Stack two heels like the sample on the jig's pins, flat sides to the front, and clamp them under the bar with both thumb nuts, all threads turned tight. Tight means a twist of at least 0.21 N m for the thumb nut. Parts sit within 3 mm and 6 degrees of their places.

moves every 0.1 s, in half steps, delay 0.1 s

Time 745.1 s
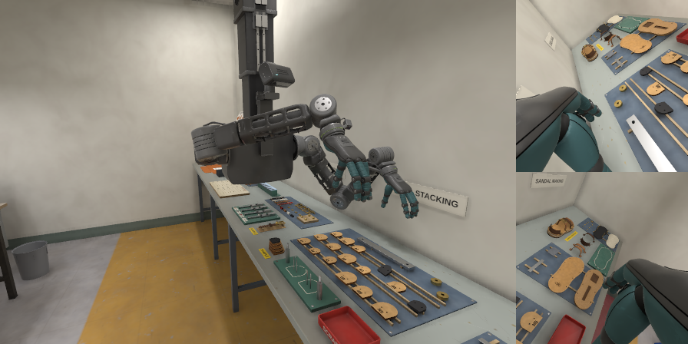C511 R557545405500600500533500405096t515488623i521606624m504606625r487607622e462517449 L631587479500600499467501594096t515512623i521394624m504394625r487393622e608602565

hold
R500498500 L500498500
R500492500e500492500 L500492500e500492500
R500482500e500482500 L500482500e500482500
R500474500e500474500 L500474500e499474502
R500468500e500468500 L500468500e499466502
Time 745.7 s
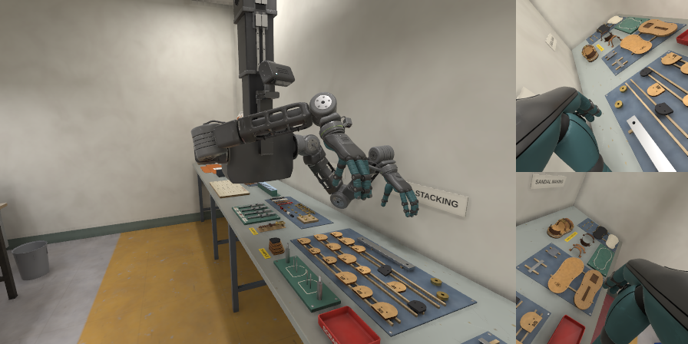C511 R557543405500600500533500405096t515488623i521606624m504606625r487607622e462516449 L631585479500600499467501594096t515512623i521394624m504394625r487393622e608600565

R500460500e500460500 L500460500e500460500
R500452500e500454500 L501454498e502456496
R500446500e502452501 L501448498e505454494
R500448500e502454501 L500450500e504454495
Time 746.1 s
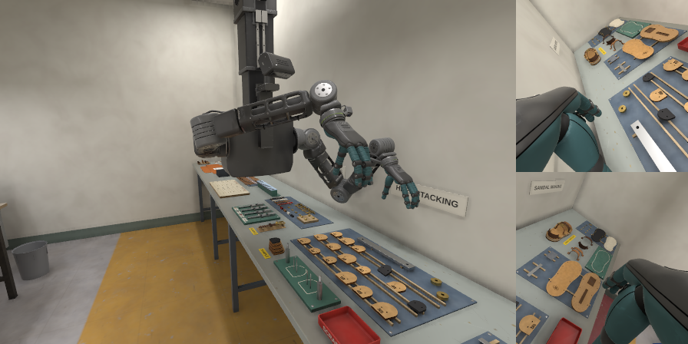C511 R557535405500600500533500405096t515488623i521606624m504606625r487607622e462507449 L631577479501600499467501594096t515512623i521394624m504394625r487393622e609592565

R500456500e500456500 L499456502e500456500
R500458500e500456500 L499456502e500456500
R500458500e500456500 L500456500e501456498
R501458498e500458500 L501458498e500458500
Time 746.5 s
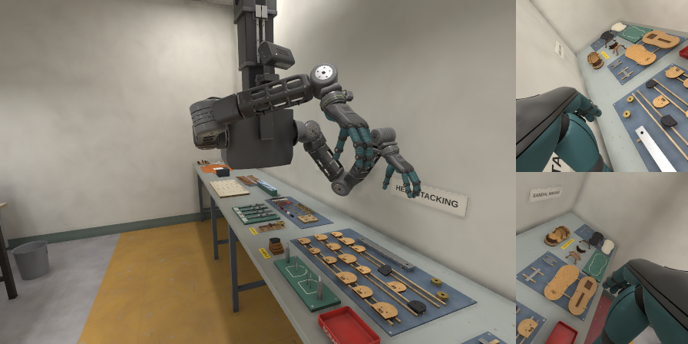C511 R557524405500600500533500405096t515488623i521606624m504606625r487607622e463498450 L631567479500600499467501594096t515512623i521394624m504394625r487393622e609583564

R500460500e500458500 L500460500e499458502
R500460500e500460500 L499460502e499458502
R500458500e500458500 L500458500e500458500
R500458500e500458500 L500458500e500458500
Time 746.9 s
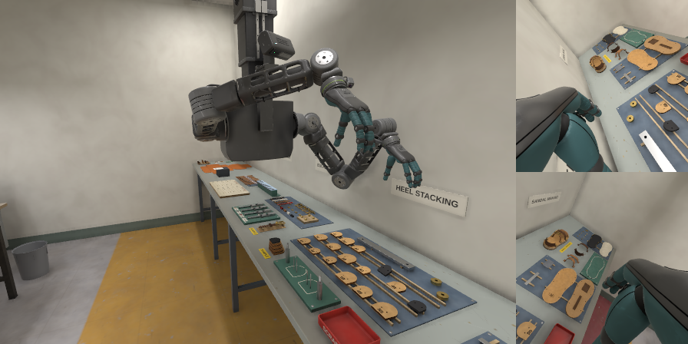C511 R557515405500600500533500405096t515488623i521606624m504606625r487607622e463489450 L631558479500600499467501594096t515512623i521394624m504394625r487393622e609574564

R500458500e500458500 L500460500e499458502
R500458500e500458500 L500458500e500458500
R500458500e500458500 L500458500e500458500
R500460500e500458500 L500460500e500458500
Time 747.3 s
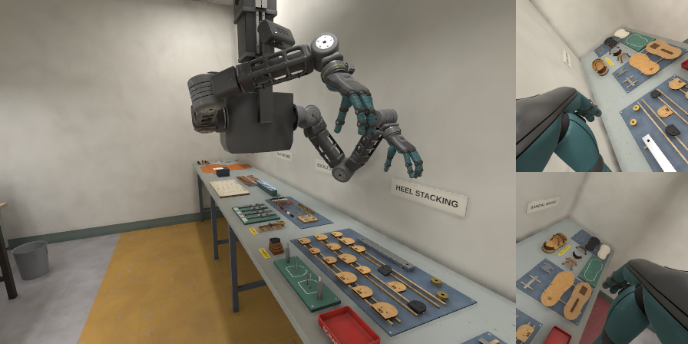C511 R557506405500600500533500405096t515488623i521606624m504606625r487607622e463480450 L631549479500600499467501594096t515512623i521394624m504394625r487393622e609565564

R500458500e500458500 L500458500e500458500
R500458500e500458500 L500458500e500458500
R500456500e500458500 L500456500e500458500
R500460500e500460500 L500460500e497460501
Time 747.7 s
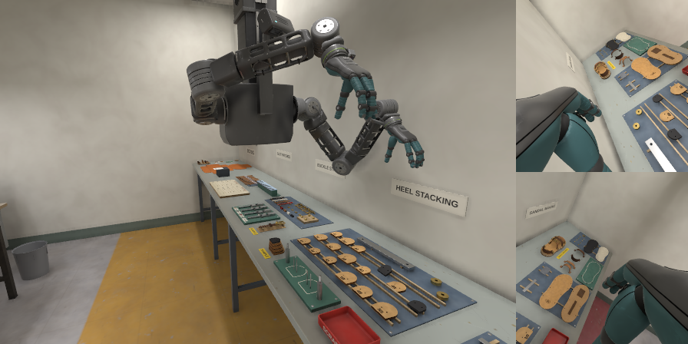C511 R557497405500600500533500405096t515488623i521606624m504606625r487607622e463471450 L631540479501600499467501594096t515512623i521394624m504394625r487393622e609556564

R500460500e500458500 L500460500e498458499
R500460500e500458500 L500460500e500458500
R500458500e500458500 L500458500e500458500
R500456500e500458500 L500456500e500458500
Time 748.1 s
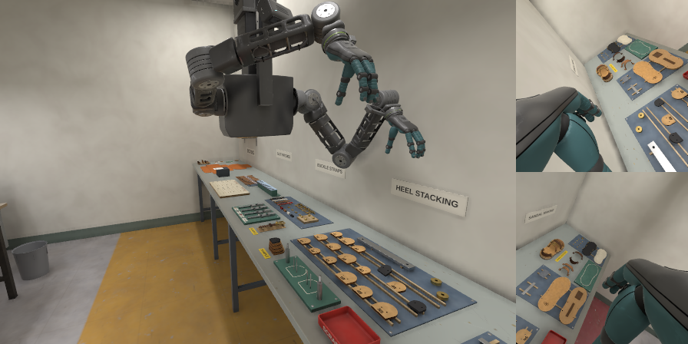C511 R557488405500600500533500405096t515488623i521606624m504606625r487607622e463460450 L631530479500600499467501594096t515512623i521394624m504394625r487393622e609545564

R500456500e500458500 L500456500e500456500
R500456500e500456500 L500456500e500456500
R500456500e500456500 L500456500e500456500
R500458500e500456500 L500458500e500458500
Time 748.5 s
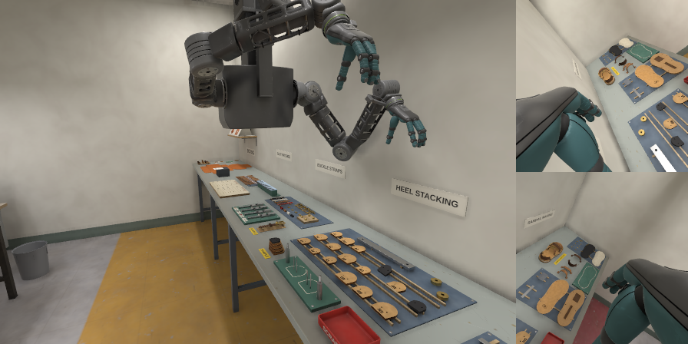C511 R557479405500600500533500405096t515488623i521606624m504606625r487607622e463453449 L631522479500600499467501594096t515512623i521394624m504394625r487393622e609538564

R500462500e500460500 L500462500e499460502
R500466500e498462499 L500466500e496462505
R500472500e496468498 L500474500e495466506
R500482500e498478499 L500482500e496476505
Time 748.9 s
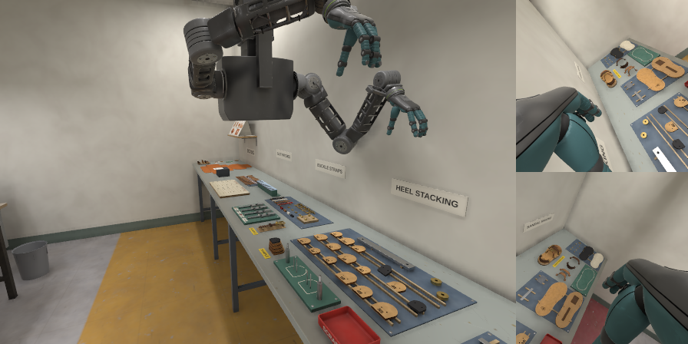C511 R557471405500600500533500405096t515488623i521606624m504606625r487607622e462444449 L631513479500600499467501594096t515512623i521394624m504394625r487393622e609529565

R500492500
L500496500
hold
hold
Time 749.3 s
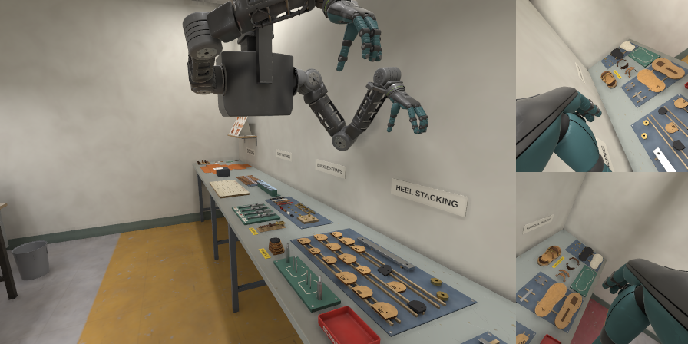C511 R557469405500600500533500405096t515488623i521606624m504606625r487607622e462441449 L631511479500600499467501594096t515512623i521394624m504394625r487393622e608526565

hold
hold
B501500498
B502500492
B504500484
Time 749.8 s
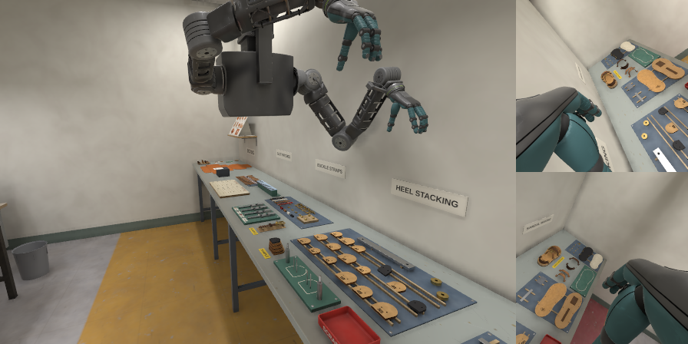C511 R557469405500600500532500405096t515488623i521606624m504606625r487607622e462441449 L631511479500600499467501595096t515512623i521394624m504394625r487393622e608526565

B507500475
B510500467
B512501459
B514501452
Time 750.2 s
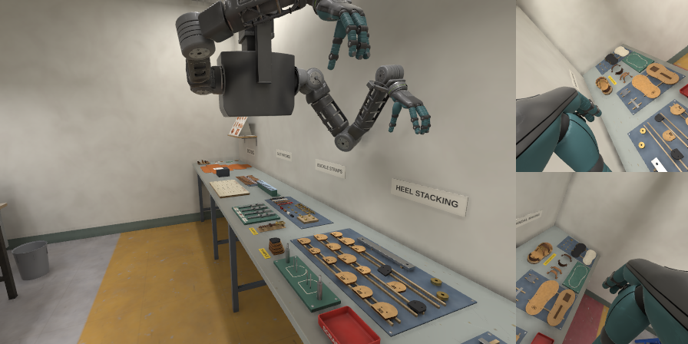C511 R547469399500600500526500403096t515488623i521606624m504606625r487607622e456441449 L626511468500600499474501596096t515512623i521394624m504394625r487393622e609526555

B517502446
B519503440
B521504434
B523505429
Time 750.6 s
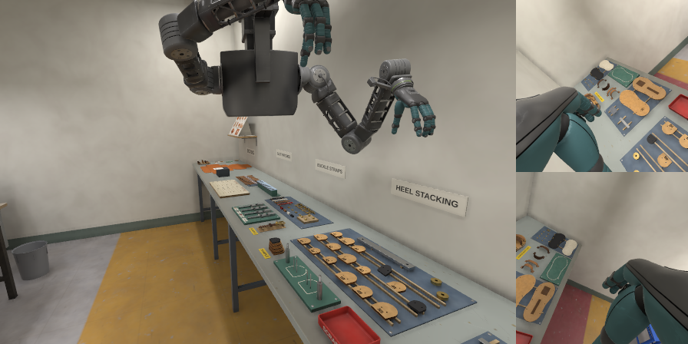C511 R522469385500600500508500400096t515488623i521606624m504606625r487607622e439441452 L611511439500600499491501600096t515512623i521394624m504394625r487393622e611526524

B524507424
B525509421
B526510418
B526512416
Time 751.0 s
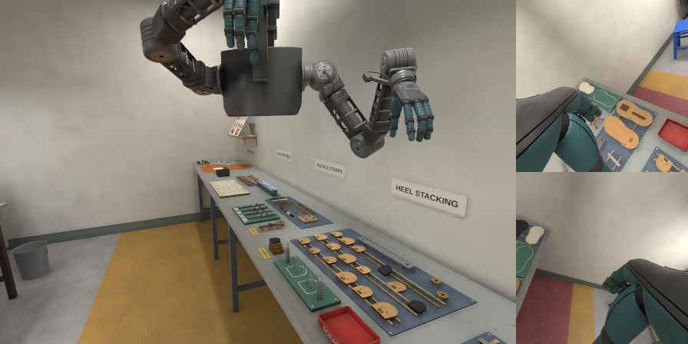C511 R493469376500600500489500401096t515488623i521606624m504606625r487607622e426441457 L591511412500600499511501599096t515512623i521394624m504394625r487393622e608526499

B526515415
B525517415
B524518415
B522518416
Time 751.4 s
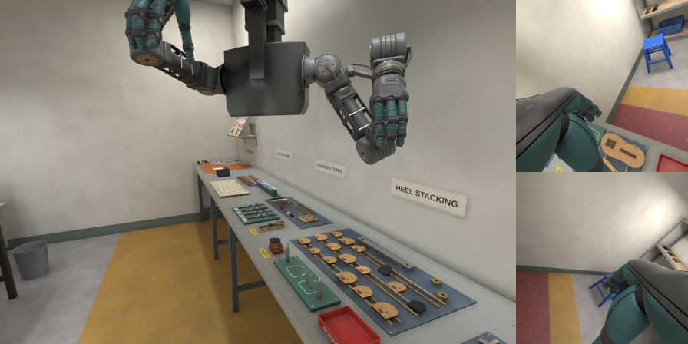C511 R453469373500600500461500408096t515488623i521606624m504606625r487607622e411441471 L558511380500600499538501592096t515512623i521394624m504394625r487393622e596526455

B520519419
B518520422
B516519425
B514518430
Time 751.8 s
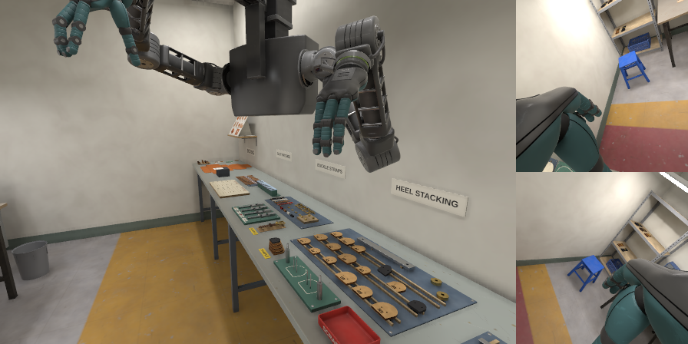C511 R426469379500600500443500418096t515488623i521606624m504606625r487607622e406441482 L530511364500600499557501582096t515512623i521394624m504394625r487393622e586526432

B511518435
B509517441
B508514447
B506512454
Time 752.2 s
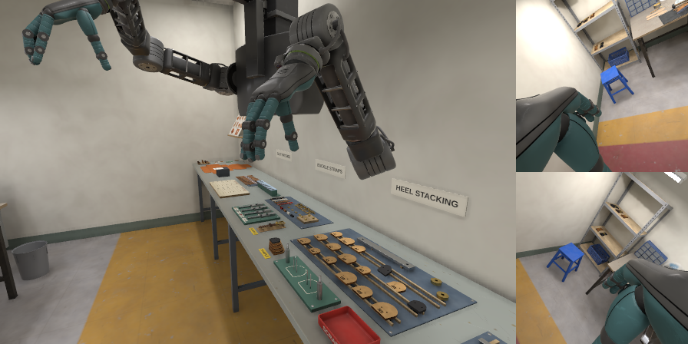C511 R405469390500600500428500431096t515488623i521606624m504606625r487607622e405441495 L503511355500600499572501570096t515512623i521394624m504394625r487393622e571526412

R499500502 B504511462
B503509470
B502506477
B502503485
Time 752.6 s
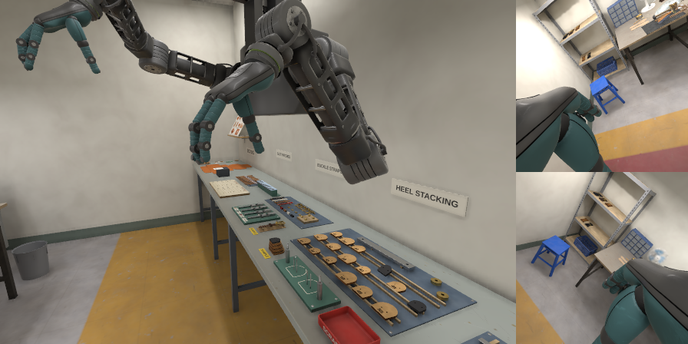C511 R393469400500600500420500439096t515488623i521606624m504606625r487607622e406441504 L487511353500600499579501561096t515512623i521394624m504394625r487393622e562526401

hold
hold
hold
hold
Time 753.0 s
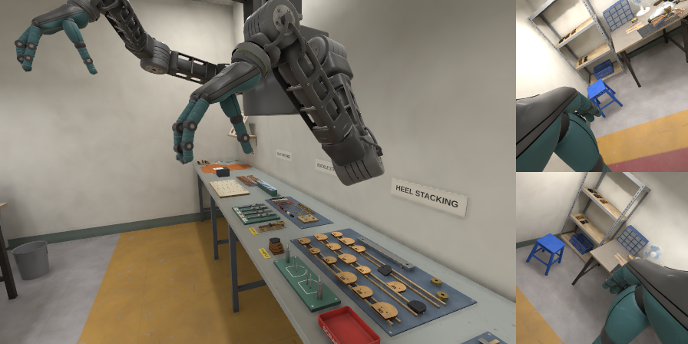C511 R391469402500600500419500442096t515488623i521606624m504606625r487607622e406441506 L483511353499600499581501559096t515512623i521394624m504394625r487393622e559526399

hold
hold
hold
L499502502500502500500
L496504505497506497500
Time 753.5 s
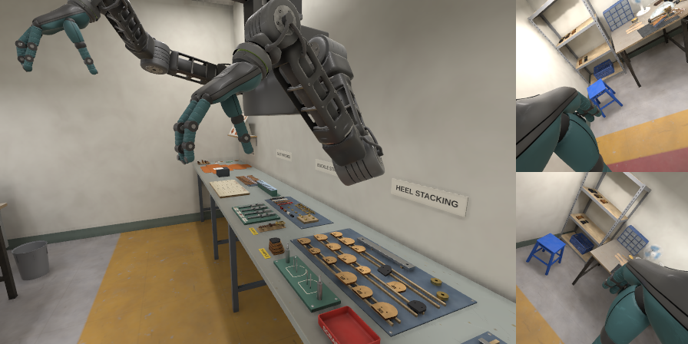C511 R391469402499600500419500442096t515488623i521606624m504606625r487607622e406441506 L483511353499600499581501559096t515512623i521394624m504394625r487393622e559526399

L491510511496510494500
L485516518493516490500
L480524524491524487500
L477530531490530484500
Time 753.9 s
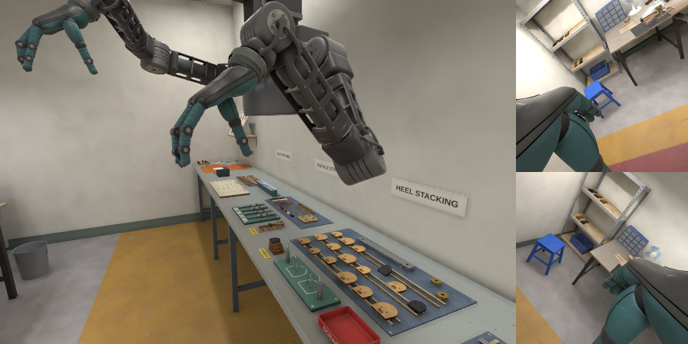C511 R391469402499600500419500442096t515488623i521606624m504606625r487607622e406441506 L482513355503600496585499553096t515512623i521394624m504394625r487393622e560526399

L474536537489536482500
L474544543485542480500
L477554551484548477500
L479562561486552474500
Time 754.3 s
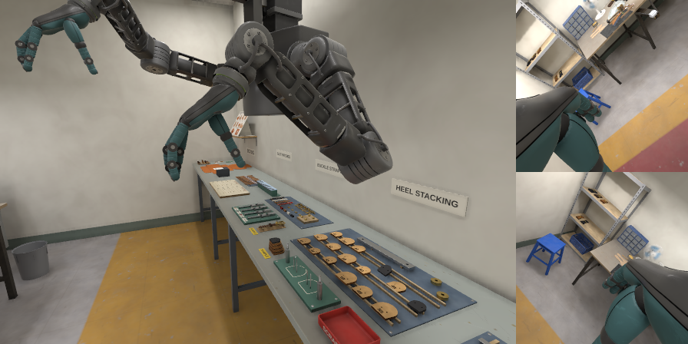C511 R391469402499600500419500442096t515488623i521606624m504606625r487607622e406441506 L477521362514598484595491530096t515512623i521394624m504394625r487393622e562524397

L483568567486558472500
R498500499 L489576572486562472500
L499584579486566472500
L509590586489570471500
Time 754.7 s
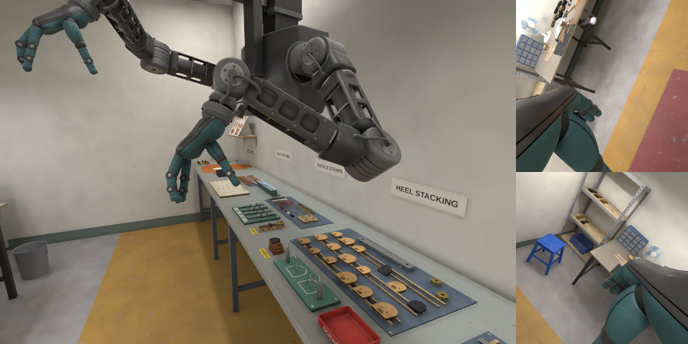C511 R391469402499600500419500442096t515488623i521606624m504606625r487607622e406441506 L473535375524591465596472491096t515512623i521394624m504394625r487393622e565522395

L520594591492574470500
L536598595494576469500
L550600598497578468500e526484492
L564600600499578469500e526480487
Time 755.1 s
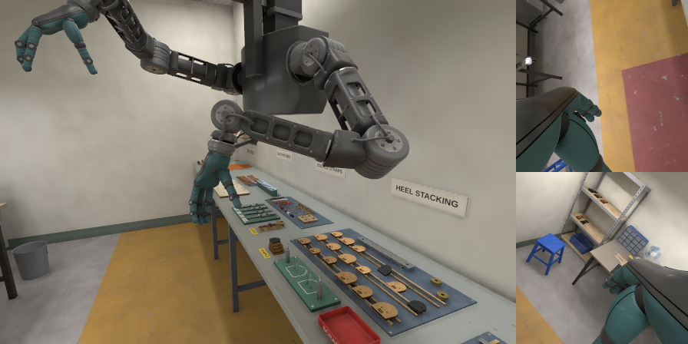C511 R391469402499600500419500442096t515488623i521606624m504606625r487607622e406441506 L478557396518581444564448444096t515512623i521394624m504394625r487393622e571519394

L580596600503578469500e527482490
L594590602509578471500e529482494
L608584600513576471500e529480494
L619576596515574472500e527478493
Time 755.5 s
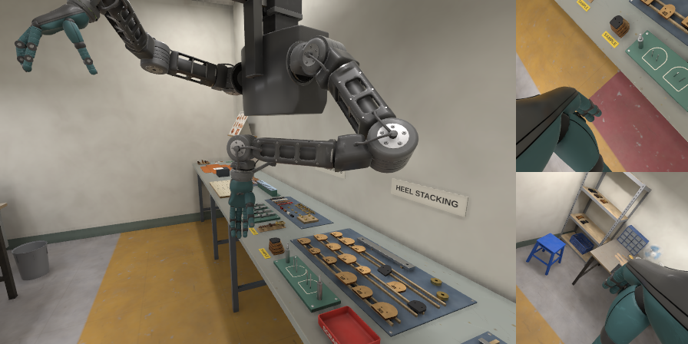C511 R391469402500600500419500442096t515488623i521606624m504606625r487607622e406441506 L492575414504580440518440422096t515512623i521394624m504394625r487393622e575517393

L627564593519572473500e527478493
L636552588523568473500e527478493
L640540584525562474500e527478493
L640528579526558477500e525478494
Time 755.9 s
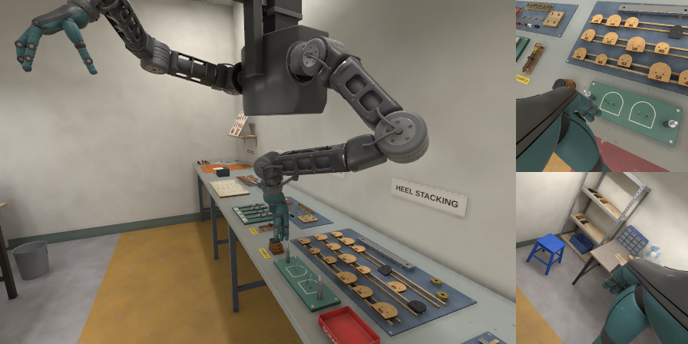C511 R391469402500600500419500442096t515488623i521606624m504606625r487607622e406441506 L522591437491588454458455422096t515512623i521394624m504394625r487393622e582511391

L639518572527554479500e523476493
L633508565527548479500e520478494
L625498557526542481500e520480496
L615492551527536484500e518480495
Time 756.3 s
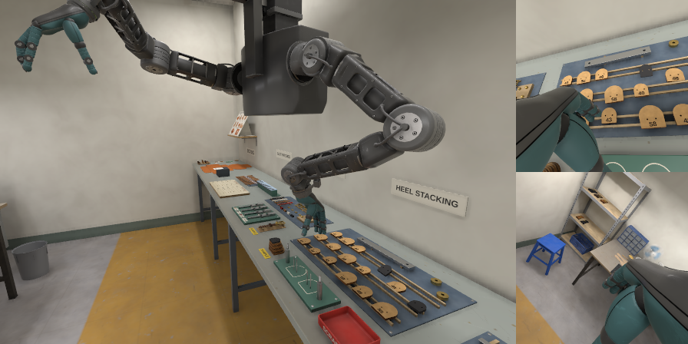C511 R391469402500600500419500442096t515488623i521606624m504606625r487607622e406441506 L548595451490596472428474436096t515512623i521394624m504394625r487393622e586507390

L605486544525532485500e515482496
L591484537522528486500e512486497
L575484532518522489500e510488498
L560486523515516491500
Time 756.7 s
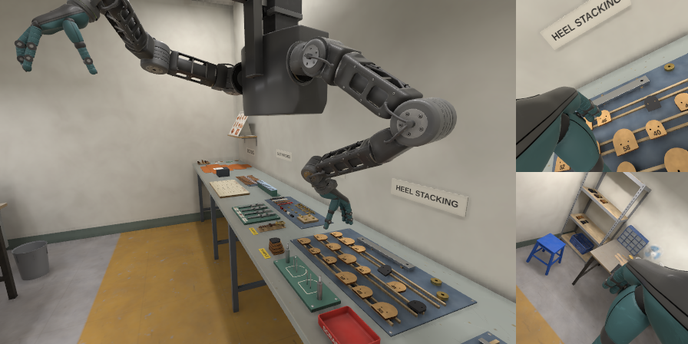C511 R391469402500600500419500442096t515488623i521606624m504606625r487607622e406441506 L571593461497600491412493453096t515512623i521394624m504394625r487393622e589503389

L543486516512512492500
L528492511509508495500
L515496505
hold
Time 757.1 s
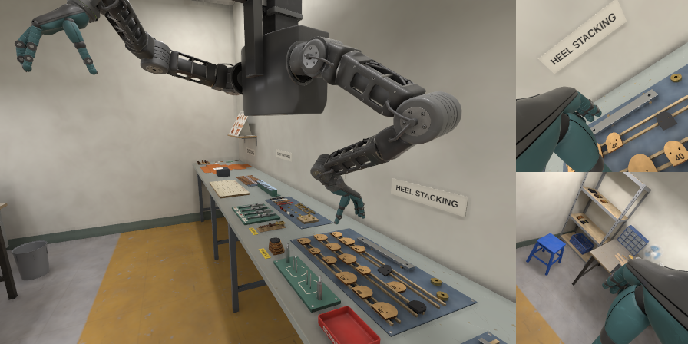C511 R391469402499600500419500442096t515488623i521606624m504606625r487607622e406441506 L581590466501600501408502462096t515512623i521394624m504394625r487393622e591501389

hold
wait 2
Li501500500r500508501
Li502500500m501500500r500538496
Li502500500m502500500r502563471
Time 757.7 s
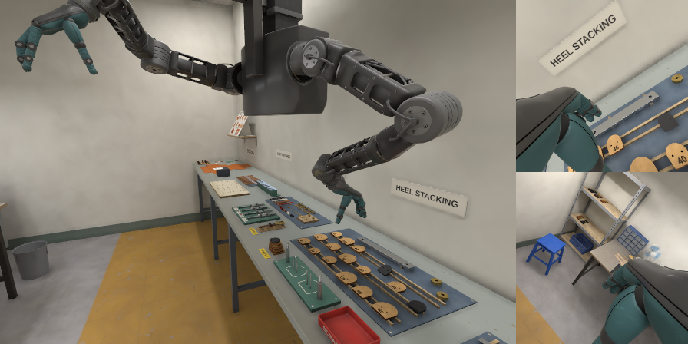C511 R391469402499600500419500442096t515488623i521606624m504606625r487607622e406441506 L582590466502600501408502462096t515512623i521394624m504394625r487395622e591501389

Lr502553450
Lr503527454
Lr501505473
hold
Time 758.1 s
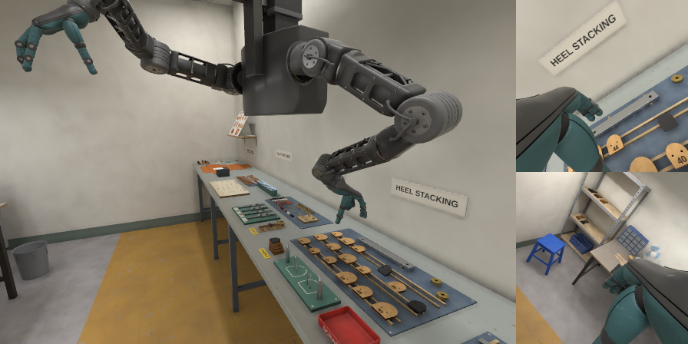C511 R391469402499600500419500442096t515488623i521606624m504606625r487607622e406441506 L582590466502600501408502462096t515512623i523394624m506394625r490460577e591501389

Lr500500495
L500508500t500489501i501515501m500512500
L500524500t500488501
L499550502t500486501i500513500m500512500
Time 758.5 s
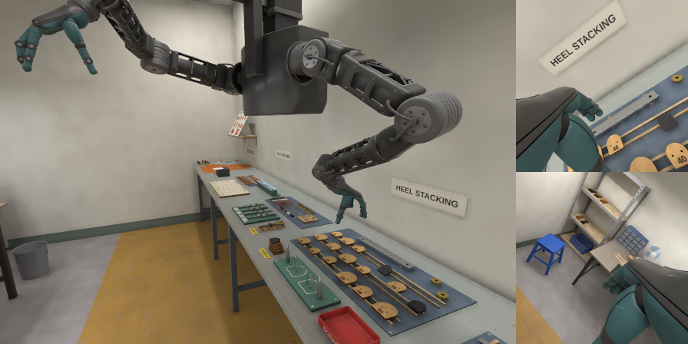C511 R391469402499600500419500442096t515488623i521606624m504606625r487607622e406441506 L582591466502600501408502462096t515510624i523398625m506396625r490460566e591501389

L499578502t500493500i500504500
L499596502t500494500i500503500m500505500
L500602500t500496500m500505500
L500588500t500495500i500503500m500502500
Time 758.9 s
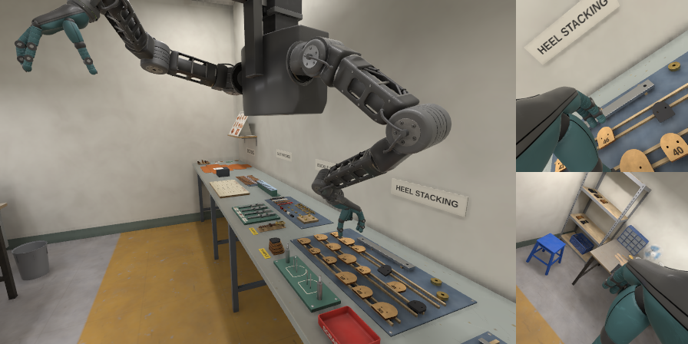C511 R391469402499600500419500442096t515488623i521606624m504606625r487607622e406441506 L582606466502600501408502462072t515496624i524411625m506409625r490460566e588509393

L500562500t501485500i499508500m500507499r500499498
L500534500498500499500t500499500i499500500m500501500r500499500
L500514500t500504500i500498500r500500501
hold
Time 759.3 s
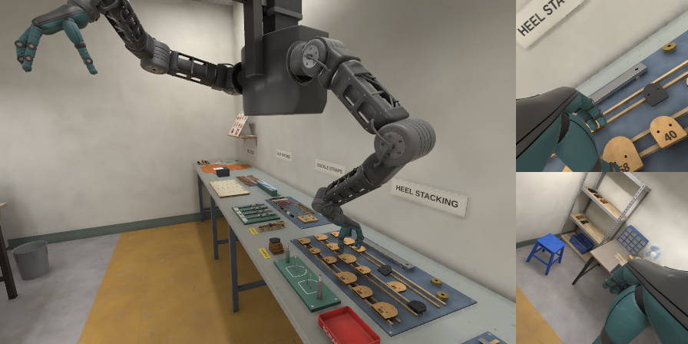C511 R391469402499600500419500442096t515488623i521606624m504606625r487607622e406441506 L581620466502600500408502462058t515488625i523416626m506414625r490459565e584516398

hold
Lt500501500
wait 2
L502498501
hold
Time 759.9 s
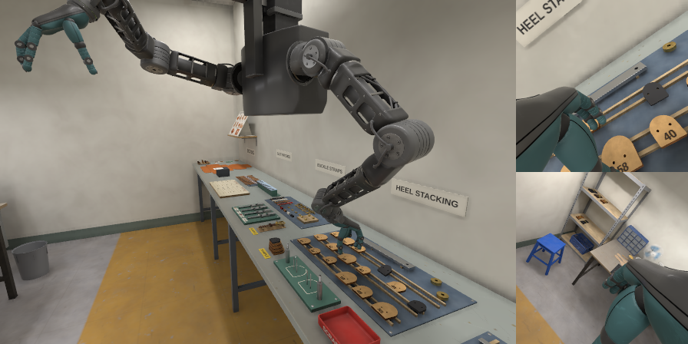C511 R391469402499600500419500442096t515488623i521606624m504606625r487607622e406441506 L581620466502600500408502462066t515494625i524413625m506413625r490460566e584516398

hold
hold
L497516497502500501500
L494532493
L493540492
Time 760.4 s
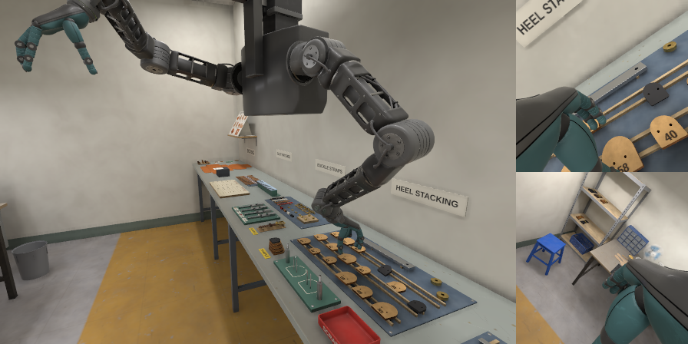C511 R391469402500600500419500442096t515488623i521606624m504606625r487607622e406441506 L582621466502600500408502462066t515494625i524413625m506413625r490460566e584516398

L495538496
L498524499
hold
hold
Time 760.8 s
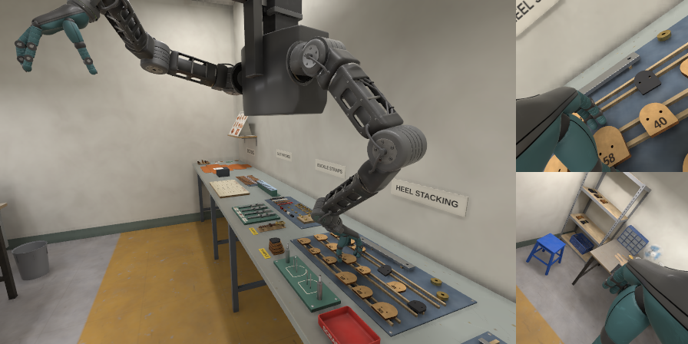C511 R391469402499600500419500442096t515488623i521606624m504606625r487607622e406441506 L581628465502600501408502462066t515494625i524413625m506413625r490460566e582519401

hold
L501502498
L501504498
L500506500
L500506500
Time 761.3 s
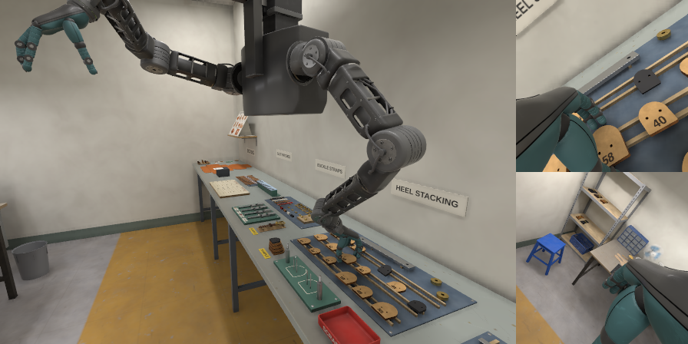C511 R391469402499600500419500442096t515488623i521606624m504606625r487607622e406441506 L581629464502600501408502462066t515494625i524413625m506413625r490460566e582519401

L500506500
L500508500
L499508502
L500500500
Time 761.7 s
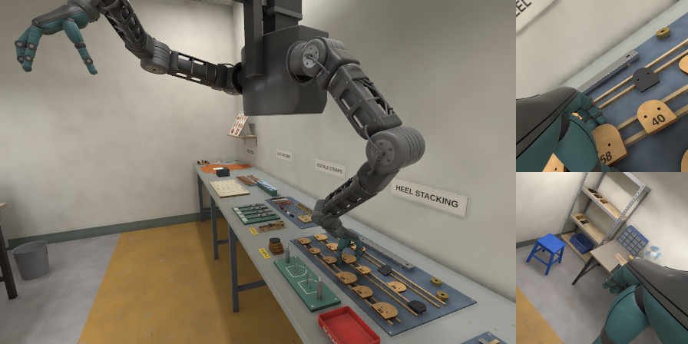C511 R391469402500600500419500442096t515488623i521606624m504606625r487607622e406441506 L581630464502600501408502462066t515494625i524413625m506413625r490460566e582520401

hold
hold
hold
hold
hold
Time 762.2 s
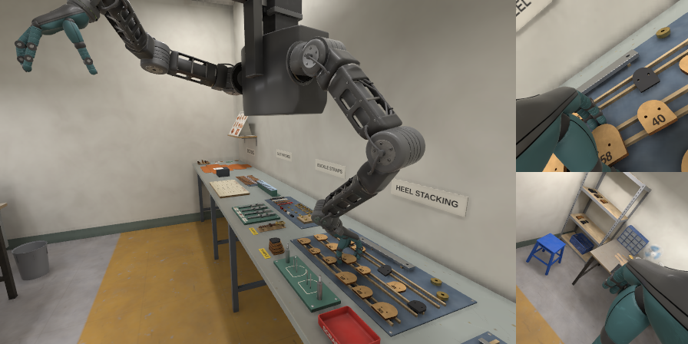C511 R391469402499600500419500442096t515488623i521606624m504606625r487607622e406441506 L581630464502600501408502462066t515494625i524413625m506413625r490460566e582520401

L499496502
L499492502t500495500i500505500m500505500
hold
Lm500505500
Lt500496500i500505500m501505500
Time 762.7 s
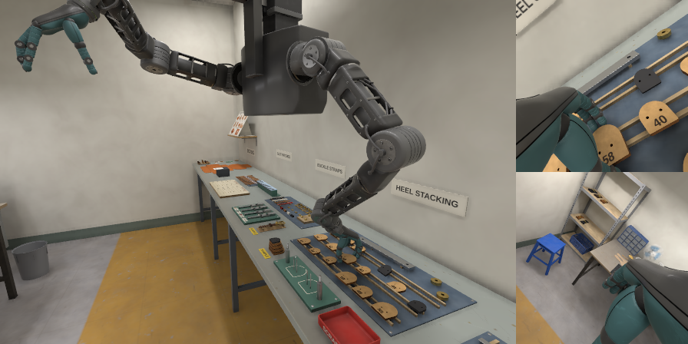C511 R391469402499600500419500442096t515488623i521606624m504606625r487607622e406441506 L581629465502600501408502462059t515491625i524417625m506416625r490460566e582519401

Lt500496500i500505500m501505500
Lt500501500i500505500m500505500
Lt500496500i500501500m500501500
R498500499 Lt500490499i500502499m500503499r500500498
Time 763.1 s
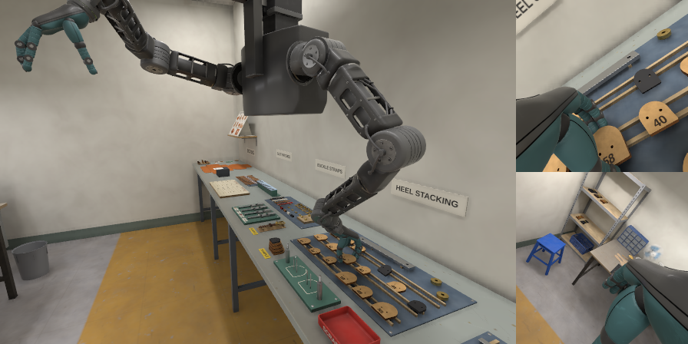C511 R391469402499600500419500442096t515488623i521606624m504606625r487607622e406441506 L581629465502600501408502462054t515490625i524421626m507420626r490460566e582519401

Lt501483498i499504499m500504498r500500497
R500500500 Li499506499m500506498
L500496500t501485498i499508499m500509498r500500497
L500486500r500500497
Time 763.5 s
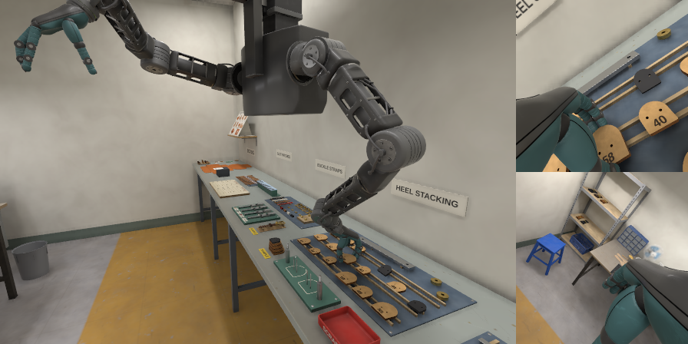C511 R390469402499600500419500442096t515488623i521606624m504606625r487607622e406441506 L581629465502600501408502462052t516487624i524420625m506420625r490460564e582519401

L496476498
L482464492r500500497
L460454486500502500500
L431460477500504500500r500499497
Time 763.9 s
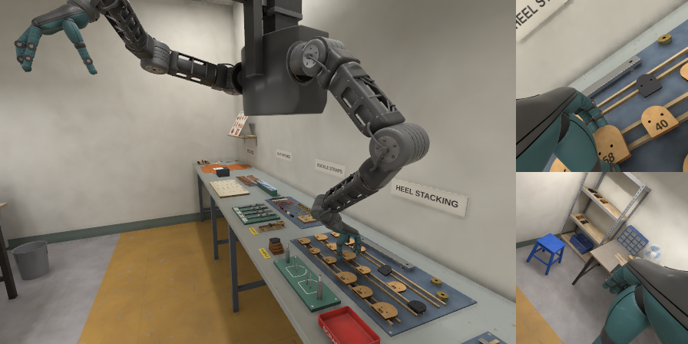C511 R391469402500600500419500442096t515488623i521606624m504606625r487607622e406441506 L579624464502600501408502462052t516487624i524420625m506420625r490460560e583517399

L410470472
L397476470500504500500
L398478469r500499498
L398480469500504500500
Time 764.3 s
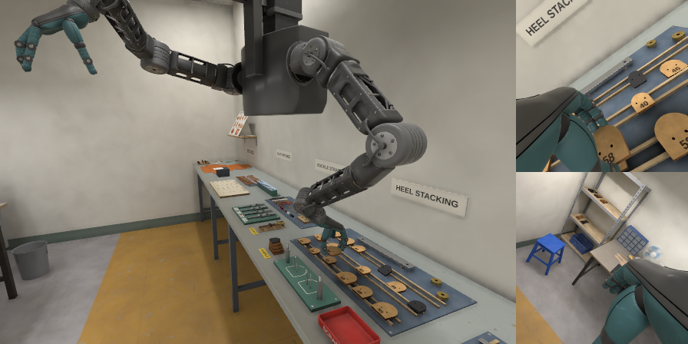C511 R390469402499600500419500442096t515488623i521606624m504606625r487607622e406441506 L562616459502600501407502464052t516487624i524421625m506420625r490459557e577517394

L399484467500504500500
L400492469r500498499
L410500472
L433506478
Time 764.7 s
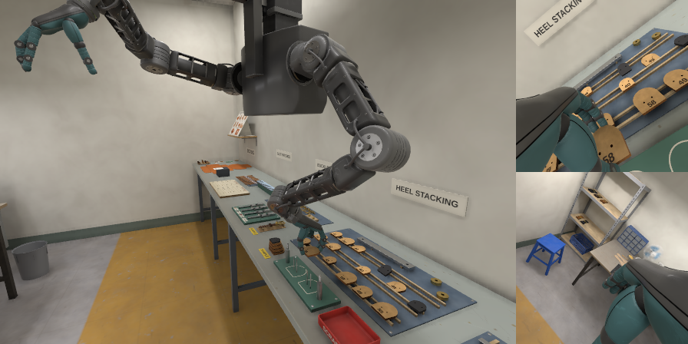C511 R390469402499600500419500442096t515488623i521606624m504606625r487607622e406441506 L540613452502600501406502466052t516487624i524421625m506420625r490458556e567519393

L458510485
L483508494
L496504500
hold
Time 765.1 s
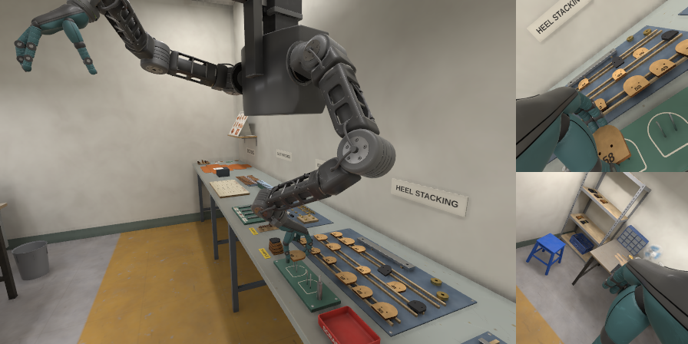C511 R390469402499600500419500442096t515488623i521606624m504606625r487607622e406441506 L530614449502600501406502466052t516487624i524421625m506420625r490456555e561521394

hold
hold
L502502501500502500500
L503506503
L503508503
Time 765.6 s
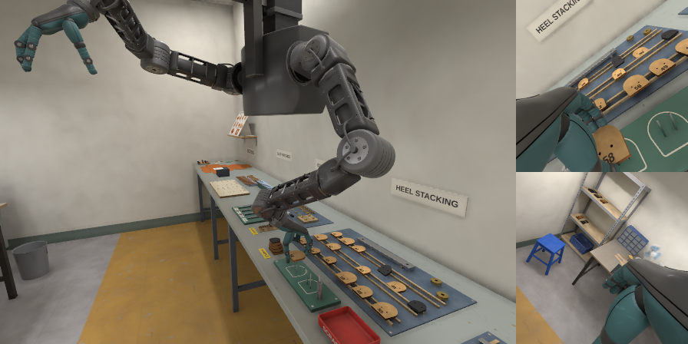C511 R390469402499600500419500442096t515488623i521606624m504606625r487607622e406441506 L530614449502600501406502467052t516487624i524421625m506420625r490456555e561522394

L502508501
L500508500
L500510500
L500508500
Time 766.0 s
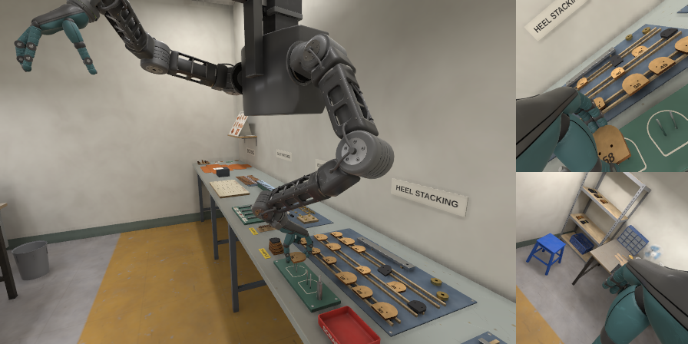C511 R390469402499600500419500442096t515488623i521606624m504606625r487607622e406441506 L531616449502600501406502467052t516487624i524421625m506420625r490456555e561522394

L500506500
L500504500
hold
hold
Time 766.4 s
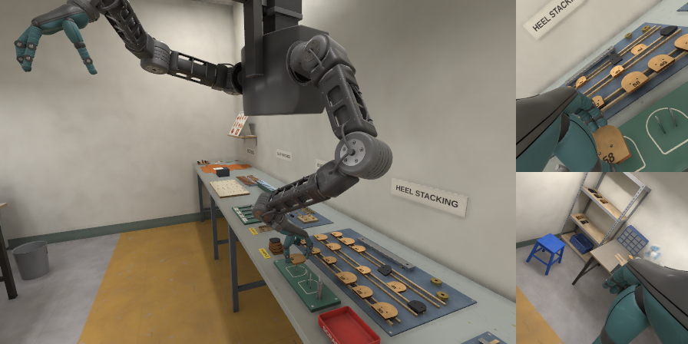C511 R390469402499600500419500442096t515488623i521606624m504606625r487607622e406441506 L531618449502600501406502467052t516487624i524421625m506420625r490456555e560523395

hold
L500512500
L500526500
L500536500
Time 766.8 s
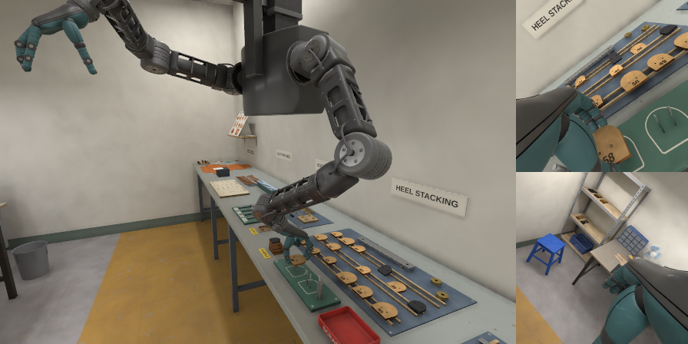C511 R390469402499600500419500442096t515488623i521606624m504606625r487607622e406441506 L531619449502600501406502467052t516487624i524421625m506420625r490456555e560523395

L500538500
L500532500
L500520500t500488499i500506500m500506499
L500510500t500496500i500502500m500502500
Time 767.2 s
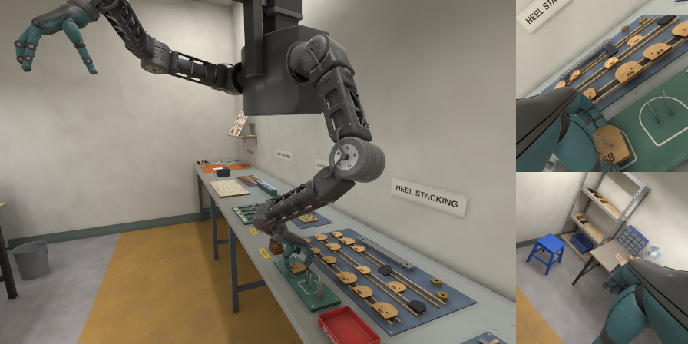C511 R390469402499600500419500442096t515488623i521606624m504606625r487607622e406441506 L531627449502600501406502467052t516488624i524421625m506420625r490456555e558526398

Lt500501500i500499500m500499500
Lt500503500i500497500m500497500
Lt500505500i500495500m500495500
L500500500t500504500
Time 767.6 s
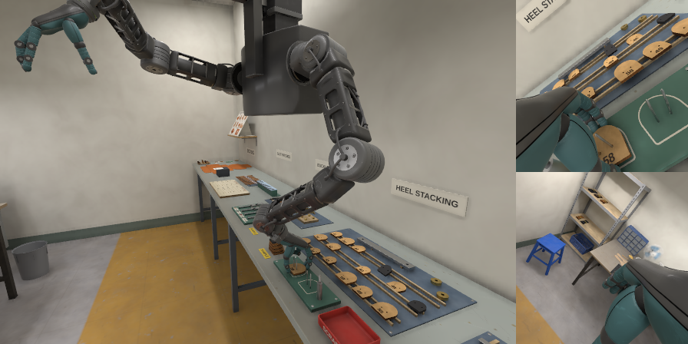C511 R390469402499600500419500442096t515488623i521606624m504606625r487607622e406441506 L531627449502600501406502467056t516490624i524418625m506418625r490456555e558526399

hold
Lt500502500
L500498500i500499500m500499500r500501502
L500486500r500501505
L500470500r500501505
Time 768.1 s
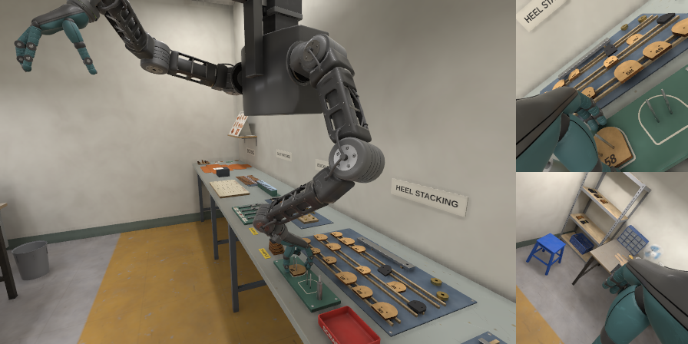C511 R390469402499600500419500442096t515488623i521606624m504606625r487607622e406441506 L531627449502600501406502467064t516493624i524415625m507415625r490457556e558526399

L499446497t499499500r500501505
L505430498r500501505
L537438497r500501504
L571462495r500501504
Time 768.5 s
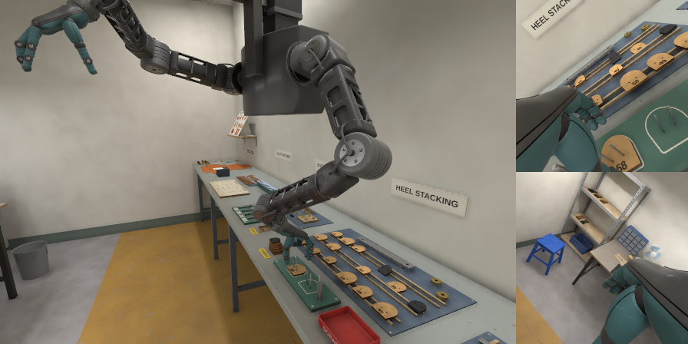C511 R390469402499600500419500442096t515488623i521606624m504606625r487607622e406441506 L531617449502600501406502467064t515493624i524414625m507414625r490458562e561522395

L592488487500498500500r500501502
L595506475
L595516466501498498500
L590520462501498498500
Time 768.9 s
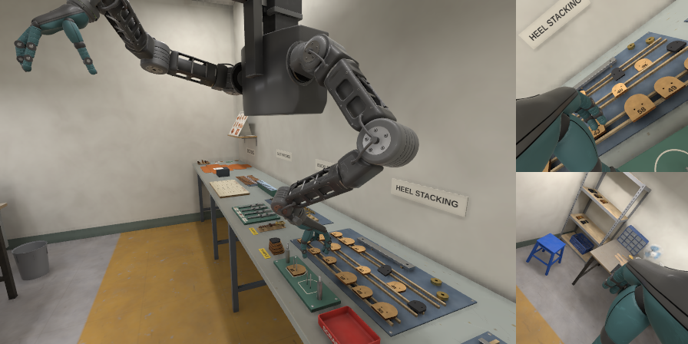C511 R390469402500600500419500442096t515488623i521606624m504606625r487607622e406441506 L548613446501600501406501466064t515493624i524414625m507414625r490459566e573514389

L583522459
L577522462
L555522472
L532518484
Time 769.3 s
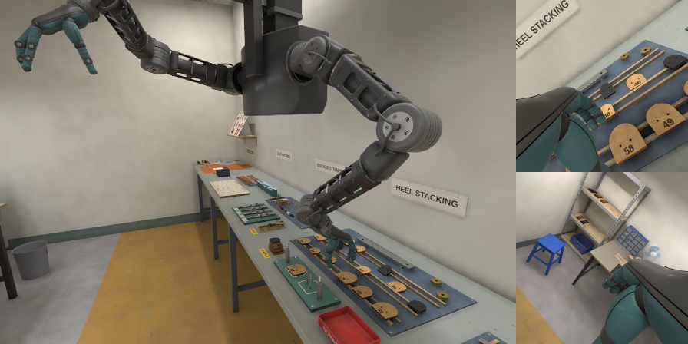C511 R390469402500600500419500442096t515488623i521606624m504606625r487607622e406441506 L566617438502600501406502465064t515493624i524414625m507414625r490460566e581507387

L511510494
hold
L500500500
hold
L500502500
L500510500
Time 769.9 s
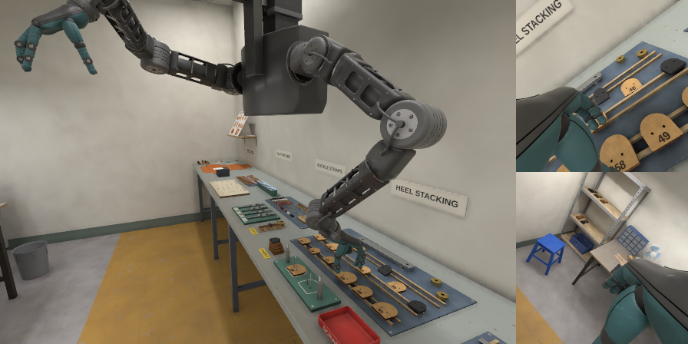C511 R390469402499600500419500442096t515488623i521606624m504606625r487607622e406441506 L570620436502600501406502466064t515493624i524414625m507414625r490460566e582506387

L499520502
L499530502
L501536503
L502530501
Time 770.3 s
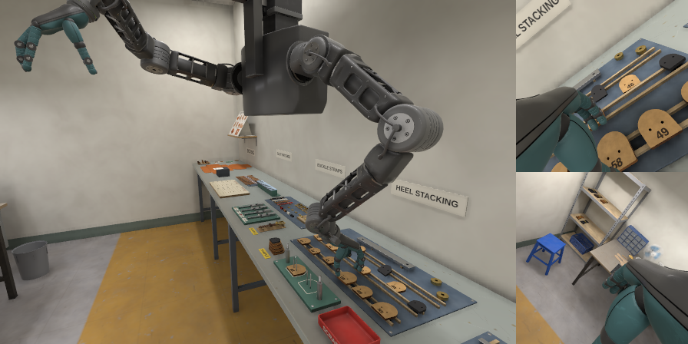C511 R390469402499600500419500442096t515488623i521606624m504606625r487607622e406441506 L570624436502600501406502466064t515493624i524414625m507414625r490460566e581508388

L502520501
hold
L500502500
hold
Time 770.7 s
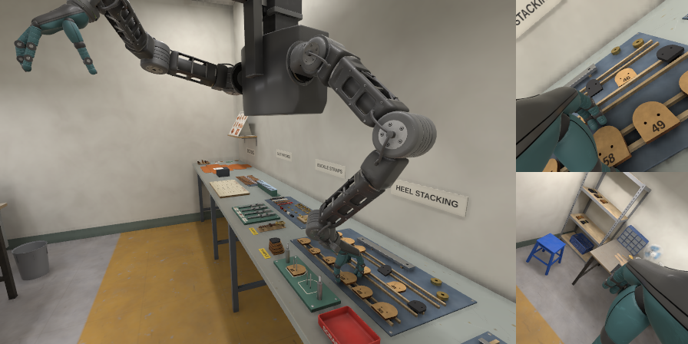C511 R390469402499600500419500442096t515488623i521606624m504606625r487607622e406441506 L570628436502600501406502466064t515493624i524414625m507414625r490460566e580511390

Lt500495500i500506500m500505500
hold
Lt500495500m500505500
Lt500495500i500505500m500505500
Lt500501500i499500500m500505500
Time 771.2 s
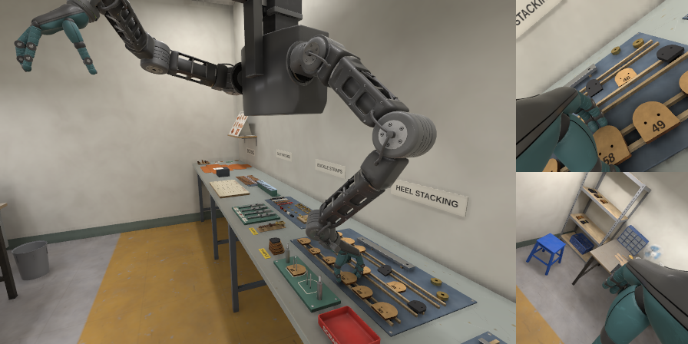C511 R390469402499600500419500442096t515488623i521606624m504606625r487607622e406441506 L570628436502600501406502466054t515489624i524420625m506419625r490460566e580511390

Lt500495500i499502500m500502500
Lt501489499i499504500m500503499r500500497
Lt501483498i500507499m500505498
L500496500r500500497
L500486500t501485498i499509499m500508498r500500497
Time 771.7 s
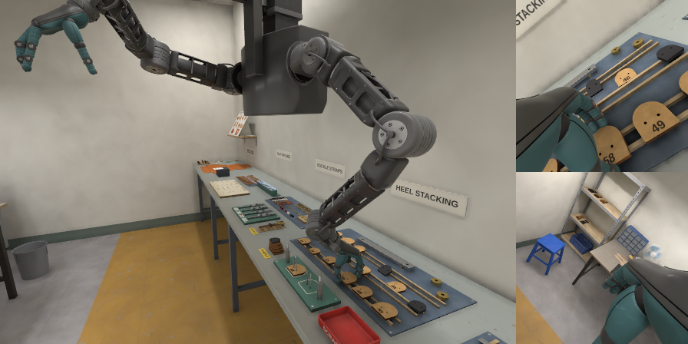C511 R390469402499600500419500442096t515488623i521606624m504606625r487607622e406441506 L570628436502600501406502466052t515487624i524420625m506420625r490459563e580511390

L495470498
L485456495m500508499r500500497
L465450490r500499497
L440452488
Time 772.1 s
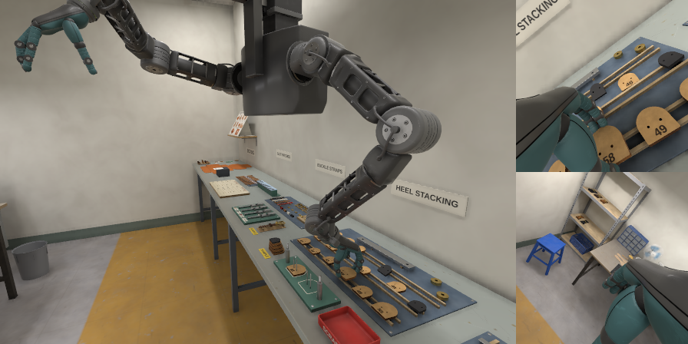C511 R390469402500600500419500442096t515488623i521606624m504606625r487607622e406441506 L568621435502600501406502466052t515488624i524421625m506420625r490459560e581506387

L420458483500502500500r500499497
L411466479
L412478477
L416492477r500499499
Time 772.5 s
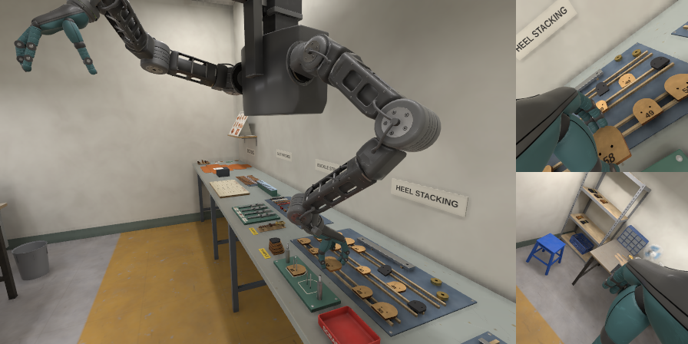C511 R390469402499600500419500442096t515488623i521606624m504606625r487607622e406441506 L551613432502600501406502466052t515488624i524421625m506420625r490458556e575507384

L431504482
L453510487
L475510493
hold
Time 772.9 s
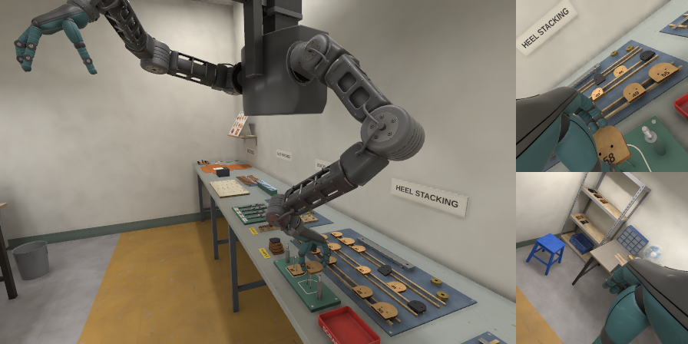C511 R390469402499600500419500442096t515488623i521606624m504606625r487607622e406441506 L539613428502600501406502466052t515488624i524421625m506420625r490457556e570510385

hold
hold
hold
hold
L501504498498504499500
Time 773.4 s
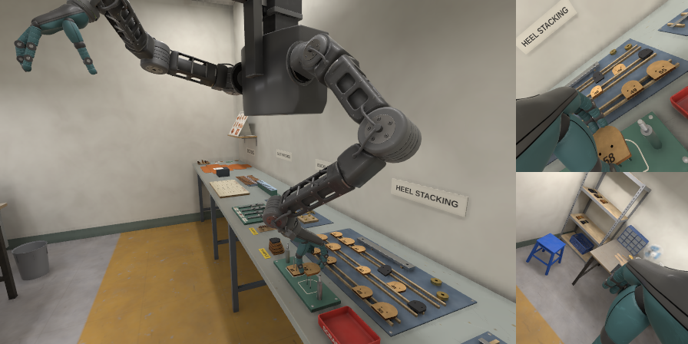C511 R390469402499600500419500442096t515488623i521606624m504606625r487607622e406441506 L538614428502600501406502466052t515488624i524421625m506420625r490457556e569511385

L501508498
L500510500
L500510500500502500500
L500510500
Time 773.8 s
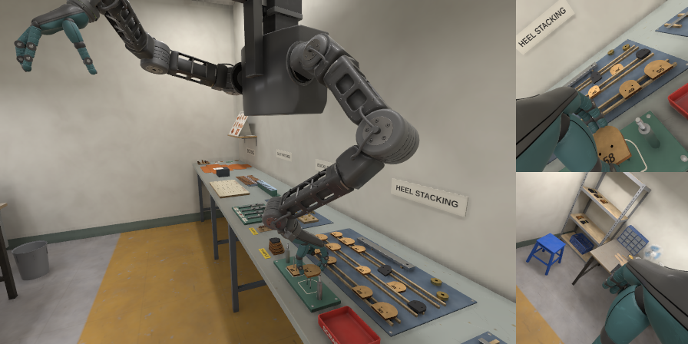C511 R390469402499600500419500442096t515488623i521606624m504606625r487607622e406441506 L538615428503600500405502468052t515488624i524421625m506420625r490457556e568512385

L500510500
L500508500
L500506500
hold
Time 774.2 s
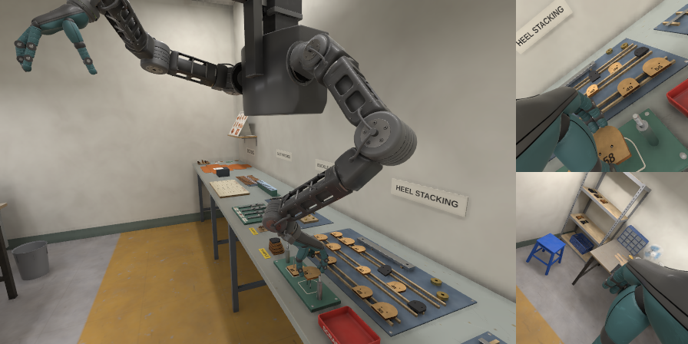C511 R390469402499600500419500442096t515488623i521606624m504606625r487607622e406441506 L538617428502600500405502469052t515488624i524421625m506420625r490457556e568513386

hold
hold
L502514501
L502526501
L500536500
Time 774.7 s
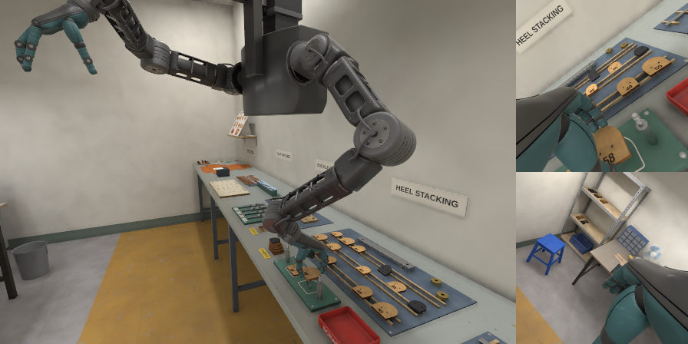C511 R390469402499600500419500442096t515488623i521606624m504606625r487607622e406441506 L538618428502600500405502469052t515488624i524421625m506420625r490457556e567513387

L500540500
L500532500
L500520500t500488499i499506499m500505499
L500510500t500496500i500502500m500502500
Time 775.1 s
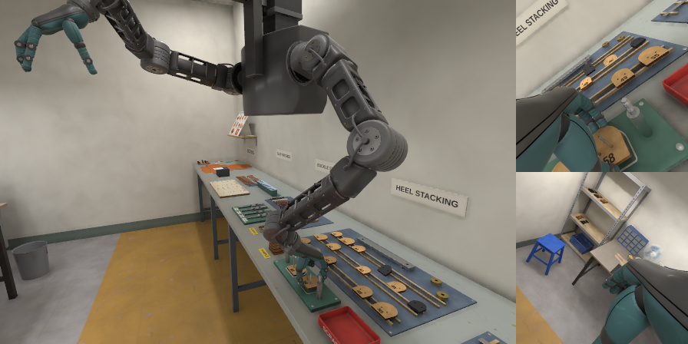C511 R390469402499600500419500442096t515488623i521606624m504606625r487607622e406441506 L538626428503600500405503469052t515488624i524421625m506420625r490457556e565517389

Lt500501500i500499500m500499500
Lt500503500i500497500m500497500
Lt500505500i500495500m500495500
hold
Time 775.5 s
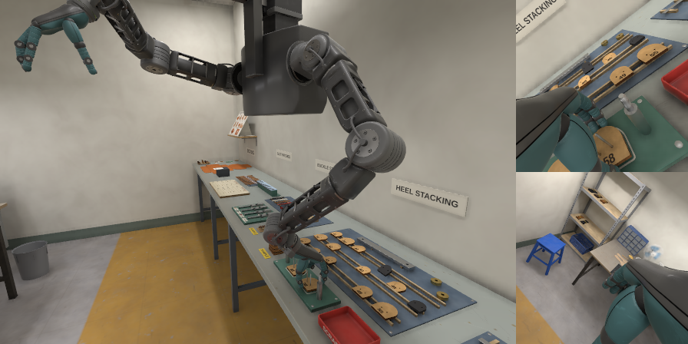C511 R390469402499600500419500442096t515488623i521606624m504606625r487607622e406441506 L538627428502600500405502469056t515490624i524419625m506419625r490457556e565518390

hold
Lt500501500i500498500r500500501
L501498498t500499500m500499500r500501505
L500486500r500503506
L500468500r500502507
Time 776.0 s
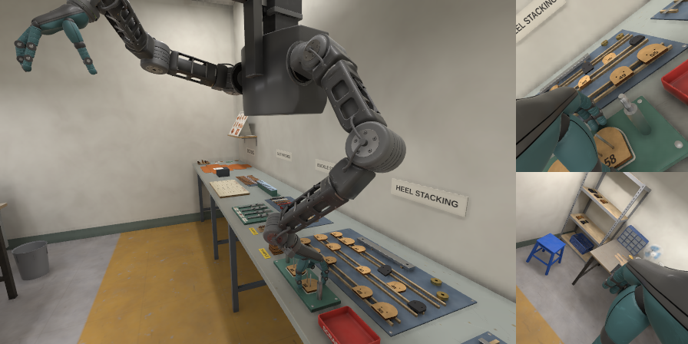C511 R390469402499600500419500442096t515488623i521606624m504606625r487607622e406441506 L538627428503600500405502469064t515493624i524415625m507415625r490458559e565517389

L500442500r500501505
L507426499t500498500i500501500m500501500r500500504
L539438496t500499500
L575464490t500499500
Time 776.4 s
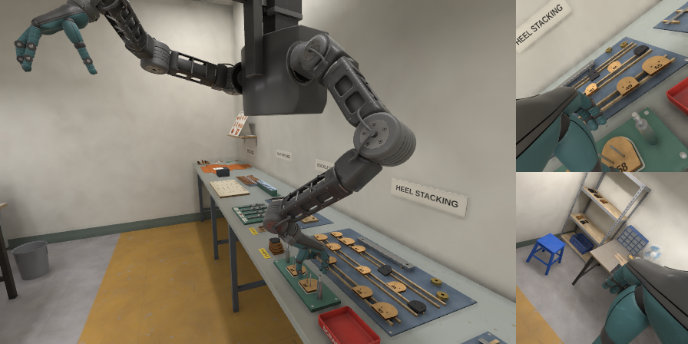C511 R390469402499600500419500442096t515488623i521606624m504606625r487607622e406441506 L539616428502600500405502469063t515492624i524414625m507414625r490460565e569512386

L593488474
L590504458500502500500
L583512443
L579516437502502501500
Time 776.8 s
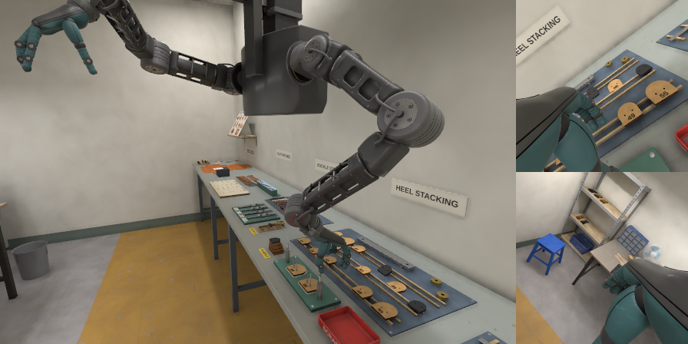C511 R390469402500600500419500442096t515488623i521606624m504606625r487607622e406441506 L556612423502600500405502469062t515492624i524415625m507415625r490460566e579502382

L577516432
L575516431500502500500
L574516435
L567518440500502500500
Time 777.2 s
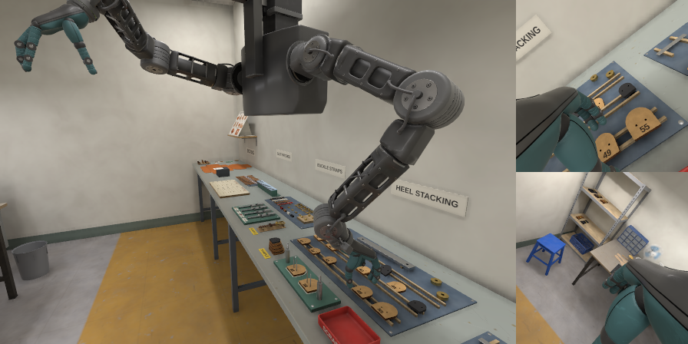C511 R390469402500600500419500442096t515488623i521606624m504606625r487607622e406441506 L572616409502600501404502471062t515492624i524415625m507415625r490460566e585493380

L549518456
L529516476
L511510490
hold
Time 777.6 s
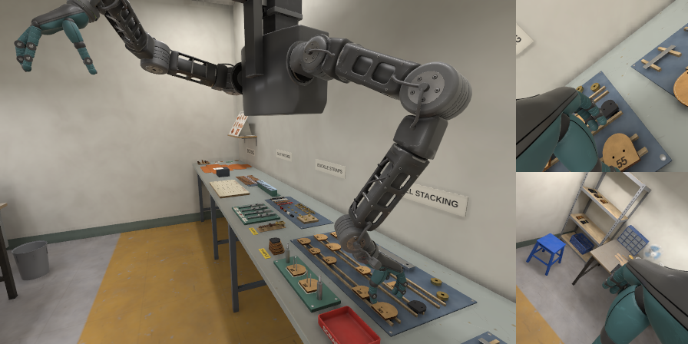C511 R390469402500600500419500442096t515488623i521606624m504606625r487607622e406441506 L583619399502600501404502471062t515492624i524415625m507415625r490460566e587490380

L500500500
hold
hold
L500510500
L499520502
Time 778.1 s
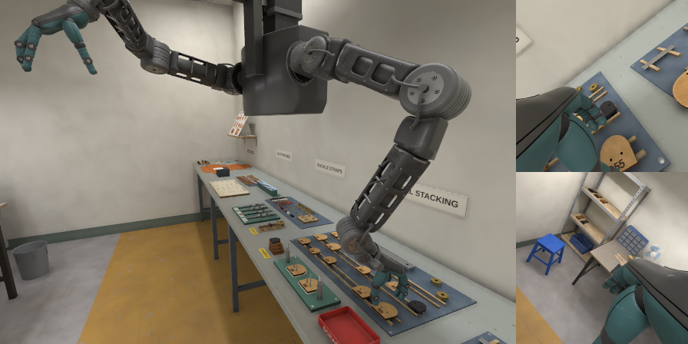C511 R390469402499600500419500442096t515488623i521606624m504606625r487607622e406441506 L583620399502600501404502471062t515492624i524415625m507415625r490460566e587490380

L499532502
L502536501
L502530501
L500520500
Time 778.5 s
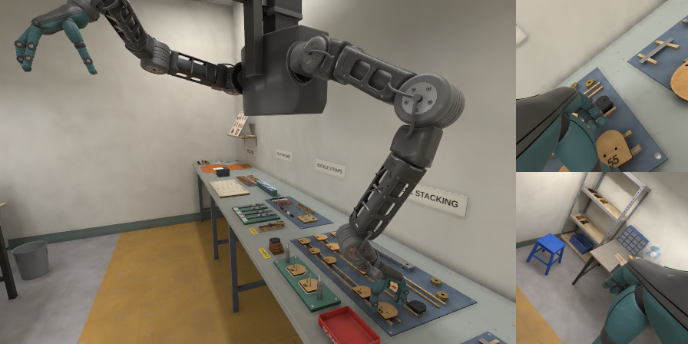C511 R390469402499600500419500442096t515488623i521606624m504606625r487607622e406441506 L583626399502600501404502471062t515492624i524415625m507415625r490460566e586495382

hold
hold
L500500500
Lt500495500i500505500m500505500
hold
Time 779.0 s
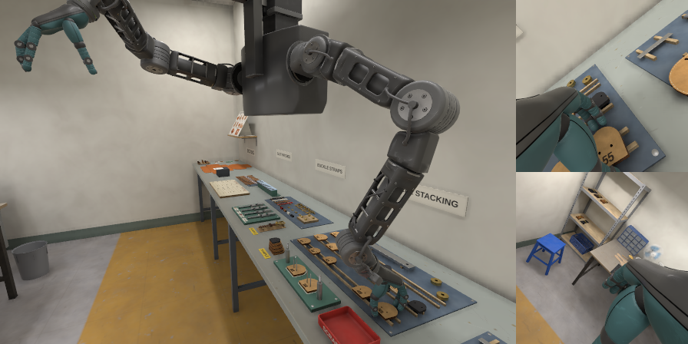C511 R390469402499600500419500442096t515488623i521606624m504606625r487607622e406441506 L583628399502600501404502471062t515492624i524415625m507415625r490460566e585498382

Lt500495500i500505500m500505500
Lt500496500i500505500m500505500
Lt500501500i500505500m500501500
Lt500499500i500501500
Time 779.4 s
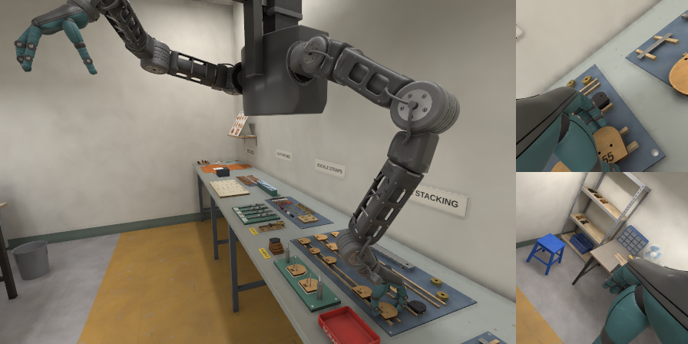C511 R390469402499600500419500442096t515488623i521606624m504606625r487607622e406441506 L584628399502600501404502471052t515488624i524421625m506420626r490460566e585498382

Lt500493500i500501500m500502499r500500499
Lt501486499i499503500m500506499r500500497
Lt501484498i499506499m500507498
Lt501486498i499507499r500500497
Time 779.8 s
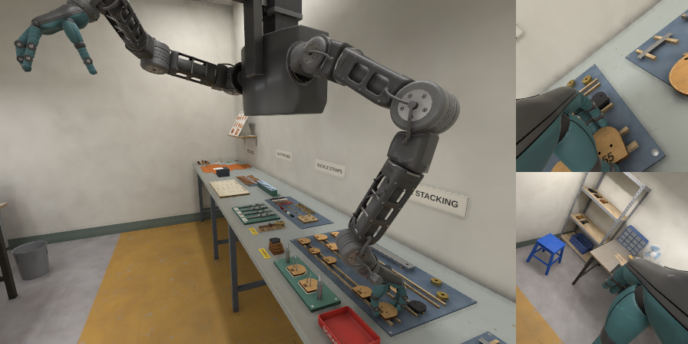C511 R390469402499600500419500442096t515488623i521606624m504606625r487607622e406441506 L583628399502600501404502471050t515486625i524421626m506421625r490460565e585498382

L500492500t501485498i499509499m500509498r500500497
L500480500
L490468508i499508499r500500497
L473456525r500499497
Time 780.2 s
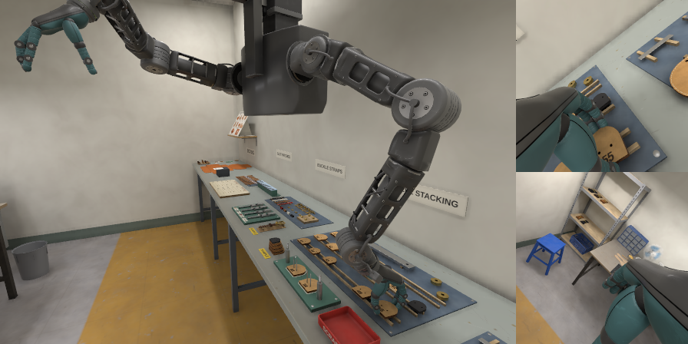C511 R390469402499600500419500442096t515488623i521606624m504606625r487607622e406441506 L583626399502600501404502471049t515486624i524422625m506421625r490460561e585496382

L452456546500498500500
L436466563500496500500
L424474575500496500500t500485498r500499498
L418476579500496500500
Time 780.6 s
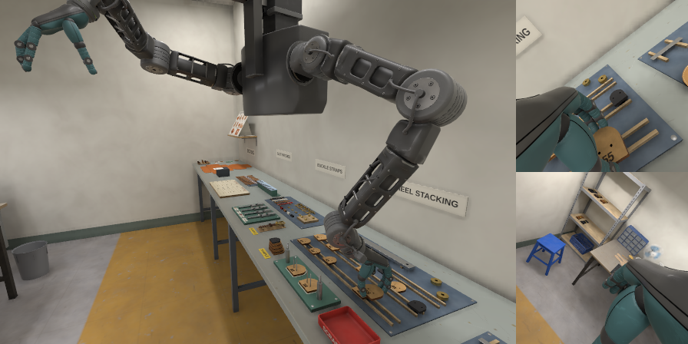C511 R390469402500600500419500442096t515488623i521606624m504606625r487607622e406441506 L575618408502600500405502470049t515486624i524422625m506421625r490459558e586494381

L416478574
L412480567500496500500r500499499
L407486554
L404494533e446546508
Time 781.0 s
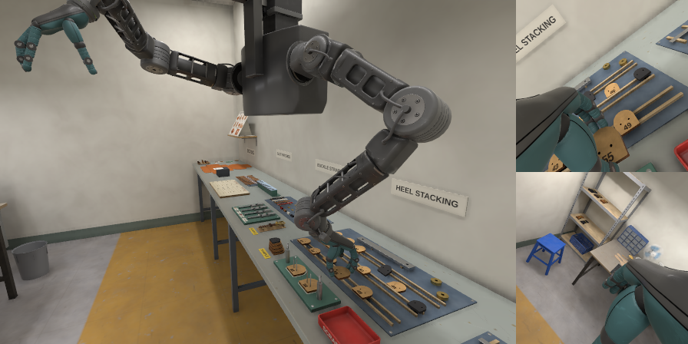C511 R390469402499600500419500442096t515488623i521606624m504606625r487607622e406441506 L557613423502600500405502468049t515486624i524422625m506421625r490458556e580502383

L413502513
L437508502
L469510501
L487506500
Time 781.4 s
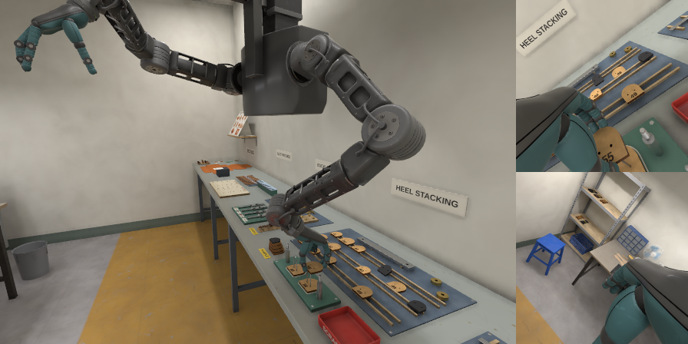C511 R390469402499600500419500442096t515488623i521606624m504606625r487607622e406441506 L539613428502600500406502467049t515486624i524422625m506421625r490457556e570510384

hold
hold
hold
L503502499
L503506499498500499500
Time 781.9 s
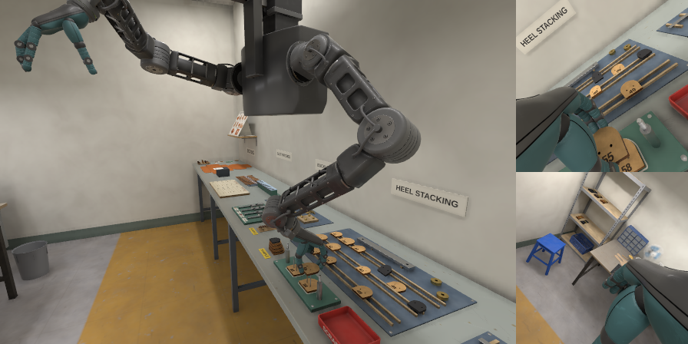C511 R390469402499600500419500442096t515488623i521606624m504606625r487607622e406441506 L538614428502600500406502467049t515486624i524422625m506421625r490457556e569511385

L503510499
L500510500
L500510500
L500510500
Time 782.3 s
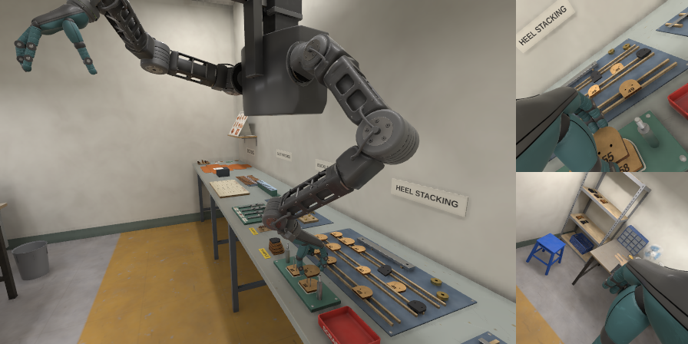C511 R390469402499600500419500442096t515488623i521606624m504606625r487607622e406441506 L538615428502600500406502467049t515486624i524422625m506421625r490457556e568512385

L500508500
L500508500
hold
hold
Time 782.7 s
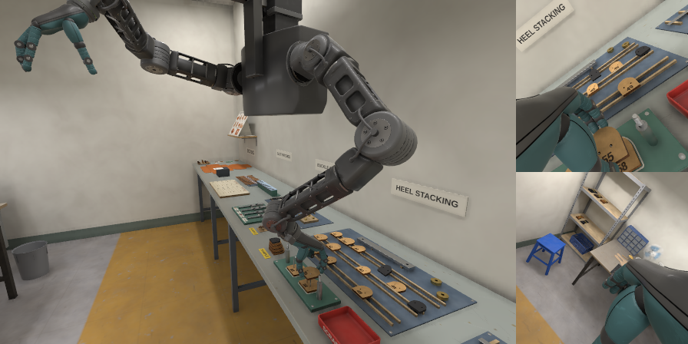C511 R390469402499600500419500442096t515488623i521606624m504606625r487607622e406441506 L538617428502600500406502467049t515486624i524422625m506421625r490457556e568513386

hold
L500512500
L500524500
L500532500
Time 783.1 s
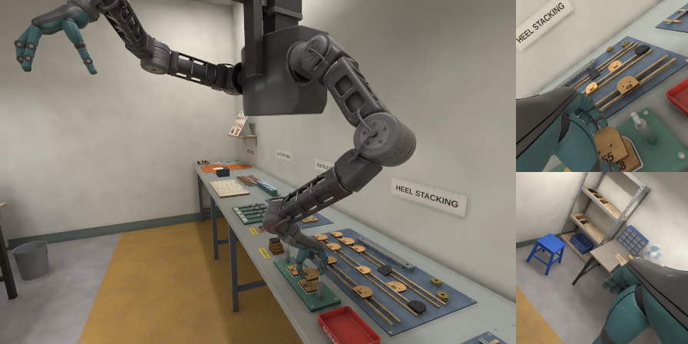C511 R390469402499600500419500442096t515488623i521606624m504606625r487607622e406441506 L538619428502600500406502467049t515486624i524422625m506421625r490457556e568513386

L500534500
L500528500
L500518500t501488498i500505499m500506499
Lt500496500i500502500m500502500
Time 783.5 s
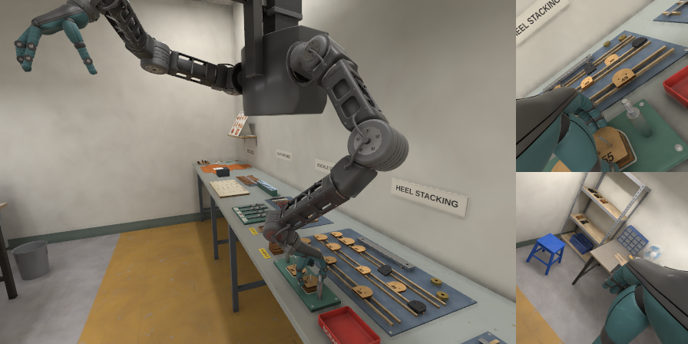C511 R390469402499600500419500442096t515488623i521606624m504606625r487607622e406441506 L538626428502600500406502467049t515486624i524422625m506421625r490457556e565517389

L500502500t500501500i500499500m500499500
Lt500503500i500497500m500497500
Lt500504500i500495500m500495500
Lt500504500i500494500m500495500r500502504
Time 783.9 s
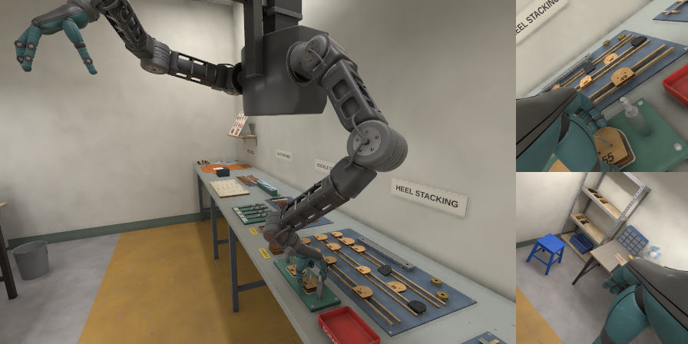C511 R390469402499600500419500442096t515488623i521606624m504606625r487607622e406441506 L538626428502600500406502467055t515489624i524419625m506418625r490457556e565517389

Lt500502500i500496500m500497500r500503506
Lr500503507
L500496500r500501506
L500482500
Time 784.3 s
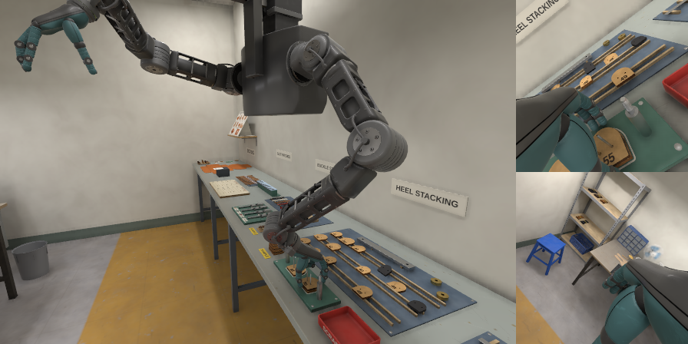C511 R390469402499600500419500442096t515488623i521606624m504606625r487607622e406441506 L538626428502600500406502467061t515491624i524415625m506415625r490460562e565517389

L502464501r500499503
L508440506
L519426515
L543446540
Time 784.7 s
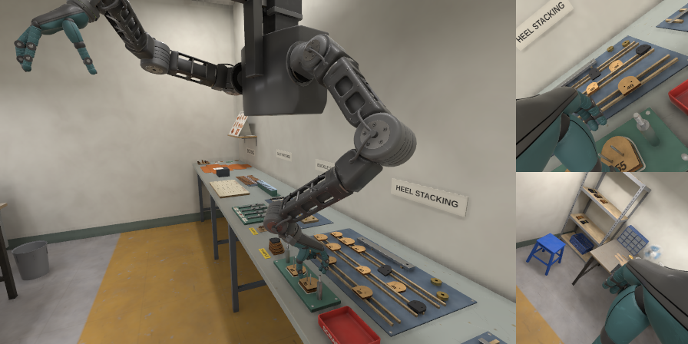C511 R390469402499600500419500442096t515488623i521606624m504606625r487607622e406441506 L539616429502600500406502467061t515491624i524415625m506415625r490460566e568513387

L569478567
L577498586
L572504588500498500500
L567508590
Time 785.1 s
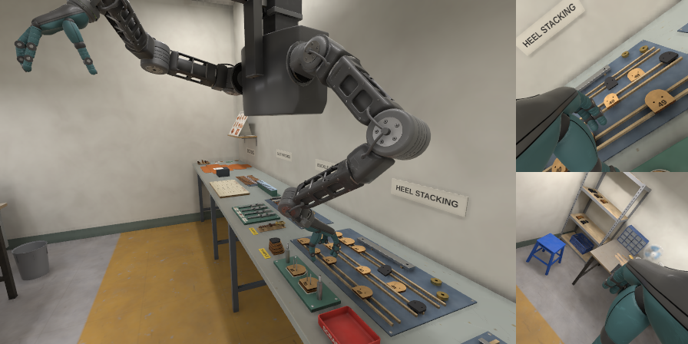C511 R390469402500600500419500442096t515488623i521606624m504606625r487607622e406441506 L553612443502600499406502467061t515491624i524415625m506415625r490460566e575511387

L565510594502496501500
L565510594
L566508592
L566508592501498498500
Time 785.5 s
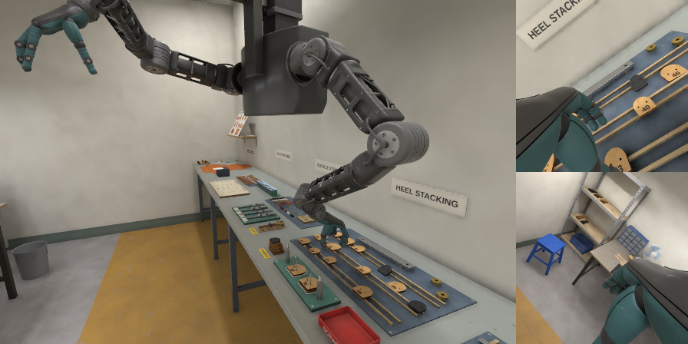C511 R390469402500600500419500442096t515488623i521606624m504606625r487607622e406441506 L568614465502600500406502465061t515491624i524415625m506415625r490460566e580517396

L566510592501496498500
L564510591502496501500
L564510591
L563510588500498500500
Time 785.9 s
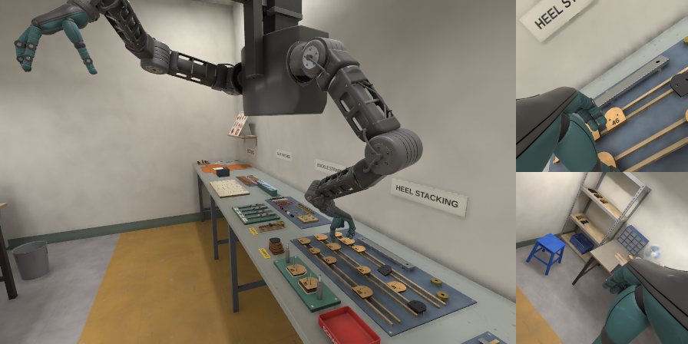C511 R390469402500600500419500442096t515488623i521606624m504606625r487607622e406441506 L582617484502600500407502463061t515491624i524415625m506415625r490460566e583523407

L558510584
L544512562
L526512538
L512508517
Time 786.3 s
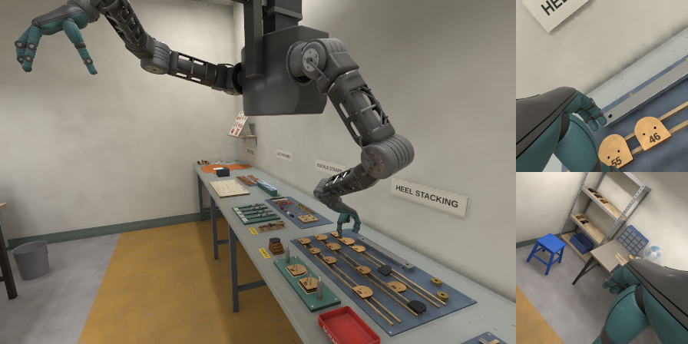C511 R390469402500600500419500442096t515488623i521606624m504606625r487607622e406441506 L591619497502600500407502462061t515491624i524415625m506415625r490460566e585526416

hold
hold
hold
hold
hold
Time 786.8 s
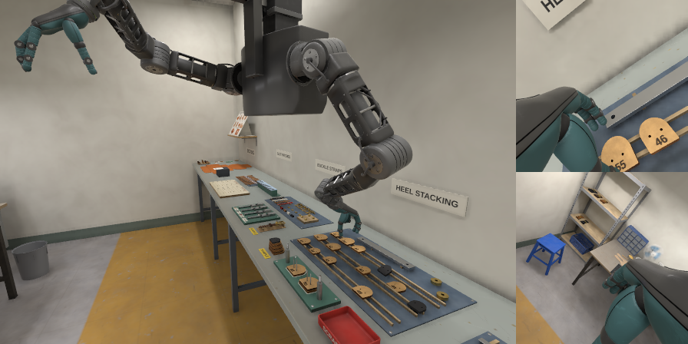C511 R390469402499600500419500442096t515488623i521606624m504606625r487607622e406441506 L592620498502600500407502462061t515491624i524415625m506415625r490460566e585527418

L500512500
L500522500
L500534500
L500538500
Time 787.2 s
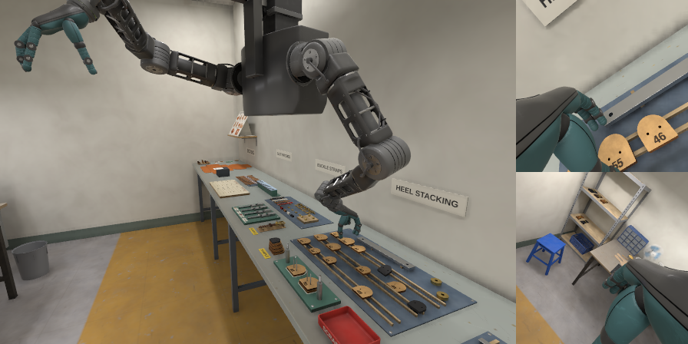C511 R390469402499600500419500442096t515488623i521606624m504606625r487607622e406441506 L592624498502600500407502462061t515491624i524415625m506415625r490460566e584528420

L500532500
L499520502
L500510500
hold
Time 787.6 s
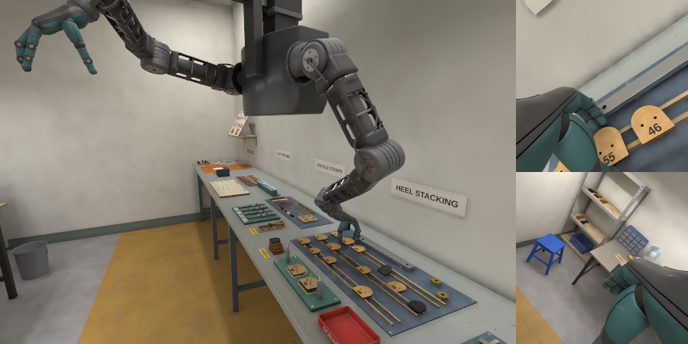C511 R390469402499600500419500442096t515488623i521606624m504606625r487607622e406441506 L592629498502600500407502462061t515491624i524415625m506415625r490460566e582530422

hold
Lt500495500i500505500m500505500
hold
Lt500495500i500505500m500505500
Lt500496500i500505500m500505500
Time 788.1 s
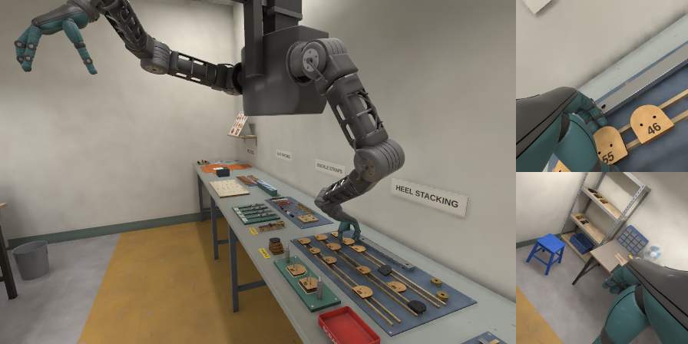C511 R390469402499600500419500442096t515488623i521606624m504606625r487607622e406441506 L592629498502600500407502462054t515488624i524419625m506419625r490460566e582530422

Lt500501500i500505500m499500500
Lt501500500i499500500m500501500
Lt501493500i499501500m500502500r500500499
Lt501486499i499504500m500506499r500500497
L500498500t501484498i500506499m500507498
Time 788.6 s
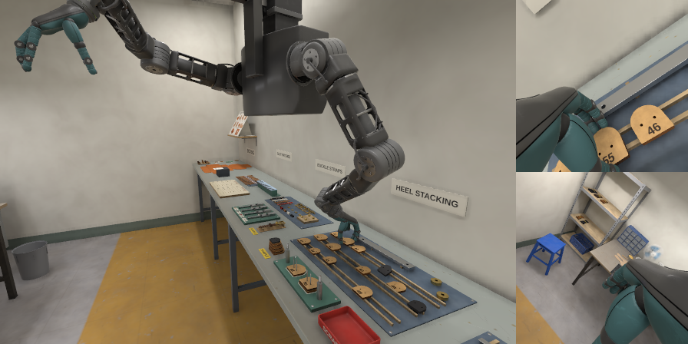C511 R390469402499600500419500442096t515488623i521606624m504606625r487607622e406441506 L592629498502600500407502462051t515487625i523421625m506421626r490460566e583530422

L500488500t500486498i500507499r500500497
L496474498t500485498i499509499m500509498r500500497
L482462485
L461458469502502501500i499508499r500500497
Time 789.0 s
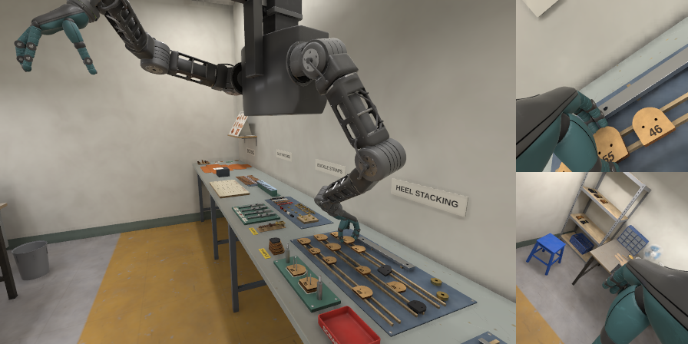C511 R390469402499600500419500442096t515488623i521606624m504606625r487607622e406441506 L592626498502600500407502462049t515486624i524422625m506421625r490459562e583529421

L437466449
L422478436500502500500r500499497
L414486432
L413486431500502500500
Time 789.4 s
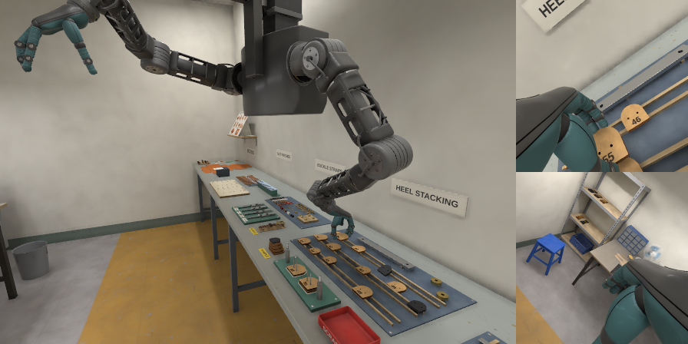C511 R390469402499600500419500442096t515488623i521606624m504606625r487607622e406441506 L580619489502600501407502463049t515486625i524423625m506422625r490459559e581526411

L414486432500504500500r500499498
L415486430
L413486431498502499500
L413486430498502499500
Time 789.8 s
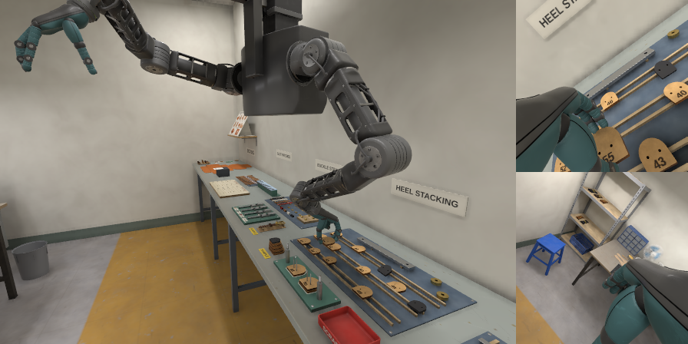C511 R390469402499600500419500442096t515488623i521606624m504606625r487607622e406441506 L562615474502600501406502465049t515486625i524423625m506422625r490458556e575524402

L413486431500502500500
L414490432500502500500
L416496433
L423502438
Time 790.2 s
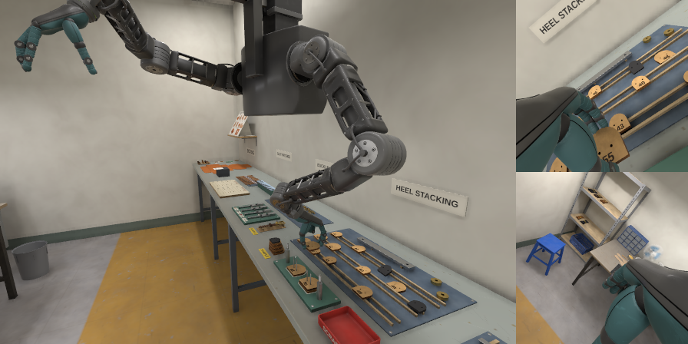C511 R390469402499600500419500442096t515488623i521606624m504606625r487607622e406441506 L544612460502600501406502466049t515486625i524423625m506422625r490458556e568522396

L442508454
L464512473
L483508488
hold
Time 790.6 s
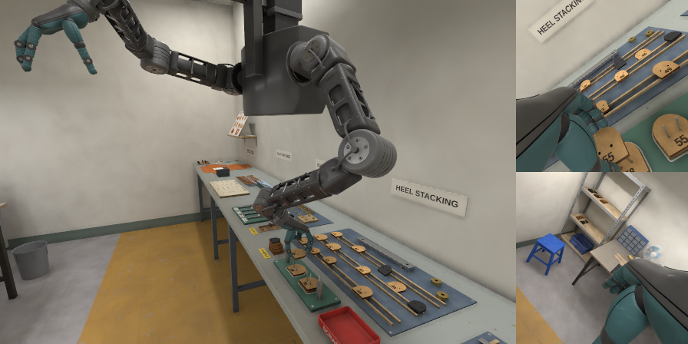C511 R390469402499600500419500442096t515488623i521606624m504606625r487607622e406441506 L531613450502600501406502466049t515486625i524423625m506422625r490458556e562522394

L500500500
hold
hold
L500504500497502501500
L501508498497504501500
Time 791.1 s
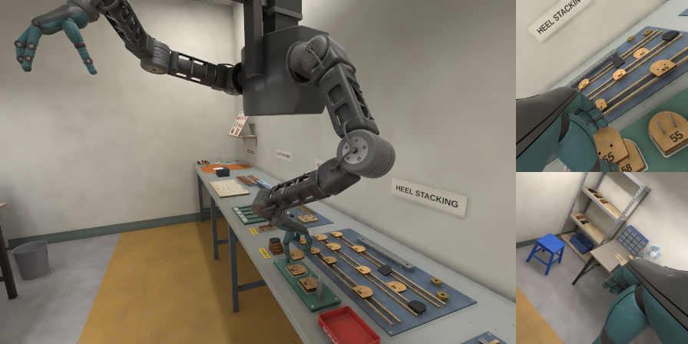C511 R390469402499600500419500442096t515488623i521606624m504606625r487607622e406441506 L530614449502600500406502467049t515486625i524423625m506422625r490458556e561522394

L502510501
L500510500
L500508500
L500508500
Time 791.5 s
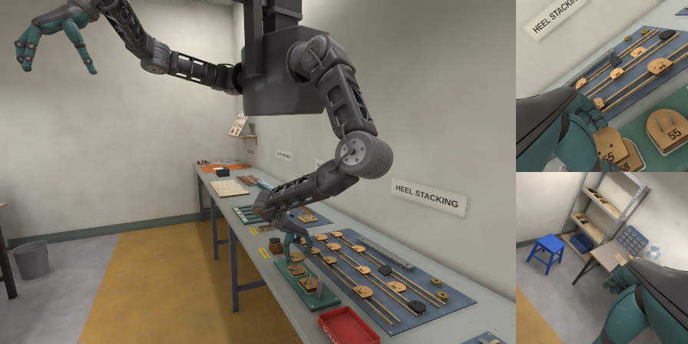C511 R390469402499600500419500442096t515488623i521606624m504606625r487607622e406441506 L530616449502600500405502468049t515486625i524423625m506422625r490458556e560522394

L500508500
L500508500
hold
hold
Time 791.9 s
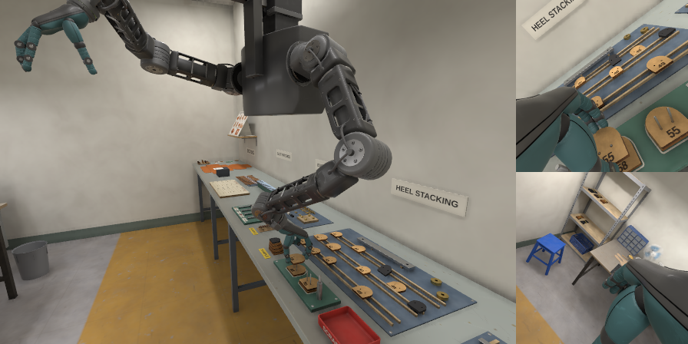C511 R390469402499600500419500442096t515488623i521606624m504606625r487607622e406441506 L530617449502600499405502468049t515486625i524423625m506422625r490458556e560523395

hold
L500510500
L500524500
L502532501
L502534501
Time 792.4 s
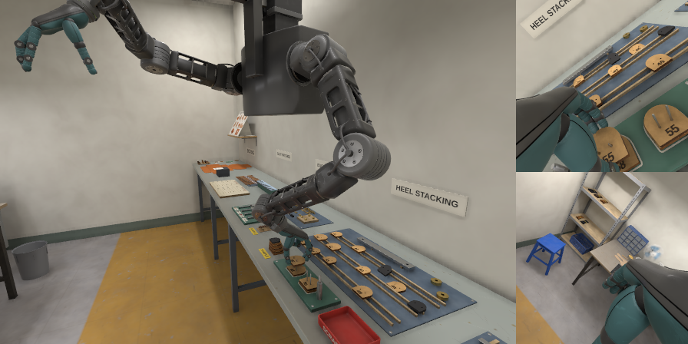C511 R390469402499600500419500442096t515488623i521606624m504606625r487607622e406441506 L530620449502600499405502468049t515486625i524423625m506422625r490458556e559524396

L500528500
L500520500t500488498i500505499m500506499r500499500
Lt500496500i500502500m500502500r500499500
Lt500501500i500499500m500499500r500501500
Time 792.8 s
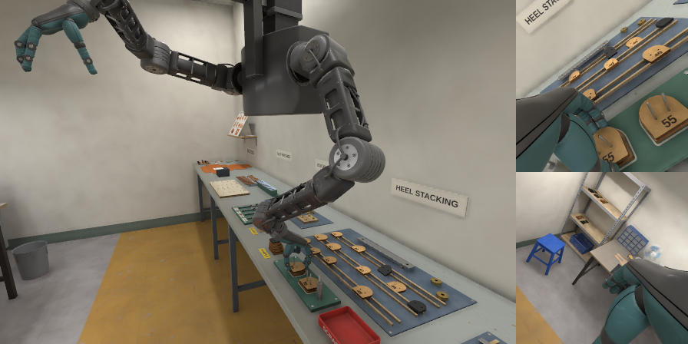C511 R390469402499600500419500442096t515488623i521606624m504606625r487607622e406441506 L530626449502600500405502468049t515486624i524423625m506422625r490457556e558526398

Lt500503500i500497500m500497500r500501500
Lt500504500i500495500m500495500
Lt500504500i500494500m500495500r500501504
Lt500502500m500497500r500502506
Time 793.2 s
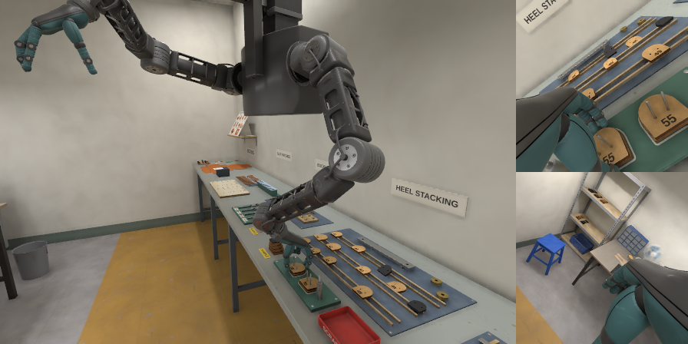C511 R390469402499600500419500442096t515488623i521606624m504606625r487607622e406441506 L530626449502600500405502468055t515489624i524420625m506419625r490458556e558526398

Lr500502506
L500498500r500501506
L500486500r500500504
L500468500
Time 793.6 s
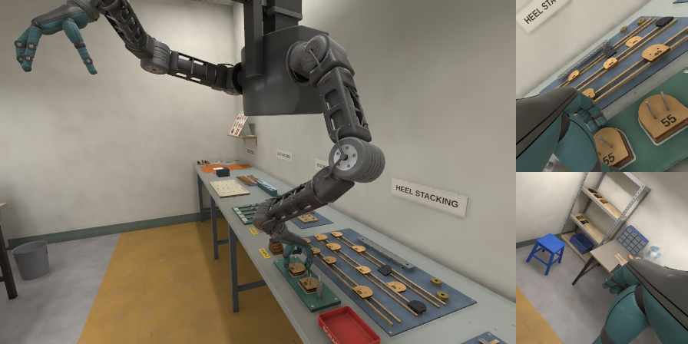C511 R390469402499600500419500442096t515488623i521606624m504606625r487607622e406441506 L531626449502600500405502468061t514491624i524415625m506416625r490460563e558526398

L504440502
L511424509t501499500i499501500r500500501
L535444534t501494500i499503500m500503500r500499500
L560474561500502500500t501500500i500501500m500501500r500500501
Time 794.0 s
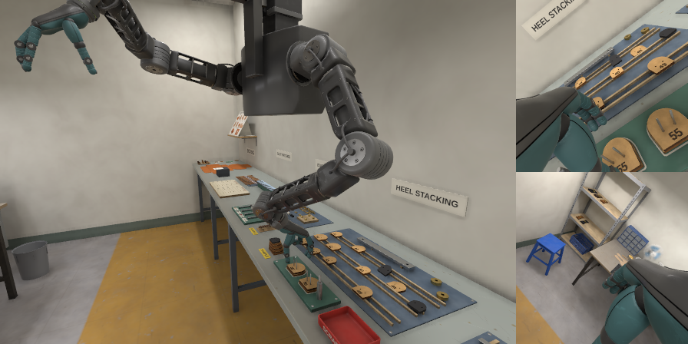C511 R390469402499600500419500442096t515488623i521606624m504606625r487607622e406441506 L532615450502600499405501468061t515491624i524415625m506416625r490460566e561522394

L570496583501504498500t500499500
L563504588501506498500t500501500
L552510592500506500500e511532553
L549512595502506501500e508532559
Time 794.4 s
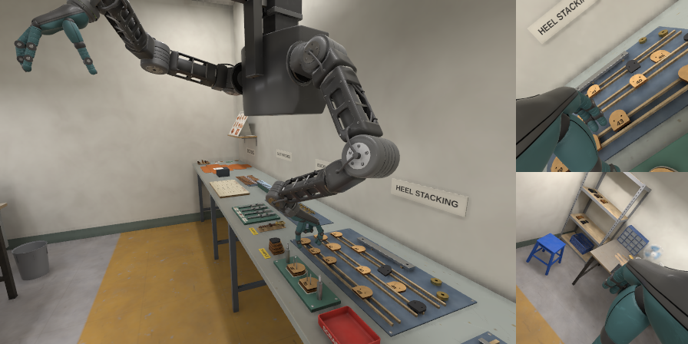C511 R390469402500600500419500442096t515488623i521606624m504606625r487607622e406441506 L546612467502600499404502471058t515489624i524417625m506417625r490460566e566526402

L548512597502506501500
L547514594502506501500
L547514594500506500500
L547512594500506500500
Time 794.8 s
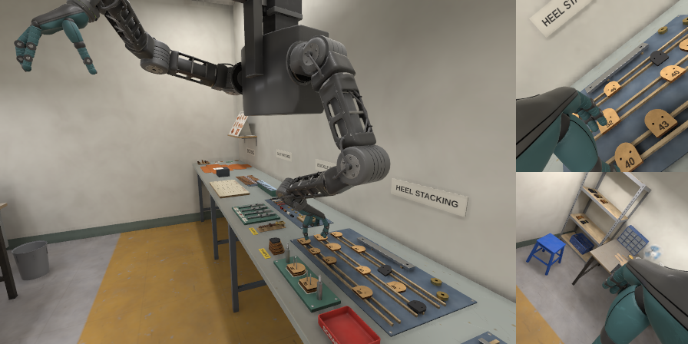C511 R390469402500600500419500442096t515488623i521606624m504606625r487607622e406441506 L555615485502600500403502475058t515489624i524417625m506417625r490460566e567531412

L544512591502506501500
L541512583
L532514561
L520514538
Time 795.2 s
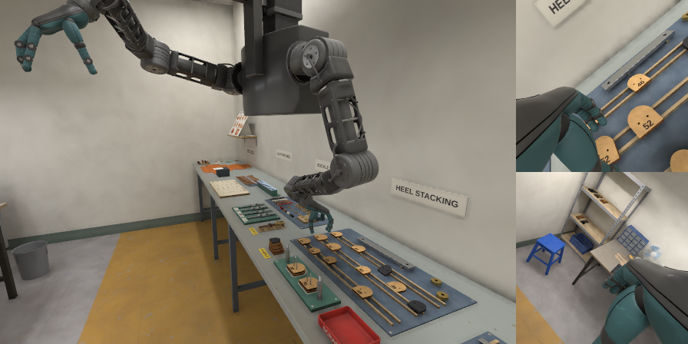C511 R390469402500600500419500442096t515488623i521606624m504606625r487607622e406441506 L564618504501600500402501479058t515489624i524417625m506417625r490460566e567536426

L509510515
hold
hold
hold
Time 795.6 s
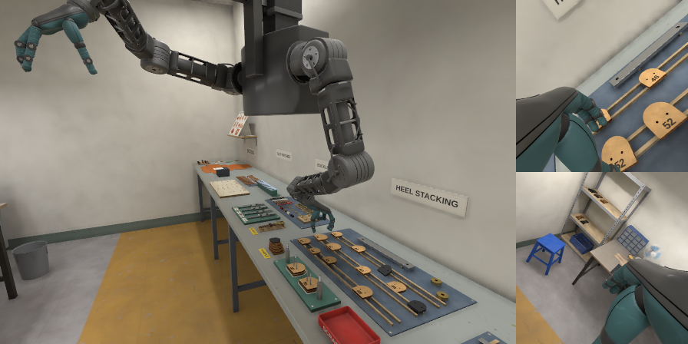C511 R390469402500600500419500442096t515488623i521606624m504606625r487607622e406441506 L567620509502600500402502479058t515489624i524417625m506417625r490460566e567537431

hold
hold
L498500499
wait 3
L500510500
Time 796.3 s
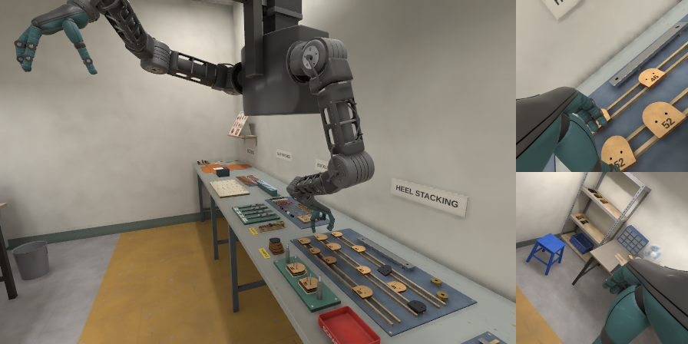C511 R390469402499600500419500442096t515488623i521606624m504606625r487607622e406441506 L567620509502600500402502478058t515489624i524417625m506417625r490460566e567537431

L500522500
L502532501
L502538501
L500532500
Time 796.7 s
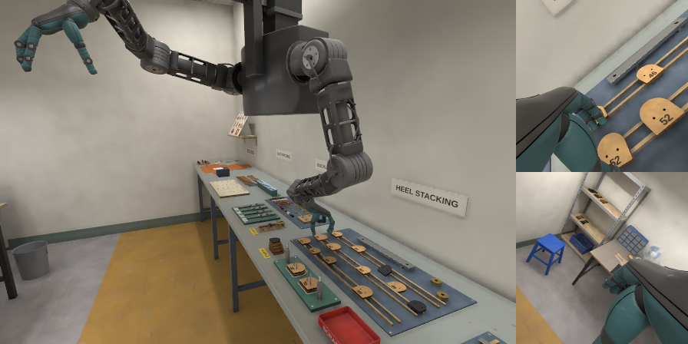C511 R390469402499600500419500442096t515488623i521606624m504606625r487607622e406441506 L567625509502600500402502479058t515489624i524417625m506417625r490460566e566538433

L500520500
hold
hold
L500500500
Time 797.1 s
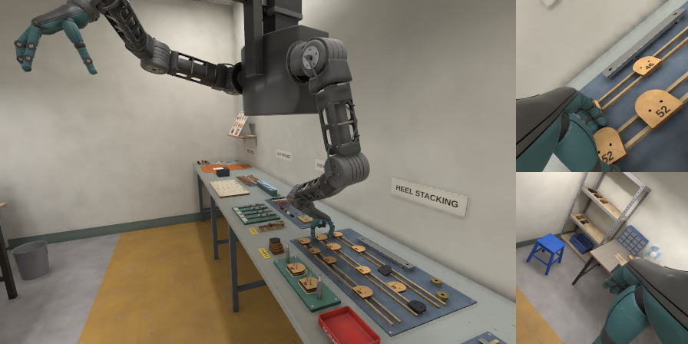C511 R390469402499600500419500442096t515488623i521606624m504606625r487607622e406441506 L567629509502600500402502478058t515489624i524417625m506417625r490460566e565538434

Lt500495500i500505500m500505500
hold
Li500505500m500505500
Lt500496500i500505500m500505500
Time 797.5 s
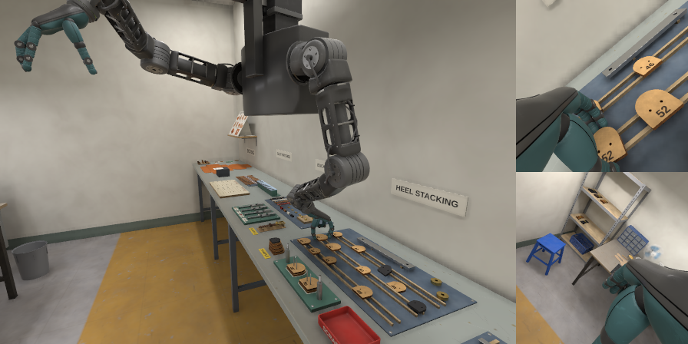C511 R390469402499600500419500442096t515488623i521606624m504606625r487607622e406441506 L567629509502600501402502478050t515486625i524421625m506421625r490460566e565538434

Lt500501500i500505500m500501500
Li500501500
Lt500494499i499501500m500503499r500500499
Lt501486498i499503499m500506498r500500497
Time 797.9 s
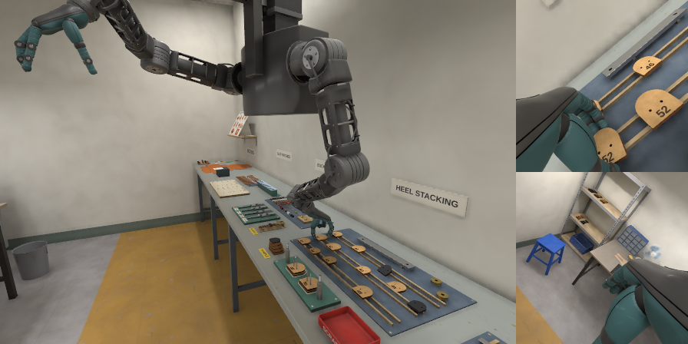C511 R390469402499600500419500442096t515488623i521606624m504606625r487607622e406441506 L567629509502600501402502478050t515487625i524423626m506422626r490460566e565538434

Lt501483498i499506499m500507498
Lt500485498r500500497
L500494500i500508499m500508498r500500497
L500480500r500500497
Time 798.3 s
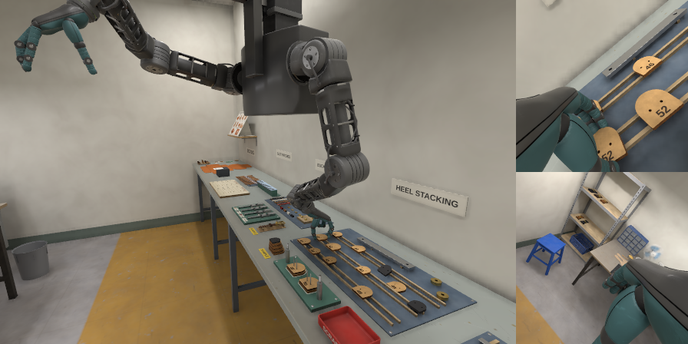C511 R390469402499600500419500442096t515488623i521606624m504606625r487607622e406441506 L567629509502600500402502478047t515484624i524423625m506422625r490460563e565538434

L493466486r500500497
L482456463500498500500
L469460433498496499500t501485498r500499497
L459470411499494497500
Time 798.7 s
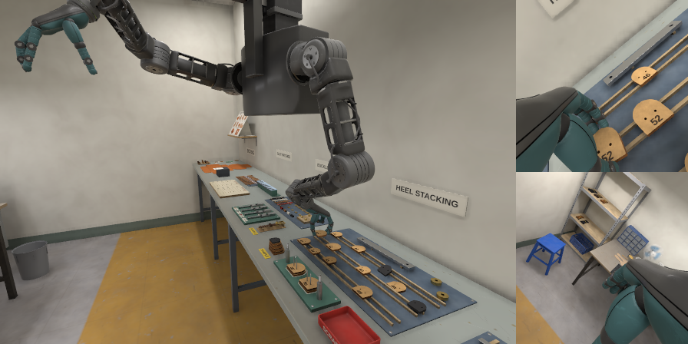C511 R390469402499600500419500442096t515488623i521606624m504606625r487607622e406441506 L564621504502600501403502478046t515484624i524424625m506423625r490460560e566537429

L451480401500492500500
L449482395500492500500r500499498
L451482396500494500500
L448482397500494500500
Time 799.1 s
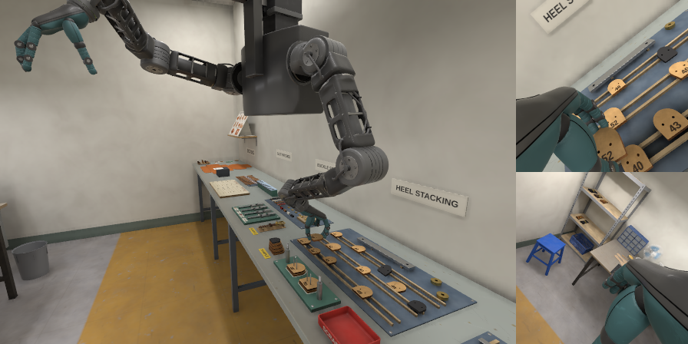C511 R390469402499600500419500442096t515488623i521606624m504606625r487607622e406441506 L554616483502600501404502472046t515484624i524424625m506423625r490458557e567531412

L447484399500492500500r500499499e505464441
L445486400498492499500
L439490406
L428496417500498500500
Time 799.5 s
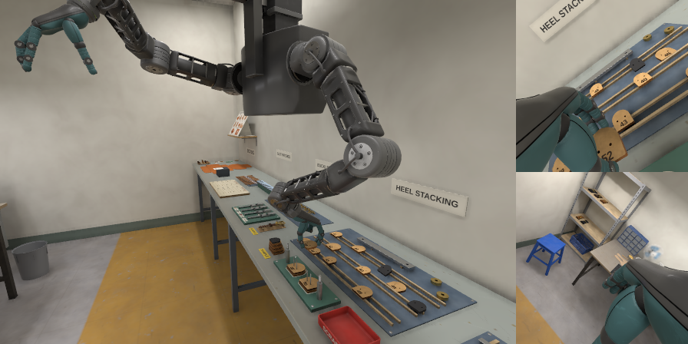C511 R390469402499600500419500442096t515488623i521606624m504606625r487607622e406441506 L541612459502600500406502467046t515484624i524424625m506423625r490457556e566523396

L433504434
L451510458
L472510479
L488506492
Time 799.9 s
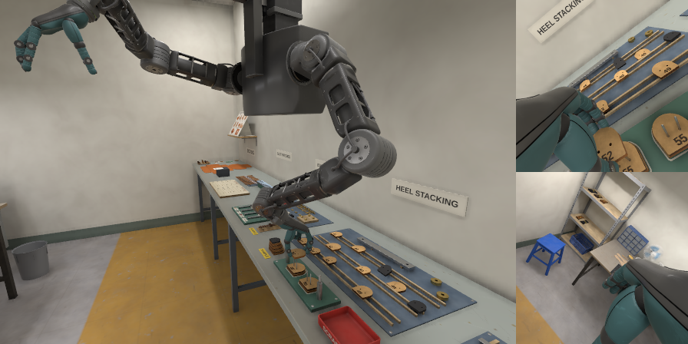C511 R390469402499600500419500442096t515488623i521606624m504606625r487607622e406441506 L531613449502600501406502467046t515484624i524424625m506423625r490457555e562521394

L498502499
hold
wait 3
L502500501
hold
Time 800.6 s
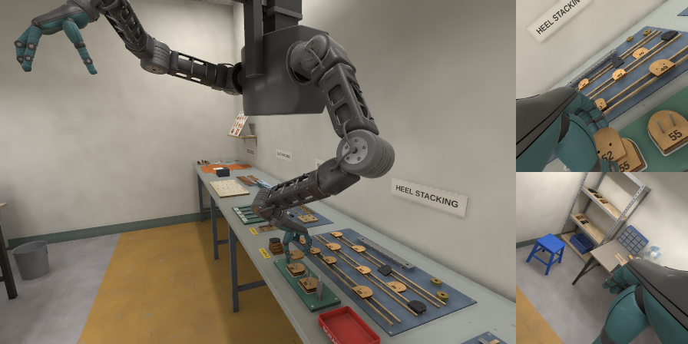C511 R390469402499600500419500442096t515488623i521606624m504606625r487607622e406441506 L530614449502600501406502467046t515484624i524424625m506423625r490457555e561522394

Lt502485498i498507499m500508499
hold
hold
L500502500
L500508500499502502500
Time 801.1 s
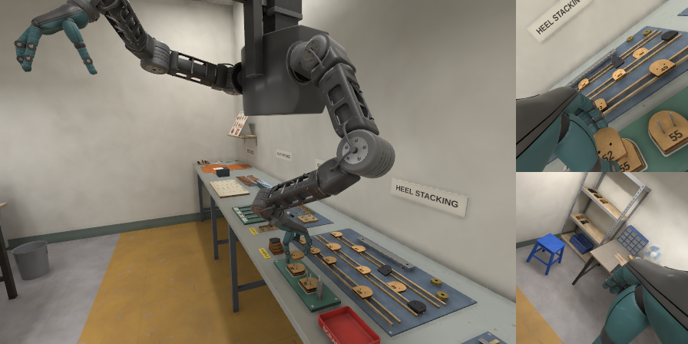C511 R390469402499600500419500442096t515488623i521606624m504606625r487607622e406441506 L530614449502600501406502467046t516485624i523424625m506423625r490457555e561522394

L500510500
L500510500
L500510500
L500510500
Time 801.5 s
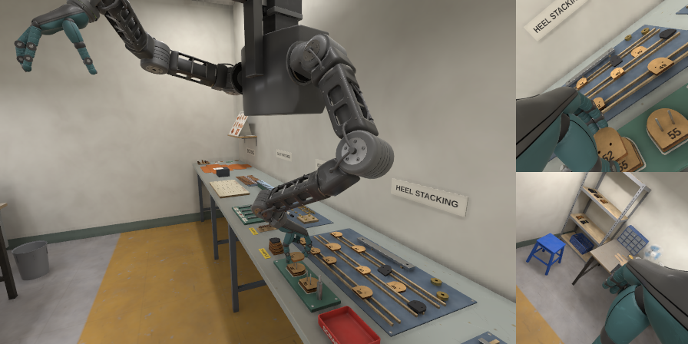C511 R390469402499600500419500442096t515488623i521606624m504606625r487607622e406441506 L530616449501600500405501468046t516485624i523424625m506423625r490457555e561522394

L500508500498500499500
L501508498
hold
L500502500
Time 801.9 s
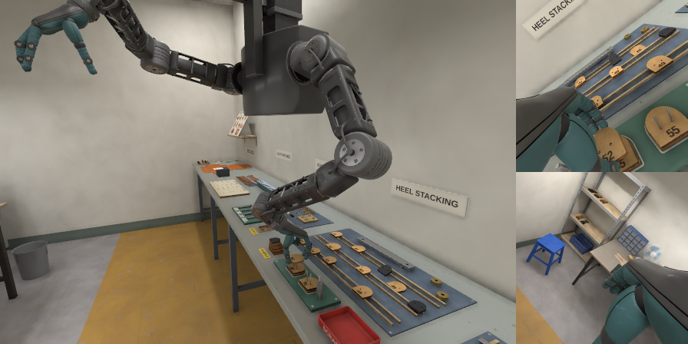C511 R390469402499600500419500442096t515488623i521606624m504606625r487607622e406441506 L530618449502600500405502468046t516485624i523424625m506423625r490457555e560523395

Lt500485498
hold
hold
L500516500
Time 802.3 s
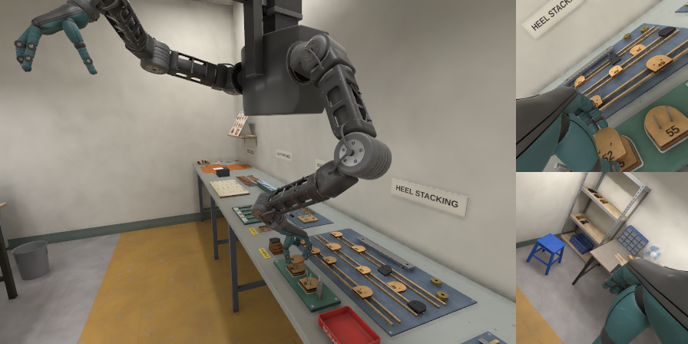C511 R390469402499600500419500442096t515488623i521606624m504606625r487607622e406441506 L530618449502600500405502468046t516485624i523424625m506423626r490457555e560523395

L500530500
L500532500
L500526500t500489499i500505500m500506499
L500514500t500496500i500502500m500502500
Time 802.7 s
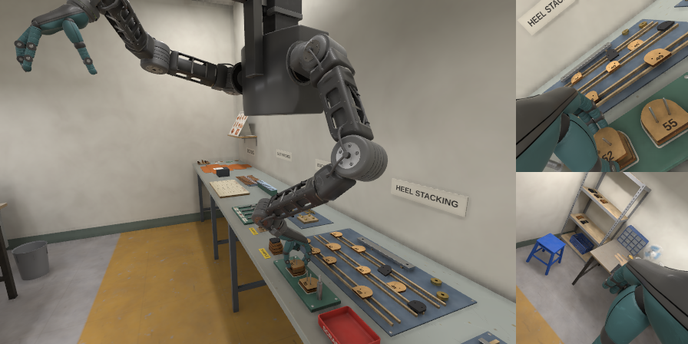C511 R390469402499600500419500442096t515488623i521606624m504606625r487607622e406441506 L530624449502600500405502468047t516485624i524424625m506423626r490457555e559525398

L500504500t500501500i500499500m500499500
Lt500503500i500497500m500497500
Lt500505500i500495500m500495500
Li500495500m500495500r500502505
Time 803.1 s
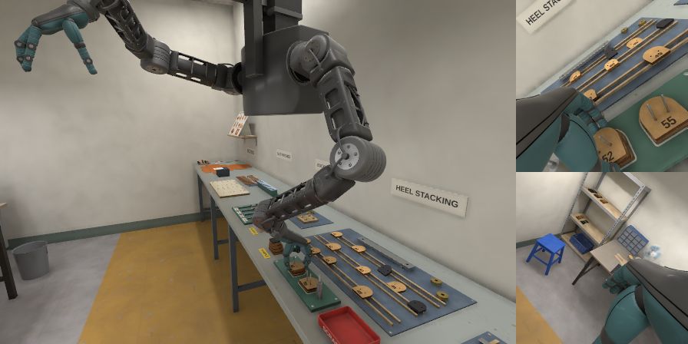C511 R390469402499600500419500442096t515488623i521606624m504606625r487607622e406441506 L530624449502600500405502468051t516487625i524421626m506421626r490457555e559525398

L500500500t500502500r500503506
Lr500503507
L500498500i500499500r500500506
L500486500t499500500
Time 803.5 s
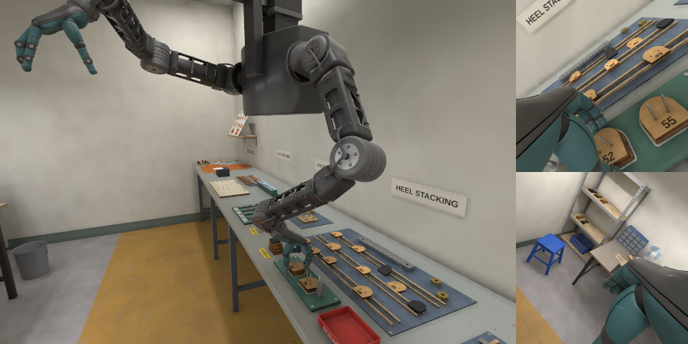C511 R390469402499600500419500442096t515488623i521606624m504606625r487607622e406441506 L530624449502600500405502468058t516490625i524417625m506417626r490461562e559525398

L500470500
L506446505r500500501
L518434515
L542452537
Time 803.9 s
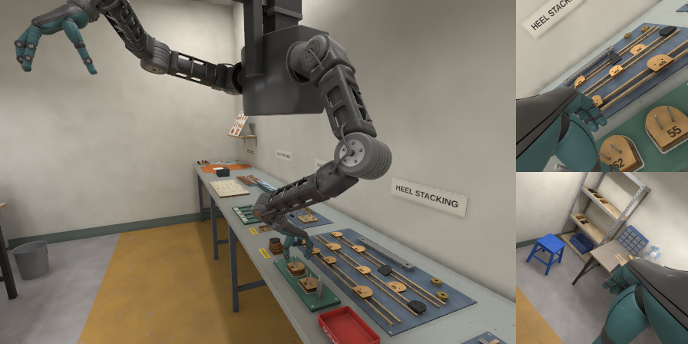C511 R390469402499600500419500442096t515488623i521606624m504606625r487607622e406441506 L531616450501600500405501468059t515490625i524417625m506416626r490460566e560523395

L566480557
L578500569
L580508570
L578512569503498499500
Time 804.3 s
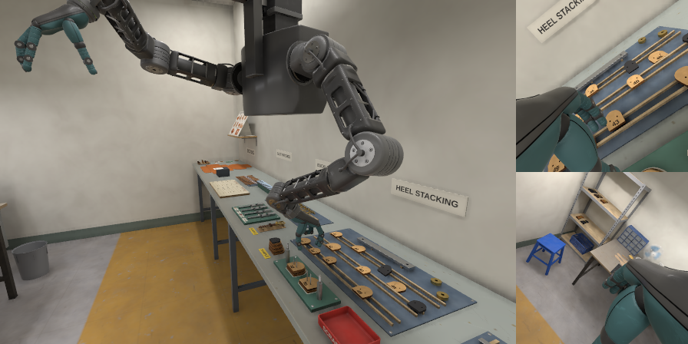C511 R390469402500600500419500442096t515488623i521606624m504606625r487607622e406441506 L545612461502600499405501468059t515490625i524417625m506416626r490460566e567522396

L578514569
L577516568
L576516570
L573516566
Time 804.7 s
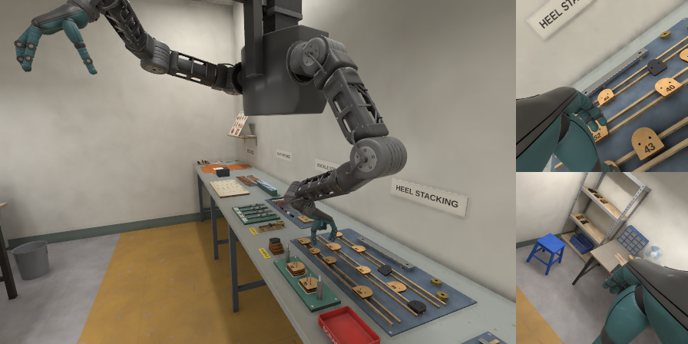C511 R390469402500600500419500442096t515488623i521606624m504606625r487607622e406441506 L561616476502600500406502467059t515490625i524417625m506416626r490460566e573525403

L566514559
L549516542
L530516525
L513510510
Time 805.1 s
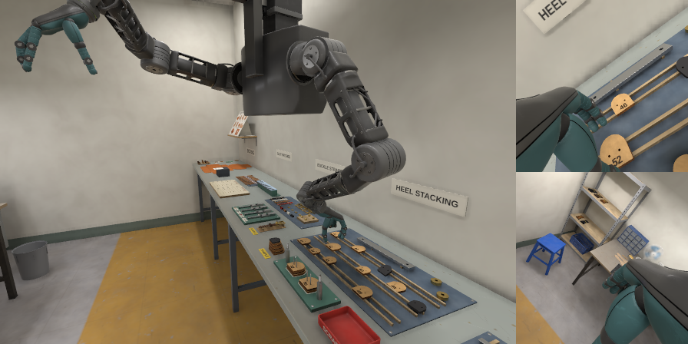C511 R390469402500600500419500442096t515488623i521606624m504606625r487607622e406441506 L574620487502600500406502467059t515490625i524417625m506416626r490460566e577528412

hold
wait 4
L498500499
hold
hold
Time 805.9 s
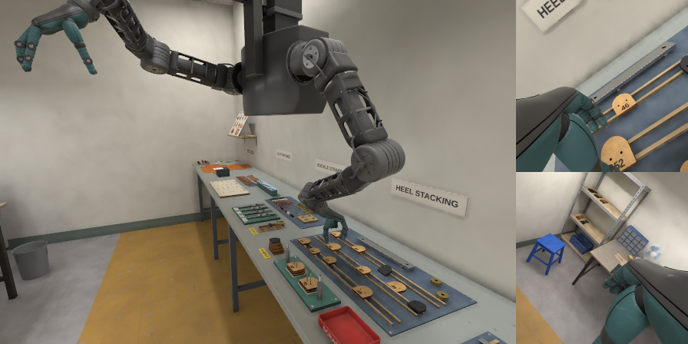C511 R390469402499600500419500442096t515488623i521606624m504606625r487607622e406441506 L574620487502600501406502467059t515490625i524417625m506416626r490460566e577528412

hold
L500510500
L500520500
L502532501
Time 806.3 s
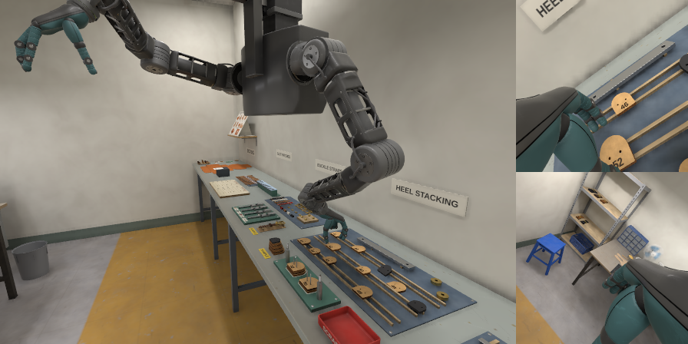C511 R390469402499600500419500442096t515488623i521606624m504606625r487607622e406441506 L574622487502600500406502467059t515490625i524417625m506416626r490460566e576528412

L501536503
L501530503
L500520500
hold
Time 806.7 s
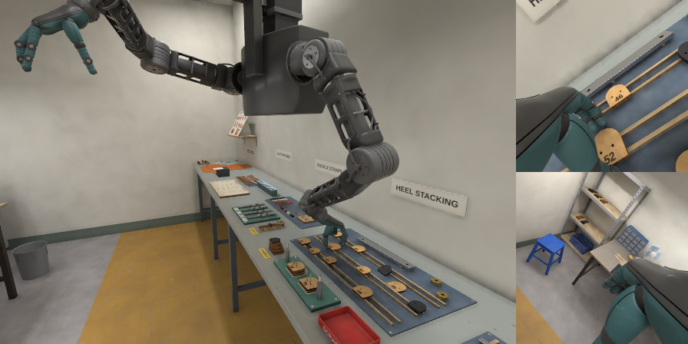C511 R390469402499600500419500442096t515488623i521606624m504606625r487607622e406441506 L574628488502600500406502467059t515490625i524417625m506416626r490460566e575530415

hold
L500500500
Lt500495500i500505500m500505500
hold
Li500505500m500506500
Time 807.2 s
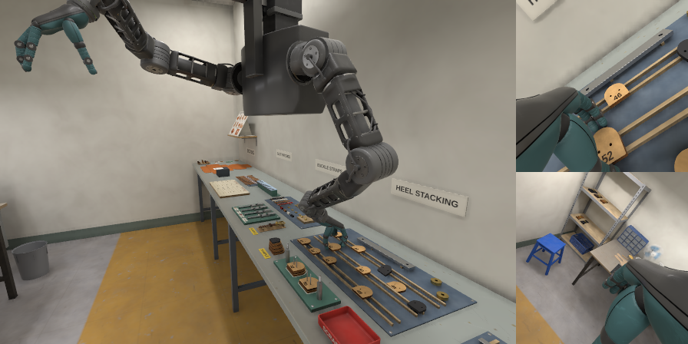C511 R390469402499600500419500442096t515488623i521606624m504606625r487607622e406441506 L575629488502600500406502467054t515488625i524419626m506419626r490460566e575530415

Lt500496500i500505500m500506500
Lt500501500i500505500m500503500
Li500502500m500500499
Lt500494500m500503499
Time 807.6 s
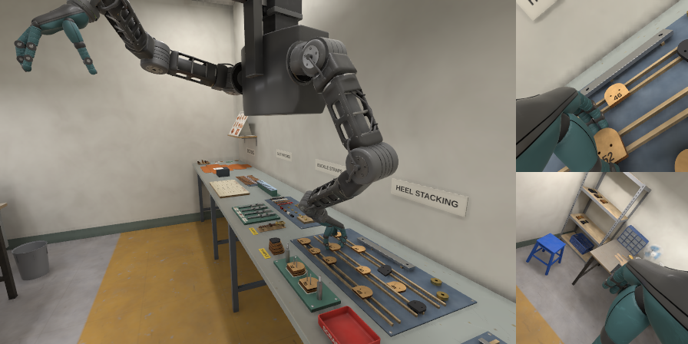C511 R390469402499600500419500442096t515488623i521606624m504606625r487607622e406441506 L575629488502600501406502467049t515488625i524424626m506423626r490460566e575530415

Lt501487498i499503499m500506498r500500497
Lt501483498i499506499m500508498
Lt501485498r500500497
L500492500t501485498i499508499m500509498r500500497
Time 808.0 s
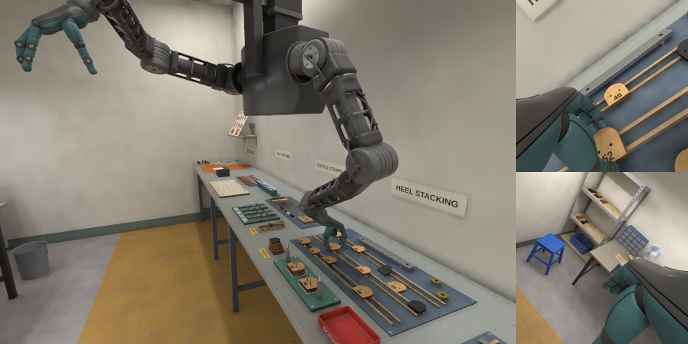C511 R390469402499600500419500442096t515488623i521606624m504606625r487607622e406441506 L575629488502600501406502467047t515485624i524424625m506423625r490460563e575530415

L500480500
L493466486r500500497
L482458463
L468460435t500485498r500499497
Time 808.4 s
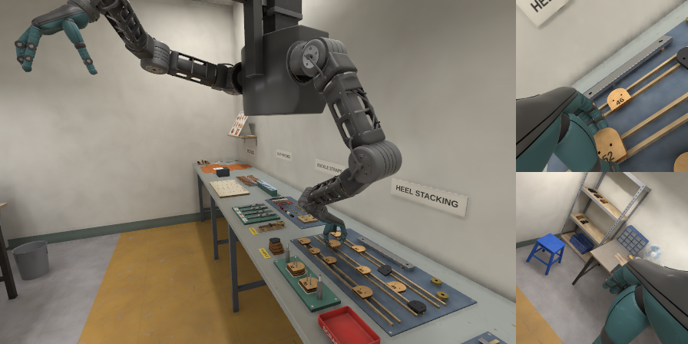C511 R390469402499600500419500442096t515488623i521606624m504606625r487607622e406441506 L574624486502600501406502467046t515485624i524424625m506424625r490460560e575529413

L459470413
L451478401
L449482395r500499498
L448482397
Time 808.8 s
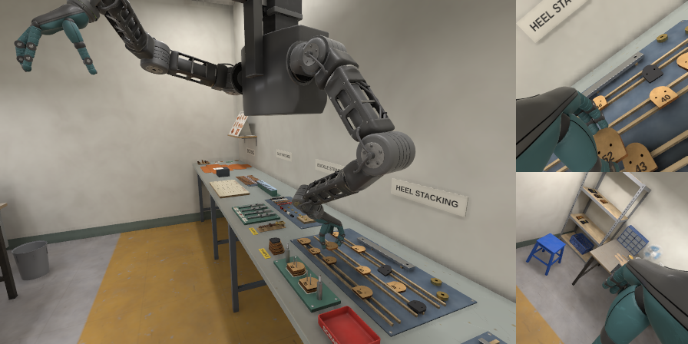C511 R390469402499600500419500442096t515488623i521606624m504606625r487607622e406441506 L563617464502600501406502467046t515485624i524425625m506424625r490458557e575520397

L448482397
L447482399
L445484400
L438490405
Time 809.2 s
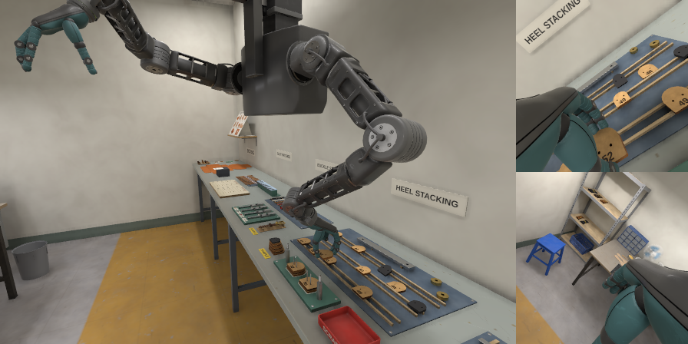C511 R390469402499600500419500442096t515488623i521606624m504606625r487607622e406441506 L553613446502600501406502467046t515485624i524425625m506424625r490458556e574513389

L429496415
L432504436
L451510458
L472512479
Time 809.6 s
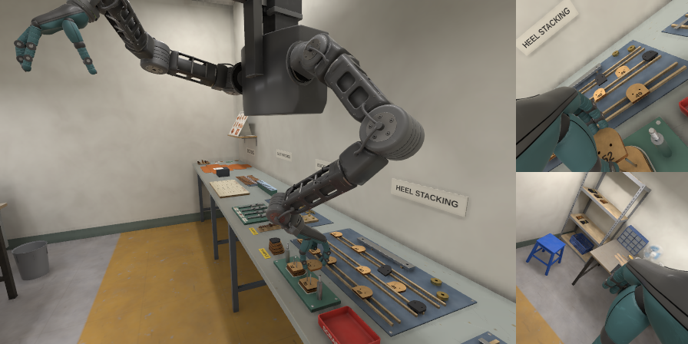C511 R390469402499600500419500442096t515488623i521606624m504606625r487607622e406441506 L540612429502600501406502467046t515485624i524425625m506424625r490458556e570509384

hold
hold
hold
hold
hold
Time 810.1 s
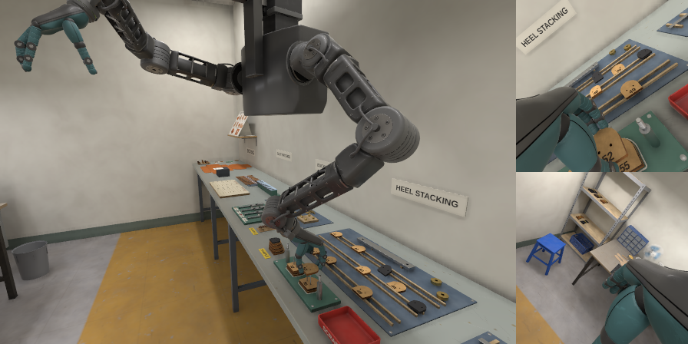C511 R390469402499600500419500442096t515488623i521606624m504606625r487607622e406441506 L537614428502600501406502467046t515485624i524425625m506424625r490458556e568510384

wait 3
L502502501
L502506501500502500500
L502510501
L500510500
L501510498
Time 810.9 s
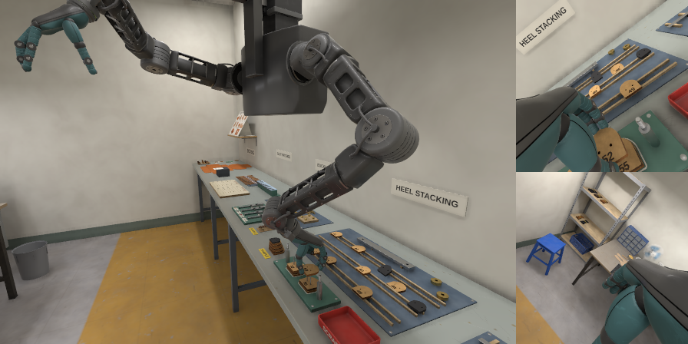C511 R390469402499600500419500442096t515488623i521606624m504606625r487607622e406441506 L538615428502600501405502468046t515485624i524425625m506424625r490458556e567511384

L500510500
L500508500
L500508500
hold
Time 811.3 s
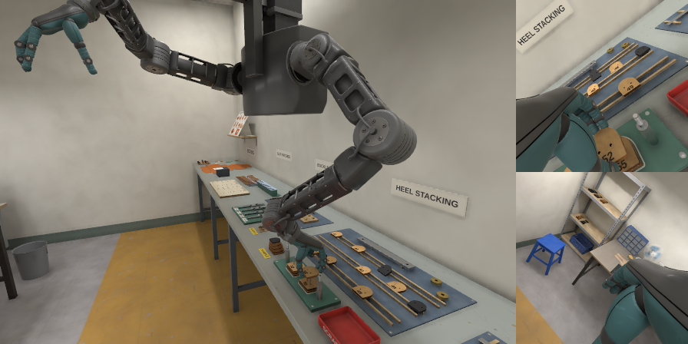C511 R390469402499600500419500442096t515488623i521606624m504606625r487607622e406441506 L538617428502600501405502468046t515485624i524425625m506424625r490458556e567512385

hold
hold
L500516500
L502532501
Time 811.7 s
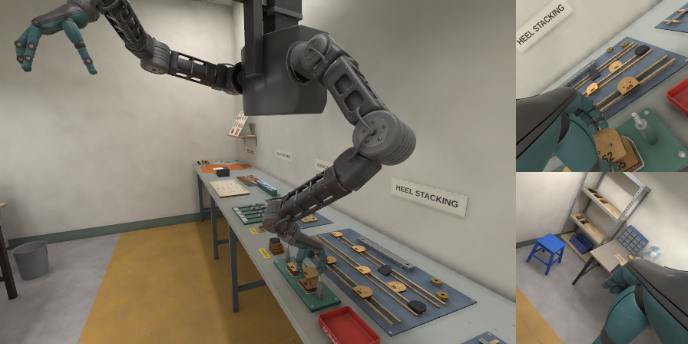C511 R390469402499600500419500442096t515488623i521606624m504606625r487607622e406441506 L538617428502600501405502468046t515485624i524425625m506424625r490458556e567512385

L501534503
L500526500t500488499i500505500m500506499r500499500
L500514500t500496500i500502500m500502500
Lt500501500i500499500m500499500r500501500
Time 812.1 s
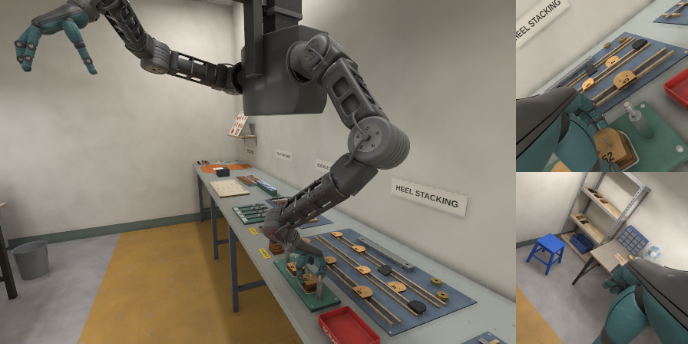C511 R390469402499600500419500442096t515488623i521606624m504606625r487607622e406441506 L538624428502600501405502468047t515486624i524425625m506424625r490458556e565515388

Lt500503500i500497500m500497500r500501500
Lt500505500i500495500m500495500
Li500493500m500494500r500501504
Lt500501500i500495500m500496500r500501507
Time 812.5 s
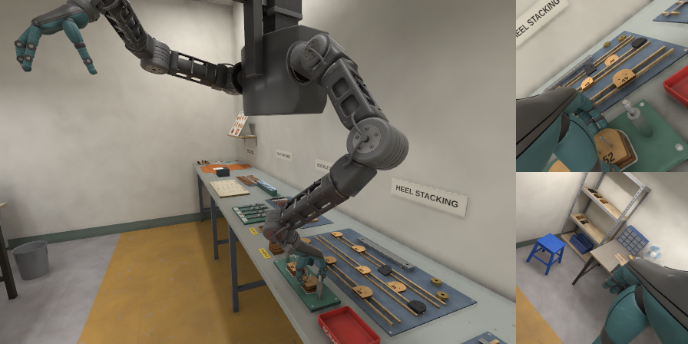C511 R390469402499600500419500442096t515488623i521606624m504606625r487607622e406441506 L538624428502600501405502468053t515489625i524422626m506421626r490458556e565516388

Lr500501508
L500498500r500501506
L500484500
L503466499
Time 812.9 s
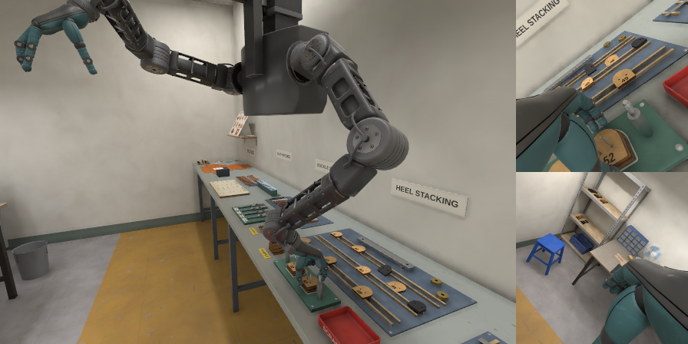C511 R390469402499600500419500442096t515488623i521606624m504606625r487607622e406441506 L538624428502600501405502468059t515490625i524417626m506417626r490460564e565515388

L512446499r500500501
L529436498m500501500
L564456494t501495500i500502500m500503500r500499500
L595486490t501500500i499500500m500501500
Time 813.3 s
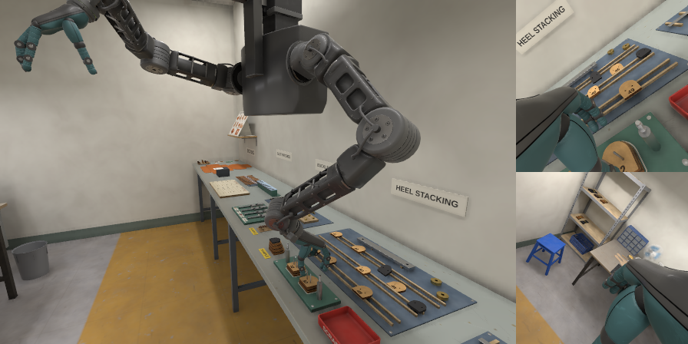C511 R390469402499600500419500442096t515488623i521606624m504606625r487607622e406441506 L541614428502600500405502468058t515490625i524417626m506417626r490460566e570509384

L607508483t501494499i499503499m500503499r500500499
L603518472500498500500t500501500i500500499m500499500r500500501
L597524465
L589526468i501499500r500500501
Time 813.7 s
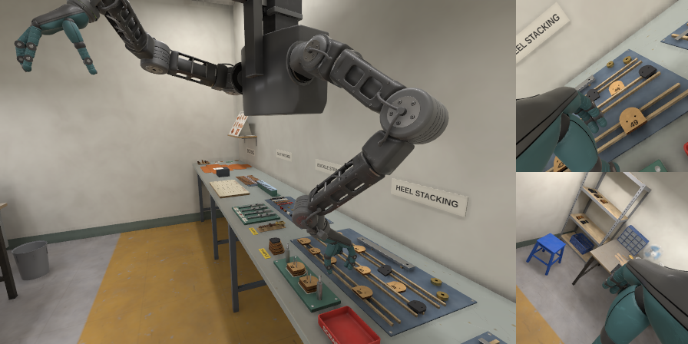C511 R390469402500600500419500442096t515488623i521606624m504606625r487607622e406441506 L561614424502600500406502467052t516486624i523419625m506419625r490460565e580500382

L565526477
L538522484
L516512494
hold
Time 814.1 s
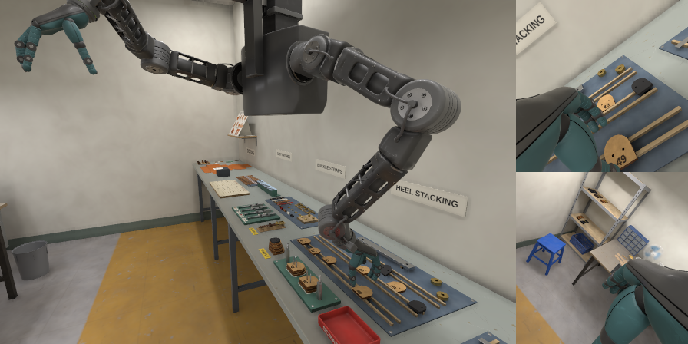C511 R390469402500600500419500442096t515488623i521606624m504606625r487607622e406441506 L575619418502600500406502467056t515488625i524418625m506418626r490459566e585497382

hold
hold
hold
hold
L500510500
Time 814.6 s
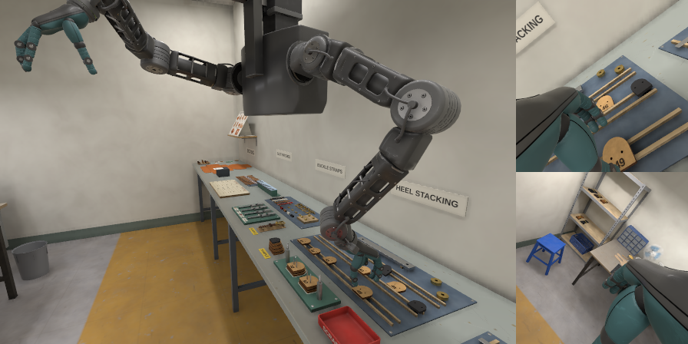C511 R390469402499600500419500442096t515488623i521606624m504606625r487607622e406441506 L576620418502600500406502467056t515488625i524418625m506418626r490459566e585497382

L500522500
L500532500
L500536500
L500532500
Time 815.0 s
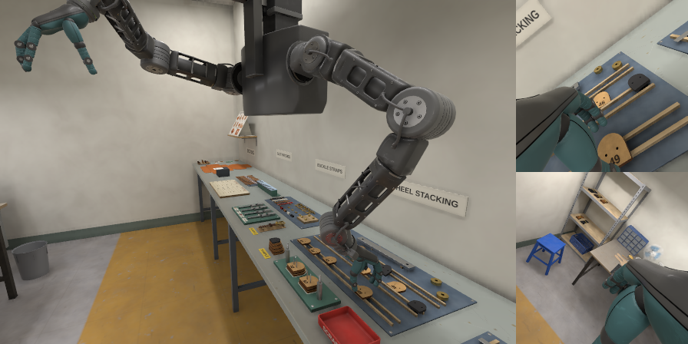C511 R390469402499600500419500442096t515488623i521606624m504606625r487607622e406441506 L576626418502600500406502467056t515488625i524418625m506418626r490459566e583501384

L500520500
L501508498
hold
hold
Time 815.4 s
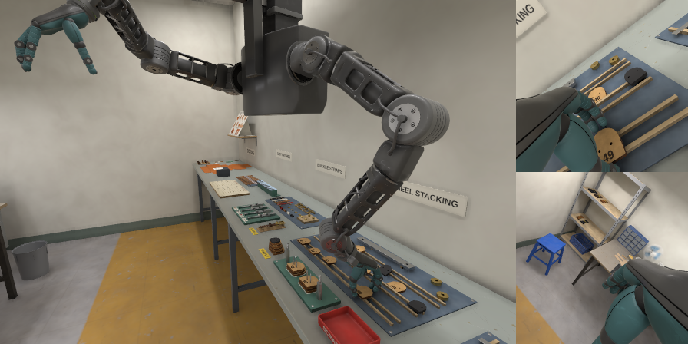C511 R390469402499600500419500442096t515488623i521606624m504606625r487607622e406441506 L576628418502600500406502467056t515488625i524418625m506418626r490459566e582503385

L500500500t500495500i500505501m500505500
hold
Lt500495500i500505500m500505500
Lt500496500i500506500m500505500
Lt500501500i500506500m500502500
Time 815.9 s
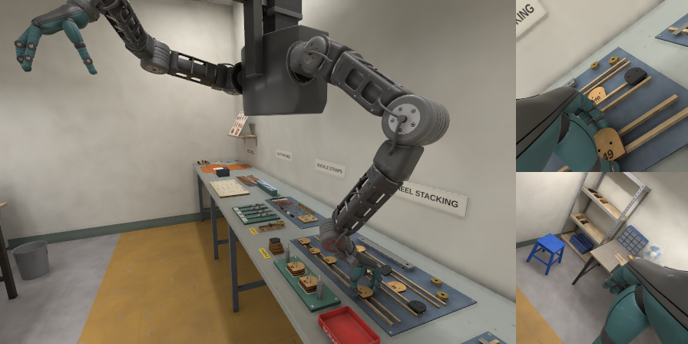C511 R390469402499600500419500442096t515488623i521606624m504606625r487607622e406441506 L576628418502600500406502467047t515485625i524423626m506423626r490459566e582503385

Lt500497499i499501499m500501499
Lt500490499i499502499m500503499r500500498
Lt501484497i499504499m500506498r500500497
L500494500t501485498i499506500
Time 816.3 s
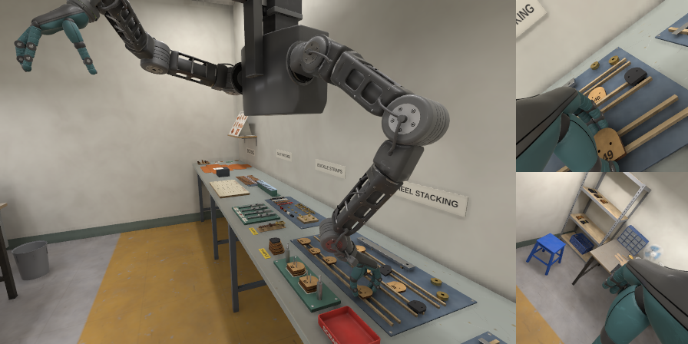C511 R390469402499600500419500442096t515488623i521606624m504606625r487607622e406441506 L576628418502600500406502467045t515484624i524424625m506424625r490459565e582503385

L500482500t501485498i499508499m500508498r500500497
L491468505t501486498i499509499m500509498r500500497
L473454510
L449450521i499508499r500500497
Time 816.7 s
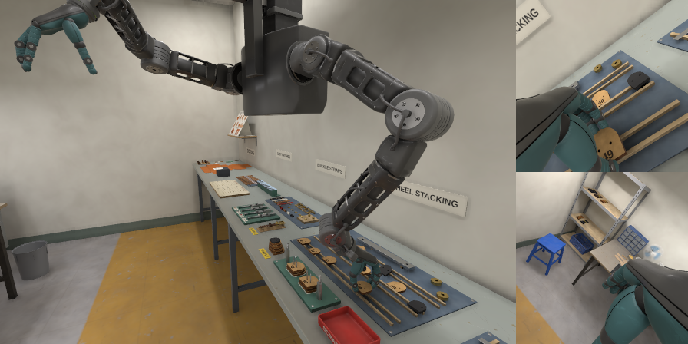C511 R390469402500600500419500442096t515488623i521606624m504606625r487607622e406441506 L575624419502600500406502467044t515483624i524425625m506424625r490459561e583501384

L425454529
L407464535r500499497
L399470533
L401478525
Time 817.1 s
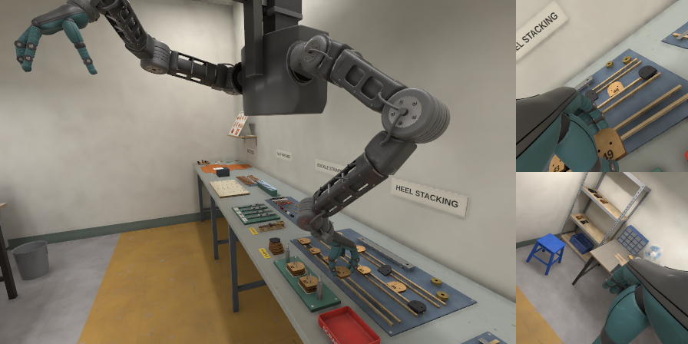C511 R390469402499600500419500442096t515488623i521606624m504606625r487607622e406441506 L559614425502600500406502467044t516483624i524425626m506424625r490459558e580501382

L401490514t500485498r500499498
L417502504
L441508499
L470510499
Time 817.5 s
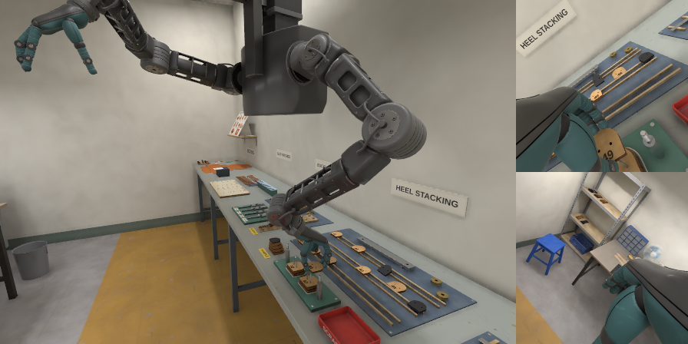C511 R390469402499600500419500442096t515488623i521606624m504606625r487607622e406441506 L539613428502600500406502467044t515483625i524425626m506425625r490458556e569510384

hold
hold
hold
L500502500
L500508500497502501500
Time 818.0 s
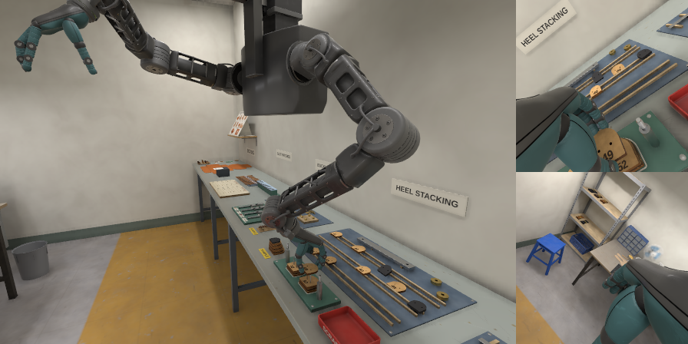C511 R390469402499600500419500442096t515488623i521606624m504606625r487607622e406441506 L537613428502600500406502467044t515483625i524425626m506425625r490458556e568511384

L500510500
L501510503
L500510500
L501510498
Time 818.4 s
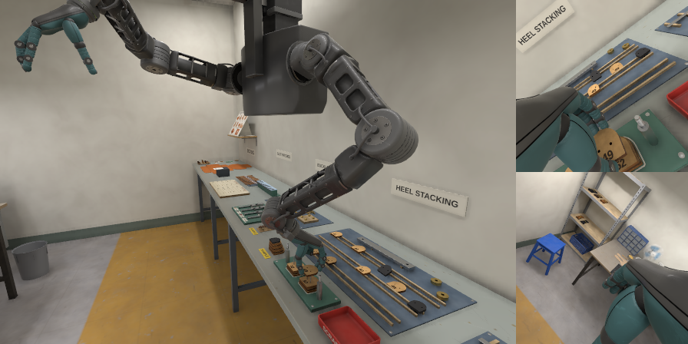C511 R390469402499600500419500442096t515488623i521606624m504606625r487607622e406441506 L537615428502600499405501468044t515483625i524425626m506425625r490458556e568512385

L501508498
L502506501
L500506500
hold
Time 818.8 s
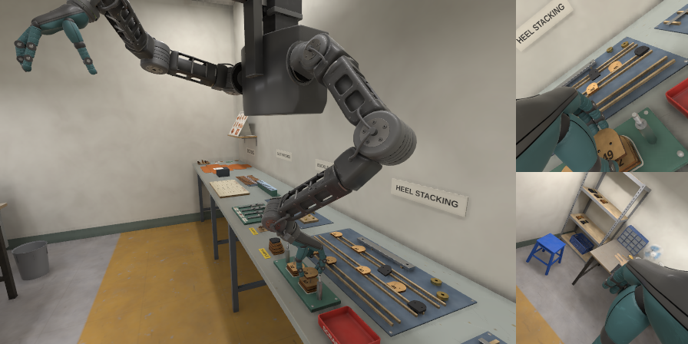C511 R390469402499600500419500442096t515488623i521606624m504606625r487607622e406441506 L537617428502600499405501468044t515483625i524425626m506425625r490458556e567513386

hold
hold
L500512500
L500524500
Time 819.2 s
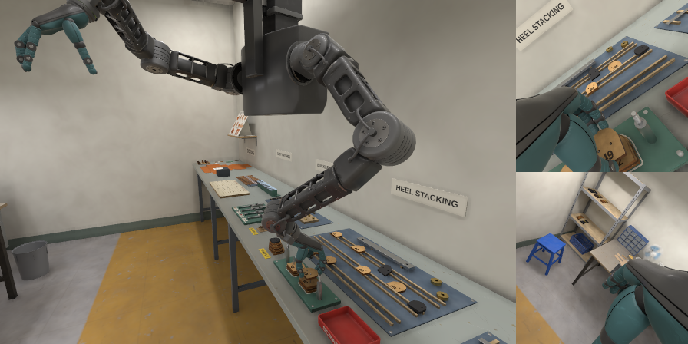C511 R390469402499600500419500442096t515488623i521606624m504606625r487607622e406441506 L537618428502600499405501468044t515483625i524425626m506425625r490458556e567513386

L501526503
L500520500t501488498i500505499m500505499r500499500
L500510500t500496500i500502500m500502500r500499500
Lt500501500i500499500m500499500r500501500
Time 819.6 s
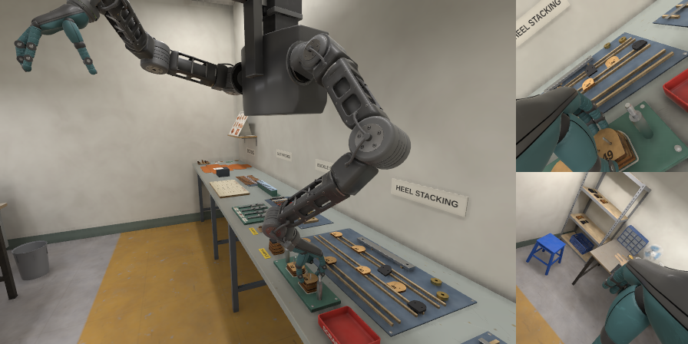C511 R390469402499600500419500442096t515488623i521606624m504606625r487607622e406441506 L537623428502600499405501468044t515484625i524425626m506424625r490457556e565515388

Lt500503500i500497500m500497500r500501500
Lt500505500i500495500m500495500
Lt500505500i500494500m500494500r500501504
Lt500502500m500497500r500502506
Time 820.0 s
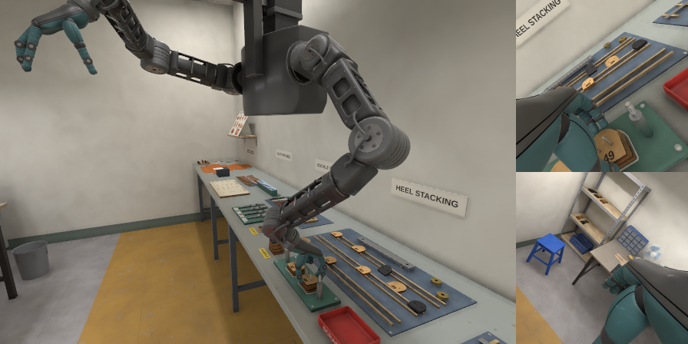C511 R390469402499600500419500442096t515488623i521606624m504606625r487607622e406441506 L537622428502600499405501468052t515488625i524421626m506420625r490458556e565515388

Li500498500r500501508
L500498500r500501506
L500484500
L504468502
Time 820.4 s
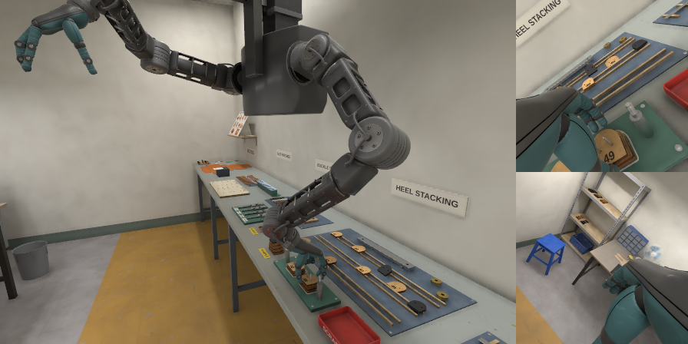C511 R390469402499600500419500442096t515488623i521606624m504606625r487607622e406441506 L537622428502600499405501468056t515489625i524418626m506418625r490460565e566515388

L517450512r500500501
L531444528
L548462555
L551486581
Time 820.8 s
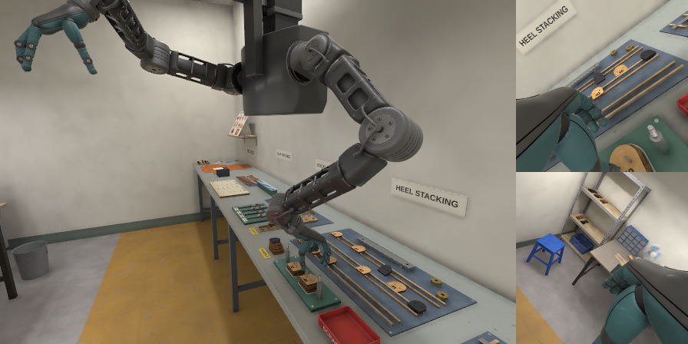C511 R390469402500600500419500442096t515488623i521606624m504606625r487607622e406441506 L542612432502600499405501468056t515489625i524418626m506418625r490460566e570511385

L536502600
L514508608
L501512608
L498514609503500499500
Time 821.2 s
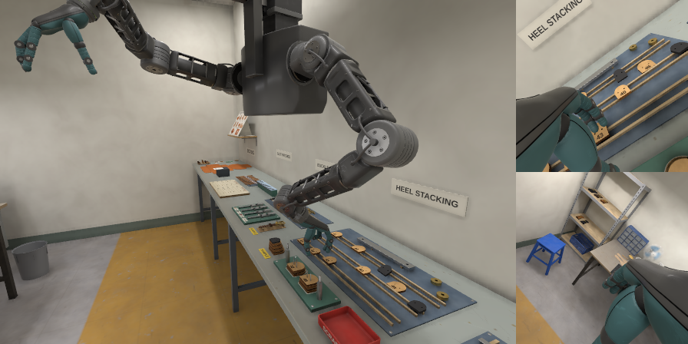C511 R390469402500600500419500442096t515488623i521606624m504606625r487607622e406441506 L548613455502600499405501468056t515489625i524418626m506418625r490460566e570519394

L498512611
L498512611
L496512610502498501500
L497512608
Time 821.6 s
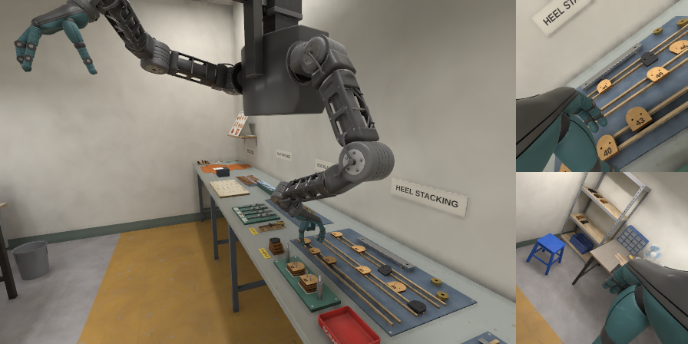C511 R390469402500600500419500442096t515488623i521606624m504606625r487607622e406441506 L548616476502600500405502468056t515489625i524418626m506418625r490460566e566527404

L496512604
L497512598
L498512572
L500514544
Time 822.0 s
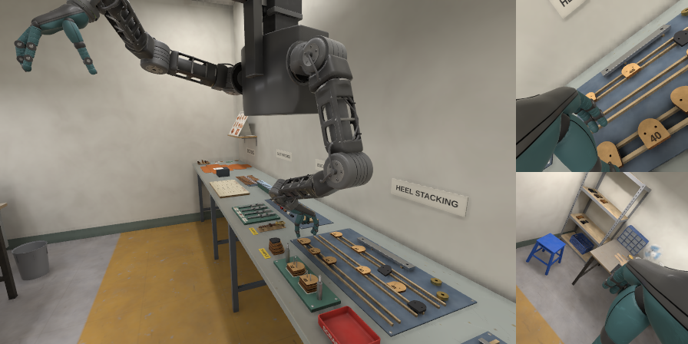C511 R390469402499600500419500442096t515488623i521606624m504606625r487607622e406441506 L547618498502600501406502467056t515489625i524418626m506418625r490460566e561536420

L498510519
hold
hold
hold
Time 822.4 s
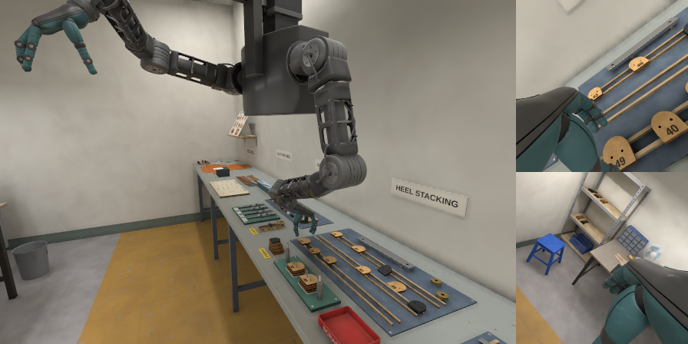C511 R390469402499600500419500442096t515488623i521606624m504606625r487607622e406441506 L547620502502600501406502467056t515489625i524418626m506418625r490460566e559537425

hold
L500510500
L503522499
L502532501
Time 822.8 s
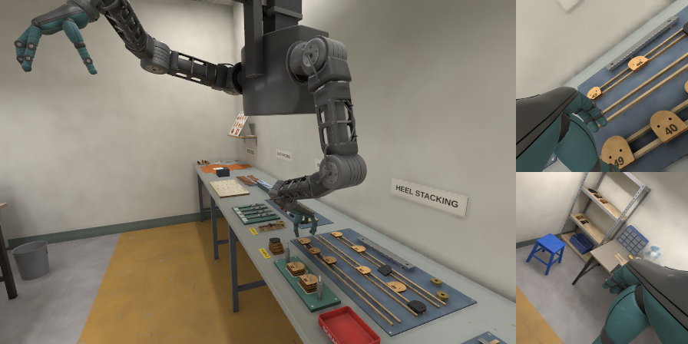C511 R390469402499600500419500442096t515488623i521606624m504606625r487607622e406441506 L547621501502600501406502467056t515489625i524418626m506418625r490460566e559537425

L502536501
L499530502
L500520500
hold
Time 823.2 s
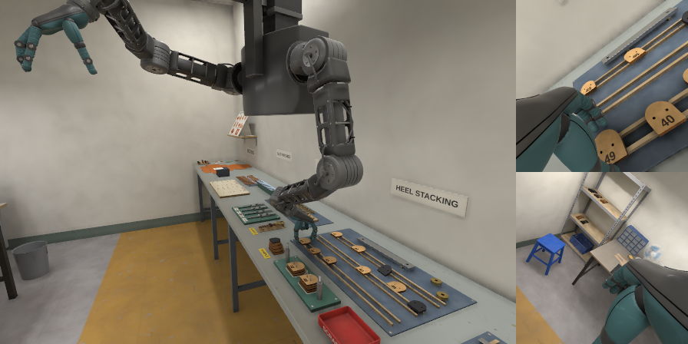C511 R390469402499600500419500442096t515488623i521606624m504606625r487607622e406441506 L547628501502600501406502467056t515489625i524418626m506418625r490460566e558538428

hold
hold
Lt500495500i500505500m500505500
hold
Li500505500m500505500
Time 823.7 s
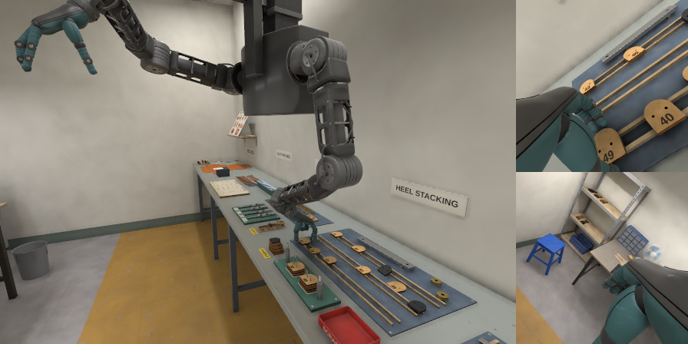C511 R390469402499600500419500442096t515488623i521606624m504606625r487607622e406441506 L547629501502600501406502467054t515488625i524419626m506419625r490460566e558538428

Lt500496500i500506500m500505500
Lt500501500i500506500m500502500
Lt500499500i499501500
Lt501493499i499502499m500502499r500500499
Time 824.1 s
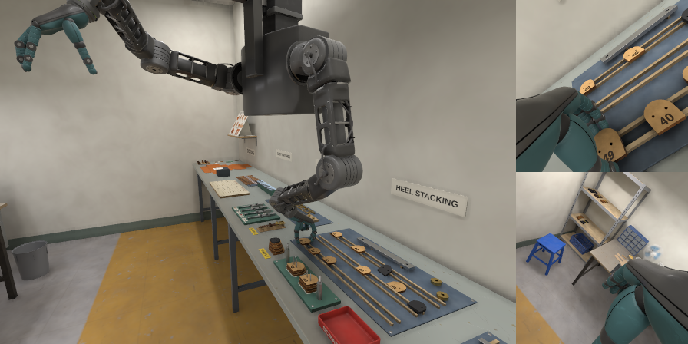C511 R390469402499600500419500442096t515488623i521606624m504606625r487607622e406441506 L547629501502600501406502467046t515486625i524425626m506424626r490460566e558538428

Lt501486498i499504499m500505498r500500497
Lt501484497i499507499m500507498
Lr500500497
L500494500t501485498i499509499m500508499r500500497
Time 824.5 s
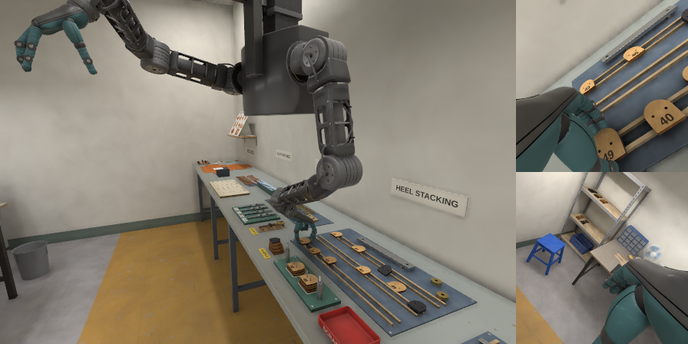C511 R390469402499600500419500442096t515488623i521606624m504606625r487607622e406441506 L547629501502600501406502467044t515484624i524425625m506425625r490460564e558538428

L500480500m500508498r500500497
L500466487r500500497
L498456462
L492458430i499507498r500499497
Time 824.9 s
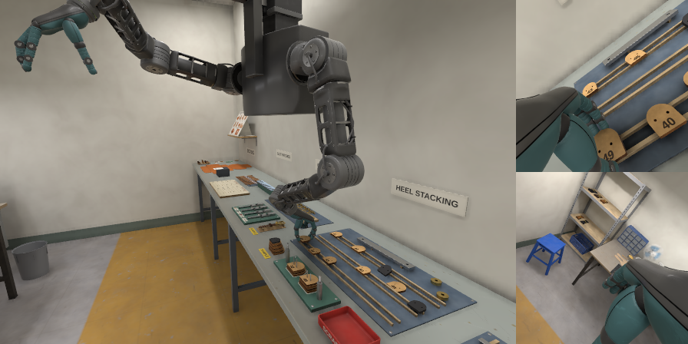C511 R390469402499600500419500442096t515488623i521606624m504606625r487607622e406441506 L547625501502600501406502467044t515484624i524426626m506425625r490460560e559538426

L489466405
L488474391
L488476387t500484497r500499499
L483478389
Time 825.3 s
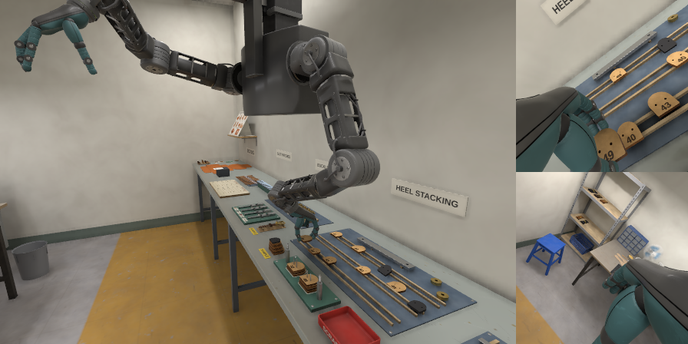C511 R390469402499600500419500442096t515488623i521606624m504606625r487607622e406441506 L545617483502600501406502467044t515484624i524426625m506425625r490459557e562532410

L477480391
L463486397i500507499r499499499
L444494411
L440502435
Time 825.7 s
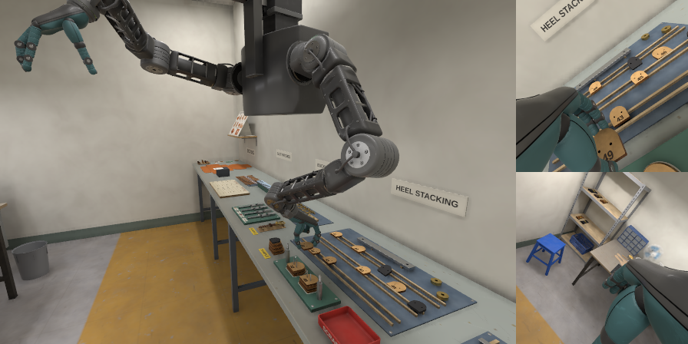C511 R390469402499600500419500442096t515488623i521606624m504606625r487607622e406441506 L540612459502600501406502467044t514484624i524426625m506425625r490458556e565522396

L454510457
L475510478
L488506492
hold
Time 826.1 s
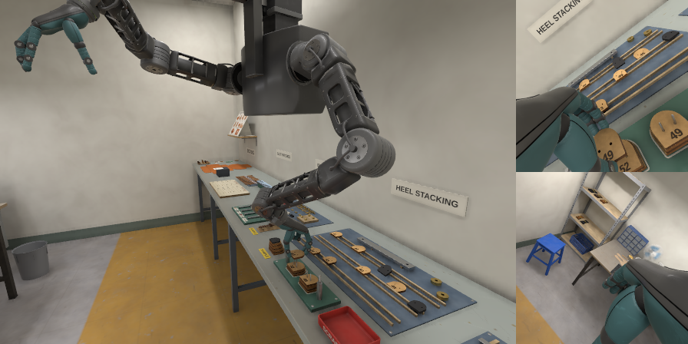C511 R390469402499600500419500442096t515488623i521606624m504606625r487607622e406441506 L530613449502600501406502467043t514484624i525426625m506425625r489457556e561521393

hold
hold
L502502501
L502506501
L503510499502500501500
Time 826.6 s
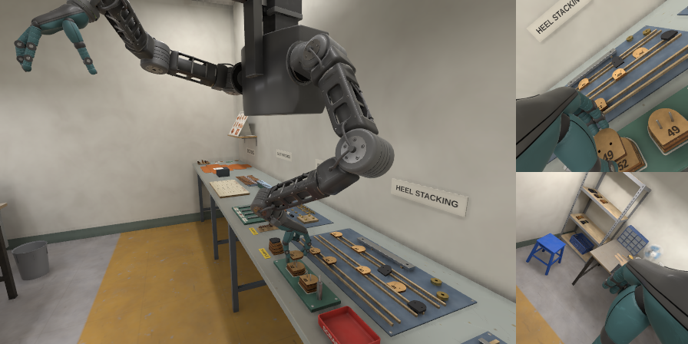C511 R390469402499600500419500442096t515488623i521606624m504606625r487607622e406441506 L530614449502600501406502467043t514484624i525426625m506425625r489457556e560521393

L500510500
L501510498
L500510500
L500508500
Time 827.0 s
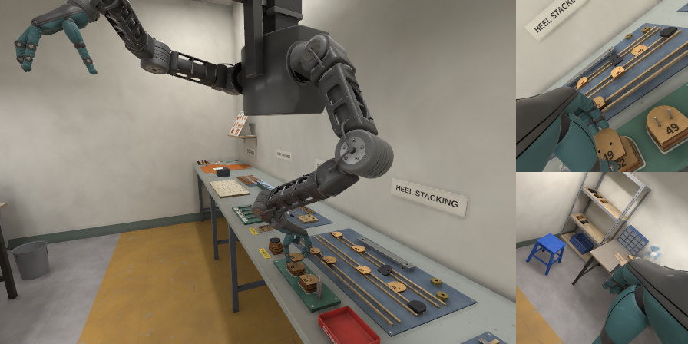C511 R390469402499600500419500442096t515488623i521606624m504606625r487607622e406441506 L530616449501600502406502467043t514484624i525426625m506425625r489457556e560522394

L500508500
L500506500t502485498
hold
hold
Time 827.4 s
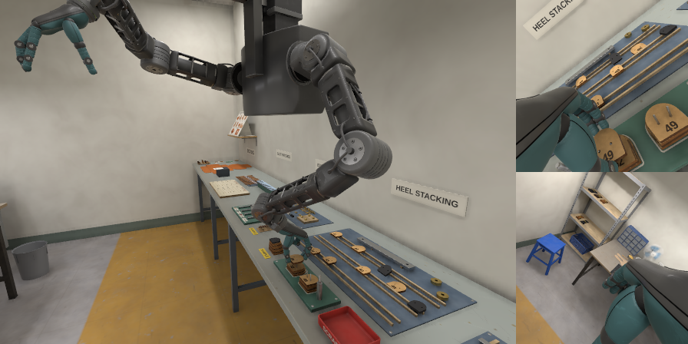C511 R390469402499600500419500442096t515488623i521606624m504606625r487607622e406441506 L530618449501600502406502467043t515484624i525426625m506425625r489457556e560522394

L500512500
L500524500
L500526500
L500520500t501488499i499505500m500505499
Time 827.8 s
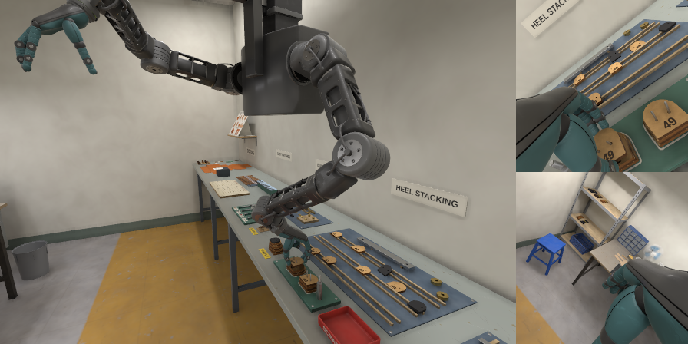C511 R390469402499600500419500442096t515488623i521606624m504606625r487607622e406441506 L530621449501600502406502467044t515484624i525426625m506425625r489457556e559523395

Lt500496500i500502500m500502500
Lt500501500i500499500m500499500
Lt500503500i500497500m500497500
Lt500505500i500495500m500495500
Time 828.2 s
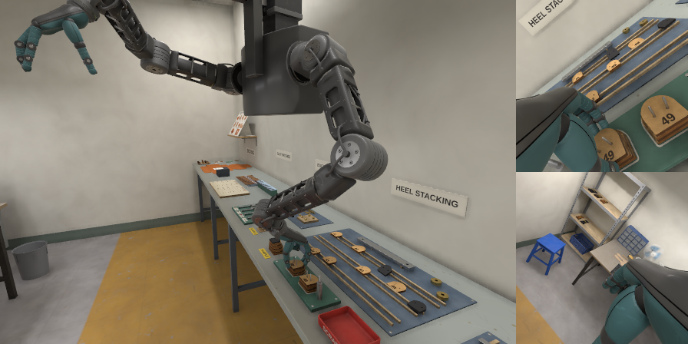C511 R390469402499600500419500442096t515488623i521606624m504606625r487607622e406441506 L530623449501600502406502467046t515486625i525424625m506424625r489457556e558524396

Li500494500m500494500r500502504
Lt500502500i499496500m500496500r501503506
Lt500499500r501503507
L500498500t500499500r500501506
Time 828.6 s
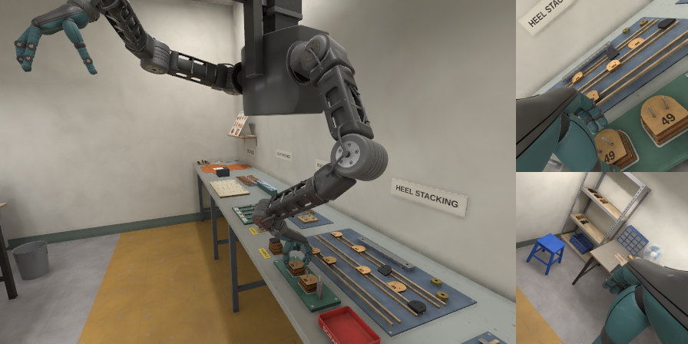C511 R390469402499600500419500442096t515488623i521606624m504606625r487607622e406441506 L530623449501600502406502467056t515489625i524419625m506418625r490460560e558524396

L500486500r500499504
L504468502
L516450509
L535444520t500499500i500501500m500501500r500500501
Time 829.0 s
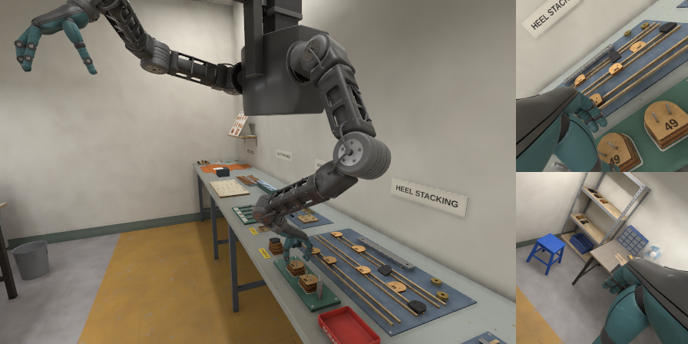C511 R390469402499600500419500442096t515488623i521606624m504606625r487607622e406441506 L530618449501600502406502467055t515489625i524418625m506418625r490460565e559523395

L563462535t500494500i500503500m500503500r500500499
L585486545t500499500i500501500m500501500r500500501
L596502550
L597508549
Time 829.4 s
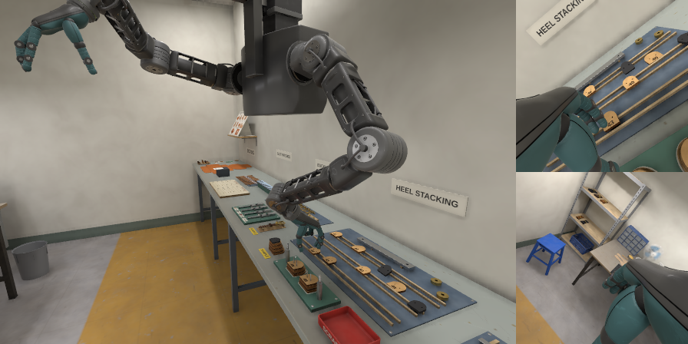C511 R390469402500600500419500442096t515488623i521606624m504606625r487607622e406441506 L545612457501600502406502467051t515486625i524420625m506420625r490460566e567520393

L597510547500498500500
L598512545
L598512545
L597512547
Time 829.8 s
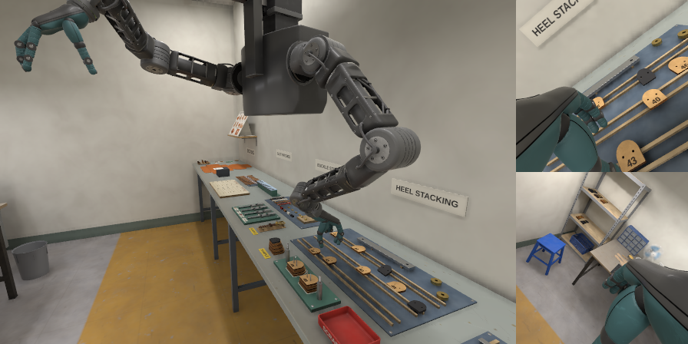C511 R390469402500600500419500442096t515488623i521606624m504606625r487607622e406441506 L568615468501600501406502466053t515487625i524420625m506419625r490460566e578519397

L597510547498498499500
L597512547
L594512545
L585512539
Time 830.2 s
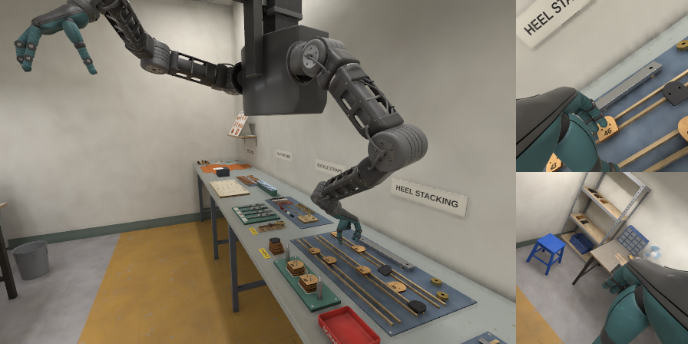C511 R390469402500600500419500442096t515488623i521606624m504606625r487607622e406441506 L586617476501600500406501465053t515487625i524420625m506419625r490459566e583519402

L564512529
L540514518
L516510507
hold
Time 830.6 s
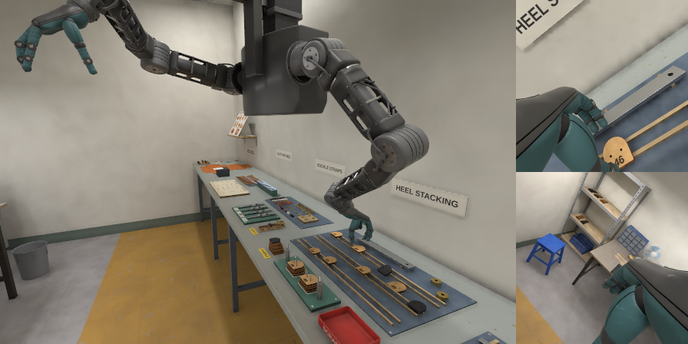C511 R390469402500600500419500442096t515488623i521606624m504606625r487607622e406441506 L598620482501600500406501465053t515487625i524420625m506419625r490459566e587520407

L500500500
hold
L500502500
L500510500
L498520499
L498532499
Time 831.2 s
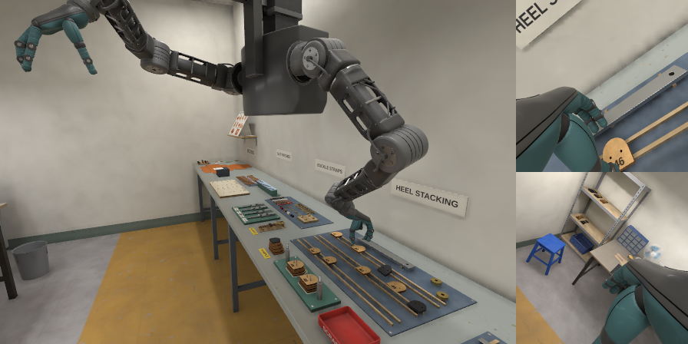C511 R390469402499600500419500442096t515488623i521606624m504606625r487607622e406441506 L598621482502600500406502465053t515487625i524420625m506419625r490459566e587520407

L500538500
L500530500
L499520502
hold
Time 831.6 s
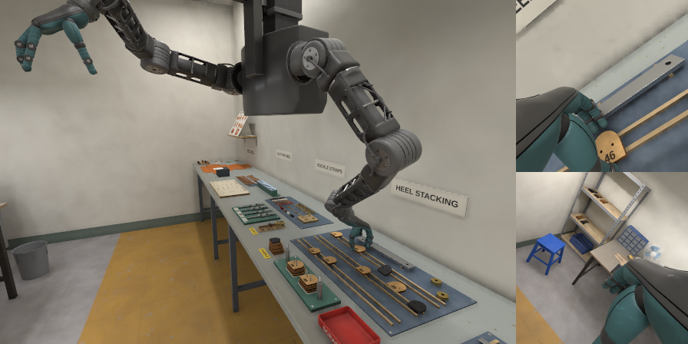C511 R390469402499600500419500442096t515488623i521606624m504606625r487607622e406441506 L598628482501600500406502465053t515487625i524420625m506419625r490459566e585523410

hold
hold
Lt500495500i500505500m500505500
hold
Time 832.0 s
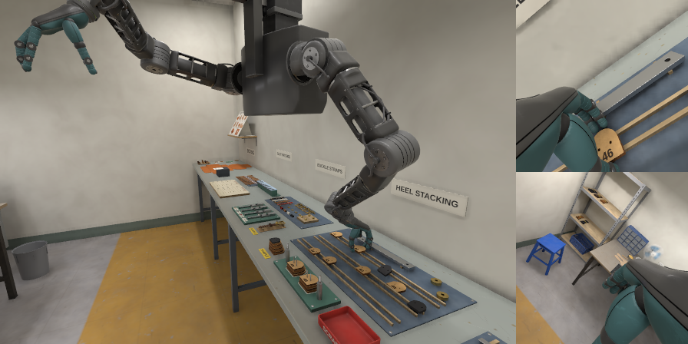C511 R390469402499600500419500442096t515488623i521606624m504606625r487607622e406441506 L598629482502600500406502465053t515487625i524420625m506419625r490459566e585524411

Li500505500m500505500
Lt500496500i500505500m500505500
Lt500501500i500505500m500505500
Lt500497500i500501500m500501500
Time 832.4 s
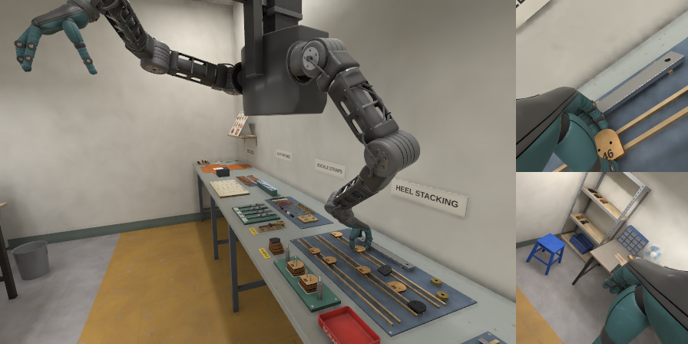C511 R390469402499600500419500442096t515488623i521606624m504606625r487607622e406441506 L598629482502600500406502465043t515484625i524426626m506425626r490459566e585524411

Lt501490498i500502499m500502499r500500498
Lt501483497i499504499m500504498r500500497
L502494501i499506499m500506498
L500482500t501486498i499509499m500508498r500500497
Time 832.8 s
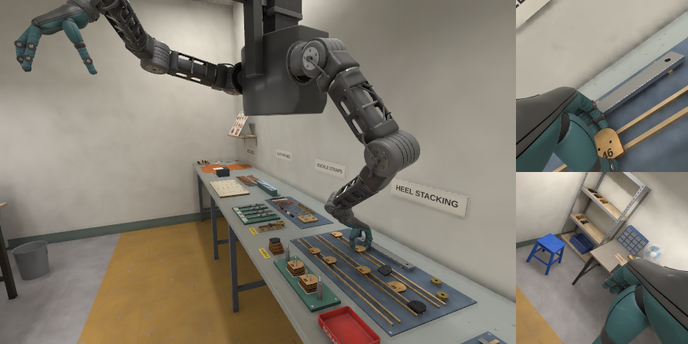C511 R390469402499600500419500442096t515488623i521606624m504606625r487607622e406441506 L598629482502600500406502465041t515481624i524425625m506425625r490459564e585524411

L491468496r500500497
L472460485
L446462473r500500497e498484471
L421472462e487488470
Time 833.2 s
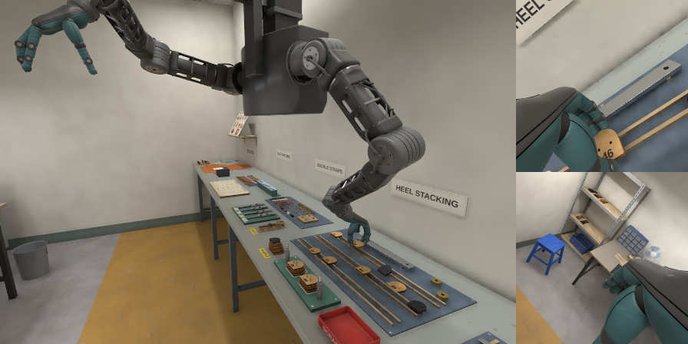C511 R390469402499600500419500442096t515488623i521606624m504606625r487607622e406441506 L592621479502600500406502465041t515482624i524426626m506426625r490459561e585520405

L405482457
L400484454500502500500t501485497r500499497
L402484455
L404484454
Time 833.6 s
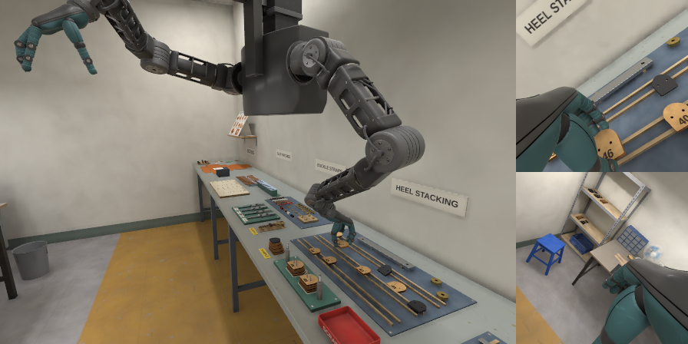C511 R390469402499600500419500442096t515488623i521606624m504606625r487607622e406441506 L572617470502600501406502466041t515482624i524426626m506426625r490459557e579519399

L403486453r500499499
L403486453
L402486455
L403488453500502500500
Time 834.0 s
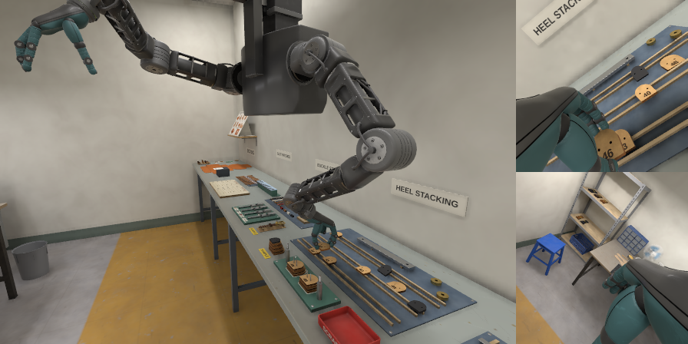C511 R390469402499600500419500442096t515488623i521606624m504606625r487607622e406441506 L554614461502600501406502466041t515482624i524426626m506426625r490458556e574519396

L405492452
L412498453
L426506460
L449510472
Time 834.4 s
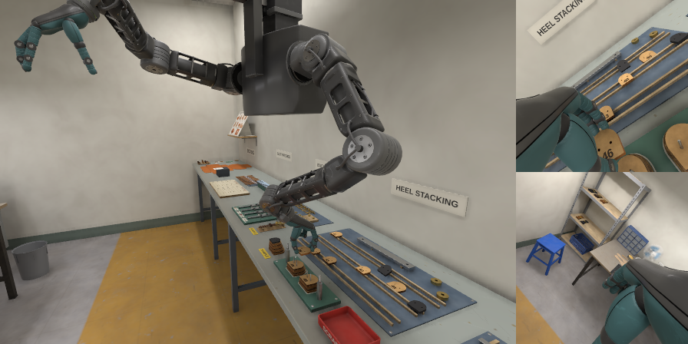C511 R390469402499600500419500442096t515488623i521606624m504606625r487607622e406441506 L533612451502600501406502467041t515482624i524426626m506426625r490458556e562521393

L474510486
L490506493
hold
hold
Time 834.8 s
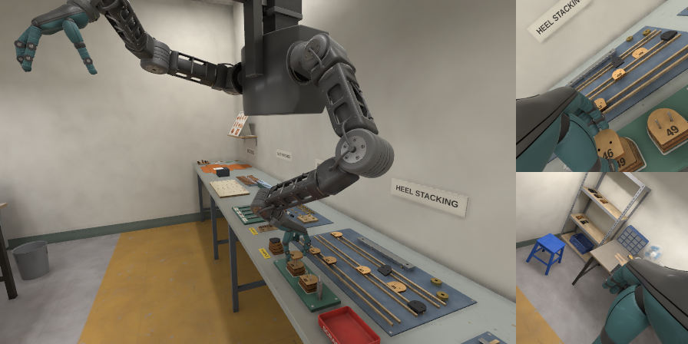C511 R390469402499600500419500442096t515488623i521606624m504606625r487607622e406441506 L529614449502600501406502467041t515482624i524426626m506426625r490458556e560521393

hold
L501502503
L501506503498500499500
L499510502
L500510500
L500510500
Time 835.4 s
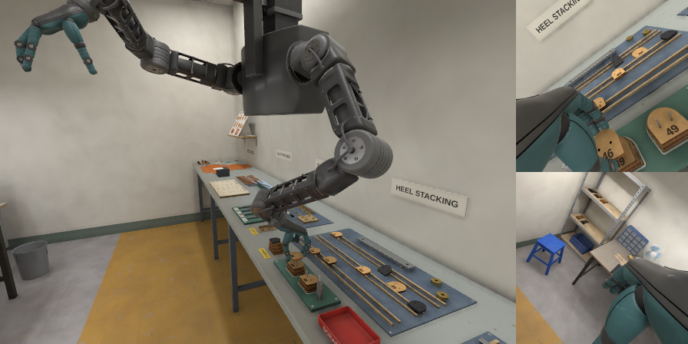C511 R390469402499600500419500442096t515488623i521606624m504606625r487607622e406441506 L529615449502600500406502467041t515482624i524426626m506426625r490458556e560522394

L500510500
L500508500
L501506498
L500506500
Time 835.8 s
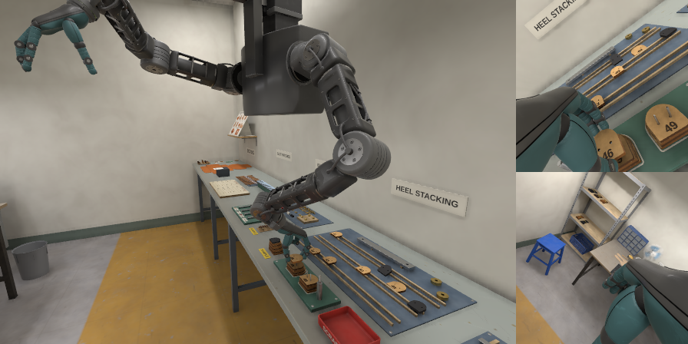C511 R390469402499600500419500442096t515488623i521606624m504606625r487607622e406441506 L529617449502600500406502467041t515482624i524426626m506426625r490458556e559522395

hold
L500500500
hold
hold
L500508500
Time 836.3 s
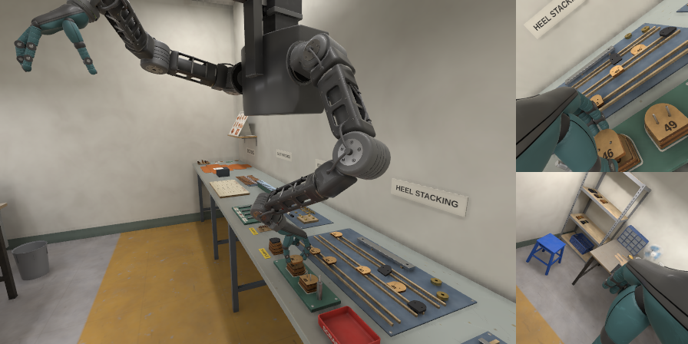C511 R390469402499600500419500442096t515488623i521606624m504606625r487607622e406441506 L529618449502600500406502467041t515482624i524426626m506426625r490458556e559523395

L500516500
L500518500
L500514500t501489499i499506499m500505499r500499500
L500508500t500496500i500502500m500502500r500499500
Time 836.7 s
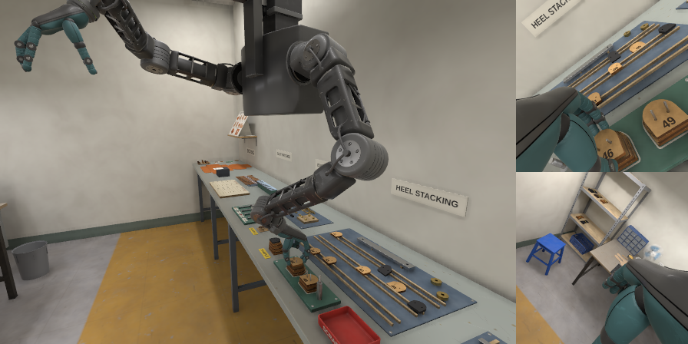C511 R390469402499600500419500442096t515488623i521606624m504606625r487607622e406441506 L529621449502600500406502467041t515482624i524426626m506426625r490457556e558524396

Lt500501500i500499500m500499500r500501500
Lt500503500i500497500m500497500r500501500
Lt500504500i500495500m500495500
Lt500504500i500494500m500495500r500501504
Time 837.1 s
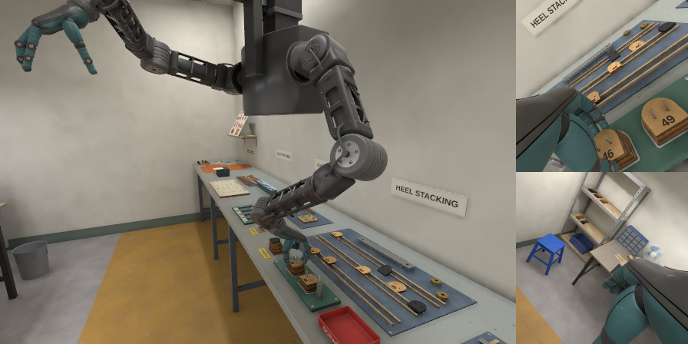C511 R390469402499600500419500442096t515488623i521606624m504606625r487607622e406441506 L529621449502600500406502467046t515485625i524424626m506424625r490458556e558524396

Lt500502500r500502506
Li500498500r500501507
L500498500r500501506
L500482500
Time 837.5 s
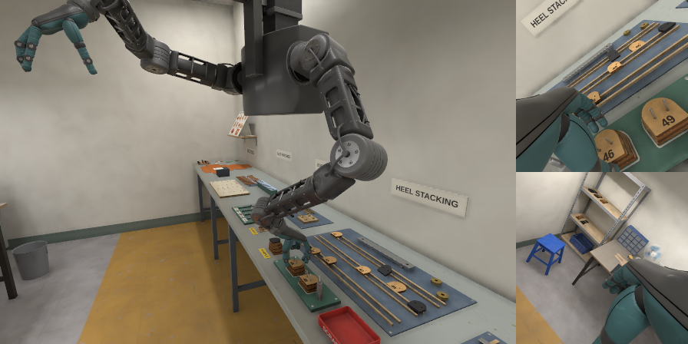C511 R390469402499600500419500442096t515488623i521606624m504606625r487607622e406441506 L529621449502600500406502467053t515487625i524419626m506419625r490460563e558524396

L500466500r500500502
L501458498
L500460500
L500476500
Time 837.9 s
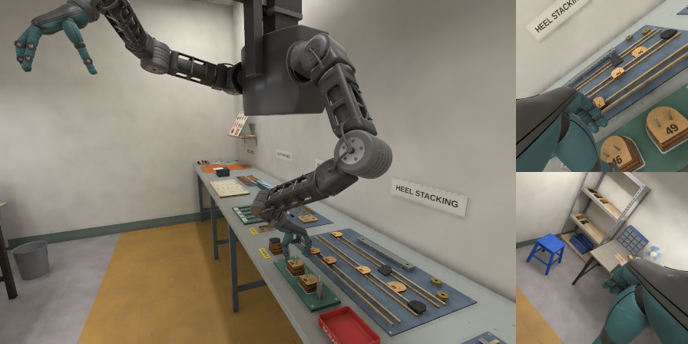C511 R390469402499600500419500442096t515488623i521606624m504606625r487607622e406441506 L530614449502600500406502467053t515487625i524419626m506419625r490460566e560522394

hold
L500500500
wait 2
Lt500502500i499497500m500505498
Lt500510501i496488501m499518489
Lt500519500i494480500m499531471
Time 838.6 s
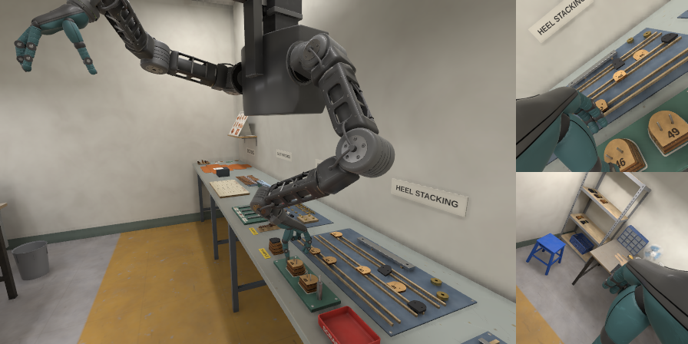C511 R390469402499600500419500442096t515488623i521606624m504606625r487607622e406441506 L529612449502600500406502467053t515488625i524419626m506420625r490460566e560521393

Lt500521499i494480498m500530458
Lt501515498i495488497m501516465
Li498495498m501506479
Lt500503499i498498499m501501491
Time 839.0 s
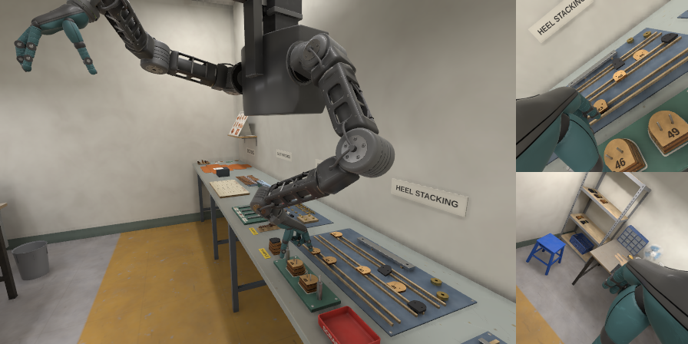C511 R390469402499600500419500442096t515488623i521606624m504606625r487607622e406441506 L529612449502600500406502467069t515510624i517396625m505455583r490460566e560521393

Lm500501496
L502500501t500495501i499505501
L518498499500490500500t500485501i500512501
L536496499500480500500t500484499i500512500
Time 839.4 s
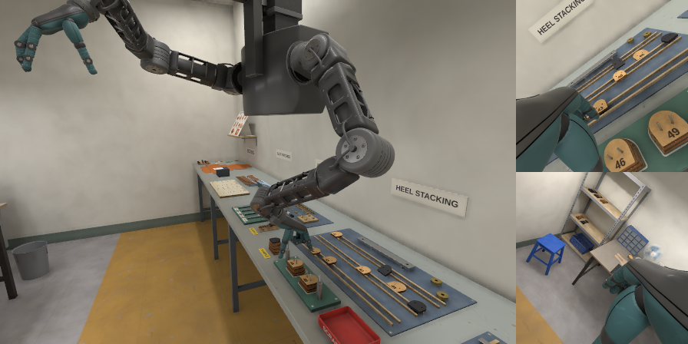C511 R390469402499600500419500442096t515488623i521606624m504606625r487607622e406441506 L530612449502600500406502467069t515511623i515398625m506456574r490460566e560521393

L554498496498470499500t500487496
L562498495498464499500t500490489i500509488
L565500492500460500500t500496494i500506492
L565502488500460500500t500497494i500503492
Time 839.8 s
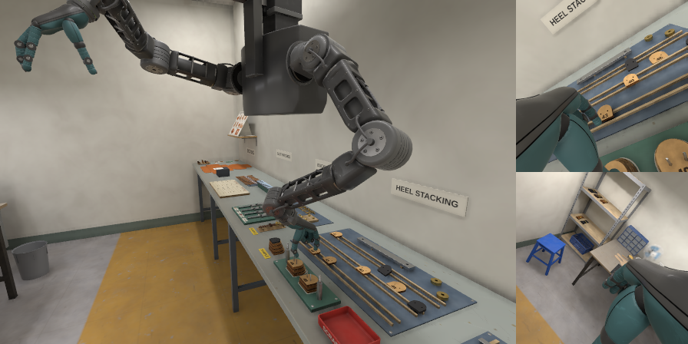C511 R390469402499600500419500442096t515488623i521606624m504606625r487607622e406441506 L539612448502600500414502449042t515492620i515413623m506456574r490460566e570516390

L567506484500460500500t500497495i500501496
L564508481499460502500t500495498i500503500m500500499
L565510479499460502500t500498496i500502496m501500500
L563510478500462500500t500497499i500503500m500500499
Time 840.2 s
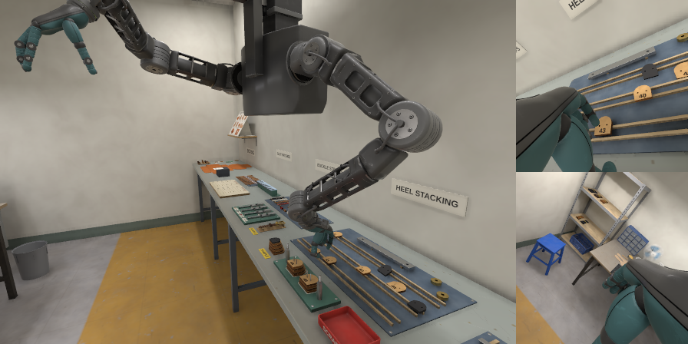C511 R390469402500600500419500442096t515488623i521606624m504606625r487607622e406441506 L555613445502600500436501423034t516487613i515418615m506456574r490460566e585503386

L562512475500462500500t500494498i501506499m500500497r500500498
L562512475500460500500t499500500i500500499m499500500r500500501
L563512478500460500500t500498500i500503498m500500499r500500499
L561510477499460502500t500496500i500505498m500500497r500500497
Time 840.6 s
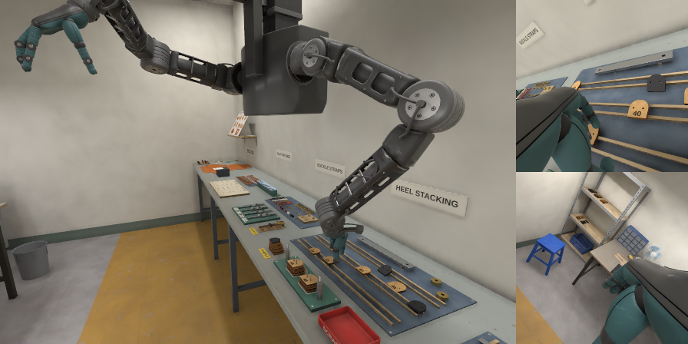C511 R390469402500600500419500442096t515488623i521606624m504606625r487607622e406441506 L566615440502600500457501410028t515483611i516423614m506456572r490460565e590495385

L561510477499460502500t500501500i500499500m500500501r500500501
L562512475500462500500t500504499i500495499r500500502
L561512477500462500500
L561512477500460500500t500503499
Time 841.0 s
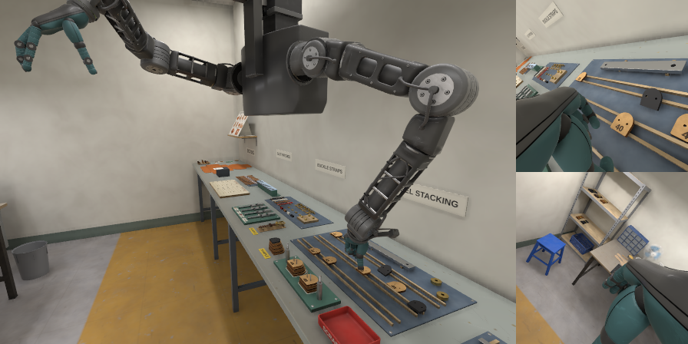C511 R390469402500600500419500442096t515488623i521606624m504606625r487607622e406441506 L580618435501600501485501401029t515484611i516422612m506457573r490460565e595488384

L564512476498460499500
L562512475497462501500
L553510480499470502500e533496528
L545510483499478502500e538500537
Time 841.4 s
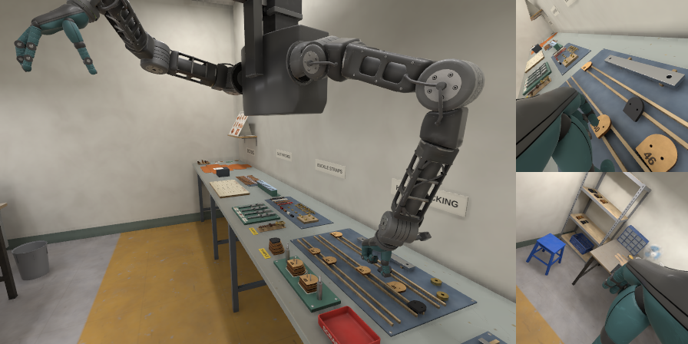C511 R390469402500600500419500442096t515488623i521606624m504606625r487607622e406441506 L593621430501600500513500401034t515487610i516419611m506456574r490460566e600486387

L540510485500484500500e545500547
L542512486500490500500e539506549
L539514487e529510542
L522512490e516510527
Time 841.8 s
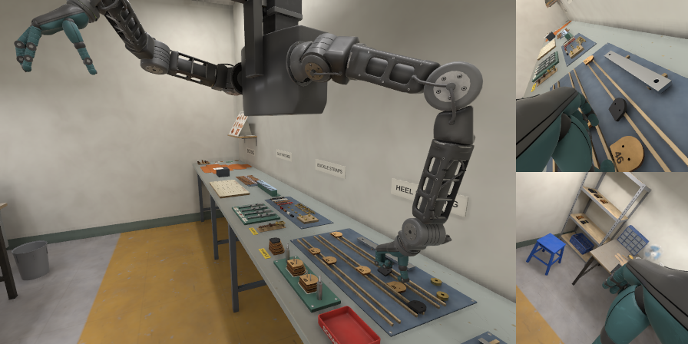C511 R390469402500600500419500442096t515488623i521606624m504606625r487607622e406441506 L602623426500600500526500403034t515487610i516419611m506456574r490460566e608486396

L508506497
hold
hold
L498514499
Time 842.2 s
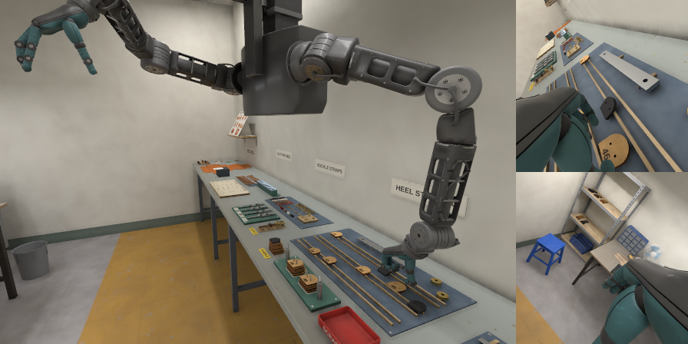C511 R390469402500600500419500442096t515488623i521606624m504606625r487607622e406441506 L605624425500600500526500403034t515487610i516419611m506456574r490460566e610487399

L498530499
L497536503
L499534502
L500520500
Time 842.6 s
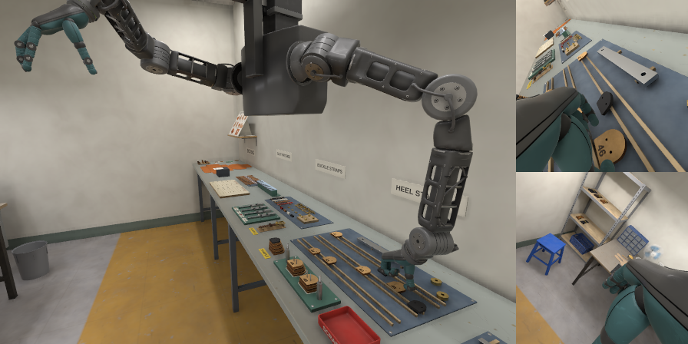C511 R390469402499600500419500442096t515488623i521606624m504606625r487607622e406441506 L605630425500600500526500403034t515487610i516419611m506456574r490460566e610494403

hold
hold
hold
hold
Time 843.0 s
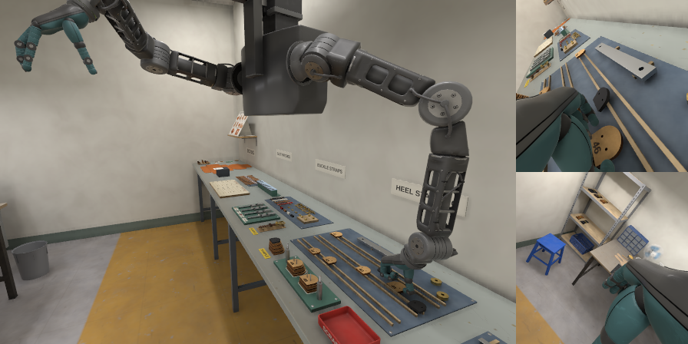C511 R390469402499600500419500442096t515488623i521606624m504606625r487607622e406441506 L605632425500600500526500403034t515487610i516419611m506456574r490460566e609495404

L500502500
L500504500
L500508500
L500508500
L500506500
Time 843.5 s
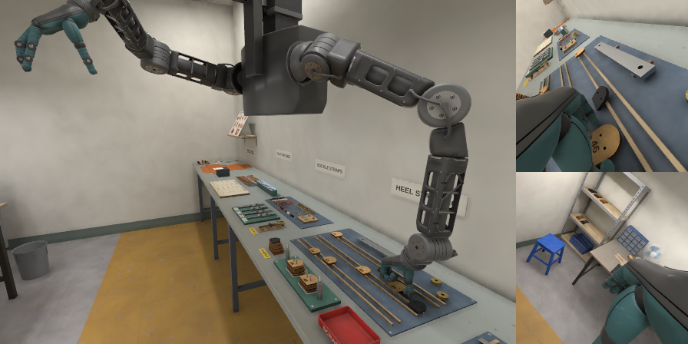C511 R390469402499600500419500442096t515488623i521606624m504606625r487607622e406441506 L605633425500600500526500403034t515487610i516419611m506456574r490460566e609496405

L500506500
L500506500
L500500500
hold
hold
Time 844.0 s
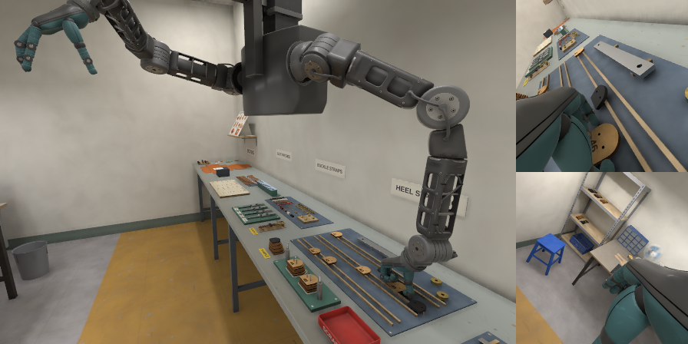C511 R390469402499600500419500442096t515488623i521606624m504606625r487607622e406441506 L605634425500600500526500403034t515487610i516419611m506456574r490460566e609497405

hold
Li499500500
R498500499
Lt500498498i500502497
R500500500 L500502500t500498500i500503500
L500506500t500495500i500505500m500500497r500500497
Lt501495499i501505499
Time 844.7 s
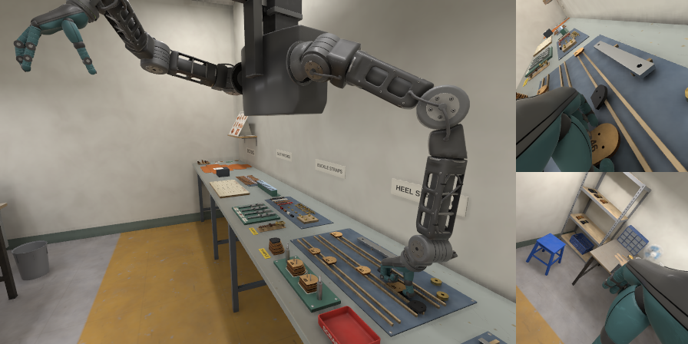C511 R390469402499600500419500442096t515488623i521606624m504606625r487607622e406441506 L605634425500600500526500403032t515485609i515421609m506456574r490460566e609497405

Lt501495499m501500497r500500497
L499504502m501500497r500500497
Lt501496498i501503498m500500497r500500497
Li501504498m500500497r500500497
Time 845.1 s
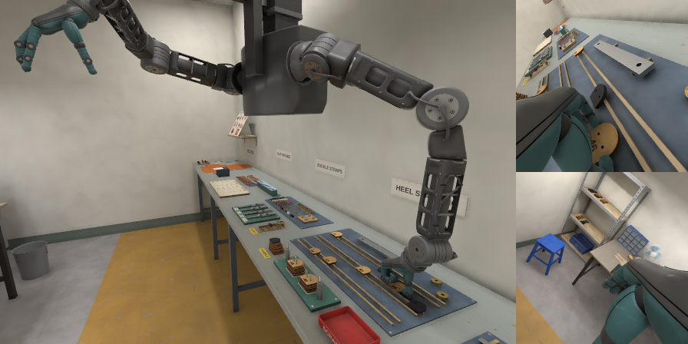C511 R390469402499600500419500442096t515488623i521606624m504606625r487607622e406441506 L605634425500600500526500403027t516482608i516425609m507456570r490460562e609497406

Lt501496498i501505498m500500497r500500497
L501498498t500495499m500500497
L501492498t500495499i500505499m500500497r500499497
L500486500m500500497
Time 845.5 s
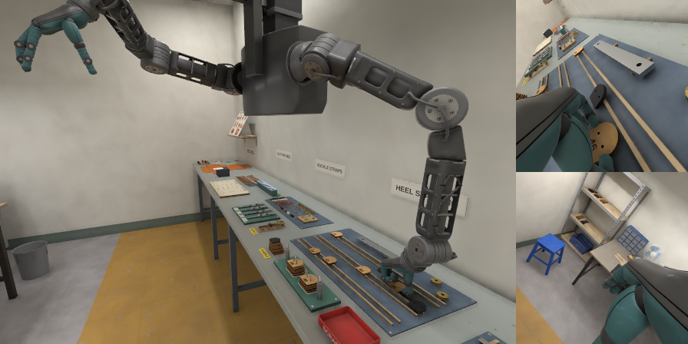C511 R390469402499600500419500442096t515488623i521606624m504606625r487607622e406441506 L605634425500600500526500403025t516481607i517425608m507456566r490460559e609497406

L500484500
L500480500m500499499r500499499
L500478500
L496470498500498500500
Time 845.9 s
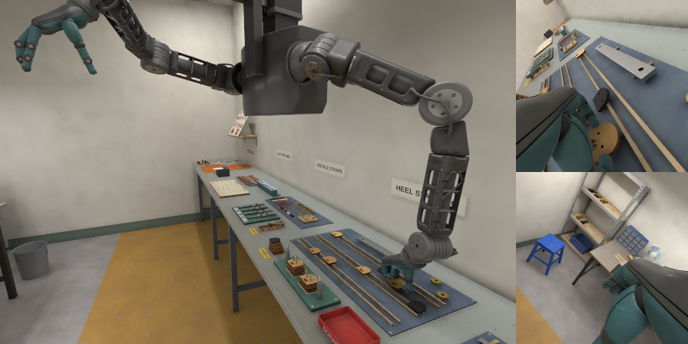C511 R390469402499600500419500442096t515488623i521606624m504606625r487607622e406441506 L605630425500600500526500403025t516481607i516425608m506456563r490458556e610493403

L487460500500496500500
L467456500500496500500
L435472499500496500500
L408490500500494500500
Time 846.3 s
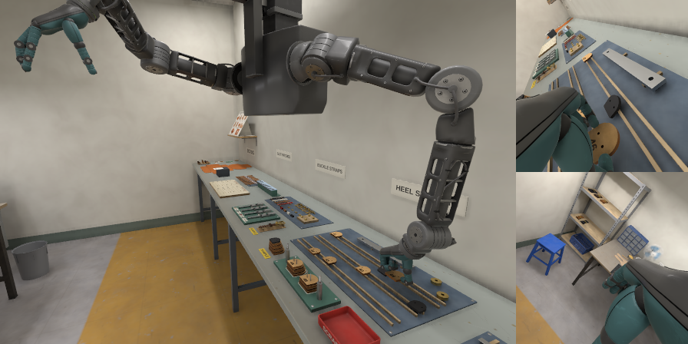C511 R390469402500600500419500442096t515488623i521606624m504606625r487607622e406441506 L602623425500600500528500404026t516481607i516425608m506455563r490458556e610486399

L396500501500492500500
L401506501502494501500e475520482
L412520499502496501500
L430530499
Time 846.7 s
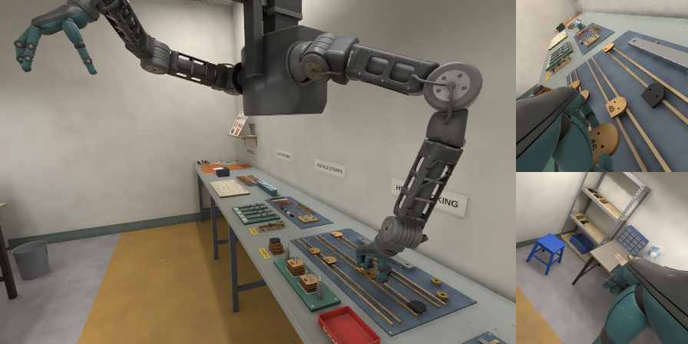C511 R390469402499600500419500442096t515488623i521606624m504606625r487607622e406441506 L582622425500600500532500405026t516481607i516425608m506455563r490458556e606487394

L463534503500498500500
L487528500
L497516501
hold
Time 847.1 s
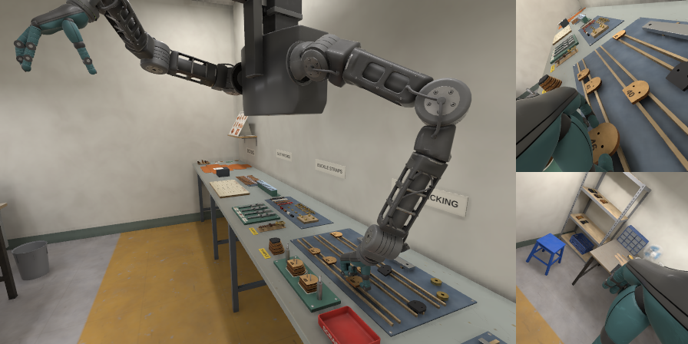C511 R390469402499600500419500442096t515488623i521606624m504606625r487607622e406441506 L572629425500600500534500406026t516481607i516425608m506455563r490458556e603495396

hold
hold
L501506498501502498500
L501514498503502497500
L500514500
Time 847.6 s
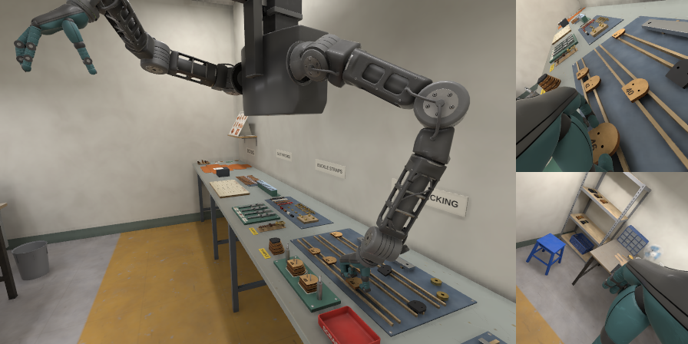C511 R390469402500600500419500442096t515488623i521606624m504606625r487607622e406441506 L572630425501600500533500406026t516481607i516425608m506455563r490458556e603497396

L502510501t500496499i501504499r500499500
L500506500t500499500i500501500
Lt499501500i500499500r500501500
Lt499503501i499497500r500501500
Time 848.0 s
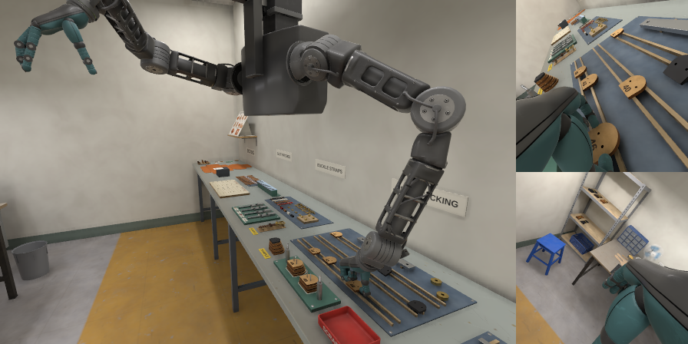C511 R390469402499600500419500442096t515488623i521606624m504606625r487607622e406441506 L572632425501600502533501406026t516481607i516425608m506455563r490457556e602499398

Lt499505503i499495502
Lt499504504
Lt500503502i499497502m500501504r500501503
Li500499501m500501507r500501505
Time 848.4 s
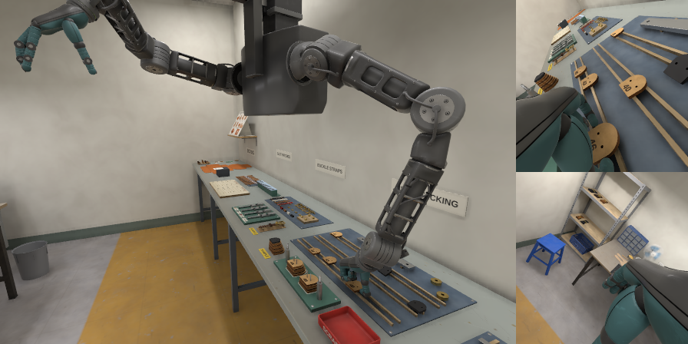C511 R390469402499600500419500442096t515488623i521606624m504606625r487607622e406441506 L572632425501600502533501406033t515486610i515420610m506455563r490458556e602499398

L500498500m500501507r500502506
L500486500m500500506r500501506
L500474500m500500504r500500505
L501466498m500500503
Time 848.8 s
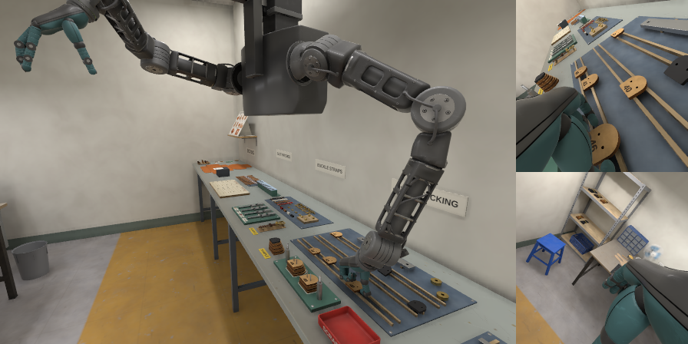C511 R390469402499600500419500442096t515488623i521606624m504606625r487607622e406441506 L572631425501600502533501406034t515487610i515419611m506457571r490460562e602498397

L500468500
L500480500
hold
hold
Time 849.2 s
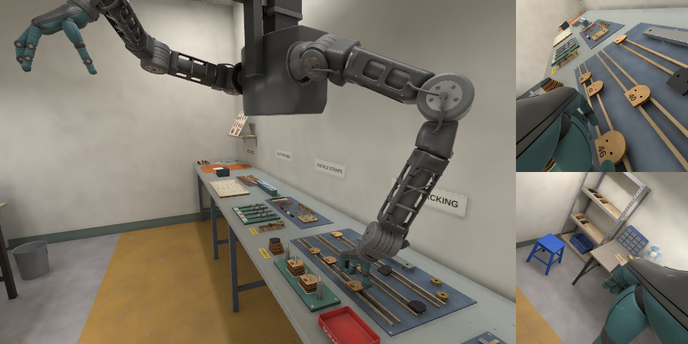C511 R390469402499600500419500442096t515488623i521606624m504606625r487607622e406441506 L572625425501600502533501406034t515487610i515419611m506457574r490459566e603492394

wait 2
Lt500502503i500497505m500500504
Lt501508510i502489512m499495523
Lt501516513i503481513m498471544
Lt500521510i507481508m498448544
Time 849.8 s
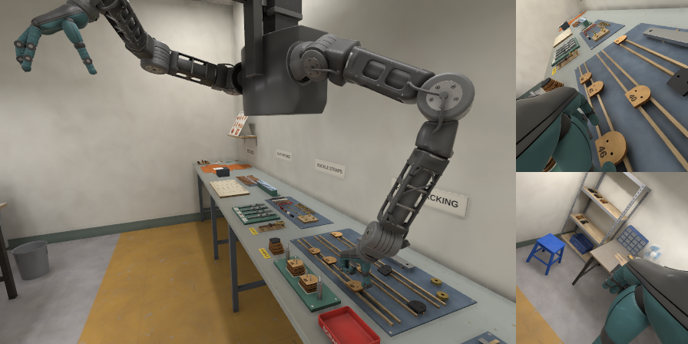C511 R390469402499600500419500442096t515488623i521606624m504606625r487607622e406441506 L572625425501600502533501406039t516490614i515414617m507457581r490459566e603492394

Lt499516503i506491502m498449526
Li505495500m503463507
Lt499504499m502482500
Lt500502500m502492500
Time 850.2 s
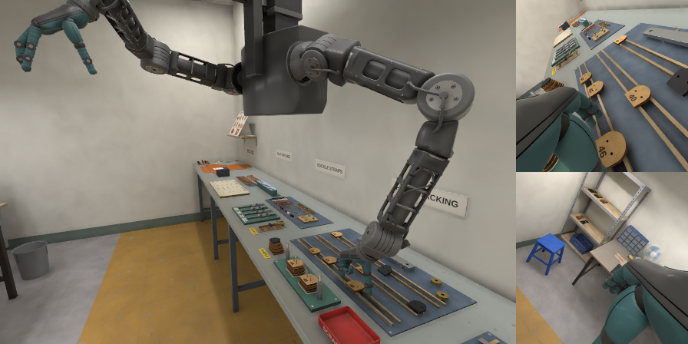C511 R390469402499600500419500442096t515488623i521606624m504606625r487607622e406441506 L572625425501600502533501406096t515510623i523396625m504402625r490459566e603492394

hold
L500500500500502500500t500489501i500508501m500507500
L500498500500516500500t500483502i500516502m500512500
L500496500500532500500t500485501i500515501m500512500
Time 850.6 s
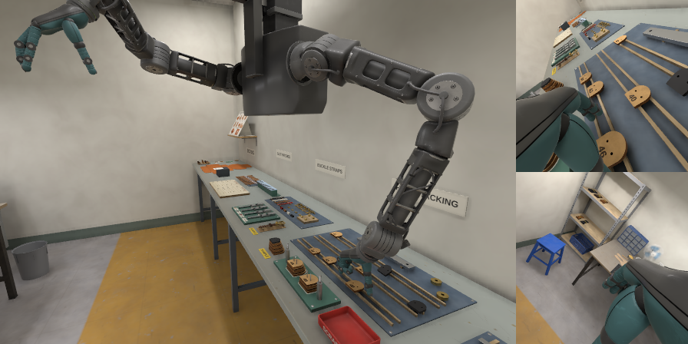C511 R390469402499600500419500442096t515488623i521606624m504606625r487607622e406441506 L572625425501600502532501405096t515510624i523396625m506395625r490459566e603492394

L498496499500538500500t500488500i500512500m500512500
L500496500502540501500t500489500i500510500m500512500
L502496501502540501500t500495500i500504500m500512500
L502496501500540500500t500496500i500504500m500505500
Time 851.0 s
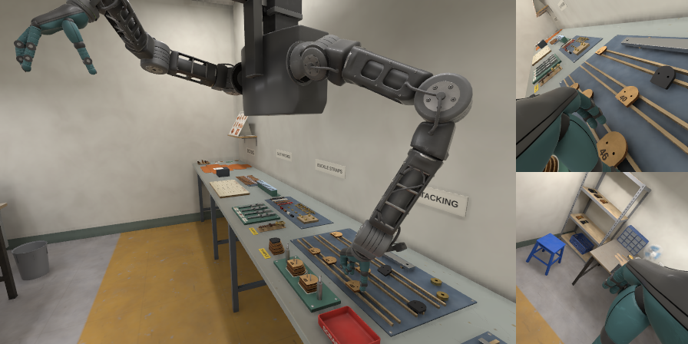C511 R390469402499600500419500442096t515488623i521606624m504606625r487607622e406441506 L572624425501600501507501400063t515491625i523414626m506412625r490459566e600493392

L499496502500540500500t500501500i500500499m501500500
L499496502502540501500t500495500i500503500m500501500r500500499
L500496500502540501500t500498500m500502500r500500501
L502496501500540500500t500497499r500501500
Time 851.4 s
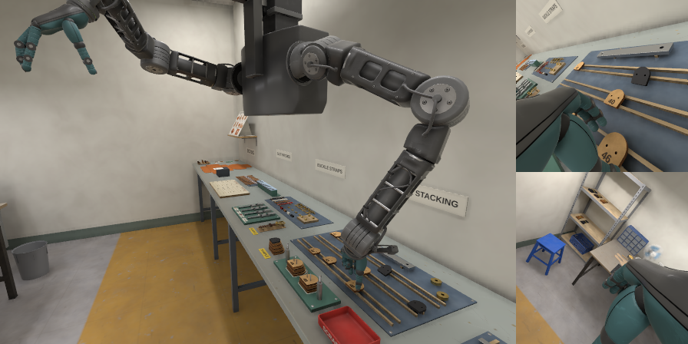C511 R390469402499600500419500442096t515488623i521606624m504606625r487607622e406441506 L572623425501600501478502403056t515488625i523417625m506417625r490459565e598495391

L500496500500538500500t500501500r500500501
L500496500500538500500
L500494500502540501500
L501496503502540501500
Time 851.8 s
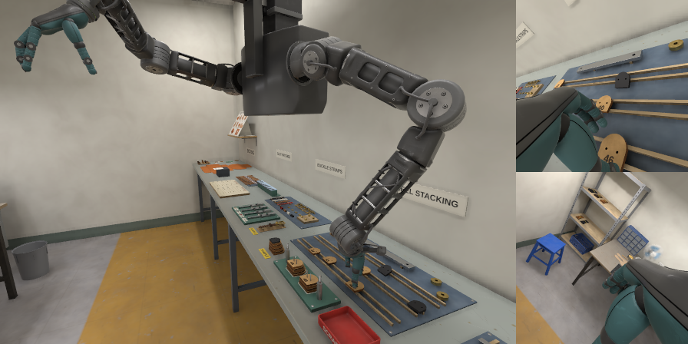C511 R390469402499600500419500442096t515488623i521606624m504606625r487607622e406441506 L573622425502600501448501415053t515487625i523419626m506419625r490460566e596497390

L502496501500540500500
L500496500500540500500
L500496500500540500500
L501496503500540500500
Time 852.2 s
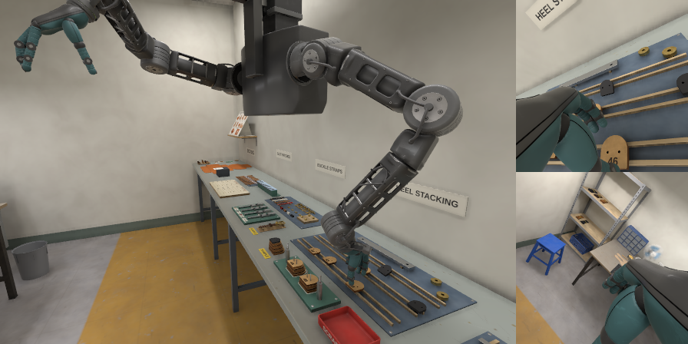C511 R390469402499600500419500442096t515488623i521606624m504606625r487607622e406441506 L573621425502600501427502431053t515487625i523419626m506419625r490460566e595499390

L501496503500538500500
L500496500500538500500
L501494498500534500500
L502494501500528500500
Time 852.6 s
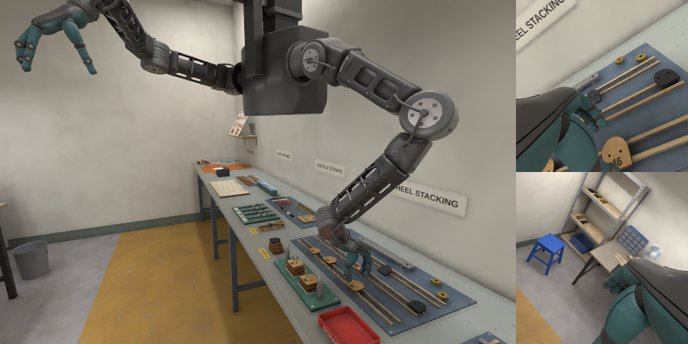C511 R390469402499600500419500442096t515488623i521606624m504606625r487607622e406441506 L573621426502600500411502455053t515487625i523419626m506419625r490460566e593502391

L502496501500516500500
L499498502
hold
hold
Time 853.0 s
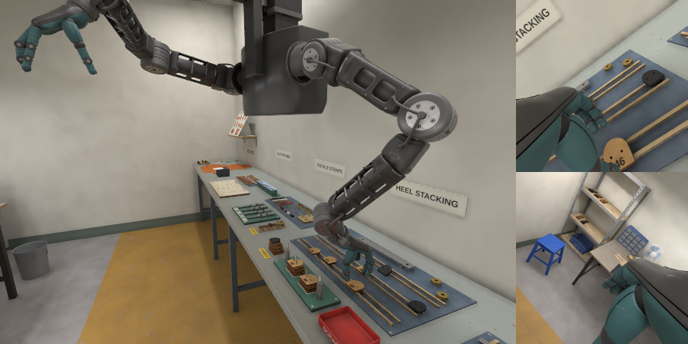C511 R390469402499600500419500442096t515488623i521606624m504606625r487607622e406441506 L573620426502600500406502467053t515487625i523419626m506419625r490460566e593502391

L500510500
L501522498
L500532500
L502538501
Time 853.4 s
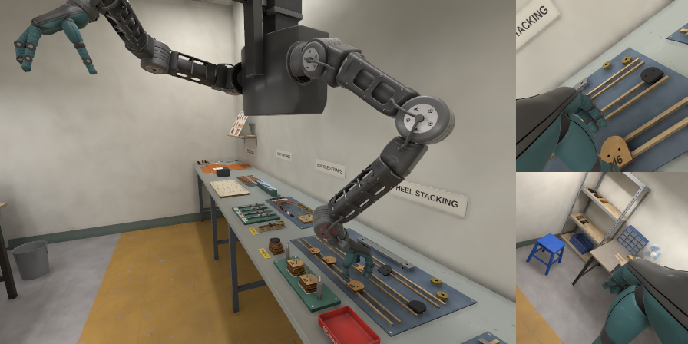C511 R390469402499600500419500442096t515488623i521606624m504606625r487607622e406441506 L573623425502600500406502467053t515487625i523419626m506419625r490460566e592504392

L502532501
L500520500501502498500
L501508498
hold
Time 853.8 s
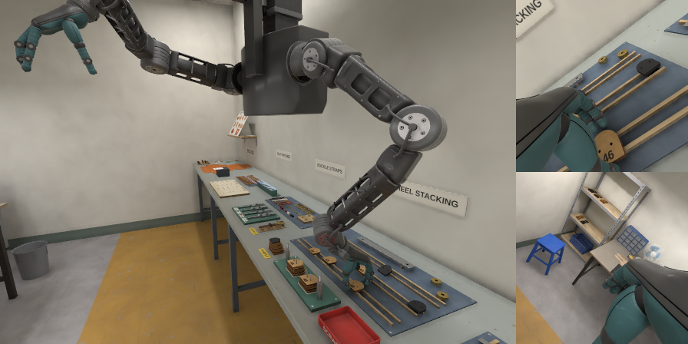C511 R390469402499600500419500442096t515488623i521606624m504606625r487607622e406441506 L573628425502600500405502468053t515487625i523419626m506419625r490460566e590508395

hold
Lt500495500i500505500m500505500
hold
Li500505500m500505500
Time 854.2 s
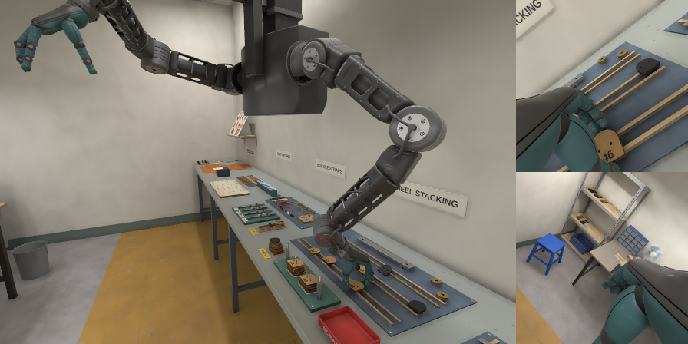C511 R390469402499600500419500442096t515488623i521606624m504606625r487607622e406441506 L573628426502600500405502468047t515484625i523423626m506423625r490460566e590508395

Lt500496500i500506500m500505500
Lt500501500i500506500m500505500
Lt500498499i500501499m500501499
Lt501491499i500502499m500502499r500500498
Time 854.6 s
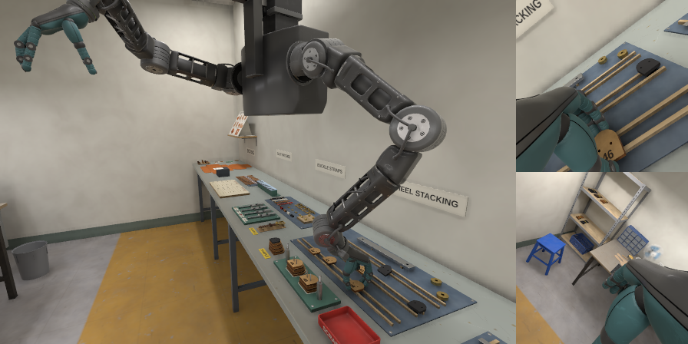C511 R390469402499600500419500442096t515488623i521606624m504606625r487607622e406441506 L573628426502600500405503468043t515485625i524427626m506426626r490460566e590508395

Lt501484498i500504499m500503499r500500497
L500496500t501484497i499506499m500506498r500500497
L500486500t501485497i499508499m500508498r500500497
L493470501i499509499r500500497
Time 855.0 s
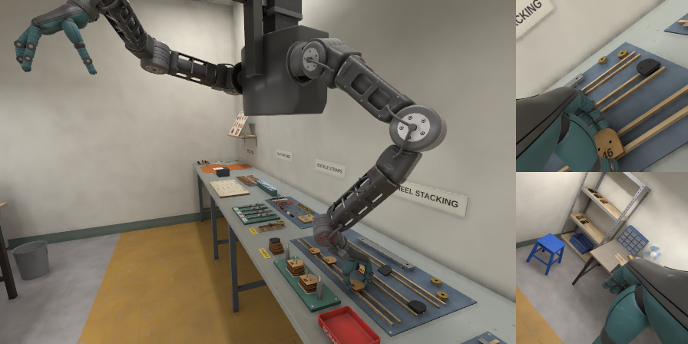C511 R390469402499600500419500442096t515488623i521606624m504606625r487607622e406441506 L573628426502600500405502468041t515481624i524425625m506425625r490459563e590508395

L479452502r500500497
L456448504r500500497
L430452510500498500500
L409460511r500499497
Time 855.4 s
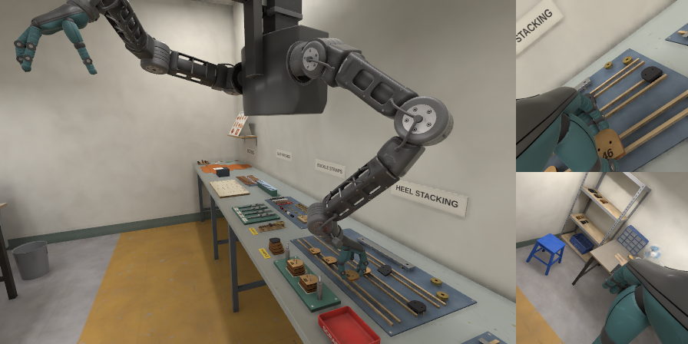C511 R390469402500600500419500442096t515488623i521606624m504606625r487607622e406441506 L565617427503600500406503467041t515482624i524426626m506426625r490459559e590505391

L401468510
L403480504
L406492499r500499499
L420502496
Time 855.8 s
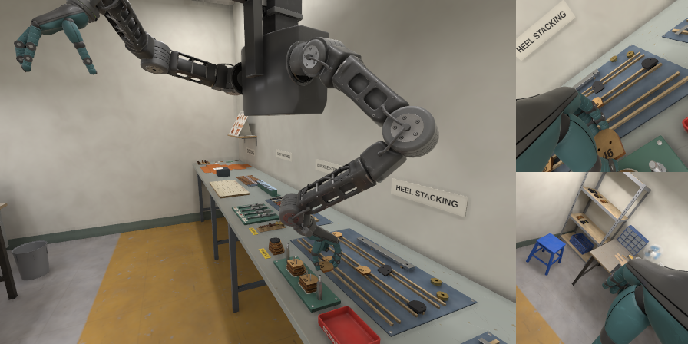C511 R390469402499600500419500442096t515488623i521606624m504606625r487607622e406441506 L545612428502600501406503467041t515482624i524426626m506426625r490458557e582512392

L446508497
L474510499
L492506498
hold
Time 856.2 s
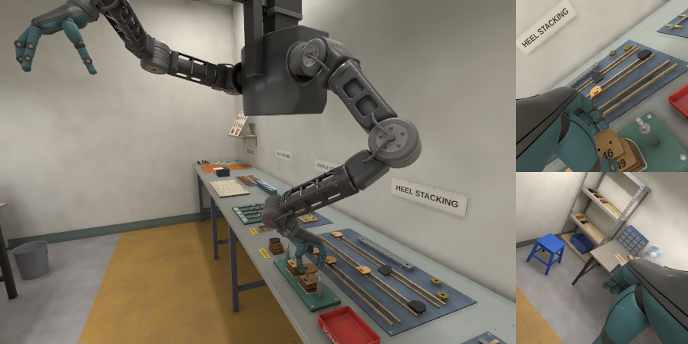C511 R390469402499600500419500442096t515488623i521606624m504606625r487607622e406441506 L537613428503600501406503467041t515482624i524426626m506426625r490458556e578516394

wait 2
L500504500
L500510500498502499500
L499512502
L500510500
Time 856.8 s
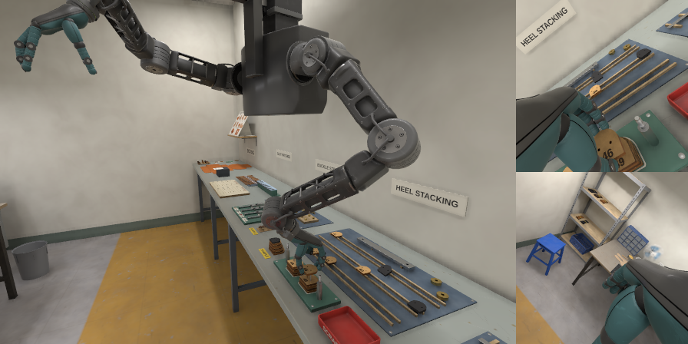C511 R390469402499600500419500442096t515488623i521606624m504606625r487607622e406441506 L537614427503600500406503467041t515482624i524426626m506426625r490458556e577517394

L500508500
L500508500
L500508500
L500508500
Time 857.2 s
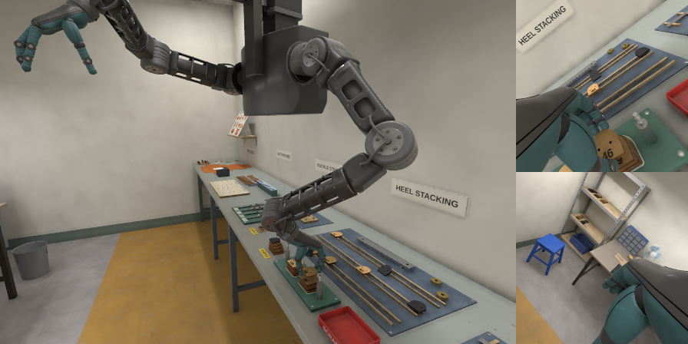C511 R390469402499600500419500442096t515488623i521606624m504606625r487607622e406441506 L537616428503600500405503468041t515482624i524426626m506426625r490458556e576518395

hold
hold
hold
L501508498
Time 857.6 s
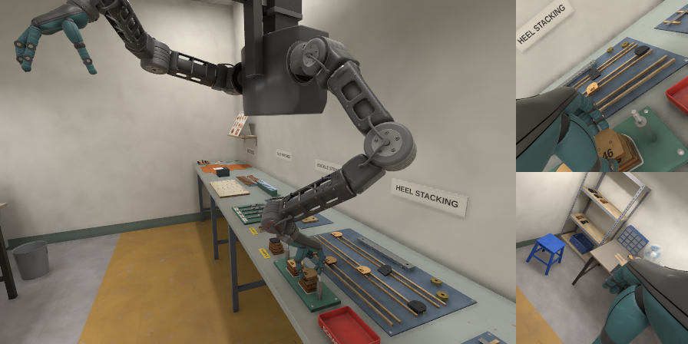C511 R390469402499600500419500442096t515488623i521606624m504606625r487607622e406441506 L537617428503600500405503468041t515482624i524426626m506426625r490458556e576518395

L500516500
L500518500
L500514500t500489499i499506499m500505499r500499499
Lt500496500i500502500m500502500r500499500
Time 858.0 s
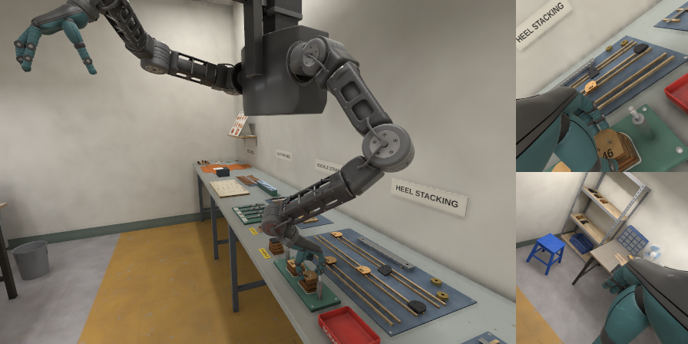C511 R390469402499600500419500442096t515488623i521606624m504606625r487607622e406441506 L537620428503600500405503468041t515482624i524426626m506426625r490458556e575519396

Lt500501500i500499500m500499500r500501500
Lt500503500i500497500m500497500r500501501
L500500500t500505500i500495500m500495500
Li500494500m500495500r500501504
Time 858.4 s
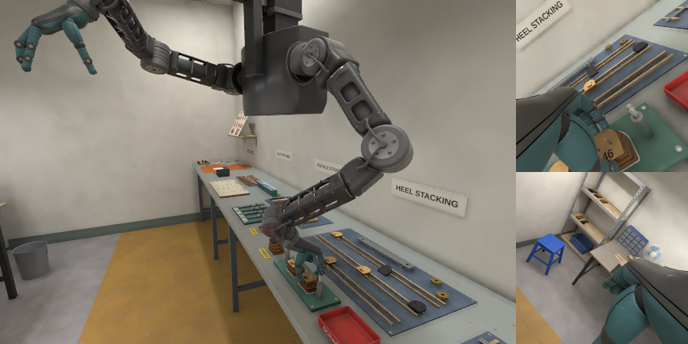C511 R390469402499600500419500442096t515488623i521606624m504606625r487607622e406441506 L537621428503600500405503468045t515484624i524425626m506424625r490458556e575520397

Lt500502500m500497500r500501505
Li500498500r500502506
L500498500t500499500r500501505
L500484500r500500504
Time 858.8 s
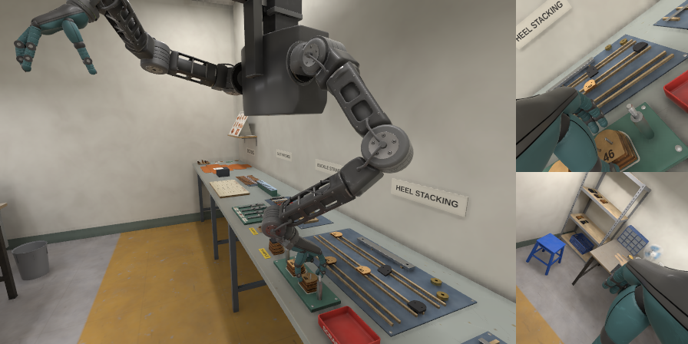C511 R390469402499600500419500442096t515488623i521606624m504606625r487607622e406441506 L537621428503600500405503468053t515488625i524419626m506420625r490459562e575520397

L504468502
L519456515
L540456534t500499500i499501500m500501500r500500501
L559470558t500494499i499503499m500503499r500500499
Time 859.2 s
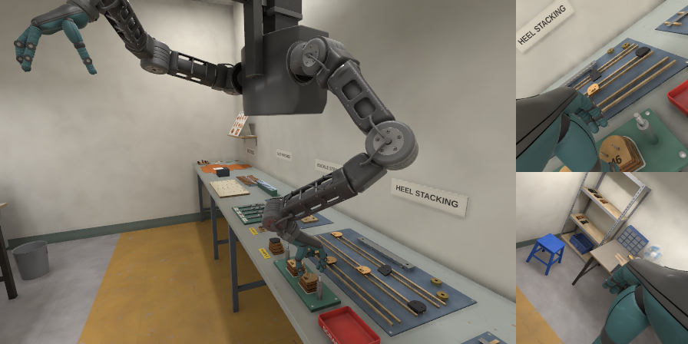C511 R390469402499600500419500442096t515488623i521606624m504606625r487607622e406441506 L538615429503600500405502468052t515487625i524419626m506420625r490459565e578517395

L567488575t500499500i500501500m500501500r500500501
L563502588
L555506596
L549508599
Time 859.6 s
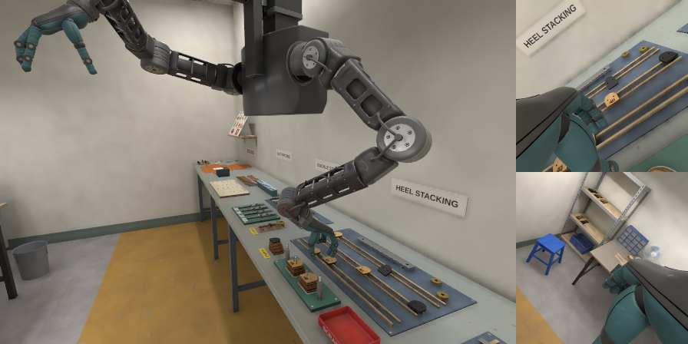C511 R390469402500600500419500442096t515488623i521606624m504606625r487607622e406441506 L551612443503600499405503468049t515485624i524421626m506421625r490459566e584515397

L547508599
L546508596502500501500
L545508598
L548508597
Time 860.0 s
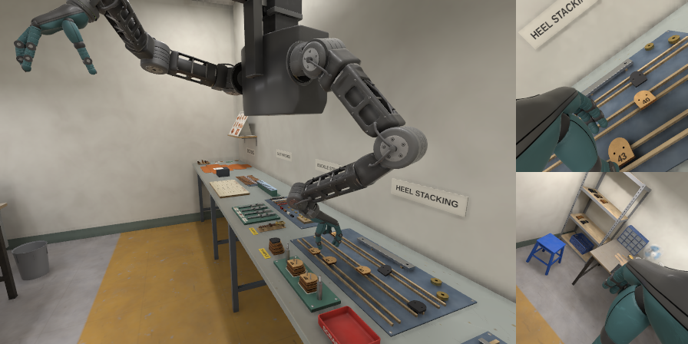C511 R390469402500600500419500442096t515488623i521606624m504606625r487607622e406441506 L563614467502600500405502468050t515485625i524420626m506421625r490459567e588521408

L547508599
L548508597502498501500
L547508599e515516564
L547508599
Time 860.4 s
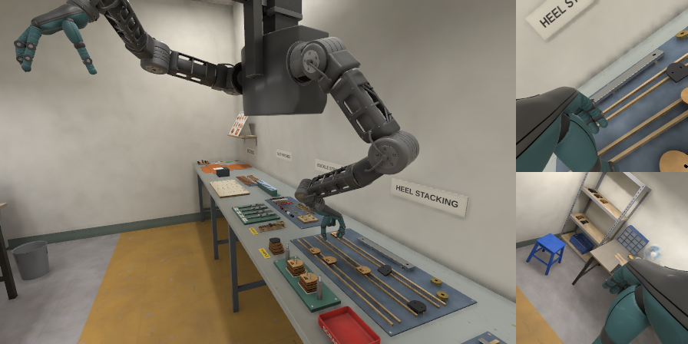C511 R390469402500600500419500442096t515488623i521606624m504606625r487607622e406441506 L572616485502600500406502467050t515485625i524420626m506421625r490459567e589524417

L545508598
L543508592
L541508585
L532510565
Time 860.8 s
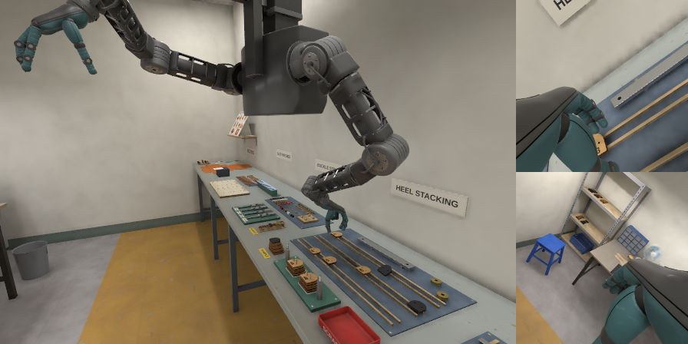C511 R390469402500600500419500442096t515488623i521606624m504606625r487607622e406441506 L581618505502600500406502467050t515485625i524420626m506421625r490459567e591527432

L519512540
L510510518
hold
hold
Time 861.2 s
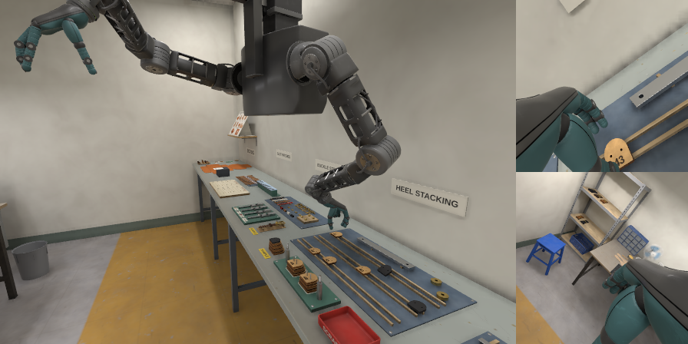C511 R390469402500600500419500442096t515488623i521606624m504606625r487607622e406441506 L586620515502600501406502467050t515485625i524420626m506421625r490459567e590529439

hold
hold
hold
L498500499
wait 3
L500510500
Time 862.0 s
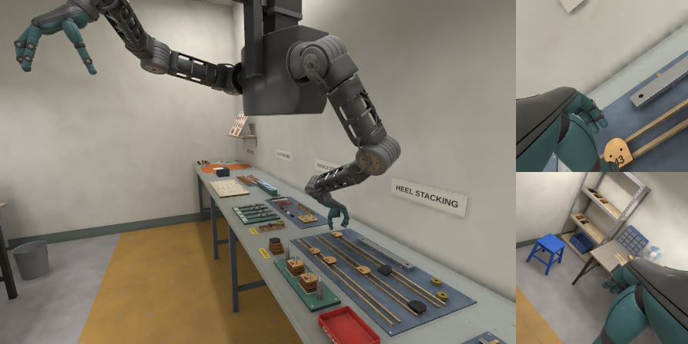C511 R390469402499600500419500442096t515488623i521606624m504606625r487607622e406441506 L586620515502600501406502467050t515485625i524420626m506421625r490459567e590529439

L500520500
L500532500
L501538498
L501532498
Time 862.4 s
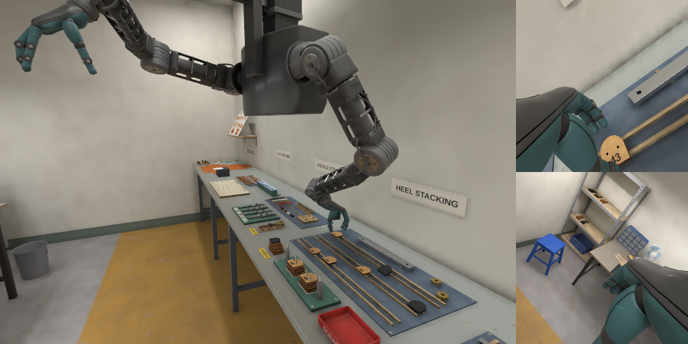C511 R390469402499600500419500442096t515488623i521606624m504606625r487607622e406441506 L586624515502600501406502467050t515485625i524420626m506421625r490459567e589530441

L500520500
hold
hold
hold
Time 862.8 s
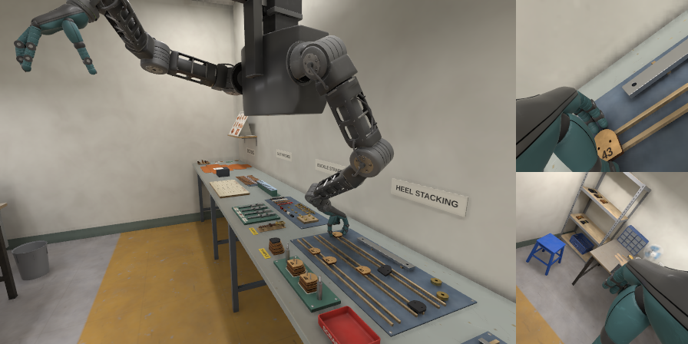C511 R390469402499600500419500442096t515488623i521606624m504606625r487607622e406441506 L586629515502600501406502467050t515485625i524420626m506421625r490459567e587531442

Lt500495500i500506500m500505500
hold
Li500506500m500505500
Lt500496500i500507500m500505500
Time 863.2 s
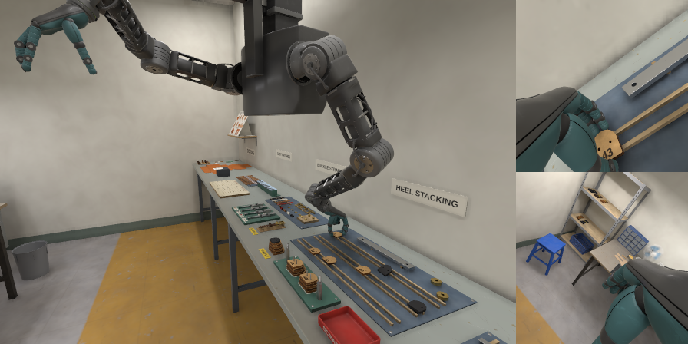C511 R390469402499600500419500442096t515488623i521606624m504606625r487607622e406441506 L586629515502600501406502467041t515482625i524426626m506425625r490459567e587531442

L500502500t500501500i500507500m501500500
Lt500496499i499502499m500501499r500500499
Lt501490499i499503499m500503499r500500497
Lt501487498i499503499m500505499
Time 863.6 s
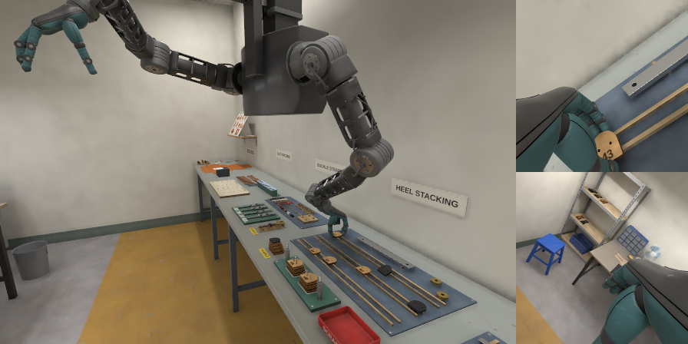C511 R390469402499600500419500442096t515488623i521606624m504606625r487607622e406441506 L586629515502600501406502467040t515483624i524428626m506426625r490459566e587531442

L500494500t501491498m500504499r500500497
L500482500t501490498i499505499r500500497
L495468491m500505499r500500497
L481458474r500500497
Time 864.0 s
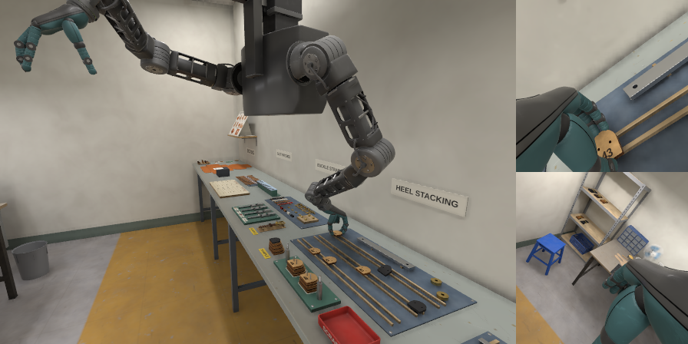C511 R390469402499600500419500442096t515488623i521606624m504606625r487607622e406441506 L586627515502600501406502467039t515481624i524428626m506426625r490459562e587530442

L463462452i500506499r500500497
L446474431t501489499
L435484420t501487498m500506498r500499497e496492446
L434488415t501486498i499507499
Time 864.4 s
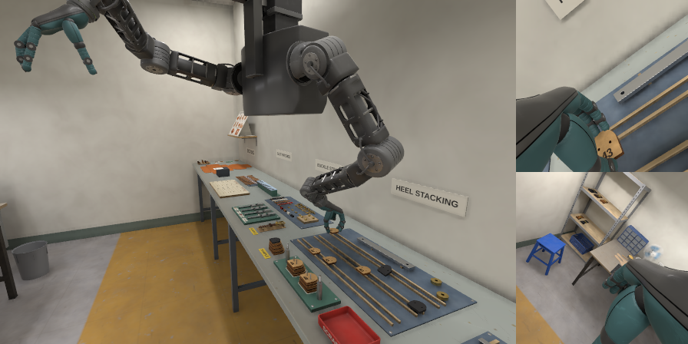C511 R390469402499600500419500442096t515488623i521606624m504606625r487607622e406441506 L577619504502600501406502467039t515481624i524428626m506427625r490459559e589529432

L433488416i499507498m500507498
L434488415r500499499
L434486415
L435486415
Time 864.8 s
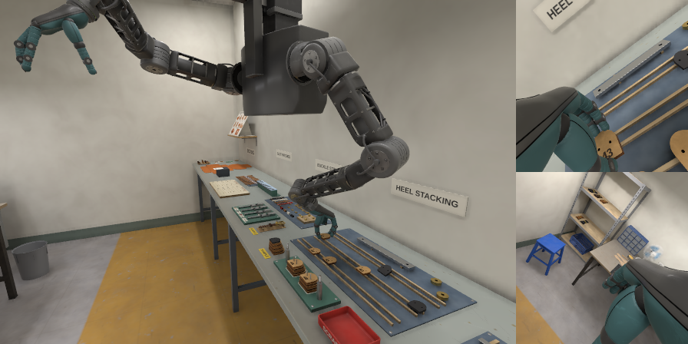C511 R390469402499600500419500442096t515488623i521606624m504606625r487607622e406441506 L563616486502600501406502467038t515481624i524428625m507427625r490458556e586527421

L433488416
L433488416
L433488416e481492465
L431490420
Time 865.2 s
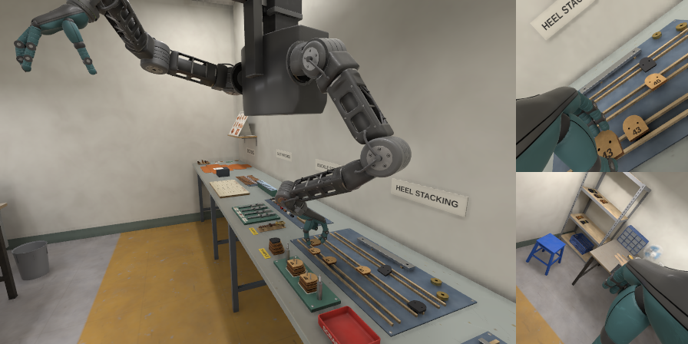C511 R390469402499600500419500442096t515488623i521606624m504606625r487607622e406441506 L549613468502600501406502467038t515481624i524428625m507427625r490457556e582525411

L429494424
L424500430
L435506444
L455510464
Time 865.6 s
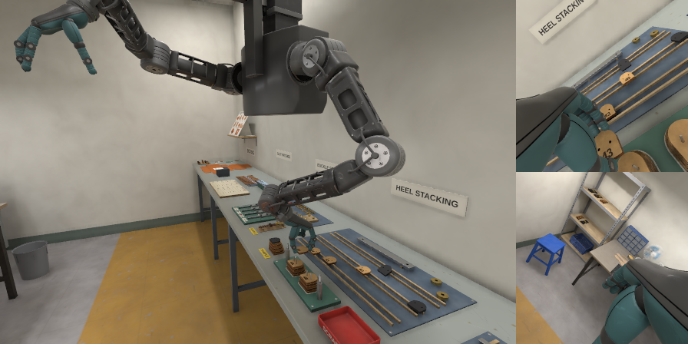C511 R390469402499600500419500442096t515488623i521606624m504606625r487607622e406441506 L534612452502600501406502467038t515481624i524428625m507427625r490457556e575525405

L475510482
L490506493499500502500
hold
hold
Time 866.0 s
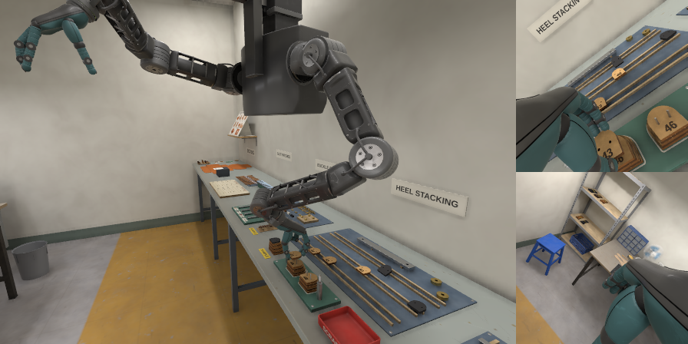C511 R390469402499600500419500442096t515488623i521606624m504606625r487607622e406441506 L529614448502600501406502467038t515481624i524428625m507427625r490457556e571526404

hold
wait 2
L501500503
hold
hold
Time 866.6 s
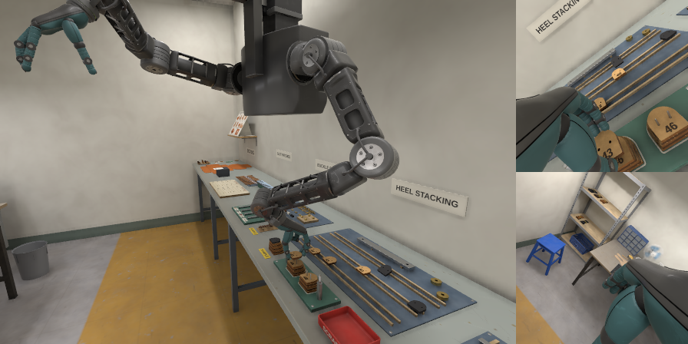C511 R390469402499600500419500442096t515488623i521606624m504606625r487607622e406441506 L529614449501600501406502467038t515481624i524428625m507427625r490457556e571526404

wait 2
L501504498502500501500
L501508498504502502500
L501510498
L500508500
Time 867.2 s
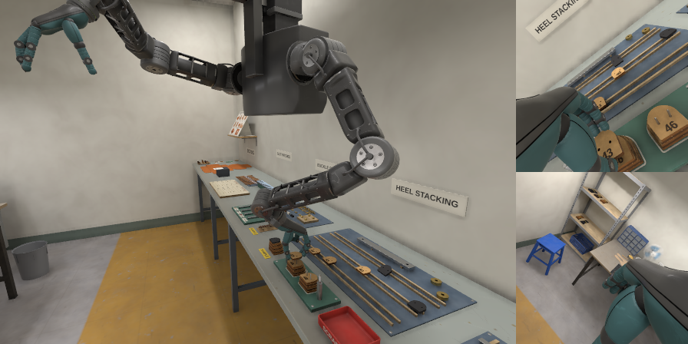C511 R390469402499600500419500442096t515488623i521606624m504606625r487607622e406441506 L529614449501600502406501467038t515481624i524428625m507427625r490457556e572526404

L500508500
L500510500
L500508500
L500506500
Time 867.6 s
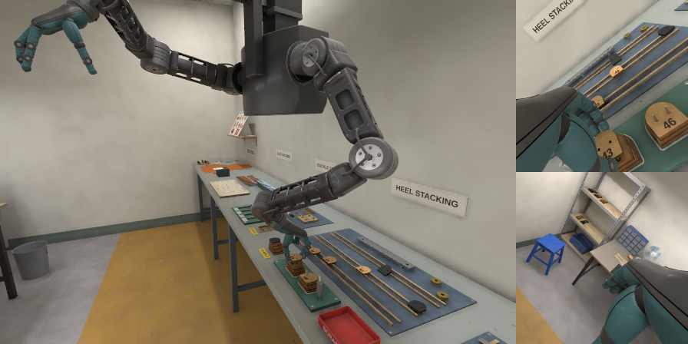C511 R390469402499600500419500442096t515488623i521606624m504606625r487607622e406441506 L529616449501600502405501468038t515481624i524428625m507427625r490457556e571526405

hold
L500502500
hold
hold
L502508501
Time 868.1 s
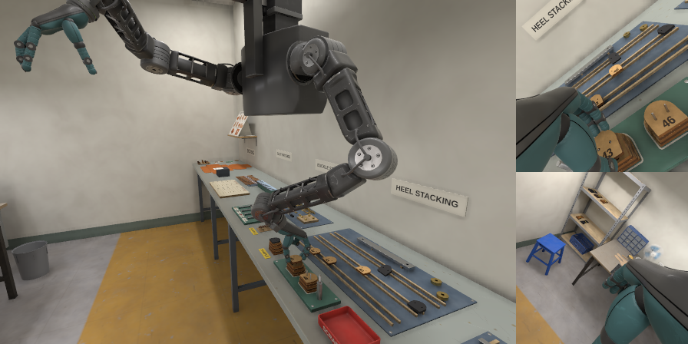C511 R390469402499600500419500442096t515488623i521606624m504606625r487607622e406441506 L529617449501600502405501468038t515481624i524428625m507427625r490457556e571527405

L502514501t501489498i499505499m500505498
L500512500t500496500i500502500m500502500
Lt500501500i500499500m500499500
Lt500503500i500497500m500497500
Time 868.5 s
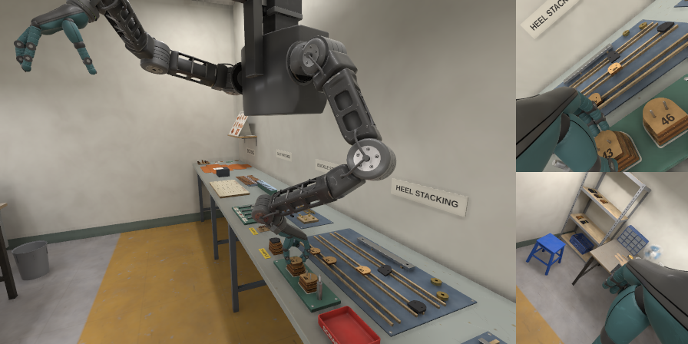C511 R390469402499600500419500442096t515488623i521606624m504606625r487607622e406441506 L529619449501600502405501468040t515482625i524428625m507427625r490457556e570527405

Lt500504500i500495500m500495500
hold
Li500496500r500501503
Lr500501505
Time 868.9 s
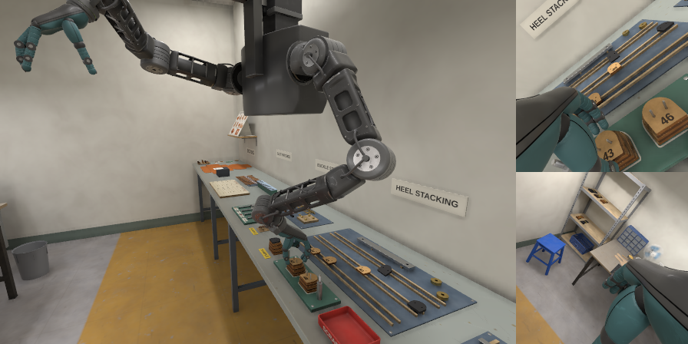C511 R390469402499600500419500442096t515488623i521606624m504606625r487607622e406441506 L529619449501600502405501468047t515485625i524423625m507422625r490457556e570527405

L500498500r500501505
L500486500r500501506
L500472500r500501505
L500464500
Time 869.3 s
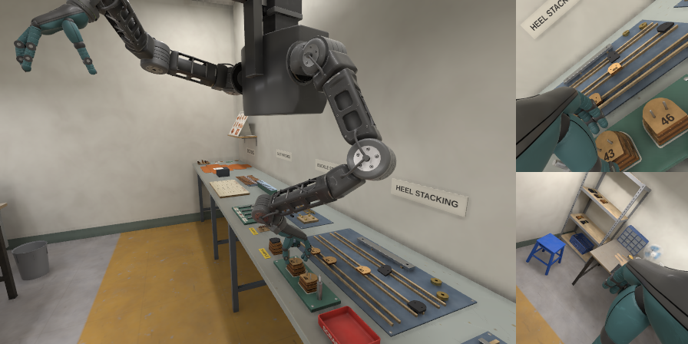C511 R390469402499600500419500442096t515488623i521606624m504606625r487607622e406441506 L529618449501600502405501468050t515486625i524421625m507422625r490459562e570527405

L500466500t500499500
L500480500i499500500r500500501
hold
L500500500
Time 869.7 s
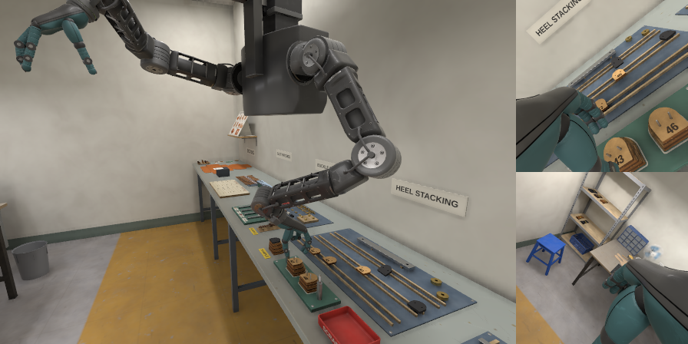C511 R390469402499600500419500442096t515488623i521606624m504606625r487607622e406441506 L529612449501600502405501468049t515485625i524421625m507422625r490460566e572525403

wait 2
Lt500503500i500496501m499504498
Lt500511501i497487502m498520488
Lt500520500i495480500m499533468
Lt500523498i494479497m500527459
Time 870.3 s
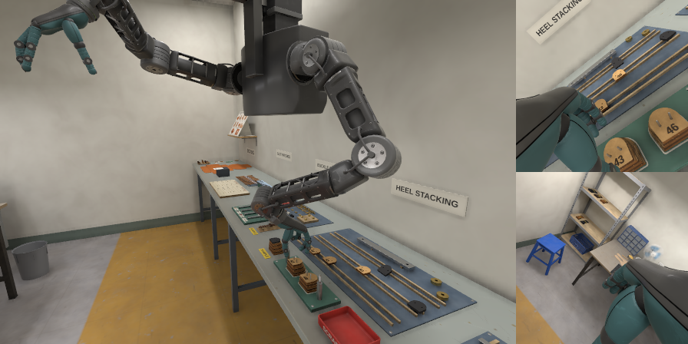C511 R390469402499600500419500442096t515488623i521606624m504606625r487607622e406441506 L529612449501600502405501468054t515492625i522412627m505435618r490460566e572525403

Li494486497m501514467
Lm501501483
Lm501501491
hold
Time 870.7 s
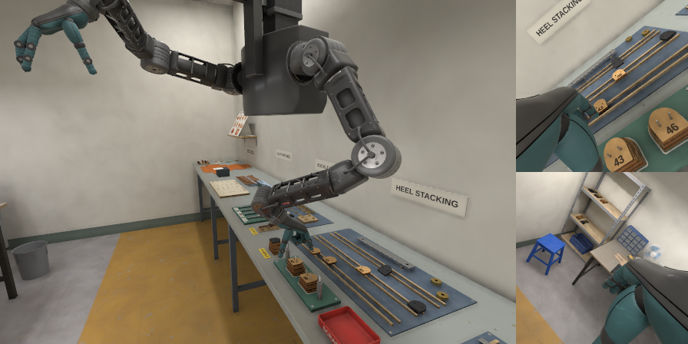C511 R390469402499600500419500442096t515488623i521606624m504606625r487607622e406441506 L529612449501600502405501468072t515511623i515394624m506455578r490460566e572525403

hold
L510498502500486500500t500492501i500508502
L519498507500472500500t500484501i500518502
L525498507500464500500t500485501
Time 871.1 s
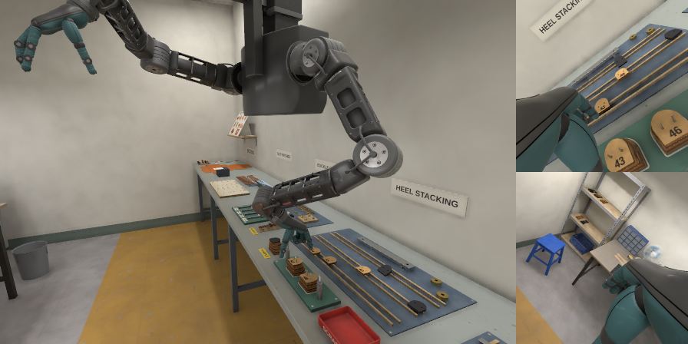C511 R390469402499600500419500442096t515488623i521606624m504606625r487607622e406441506 L530612449501600502408501461065t515507624i515399625m506457574r490460566e573525403

L524498511500462500500t500488500i500512500e542484504
L525500512499460497500t500487500i500511500
L527500512501460498500t500494500i500503500
L524500509500462500500t501490500i501507500m500500498r500500498
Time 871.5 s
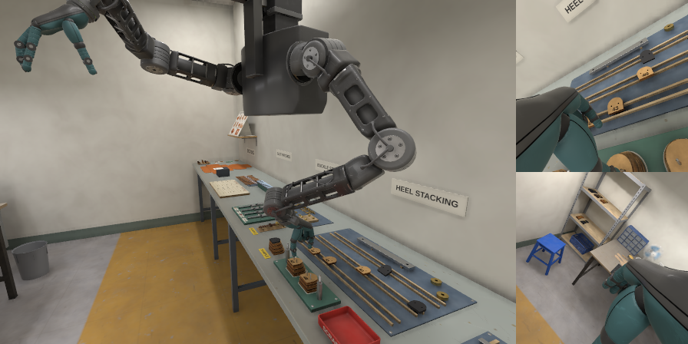C511 R390469402500600500419500442096t515488623i521606624m504606625r487607622e406441506 L536612451501600502422502437038t515490624i515417626m506457574r490460566e581521403

L524500509500462500500t501500500i500501500m499500500r500501500
L525502512500462500500t500495500i500507500m500500499r500500499
L525502512498462499500t500502500i500501500m500500501r500500501
L526504510498460499500t500495499i501506499m501500500r500499500
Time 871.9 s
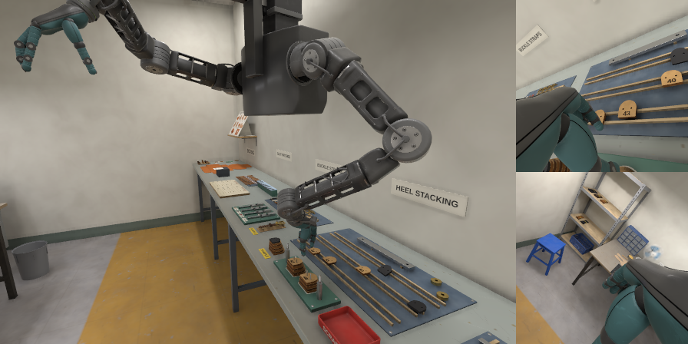C511 R390469402500600500419500442096t515488623i521606624m504606625r487607622e406441506 L541612453500600502443502418031t515485624i515422626m506457573r490460565e589516403

L524504509500460500500t500501500i500499500m500500501r500500501
L526506510500462500500
L524506511500462500500i499497500
L524506511500462500500
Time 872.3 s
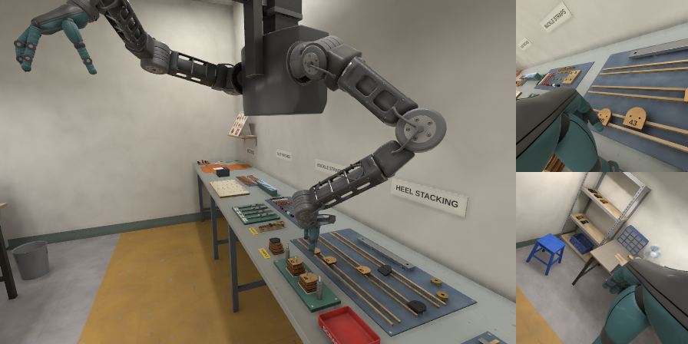C511 R390469402500600500419500442096t515488623i521606624m504606625r487607622e406441506 L547613456500600502472502404031t515485624i515422626m506457574r490460566e598508402

L524508511500460500500
L524510511500460500500
L524510511498462499500
L524510509498462499500
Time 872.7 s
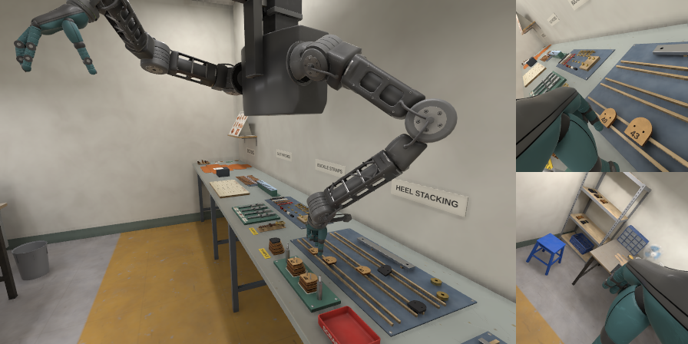C511 R390469402500600500419500442096t515488623i521606624m504606625r487607622e406441506 L552615458500600501501501400032t515486624i515421625m506457574r490460566e603503403

L524510509500462500500e526480516
L524510511500462500500
L521512512500464500500
L522516510500474500500
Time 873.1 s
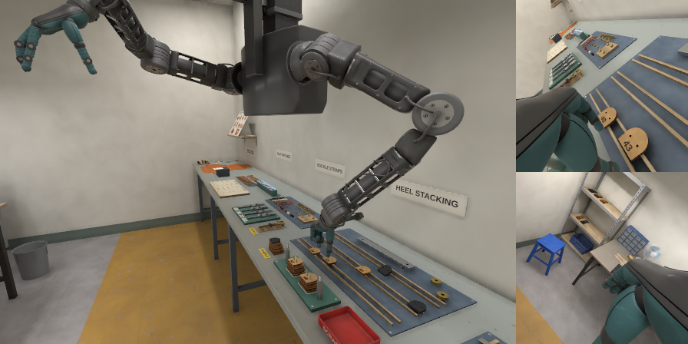C511 R390469402500600500419500442096t515488623i521606624m504606625r487607622e406441506 L556617460500600501525501403032t515486624i515421625m506457574r490460566e607500406

L522518510500488500500
L515512507
hold
hold
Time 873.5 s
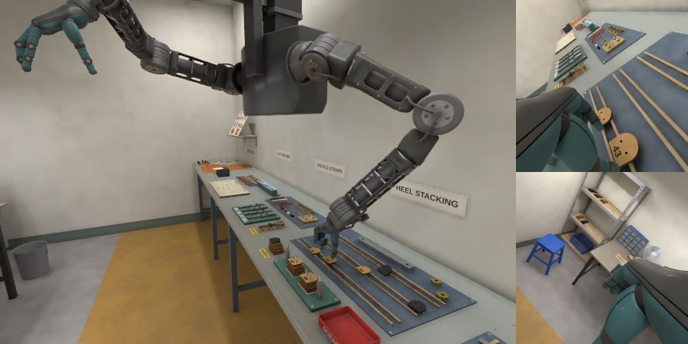C511 R390469402500600500419500442096t515488623i521606624m504606625r487607622e406441506 L560620461500600501533501406032t515486624i515421625m506457574r490460566e609500408

hold
hold
L500510500
L502522501
L501532503
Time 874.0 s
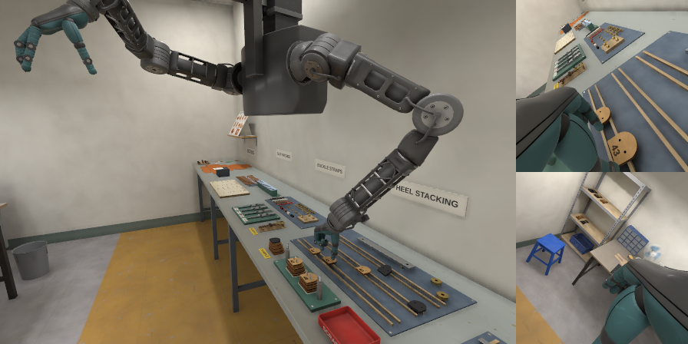C511 R390469402499600500419500442096t515488623i521606624m504606625r487607622e406441506 L560621461500600501533501406032t515486624i515421625m506457574r490460566e609500408

L499538502
L499532502
L499520502
hold
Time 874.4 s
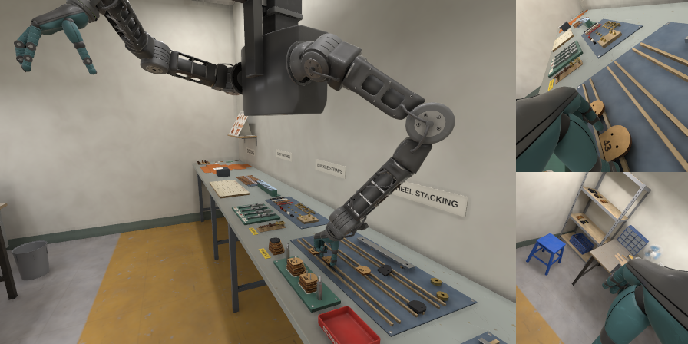C511 R390469402499600500419500442096t515488623i521606624m504606625r487607622e406441506 L560628462500600501533501406032t515486624i515421625m506457574r490460566e607505411

L500502500
hold
Lt499494500i500505500
hold
Lt500494500i500505500
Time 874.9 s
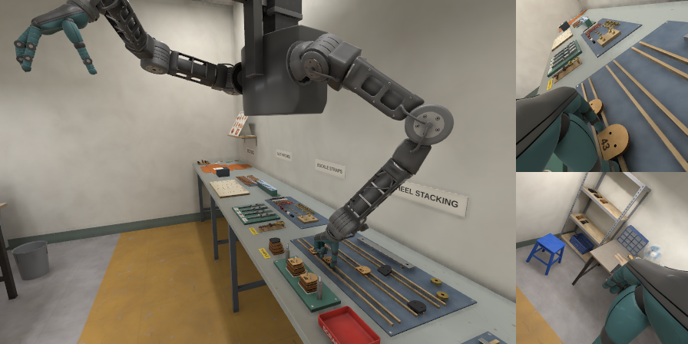C511 R390469402499600500419500442096t515488623i521606624m504606625r487607622e406441506 L560629462500600501533501406026t515482625i515425625m506457574r490460566e607506412

Lt500495500i500505500
Lt501500500i500501500
Lt501496499i501505499m500500499r500500499
Lt501491498i501509498m500500497r500500497
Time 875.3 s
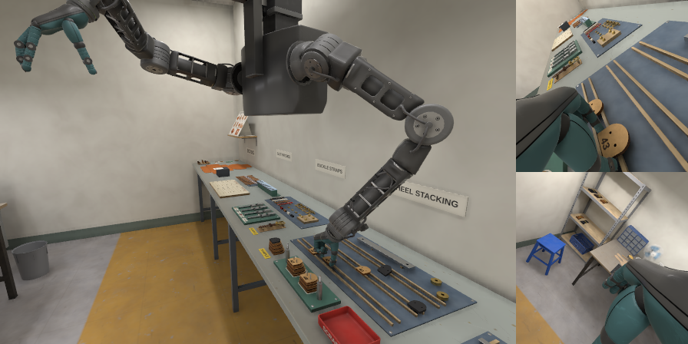C511 R390469402499600500419500442096t515488623i521606624m504606625r487607622e406441506 L560629462500600501533501406024t515480625i515426625m506457574r490460566e607506412

Lt500488498i501511498
L501494498t500489498m500500497r500500497
L501480498t500488498i501511498m500500497r500500497
L492464488m500500497r500500497
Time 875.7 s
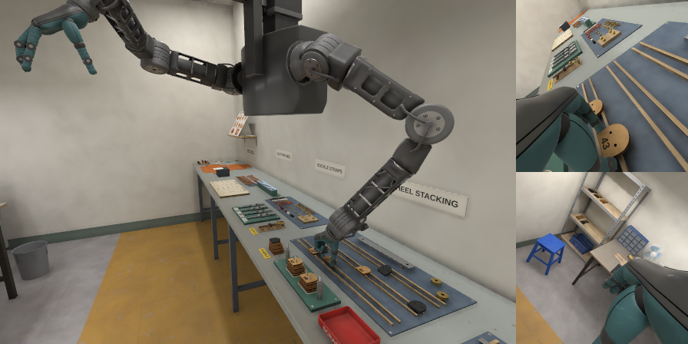C511 R390469402499600500419500442096t515488623i521606624m504606625r487607622e406441506 L560627462500600501533501406022t515479624i515427625m506457570r490460562e607505411

L482452468t501489498m500500497r500500497
L468452441
L455458420m500500497r500499497
L445466409
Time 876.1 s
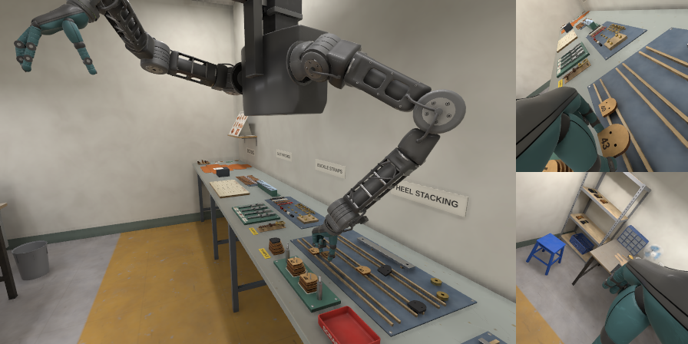C511 R390469402499600500419500442096t515488623i521606624m504606625r487607622e406441506 L555618453500600501533501406022t515479624i515427625m506457567r490460559e607499404

L439470406m500500497
L433480410r500499499
L427490420
L433500439m500499499r500499499
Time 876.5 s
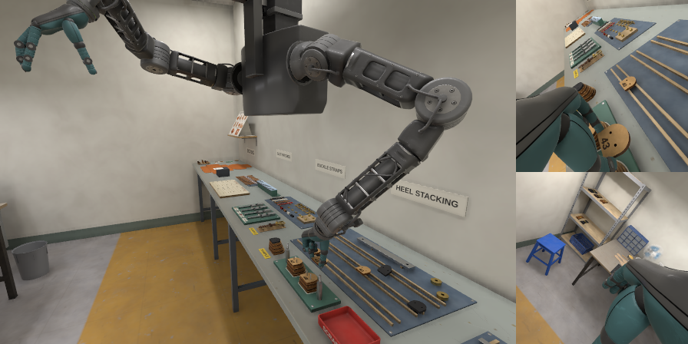C511 R390469402499600500419500442096t515488623i521606624m504606625r487607622e406441506 L540612432500600501533501406022t515479624i515427625m506457564r490458557e601496395

L450508460
L473512477
hold
L498502499
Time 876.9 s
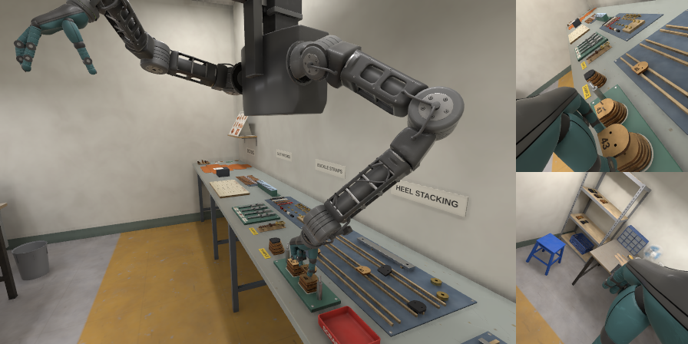C511 R390469402499600500419500442096t515488623i521606624m504606625r487607622e406441506 L533614426500600501533502406023t515479624i515427625m506456563r490458556e598501395

hold
hold
L500502500499500497500
L500506500501498494500
L499508502503498493500
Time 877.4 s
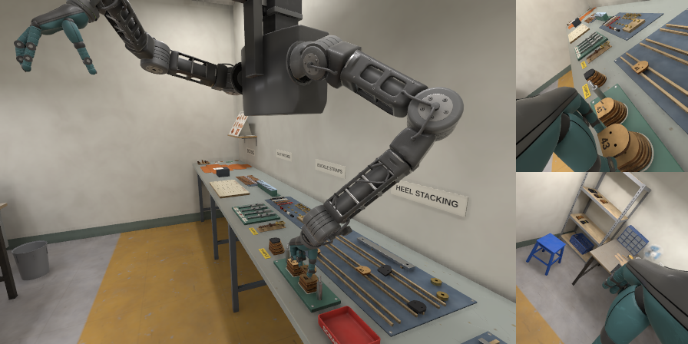C511 R390469402499600500419500442096t515488623i521606624m504606625r487607622e406441506 L533614426500600501533501406023t515479624i515427625m506456563r490458556e598501395

L500508500
L498508499
L500510500
L500510500
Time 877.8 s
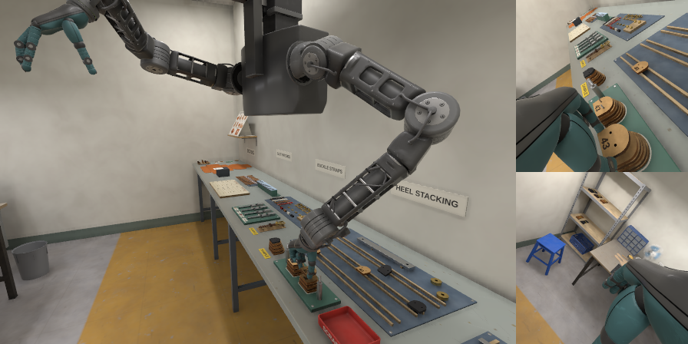C511 R390469402499600500419500442096t515488623i521606624m504606625r487607622e406441506 L533616426503600503534501406023t515479624i515427625m506456563r490458556e597504396

L500508500
L500504500
hold
hold
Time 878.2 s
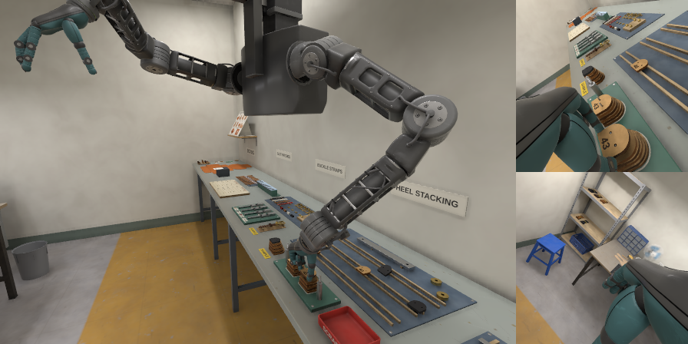C511 R390469402499600500419500442096t515488623i521606624m504606625r487607622e406441506 L533617426503600503534501406023t515479624i515427625m506456563r490458556e596504397

L500510500
L500516500t500492499i501508499r500499500
L499512502t500497500i500503500r500499500
Lt500501500i500499500r500501500
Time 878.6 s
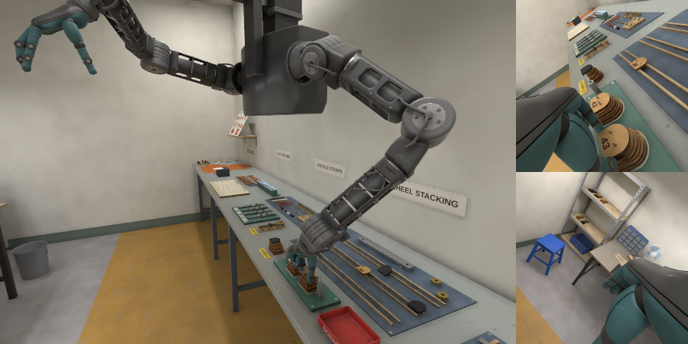C511 R390469402499600500419500442096t515488623i521606624m504606625r487607622e406441506 L533620426503600503534501406023t515479624i515427625m506456563r490457556e596506398

Lt500503500i500497500r500501500
Li500497500
hold
Lt500502500m500501504r500501503
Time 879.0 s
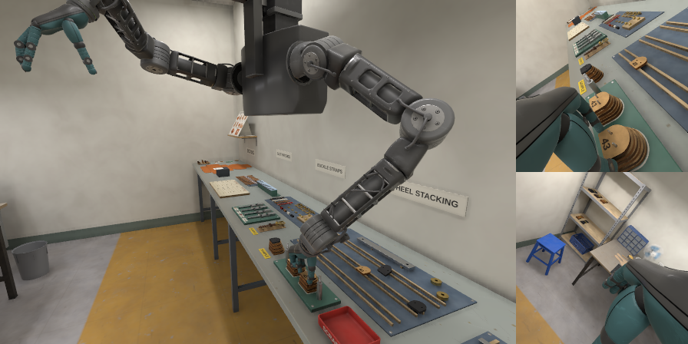C511 R390469402499600500419500442096t515488623i521606624m504606625r487607622e406441506 L533620426503600503534501406027t514482624i515424625m506456563r490458556e596506398

Lm500500506r500501505
L501498498m500500506r500501505
L501486498i500499500m500500506r500501506
L500472500m500501505r500501505
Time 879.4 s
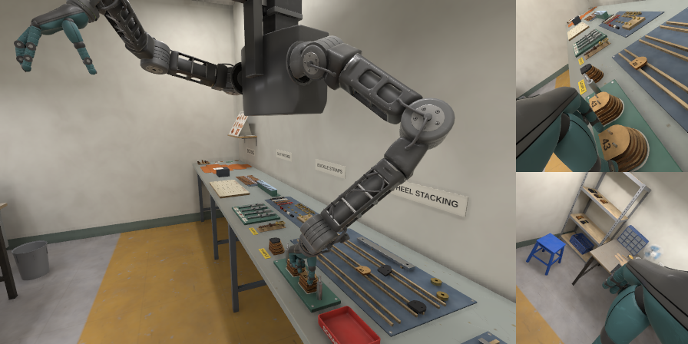C511 R390469402499600500419500442096t515488623i521606624m504606625r487607622e406441506 L533620426503600503534501406029t514484624i515424625m506456569r490459561e596506398

L500464500
L500466500t501500500m500500502
L500478500
hold
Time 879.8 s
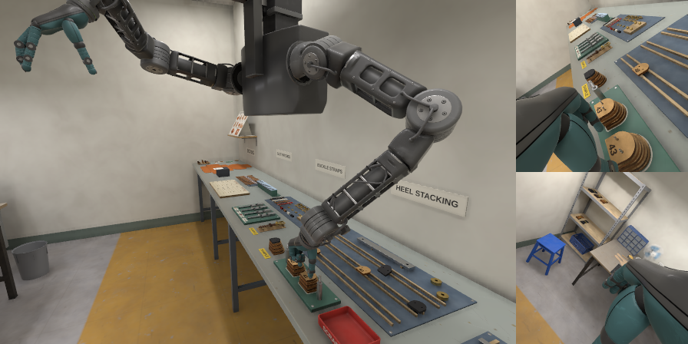C511 R390469402500600500419500442096t515488623i521606624m504606625r487607622e406441506 L533613426504600502534501406029t515484624i515423625m506457574r490460565e597501395

hold
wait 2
Lt500503500i501496501m500500504
Lt500512502i503486502m499495523
Lt500521500i506478500m498478541
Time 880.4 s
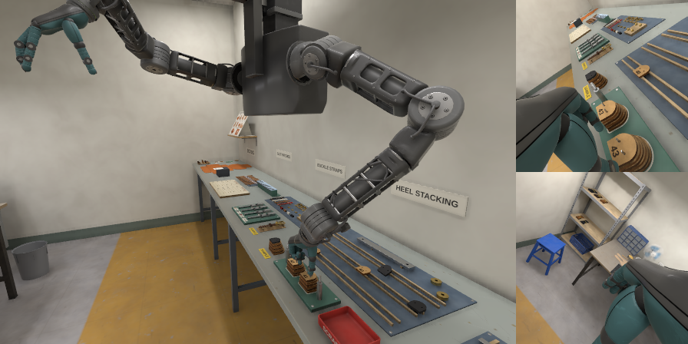C511 R390469402499600500419500442096t515488623i521606624m504606625r487607622e406441506 L533612426503600503534501406030t515484624i515422625m506457575r490460566e598500394

Lt500524498i506479498m499446544
Lt500517497i506485497m499447527
Lm502460508
Lm502482500
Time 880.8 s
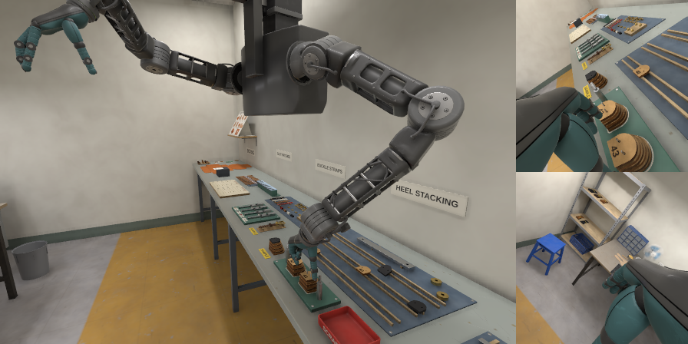C511 R390469402499600500419500442096t515488623i521606624m504606625r487607622e406441506 L533612426503600503534501406090t515509624i522397625m504411625r490460566e598500394

hold
hold
L514500504500512500500t500490501i500508501m500507500
L526498510500524500500t500483501i500516501m500512500
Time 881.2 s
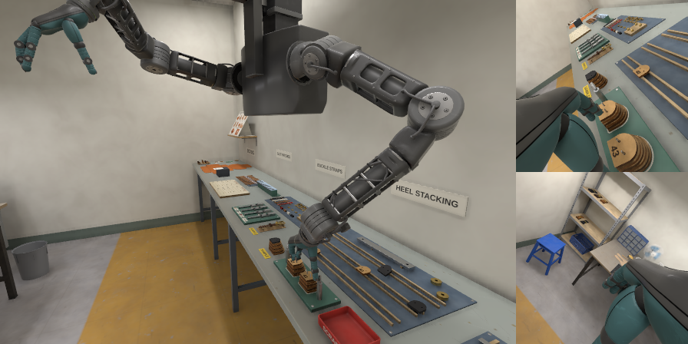C511 R390469402499600500419500442096t515488623i521606624m504606625r487607622e406441506 L533612426503600503534501406096t515512623i523394624m506394625r490460566e598500394

L536498512502532501500t500485501i500515501m500512500
L540498514502534501500t500488500i500512500m500512500
L542498515502536501500t500487500i500512500m500512500
L541498516502538501500t500493500i500511500m500512500
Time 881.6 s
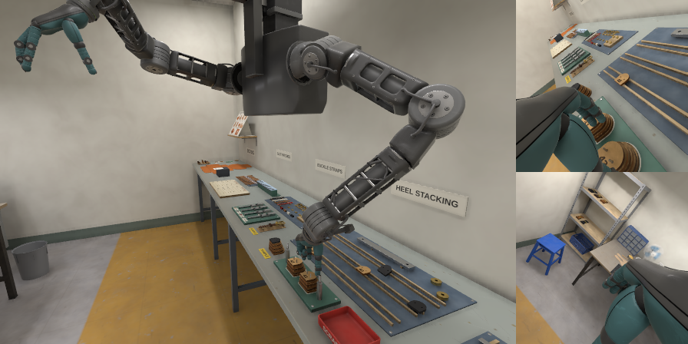C511 R390469402499600500419500442096t515488623i521606624m504606625r487607622e406441506 L540612428504600502514502401071t515495624i523411625m506407625r490460566e598499393

L542500515500538500500t500494500i500505500m500510500
L542500515499536502500t500497500i500503500m500505500
L542502515502536501500t500499500m500501500
L542502515502538501500t500495500i500504500m500502500r500500499
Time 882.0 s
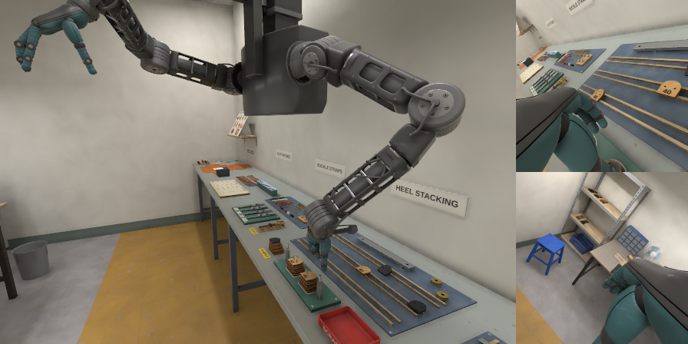C511 R390469402499600500419500442096t515488623i521606624m504606625r487607622e406441506 L548612432503600501486502401050t515486624i523421625m506420625r490460566e597498392

L539504516502538501500t500499500i500501500r500500501
L540504514500536500500t500494499i500503499m500504499r500500499
L540506514500536500500t500501500i500499500m500501500r500500501
L540506514502538501500m500499500
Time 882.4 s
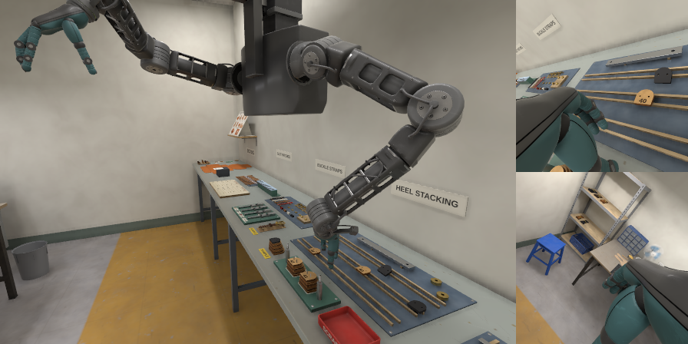C511 R390469402499600500419500442096t515488623i521606624m504606625r487607622e406441506 L557613435503600501460503408045t515483624i523424625m506423625r490460566e597499393

L541506516502538501500
L542506515499536502500m500499500
L542508515499536502500
L541508516502536501500
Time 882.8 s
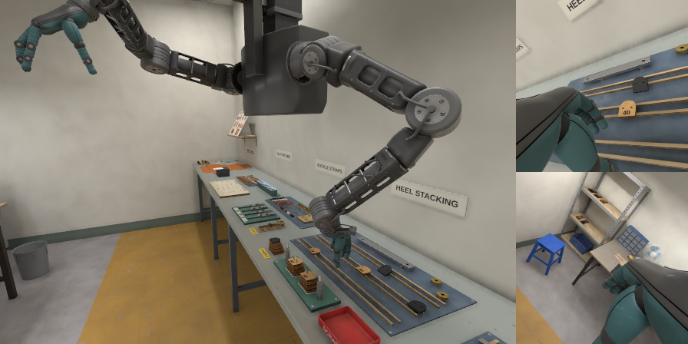C511 R390469402499600500419500442096t515488623i521606624m504606625r487607622e406441506 L567614438502600501434502425047t515484624i523423625m506422625r490460566e598500394

L539508516502536501500
L540506514500538500500
L542506515500538500500
L541508516502536501500
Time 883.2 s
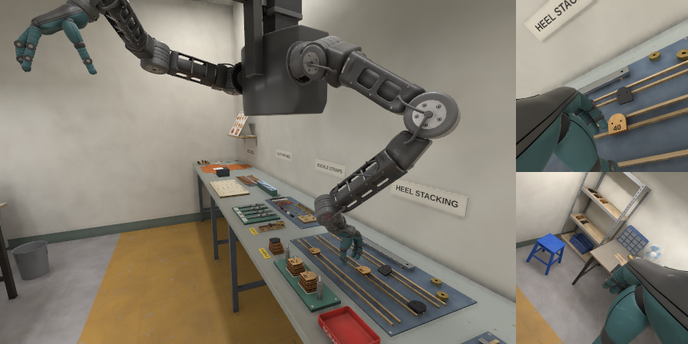C511 R390469402500600500419500442096t515488623i521606624m504606625r487607622e406441506 L574616441502600501418502443047t515484624i523423625m506422625r490460566e598501395

L543508516502532501500
L545510516500528500500e511506518
L542514515500518500500
L534516513
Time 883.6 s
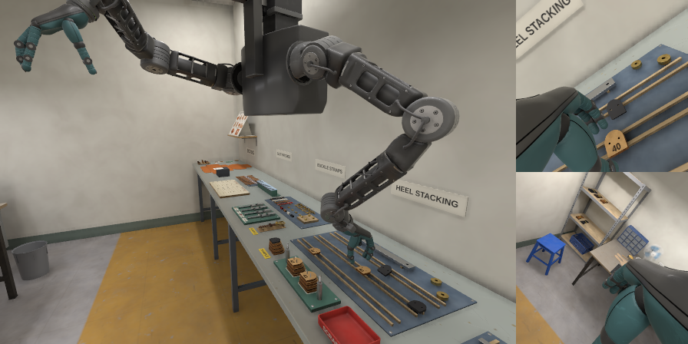C511 R390469402500600500419500442096t515488623i521606624m504606625r487607622e406441506 L585618445502600501406502466047t515484624i523423625m506422625r490460566e600503399

L517510506
hold
hold
hold
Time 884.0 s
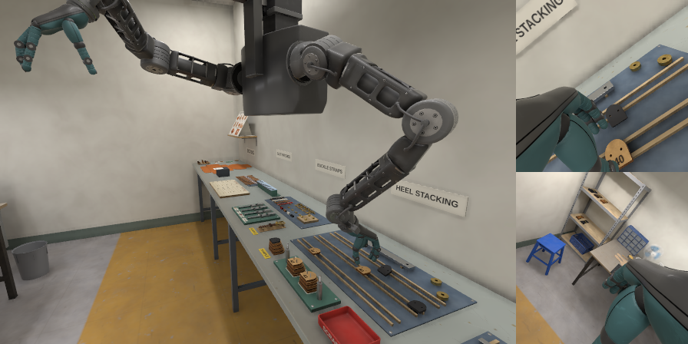C511 R390469402499600500419500442096t515488623i521606624m504606625r487607622e406441506 L588620446502600501406502467047t515484624i523423625m506422625r490460566e600504400

L500510500
L501522498
L500532500
L500536500
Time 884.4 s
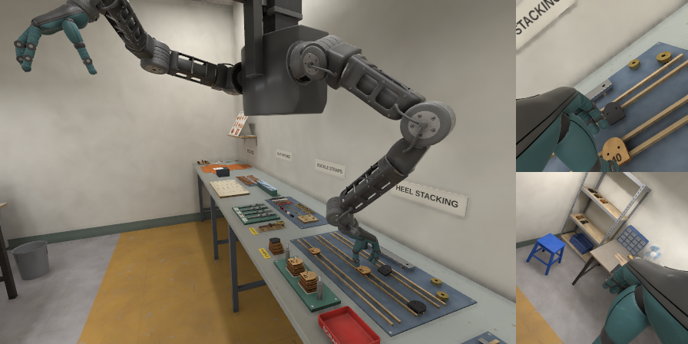C511 R390469402499600500419500442096t515488623i521606624m504606625r487607622e406441506 L588624446502600501406502467047t515484624i523423625m506422625r490460566e599506402

L500532500
L501520498
L501508498
L500502500
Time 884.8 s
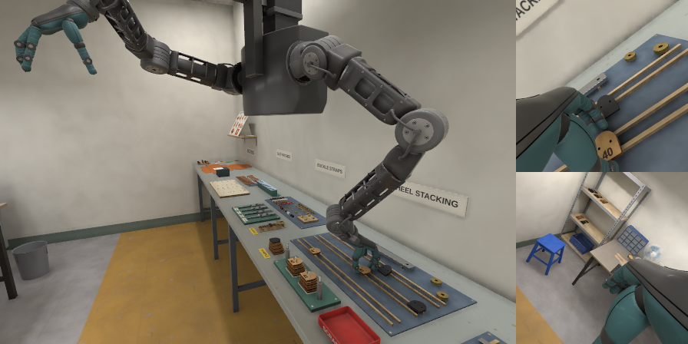C511 R390469402499600500419500442096t515488623i521606624m504606625r487607622e406441506 L588628446502600501406502467047t515484624i523423625m506422625r490460566e598509403

hold
Lt500495500i500505500m500505500
hold
Lt500495500i500505500m500505500
Lt500496500i500505500m500505500
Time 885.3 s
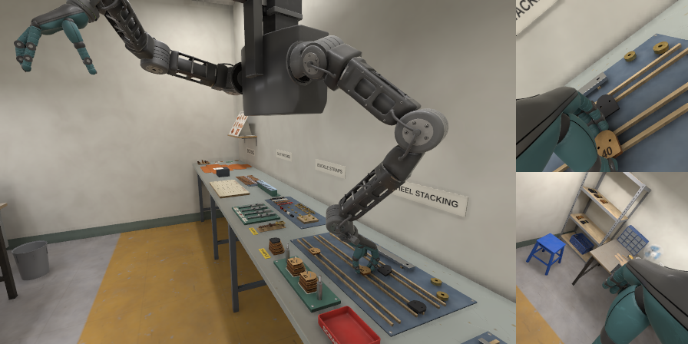C511 R390469402499600500419500442096t515488623i521606624m504606625r487607622e406441506 L588629446502600501406502467038t515480625i523427625m506427625r490460566e598509404

Lt500501500i501500500m500502500
Lt500495499i500502499r500500499
Lt501488498i499504499m500503499r500500497
Lt501484497i499507499m500505498
L500498500t501486497m500506498r500500497
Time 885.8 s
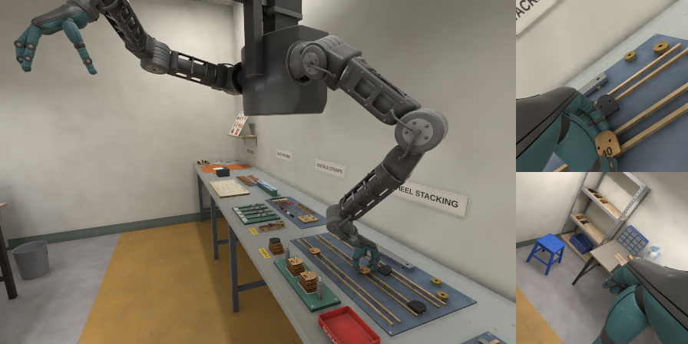C511 R390469402499600500419500442096t515488623i521606624m504606625r487607622e406441506 L588629446502600501406502467036t515478624i524428625m506427625r490460564e598509404

L500488500t501486497i499509499m500508498r500500497
L496474498r500500497
L480462491r500500497
L457454484i499508498r500500497
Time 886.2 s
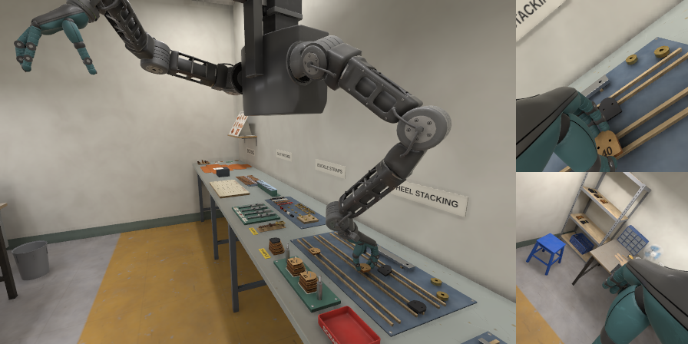C511 R390469402500600500419500442096t515488623i521606624m504606625r487607622e406441506 L587625445502600501406502467035t515478624i524428626m506428625r490460561e599507402

L427460473
L408470466r500499498
L396476463
L396476463
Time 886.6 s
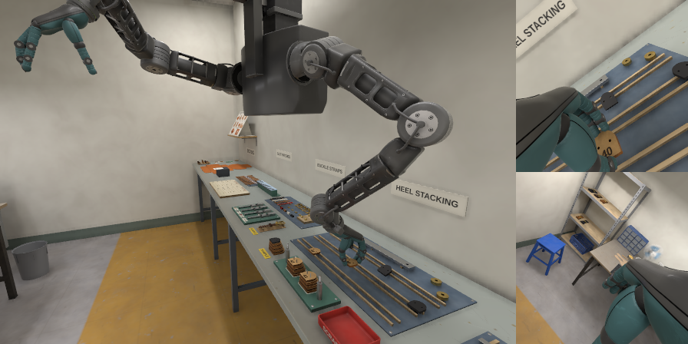C511 R390469402499600500419500442096t515488623i521606624m504606625r487607622e406441506 L569616439502600501406502467035t515479624i524429625m506428625r490459557e594507397

L396478463r500499499
L398482464
L399490465e460536506
L408498466r499499499
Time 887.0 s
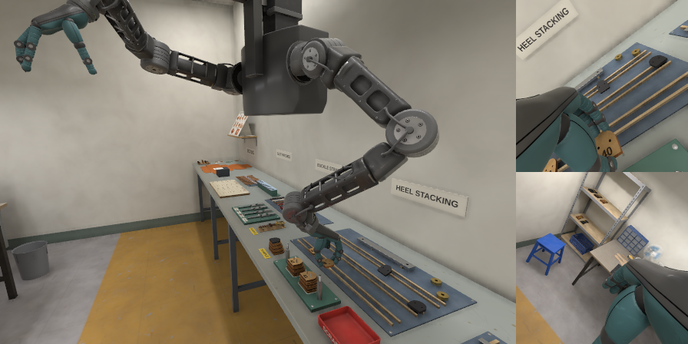C511 R390469402499600500419500442096t515488623i521606624m504606625r487607622e406441506 L550612432502600501406502467035t515479624i524429625m506428625r490458557e588511396

L430506475
L455512484497500501500
L481510493
hold
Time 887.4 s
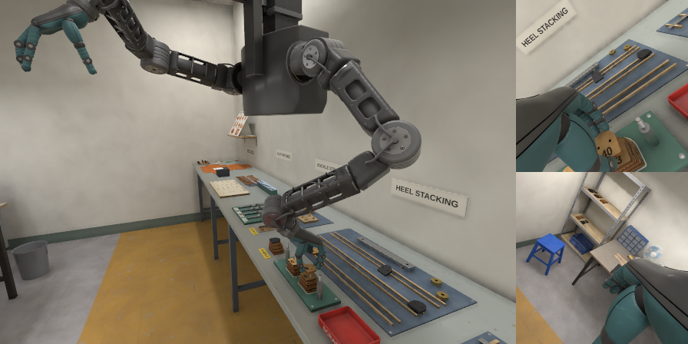C511 R390469402499600500419500442096t515488623i521606624m504606625r487607622e406441506 L536613427502600500406502467035t515479624i524429625m506428625r489457556e581517398

hold
hold
L500500500
L500504500
L498506499501502498500
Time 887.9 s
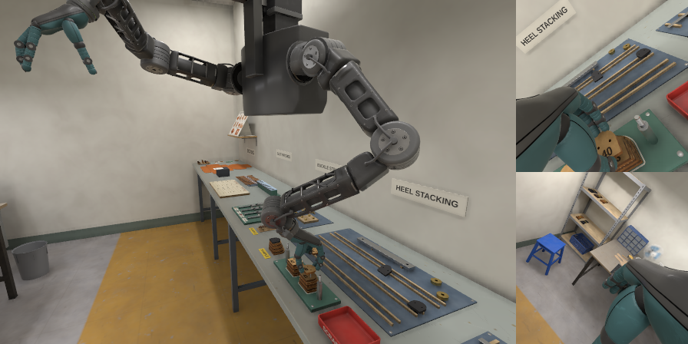C511 R390469402499600500419500442096t515488623i521606624m504606625r487607622e406441506 L536614427502600500406502467035t515479624i524429625m506428625r489457556e580518398

L500508500
L500510500
L503510499
L500510500
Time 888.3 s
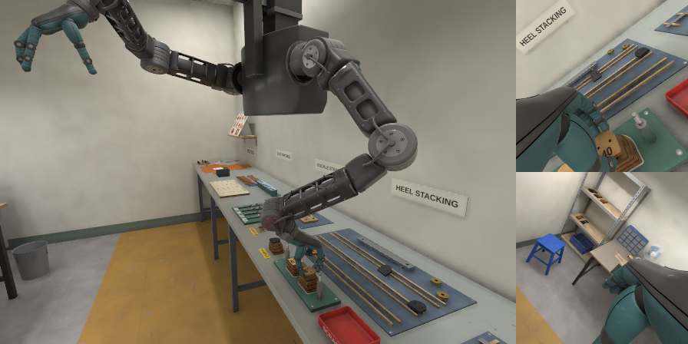C511 R390469402500600500419500442096t515488623i521606624m504606625r487607622e406441506 L536616427503600500405503468035t515479624i524429625m506428625r489457556e579519398

L500508500
L500506500
L500504500
hold
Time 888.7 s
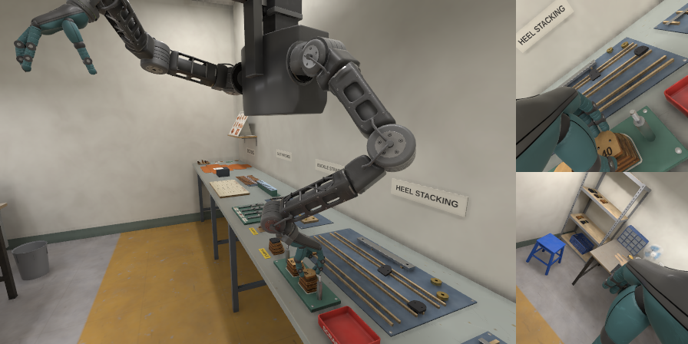C511 R390469402499600500419500442096t515488623i521606624m504606625r487607622e406441506 L536617427503600501405503468035t515479624i524429625m506428625r489457556e579519399

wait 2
L500502500
Lt500489498i500505499m500505498
L500502500t500496500i500502500m500502500
Lt500501500i500499500m500499500
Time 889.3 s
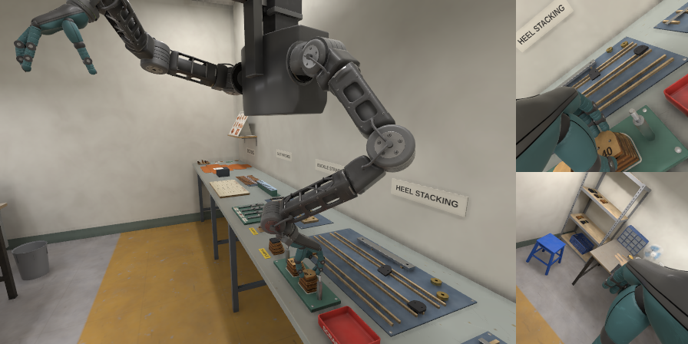C511 R390469402499600500419500442096t515488623i521606624m504606625r487607622e406441506 L536618427503600501405503468035t515479624i524429625m506428625r489457556e578520399

Lt500503500i499497500m500497500
Lt500505500i500495500m500495500
Li500496500
Lt500502500i500497500r500501503
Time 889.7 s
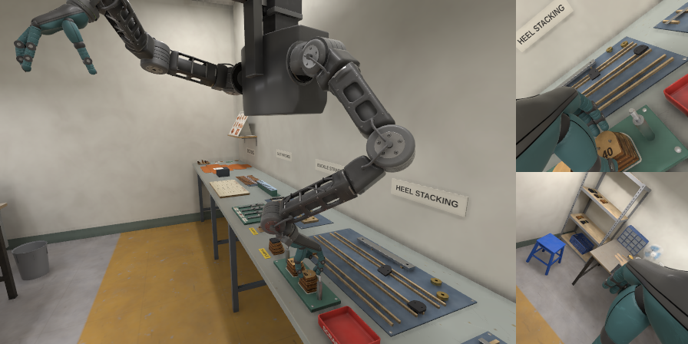C511 R390469402499600500419500442096t515488623i521606624m504606625r487607622e406441506 L536618427503600501405503468042t515482624i524426626m506425625r489457556e578520399

Lr500501505
L500498500i500499500r501501505
L500484500r501501506
L505470504r500501505
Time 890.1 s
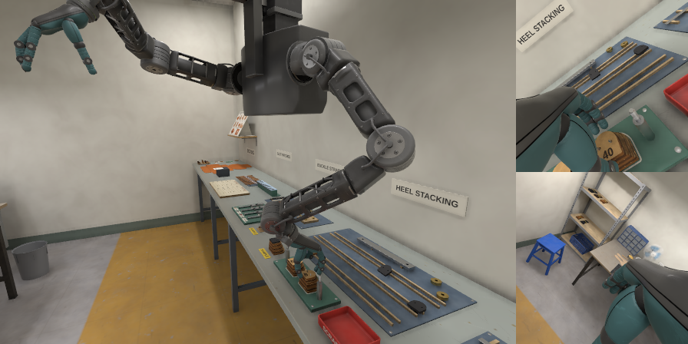C511 R390469402499600500419500442096t515488623i521606624m504606625r487607622e406441506 L536617427503600500405503468047t515484624i524423626m506422626r490458560e578520399

L529468524r500501504
L554476549
L563490575
L551502590
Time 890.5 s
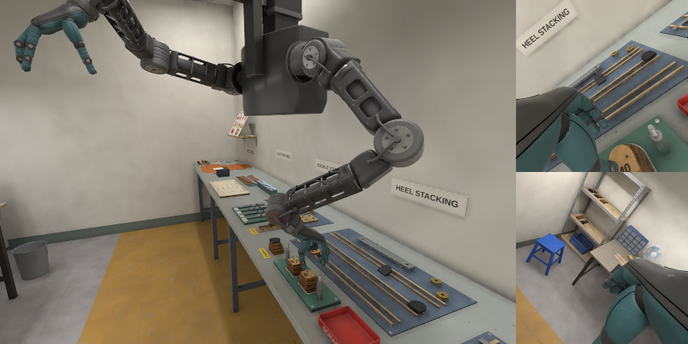C511 R390469402500600500419500442096t515488623i521606624m504606625r487607622e406441506 L544612434503600500405503468047t515484624i524422626m506422626r490460565e585516399

L533510601
L520514606500498500500
L514518610
L510518608e499538565
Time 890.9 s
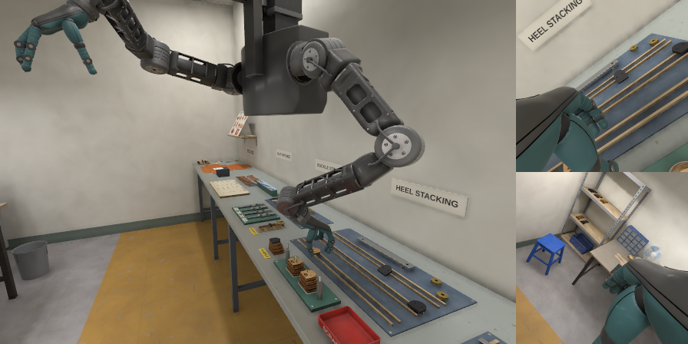C511 R390469402500600500419500442096t515488623i521606624m504606625r487607622e406441506 L550614452503600500406502467047t515484624i524422626m506422626r490460566e586520406

L512518604502500501500
L510518595
L506518569
L504516544
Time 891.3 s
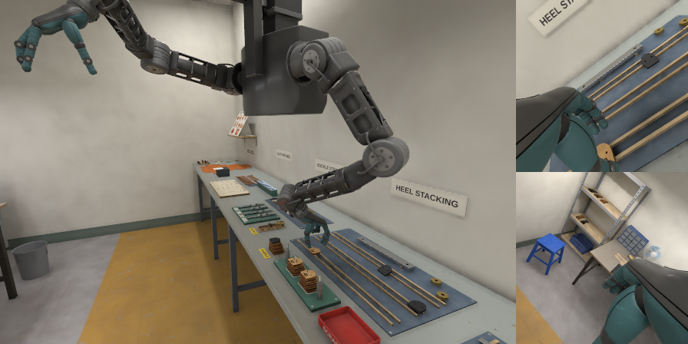C511 R390469402500600500419500442096t515488623i521606624m504606625r487607622e406441506 L553618476502600501406502467047t515484624i524422626m506422626r490460566e584528421

L504510520
hold
hold
hold
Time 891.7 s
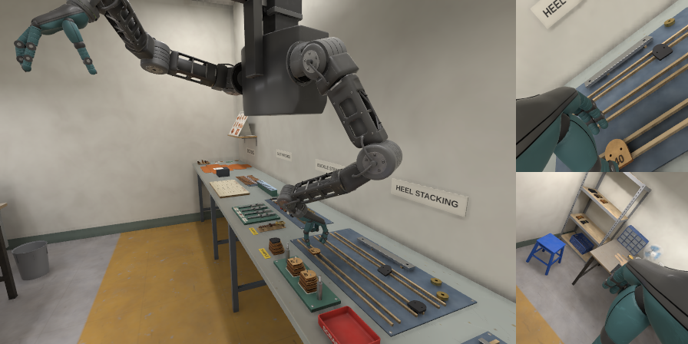C511 R390469402499600500419500442096t515488623i521606624m504606625r487607622e406441506 L553620480502600501406502467047t515484624i524422626m506422626r490460566e584529423

hold
hold
L498500499
hold
L498500499
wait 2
L500510500
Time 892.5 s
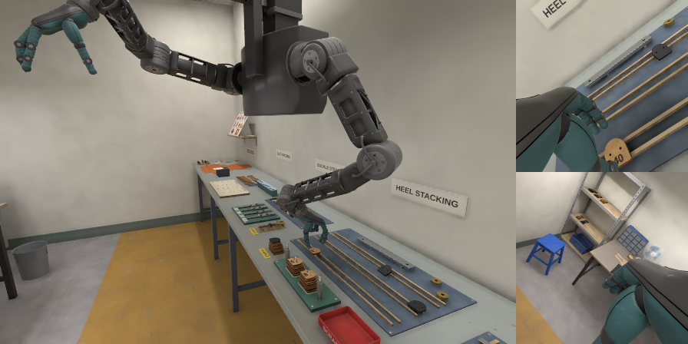C511 R390469402499600500419500442096t515488623i521606624m504606625r487607622e406441506 L553620480502600501406502467047t515484624i524422626m506422626r490460566e584529423

L501520498499500502500
L502532501
L502536501
L502530501
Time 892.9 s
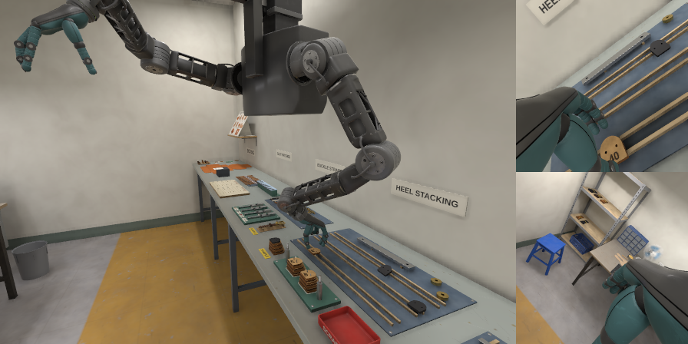C511 R390469402500600500419500442096t515488623i521606624m504606625r487607622e406441506 L553624480501600500406502467047t515484624i524422626m506422626r490460566e583530424

L501520498
L502510501
hold
L500500500
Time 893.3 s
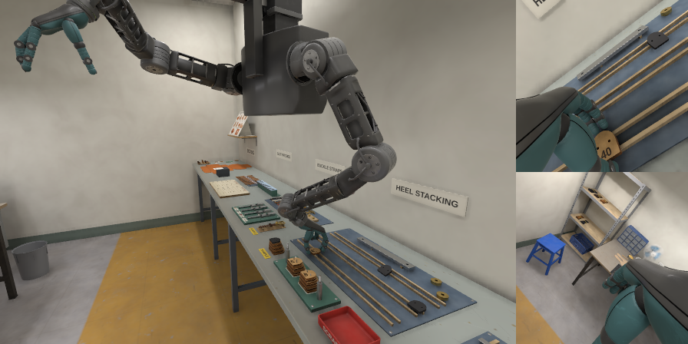C511 R390469402499600500419500442096t515488623i521606624m504606625r487607622e406441506 L553629480502600501406502467047t515484624i524422626m506422626r490460566e581531425

Lt500495500i500505500m500505500
hold
Lt500495500i500506500m500506500
Lt500495500i500506500m500506500
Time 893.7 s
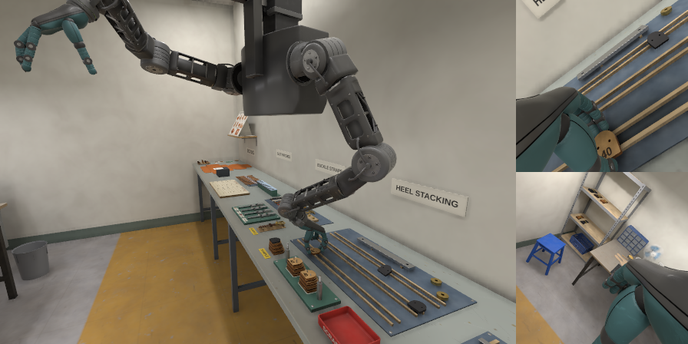C511 R390469402499600500419500442096t515488623i521606624m504606625r487607622e406441506 L553629480501600501406502467039t515480625i524427626m506427626r490460566e581531425

Lt500501500i500506500m500501500
Lt500496499i500502499m500502499
Lt501490498i499502499m500504498r500500499
Lt501484497i499504499m500506498r500500497
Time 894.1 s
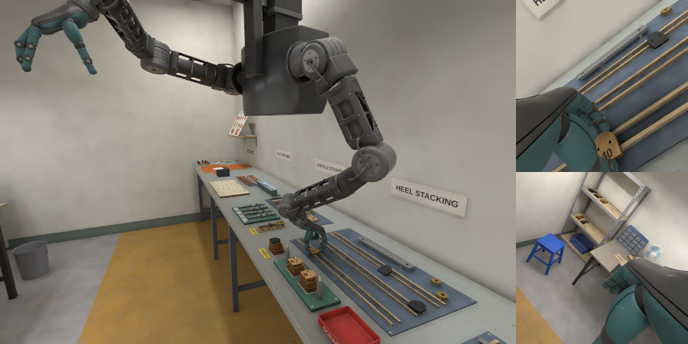C511 R390469402499600500419500442096t515488623i521606624m504606625r487607622e406441506 L553629480501600501406502467037t515481625i524430625m506428626r490460566e581531425

L500498500
L500488500i499507499m500507498r500500497
L499474497r500500497
L491460485
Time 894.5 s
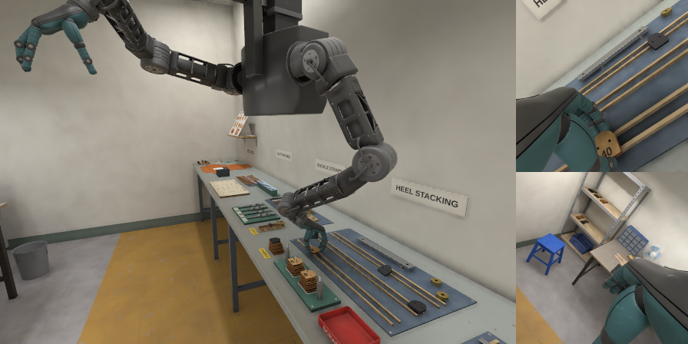C511 R390469402499600500419500442096t515488623i521606624m504606625r487607622e406441506 L553627480501600501406501467036t515479624i524429626m506428625r490460562e581531425

L483450466t501486497r500500497
L467452439r500499497
L455458420t501485497i499507498m500508498e498484455
L443466412r500499498e491486458
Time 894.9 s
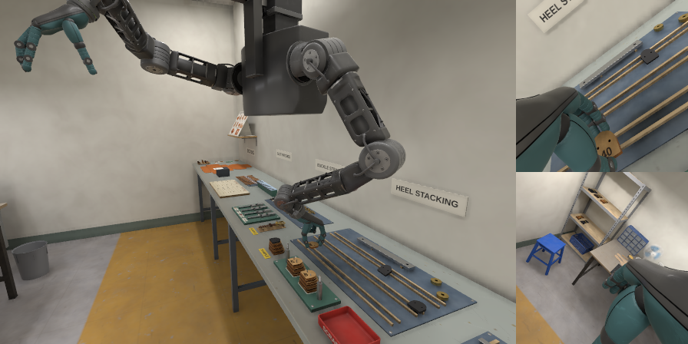C511 R390469402500600500419500442096t515488623i521606624m504606625r487607622e406441506 L548617471501600501406501467035t515479624i524429626m506428625r490459558e583528418

L440474415
L432486423
L431496433r500499499
L446506455
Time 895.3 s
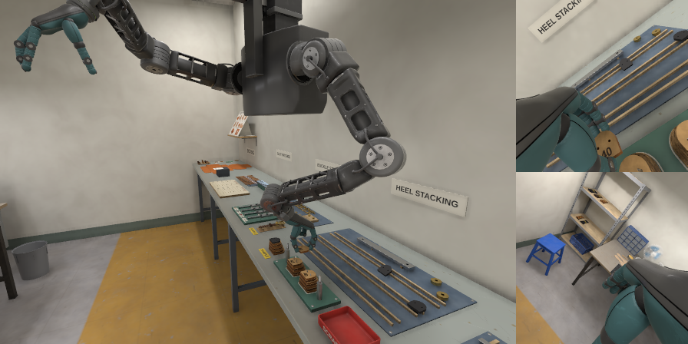C511 R390469402499600500419500442096t515488623i521606624m504606625r487607622e406441506 L535612454501600501406502467035t515479624i524429625m506428625r490458557e579526410

L466510473
L486508487
hold
hold
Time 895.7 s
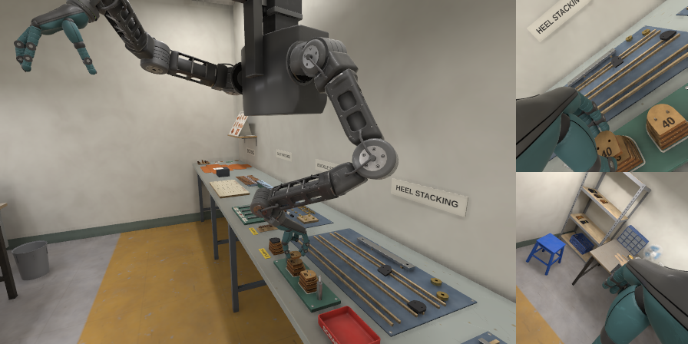C511 R390469402499600500419500442096t515488623i521606624m504606625r487607622e406441506 L529613448502600501406502467035t515479624i524429625m506428625r490458556e574527408

hold
hold
hold
L501500503
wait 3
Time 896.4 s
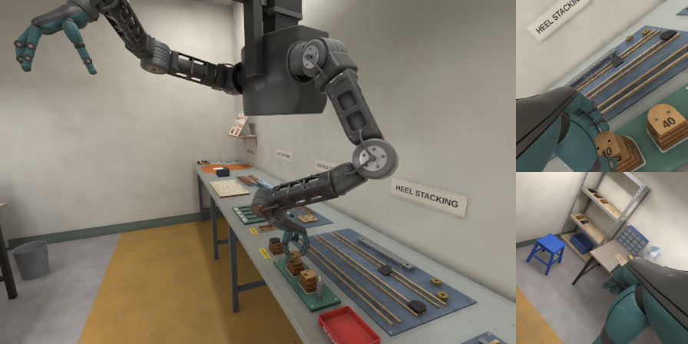C511 R390469402499600500419500442096t515488623i521606624m504606625r487607622e406441506 L529613449501600501406502467035t515479624i524429625m506428625r490458556e574527408

hold
L501506498
L501510498502502501500
L501510498
L500510500
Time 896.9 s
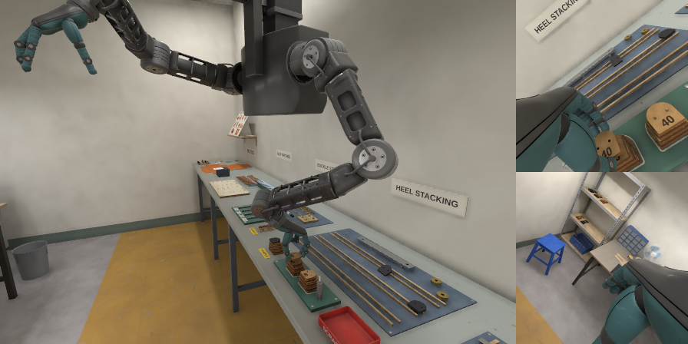C511 R390469402499600500419500442096t515488623i521606624m504606625r487607622e406441506 L529615448501600501405502468035t515479624i524429625m506428625r490458556e574527408

L500510500
L500508500
L501508498
L500508500
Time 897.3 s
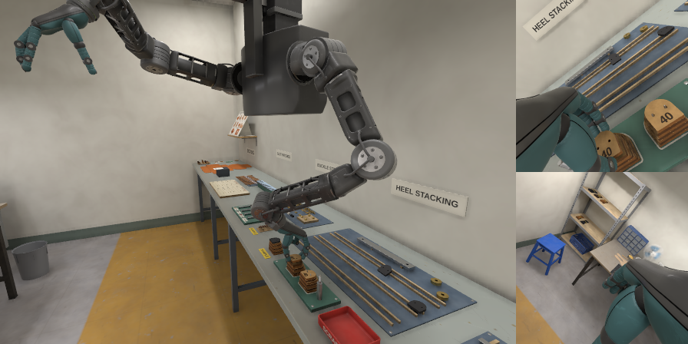C511 R390469402499600500419500442096t515488623i521606624m504606625r487607622e406441506 L529617448501600501405501468035t515479624i524429625m506428625r490458556e573528409

hold
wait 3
L500502500t500489498i499505499m500506498r500499500
Lt500496500i500502500m500502500r500499500
Lt500501500i500499500m500499500r500501500
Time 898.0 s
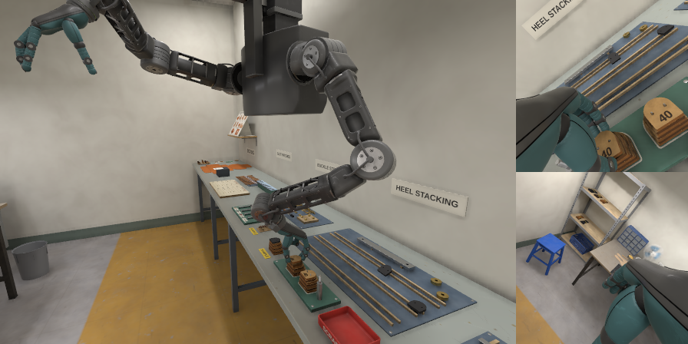C511 R390469402499600500419500442096t515488623i521606624m504606625r487607622e406441506 L529618448501600501405501468035t515479624i524429625m506428625r490457556e573528409

Lt500503500i500497500m500497500r500501500
Lt500504500i500495500m500495500
Lt500504500i500494500m500494500r500501504
Lt500502500i500496500m500496500r500502506
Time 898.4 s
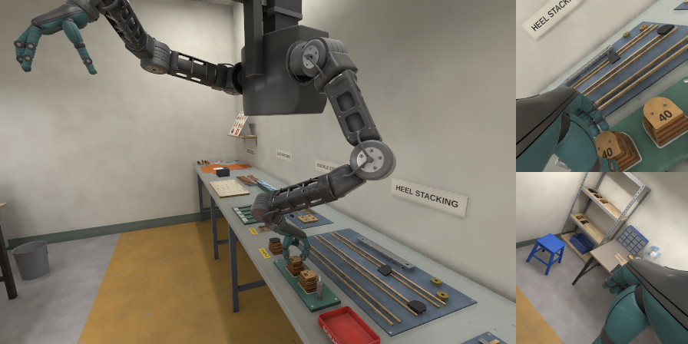C511 R390469402499600500419500442096t515488623i521606624m504606625r487607622e406441506 L529618448501600501405501468042t515482624i524426625m506425626r490458556e573528409

Lm500499500r500502506
L500498500r500501506
L500488500r500500504
L501478498
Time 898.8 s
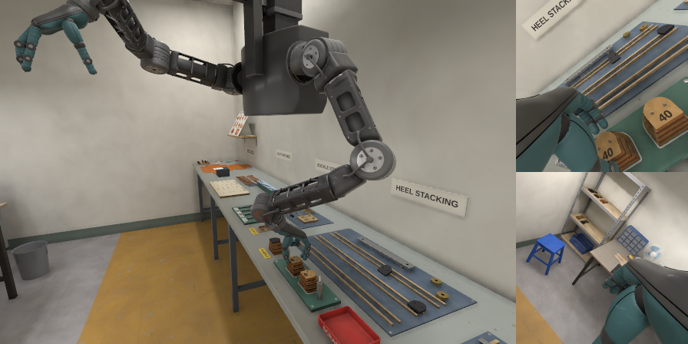C511 R390469402499600500419500442096t515488623i521606624m504606625r487607622e406441506 L529617448501600501405501468047t515485624i524422625m506422626r490460564e573528409

L501474498
L500476500
L499484502
hold
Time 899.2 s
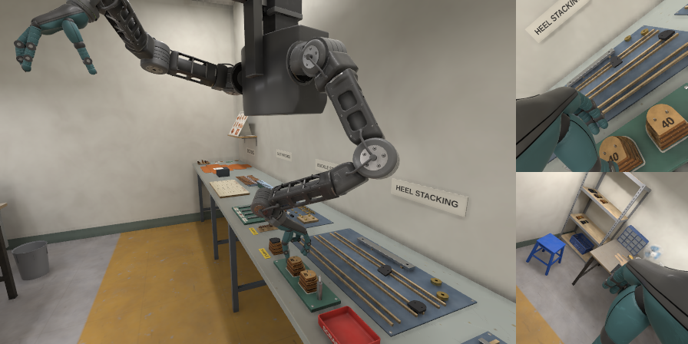C511 R390469402499600500419500442096t515488623i521606624m504606625r487607622e406441506 L529613448501600501405501468047t515485624i524422625m506422626r490460565e574527407

hold
hold
Li499498500m500501499
Lt500506501i498492501m499510495
Lt500516501i495482501m499526480
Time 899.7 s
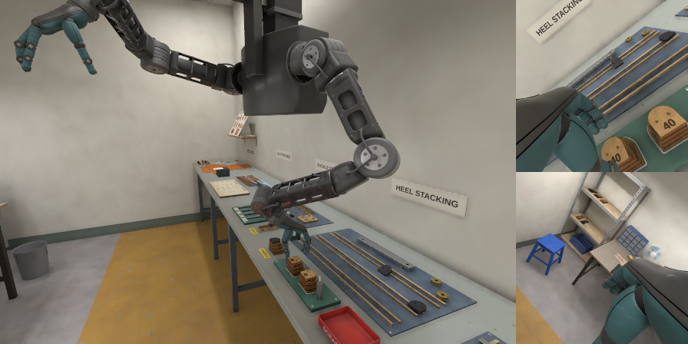C511 R390469402499600500419500442096t515488623i521606624m504606625r487607622e406441506 L529612448501600501405501468048t515485624i523421625m506423625r490460565e575527407

Lt500523499i494477499m500532461
Lt501521498i494481497m500520461r500500501
Li496490497m501509474
Lm501501488
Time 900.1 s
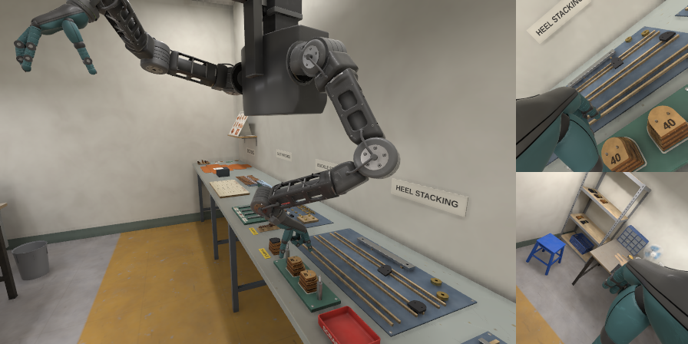C511 R390469402499600500419500442096t515488623i521606624m504606625r487607622e406441506 L529612448501600501405501468069t515509624i517396624m505455584r490460566e575527407

Lm501501494
Lt500501500m500500496
hold
L506500501499496497500t500485501i500511501
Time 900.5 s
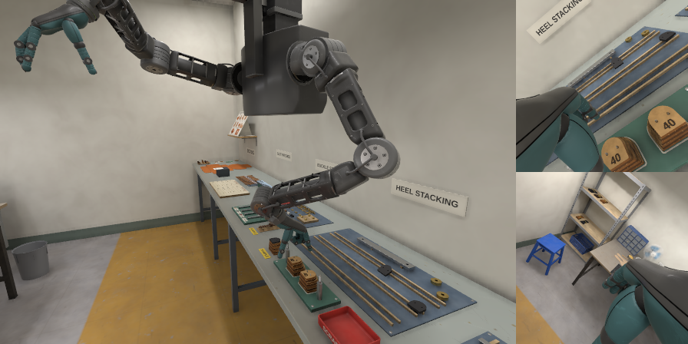C511 R390469402499600500419500442096t515488623i521606624m504606625r487607622e406441506 L529612448501600501405501468071t515512623i515397625m506457575r490460566e575527407

L522498501498486495500t500487502i500512501
L538498500497476492500t500488500i500512500e533488504
L548498500495468491500t500490500i500510500
L550498501493464490500t500489500i500511500
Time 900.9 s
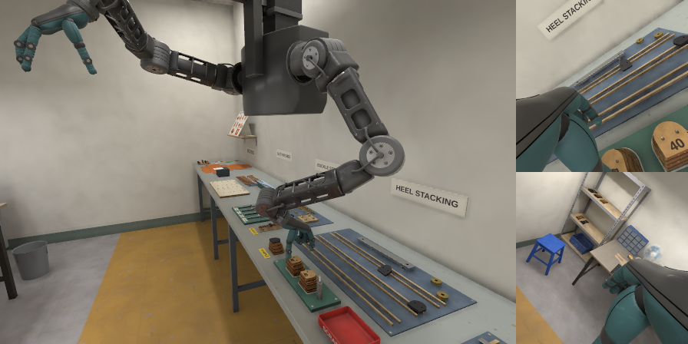C511 R390469402500600500419500442096t515488623i521606624m504606625r487607622e406441506 L536612448506600500412505453048t515497624i515412625m506457575r490460566e580524408

L551500499494464489500t500488500i500512500
L553502500496464489500t499500500i499500500
L554502498496464489500t500495499i500504499m500500499r500500499
L553504495494464489500t500498500i500503500
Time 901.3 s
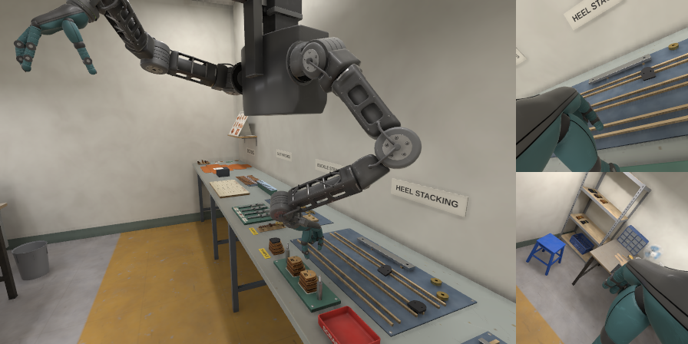C511 R390469402500600500419500442096t515488623i521606624m504606625r487607622e406441506 L546612448513599499426509434036t515489625i515419626m506457575r490460566e587521407

L550506496494464489500
L552506497494464489500
L553508495494464489500t500493499i500507499m500500499
L552508493493464490500t500498500i500502500m500500501r500500501
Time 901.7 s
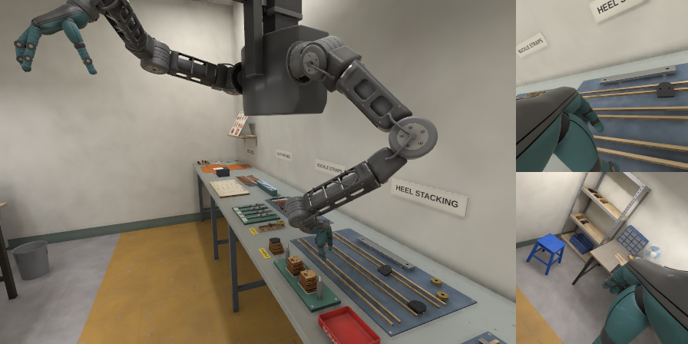C511 R390469402500600500419500442096t515488623i521606624m504606625r487607622e406441506 L559613447523597499450511414029t515485624i515425625m506457573r490460565e596513406

L551508495495464491500t500498500i500499500m500500501
L553508494496464489500t500501500
L553510494494464489500
L552510493494464489500
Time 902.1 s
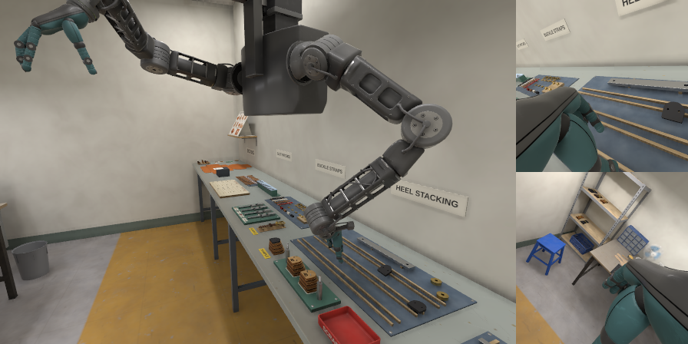C511 R390469402500600500419500442096t515488623i521606624m504606625r487607622e406441506 L568615446529596502472511405027t515483624i515424625m506457574r490460566e600508405

L553508495494464489500e527470504
L553508495493464490500
L553508495493462490500
L552508493496464489500
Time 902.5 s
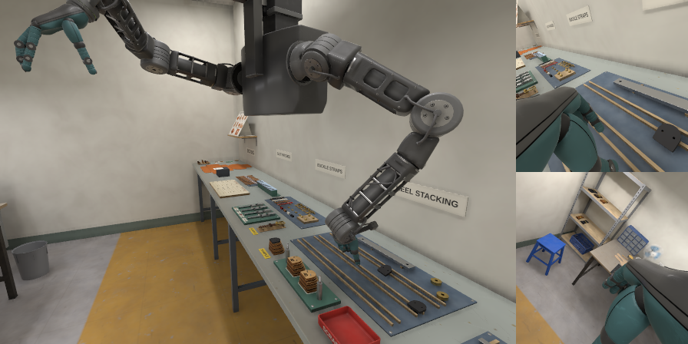C511 R390469402500600500419500442096t515488623i521606624m504606625r487607622e406441506 L580617445535593507499507400028t515483624i515424625m506457574r490460566e606501405

L552508493496464489500
L553510494495466491500
L560510494495470491500
L558512494496478494500
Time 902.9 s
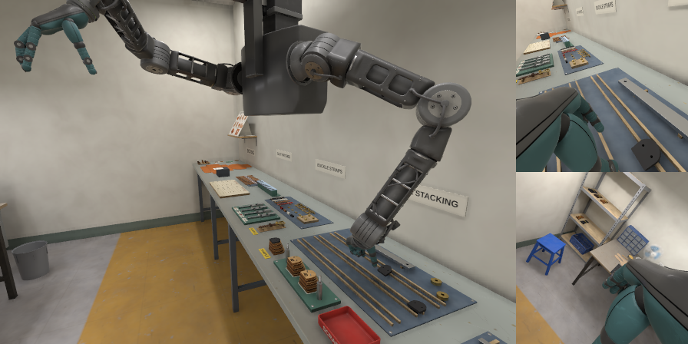C511 R390469402500600500419500442096t515488623i521606624m504606625r487607622e406441506 L591619444539591513525503403028t515483624i515424625m506457574r490460566e610496405

L548516496497490497500
L531514499
L513508500
hold
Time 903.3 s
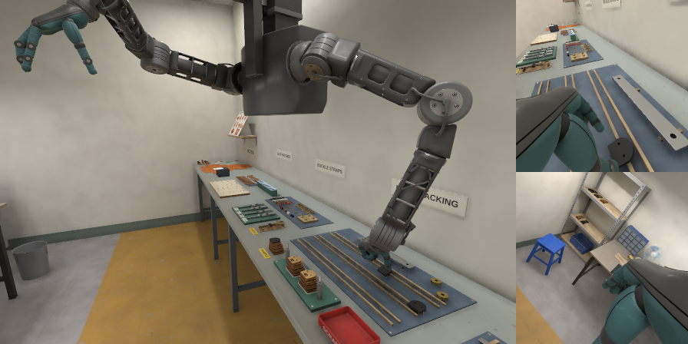C511 R390469402500600500419500442096t515488623i521606624m504606625r487607622e406441506 L600622443540590515532501405028t515483624i515424625m506457574r490460566e612495407

hold
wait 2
L504508502
L506518505501500503500
L512530508
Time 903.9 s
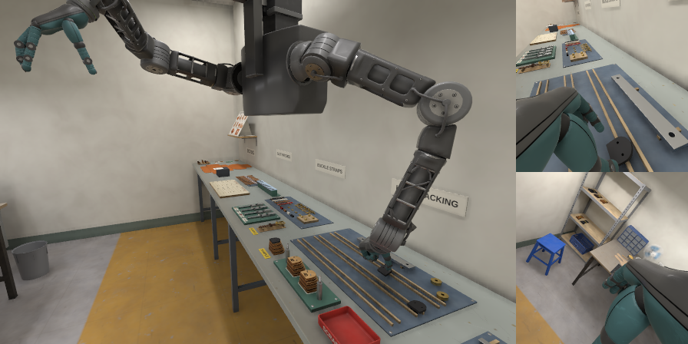C511 R390469402499600500419500442096t515488623i521606624m504606625r487607622e406441506 L600622443540590515532501405028t515483624i515424625m506457574r490460566e611495408

L515534507
L513528506499500502500
L507518503
L504508500
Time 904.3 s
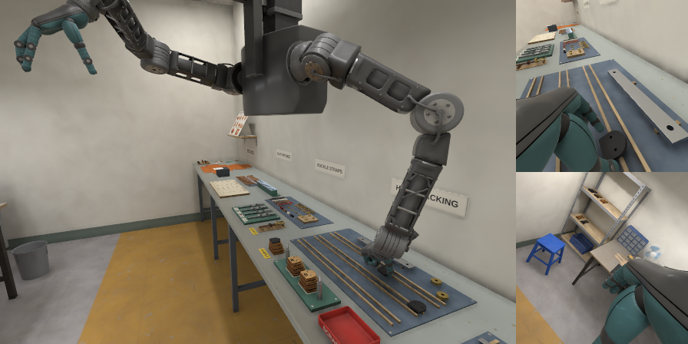C511 R390469402499600500419500442096t515488623i521606624m504606625r487607622e406441506 L603629445539591515532502405028t515483624i515424625m506457574r490460566e611501412

hold
hold
L500500500t500495500i500505500
hold
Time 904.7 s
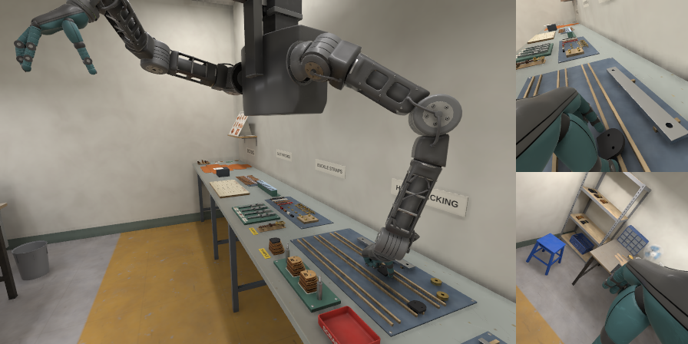C511 R390469402499600500419500442096t515488623i521606624m504606625r487607622e406441506 L603630445538591515532502405026t515482624i515425625m506457574r490460566e611501413

Li500505500
Lt500496500i500505500
Lt500501500i500502500
Lt500497500i500504499m500500499r500500499
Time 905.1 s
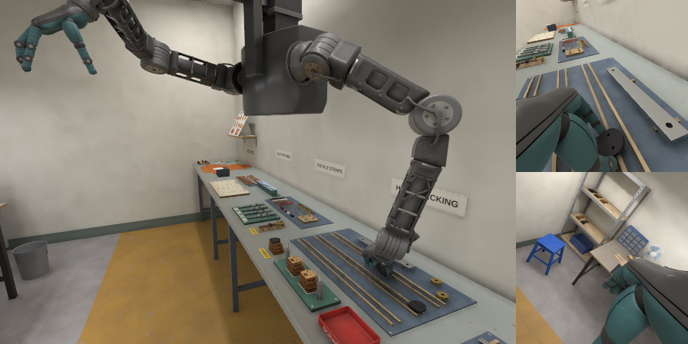C511 R390469402499600500419500442096t515488623i521606624m504606625r487607622e406441506 L603630445538591515532502405021t515478624i515429626m506457574r490460566e611501413

Lt500492499i500508498m500500497r500500497
Lt501488498i501511498
L500494500i501510498m500500497r500500497
L500484500t501488498i502512498m500500497r500500497
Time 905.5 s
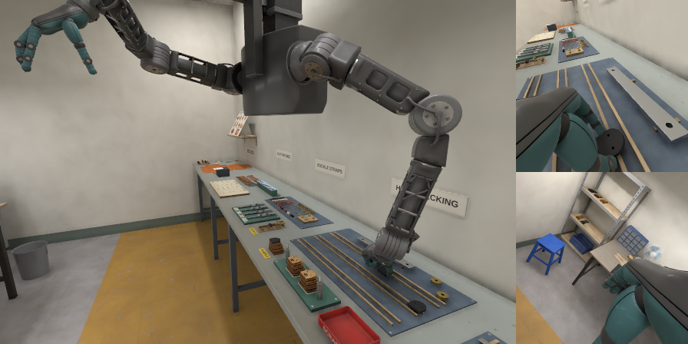C511 R390469402499600500419500442096t515488623i521606624m504606625r487607622e406441506 L603630445538591515532502405019t515478624i515430625m506457572r490460564e611501413

L493470497499498502500m500500497r500500497
L477458494498498505500m500500497r500500497
L451456486497500512500m500500497r500500497
L424468478494500517500
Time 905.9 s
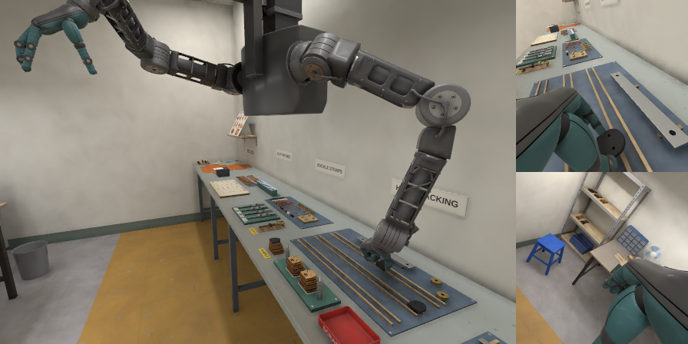C511 R390469402500600500419500442096t515488623i521606624m504606625r487607622e406441506 L598622443534593514532502405019t515477624i516431626m506457567r490460559e612494408

L408478475493498519500i501511497m500500497r500499497
L403482476493498521500
L404482474493500521500
L404482474493500521500t501488497m500499498r500499499
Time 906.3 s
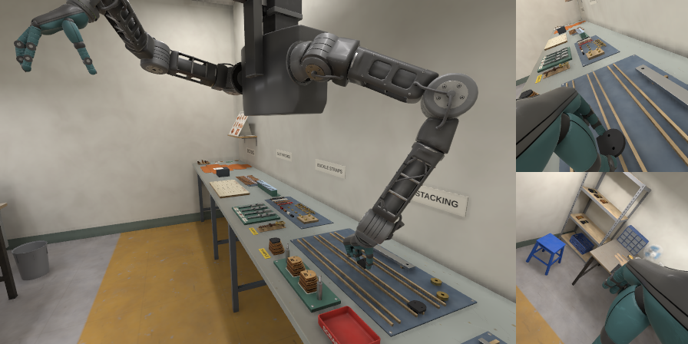C511 R390469402499600500419500442096t515488623i521606624m504606625r487607622e406441506 L580618438522597509533502406019t515478625i516431625m506457565r490459557e612491404

L404482474493498521500
L404482474493498521500
L404482474491500520500
L402486475492500518500
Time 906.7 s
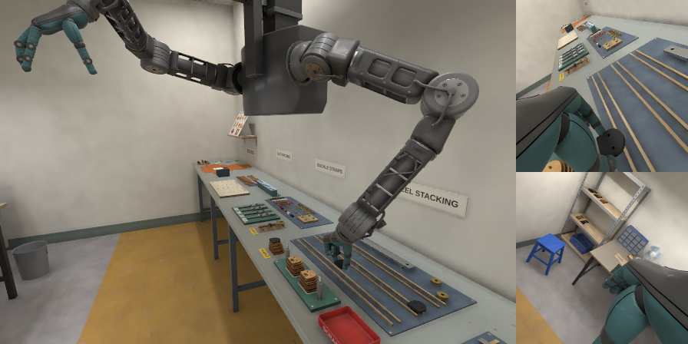C511 R390469402499600500419500442096t515488623i521606624m504606625r487607622e406441506 L557613432506600503533501406019t515477624i516431625m506456563r490458556e609492401

L404492478496498514500
L406498479
L422504482
L446510488
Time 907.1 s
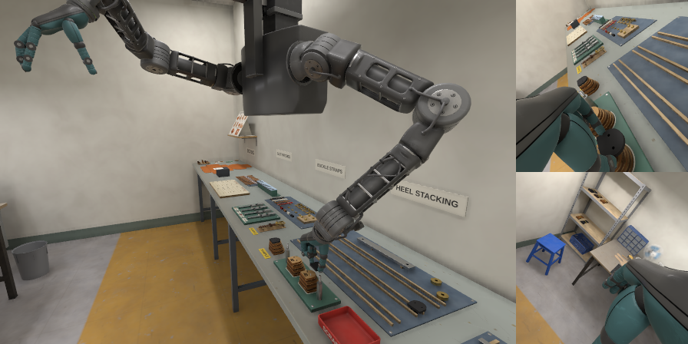C511 R390469402499600500419500442096t515488623i521606624m504606625r487607622e406441506 L539612428500600501534501406019t515477624i516431625m506456563r490458556e606498402

L474510495
L492506498
L498500499
hold
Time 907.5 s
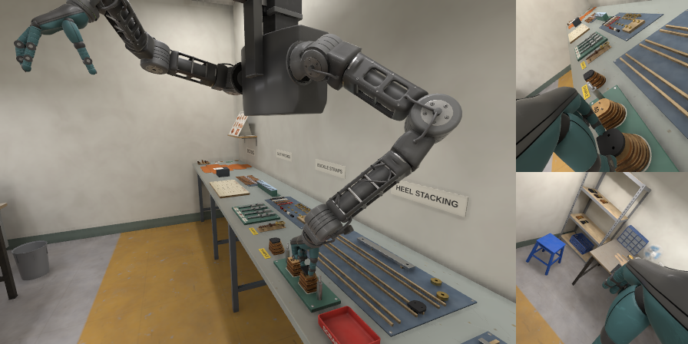C511 R390469402499600500419500442096t515488623i521606624m504606625r487607622e406441506 L534614427500600501534501406019t515477624i516431625m506456563r490458556e603503403

hold
L500502500
L500504500501502498500
L499506502
L498508499
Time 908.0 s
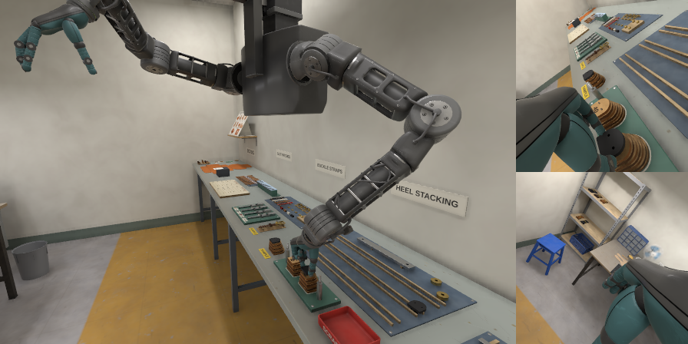C511 R390469402499600500419500442096t515488623i521606624m504606625r487607622e406441506 L534614427501600502533501406019t515477624i516431625m506456563r490458556e602504403

L500508500
L500508500
hold
L500502500
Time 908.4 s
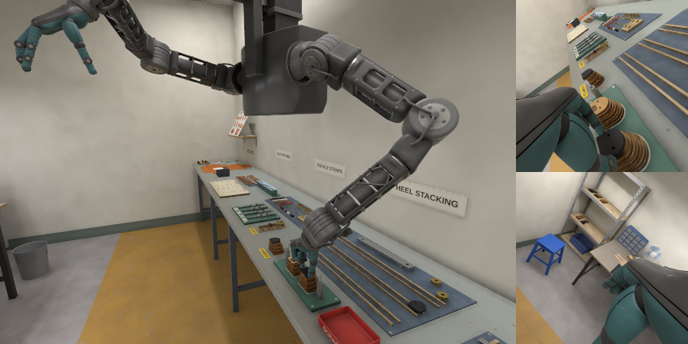C511 R390469402499600500419500442096t515488623i521606624m504606625r487607622e406441506 L534616427501600501533501406019t515477624i516431625m506456563r490458556e602505404

hold
hold
Lt500494499i500506499
Lt500499500i500501500
Lt500502500i500498500
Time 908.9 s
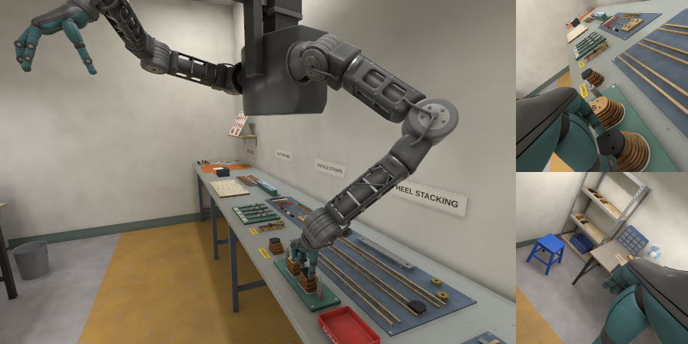C511 R390469402499600500419500442096t515488623i521606624m504606625r487607622e406441506 L534616427501600501533501406020t515478624i515431625m506456563r490458556e602506404

Lt500504500i500496500
Lt500503500
Li500498500
Li500499500m500501505r500501504
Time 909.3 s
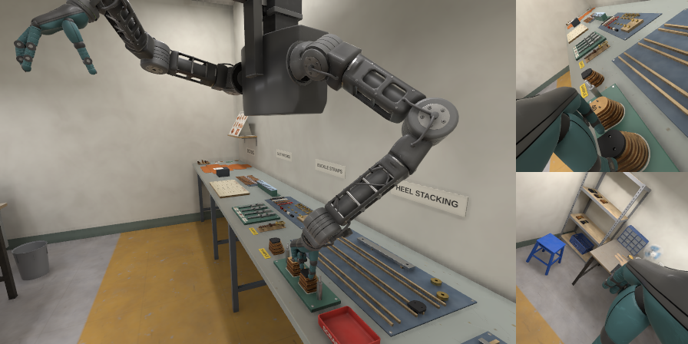C511 R390469402499600500419500442096t515488623i521606624m504606625r487607622e406441506 L534616427501600501533501406025t515481624i515426625m506456563r490458556e602505404

Lm500500506r500501505
L502490501t500501500i500498500m500499507r500500507
L504474500i500498500m500500506r500501506
L529470500t500501500i500498500m500501505
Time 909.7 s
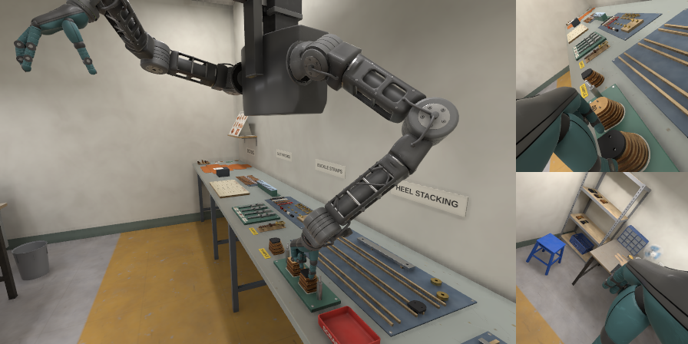C511 R390469402499600500419500442096t515488623i521606624m504606625r487607622e406441506 L534615427501600501533501406026t515482624i515425626m506456569r490459561e602505404

L570478501r500501503
L602490498
L612498485500498500500m500500501
L609506468500496500500e526446496
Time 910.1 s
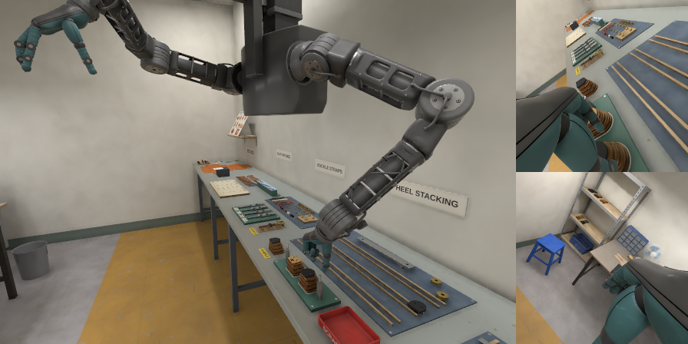C511 R390469402500600500419500442096t515488623i521606624m504606625r487607622e406441506 L547610427501600501533501406027t515482624i515424626m506457574r490460566e607494400

L608512457500496500500
L606516452500496500500
L603518448
L601518447498498499500
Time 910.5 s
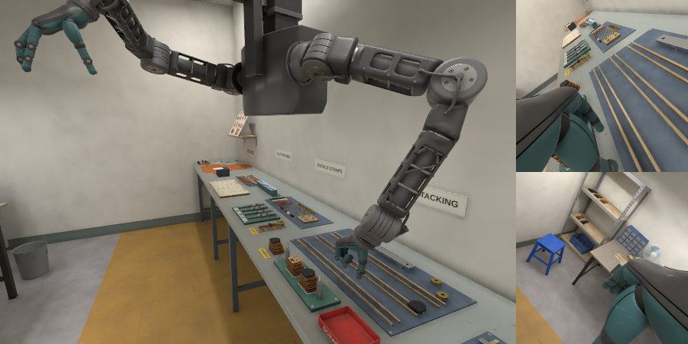C511 R390469402500600500419500442096t515488623i521606624m504606625r487607622e406441506 L572613417500600502536501407027t515483624i515423626m506457574r490460566e613484401

L601518447497496501500
L601516447
L599516451500498500500e504518520
L581518458
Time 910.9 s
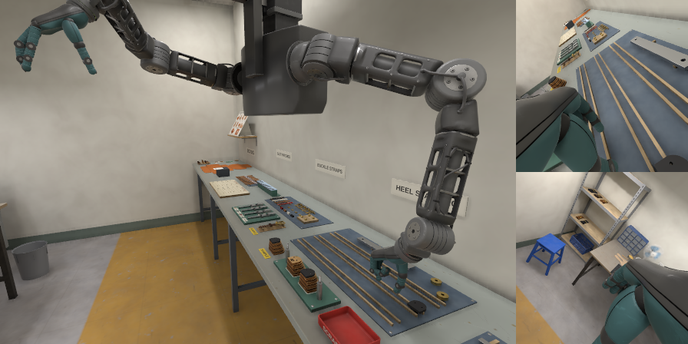C511 R390469402500600500419500442096t515488623i521606624m504606625r487607622e406441506 L591616407499600501538501407027t515483624i515423626m506457574r490460566e616485407

L555520470
L531516486
hold
hold
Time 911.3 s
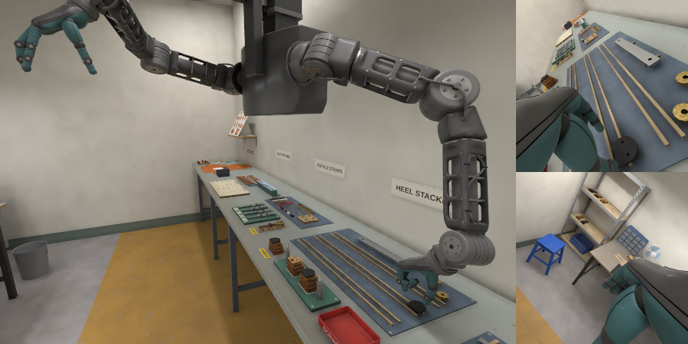C511 R390469402500600500419500442096t515488623i521606624m504606625r487607622e406441506 L604620401499600501538501408027t515483624i515423626m506457574r490460566e615490409

hold
hold
L500510500
L500520500
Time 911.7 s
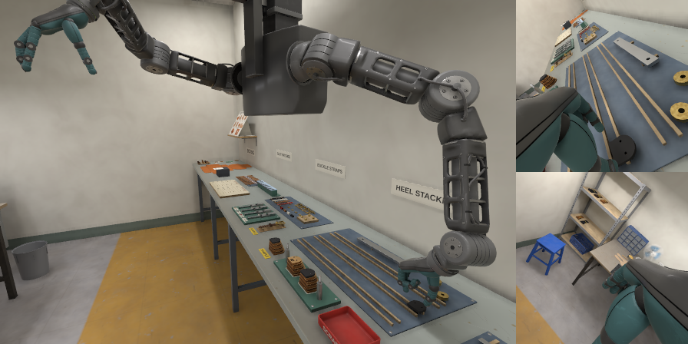C511 R390469402499600500419500442096t515488623i521606624m504606625r487607622e406441506 L604620401500600501538501408027t515483624i515423626m506457574r490460566e615490409

L499532502
L499538502
L500532500
L500520500
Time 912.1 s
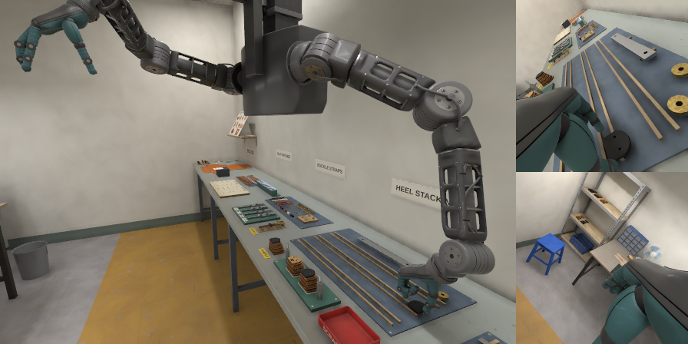C511 R390469402499600500419500442096t515488623i521606624m504606625r487607622e406441506 L604627401499600501538501408027t515483624i515423626m506457574r490460566e612499412

L500508500
hold
hold
Lt500495500i500505500
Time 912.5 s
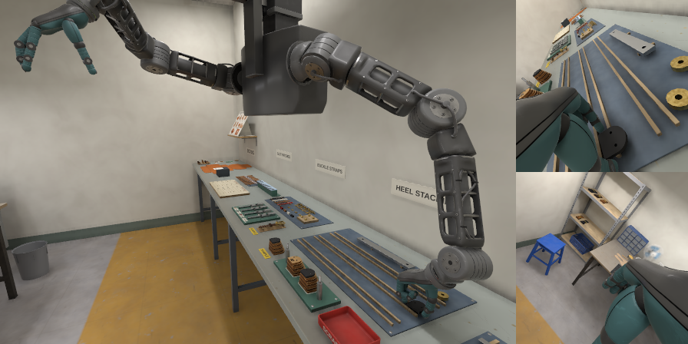C511 R390469402499600500419500442096t515488623i521606624m504606625r487607622e406441506 L604629401500600501538501408027t515483624i515423626m506457574r490460566e611500412

hold
Lt500495500i500505500
Lt500496500i500505500
Lt500496500i500506500
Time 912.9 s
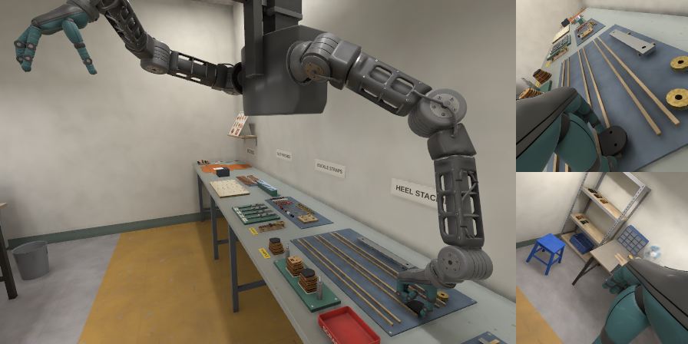C511 R390469402499600500419500442096t515488623i521606624m504606625r487607622e406441506 L604629401500600501538501408020t515478624i515428626m506457574r490460566e611500412

Lt500497499i500504499
Lt501493498i501508498m500500497r500500498
Lt501489497i501511497r500500497
L500498500m500500497
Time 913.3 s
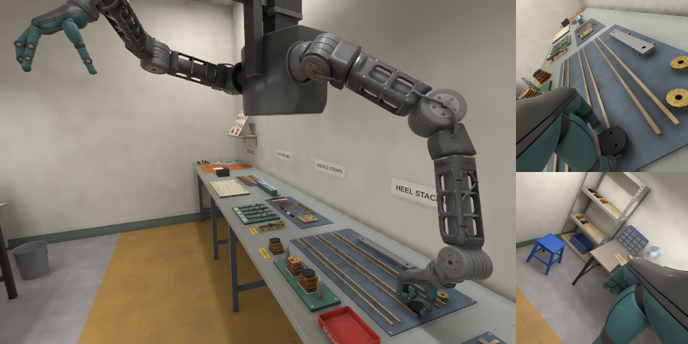C511 R390469402499600500419500442096t515488623i521606624m504606625r487607622e406441506 L604629401500600501538501408019t515477624i515430625m506457573r490460565e611500412

L500486500t500488498i501511498m500500497r500500497
L497474501m500500497r500500497
L481464513m500500497
L457460531t501489498m500500497r500500497e520444481
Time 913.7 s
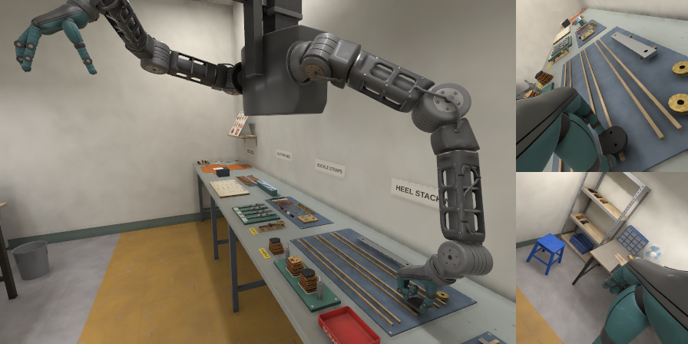C511 R390469402500600500419500442096t515488623i521606624m504606625r487607622e406441506 L602624402500600501538501408018t515476624i515430625m506457568r490460561e614494411

L433468551500502500500e514450480
L417478561m500500497r500499497e506466483
L409486568501502503500e497486483
L410486567
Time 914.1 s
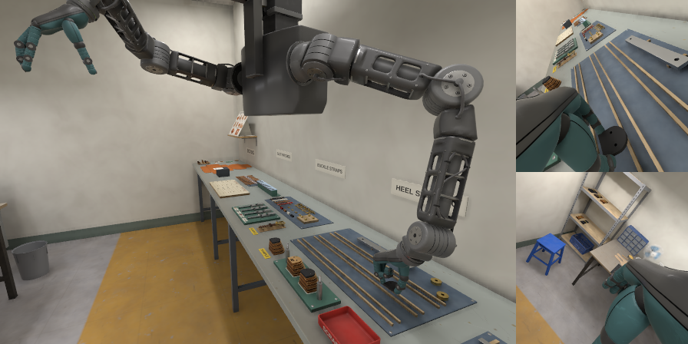C511 R390469402499600500419500442096t515488623i521606624m504606625r487607622e406441506 L589619412500600501537500407018t515476624i515430626m506457565r490459558e615487407

L408486566500502500500m500499498r500499498
L409486568500502500500
L407488568
L410486567502502501500m500499499r500499499
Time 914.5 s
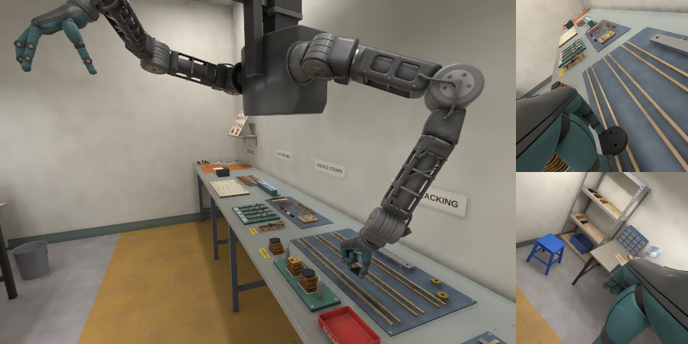C511 R390469402499600500419500442096t515488623i521606624m504606625r487607622e406441506 L569616427500600500536500407019t515476624i515430626m506456563r490458556e613487404

L408486566
L408486566500502500500
L407488563500502500500
L403490554
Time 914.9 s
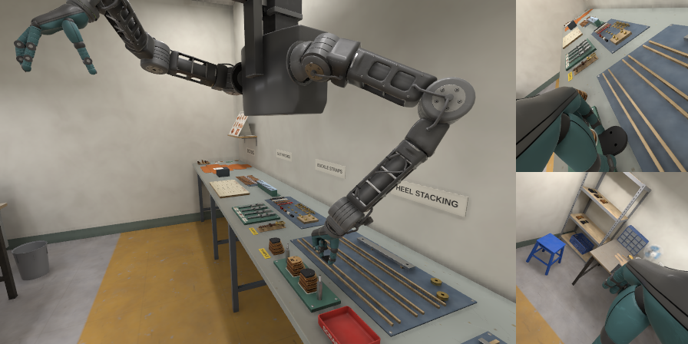C511 R390469402499600500419500442096t515488623i521606624m504606625r487607622e406441506 L548613442500600500534500406019t515476624i515430626m506455563r490457555e609497406

L399496537
L401500519
L422506506
L452510500502502501500
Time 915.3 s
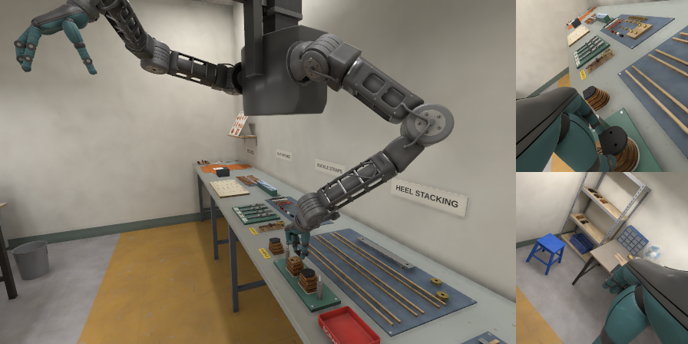C511 R390469402499600500419500442096t515488623i521606624m504606625r487607622e406441506 L529612447500600500534500406019t515476624i515430626m506455563r490457555e605507411

L480510500
L494504499
hold
hold
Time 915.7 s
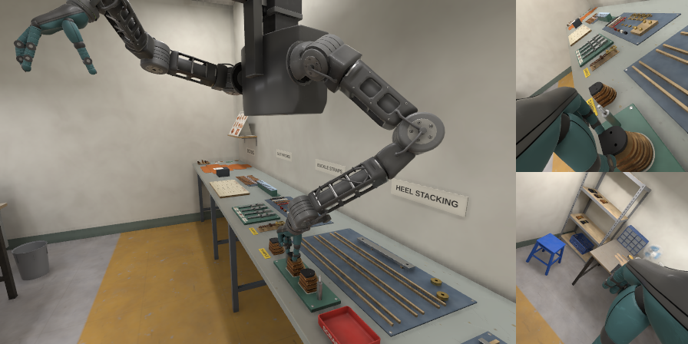C511 R390469402499600500419500442096t515488623i521606624m504606625r487607622e406441506 L525614447500600501533501406019t515476624i515430626m506455563r490457555e601512412

hold
L501504498502500496500
L499508497505500494500
L498510499
L500508500501500498500
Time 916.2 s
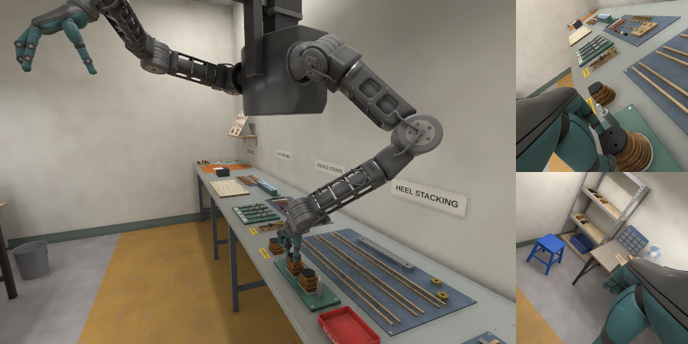C511 R390469402499600500419500442096t515488623i521606624m504606625r487607622e406441506 L525615447502600503533502406019t515476624i515430626m506455563r490457555e600513412

L503508499
hold
L498502499
hold
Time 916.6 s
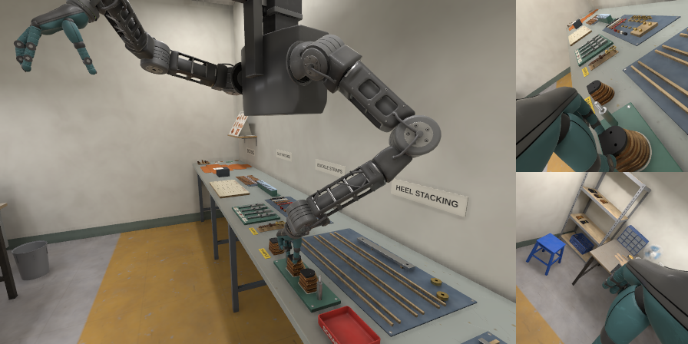C511 R390469402499600500419500442096t515488623i521606624m504606625r487607622e406441506 L525616447503600503533502406019t515476624i515430626m506455563r490457555e599514413

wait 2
Lt500495499i501506499
Lt500499500i500501500
Lt500502500i500498500
Lt500504500i500496500
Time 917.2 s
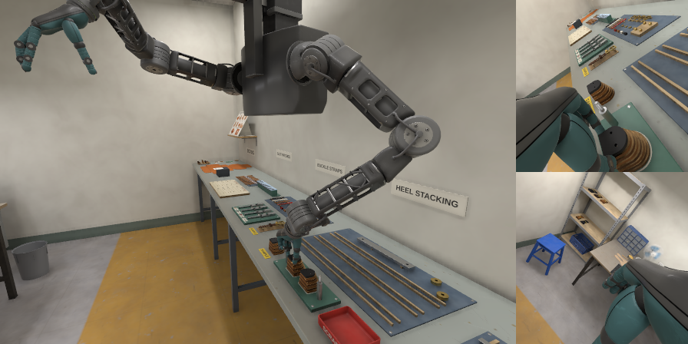C511 R390469402499600500419500442096t515488623i521606624m504606625r487607622e406441506 L525616447503600503533502406021t515478624i515429626m506455563r490457555e599514413

hold
Li500497500m500500501r500500501
Li500499500m500501505r500502505
Lm500501506r500503506
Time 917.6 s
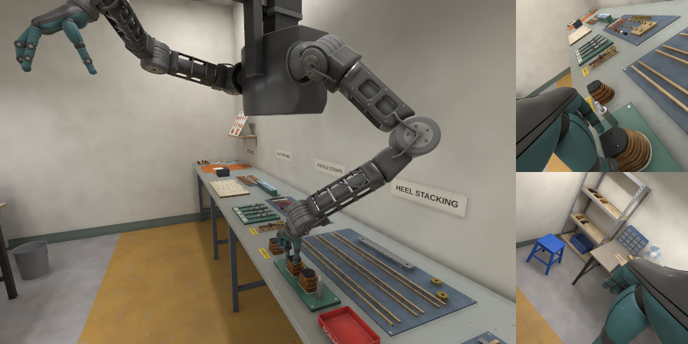C511 R390469402499600500419500442096t515488623i521606624m504606625r487607622e406441506 L525616447503600503533502406026t515481624i515425626m506455563r490457556e599514413

L500496500m500500506r500502507
L500486500m500500506r500500506
L500478500m500501505r500500504e509492500
L500476500m500501504
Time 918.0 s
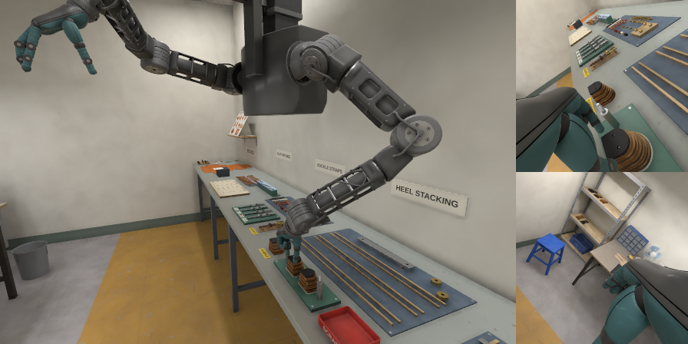C511 R390469402499600500419500442096t515488623i521606624m504606625r487607622e406441506 L525614447503600503533502406026t515481624i515425626m506456571r490460564e599514412

L499482502r500500501
hold
L500498500
hold
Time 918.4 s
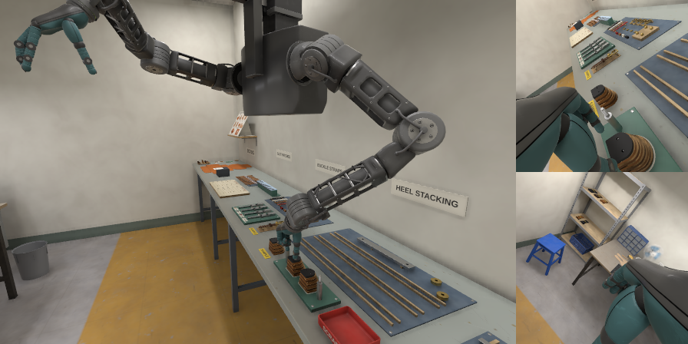C511 R390469402499600500419500442096t515488623i521606624m504606625r487607622e406441506 L525611447503600503533502406025t515481624i515425626m506457574r490460566e601512412

hold
Lt500501500i500499500m500500501
Lt500507501i501491501m499499511
Lt500518502i502481501m498487534
Lt501526500i505477500m499458547
Lt501523497i506482498m500445538
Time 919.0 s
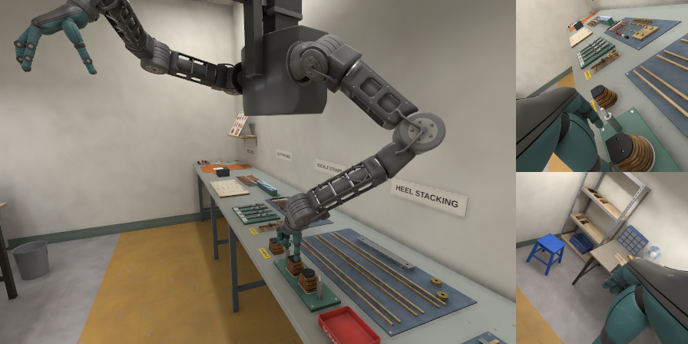C511 R390469402499600500419500442096t515488623i521606624m504606625r487607622e406441506 L525611447503600503533502406047t514493626i516411627m505452598r490460566e601512412

Li507488497m502452516
Lt500506498m502473502
Li502494498
Li501494498
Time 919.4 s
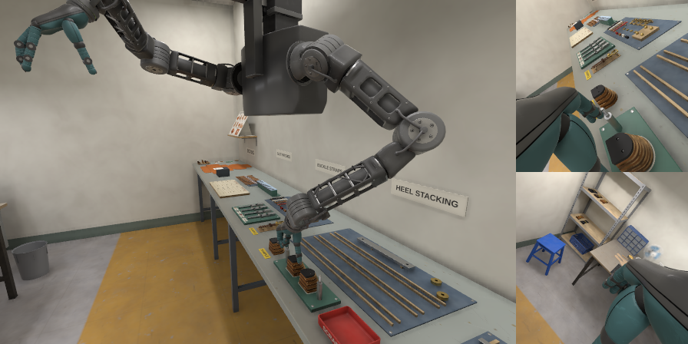C511 R390469402499600500419500442096t515488623i521606624m504606625r487607622e406441506 L525611447503600503533502406096t515511623i523399626m506396625r490460566e601512412

Li501493498
L509500504500504500500t500483502i501509500m500512500
L525498507500512500500
L548498515500524500500t500485501i502511500m500512500
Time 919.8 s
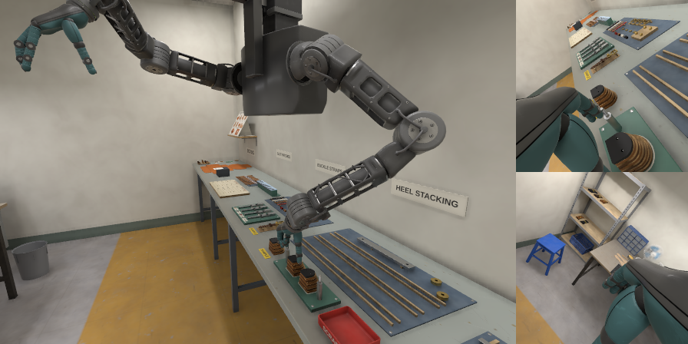C511 R390469402499600500419500442096t515488623i521606624m504606625r487607622e406441506 L526611447502600503531502405087t515504624i522403626m507401625r490460566e601512412

L563496516502532501500t500490500i500509500m500512500
L570496519502536501500t500489500i500510500m500512500
L572498520500538500500t500487500i500510500m500512500
L573502523500538500500t500489500i500510500m500512500
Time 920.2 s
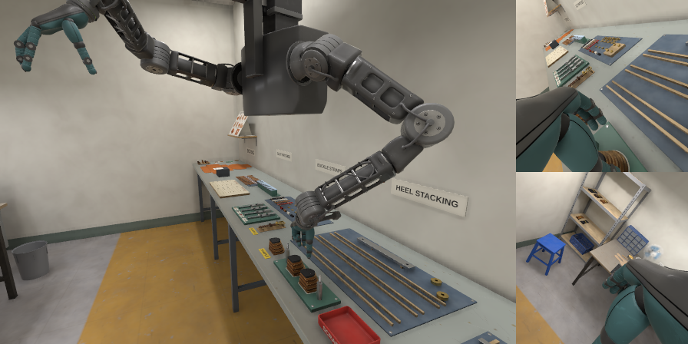C511 R390469402500600500419500442096t515488623i521606624m504606625r487607622e406441506 L539611451503600503509502400057t515488625i524416626m507416625r490460566e603507408

L571502522502538501500t500501500i500503500m500503500
L571504522502538501500t500497499i500503499m500503499r500500499
L571506522502538501500i500505500m500504500r500500501
L571506522500538500500i500503500m500503500r499500500e509492504
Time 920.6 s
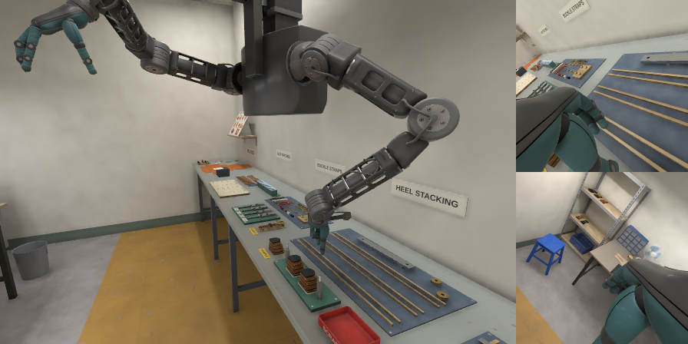C511 R390469402500600500419500442096t515488623i521606624m504606625r487607622e406441506 L555612456503600502480503402044t515482624i524423625m507423625r490460565e604504405

L571506522500538500500t500494499i500504499m500504499r500500498
L572506524502538501500t500499500i500501500m500501500r501500500
L571506522501538503500t500496500i500503500m500503500r500500499
L572506520499538502500t500501500i500500501m500500501r500500501
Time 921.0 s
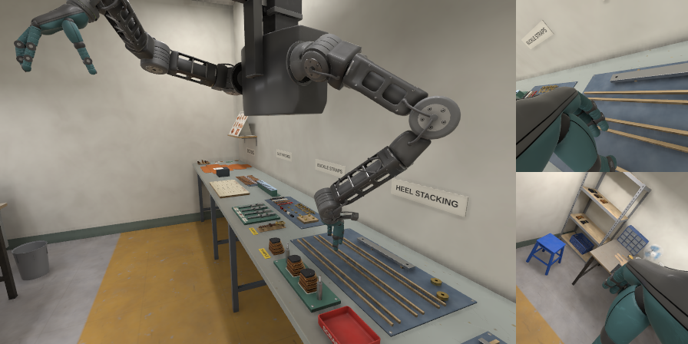C511 R390469402499600500419500442096t515488623i521606624m504606625r487607622e406441506 L572613461502600502451503413036t515478624i524427625m506427625r490460565e606502406

L571506522500538500500t500495500i500503500m500503500r500500499
L571506524500538500500t500502501i500499500m500499500r500500501
L571506524500536500500
L573506523502536501500i500499500
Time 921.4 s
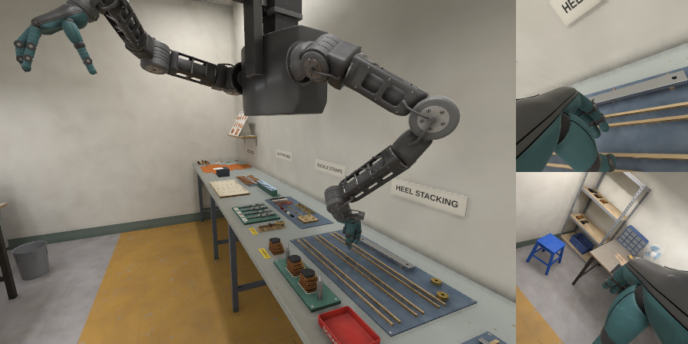C511 R390469402500600500419500442096t515488623i521606624m504606625r487607622e406441506 L585615465502600501431502428033t515476624i524428626m506428625r490460565e607502407

L571506522502538501500
L571506522500538500500e512502523
L571506524500538500500e514504528
L574506525500534500500
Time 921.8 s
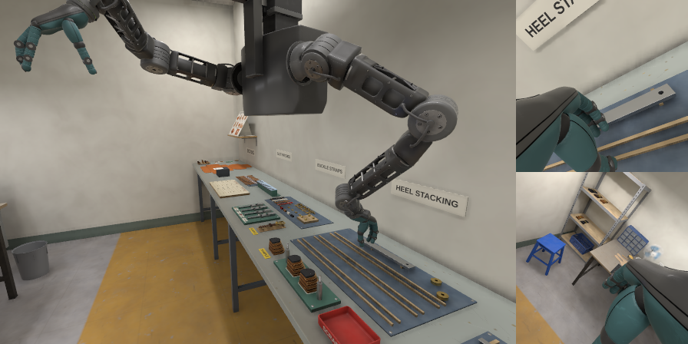C511 R390469402500600500419500442096t515488623i521606624m504606625r487607622e406441506 L601616469502600501414502449036t515478625i524427626m506427625r490460566e609502411

L577508524499524502500
L570510521500514500500
L554512516500506500500
L530512511
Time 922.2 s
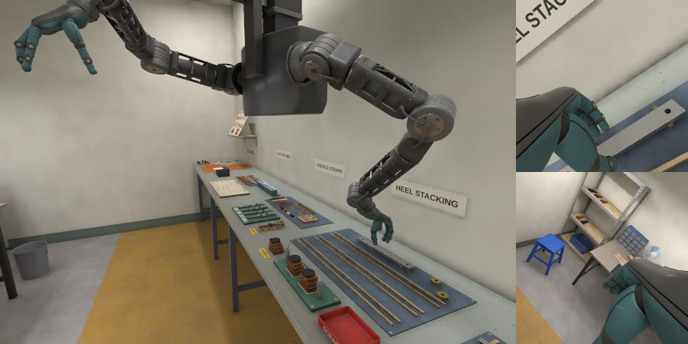C511 R390469402500600500419500442096t515488623i521606624m504606625r487607622e406441506 L616618474502600500407502464036t515478625i524427626m506427625r490460566e611502416

hold
hold
hold
hold
hold
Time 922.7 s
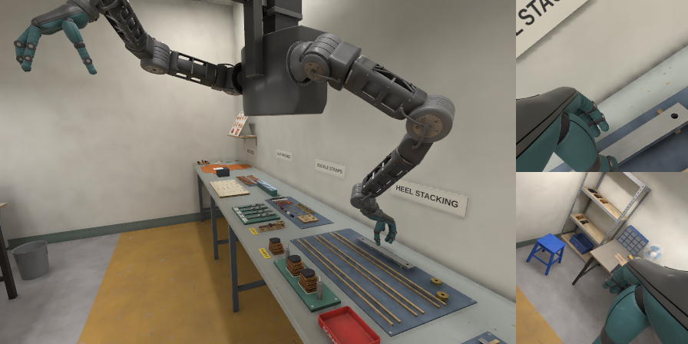C511 R390469402499600500419500442096t515488623i521606624m504606625r487607622e406441506 L618619475502600500407502464036t515478625i524427626m506427625r490460566e612503417

L499500497
hold
hold
hold
L500510500
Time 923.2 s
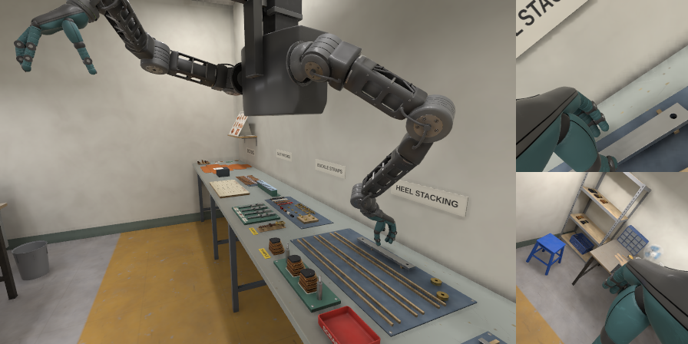C511 R390469402499600500419500442096t515488623i521606624m504606625r487607622e406441506 L618619475502600500407502464036t515478625i524427626m506427625r490460566e612503417

L500522500
L502534501
L502538501502502501500
L502532501
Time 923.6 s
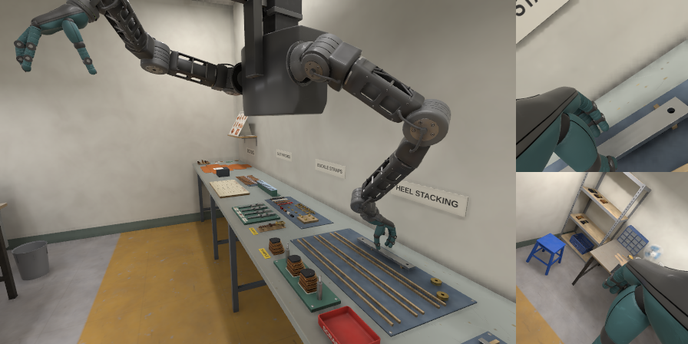C511 R390469402499600500419500442096t515488623i521606624m504606625r487607622e406441506 L618625475502600500407502464036t515478625i524427626m506427625r490460566e611505419

L500522500
hold
hold
L500500500
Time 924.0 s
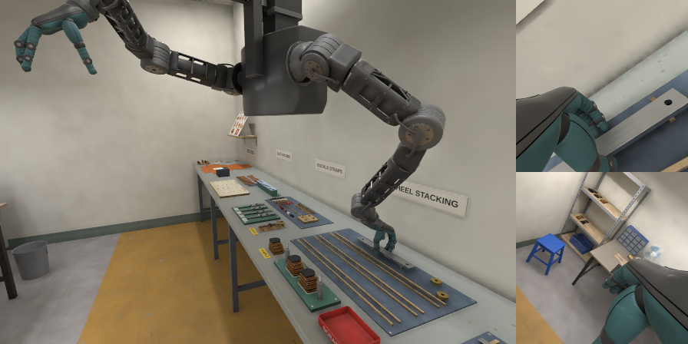C511 R390469402499600500419500442096t515488623i521606624m504606625r487607622e406441506 L618629475501600501407502464036t515478625i524427626m506427625r490460566e609508421

Lt500494500i500505500m500505500
hold
Lt500494500i500506500m500505500
Lt500499500i500506500m500505500
Lt500493498i500503499m500503499
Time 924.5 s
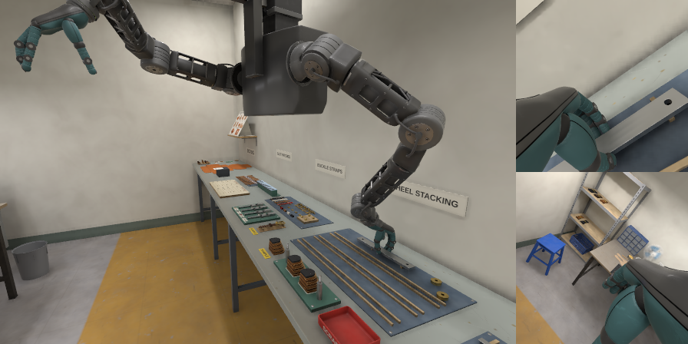C511 R390469402499600500419500442096t515488623i521606624m504606625r487607622e406441506 L618629475501600501407502464028t515475625i524432626m506432625r490460566e609508421

Lt501479494i499509497m499508497r500500498
Lt503467487i498514495m499513494r500500497
Lt504464485i498517494m499515493
L502492501i497518494m499516493r500500497
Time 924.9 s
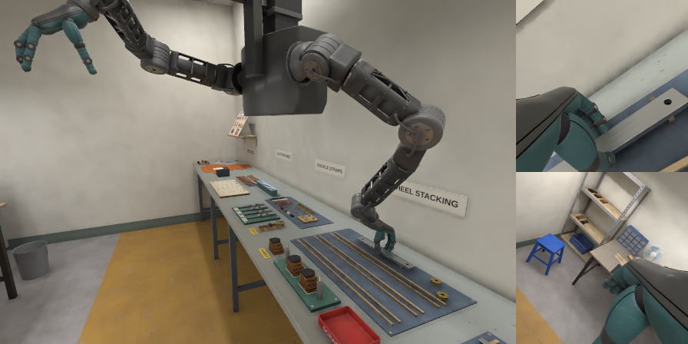C511 R390469402499600500419500442096t515488623i521606624m504606625r487607622e406441506 L618629475501600501407502464024t515472624i524433625m506433625r490460564e609508421

L502478501r500500497
L489462495
L467452485r500500497
L438452472
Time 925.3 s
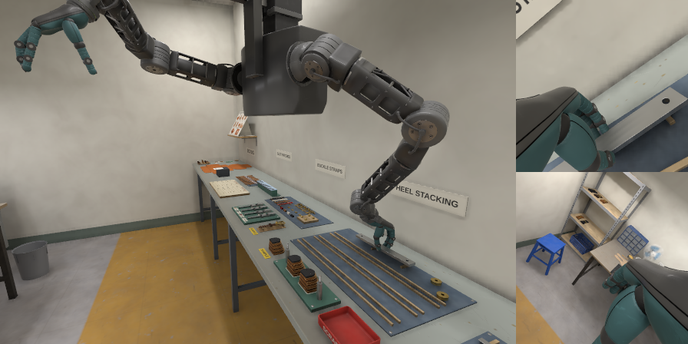C511 R390469402499600500419500442096t515488623i521606624m504606625r487607622e406441506 L617624474502600501407502464024t515472624i523433625m505433625r490460560e610506419

L412460462e491492472
L398470458498502499500r500499498
L396474457
L397476455500502500500
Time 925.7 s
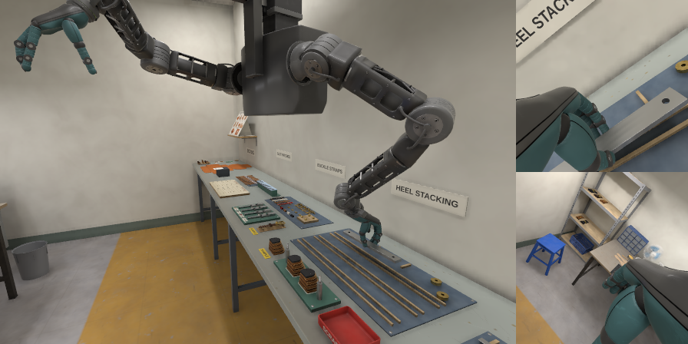C511 R390469402499600500419500442096t515488623i521606624m504606625r487607622e406441506 L598616466502600500406502465024t515472624i523433625m505433625r490459558e609504412

L397476455t503466486r500499499
L396476457
L396476459
L396476457500502500500e471528496
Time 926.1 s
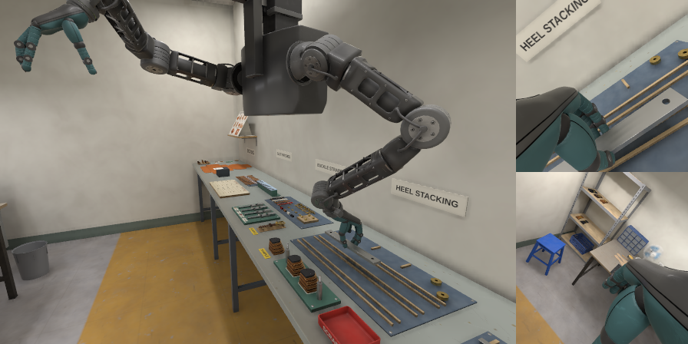C511 R390469402499600500419500442096t515488623i521606624m504606625r487607622e406441506 L576611457502600501406502466024t515472624i523433625m505433625r490458556e603507407

L396476457
L397476455
L396478454
L398484453
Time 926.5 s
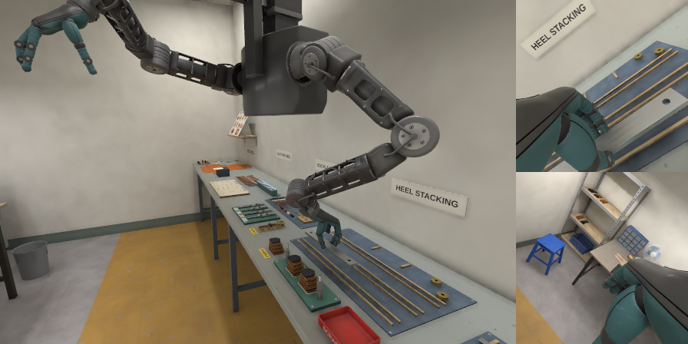C511 R390469402499600500419500442096t515488623i521606624m504606625r487607622e406441506 L554606448502600501406502466024t515472624i523433625m505433625r490458556e596513406

L402492455
L417500460
L441506471
L470508484
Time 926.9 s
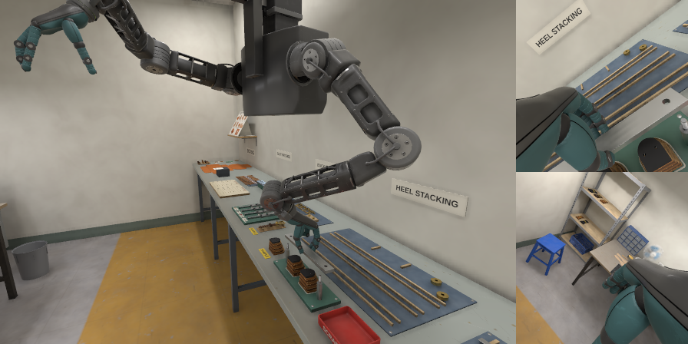C511 R390469402499600500419500442096t515488623i521606624m504606625r487607622e406441506 L534606439502600501406502466024t515472624i523433625m505433625r490458556e583522405

L490504493e494508508
Le501502507
hold
hold
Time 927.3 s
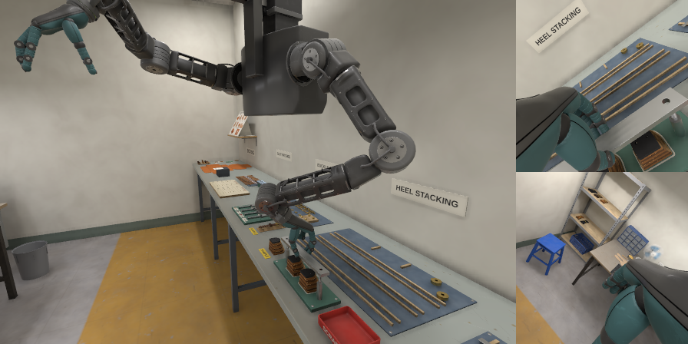C511 R390469402500600500419500442096t515488623i521606624m504606625r487607622e406441506 L533606438502600501406503466024t515472624i523433625m505433625r490458556e582523406

L498498499499502502500
L500502500498504504500
L500506500498506504500
L501508498
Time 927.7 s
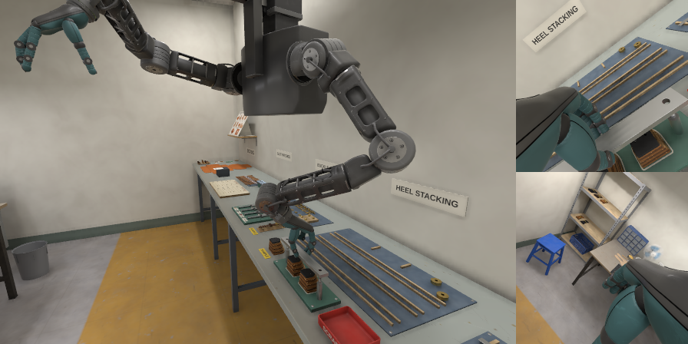C511 R390469402499600500419500442096t515488623i521606624m504606625r487607622e406441506 L533607438500600500405500469024t515472624i523433625m505433625r490458556e582523406

L500508500
L500508500
L500508500t502466486r500499499
L500508500
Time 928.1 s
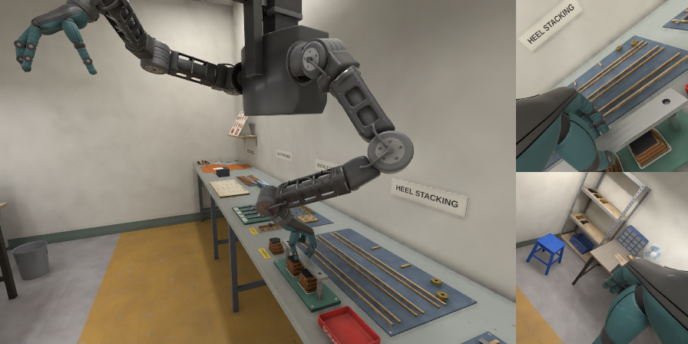C511 R390469402499600500419500442096t515488623i521606624m504606625r487607622e406441506 L533610438500600500405500469024t515472624i523433625m505433625r490458556e582523407

L500508500
L500508500
L500508500
L500508500
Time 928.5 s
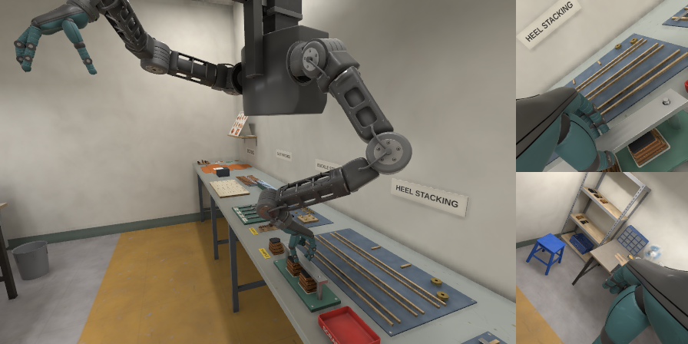C511 R390469402499600500419500442096t515488623i521606624m504606625r487607622e406441506 L532612438500600500405500469024t514472624i523433625m505433625r490457555e581524407

L500508500
L500508500
L500496500
hold
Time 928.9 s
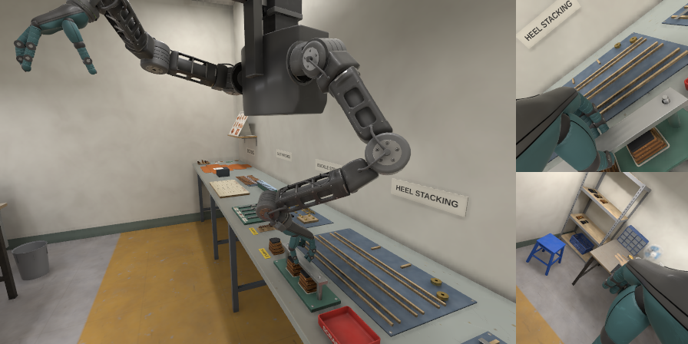C511 R390469402499600500419500442096t515488623i521606624m504606625r487607622e406441506 L532613438500600500405500469024t514472624i523433625m505433625r490457555e581524407

hold
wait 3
L499500497
L498502495
R498500499 L500502496
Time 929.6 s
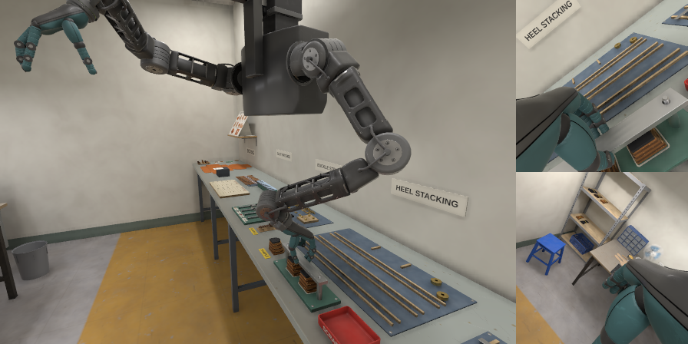C511 R390469402499600500419500442096t515488623i521606624m504606625r487607622e406441506 L532613438500600500405500469024t514472624i523433625m505433625r490457555e581524407

L502502496
L502498501
L501498503
hold
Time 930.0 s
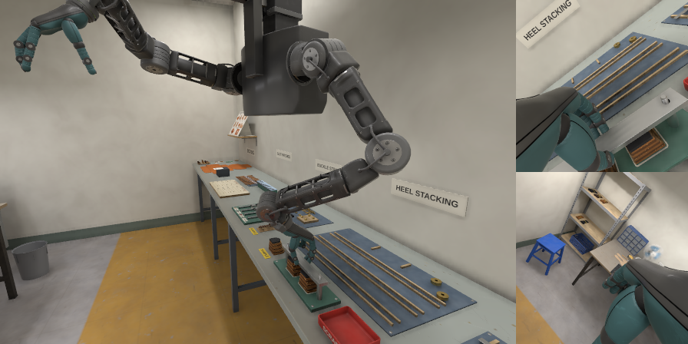C511 R390469402499600500419500442096t515488623i521606624m504606625r487607622e406441506 L533614437500600500405500469024t514472624i522433625m505433625r490457555e581524407

L498498504
L497498501
L496500498
L498500499
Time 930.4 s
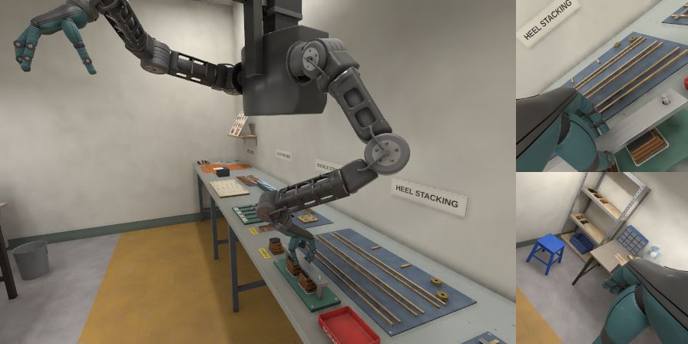C511 R390469402500600500419500442096t515488623i521606624m504606625r487607622e406441506 L532614438500600500405500469024t514472624i523433625m505433625r490457555e580524408

L501500498
hold
hold
L500502500t501482495i500510498m501508497
Lt501500500i500501500m500501500
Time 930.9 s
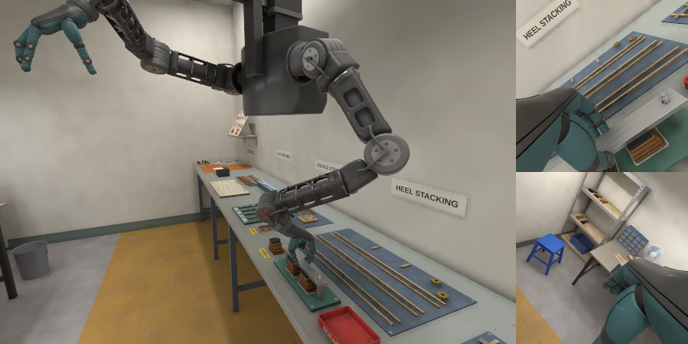C511 R390469402499600500419500442096t515488623i521606624m504606625r487607622e406441506 L532614438500600500405500469024t514472624i522433625m505433625r490457555e580525408

Lt500502500i500498500m500498500
Lt499504500i499496500m499496500
Lt500507500i500493500m500493500r500501502
Li500493500m501493500r500502506
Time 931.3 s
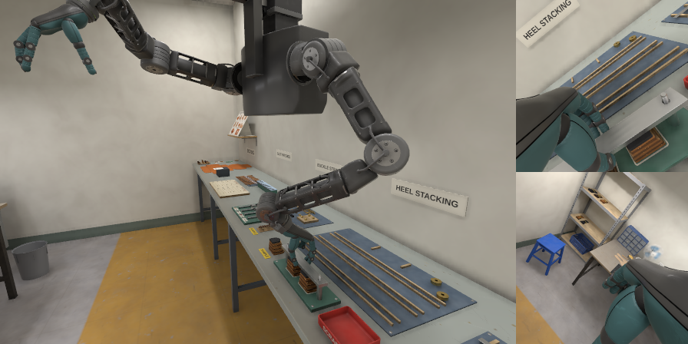C511 R390469402499600500419500442096t515488623i521606624m504606625r487607622e406441506 L532615438500600500405500469029t515475625i523430626m505431625r490457555e580525408

Lt501504500i501498500m501498500r500502508
Lt500501500r500502506
L500490500t500499500r500501504
L501472498r500500503
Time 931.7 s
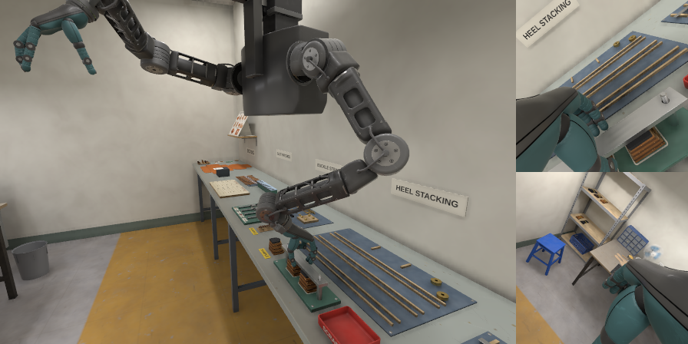C511 R390469402499600500419500442096t515488623i521606624m504606625r487607622e406441506 L532615438500600500405500469040t515481625i523426626m506426625r490459563e580525408

L521462498r500500502
L555462501
L589474499
L606490489
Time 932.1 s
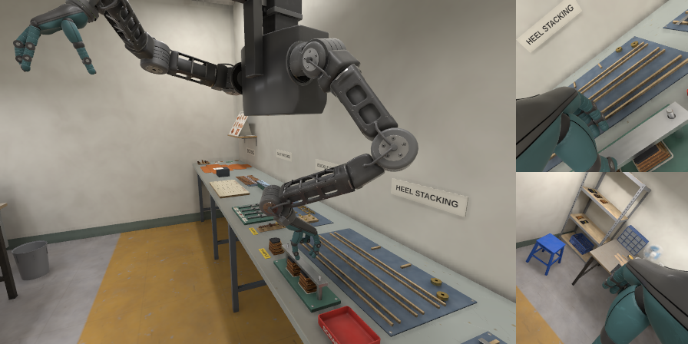C511 R390469402499600500419500442096t515488623i521606624m504606625r487607622e406441506 L540607438500600500405500469038t515480625i523426626m506427625r490460566e589517403

L602502483500510500500
L585506482500524500500
L570508481502536501500
L566510480500540500500
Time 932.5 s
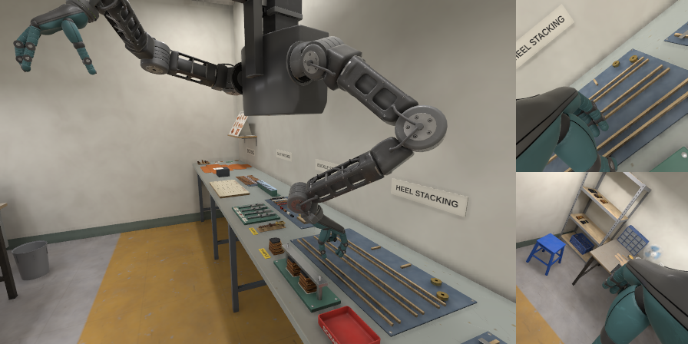C511 R390469402500600500419500442096t515488623i521606624m504606625r487607622e406441506 L558608435500600500403500477038t515480625i523426626m506427625r490460566e595508399

L569510479501540498500
L569510479500538500500
L569510479500538500500
L569510479500538500500
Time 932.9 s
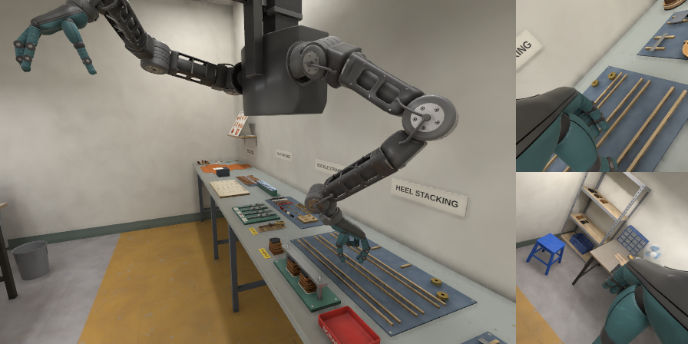C511 R390469402500600500419500442096t515488623i521606624m504606625r487607622e406441506 L572610430500600500400500506038t515480625i523426626m506427625r490460566e598502396

L566510480500538500500
L569510479500540500500
L568510481500540500500
L568510481500538500500
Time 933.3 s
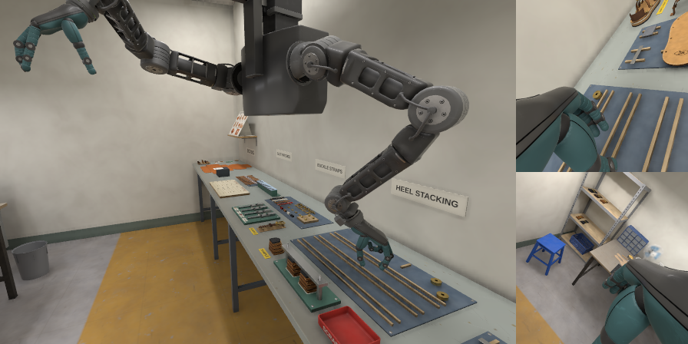C511 R390469402500600500419500442096t515488623i521606624m504606625r487607622e406441506 L589612425500600500407500538038t515480625i523426626m506427625r490460566e601496394

L569510479500538500500
L569508479500538500500
L567508478500538500500
L566510480502538501500
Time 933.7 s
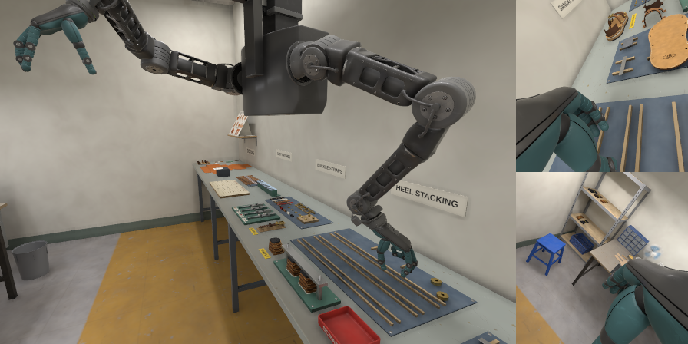C511 R390469402500600500419500442096t515488623i521606624m504606625r487607622e406441506 L601614421500600500419500559038t515480625i523426626m506427625r490460566e602493394

L568510481502540501500
L569510479500540500500
L572510478500534500500
L577512476500524500500
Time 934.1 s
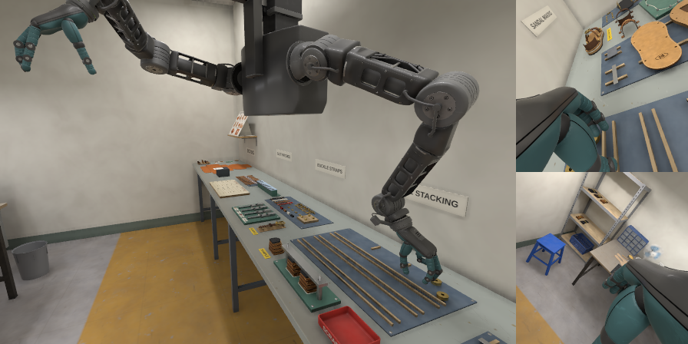C511 R390469402500600500419500442096t515488623i521606624m504606625r487607622e406441506 L616617417500600500440500580038t515480625i523426626m506427625r490460566e604492395

L574514479500514500500
L556516484e511508518
L531514490
L513506495
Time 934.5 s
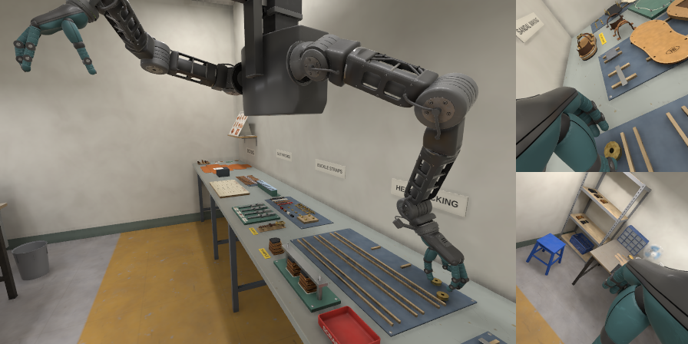C511 R390469402500600500419500442096t515488623i521606624m504606625r487607622e406441506 L630620412500600500451500587038t515480625i523426626m506427625r490460566e606493398

hold
L500500500
hold
L499504502
L500514500
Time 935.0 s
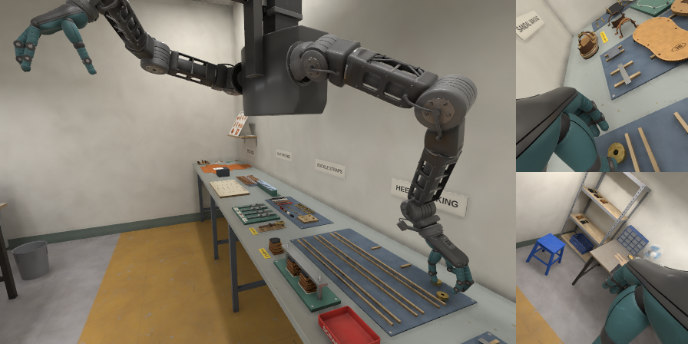C511 R390469402499600500419500442096t515488623i521606624m504606625r487607622e406441506 L632621412500600500450500587038t515480625i523426626m506427625r490460566e607494399

L498526499
L498536499
L497534501
L499526502
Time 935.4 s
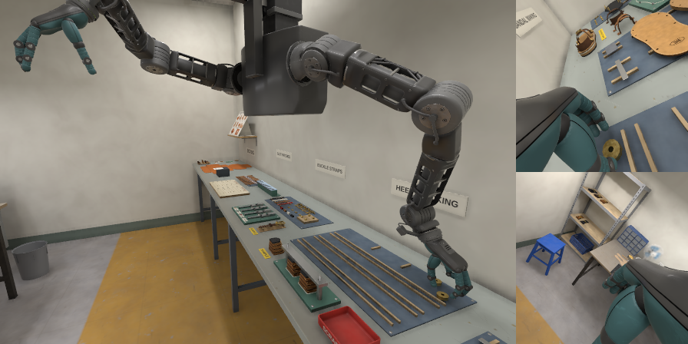C511 R390469402499600500419500442096t515488623i521606624m504606625r487607622e406441506 L632625411500600500450500587038t515480625i523426626m506427625r490460566e606497401

L500514500
hold
L501500498
Lt500495500i500506500m500504500
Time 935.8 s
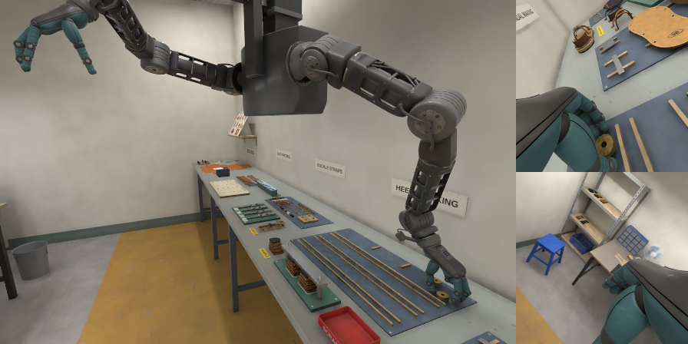C511 R390469402499600500419500442096t515488623i521606624m504606625r487607622e406441506 L631629412500600500450500587038t515480625i523426626m506427625r490460566e606500403

hold
Lt500495500i500506500m500504500
Lt500495500i500506500m500504500
Lt500495500i500506500m500504501
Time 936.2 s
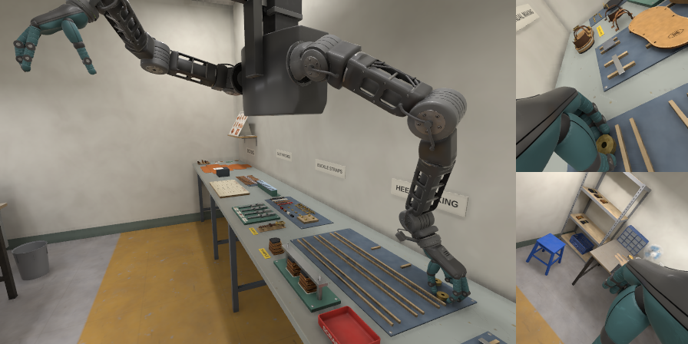C511 R390469402499600500419500442096t515488623i521606624m504606625r487607622e406441506 L631629412500600500450500587028t515475625i523433626m506431625r490460566e606500403

Lt500495500i500506500m500504501
Lt500500499i500501500m500505500
Lt500496499i500503499m500502499
Lt501491497i499505498m500502498r500500499
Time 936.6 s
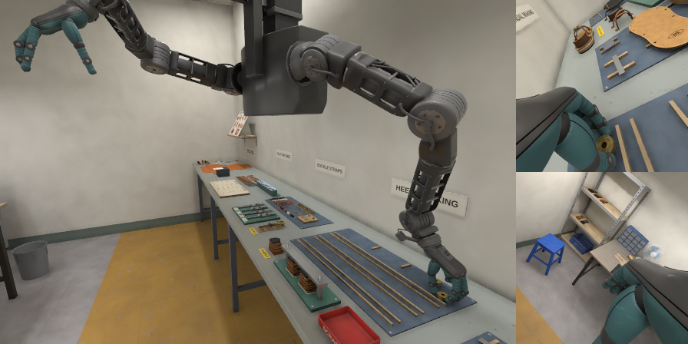C511 R390469402499600500419500442096t515488623i521606624m504606625r487607622e406441506 L632629412500600500450500587024t515474625i524436626m506435626r490460566e606500403

Lt501486497i499506498m500503498r500500497
L500498500t501489498i499505499
L500488500r500500497
L498474499r500500497
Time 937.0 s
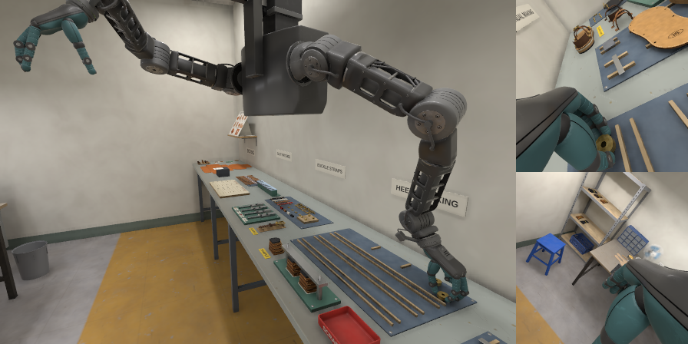C511 R390469402499600500419500442096t515488623i521606624m504606625r487607622e406441506 L631629412500600500450500587022t515472624i524436626m506434625r490460563e606500403

L485462500498492499500i499506498
L467458500498480499500r500500497
L449466501500472500500t501490497r500499497
L438478500500466500500t501488497i499506498m500505498
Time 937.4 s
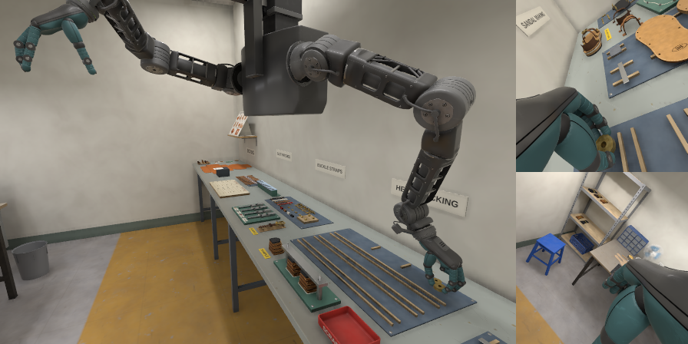C511 R390469402499600500419500442096t515488623i521606624m504606625r487607622e406441506 L627621412500600499442501582022t515472625i524437626m506434625r490460560e606494398

L433484502500464500500t501487497i499507498r500499498
L433486502500464500500r500499498
L436484501500462500500
L436486501500462500500r500499499
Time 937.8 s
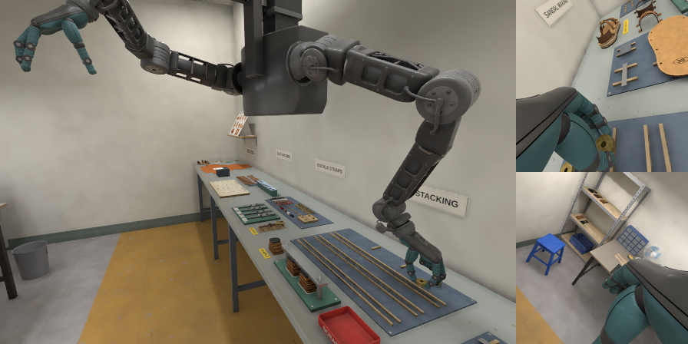C511 R390469402499600500419500442096t515488623i521606624m504606625r487607622e406441506 L612617412501600500421501561021t515472625i524437626m506434625r490458556e603490392

L434486500500464500500
L434486500500464500500
L434484500500464500500
L434486500500464500500
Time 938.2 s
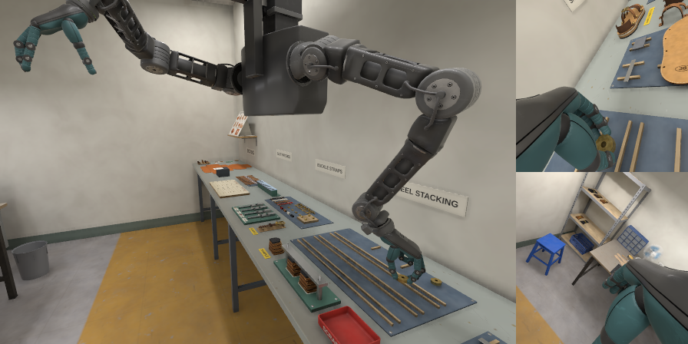C511 R390469402499600500419500442096t515488623i521606624m504606625r487607622e406441506 L599614412500600500409500540021t515472625i524437626m506434625r490457556e601489390

L436486501500462500500
L435486503500462500500
L436484501498464499500
L434484500500464500500
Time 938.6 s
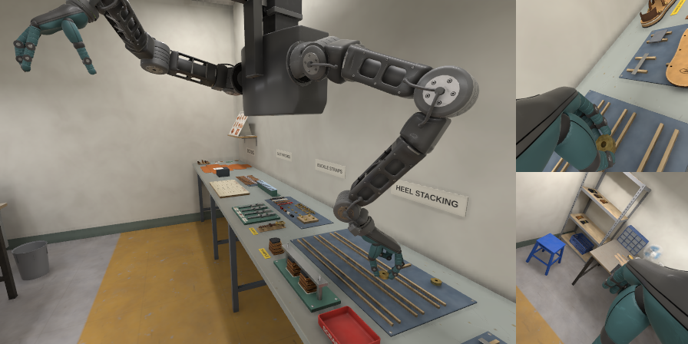C511 R390469402499600500419500442096t515488623i521606624m504606625r487607622e406441506 L585611413500600500401500514021t515472625i524437626m506434625r490457556e599489388

L434486500500464500500
L434486500500464500500
L435486503500462500500
L434486500500464500500
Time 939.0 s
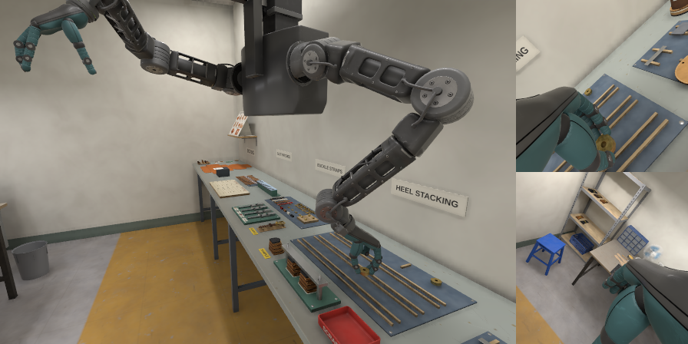C511 R390469402499600500419500442096t515488623i521606624m504606625r487607622e406441506 L571607413501600500401501487021t515472625i524437626m506434625r490457556e596492387

L425486501500470500500
L419488500500478500500
L410494499500488500500
L409500498
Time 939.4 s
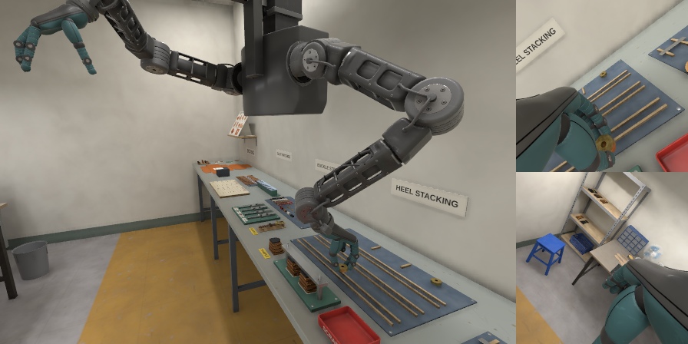C511 R390469402499600500419500442096t515488623i521606624m504606625r487607622e406441506 L555604413501600500405501467021t515472625i524437626m506434625r490457556e593497387

L425508501
L453512501
L480508500
L494502499499500502500
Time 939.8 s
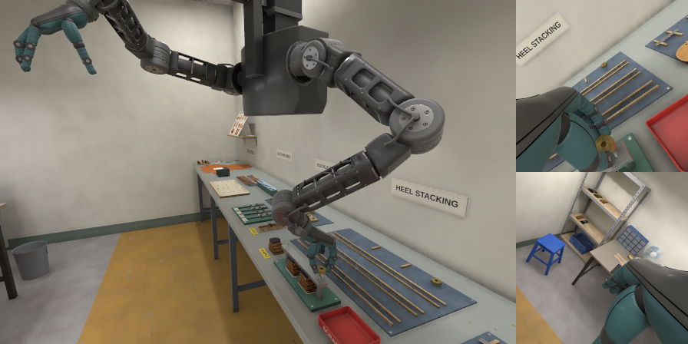C511 R390469402499600500419500442096t515488623i521606624m504606625r487607622e406441506 L542606414501600500406501467021t515472625i524437626m506434625r490457556e586507390

hold
hold
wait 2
L501502498
L501506498
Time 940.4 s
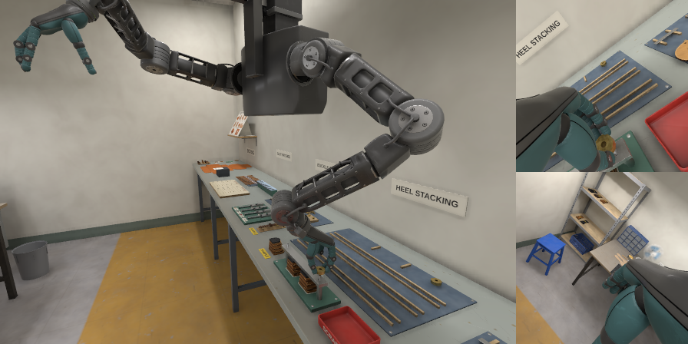C511 R390469402499600500419500442096t515488623i521606624m504606625r487607622e406441506 L541606413500600500406500467021t515472625i524437626m506434625r490457556e586507390

L499508497499500502500
L498508499
L500508500
L500510500
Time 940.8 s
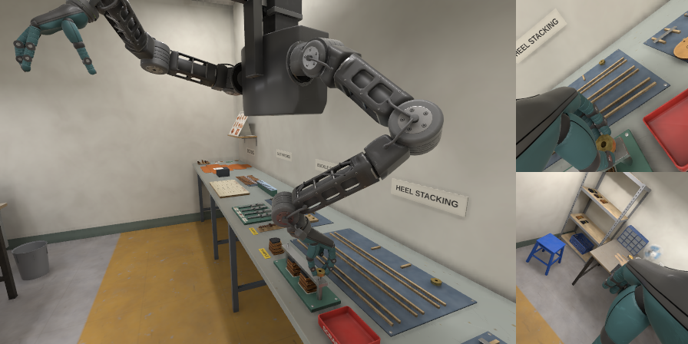C511 R390469402499600500419500442096t515488623i521606624m504606625r487607622e406441506 L541607413499600500406499467021t515472625i524437626m506434625r490457556e586507390

L500510500
L500510500
L502508501
hold
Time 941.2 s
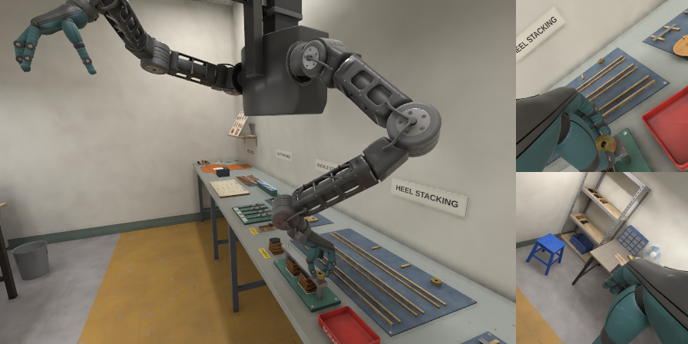C511 R390469402499600500419500442096t515488623i521606624m504606625r487607622e406441506 L541609413499600500406499467021t515472625i524437626m506434625r490457556e585509391

hold
L500500500
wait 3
L500500500
hold
R498500499
L498500499
Lt501491498i499505499m500503499
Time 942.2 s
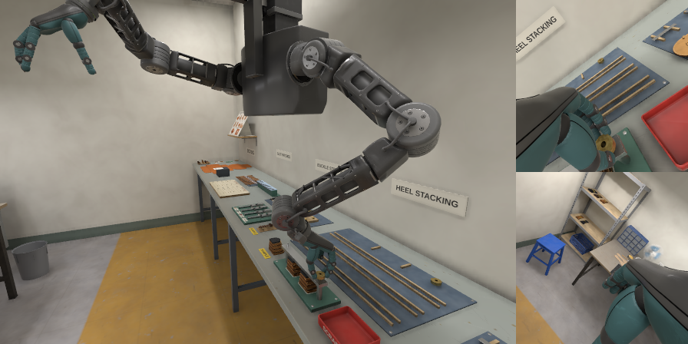C511 R390469402499600500419500442096t515488623i521606624m504606625r487607622e406441506 L541610413499600500406499467021t515472625i524437626m506434625r490457556e585509391

Lt500498500i500502500m500501500
Lt500502500i500499500m500499500
Lt500504500i500497500m500497500
Lt500505500i500494500m500495500
Lt500506500i500491499m500493500r500502505
Lt500504500i500494500m500497500r500502506
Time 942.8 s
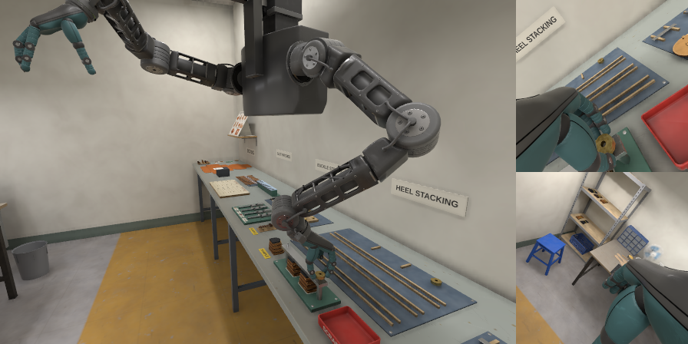C511 R390469402499600500419500442096t515488623i521606624m504606625r487607622e406441506 L541609413499600500406499467029t515475625i524433626m506431625r490457556e585509391

Li500498500r500502506
L498500499r500500505
L490500498r500500504
L483500488501500498500
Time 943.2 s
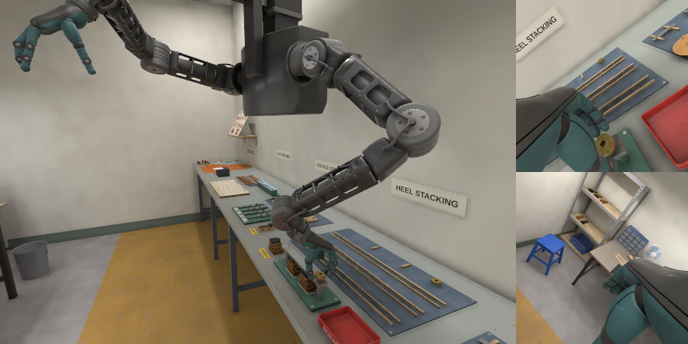C511 R390469402499600500419500442096t515488623i521606624m504606625r487607622e406441506 L541610413499600500406499467037t515479625i524428626m506428625r490460563e585509391

L490500465t500499500
L507500451
L536500468m501505499
L554498507m501506499
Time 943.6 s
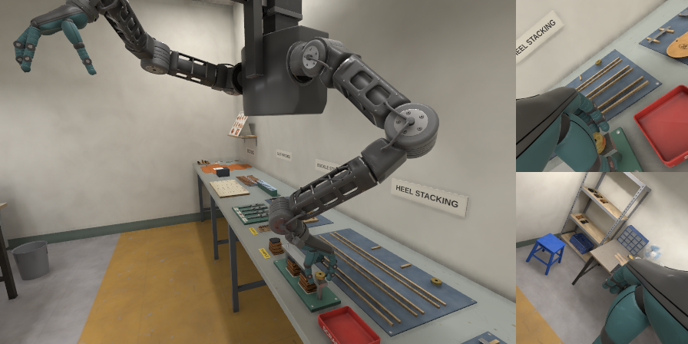C511 R390469402499600500419500442096t515488623i521606624m504606625r487607622e406441506 L540610407500600500406500467038t515479625i524428626m506424626r490460566e584508390

L528500544m500501500
L488500556
L473500564
L478502567
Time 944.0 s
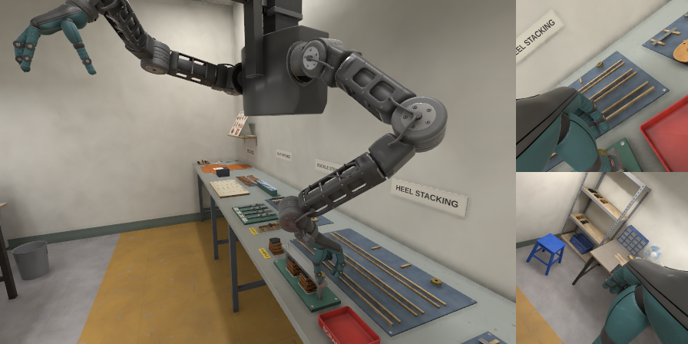C511 R390469402500600500419500442096t515488623i521606624m504606625r487607622e406441506 L545609412500600499406500467036t519479625i524428626m506428625r490460566e587507390

L464502536501500498500t494496499
L446500488t498497499
L470500455t500499500
L512502444t501500500
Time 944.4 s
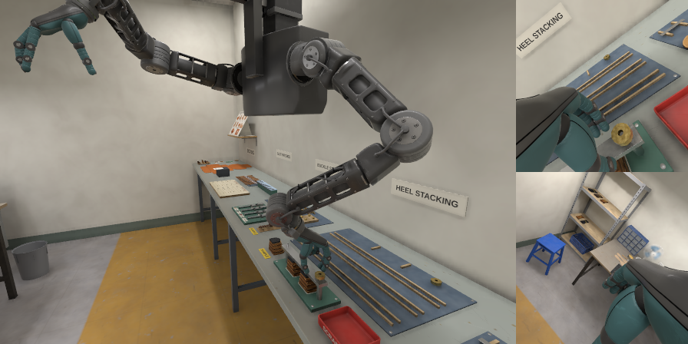C511 R390469402499600500419500442096t515488623i521606624m504606625r487607622e406441506 L537610419500600500406500467036t514478624i524428626m506428625r490460566e582513393

L526500428i500503499
L519498430i500505499
L537500466
L555500510i500501500m500505499
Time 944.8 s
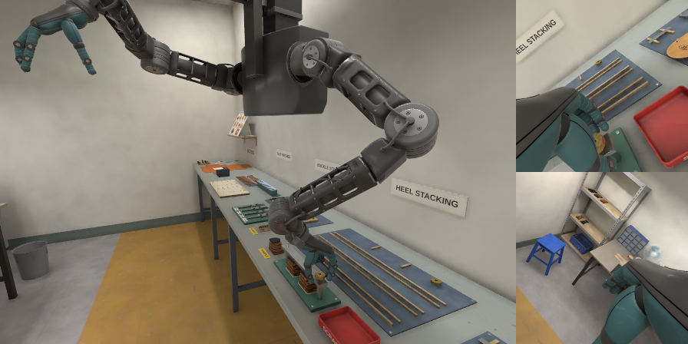C511 R390469402499600500419500442096t515488623i521606624m504606625r487607622e406441506 L540610407500600500406500466038t515478624i524428625m506424626r490460566e584508390

L531500543i500499500m500501500
L488500554i500499500
L473500564
L476500566t495500500e492534527
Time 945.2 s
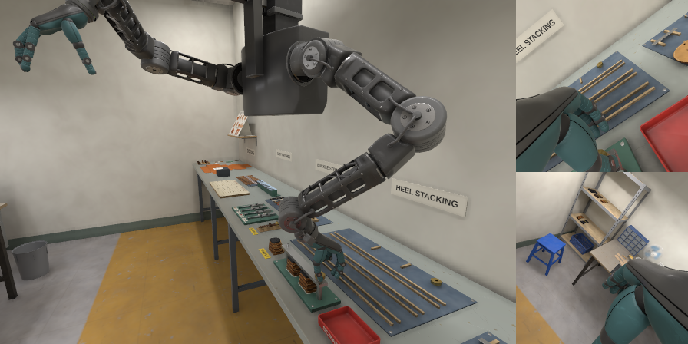C511 R390469402500600500419500442096t515488623i521606624m504606625r487607622e406441506 L545610412500600499406500467036t520479625i524428625m506428626r490460566e587507390

L463502538t493496499
L448502489t497497499
L471500454t500499500
L512500444
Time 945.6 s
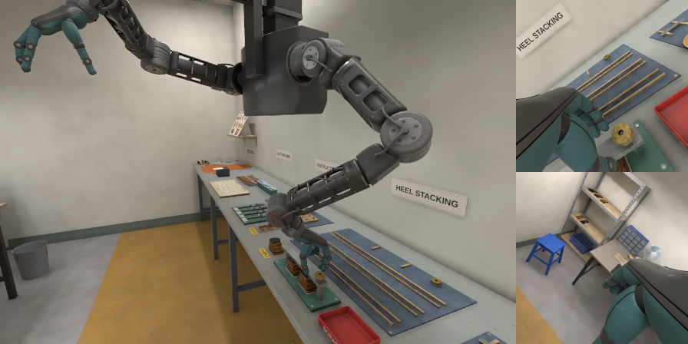C511 R390469402499600500419500442096t515488623i521606624m504606625r487607622e406441506 L537610419500600500406500467036t514479624i524428625m506428626r490460566e583513394

L525500430i501503500
L519500430i501505500
L538500465
L553498509m500505498
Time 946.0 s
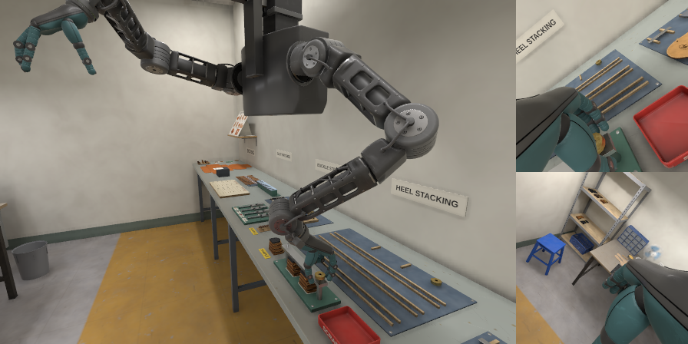C511 R390469402499600500419500442096t515488623i521606624m504606625r487607622e406441506 L540610407501600500406500466038t514479624i524428626m506424626r490460566e584509390

L531500543i500499500m500501499
L488500556i500499500
L475500565
L478500567
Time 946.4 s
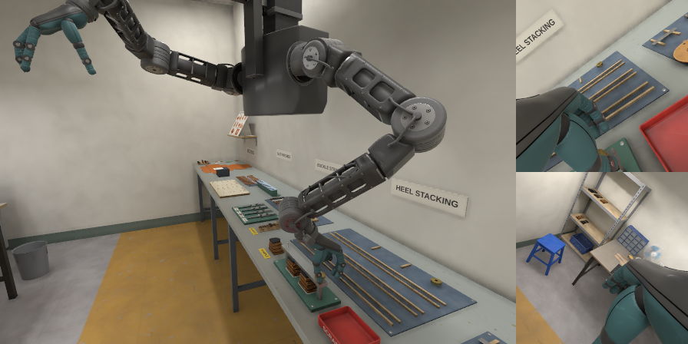C511 R390469402500600500419500442096t515488623i521606624m504606625r487607622e406441506 L545610412500600499406500467036t519479625i524428626m506428625r490460566e587507390

L464502536t495495499
L446502488
L470500455t500499500
L512500444
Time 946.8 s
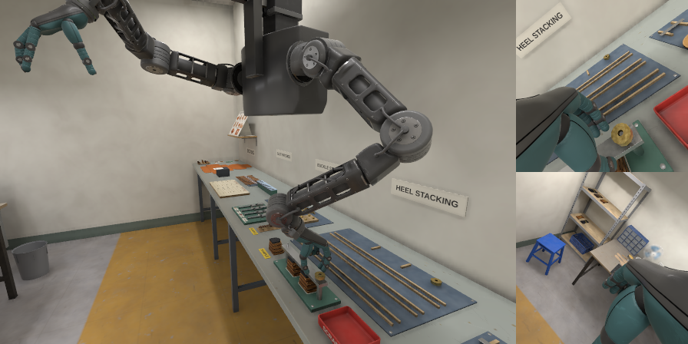C511 R390469402499600500419500442096t515488623i521606624m504606625r487607622e406441506 L537610419500600500406500467036t515478624i524428626m506428625r490460566e582513393

L526500428
L519500430i501505499
L537500466
L555498510i500501500
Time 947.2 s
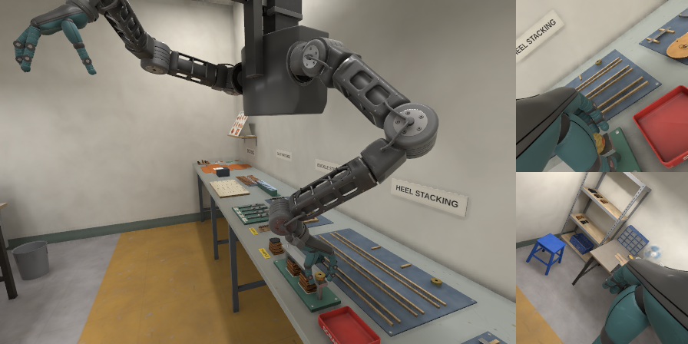C511 R390469402499600500419500442096t515488623i521606624m504606625r487607622e406441506 L540610406500600500406500466036t515478625i524428625m506426625r490460566e585507389

L531500543m500501500e519496511
L488500556i500499500e501524522
L473500564
L486500568
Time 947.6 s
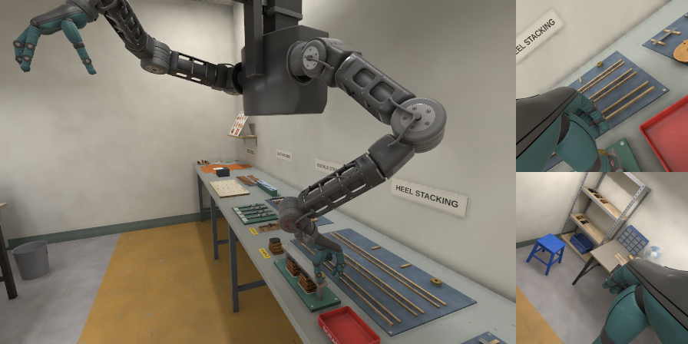C511 R390469402499600500419500442096t515488623i521606624m504606625r487607622e406441506 L544610413500600499406499466038t520481625i524428625m506428625r490460566e586509392

L500502548t494496499
L501500516
Lt500499500
Lt501500500
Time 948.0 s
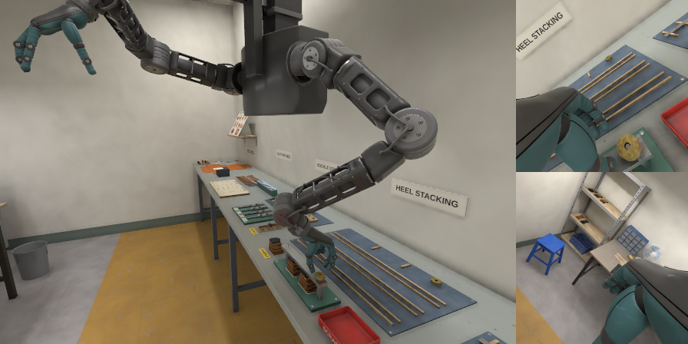C511 R390469402499600500419500442096t515488623i521606624m504606625r487607622e406441506 L543610421500600500406500467036t514479624i524427625m506428625r490460566e586511394

L493502497
L463502485
L444500474
L470500460
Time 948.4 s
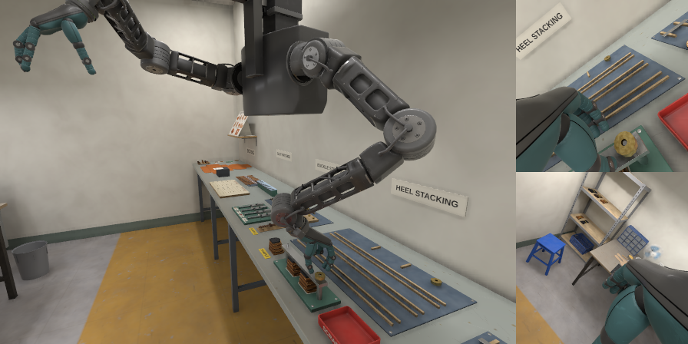C511 R390469402500600500419500442096t515488623i521606624m504606625r487607622e406441506 L538610420500600500406500467036t515479624i524427625m506428625r490460566e582513394

L514500445
L526500428i500503500
L519500430i500506500
L537500466i500503500
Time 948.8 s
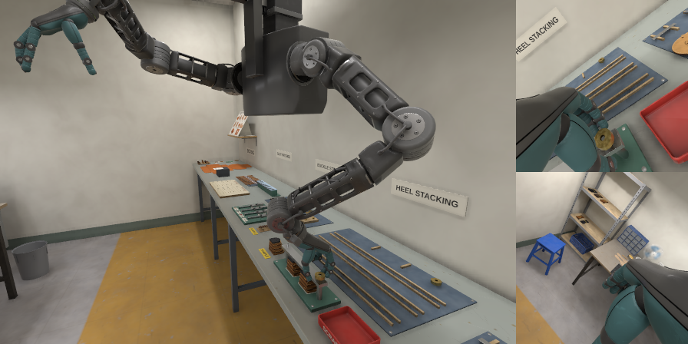C511 R390469402500600500419500442096t515488623i521606624m504606625r487607622e406441506 L540610409501600500406501466039t515479624i524427625m506423626r490460566e584509390

L555500510i500501500m500505499
L531500543i500499500m500501500
L488500556
L473500564
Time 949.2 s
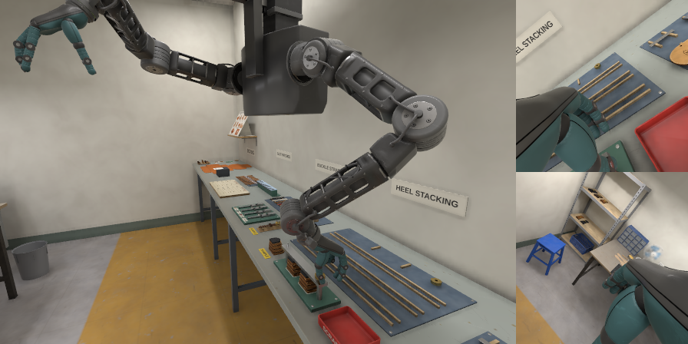C511 R390469402500600500419500442096t515488623i521606624m504606625r487607622e406441506 L547610410500600500406500467035t515478624i524428626m506428625r490460566e587506390

L479500565
L464502536t494496499
L445500490
L470500455t500499500
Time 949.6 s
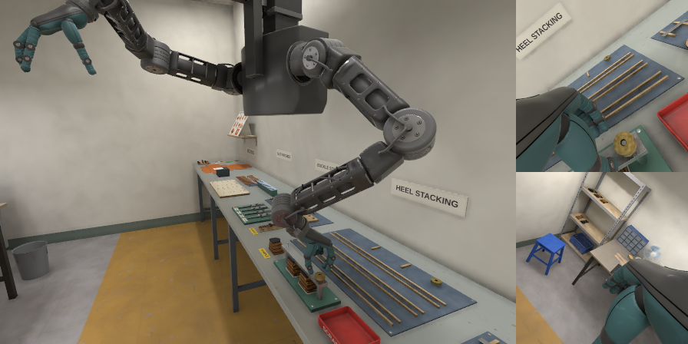C511 R390469402500600500419500442096t515488623i521606624m504606625r487607622e406441506 L541610421500600500406500467037t515479624i524428626m506428625r490460566e584512394

L512500444
L526500428
L520500428i501505499
L538500465
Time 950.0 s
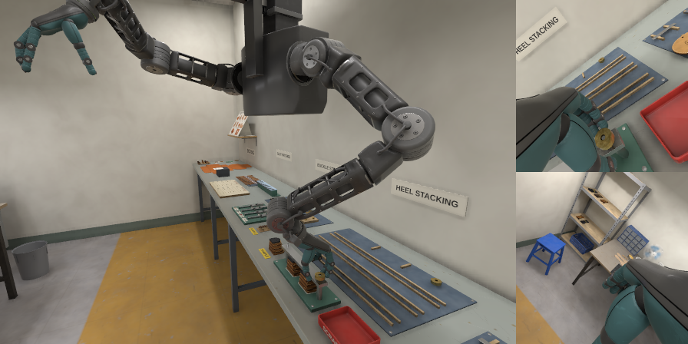C511 R390469402500600500419500442096t515488623i521606624m504606625r487607622e406441506 L539610411501600500406501466039t515478624i523426626m506424626r490460566e583510391

L555500510i500501500m501506499e533474500
L531500543m500501500
L488500556
L473500564
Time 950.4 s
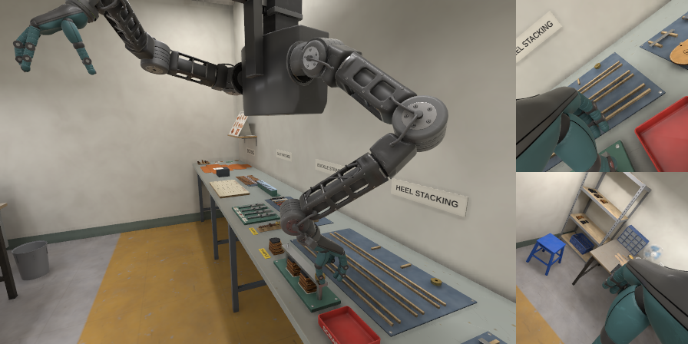C511 R390469402500600500419500442096t515488623i521606624m504606625r487607622e406441506 L547610410500600500406500467035t515478624i524428625m507429625r490460566e588506390

L478500567t495500500
L464502536t494496499
L446500488
L470500455t500499500
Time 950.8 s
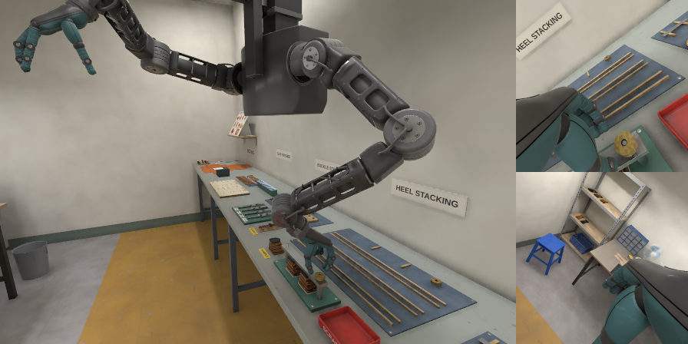C511 R390469402500600500419500442096t515488623i521606624m504606625r487607622e406441506 L541610421500600500406500467036t515479624i524428625m506428625r490460566e584512394

L512500444
L524500428
L520500428
L537500466m501504499
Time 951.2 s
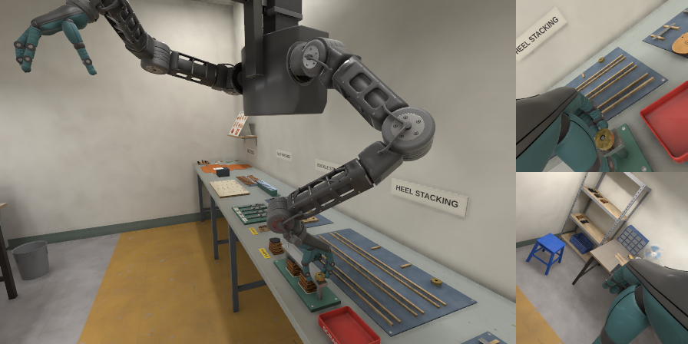C511 R390469402500600500419500442096t515488623i521606624m504606625r487607622e406441506 L540610409501600500406501466038t515478624i524427626m506423627r490460566e584509390

L555500510m501505499
L531500543
L488500556m500500499
L473500564m499500500
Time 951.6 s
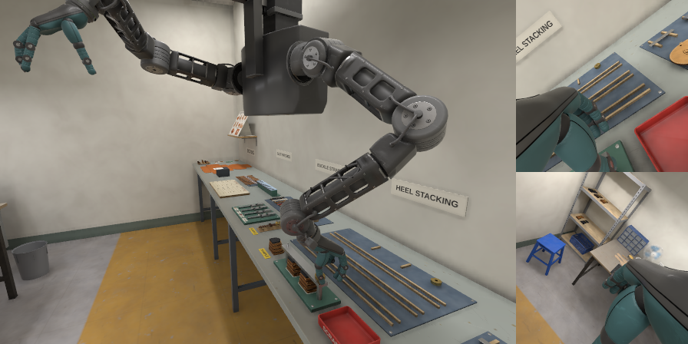C511 R390469402500600500419500442096t515488623i521606624m504606625r487607622e406441506 L547610410500600500406500467035t515478624i524428625m507428625r490460566e587506390

L478500567
L464502536t494496499
L445502490t498497500e473530512
L470500455t500499500
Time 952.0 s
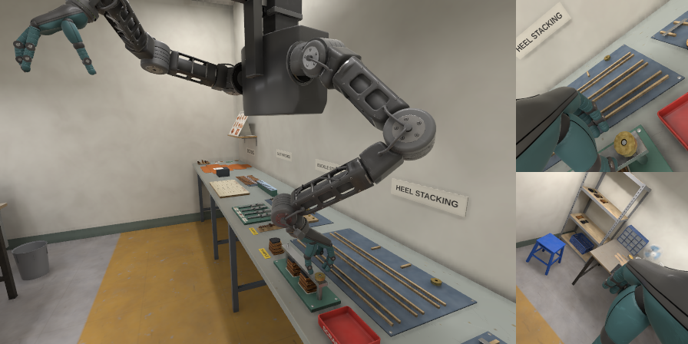C511 R390469402500600500419500442096t515488623i521606624m504606625r487607622e406441506 L541611421500600500406500467036t515479624i524428625m506428625r490460566e584512394

L514500445t501500500
L527500427
L520498428
L536500466m501503499
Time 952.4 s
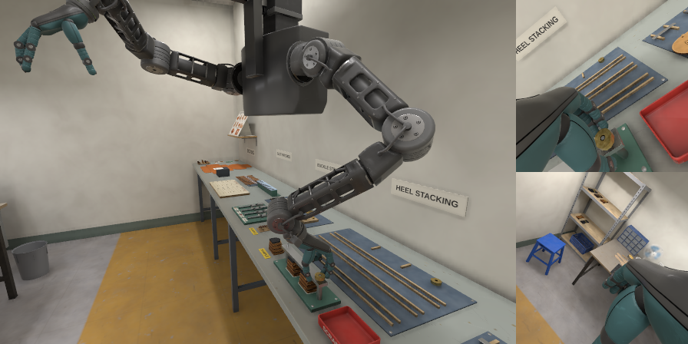C511 R390469402500600500419500442096t515488623i521606624m504606625r487607622e406441506 L539611411501600500406501466038t515478624i524426626m505424626r490460566e584511392

L553500509m501505499
L531500543m501501500
L490500555
L473500564
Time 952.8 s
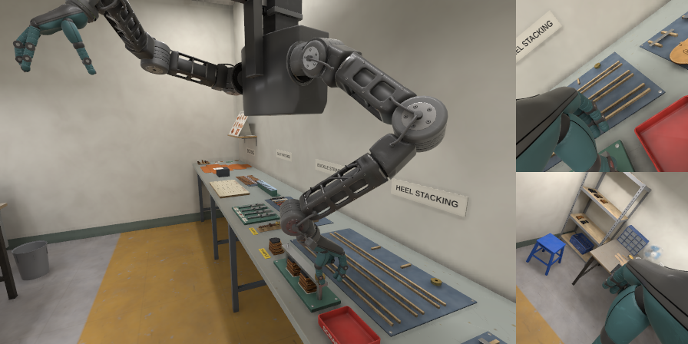C511 R390469402500600500419500442096t515488623i521606624m504606625r487607622e406441506 L547611410500600500406500467035t515478624i524428625m507428625r490460566e587506390

L484500569
L499502550t494496500
hold
Lt500499500
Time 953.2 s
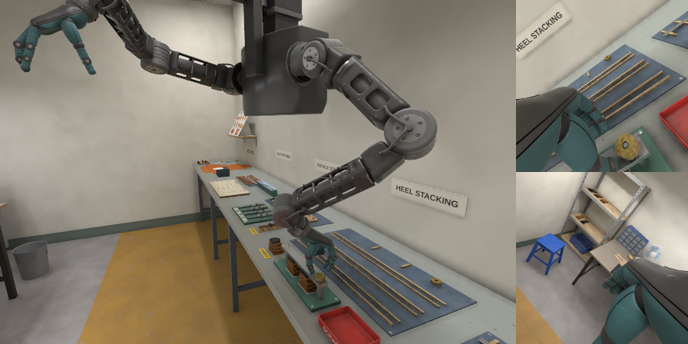C511 R390469402500600500419500442096t515488623i521606624m504606625r487607622e406441506 L543611422500600500406500467036t515479624i524428625m507428625r490460566e586511394

hold
L493500497500496500500
L460500482500482500500
L441500466500470500500
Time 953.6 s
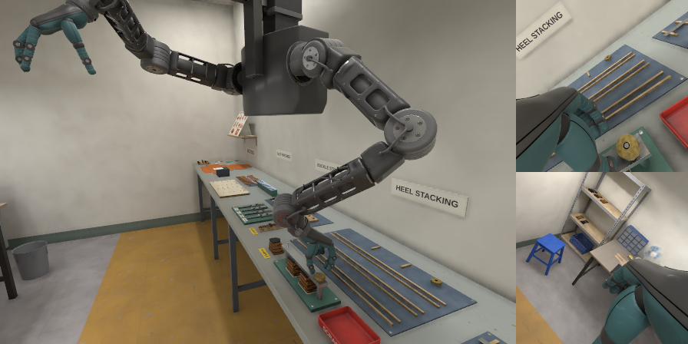C511 R390469402500600500419500442096t515488623i521606624m504606625r487607622e406441506 L543611421500600500406500466035t515478625i524428625m507428625r490460566e586511394

L472502454500464500500
L522502446500462500500
L546500433498462499500
L544498437497462501500
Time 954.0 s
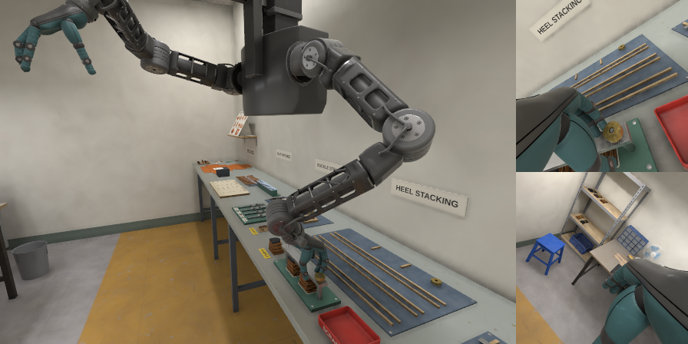C511 R390469402499600500419500442096t515488623i521606624m504606625r487607622e406441506 L538611414500600501417501444037t515478625i523425626m507428625r490460566e585510393

L551500486497462501500m500504499e542460495
L550500536500462500500
L509500557500462500500
L462500535500464500500t500501500i500499500m500499500
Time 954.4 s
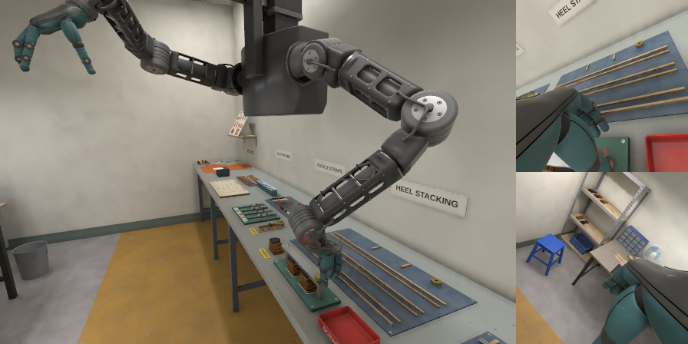C511 R390469402500600500419500442096t515488623i521606624m504606625r487607622e406442505 L548611412500600500439500421035t515478624i524428625m506428625r490460566e594502392

L455500508500468500500
L474502495500474500500t498501500
L493502492500484500500
hold
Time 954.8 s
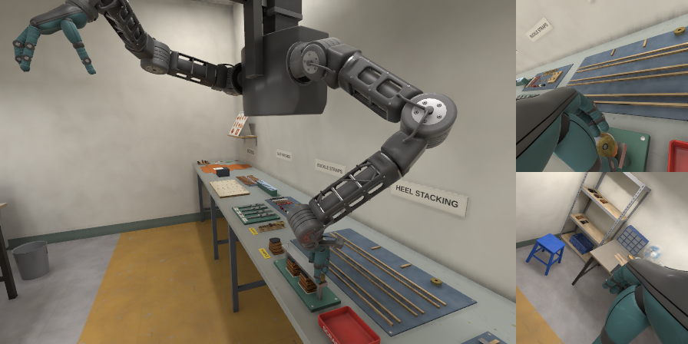C511 R390469402499600500419500442096t515488623i521606624m504606625r487607622e406442506 L541611414500600500458500409038t515480625i524427625m506427625r490460566e593504393

hold
hold
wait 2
L502500501
hold
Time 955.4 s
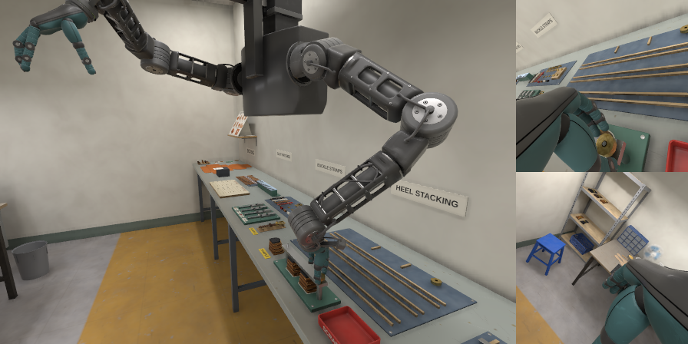C511 R390469402499600500419500442096t515488623i521606624m504606625r487607622e406442506 L541611413500600500459500409038t515480625i524427625m506427625r490460566e593504393

hold
Lt500498500i500501500m500502500
Lt500494500i500505500m500505500
Lm500505500
Lt500495500i500505500m500505500
Lt500499500i500505500m500505500
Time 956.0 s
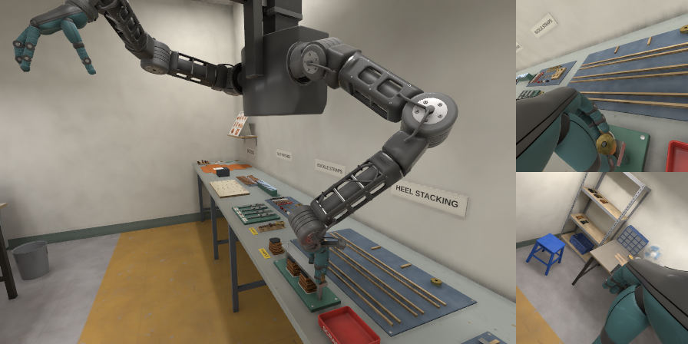C511 R390469402499600500419500442096t515488623i521606624m504606625r487607622e406442506 L541611413500600500458500409029t515476625i524432625m506432625r490460566e593504393

Li500505500m500505500
Li500506500m500505500
Li500503500m500501500
Lt501487497i499505498m500505498r500500499
Lt502476493i498509497m499509496r500500497
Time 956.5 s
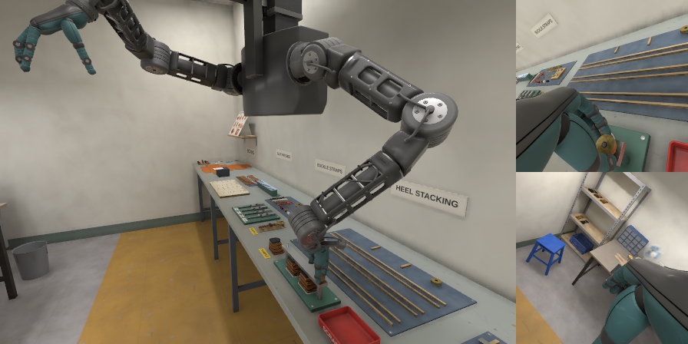C511 R390469402499600500419500442096t515488623i521606624m504606625r487607622e406442506 L541611414500600500458500409025t515476625i524437626m506436626r490460566e593504393

Lt503469489i498513495m499513494
L500500500500510500500t503471490r500500497
L502500501500524500500i498515495m500514494r500500497
L502498501500534500500m500513494
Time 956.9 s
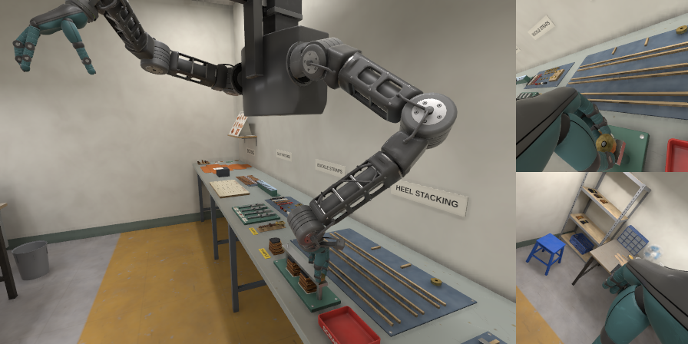C511 R390469402499600500419500442096t515488623i521606624m504606625r487607622e406442506 L541611413500600500454500411020t515473624i524437625m506438625r490460562e593504393

L502498501500536500500r500500497
L502500501500536500500
L503500499500538500500r500499497
L503498499501538498500
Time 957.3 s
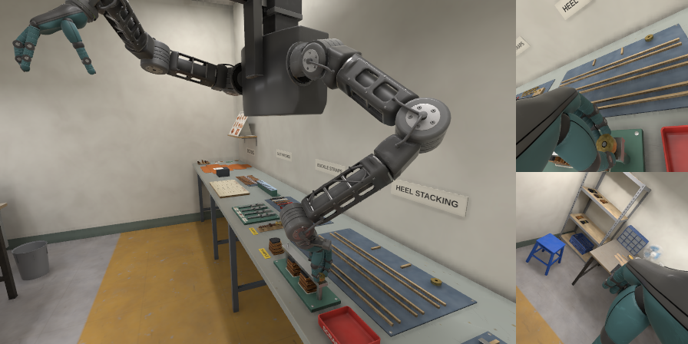C511 R390469402499600500419500442096t515488623i521606624m504606625r487607622e406442506 L541611414500600500433500426020t515473624i524437625m506438625r490460559e590506392

L503498499501536498500
L502500501500536500500t503471489m499512495r500499499
L502500501500536500500
L502498501500536500500
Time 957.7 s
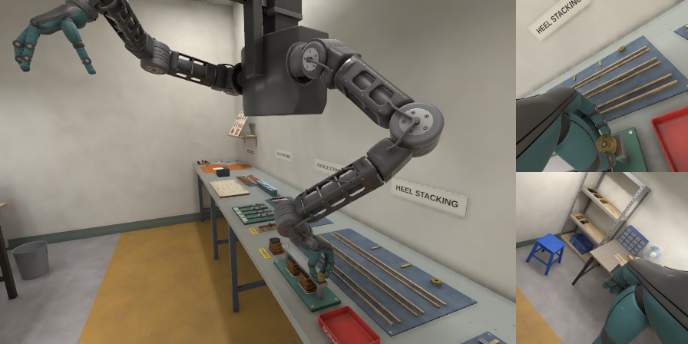C511 R390469402499600500419500442096t515488623i521606624m504606625r487607622e406442506 L541611414500600500413500450020t516473624i524437625m506438625r490458557e587509392

L503498499500536500500r500499499
L503500499500536500500
L503500499500538500500
L503498499500538500500
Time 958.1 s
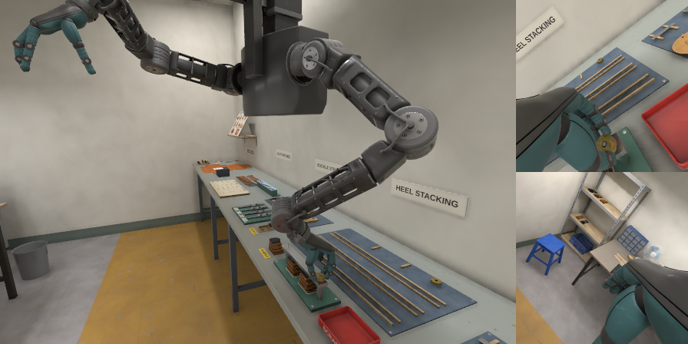C511 R390469402499600500419500442096t515488623i521606624m504606625r487607622e406442506 L541611414500600500404500471020t517473624i524437626m505439625r490457556e585510392

L503498499500536500500
L501498498500536500500t497471489i498516494m500509495
L502498496500536500500
L502498496500538500500
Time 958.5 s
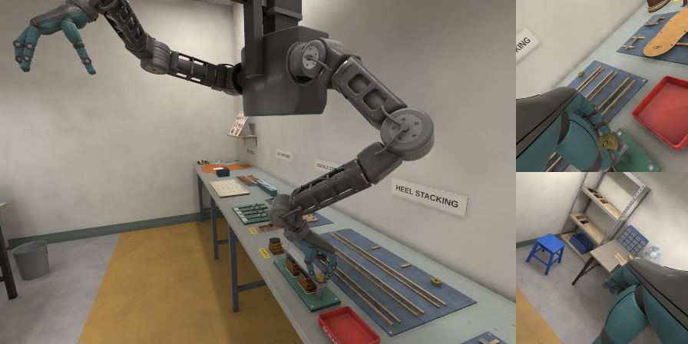C511 R390469402499600500419500442096t515488623i521606624m504606625r487607622e406442506 L542611414500600500400500498019t521472624i524436626m505440624r490457556e583511392

L502498496500538500500t493472490m501509496
L502498496500528500500
Lt490473490
L502498496498504499500
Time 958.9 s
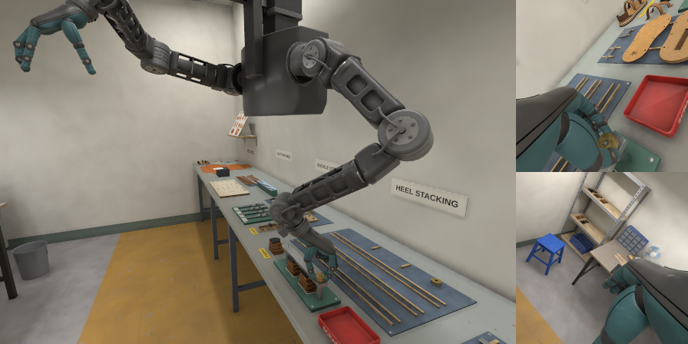C511 R390469402499600500419500442096t515488623i521606624m504606625r487607622e406442506 L542611414500600500402500519018t523472624i524436625m505441624r490457556e582512391

Lt488473489m501508496
L502498495500502500500t491474490i497515495m500507497
Lt494487497i499508498m500503499
Lt501500500i501500500m500499500
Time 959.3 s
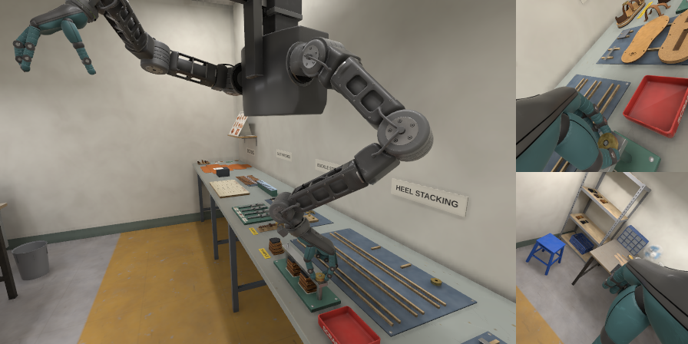C511 R390469402499600500419500442096t515488623i521606624m504606625r487607622e406442506 L542611414500600500402500520019t522472624i524436626m505441624r490457556e582512391

Lt500502500i500498500m500498500
Lt500504500i500496500m500495500
L500500496t496509499i499490499m501486500r500501503
Lt494509500i500491500m501486500r500501505
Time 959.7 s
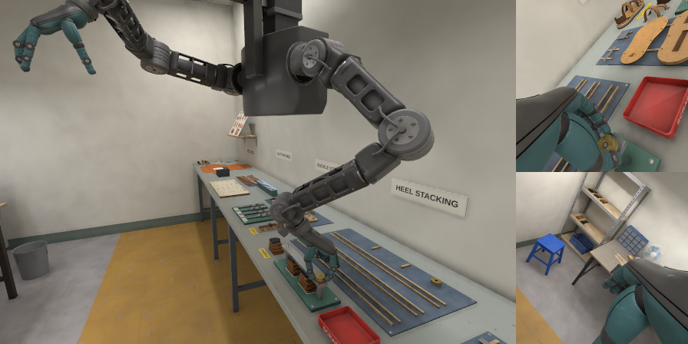C511 R390469402499600500419500442096t515488623i521606624m504606625r487607622e406442506 L542611413500600500402500521026t523476624i524433626m505437625r490457556e582511391

Lt494504500m501491501r500501505
Lt496500500r500501506
L500488500t498498500r500501505
L502472501t498499500i499500500r500501504
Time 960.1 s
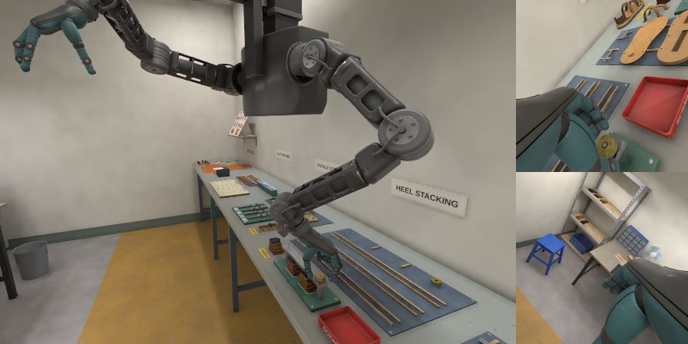C511 R390469402499600500419500442096t515488623i521606624m504606625r487607622e406442506 L542610414500600500402500521041t516482624i524425626m506425626r490459564e582511391

L529466500t499499500
L568474500t499499500i500502500m501501500
L601488505500498500500t500497500i500503500m500502500
L612500510500496500500t500492499i500505499m500504499r500500498
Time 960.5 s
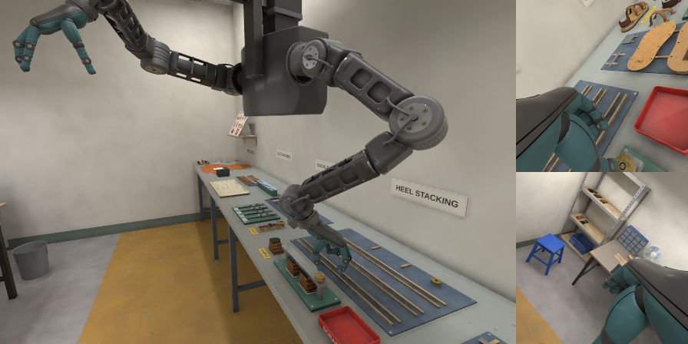C511 R390469402500600500419500442096t515488623i521606624m504606625r487607622e406442506 L551605414500600500402500520040t515481624i524426626m506426626r490459566e587505389

L612508516500486500500t500499500i500500499m500501500r500500501
L612514520500474500500i500498500m500499500
L612518520501466498500
L612518520501462498500t500502500
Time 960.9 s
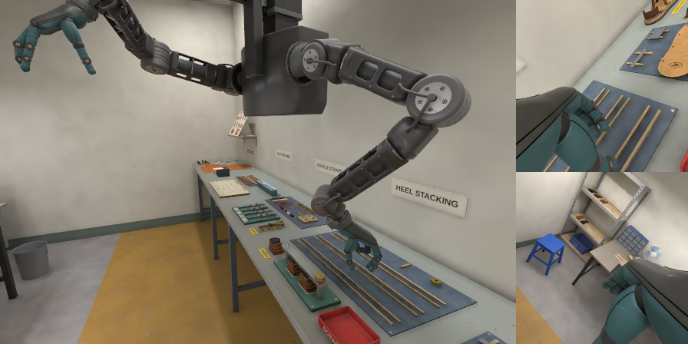C511 R390469402500600500419500442096t515488623i521606624m504606625r487607622e406442506 L575607417500600500400500507036t515478624i524427625m506427625r490460566e595494387

L612518520500462500500
L612518520500462500500
L611518522500462500500
L611518522500464500500
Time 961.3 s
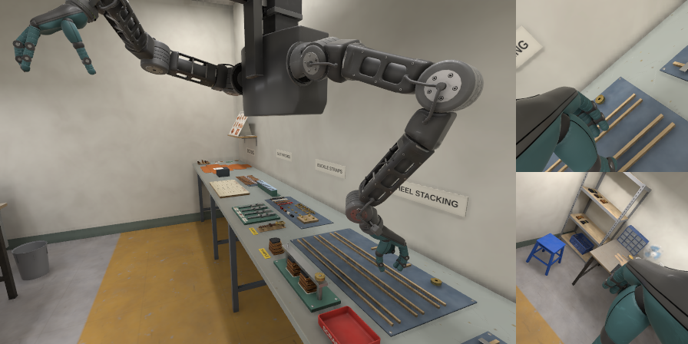C511 R390469402500600500419500442096t515488623i521606624m504606625r487607622e406442506 L598612421500600500402500479038t515480624i524426625m506427625r490459566e599487386

L611518522501464498500
L610518519501462498500
L607518520500468500500
L607518520500476500500
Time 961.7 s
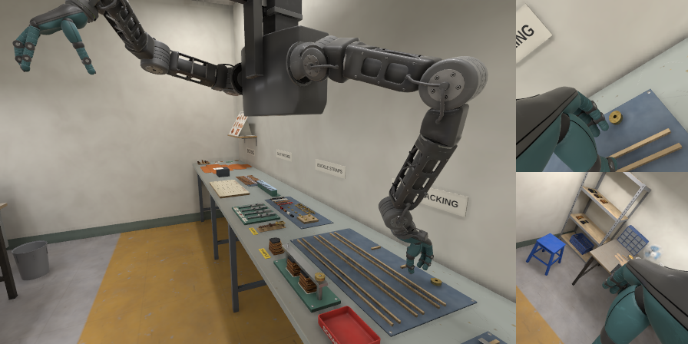C511 R390469402500600500419500442096t515488623i521606624m504606625r487607622e406442506 L622616425500600500411500454038t515480624i524426625m506426625r490459566e601484387

L587518518500486500500
L557518511
L528514506
L512506503
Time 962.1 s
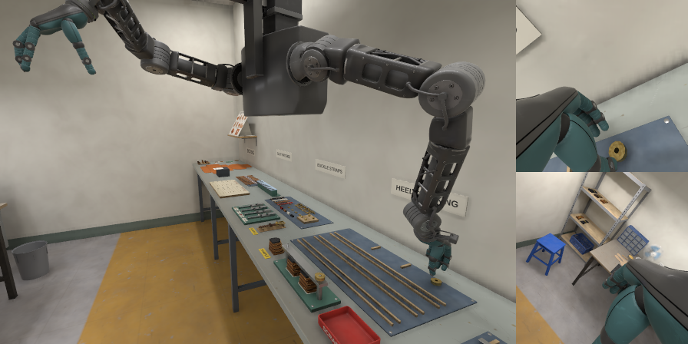C511 R390469402500600500419500442096t515488623i521606624m504606625r487607622e406442506 L638620428500600499416500446038t515480624i524426625m506426625r490459566e604487391

hold
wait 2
L498500499
hold
L496500498
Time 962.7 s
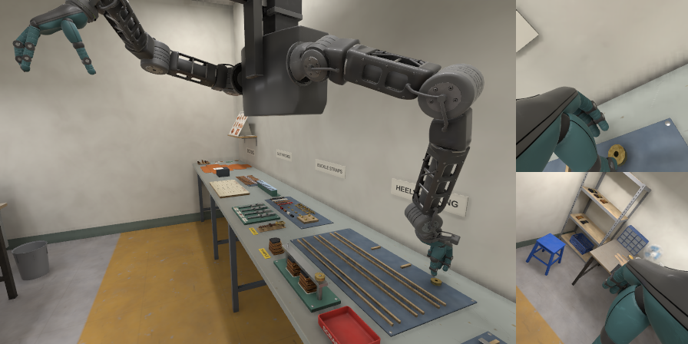C511 R390469402499600500419500442096t515488623i521606624m504606625r487607622e406442506 L639620429500600500416500446038t515480624i524426625m506426625r490459566e604488392

hold
hold
hold
L500510500e503506508
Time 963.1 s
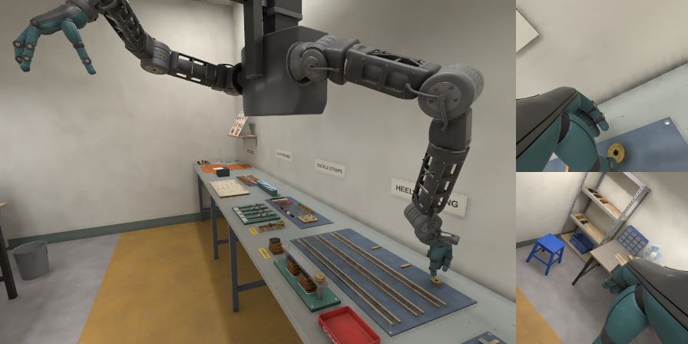C511 R390469402499600500419500442096t515488623i521606624m504606625r487607622e406442506 L638620429500600500416500446038t515480624i524426625m506426625r490459566e604488392

L500522500e506516516
L499534502
L500538500500502500500
L499532497
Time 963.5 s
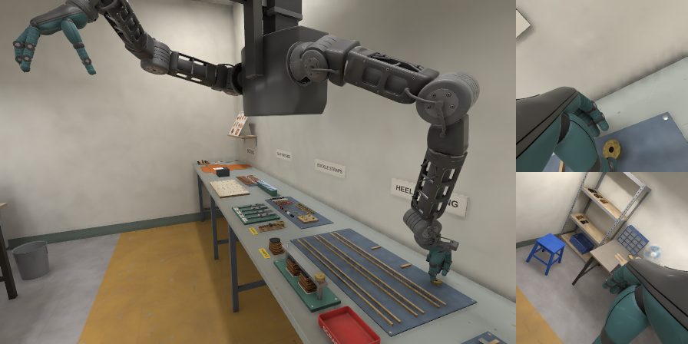C511 R390469402500600500419500442096t515488623i521606624m504606625r487607622e406442506 L638626429500600500416500446038t515480624i524426625m506426625r490459566e605491395

L500520500
L503510499
hold
hold
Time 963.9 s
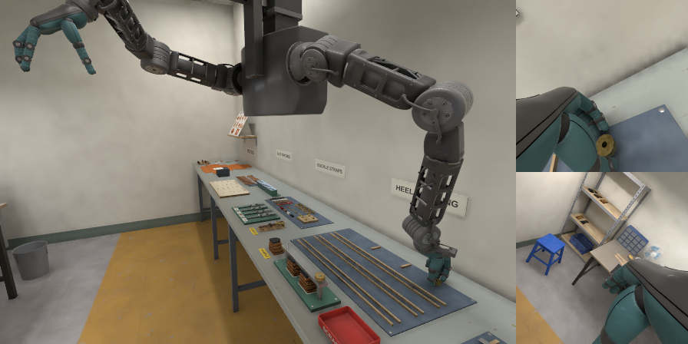C511 R390469402499600500419500442096t515488623i521606624m504606625r487607622e406442506 L638630428500600500415500447038t515480624i524426625m506426625r490459566e604496397

Lt500495500i500505500m500505500
hold
Li500505500m500505500
Lt500497500i500505500m500505500
Lt500497500i500505500m500505500
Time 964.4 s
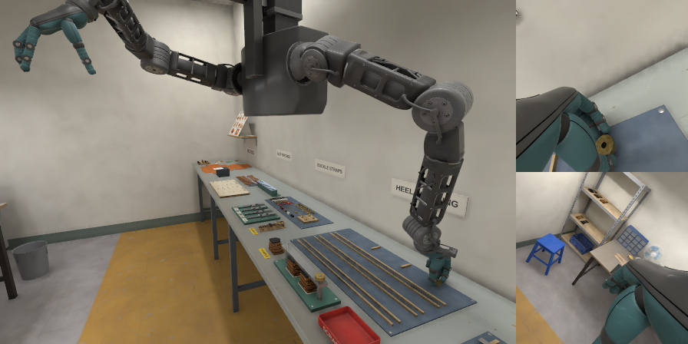C511 R390469402499600500419500442096t515488623i521606624m504606625r487607622e406442506 L638630428500600500415500447029t515475624i524431625m506431625r490459566e604496397

Lt500497500i500505500m500505500
Lt500501500i500505500m500501500
Li500506500
Lt500497499i500501499m500502499
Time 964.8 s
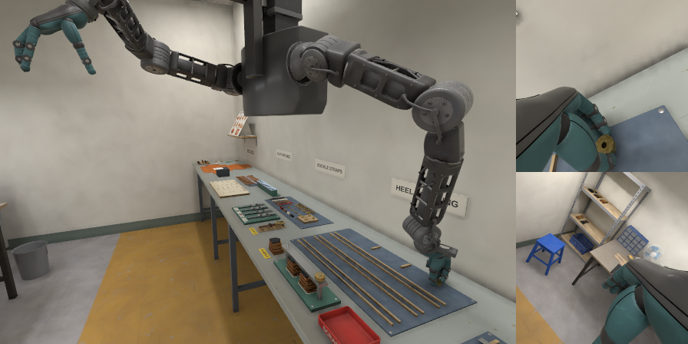C511 R390469402499600500419500442096t515488623i521606624m504606625r487607622e406442506 L638629428500600500415500447024t515475624i524436626m506435626r490459566e604496397

Lt501490498i499501499m500505498r500500498
L498498499m500504499r500500497
L497486501t500493499m500503499
L495472502t500493499i500503499m500504499r500500497
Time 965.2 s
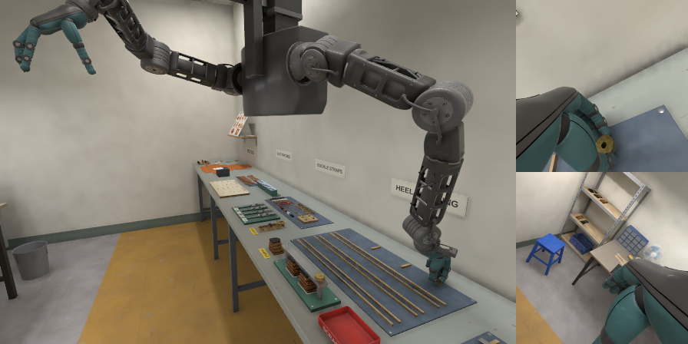C511 R390469402499600500419500442096t515488623i521606624m504606625r487607622e406442506 L638629428500600500415500447022t515474624i523437625m506436625r490459565e604496397

L474460508t500492499i500504499m500505498r500500497
L448456518502502501500t500492498
L419464529502506501500t500491498r500500497
L402474537500508500500t500490498i499504499m500506498
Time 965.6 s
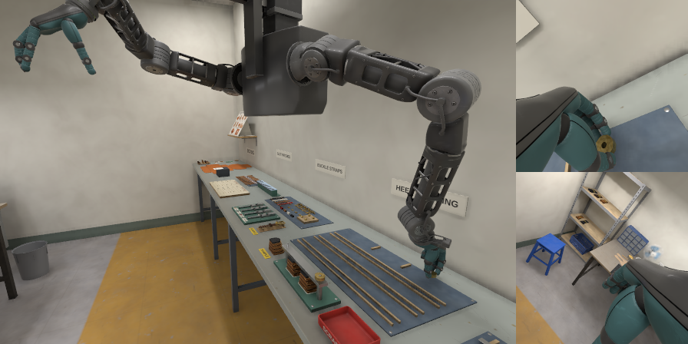C511 R390469402499600500419500442096t515488623i521606624m504606625r487607622e406442506 L633622430500600500415500448022t515474624i524437625m506436625r490459561e604489393

L390482538500508500500t500489498i499505499r500499497
L390484538500506500500t500489497r500499497
L390482538500508500500
L392482539500508500500r500499498
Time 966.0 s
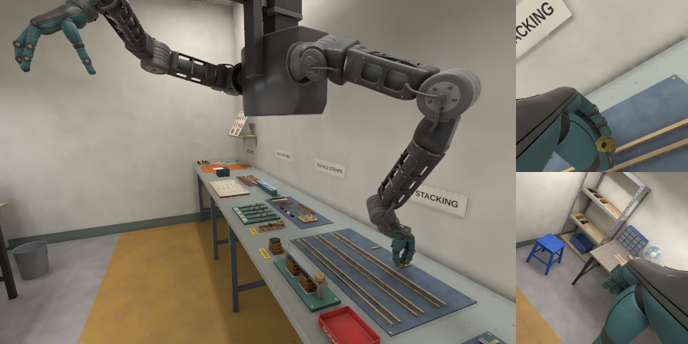C511 R390469402499600500419500442096t515488623i521606624m504606625r487607622e406442506 L611617438500600500412500452022t515473624i524437626m506436625r490459558e603490392

L392482539500508500500
L393482537500508500500
L391482536499508502500
L390482538499506502500
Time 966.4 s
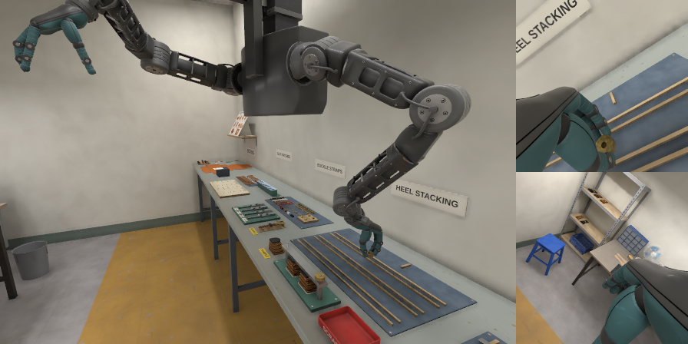C511 R390469402499600500419500442096t515488623i521606624m504606625r487607622e406442506 L585612447501600500409501459022t515473624i524437626m506436626r490458556e599500395

L392482539500506500500
L392482539500508500500
L393482537500508500500
L392480539500508500500e454566543
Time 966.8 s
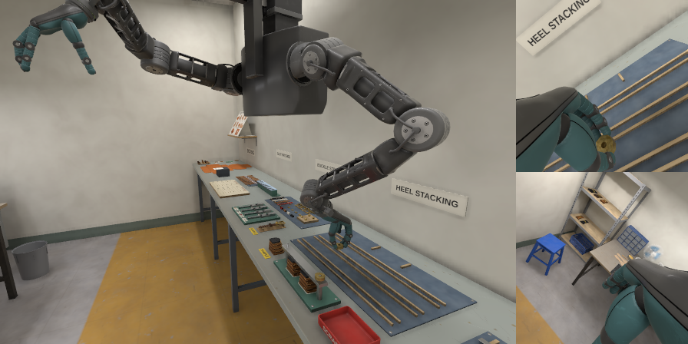C511 R390469402499600500419500442096t515488623i521606624m504606625r487607622e406442506 L565609454500600500407500463022t515473624i524437626m506436626r490458556e594510400

L391482536
L389486531500502500500
R500500500 L389494517
L397500510
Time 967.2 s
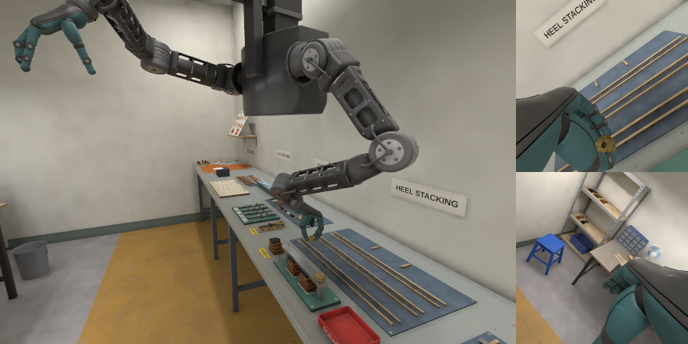C511 R390469402499600500419500442096t515488623i521606624m504606625r487607622e406441506 L542605462500600500406500466022t515473624i524437626m506436626r490458556e583524408

L421506504
L449510501
L477508498
hold
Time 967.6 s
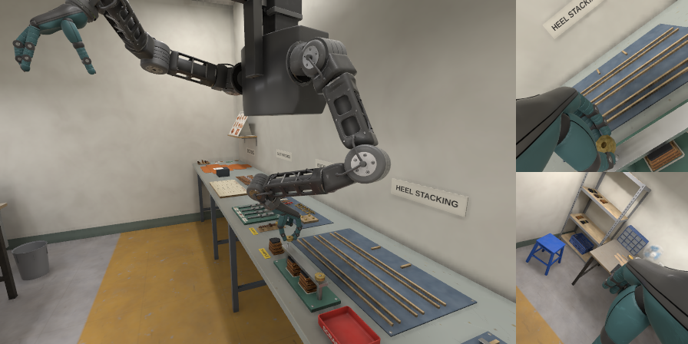C511 R390469402499600500419500442096t515488623i521606624m504606625r487607622e406441506 L525605463501600500406501466022t515473624i524437626m506436626r490458556e571531413

hold
L502500501
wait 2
L502500501t501489497m499507497r500499500
hold
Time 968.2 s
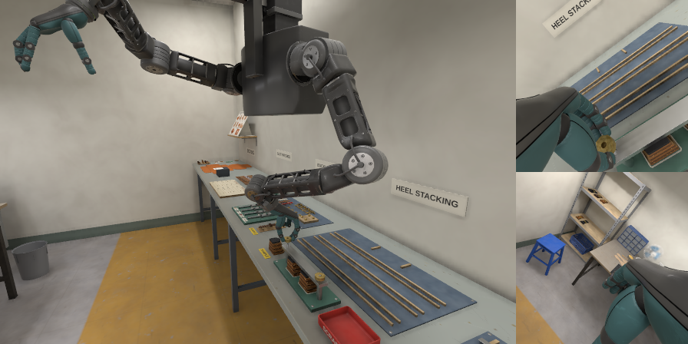C511 R390469402499600500419500442096t515488623i521606624m504606625r487607622e406441506 L524606463500600500406500466022t515473624i524437626m506436626r490458556e570531413

L502500501
hold
hold
L500502500
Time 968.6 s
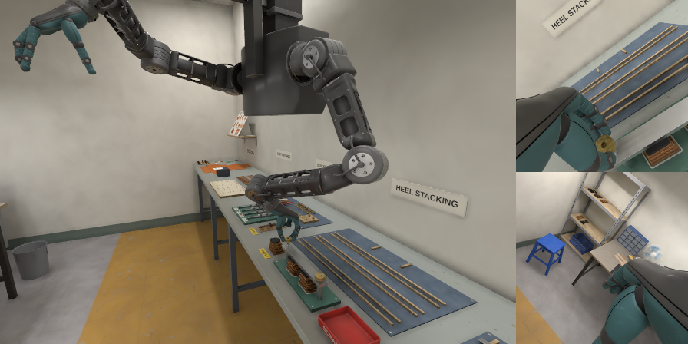C511 R390469402499600500419500442096t515488623i521606624m504606625r487607622e406441506 L524606463500600500406500466021t516473624i524437626m506436625r490457556e570531413

L500506500
L500508500
L500508500
L500508500
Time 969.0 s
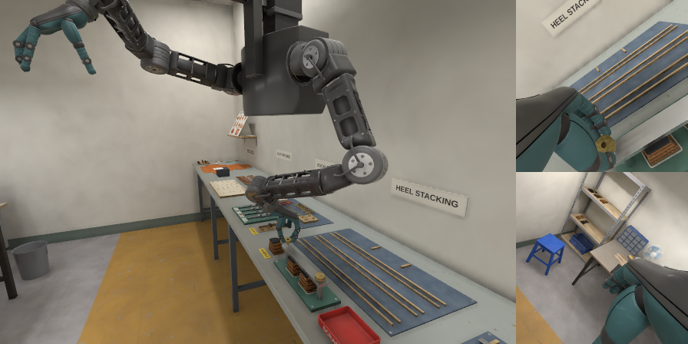C511 R390469402499600500419500442096t515488623i521606624m504606625r487607622e406441506 L524607463500600500406500466021t516473624i524437626m506436625r490457556e570531413

L500510500
L500510500
L500510500
L500508500
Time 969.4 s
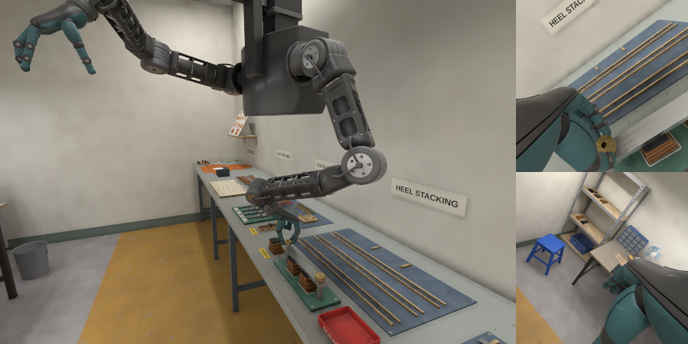C511 R390469402499600500419500442096t515488623i521606624m504606625r487607622e406441506 L524609463500600500406500466021t516473624i524437626m506436625r490457556e569532414

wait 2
Lt500494499i500502499m500503499
Lt500499500i500500501m500501500
Lt500502500i500498500m500498500
Lt500504500i500496500m500496500
Lt500506500i500490499m500492500r500501502
Lt499506500r500502506
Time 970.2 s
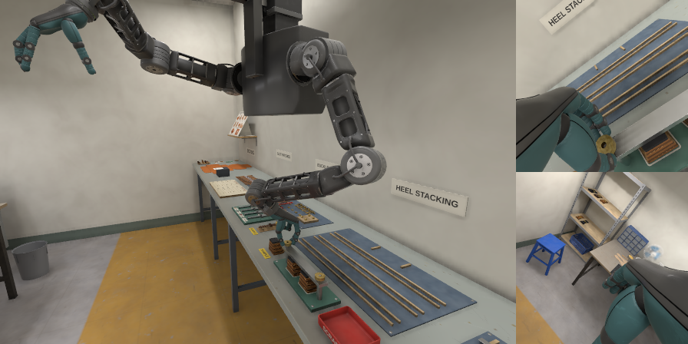C511 R390469402499600500419500442096t515488623i521606624m504606625r487607622e406441506 L524610463500600500406500466026t516476624i524436626m506434625r490457556e569532414

Lt499501500i500495500r500503507
Lm501499500r500502506
L495500498r500501504
L483498494r500500503
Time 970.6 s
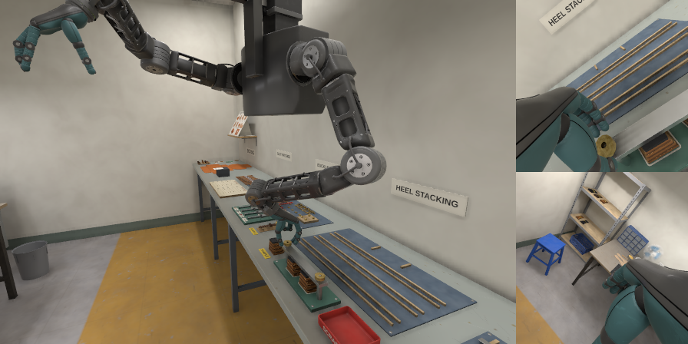C511 R390469402499600500419500442096t515488623i521606624m504606625r487607622e406441506 L524610463500600500406500466037t515479624i524427625m506428625r490460563e569532414

L481496478500502500500
L493498453e507490481
L519500454
L550500481
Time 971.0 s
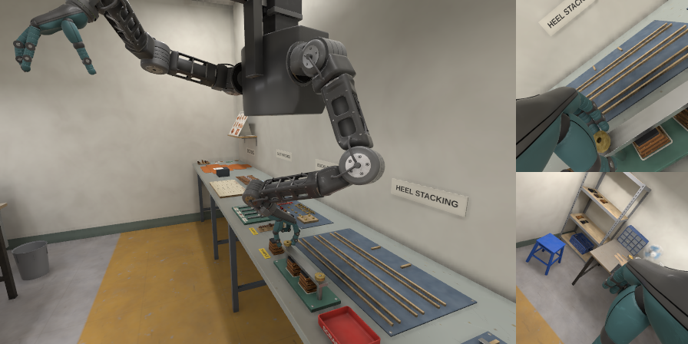C511 R390469402500600500419500442096t515488623i521606624m504606625r487607622e406441506 L523610457501600500406501467038t515479624i524427626m506424626r490460566e570530411

L548500524
L512500550
L476500562
L475500568
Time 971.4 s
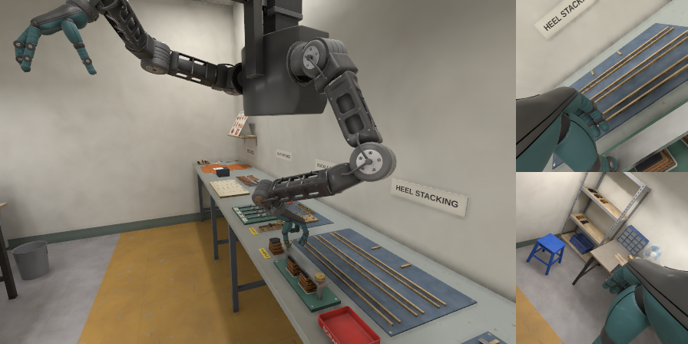C511 R390469402500600500419500442096t515488623i521606624m504606625r487607622e406441506 L529610460501600500406500467036t517478624i524428626m507428625r490460566e573530412

L473500558t493498500
L454500519t494494499
L452500471t499498500
L488500448
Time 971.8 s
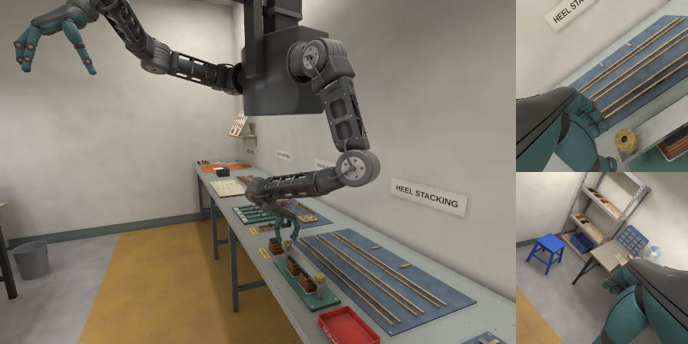C511 R390469402500600500419500442096t515488623i521606624m504606625r487607622e406441506 L522610470500600500406500467036t514479624i524428626m507428625r490460566e566535419

L523502440e529480465
L522502424t501500500e531476461
L523500445i500505499
L547500484499500502500i500501500
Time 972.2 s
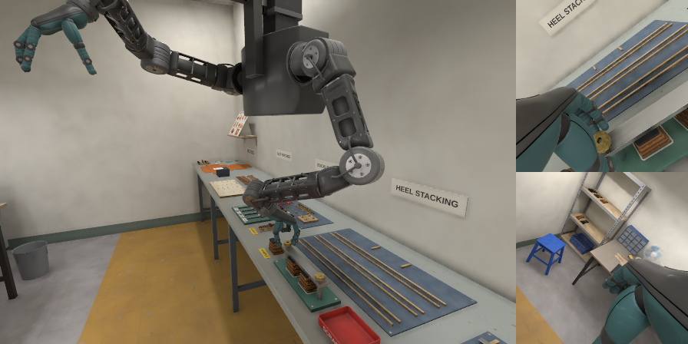C511 R390469402500600500419500442096t515488623i521606624m504606625r487607622e406441506 L522610459501600500406501467038t514478624i524427626m506424626r490460566e569532413

L549500527
L512500550
L477500560
L476500566
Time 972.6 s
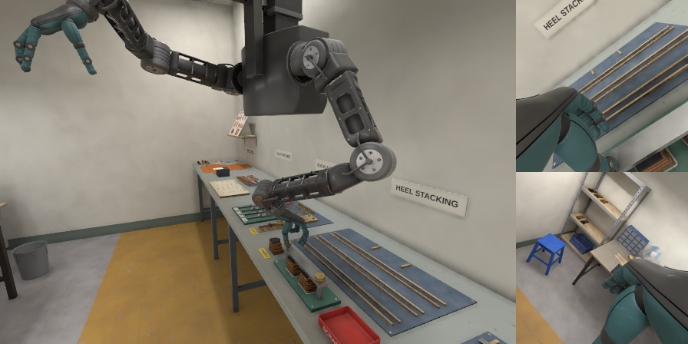C511 R390469402500600500419500442096t515488623i521606624m504606625r487607622e406441506 L529610461500600500406500467035t517478624i524428626m507428625r490460566e573530412

L476500557t493499500
L454500519t494495499
L451500473t499498500
L488500448e505492480
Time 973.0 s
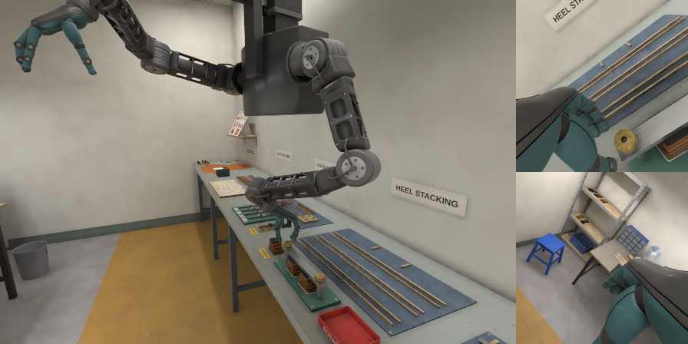C511 R390469402500600500419500442096t515488623i521606624m504606625r487607622e406441506 L522610470500600500406500467037t514479625i524428626m507428625r490460566e566534419

L523500440
L522502424t501500500i501504499
L524500443
L550500483m500505499
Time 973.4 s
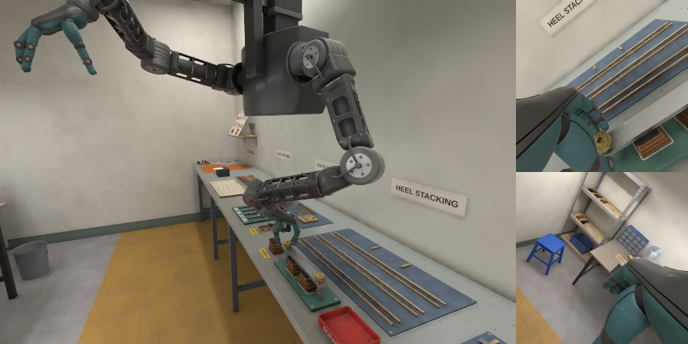C511 R390469402500600500419500442096t515488623i521606624m504606625r487607622e406441506 L522610459500600500406500467038t514478625i524427626m506423626r490460566e569532413

L550500525
L511500549i500499500
L476500562
L477500569
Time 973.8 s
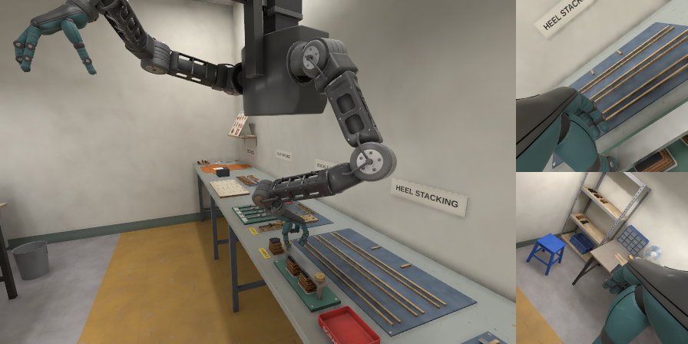C511 R390469402500600500419500442096t515488623i521606624m504606625r487607622e406441506 L529610460500600500406500467035t517478625i524428625m506428625r490460566e573530412

L476500557t493498499
L452502518t494494499
L450500470t499498499
L488500448t501500500e505492480
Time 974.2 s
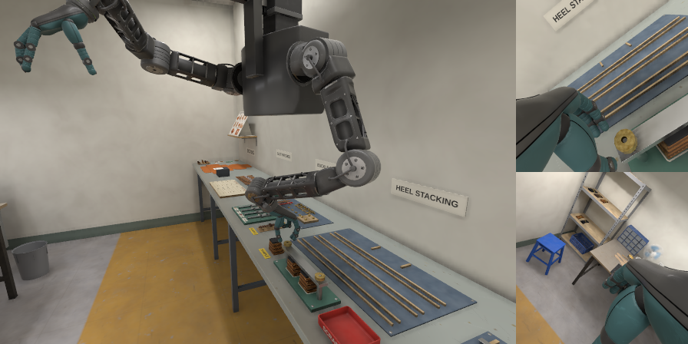C511 R390469402499600500419500442096t515488623i521606624m504606625r487607622e406441506 L519610469500600500406500467036t514478624i524427625m506428625r490460566e565535418

L525500441
L524502423i501504500
L524500443i500505500
L550500483i500502500
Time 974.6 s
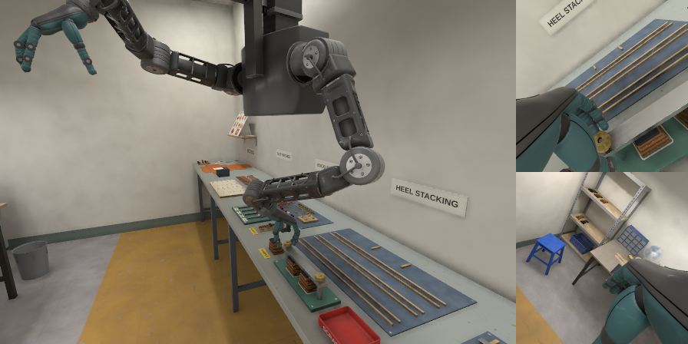C511 R390469402500600500419500442096t515488623i521606624m504606625r487607622e406441506 L522610459500600500406500467039t515479624i524427625m506423626r490460566e569532413

L549500527
L512500550i500499500
L477500560
L476500566
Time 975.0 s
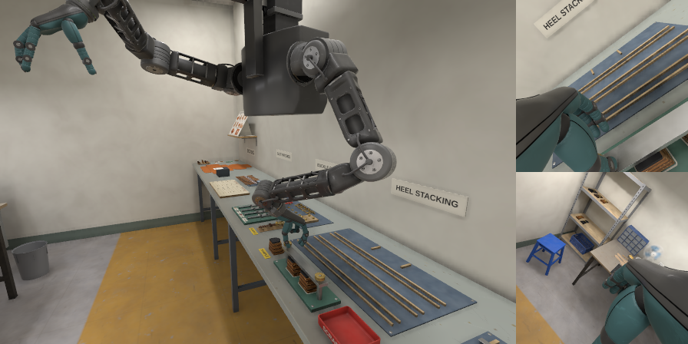C511 R390469402500600500419500442096t515488623i521606624m504606625r487607622e406441506 L529610461500600500406500467036t517479624i524428625m506428625r490460566e573530413

L491500564t493498500
L503500537t494494499
Lt498497500
Lt500499500
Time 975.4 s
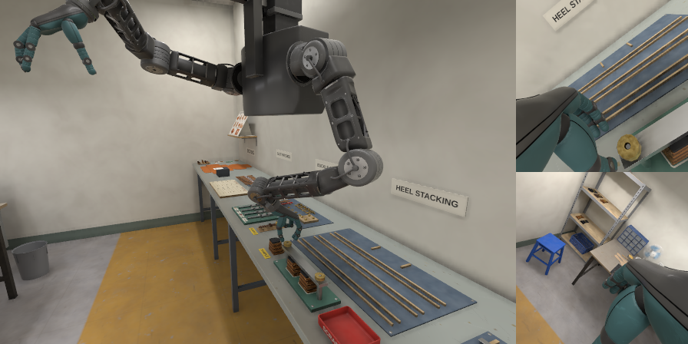C511 R390469402500600500419500442096t515488623i521606624m504606625r487607622e406441506 L526610471500600500406500467036t514479624i524428625m506428625r490460566e569534419

L499500502t501500500
hold
hold
L498500499
hold
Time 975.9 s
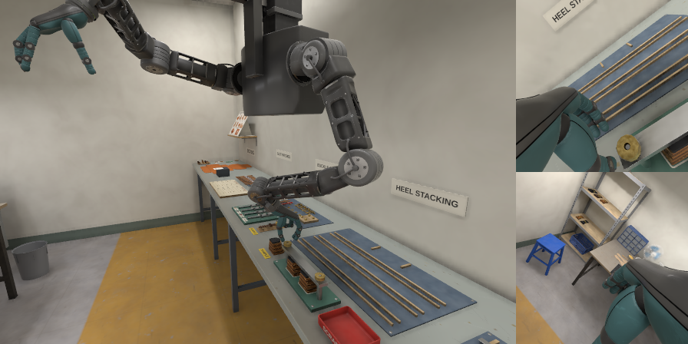C511 R390469402499600500419500442096t515488623i521606624m504606625r487607622e406441506 L526610471500600500406500467036t515478624i524428625m506428625r490460566e569534419

hold
hold
L467500489e481508507
L441500475e464510506
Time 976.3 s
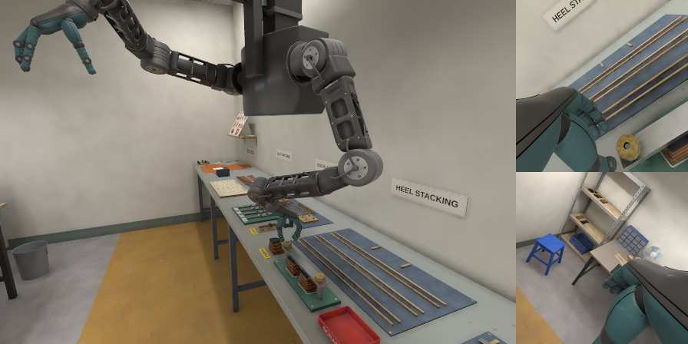C511 R390469402500600500419500442096t515488623i521606624m504606625r487607622e406441506 L525610471500600500406500467036t515478624i524428625m506428625r490460566e569534419

L464500459
L510500445
L530502430
L519502425i501505499
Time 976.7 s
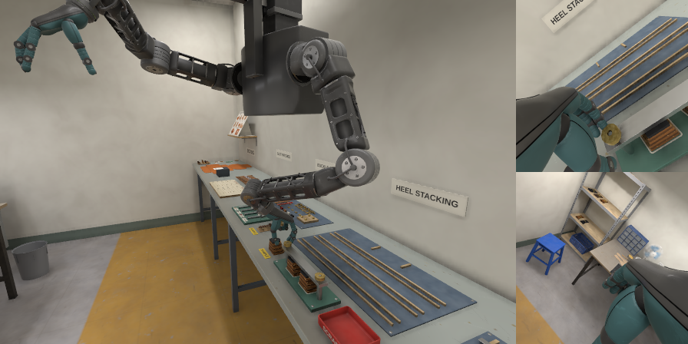C511 R390469402500600500419500442096t515488623i521606624m504606625r487607622e406441506 L522610461500600500406501467038t515478624i523425626m506425626r490460566e568532414

L535502463
L555500505i500501500
L536500541
L491500553
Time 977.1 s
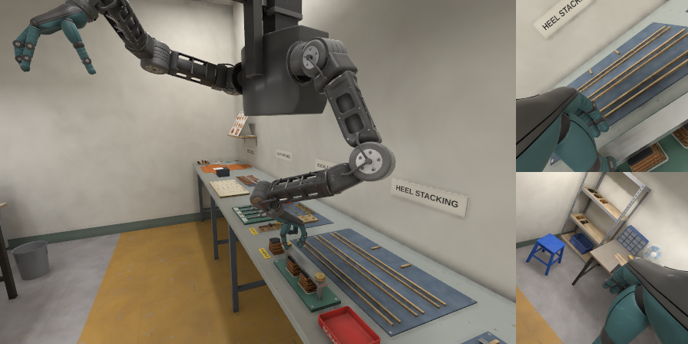C511 R390469402500600500419500442096t515488623i521606624m504606625r487607622e406441506 L530610458500600500406500467035t515478624i524428625m506428625r490460566e573529411

L471500564
L477500569e478526547
L466500540t494497500
L446500493
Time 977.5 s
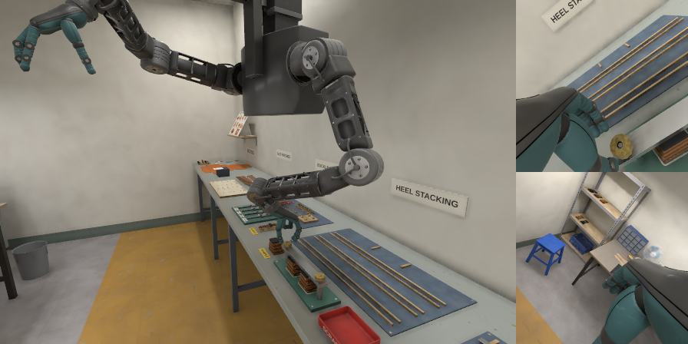C511 R390469402500600500419500442096t515488623i521606624m504606625r487607622e406441506 L525611470500600500406500467037t515480624i524428625m506428625r490460566e570533418

L465500456t500499500
L509500447t501500500
L527502431
L519502425
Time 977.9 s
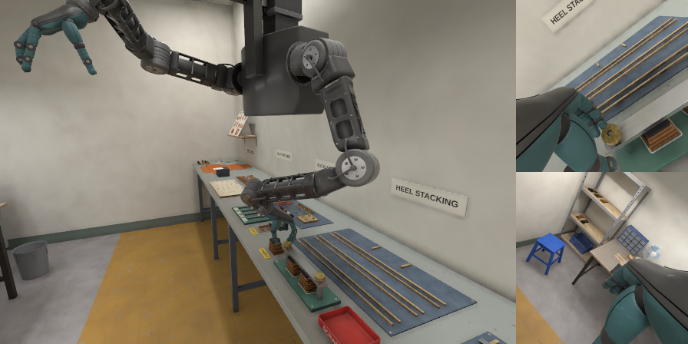C511 R390469402500600500419500442096t515488623i521606624m504606625r487607622e406441506 L521610463500600500406501467038t515479624i523424626m506428625r490460566e567534417

L535502461
L555500505m500506499
L536500541m500501500
L493500554e490518535
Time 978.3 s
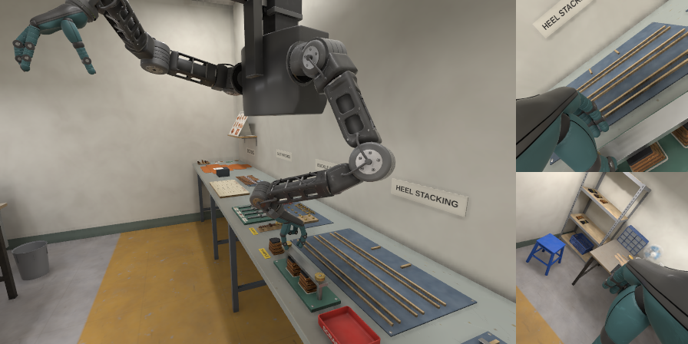C511 R390469402500600500419500442096t515488623i521606624m504606625r487607622e406441506 L529610458500600500406500467036t515479624i524428625m506428625r490460566e573529411

L474500563
L478498567
L465500539t494495499
L445500495
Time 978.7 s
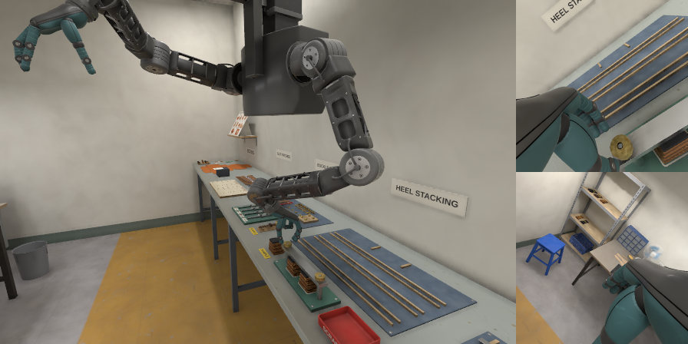C511 R390469402500600500419500442096t515488623i521606624m504606625r487607622e406441506 L525610470500600500406500467038t516481625i524428625m506428625r490460566e570533419

L465500457t499499500
L510500445
L528502429t501500500
L520502423
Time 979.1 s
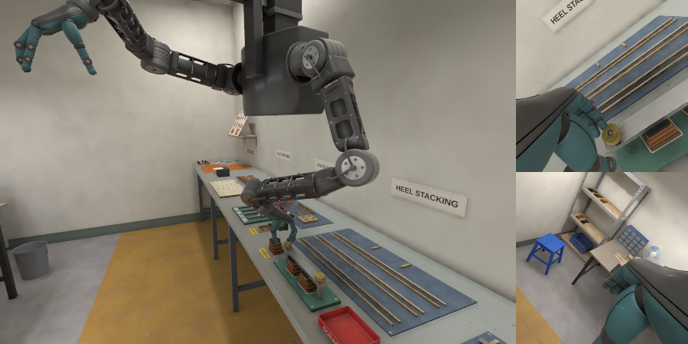C511 R390469402500600500419500442096t515488623i521606624m504606625r487607622e406441506 L521610463500600500406501467038t514479624i523424626m506428625r490460566e567534417

L535502463e536480479
L555500505m500506499
L536500541
L491500553m500501500
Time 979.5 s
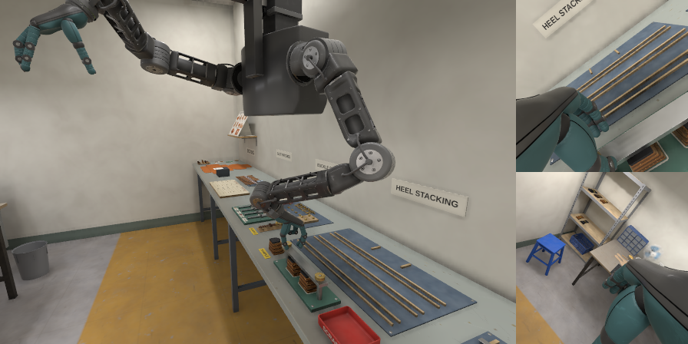C511 R390469402500600500419500442096t515488623i521606624m504606625r487607622e406441506 L530611458500600500406500467035t515478624i524428625m506428625r490460566e574529412

L473500564m500499500
L480500568t495500500m500499500
L466500540t494496500
L446500493
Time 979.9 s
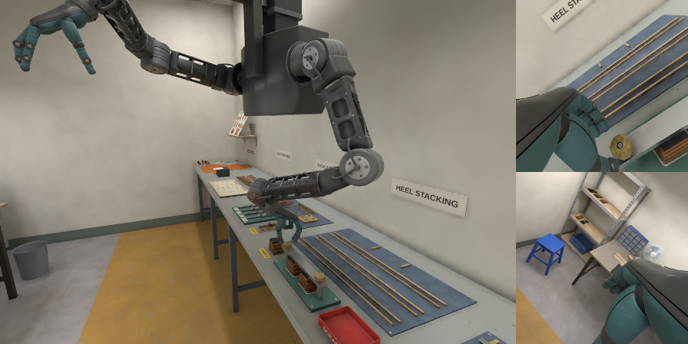C511 R390469402500600500419500442096t515488623i521606624m504606625r487607622e406441506 L525611470500600500406500467037t515480624i524428625m506428625r490460566e570533419

L465500456t500499500
L510500445
L527502431t501500500i501502500e530478463
L519502425e529478465
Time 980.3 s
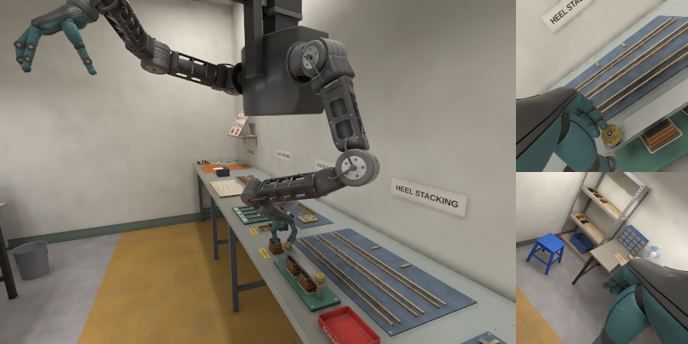C511 R390469402500600500419500442096t515488623i521606624m504606625r487607622e406441506 L522611461500600500406500467039t515478624i523426626m506424626r490460566e568532415

L535502463i501503500
L556500503i500501500m501507499
L534500540m500502500
L492500556i500499500
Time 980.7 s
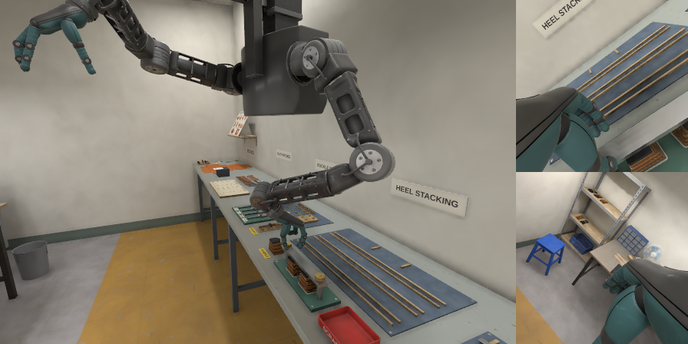C511 R390469402500600500419500442096t515488623i521606624m504606625r487607622e406441506 L530611458500600500406500467035t515479625i524428626m507428625r490460566e574529412

L473500564m500499500
L484498569t494501500
L494498557t490499500
Lt487494499
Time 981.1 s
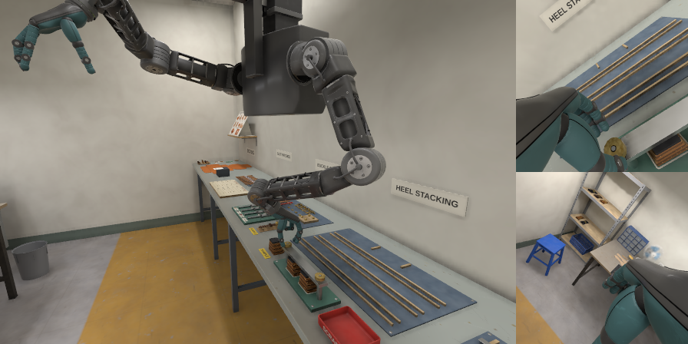C511 R390469402499600500419500442096t515488623i521606624m504606625r487607622e406441505 L525611469500600499406500466041t521484625i524427626m506428625r490460566e571533418

Lt496497499
Lt499499500
hold
Lt501500500
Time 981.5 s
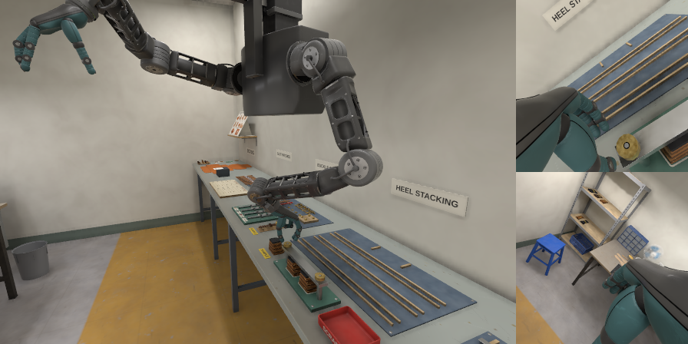C511 R390469402499600500419500442096t515488623i521606624m504606625r487607622e406441506 L526611471500600500406500467037t514479625i524427626m507427625r490460566e570534420

L482502492500492500500
L446502478500476500500
L449500461500466500500e496500498
L494500451500462500500
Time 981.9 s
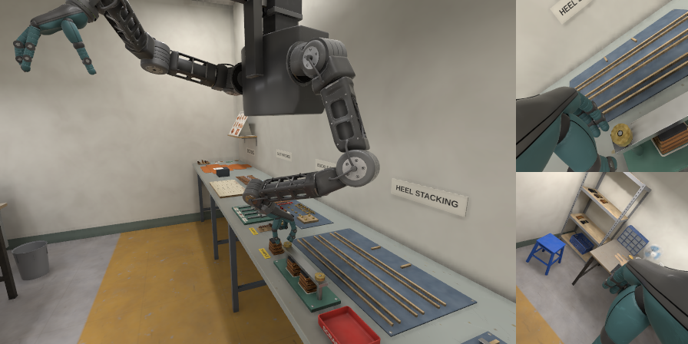C511 R390469402499600500419500442096t515488623i521606624m504606625r487607622e406441506 L519611468500600500410500456036t515479624i524427626m507427625r490460566e568534420

L535500463500462500500t500501500m500499500
L535502481498462499500
L519500502500470500500
L508500510500486500500
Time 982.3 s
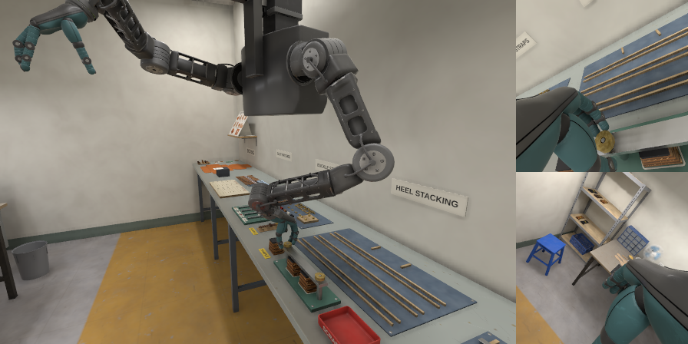C511 R390469402500600500419500442096t515488623i521606624m504606625r487607622e406441506 L523611462500600500425500434038t515479624i524427626m507427625r490460566e577531417

hold
hold
hold
hold
Lt500495500i500506500m500505500
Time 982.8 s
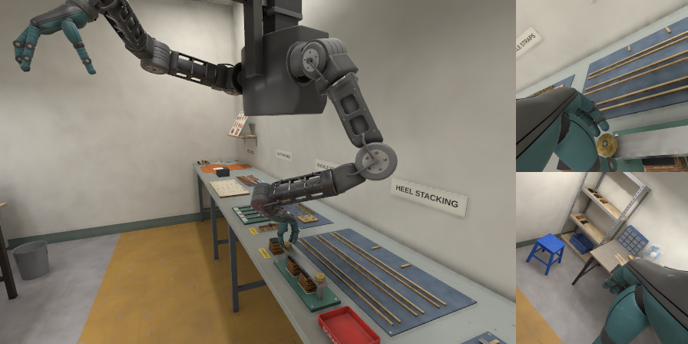C511 R390469402499600500419500442096t515488623i521606624m504606625r487607622e406441506 L524611463500600500427500431038t515480624i524427626m507427625r490460566e579530417

hold
L502502501t500495500i500506500m500506500
Lt500496500i500506500m500506500
Lt500501500i500506500m500506500
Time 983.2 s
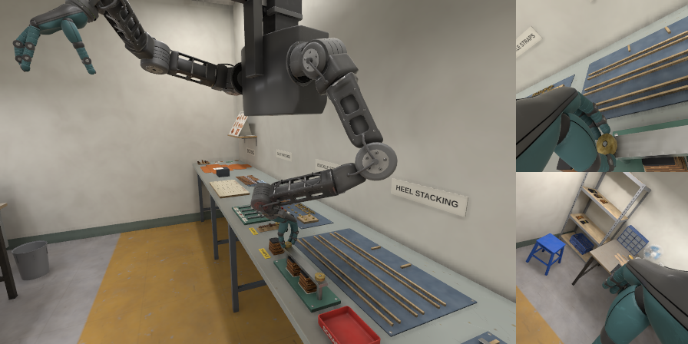C511 R390469402499600500419500442096t515488623i521606624m504606625r487607622e406441506 L524611463500600500427500431027t515475624i524434626m507432626r490460566e579530417

Li500506500m500506500
Li499501500m500506500
L499500497t501492499i499504499m500502499
Lt502481496i498508497m499506497r500500498
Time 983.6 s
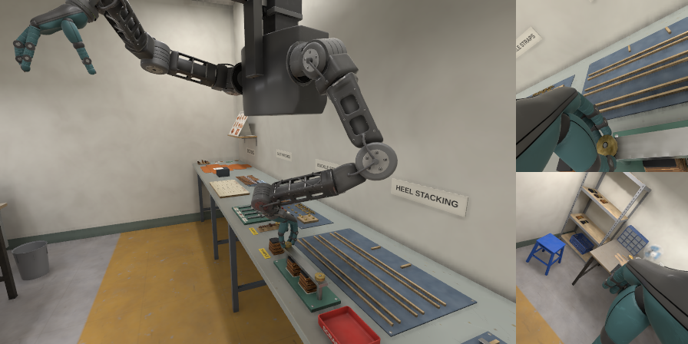C511 R390469402500600500419500442096t515488623i521606624m504606625r487607622e406441506 L524611463500600500427500431025t515477624i524437626m507438626r490460566e579530418

Lt503473491i498513495m499510494r500500497
L500500500500502500500t502479494i498511496m499509495
L500500500500516500500r500500497
L500500500500530500500i498512496r500500497
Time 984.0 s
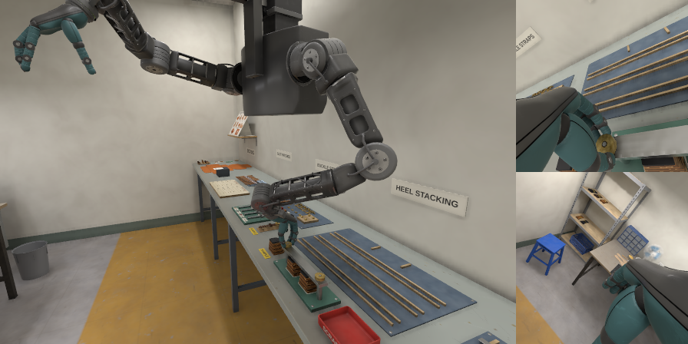C511 R390469402499600500419500442096t515488623i521606624m504606625r487607622e406441506 L524611463500600500426500433021t515474624i524437626m506437625r490460563e579530417

L500500500500536500500t502479494m500509496
L501498498500538500500t501481494m500508497r500500497
L501498498500538500500t500479494
L502500496500538500500t498477492i498514495m500508496r500499497
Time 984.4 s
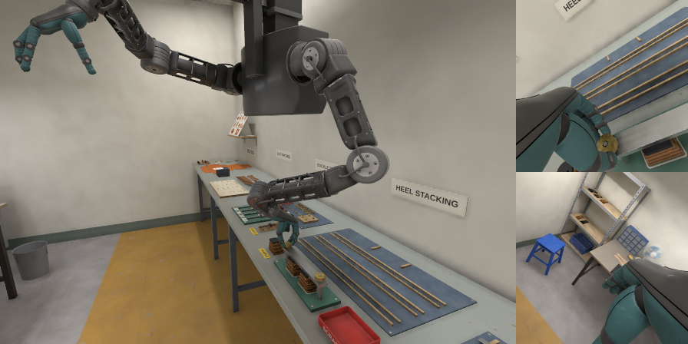C511 R390469402499600500419500442096t515488623i521606624m504606625r487607622e406441506 L524611464500600500410500457020t518473624i523436626m505440624r490460559e572532416

L502500496500538500500t497474491i498516494m500509496
L502498496500538500500t497473490i498517494
L502498495500530500500r500499499
L501500494498520499500t496474491e492504503
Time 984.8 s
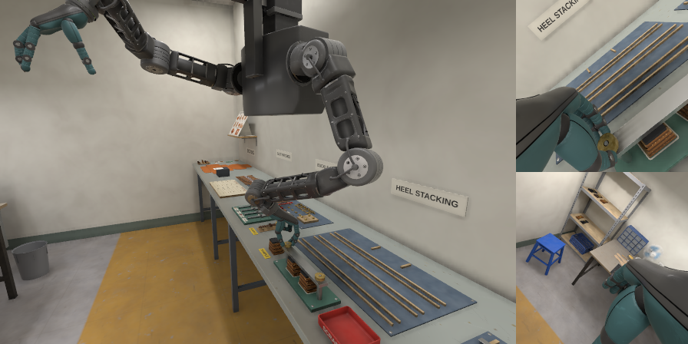C511 R390469402499600500419500442096t515488623i521606624m504606625r487607622e406441506 L524611464500600500402500479019t518472624i523436626m505441624r490459557e568533416

L501500494498514499500
L501498494500514500500t495474491i499518494r500499499
L501498494500514500500
L501500494498512499500
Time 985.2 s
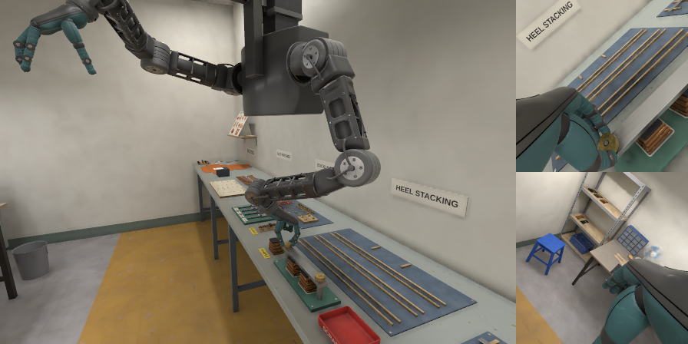C511 R390469402499600500419500442096t515488623i521606624m504606625r487607622e406441506 L524611464500600501401500489019t518472624i523436626m505441624r490457556e566534416

L501500494498508499500t494474490m500507497
hold
hold
L501500498500500500500t493474490m501506497
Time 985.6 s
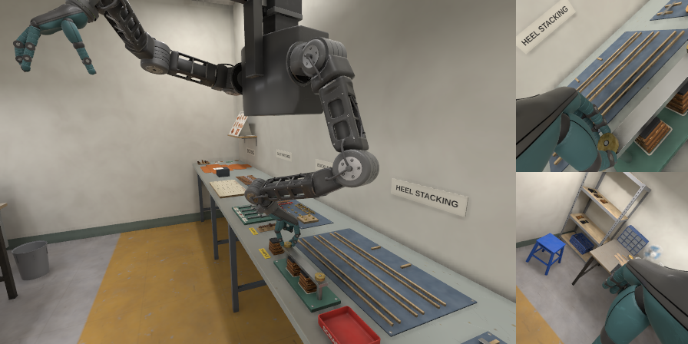C511 R390469402499600500419500442096t515488623i521606624m504606625r487607622e406441506 L524611464500600500400500493019t518472624i524436626m505441624r490457556e565534416

hold
L499500497
R498500499
L501500498500500500500
hold
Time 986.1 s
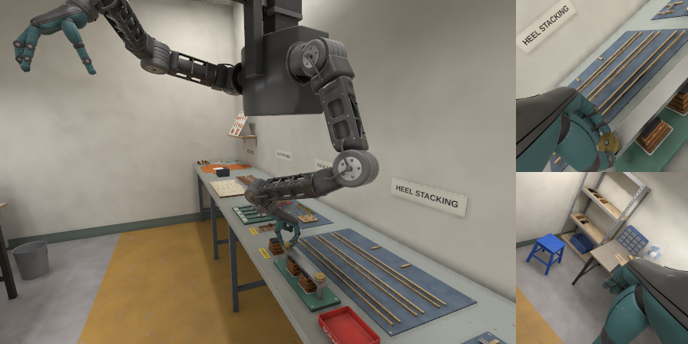C511 R390469402499600500419500442096t515488623i521606624m504606625r487607622e406441506 L524611464500600500400500492019t516472624i524436626m506441624r490457556e565534417

L499500497
Lt494475490
L500500500500500500500
hold
R498500499
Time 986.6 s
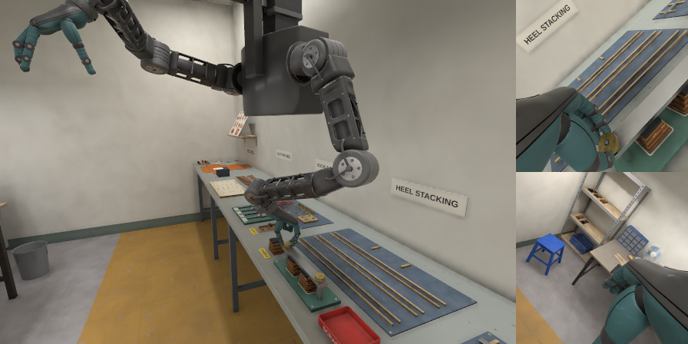C511 R390469402499600500419500442096t515488623i521606624m504606625r487607622e406441506 L524611464500600500400500491019t515472624i524436626m506441624r490457556e565534417

R498500499
Lt496480493i498515495m500505498
Lt498492498i499506498m500502499
Lt500501500i500499500m500499500
L499500497t500503500i500497500m500497500
L499500497t499504500i500495500m500495500
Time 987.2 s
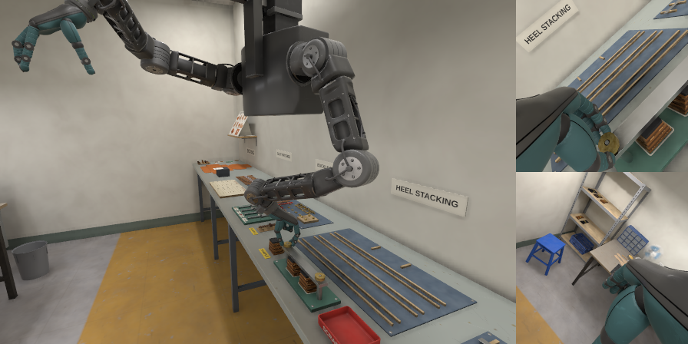C511 R389469402500600500419500442096t515488623i521606624m504606625r487607622e406441505 L524611464500600500400500491021t515474624i524435626m506440625r490457556e565534417

Lt499510500i500489499m500485500r500502504
Lt500507500i500491499m500484500r500503506
Lt500503500i500496499m500490500r500503507
L500498500m500498500r500501506
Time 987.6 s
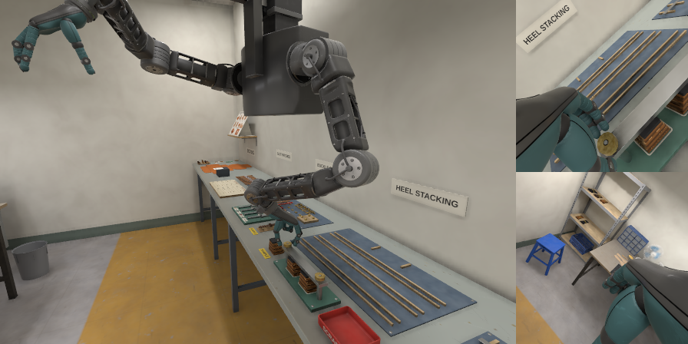C511 R389469402499600500419500442096t515488623i521606624m504606625r487607622e406441505 L524611464500600500400500492041t514482624i524425625m506427625r490459559e565534417

L503486499500504500500r500500504
L505470498m500502501r500499503
L515448511
L524430529500502500500
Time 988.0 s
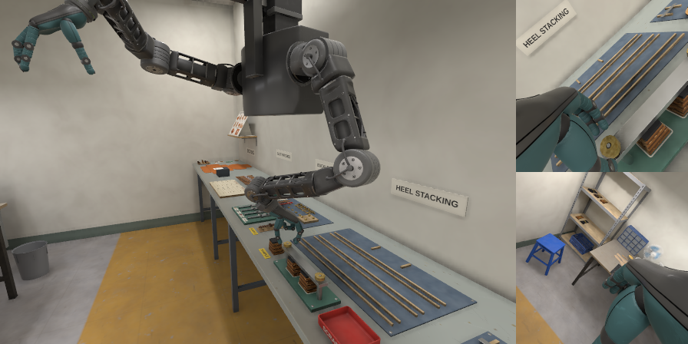C511 R389469402499600500419500442096t515488623i521606624m504606625r487607622e406441505 L524608464500600500400500493041t515481624i524425625m506425625r490460565e566533416

L534422542e509494489
L535426544e491492476
L529442533e479494473
L520462523e481496480
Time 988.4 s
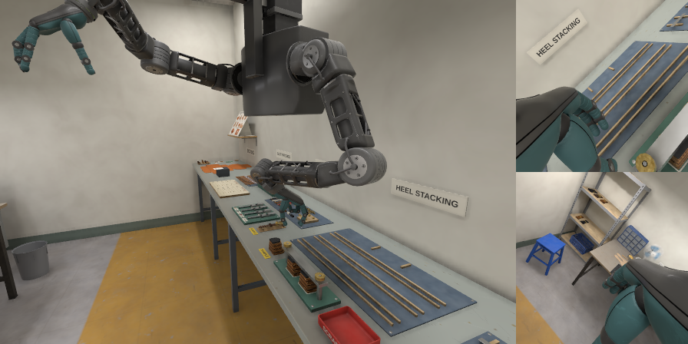C511 R389469402500600500419500442096t515488623i521606624m504606625r487607622e406441505 L530593471500600500400500494041t515481624i524425625m506426626r490459566e567532413

L510482511e487498490
hold
hold
R500500500
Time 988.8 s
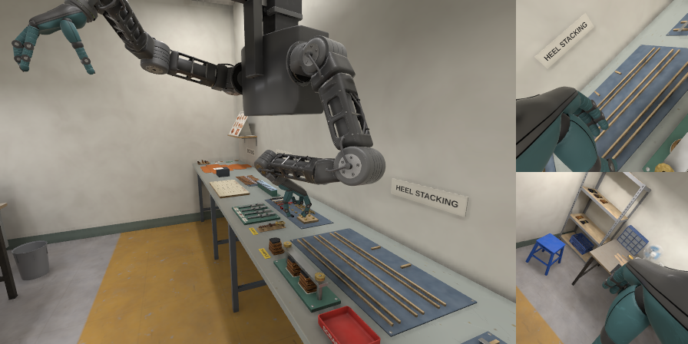C511 R389469402499600500419500442096t515488623i521606624m504606625r487607622e406441505 L533588474500600500400500494041t515481624i524425625m506426626r490459566e565531410

hold
hold
hold
hold
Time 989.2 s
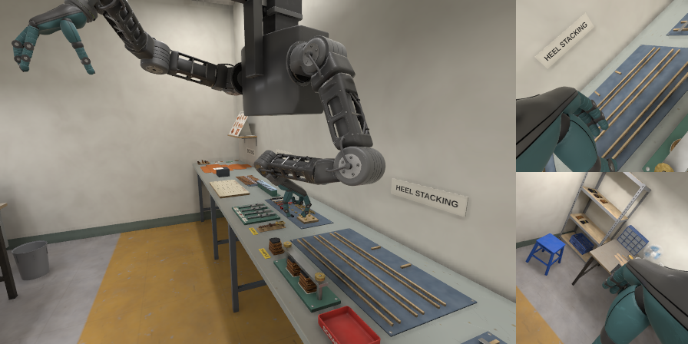C511 R389469402500600500419500442096t515488623i521606624m504606625r487607622e406441505 L533588474500600500400500494041t515481624i524425625m506426626r490459566e565531410

hold
hold
hold
hold
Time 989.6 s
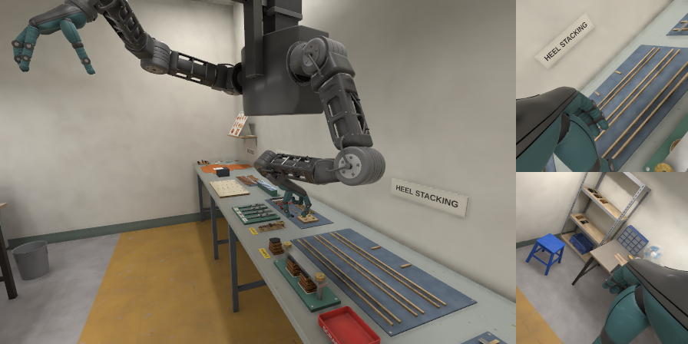C511 R389469402499600500419500442096t515488623i521606624m504606625r487607622e406441505 L533588474500600500400500494041t515481624i524425625m506426626r490459566e565531410

done
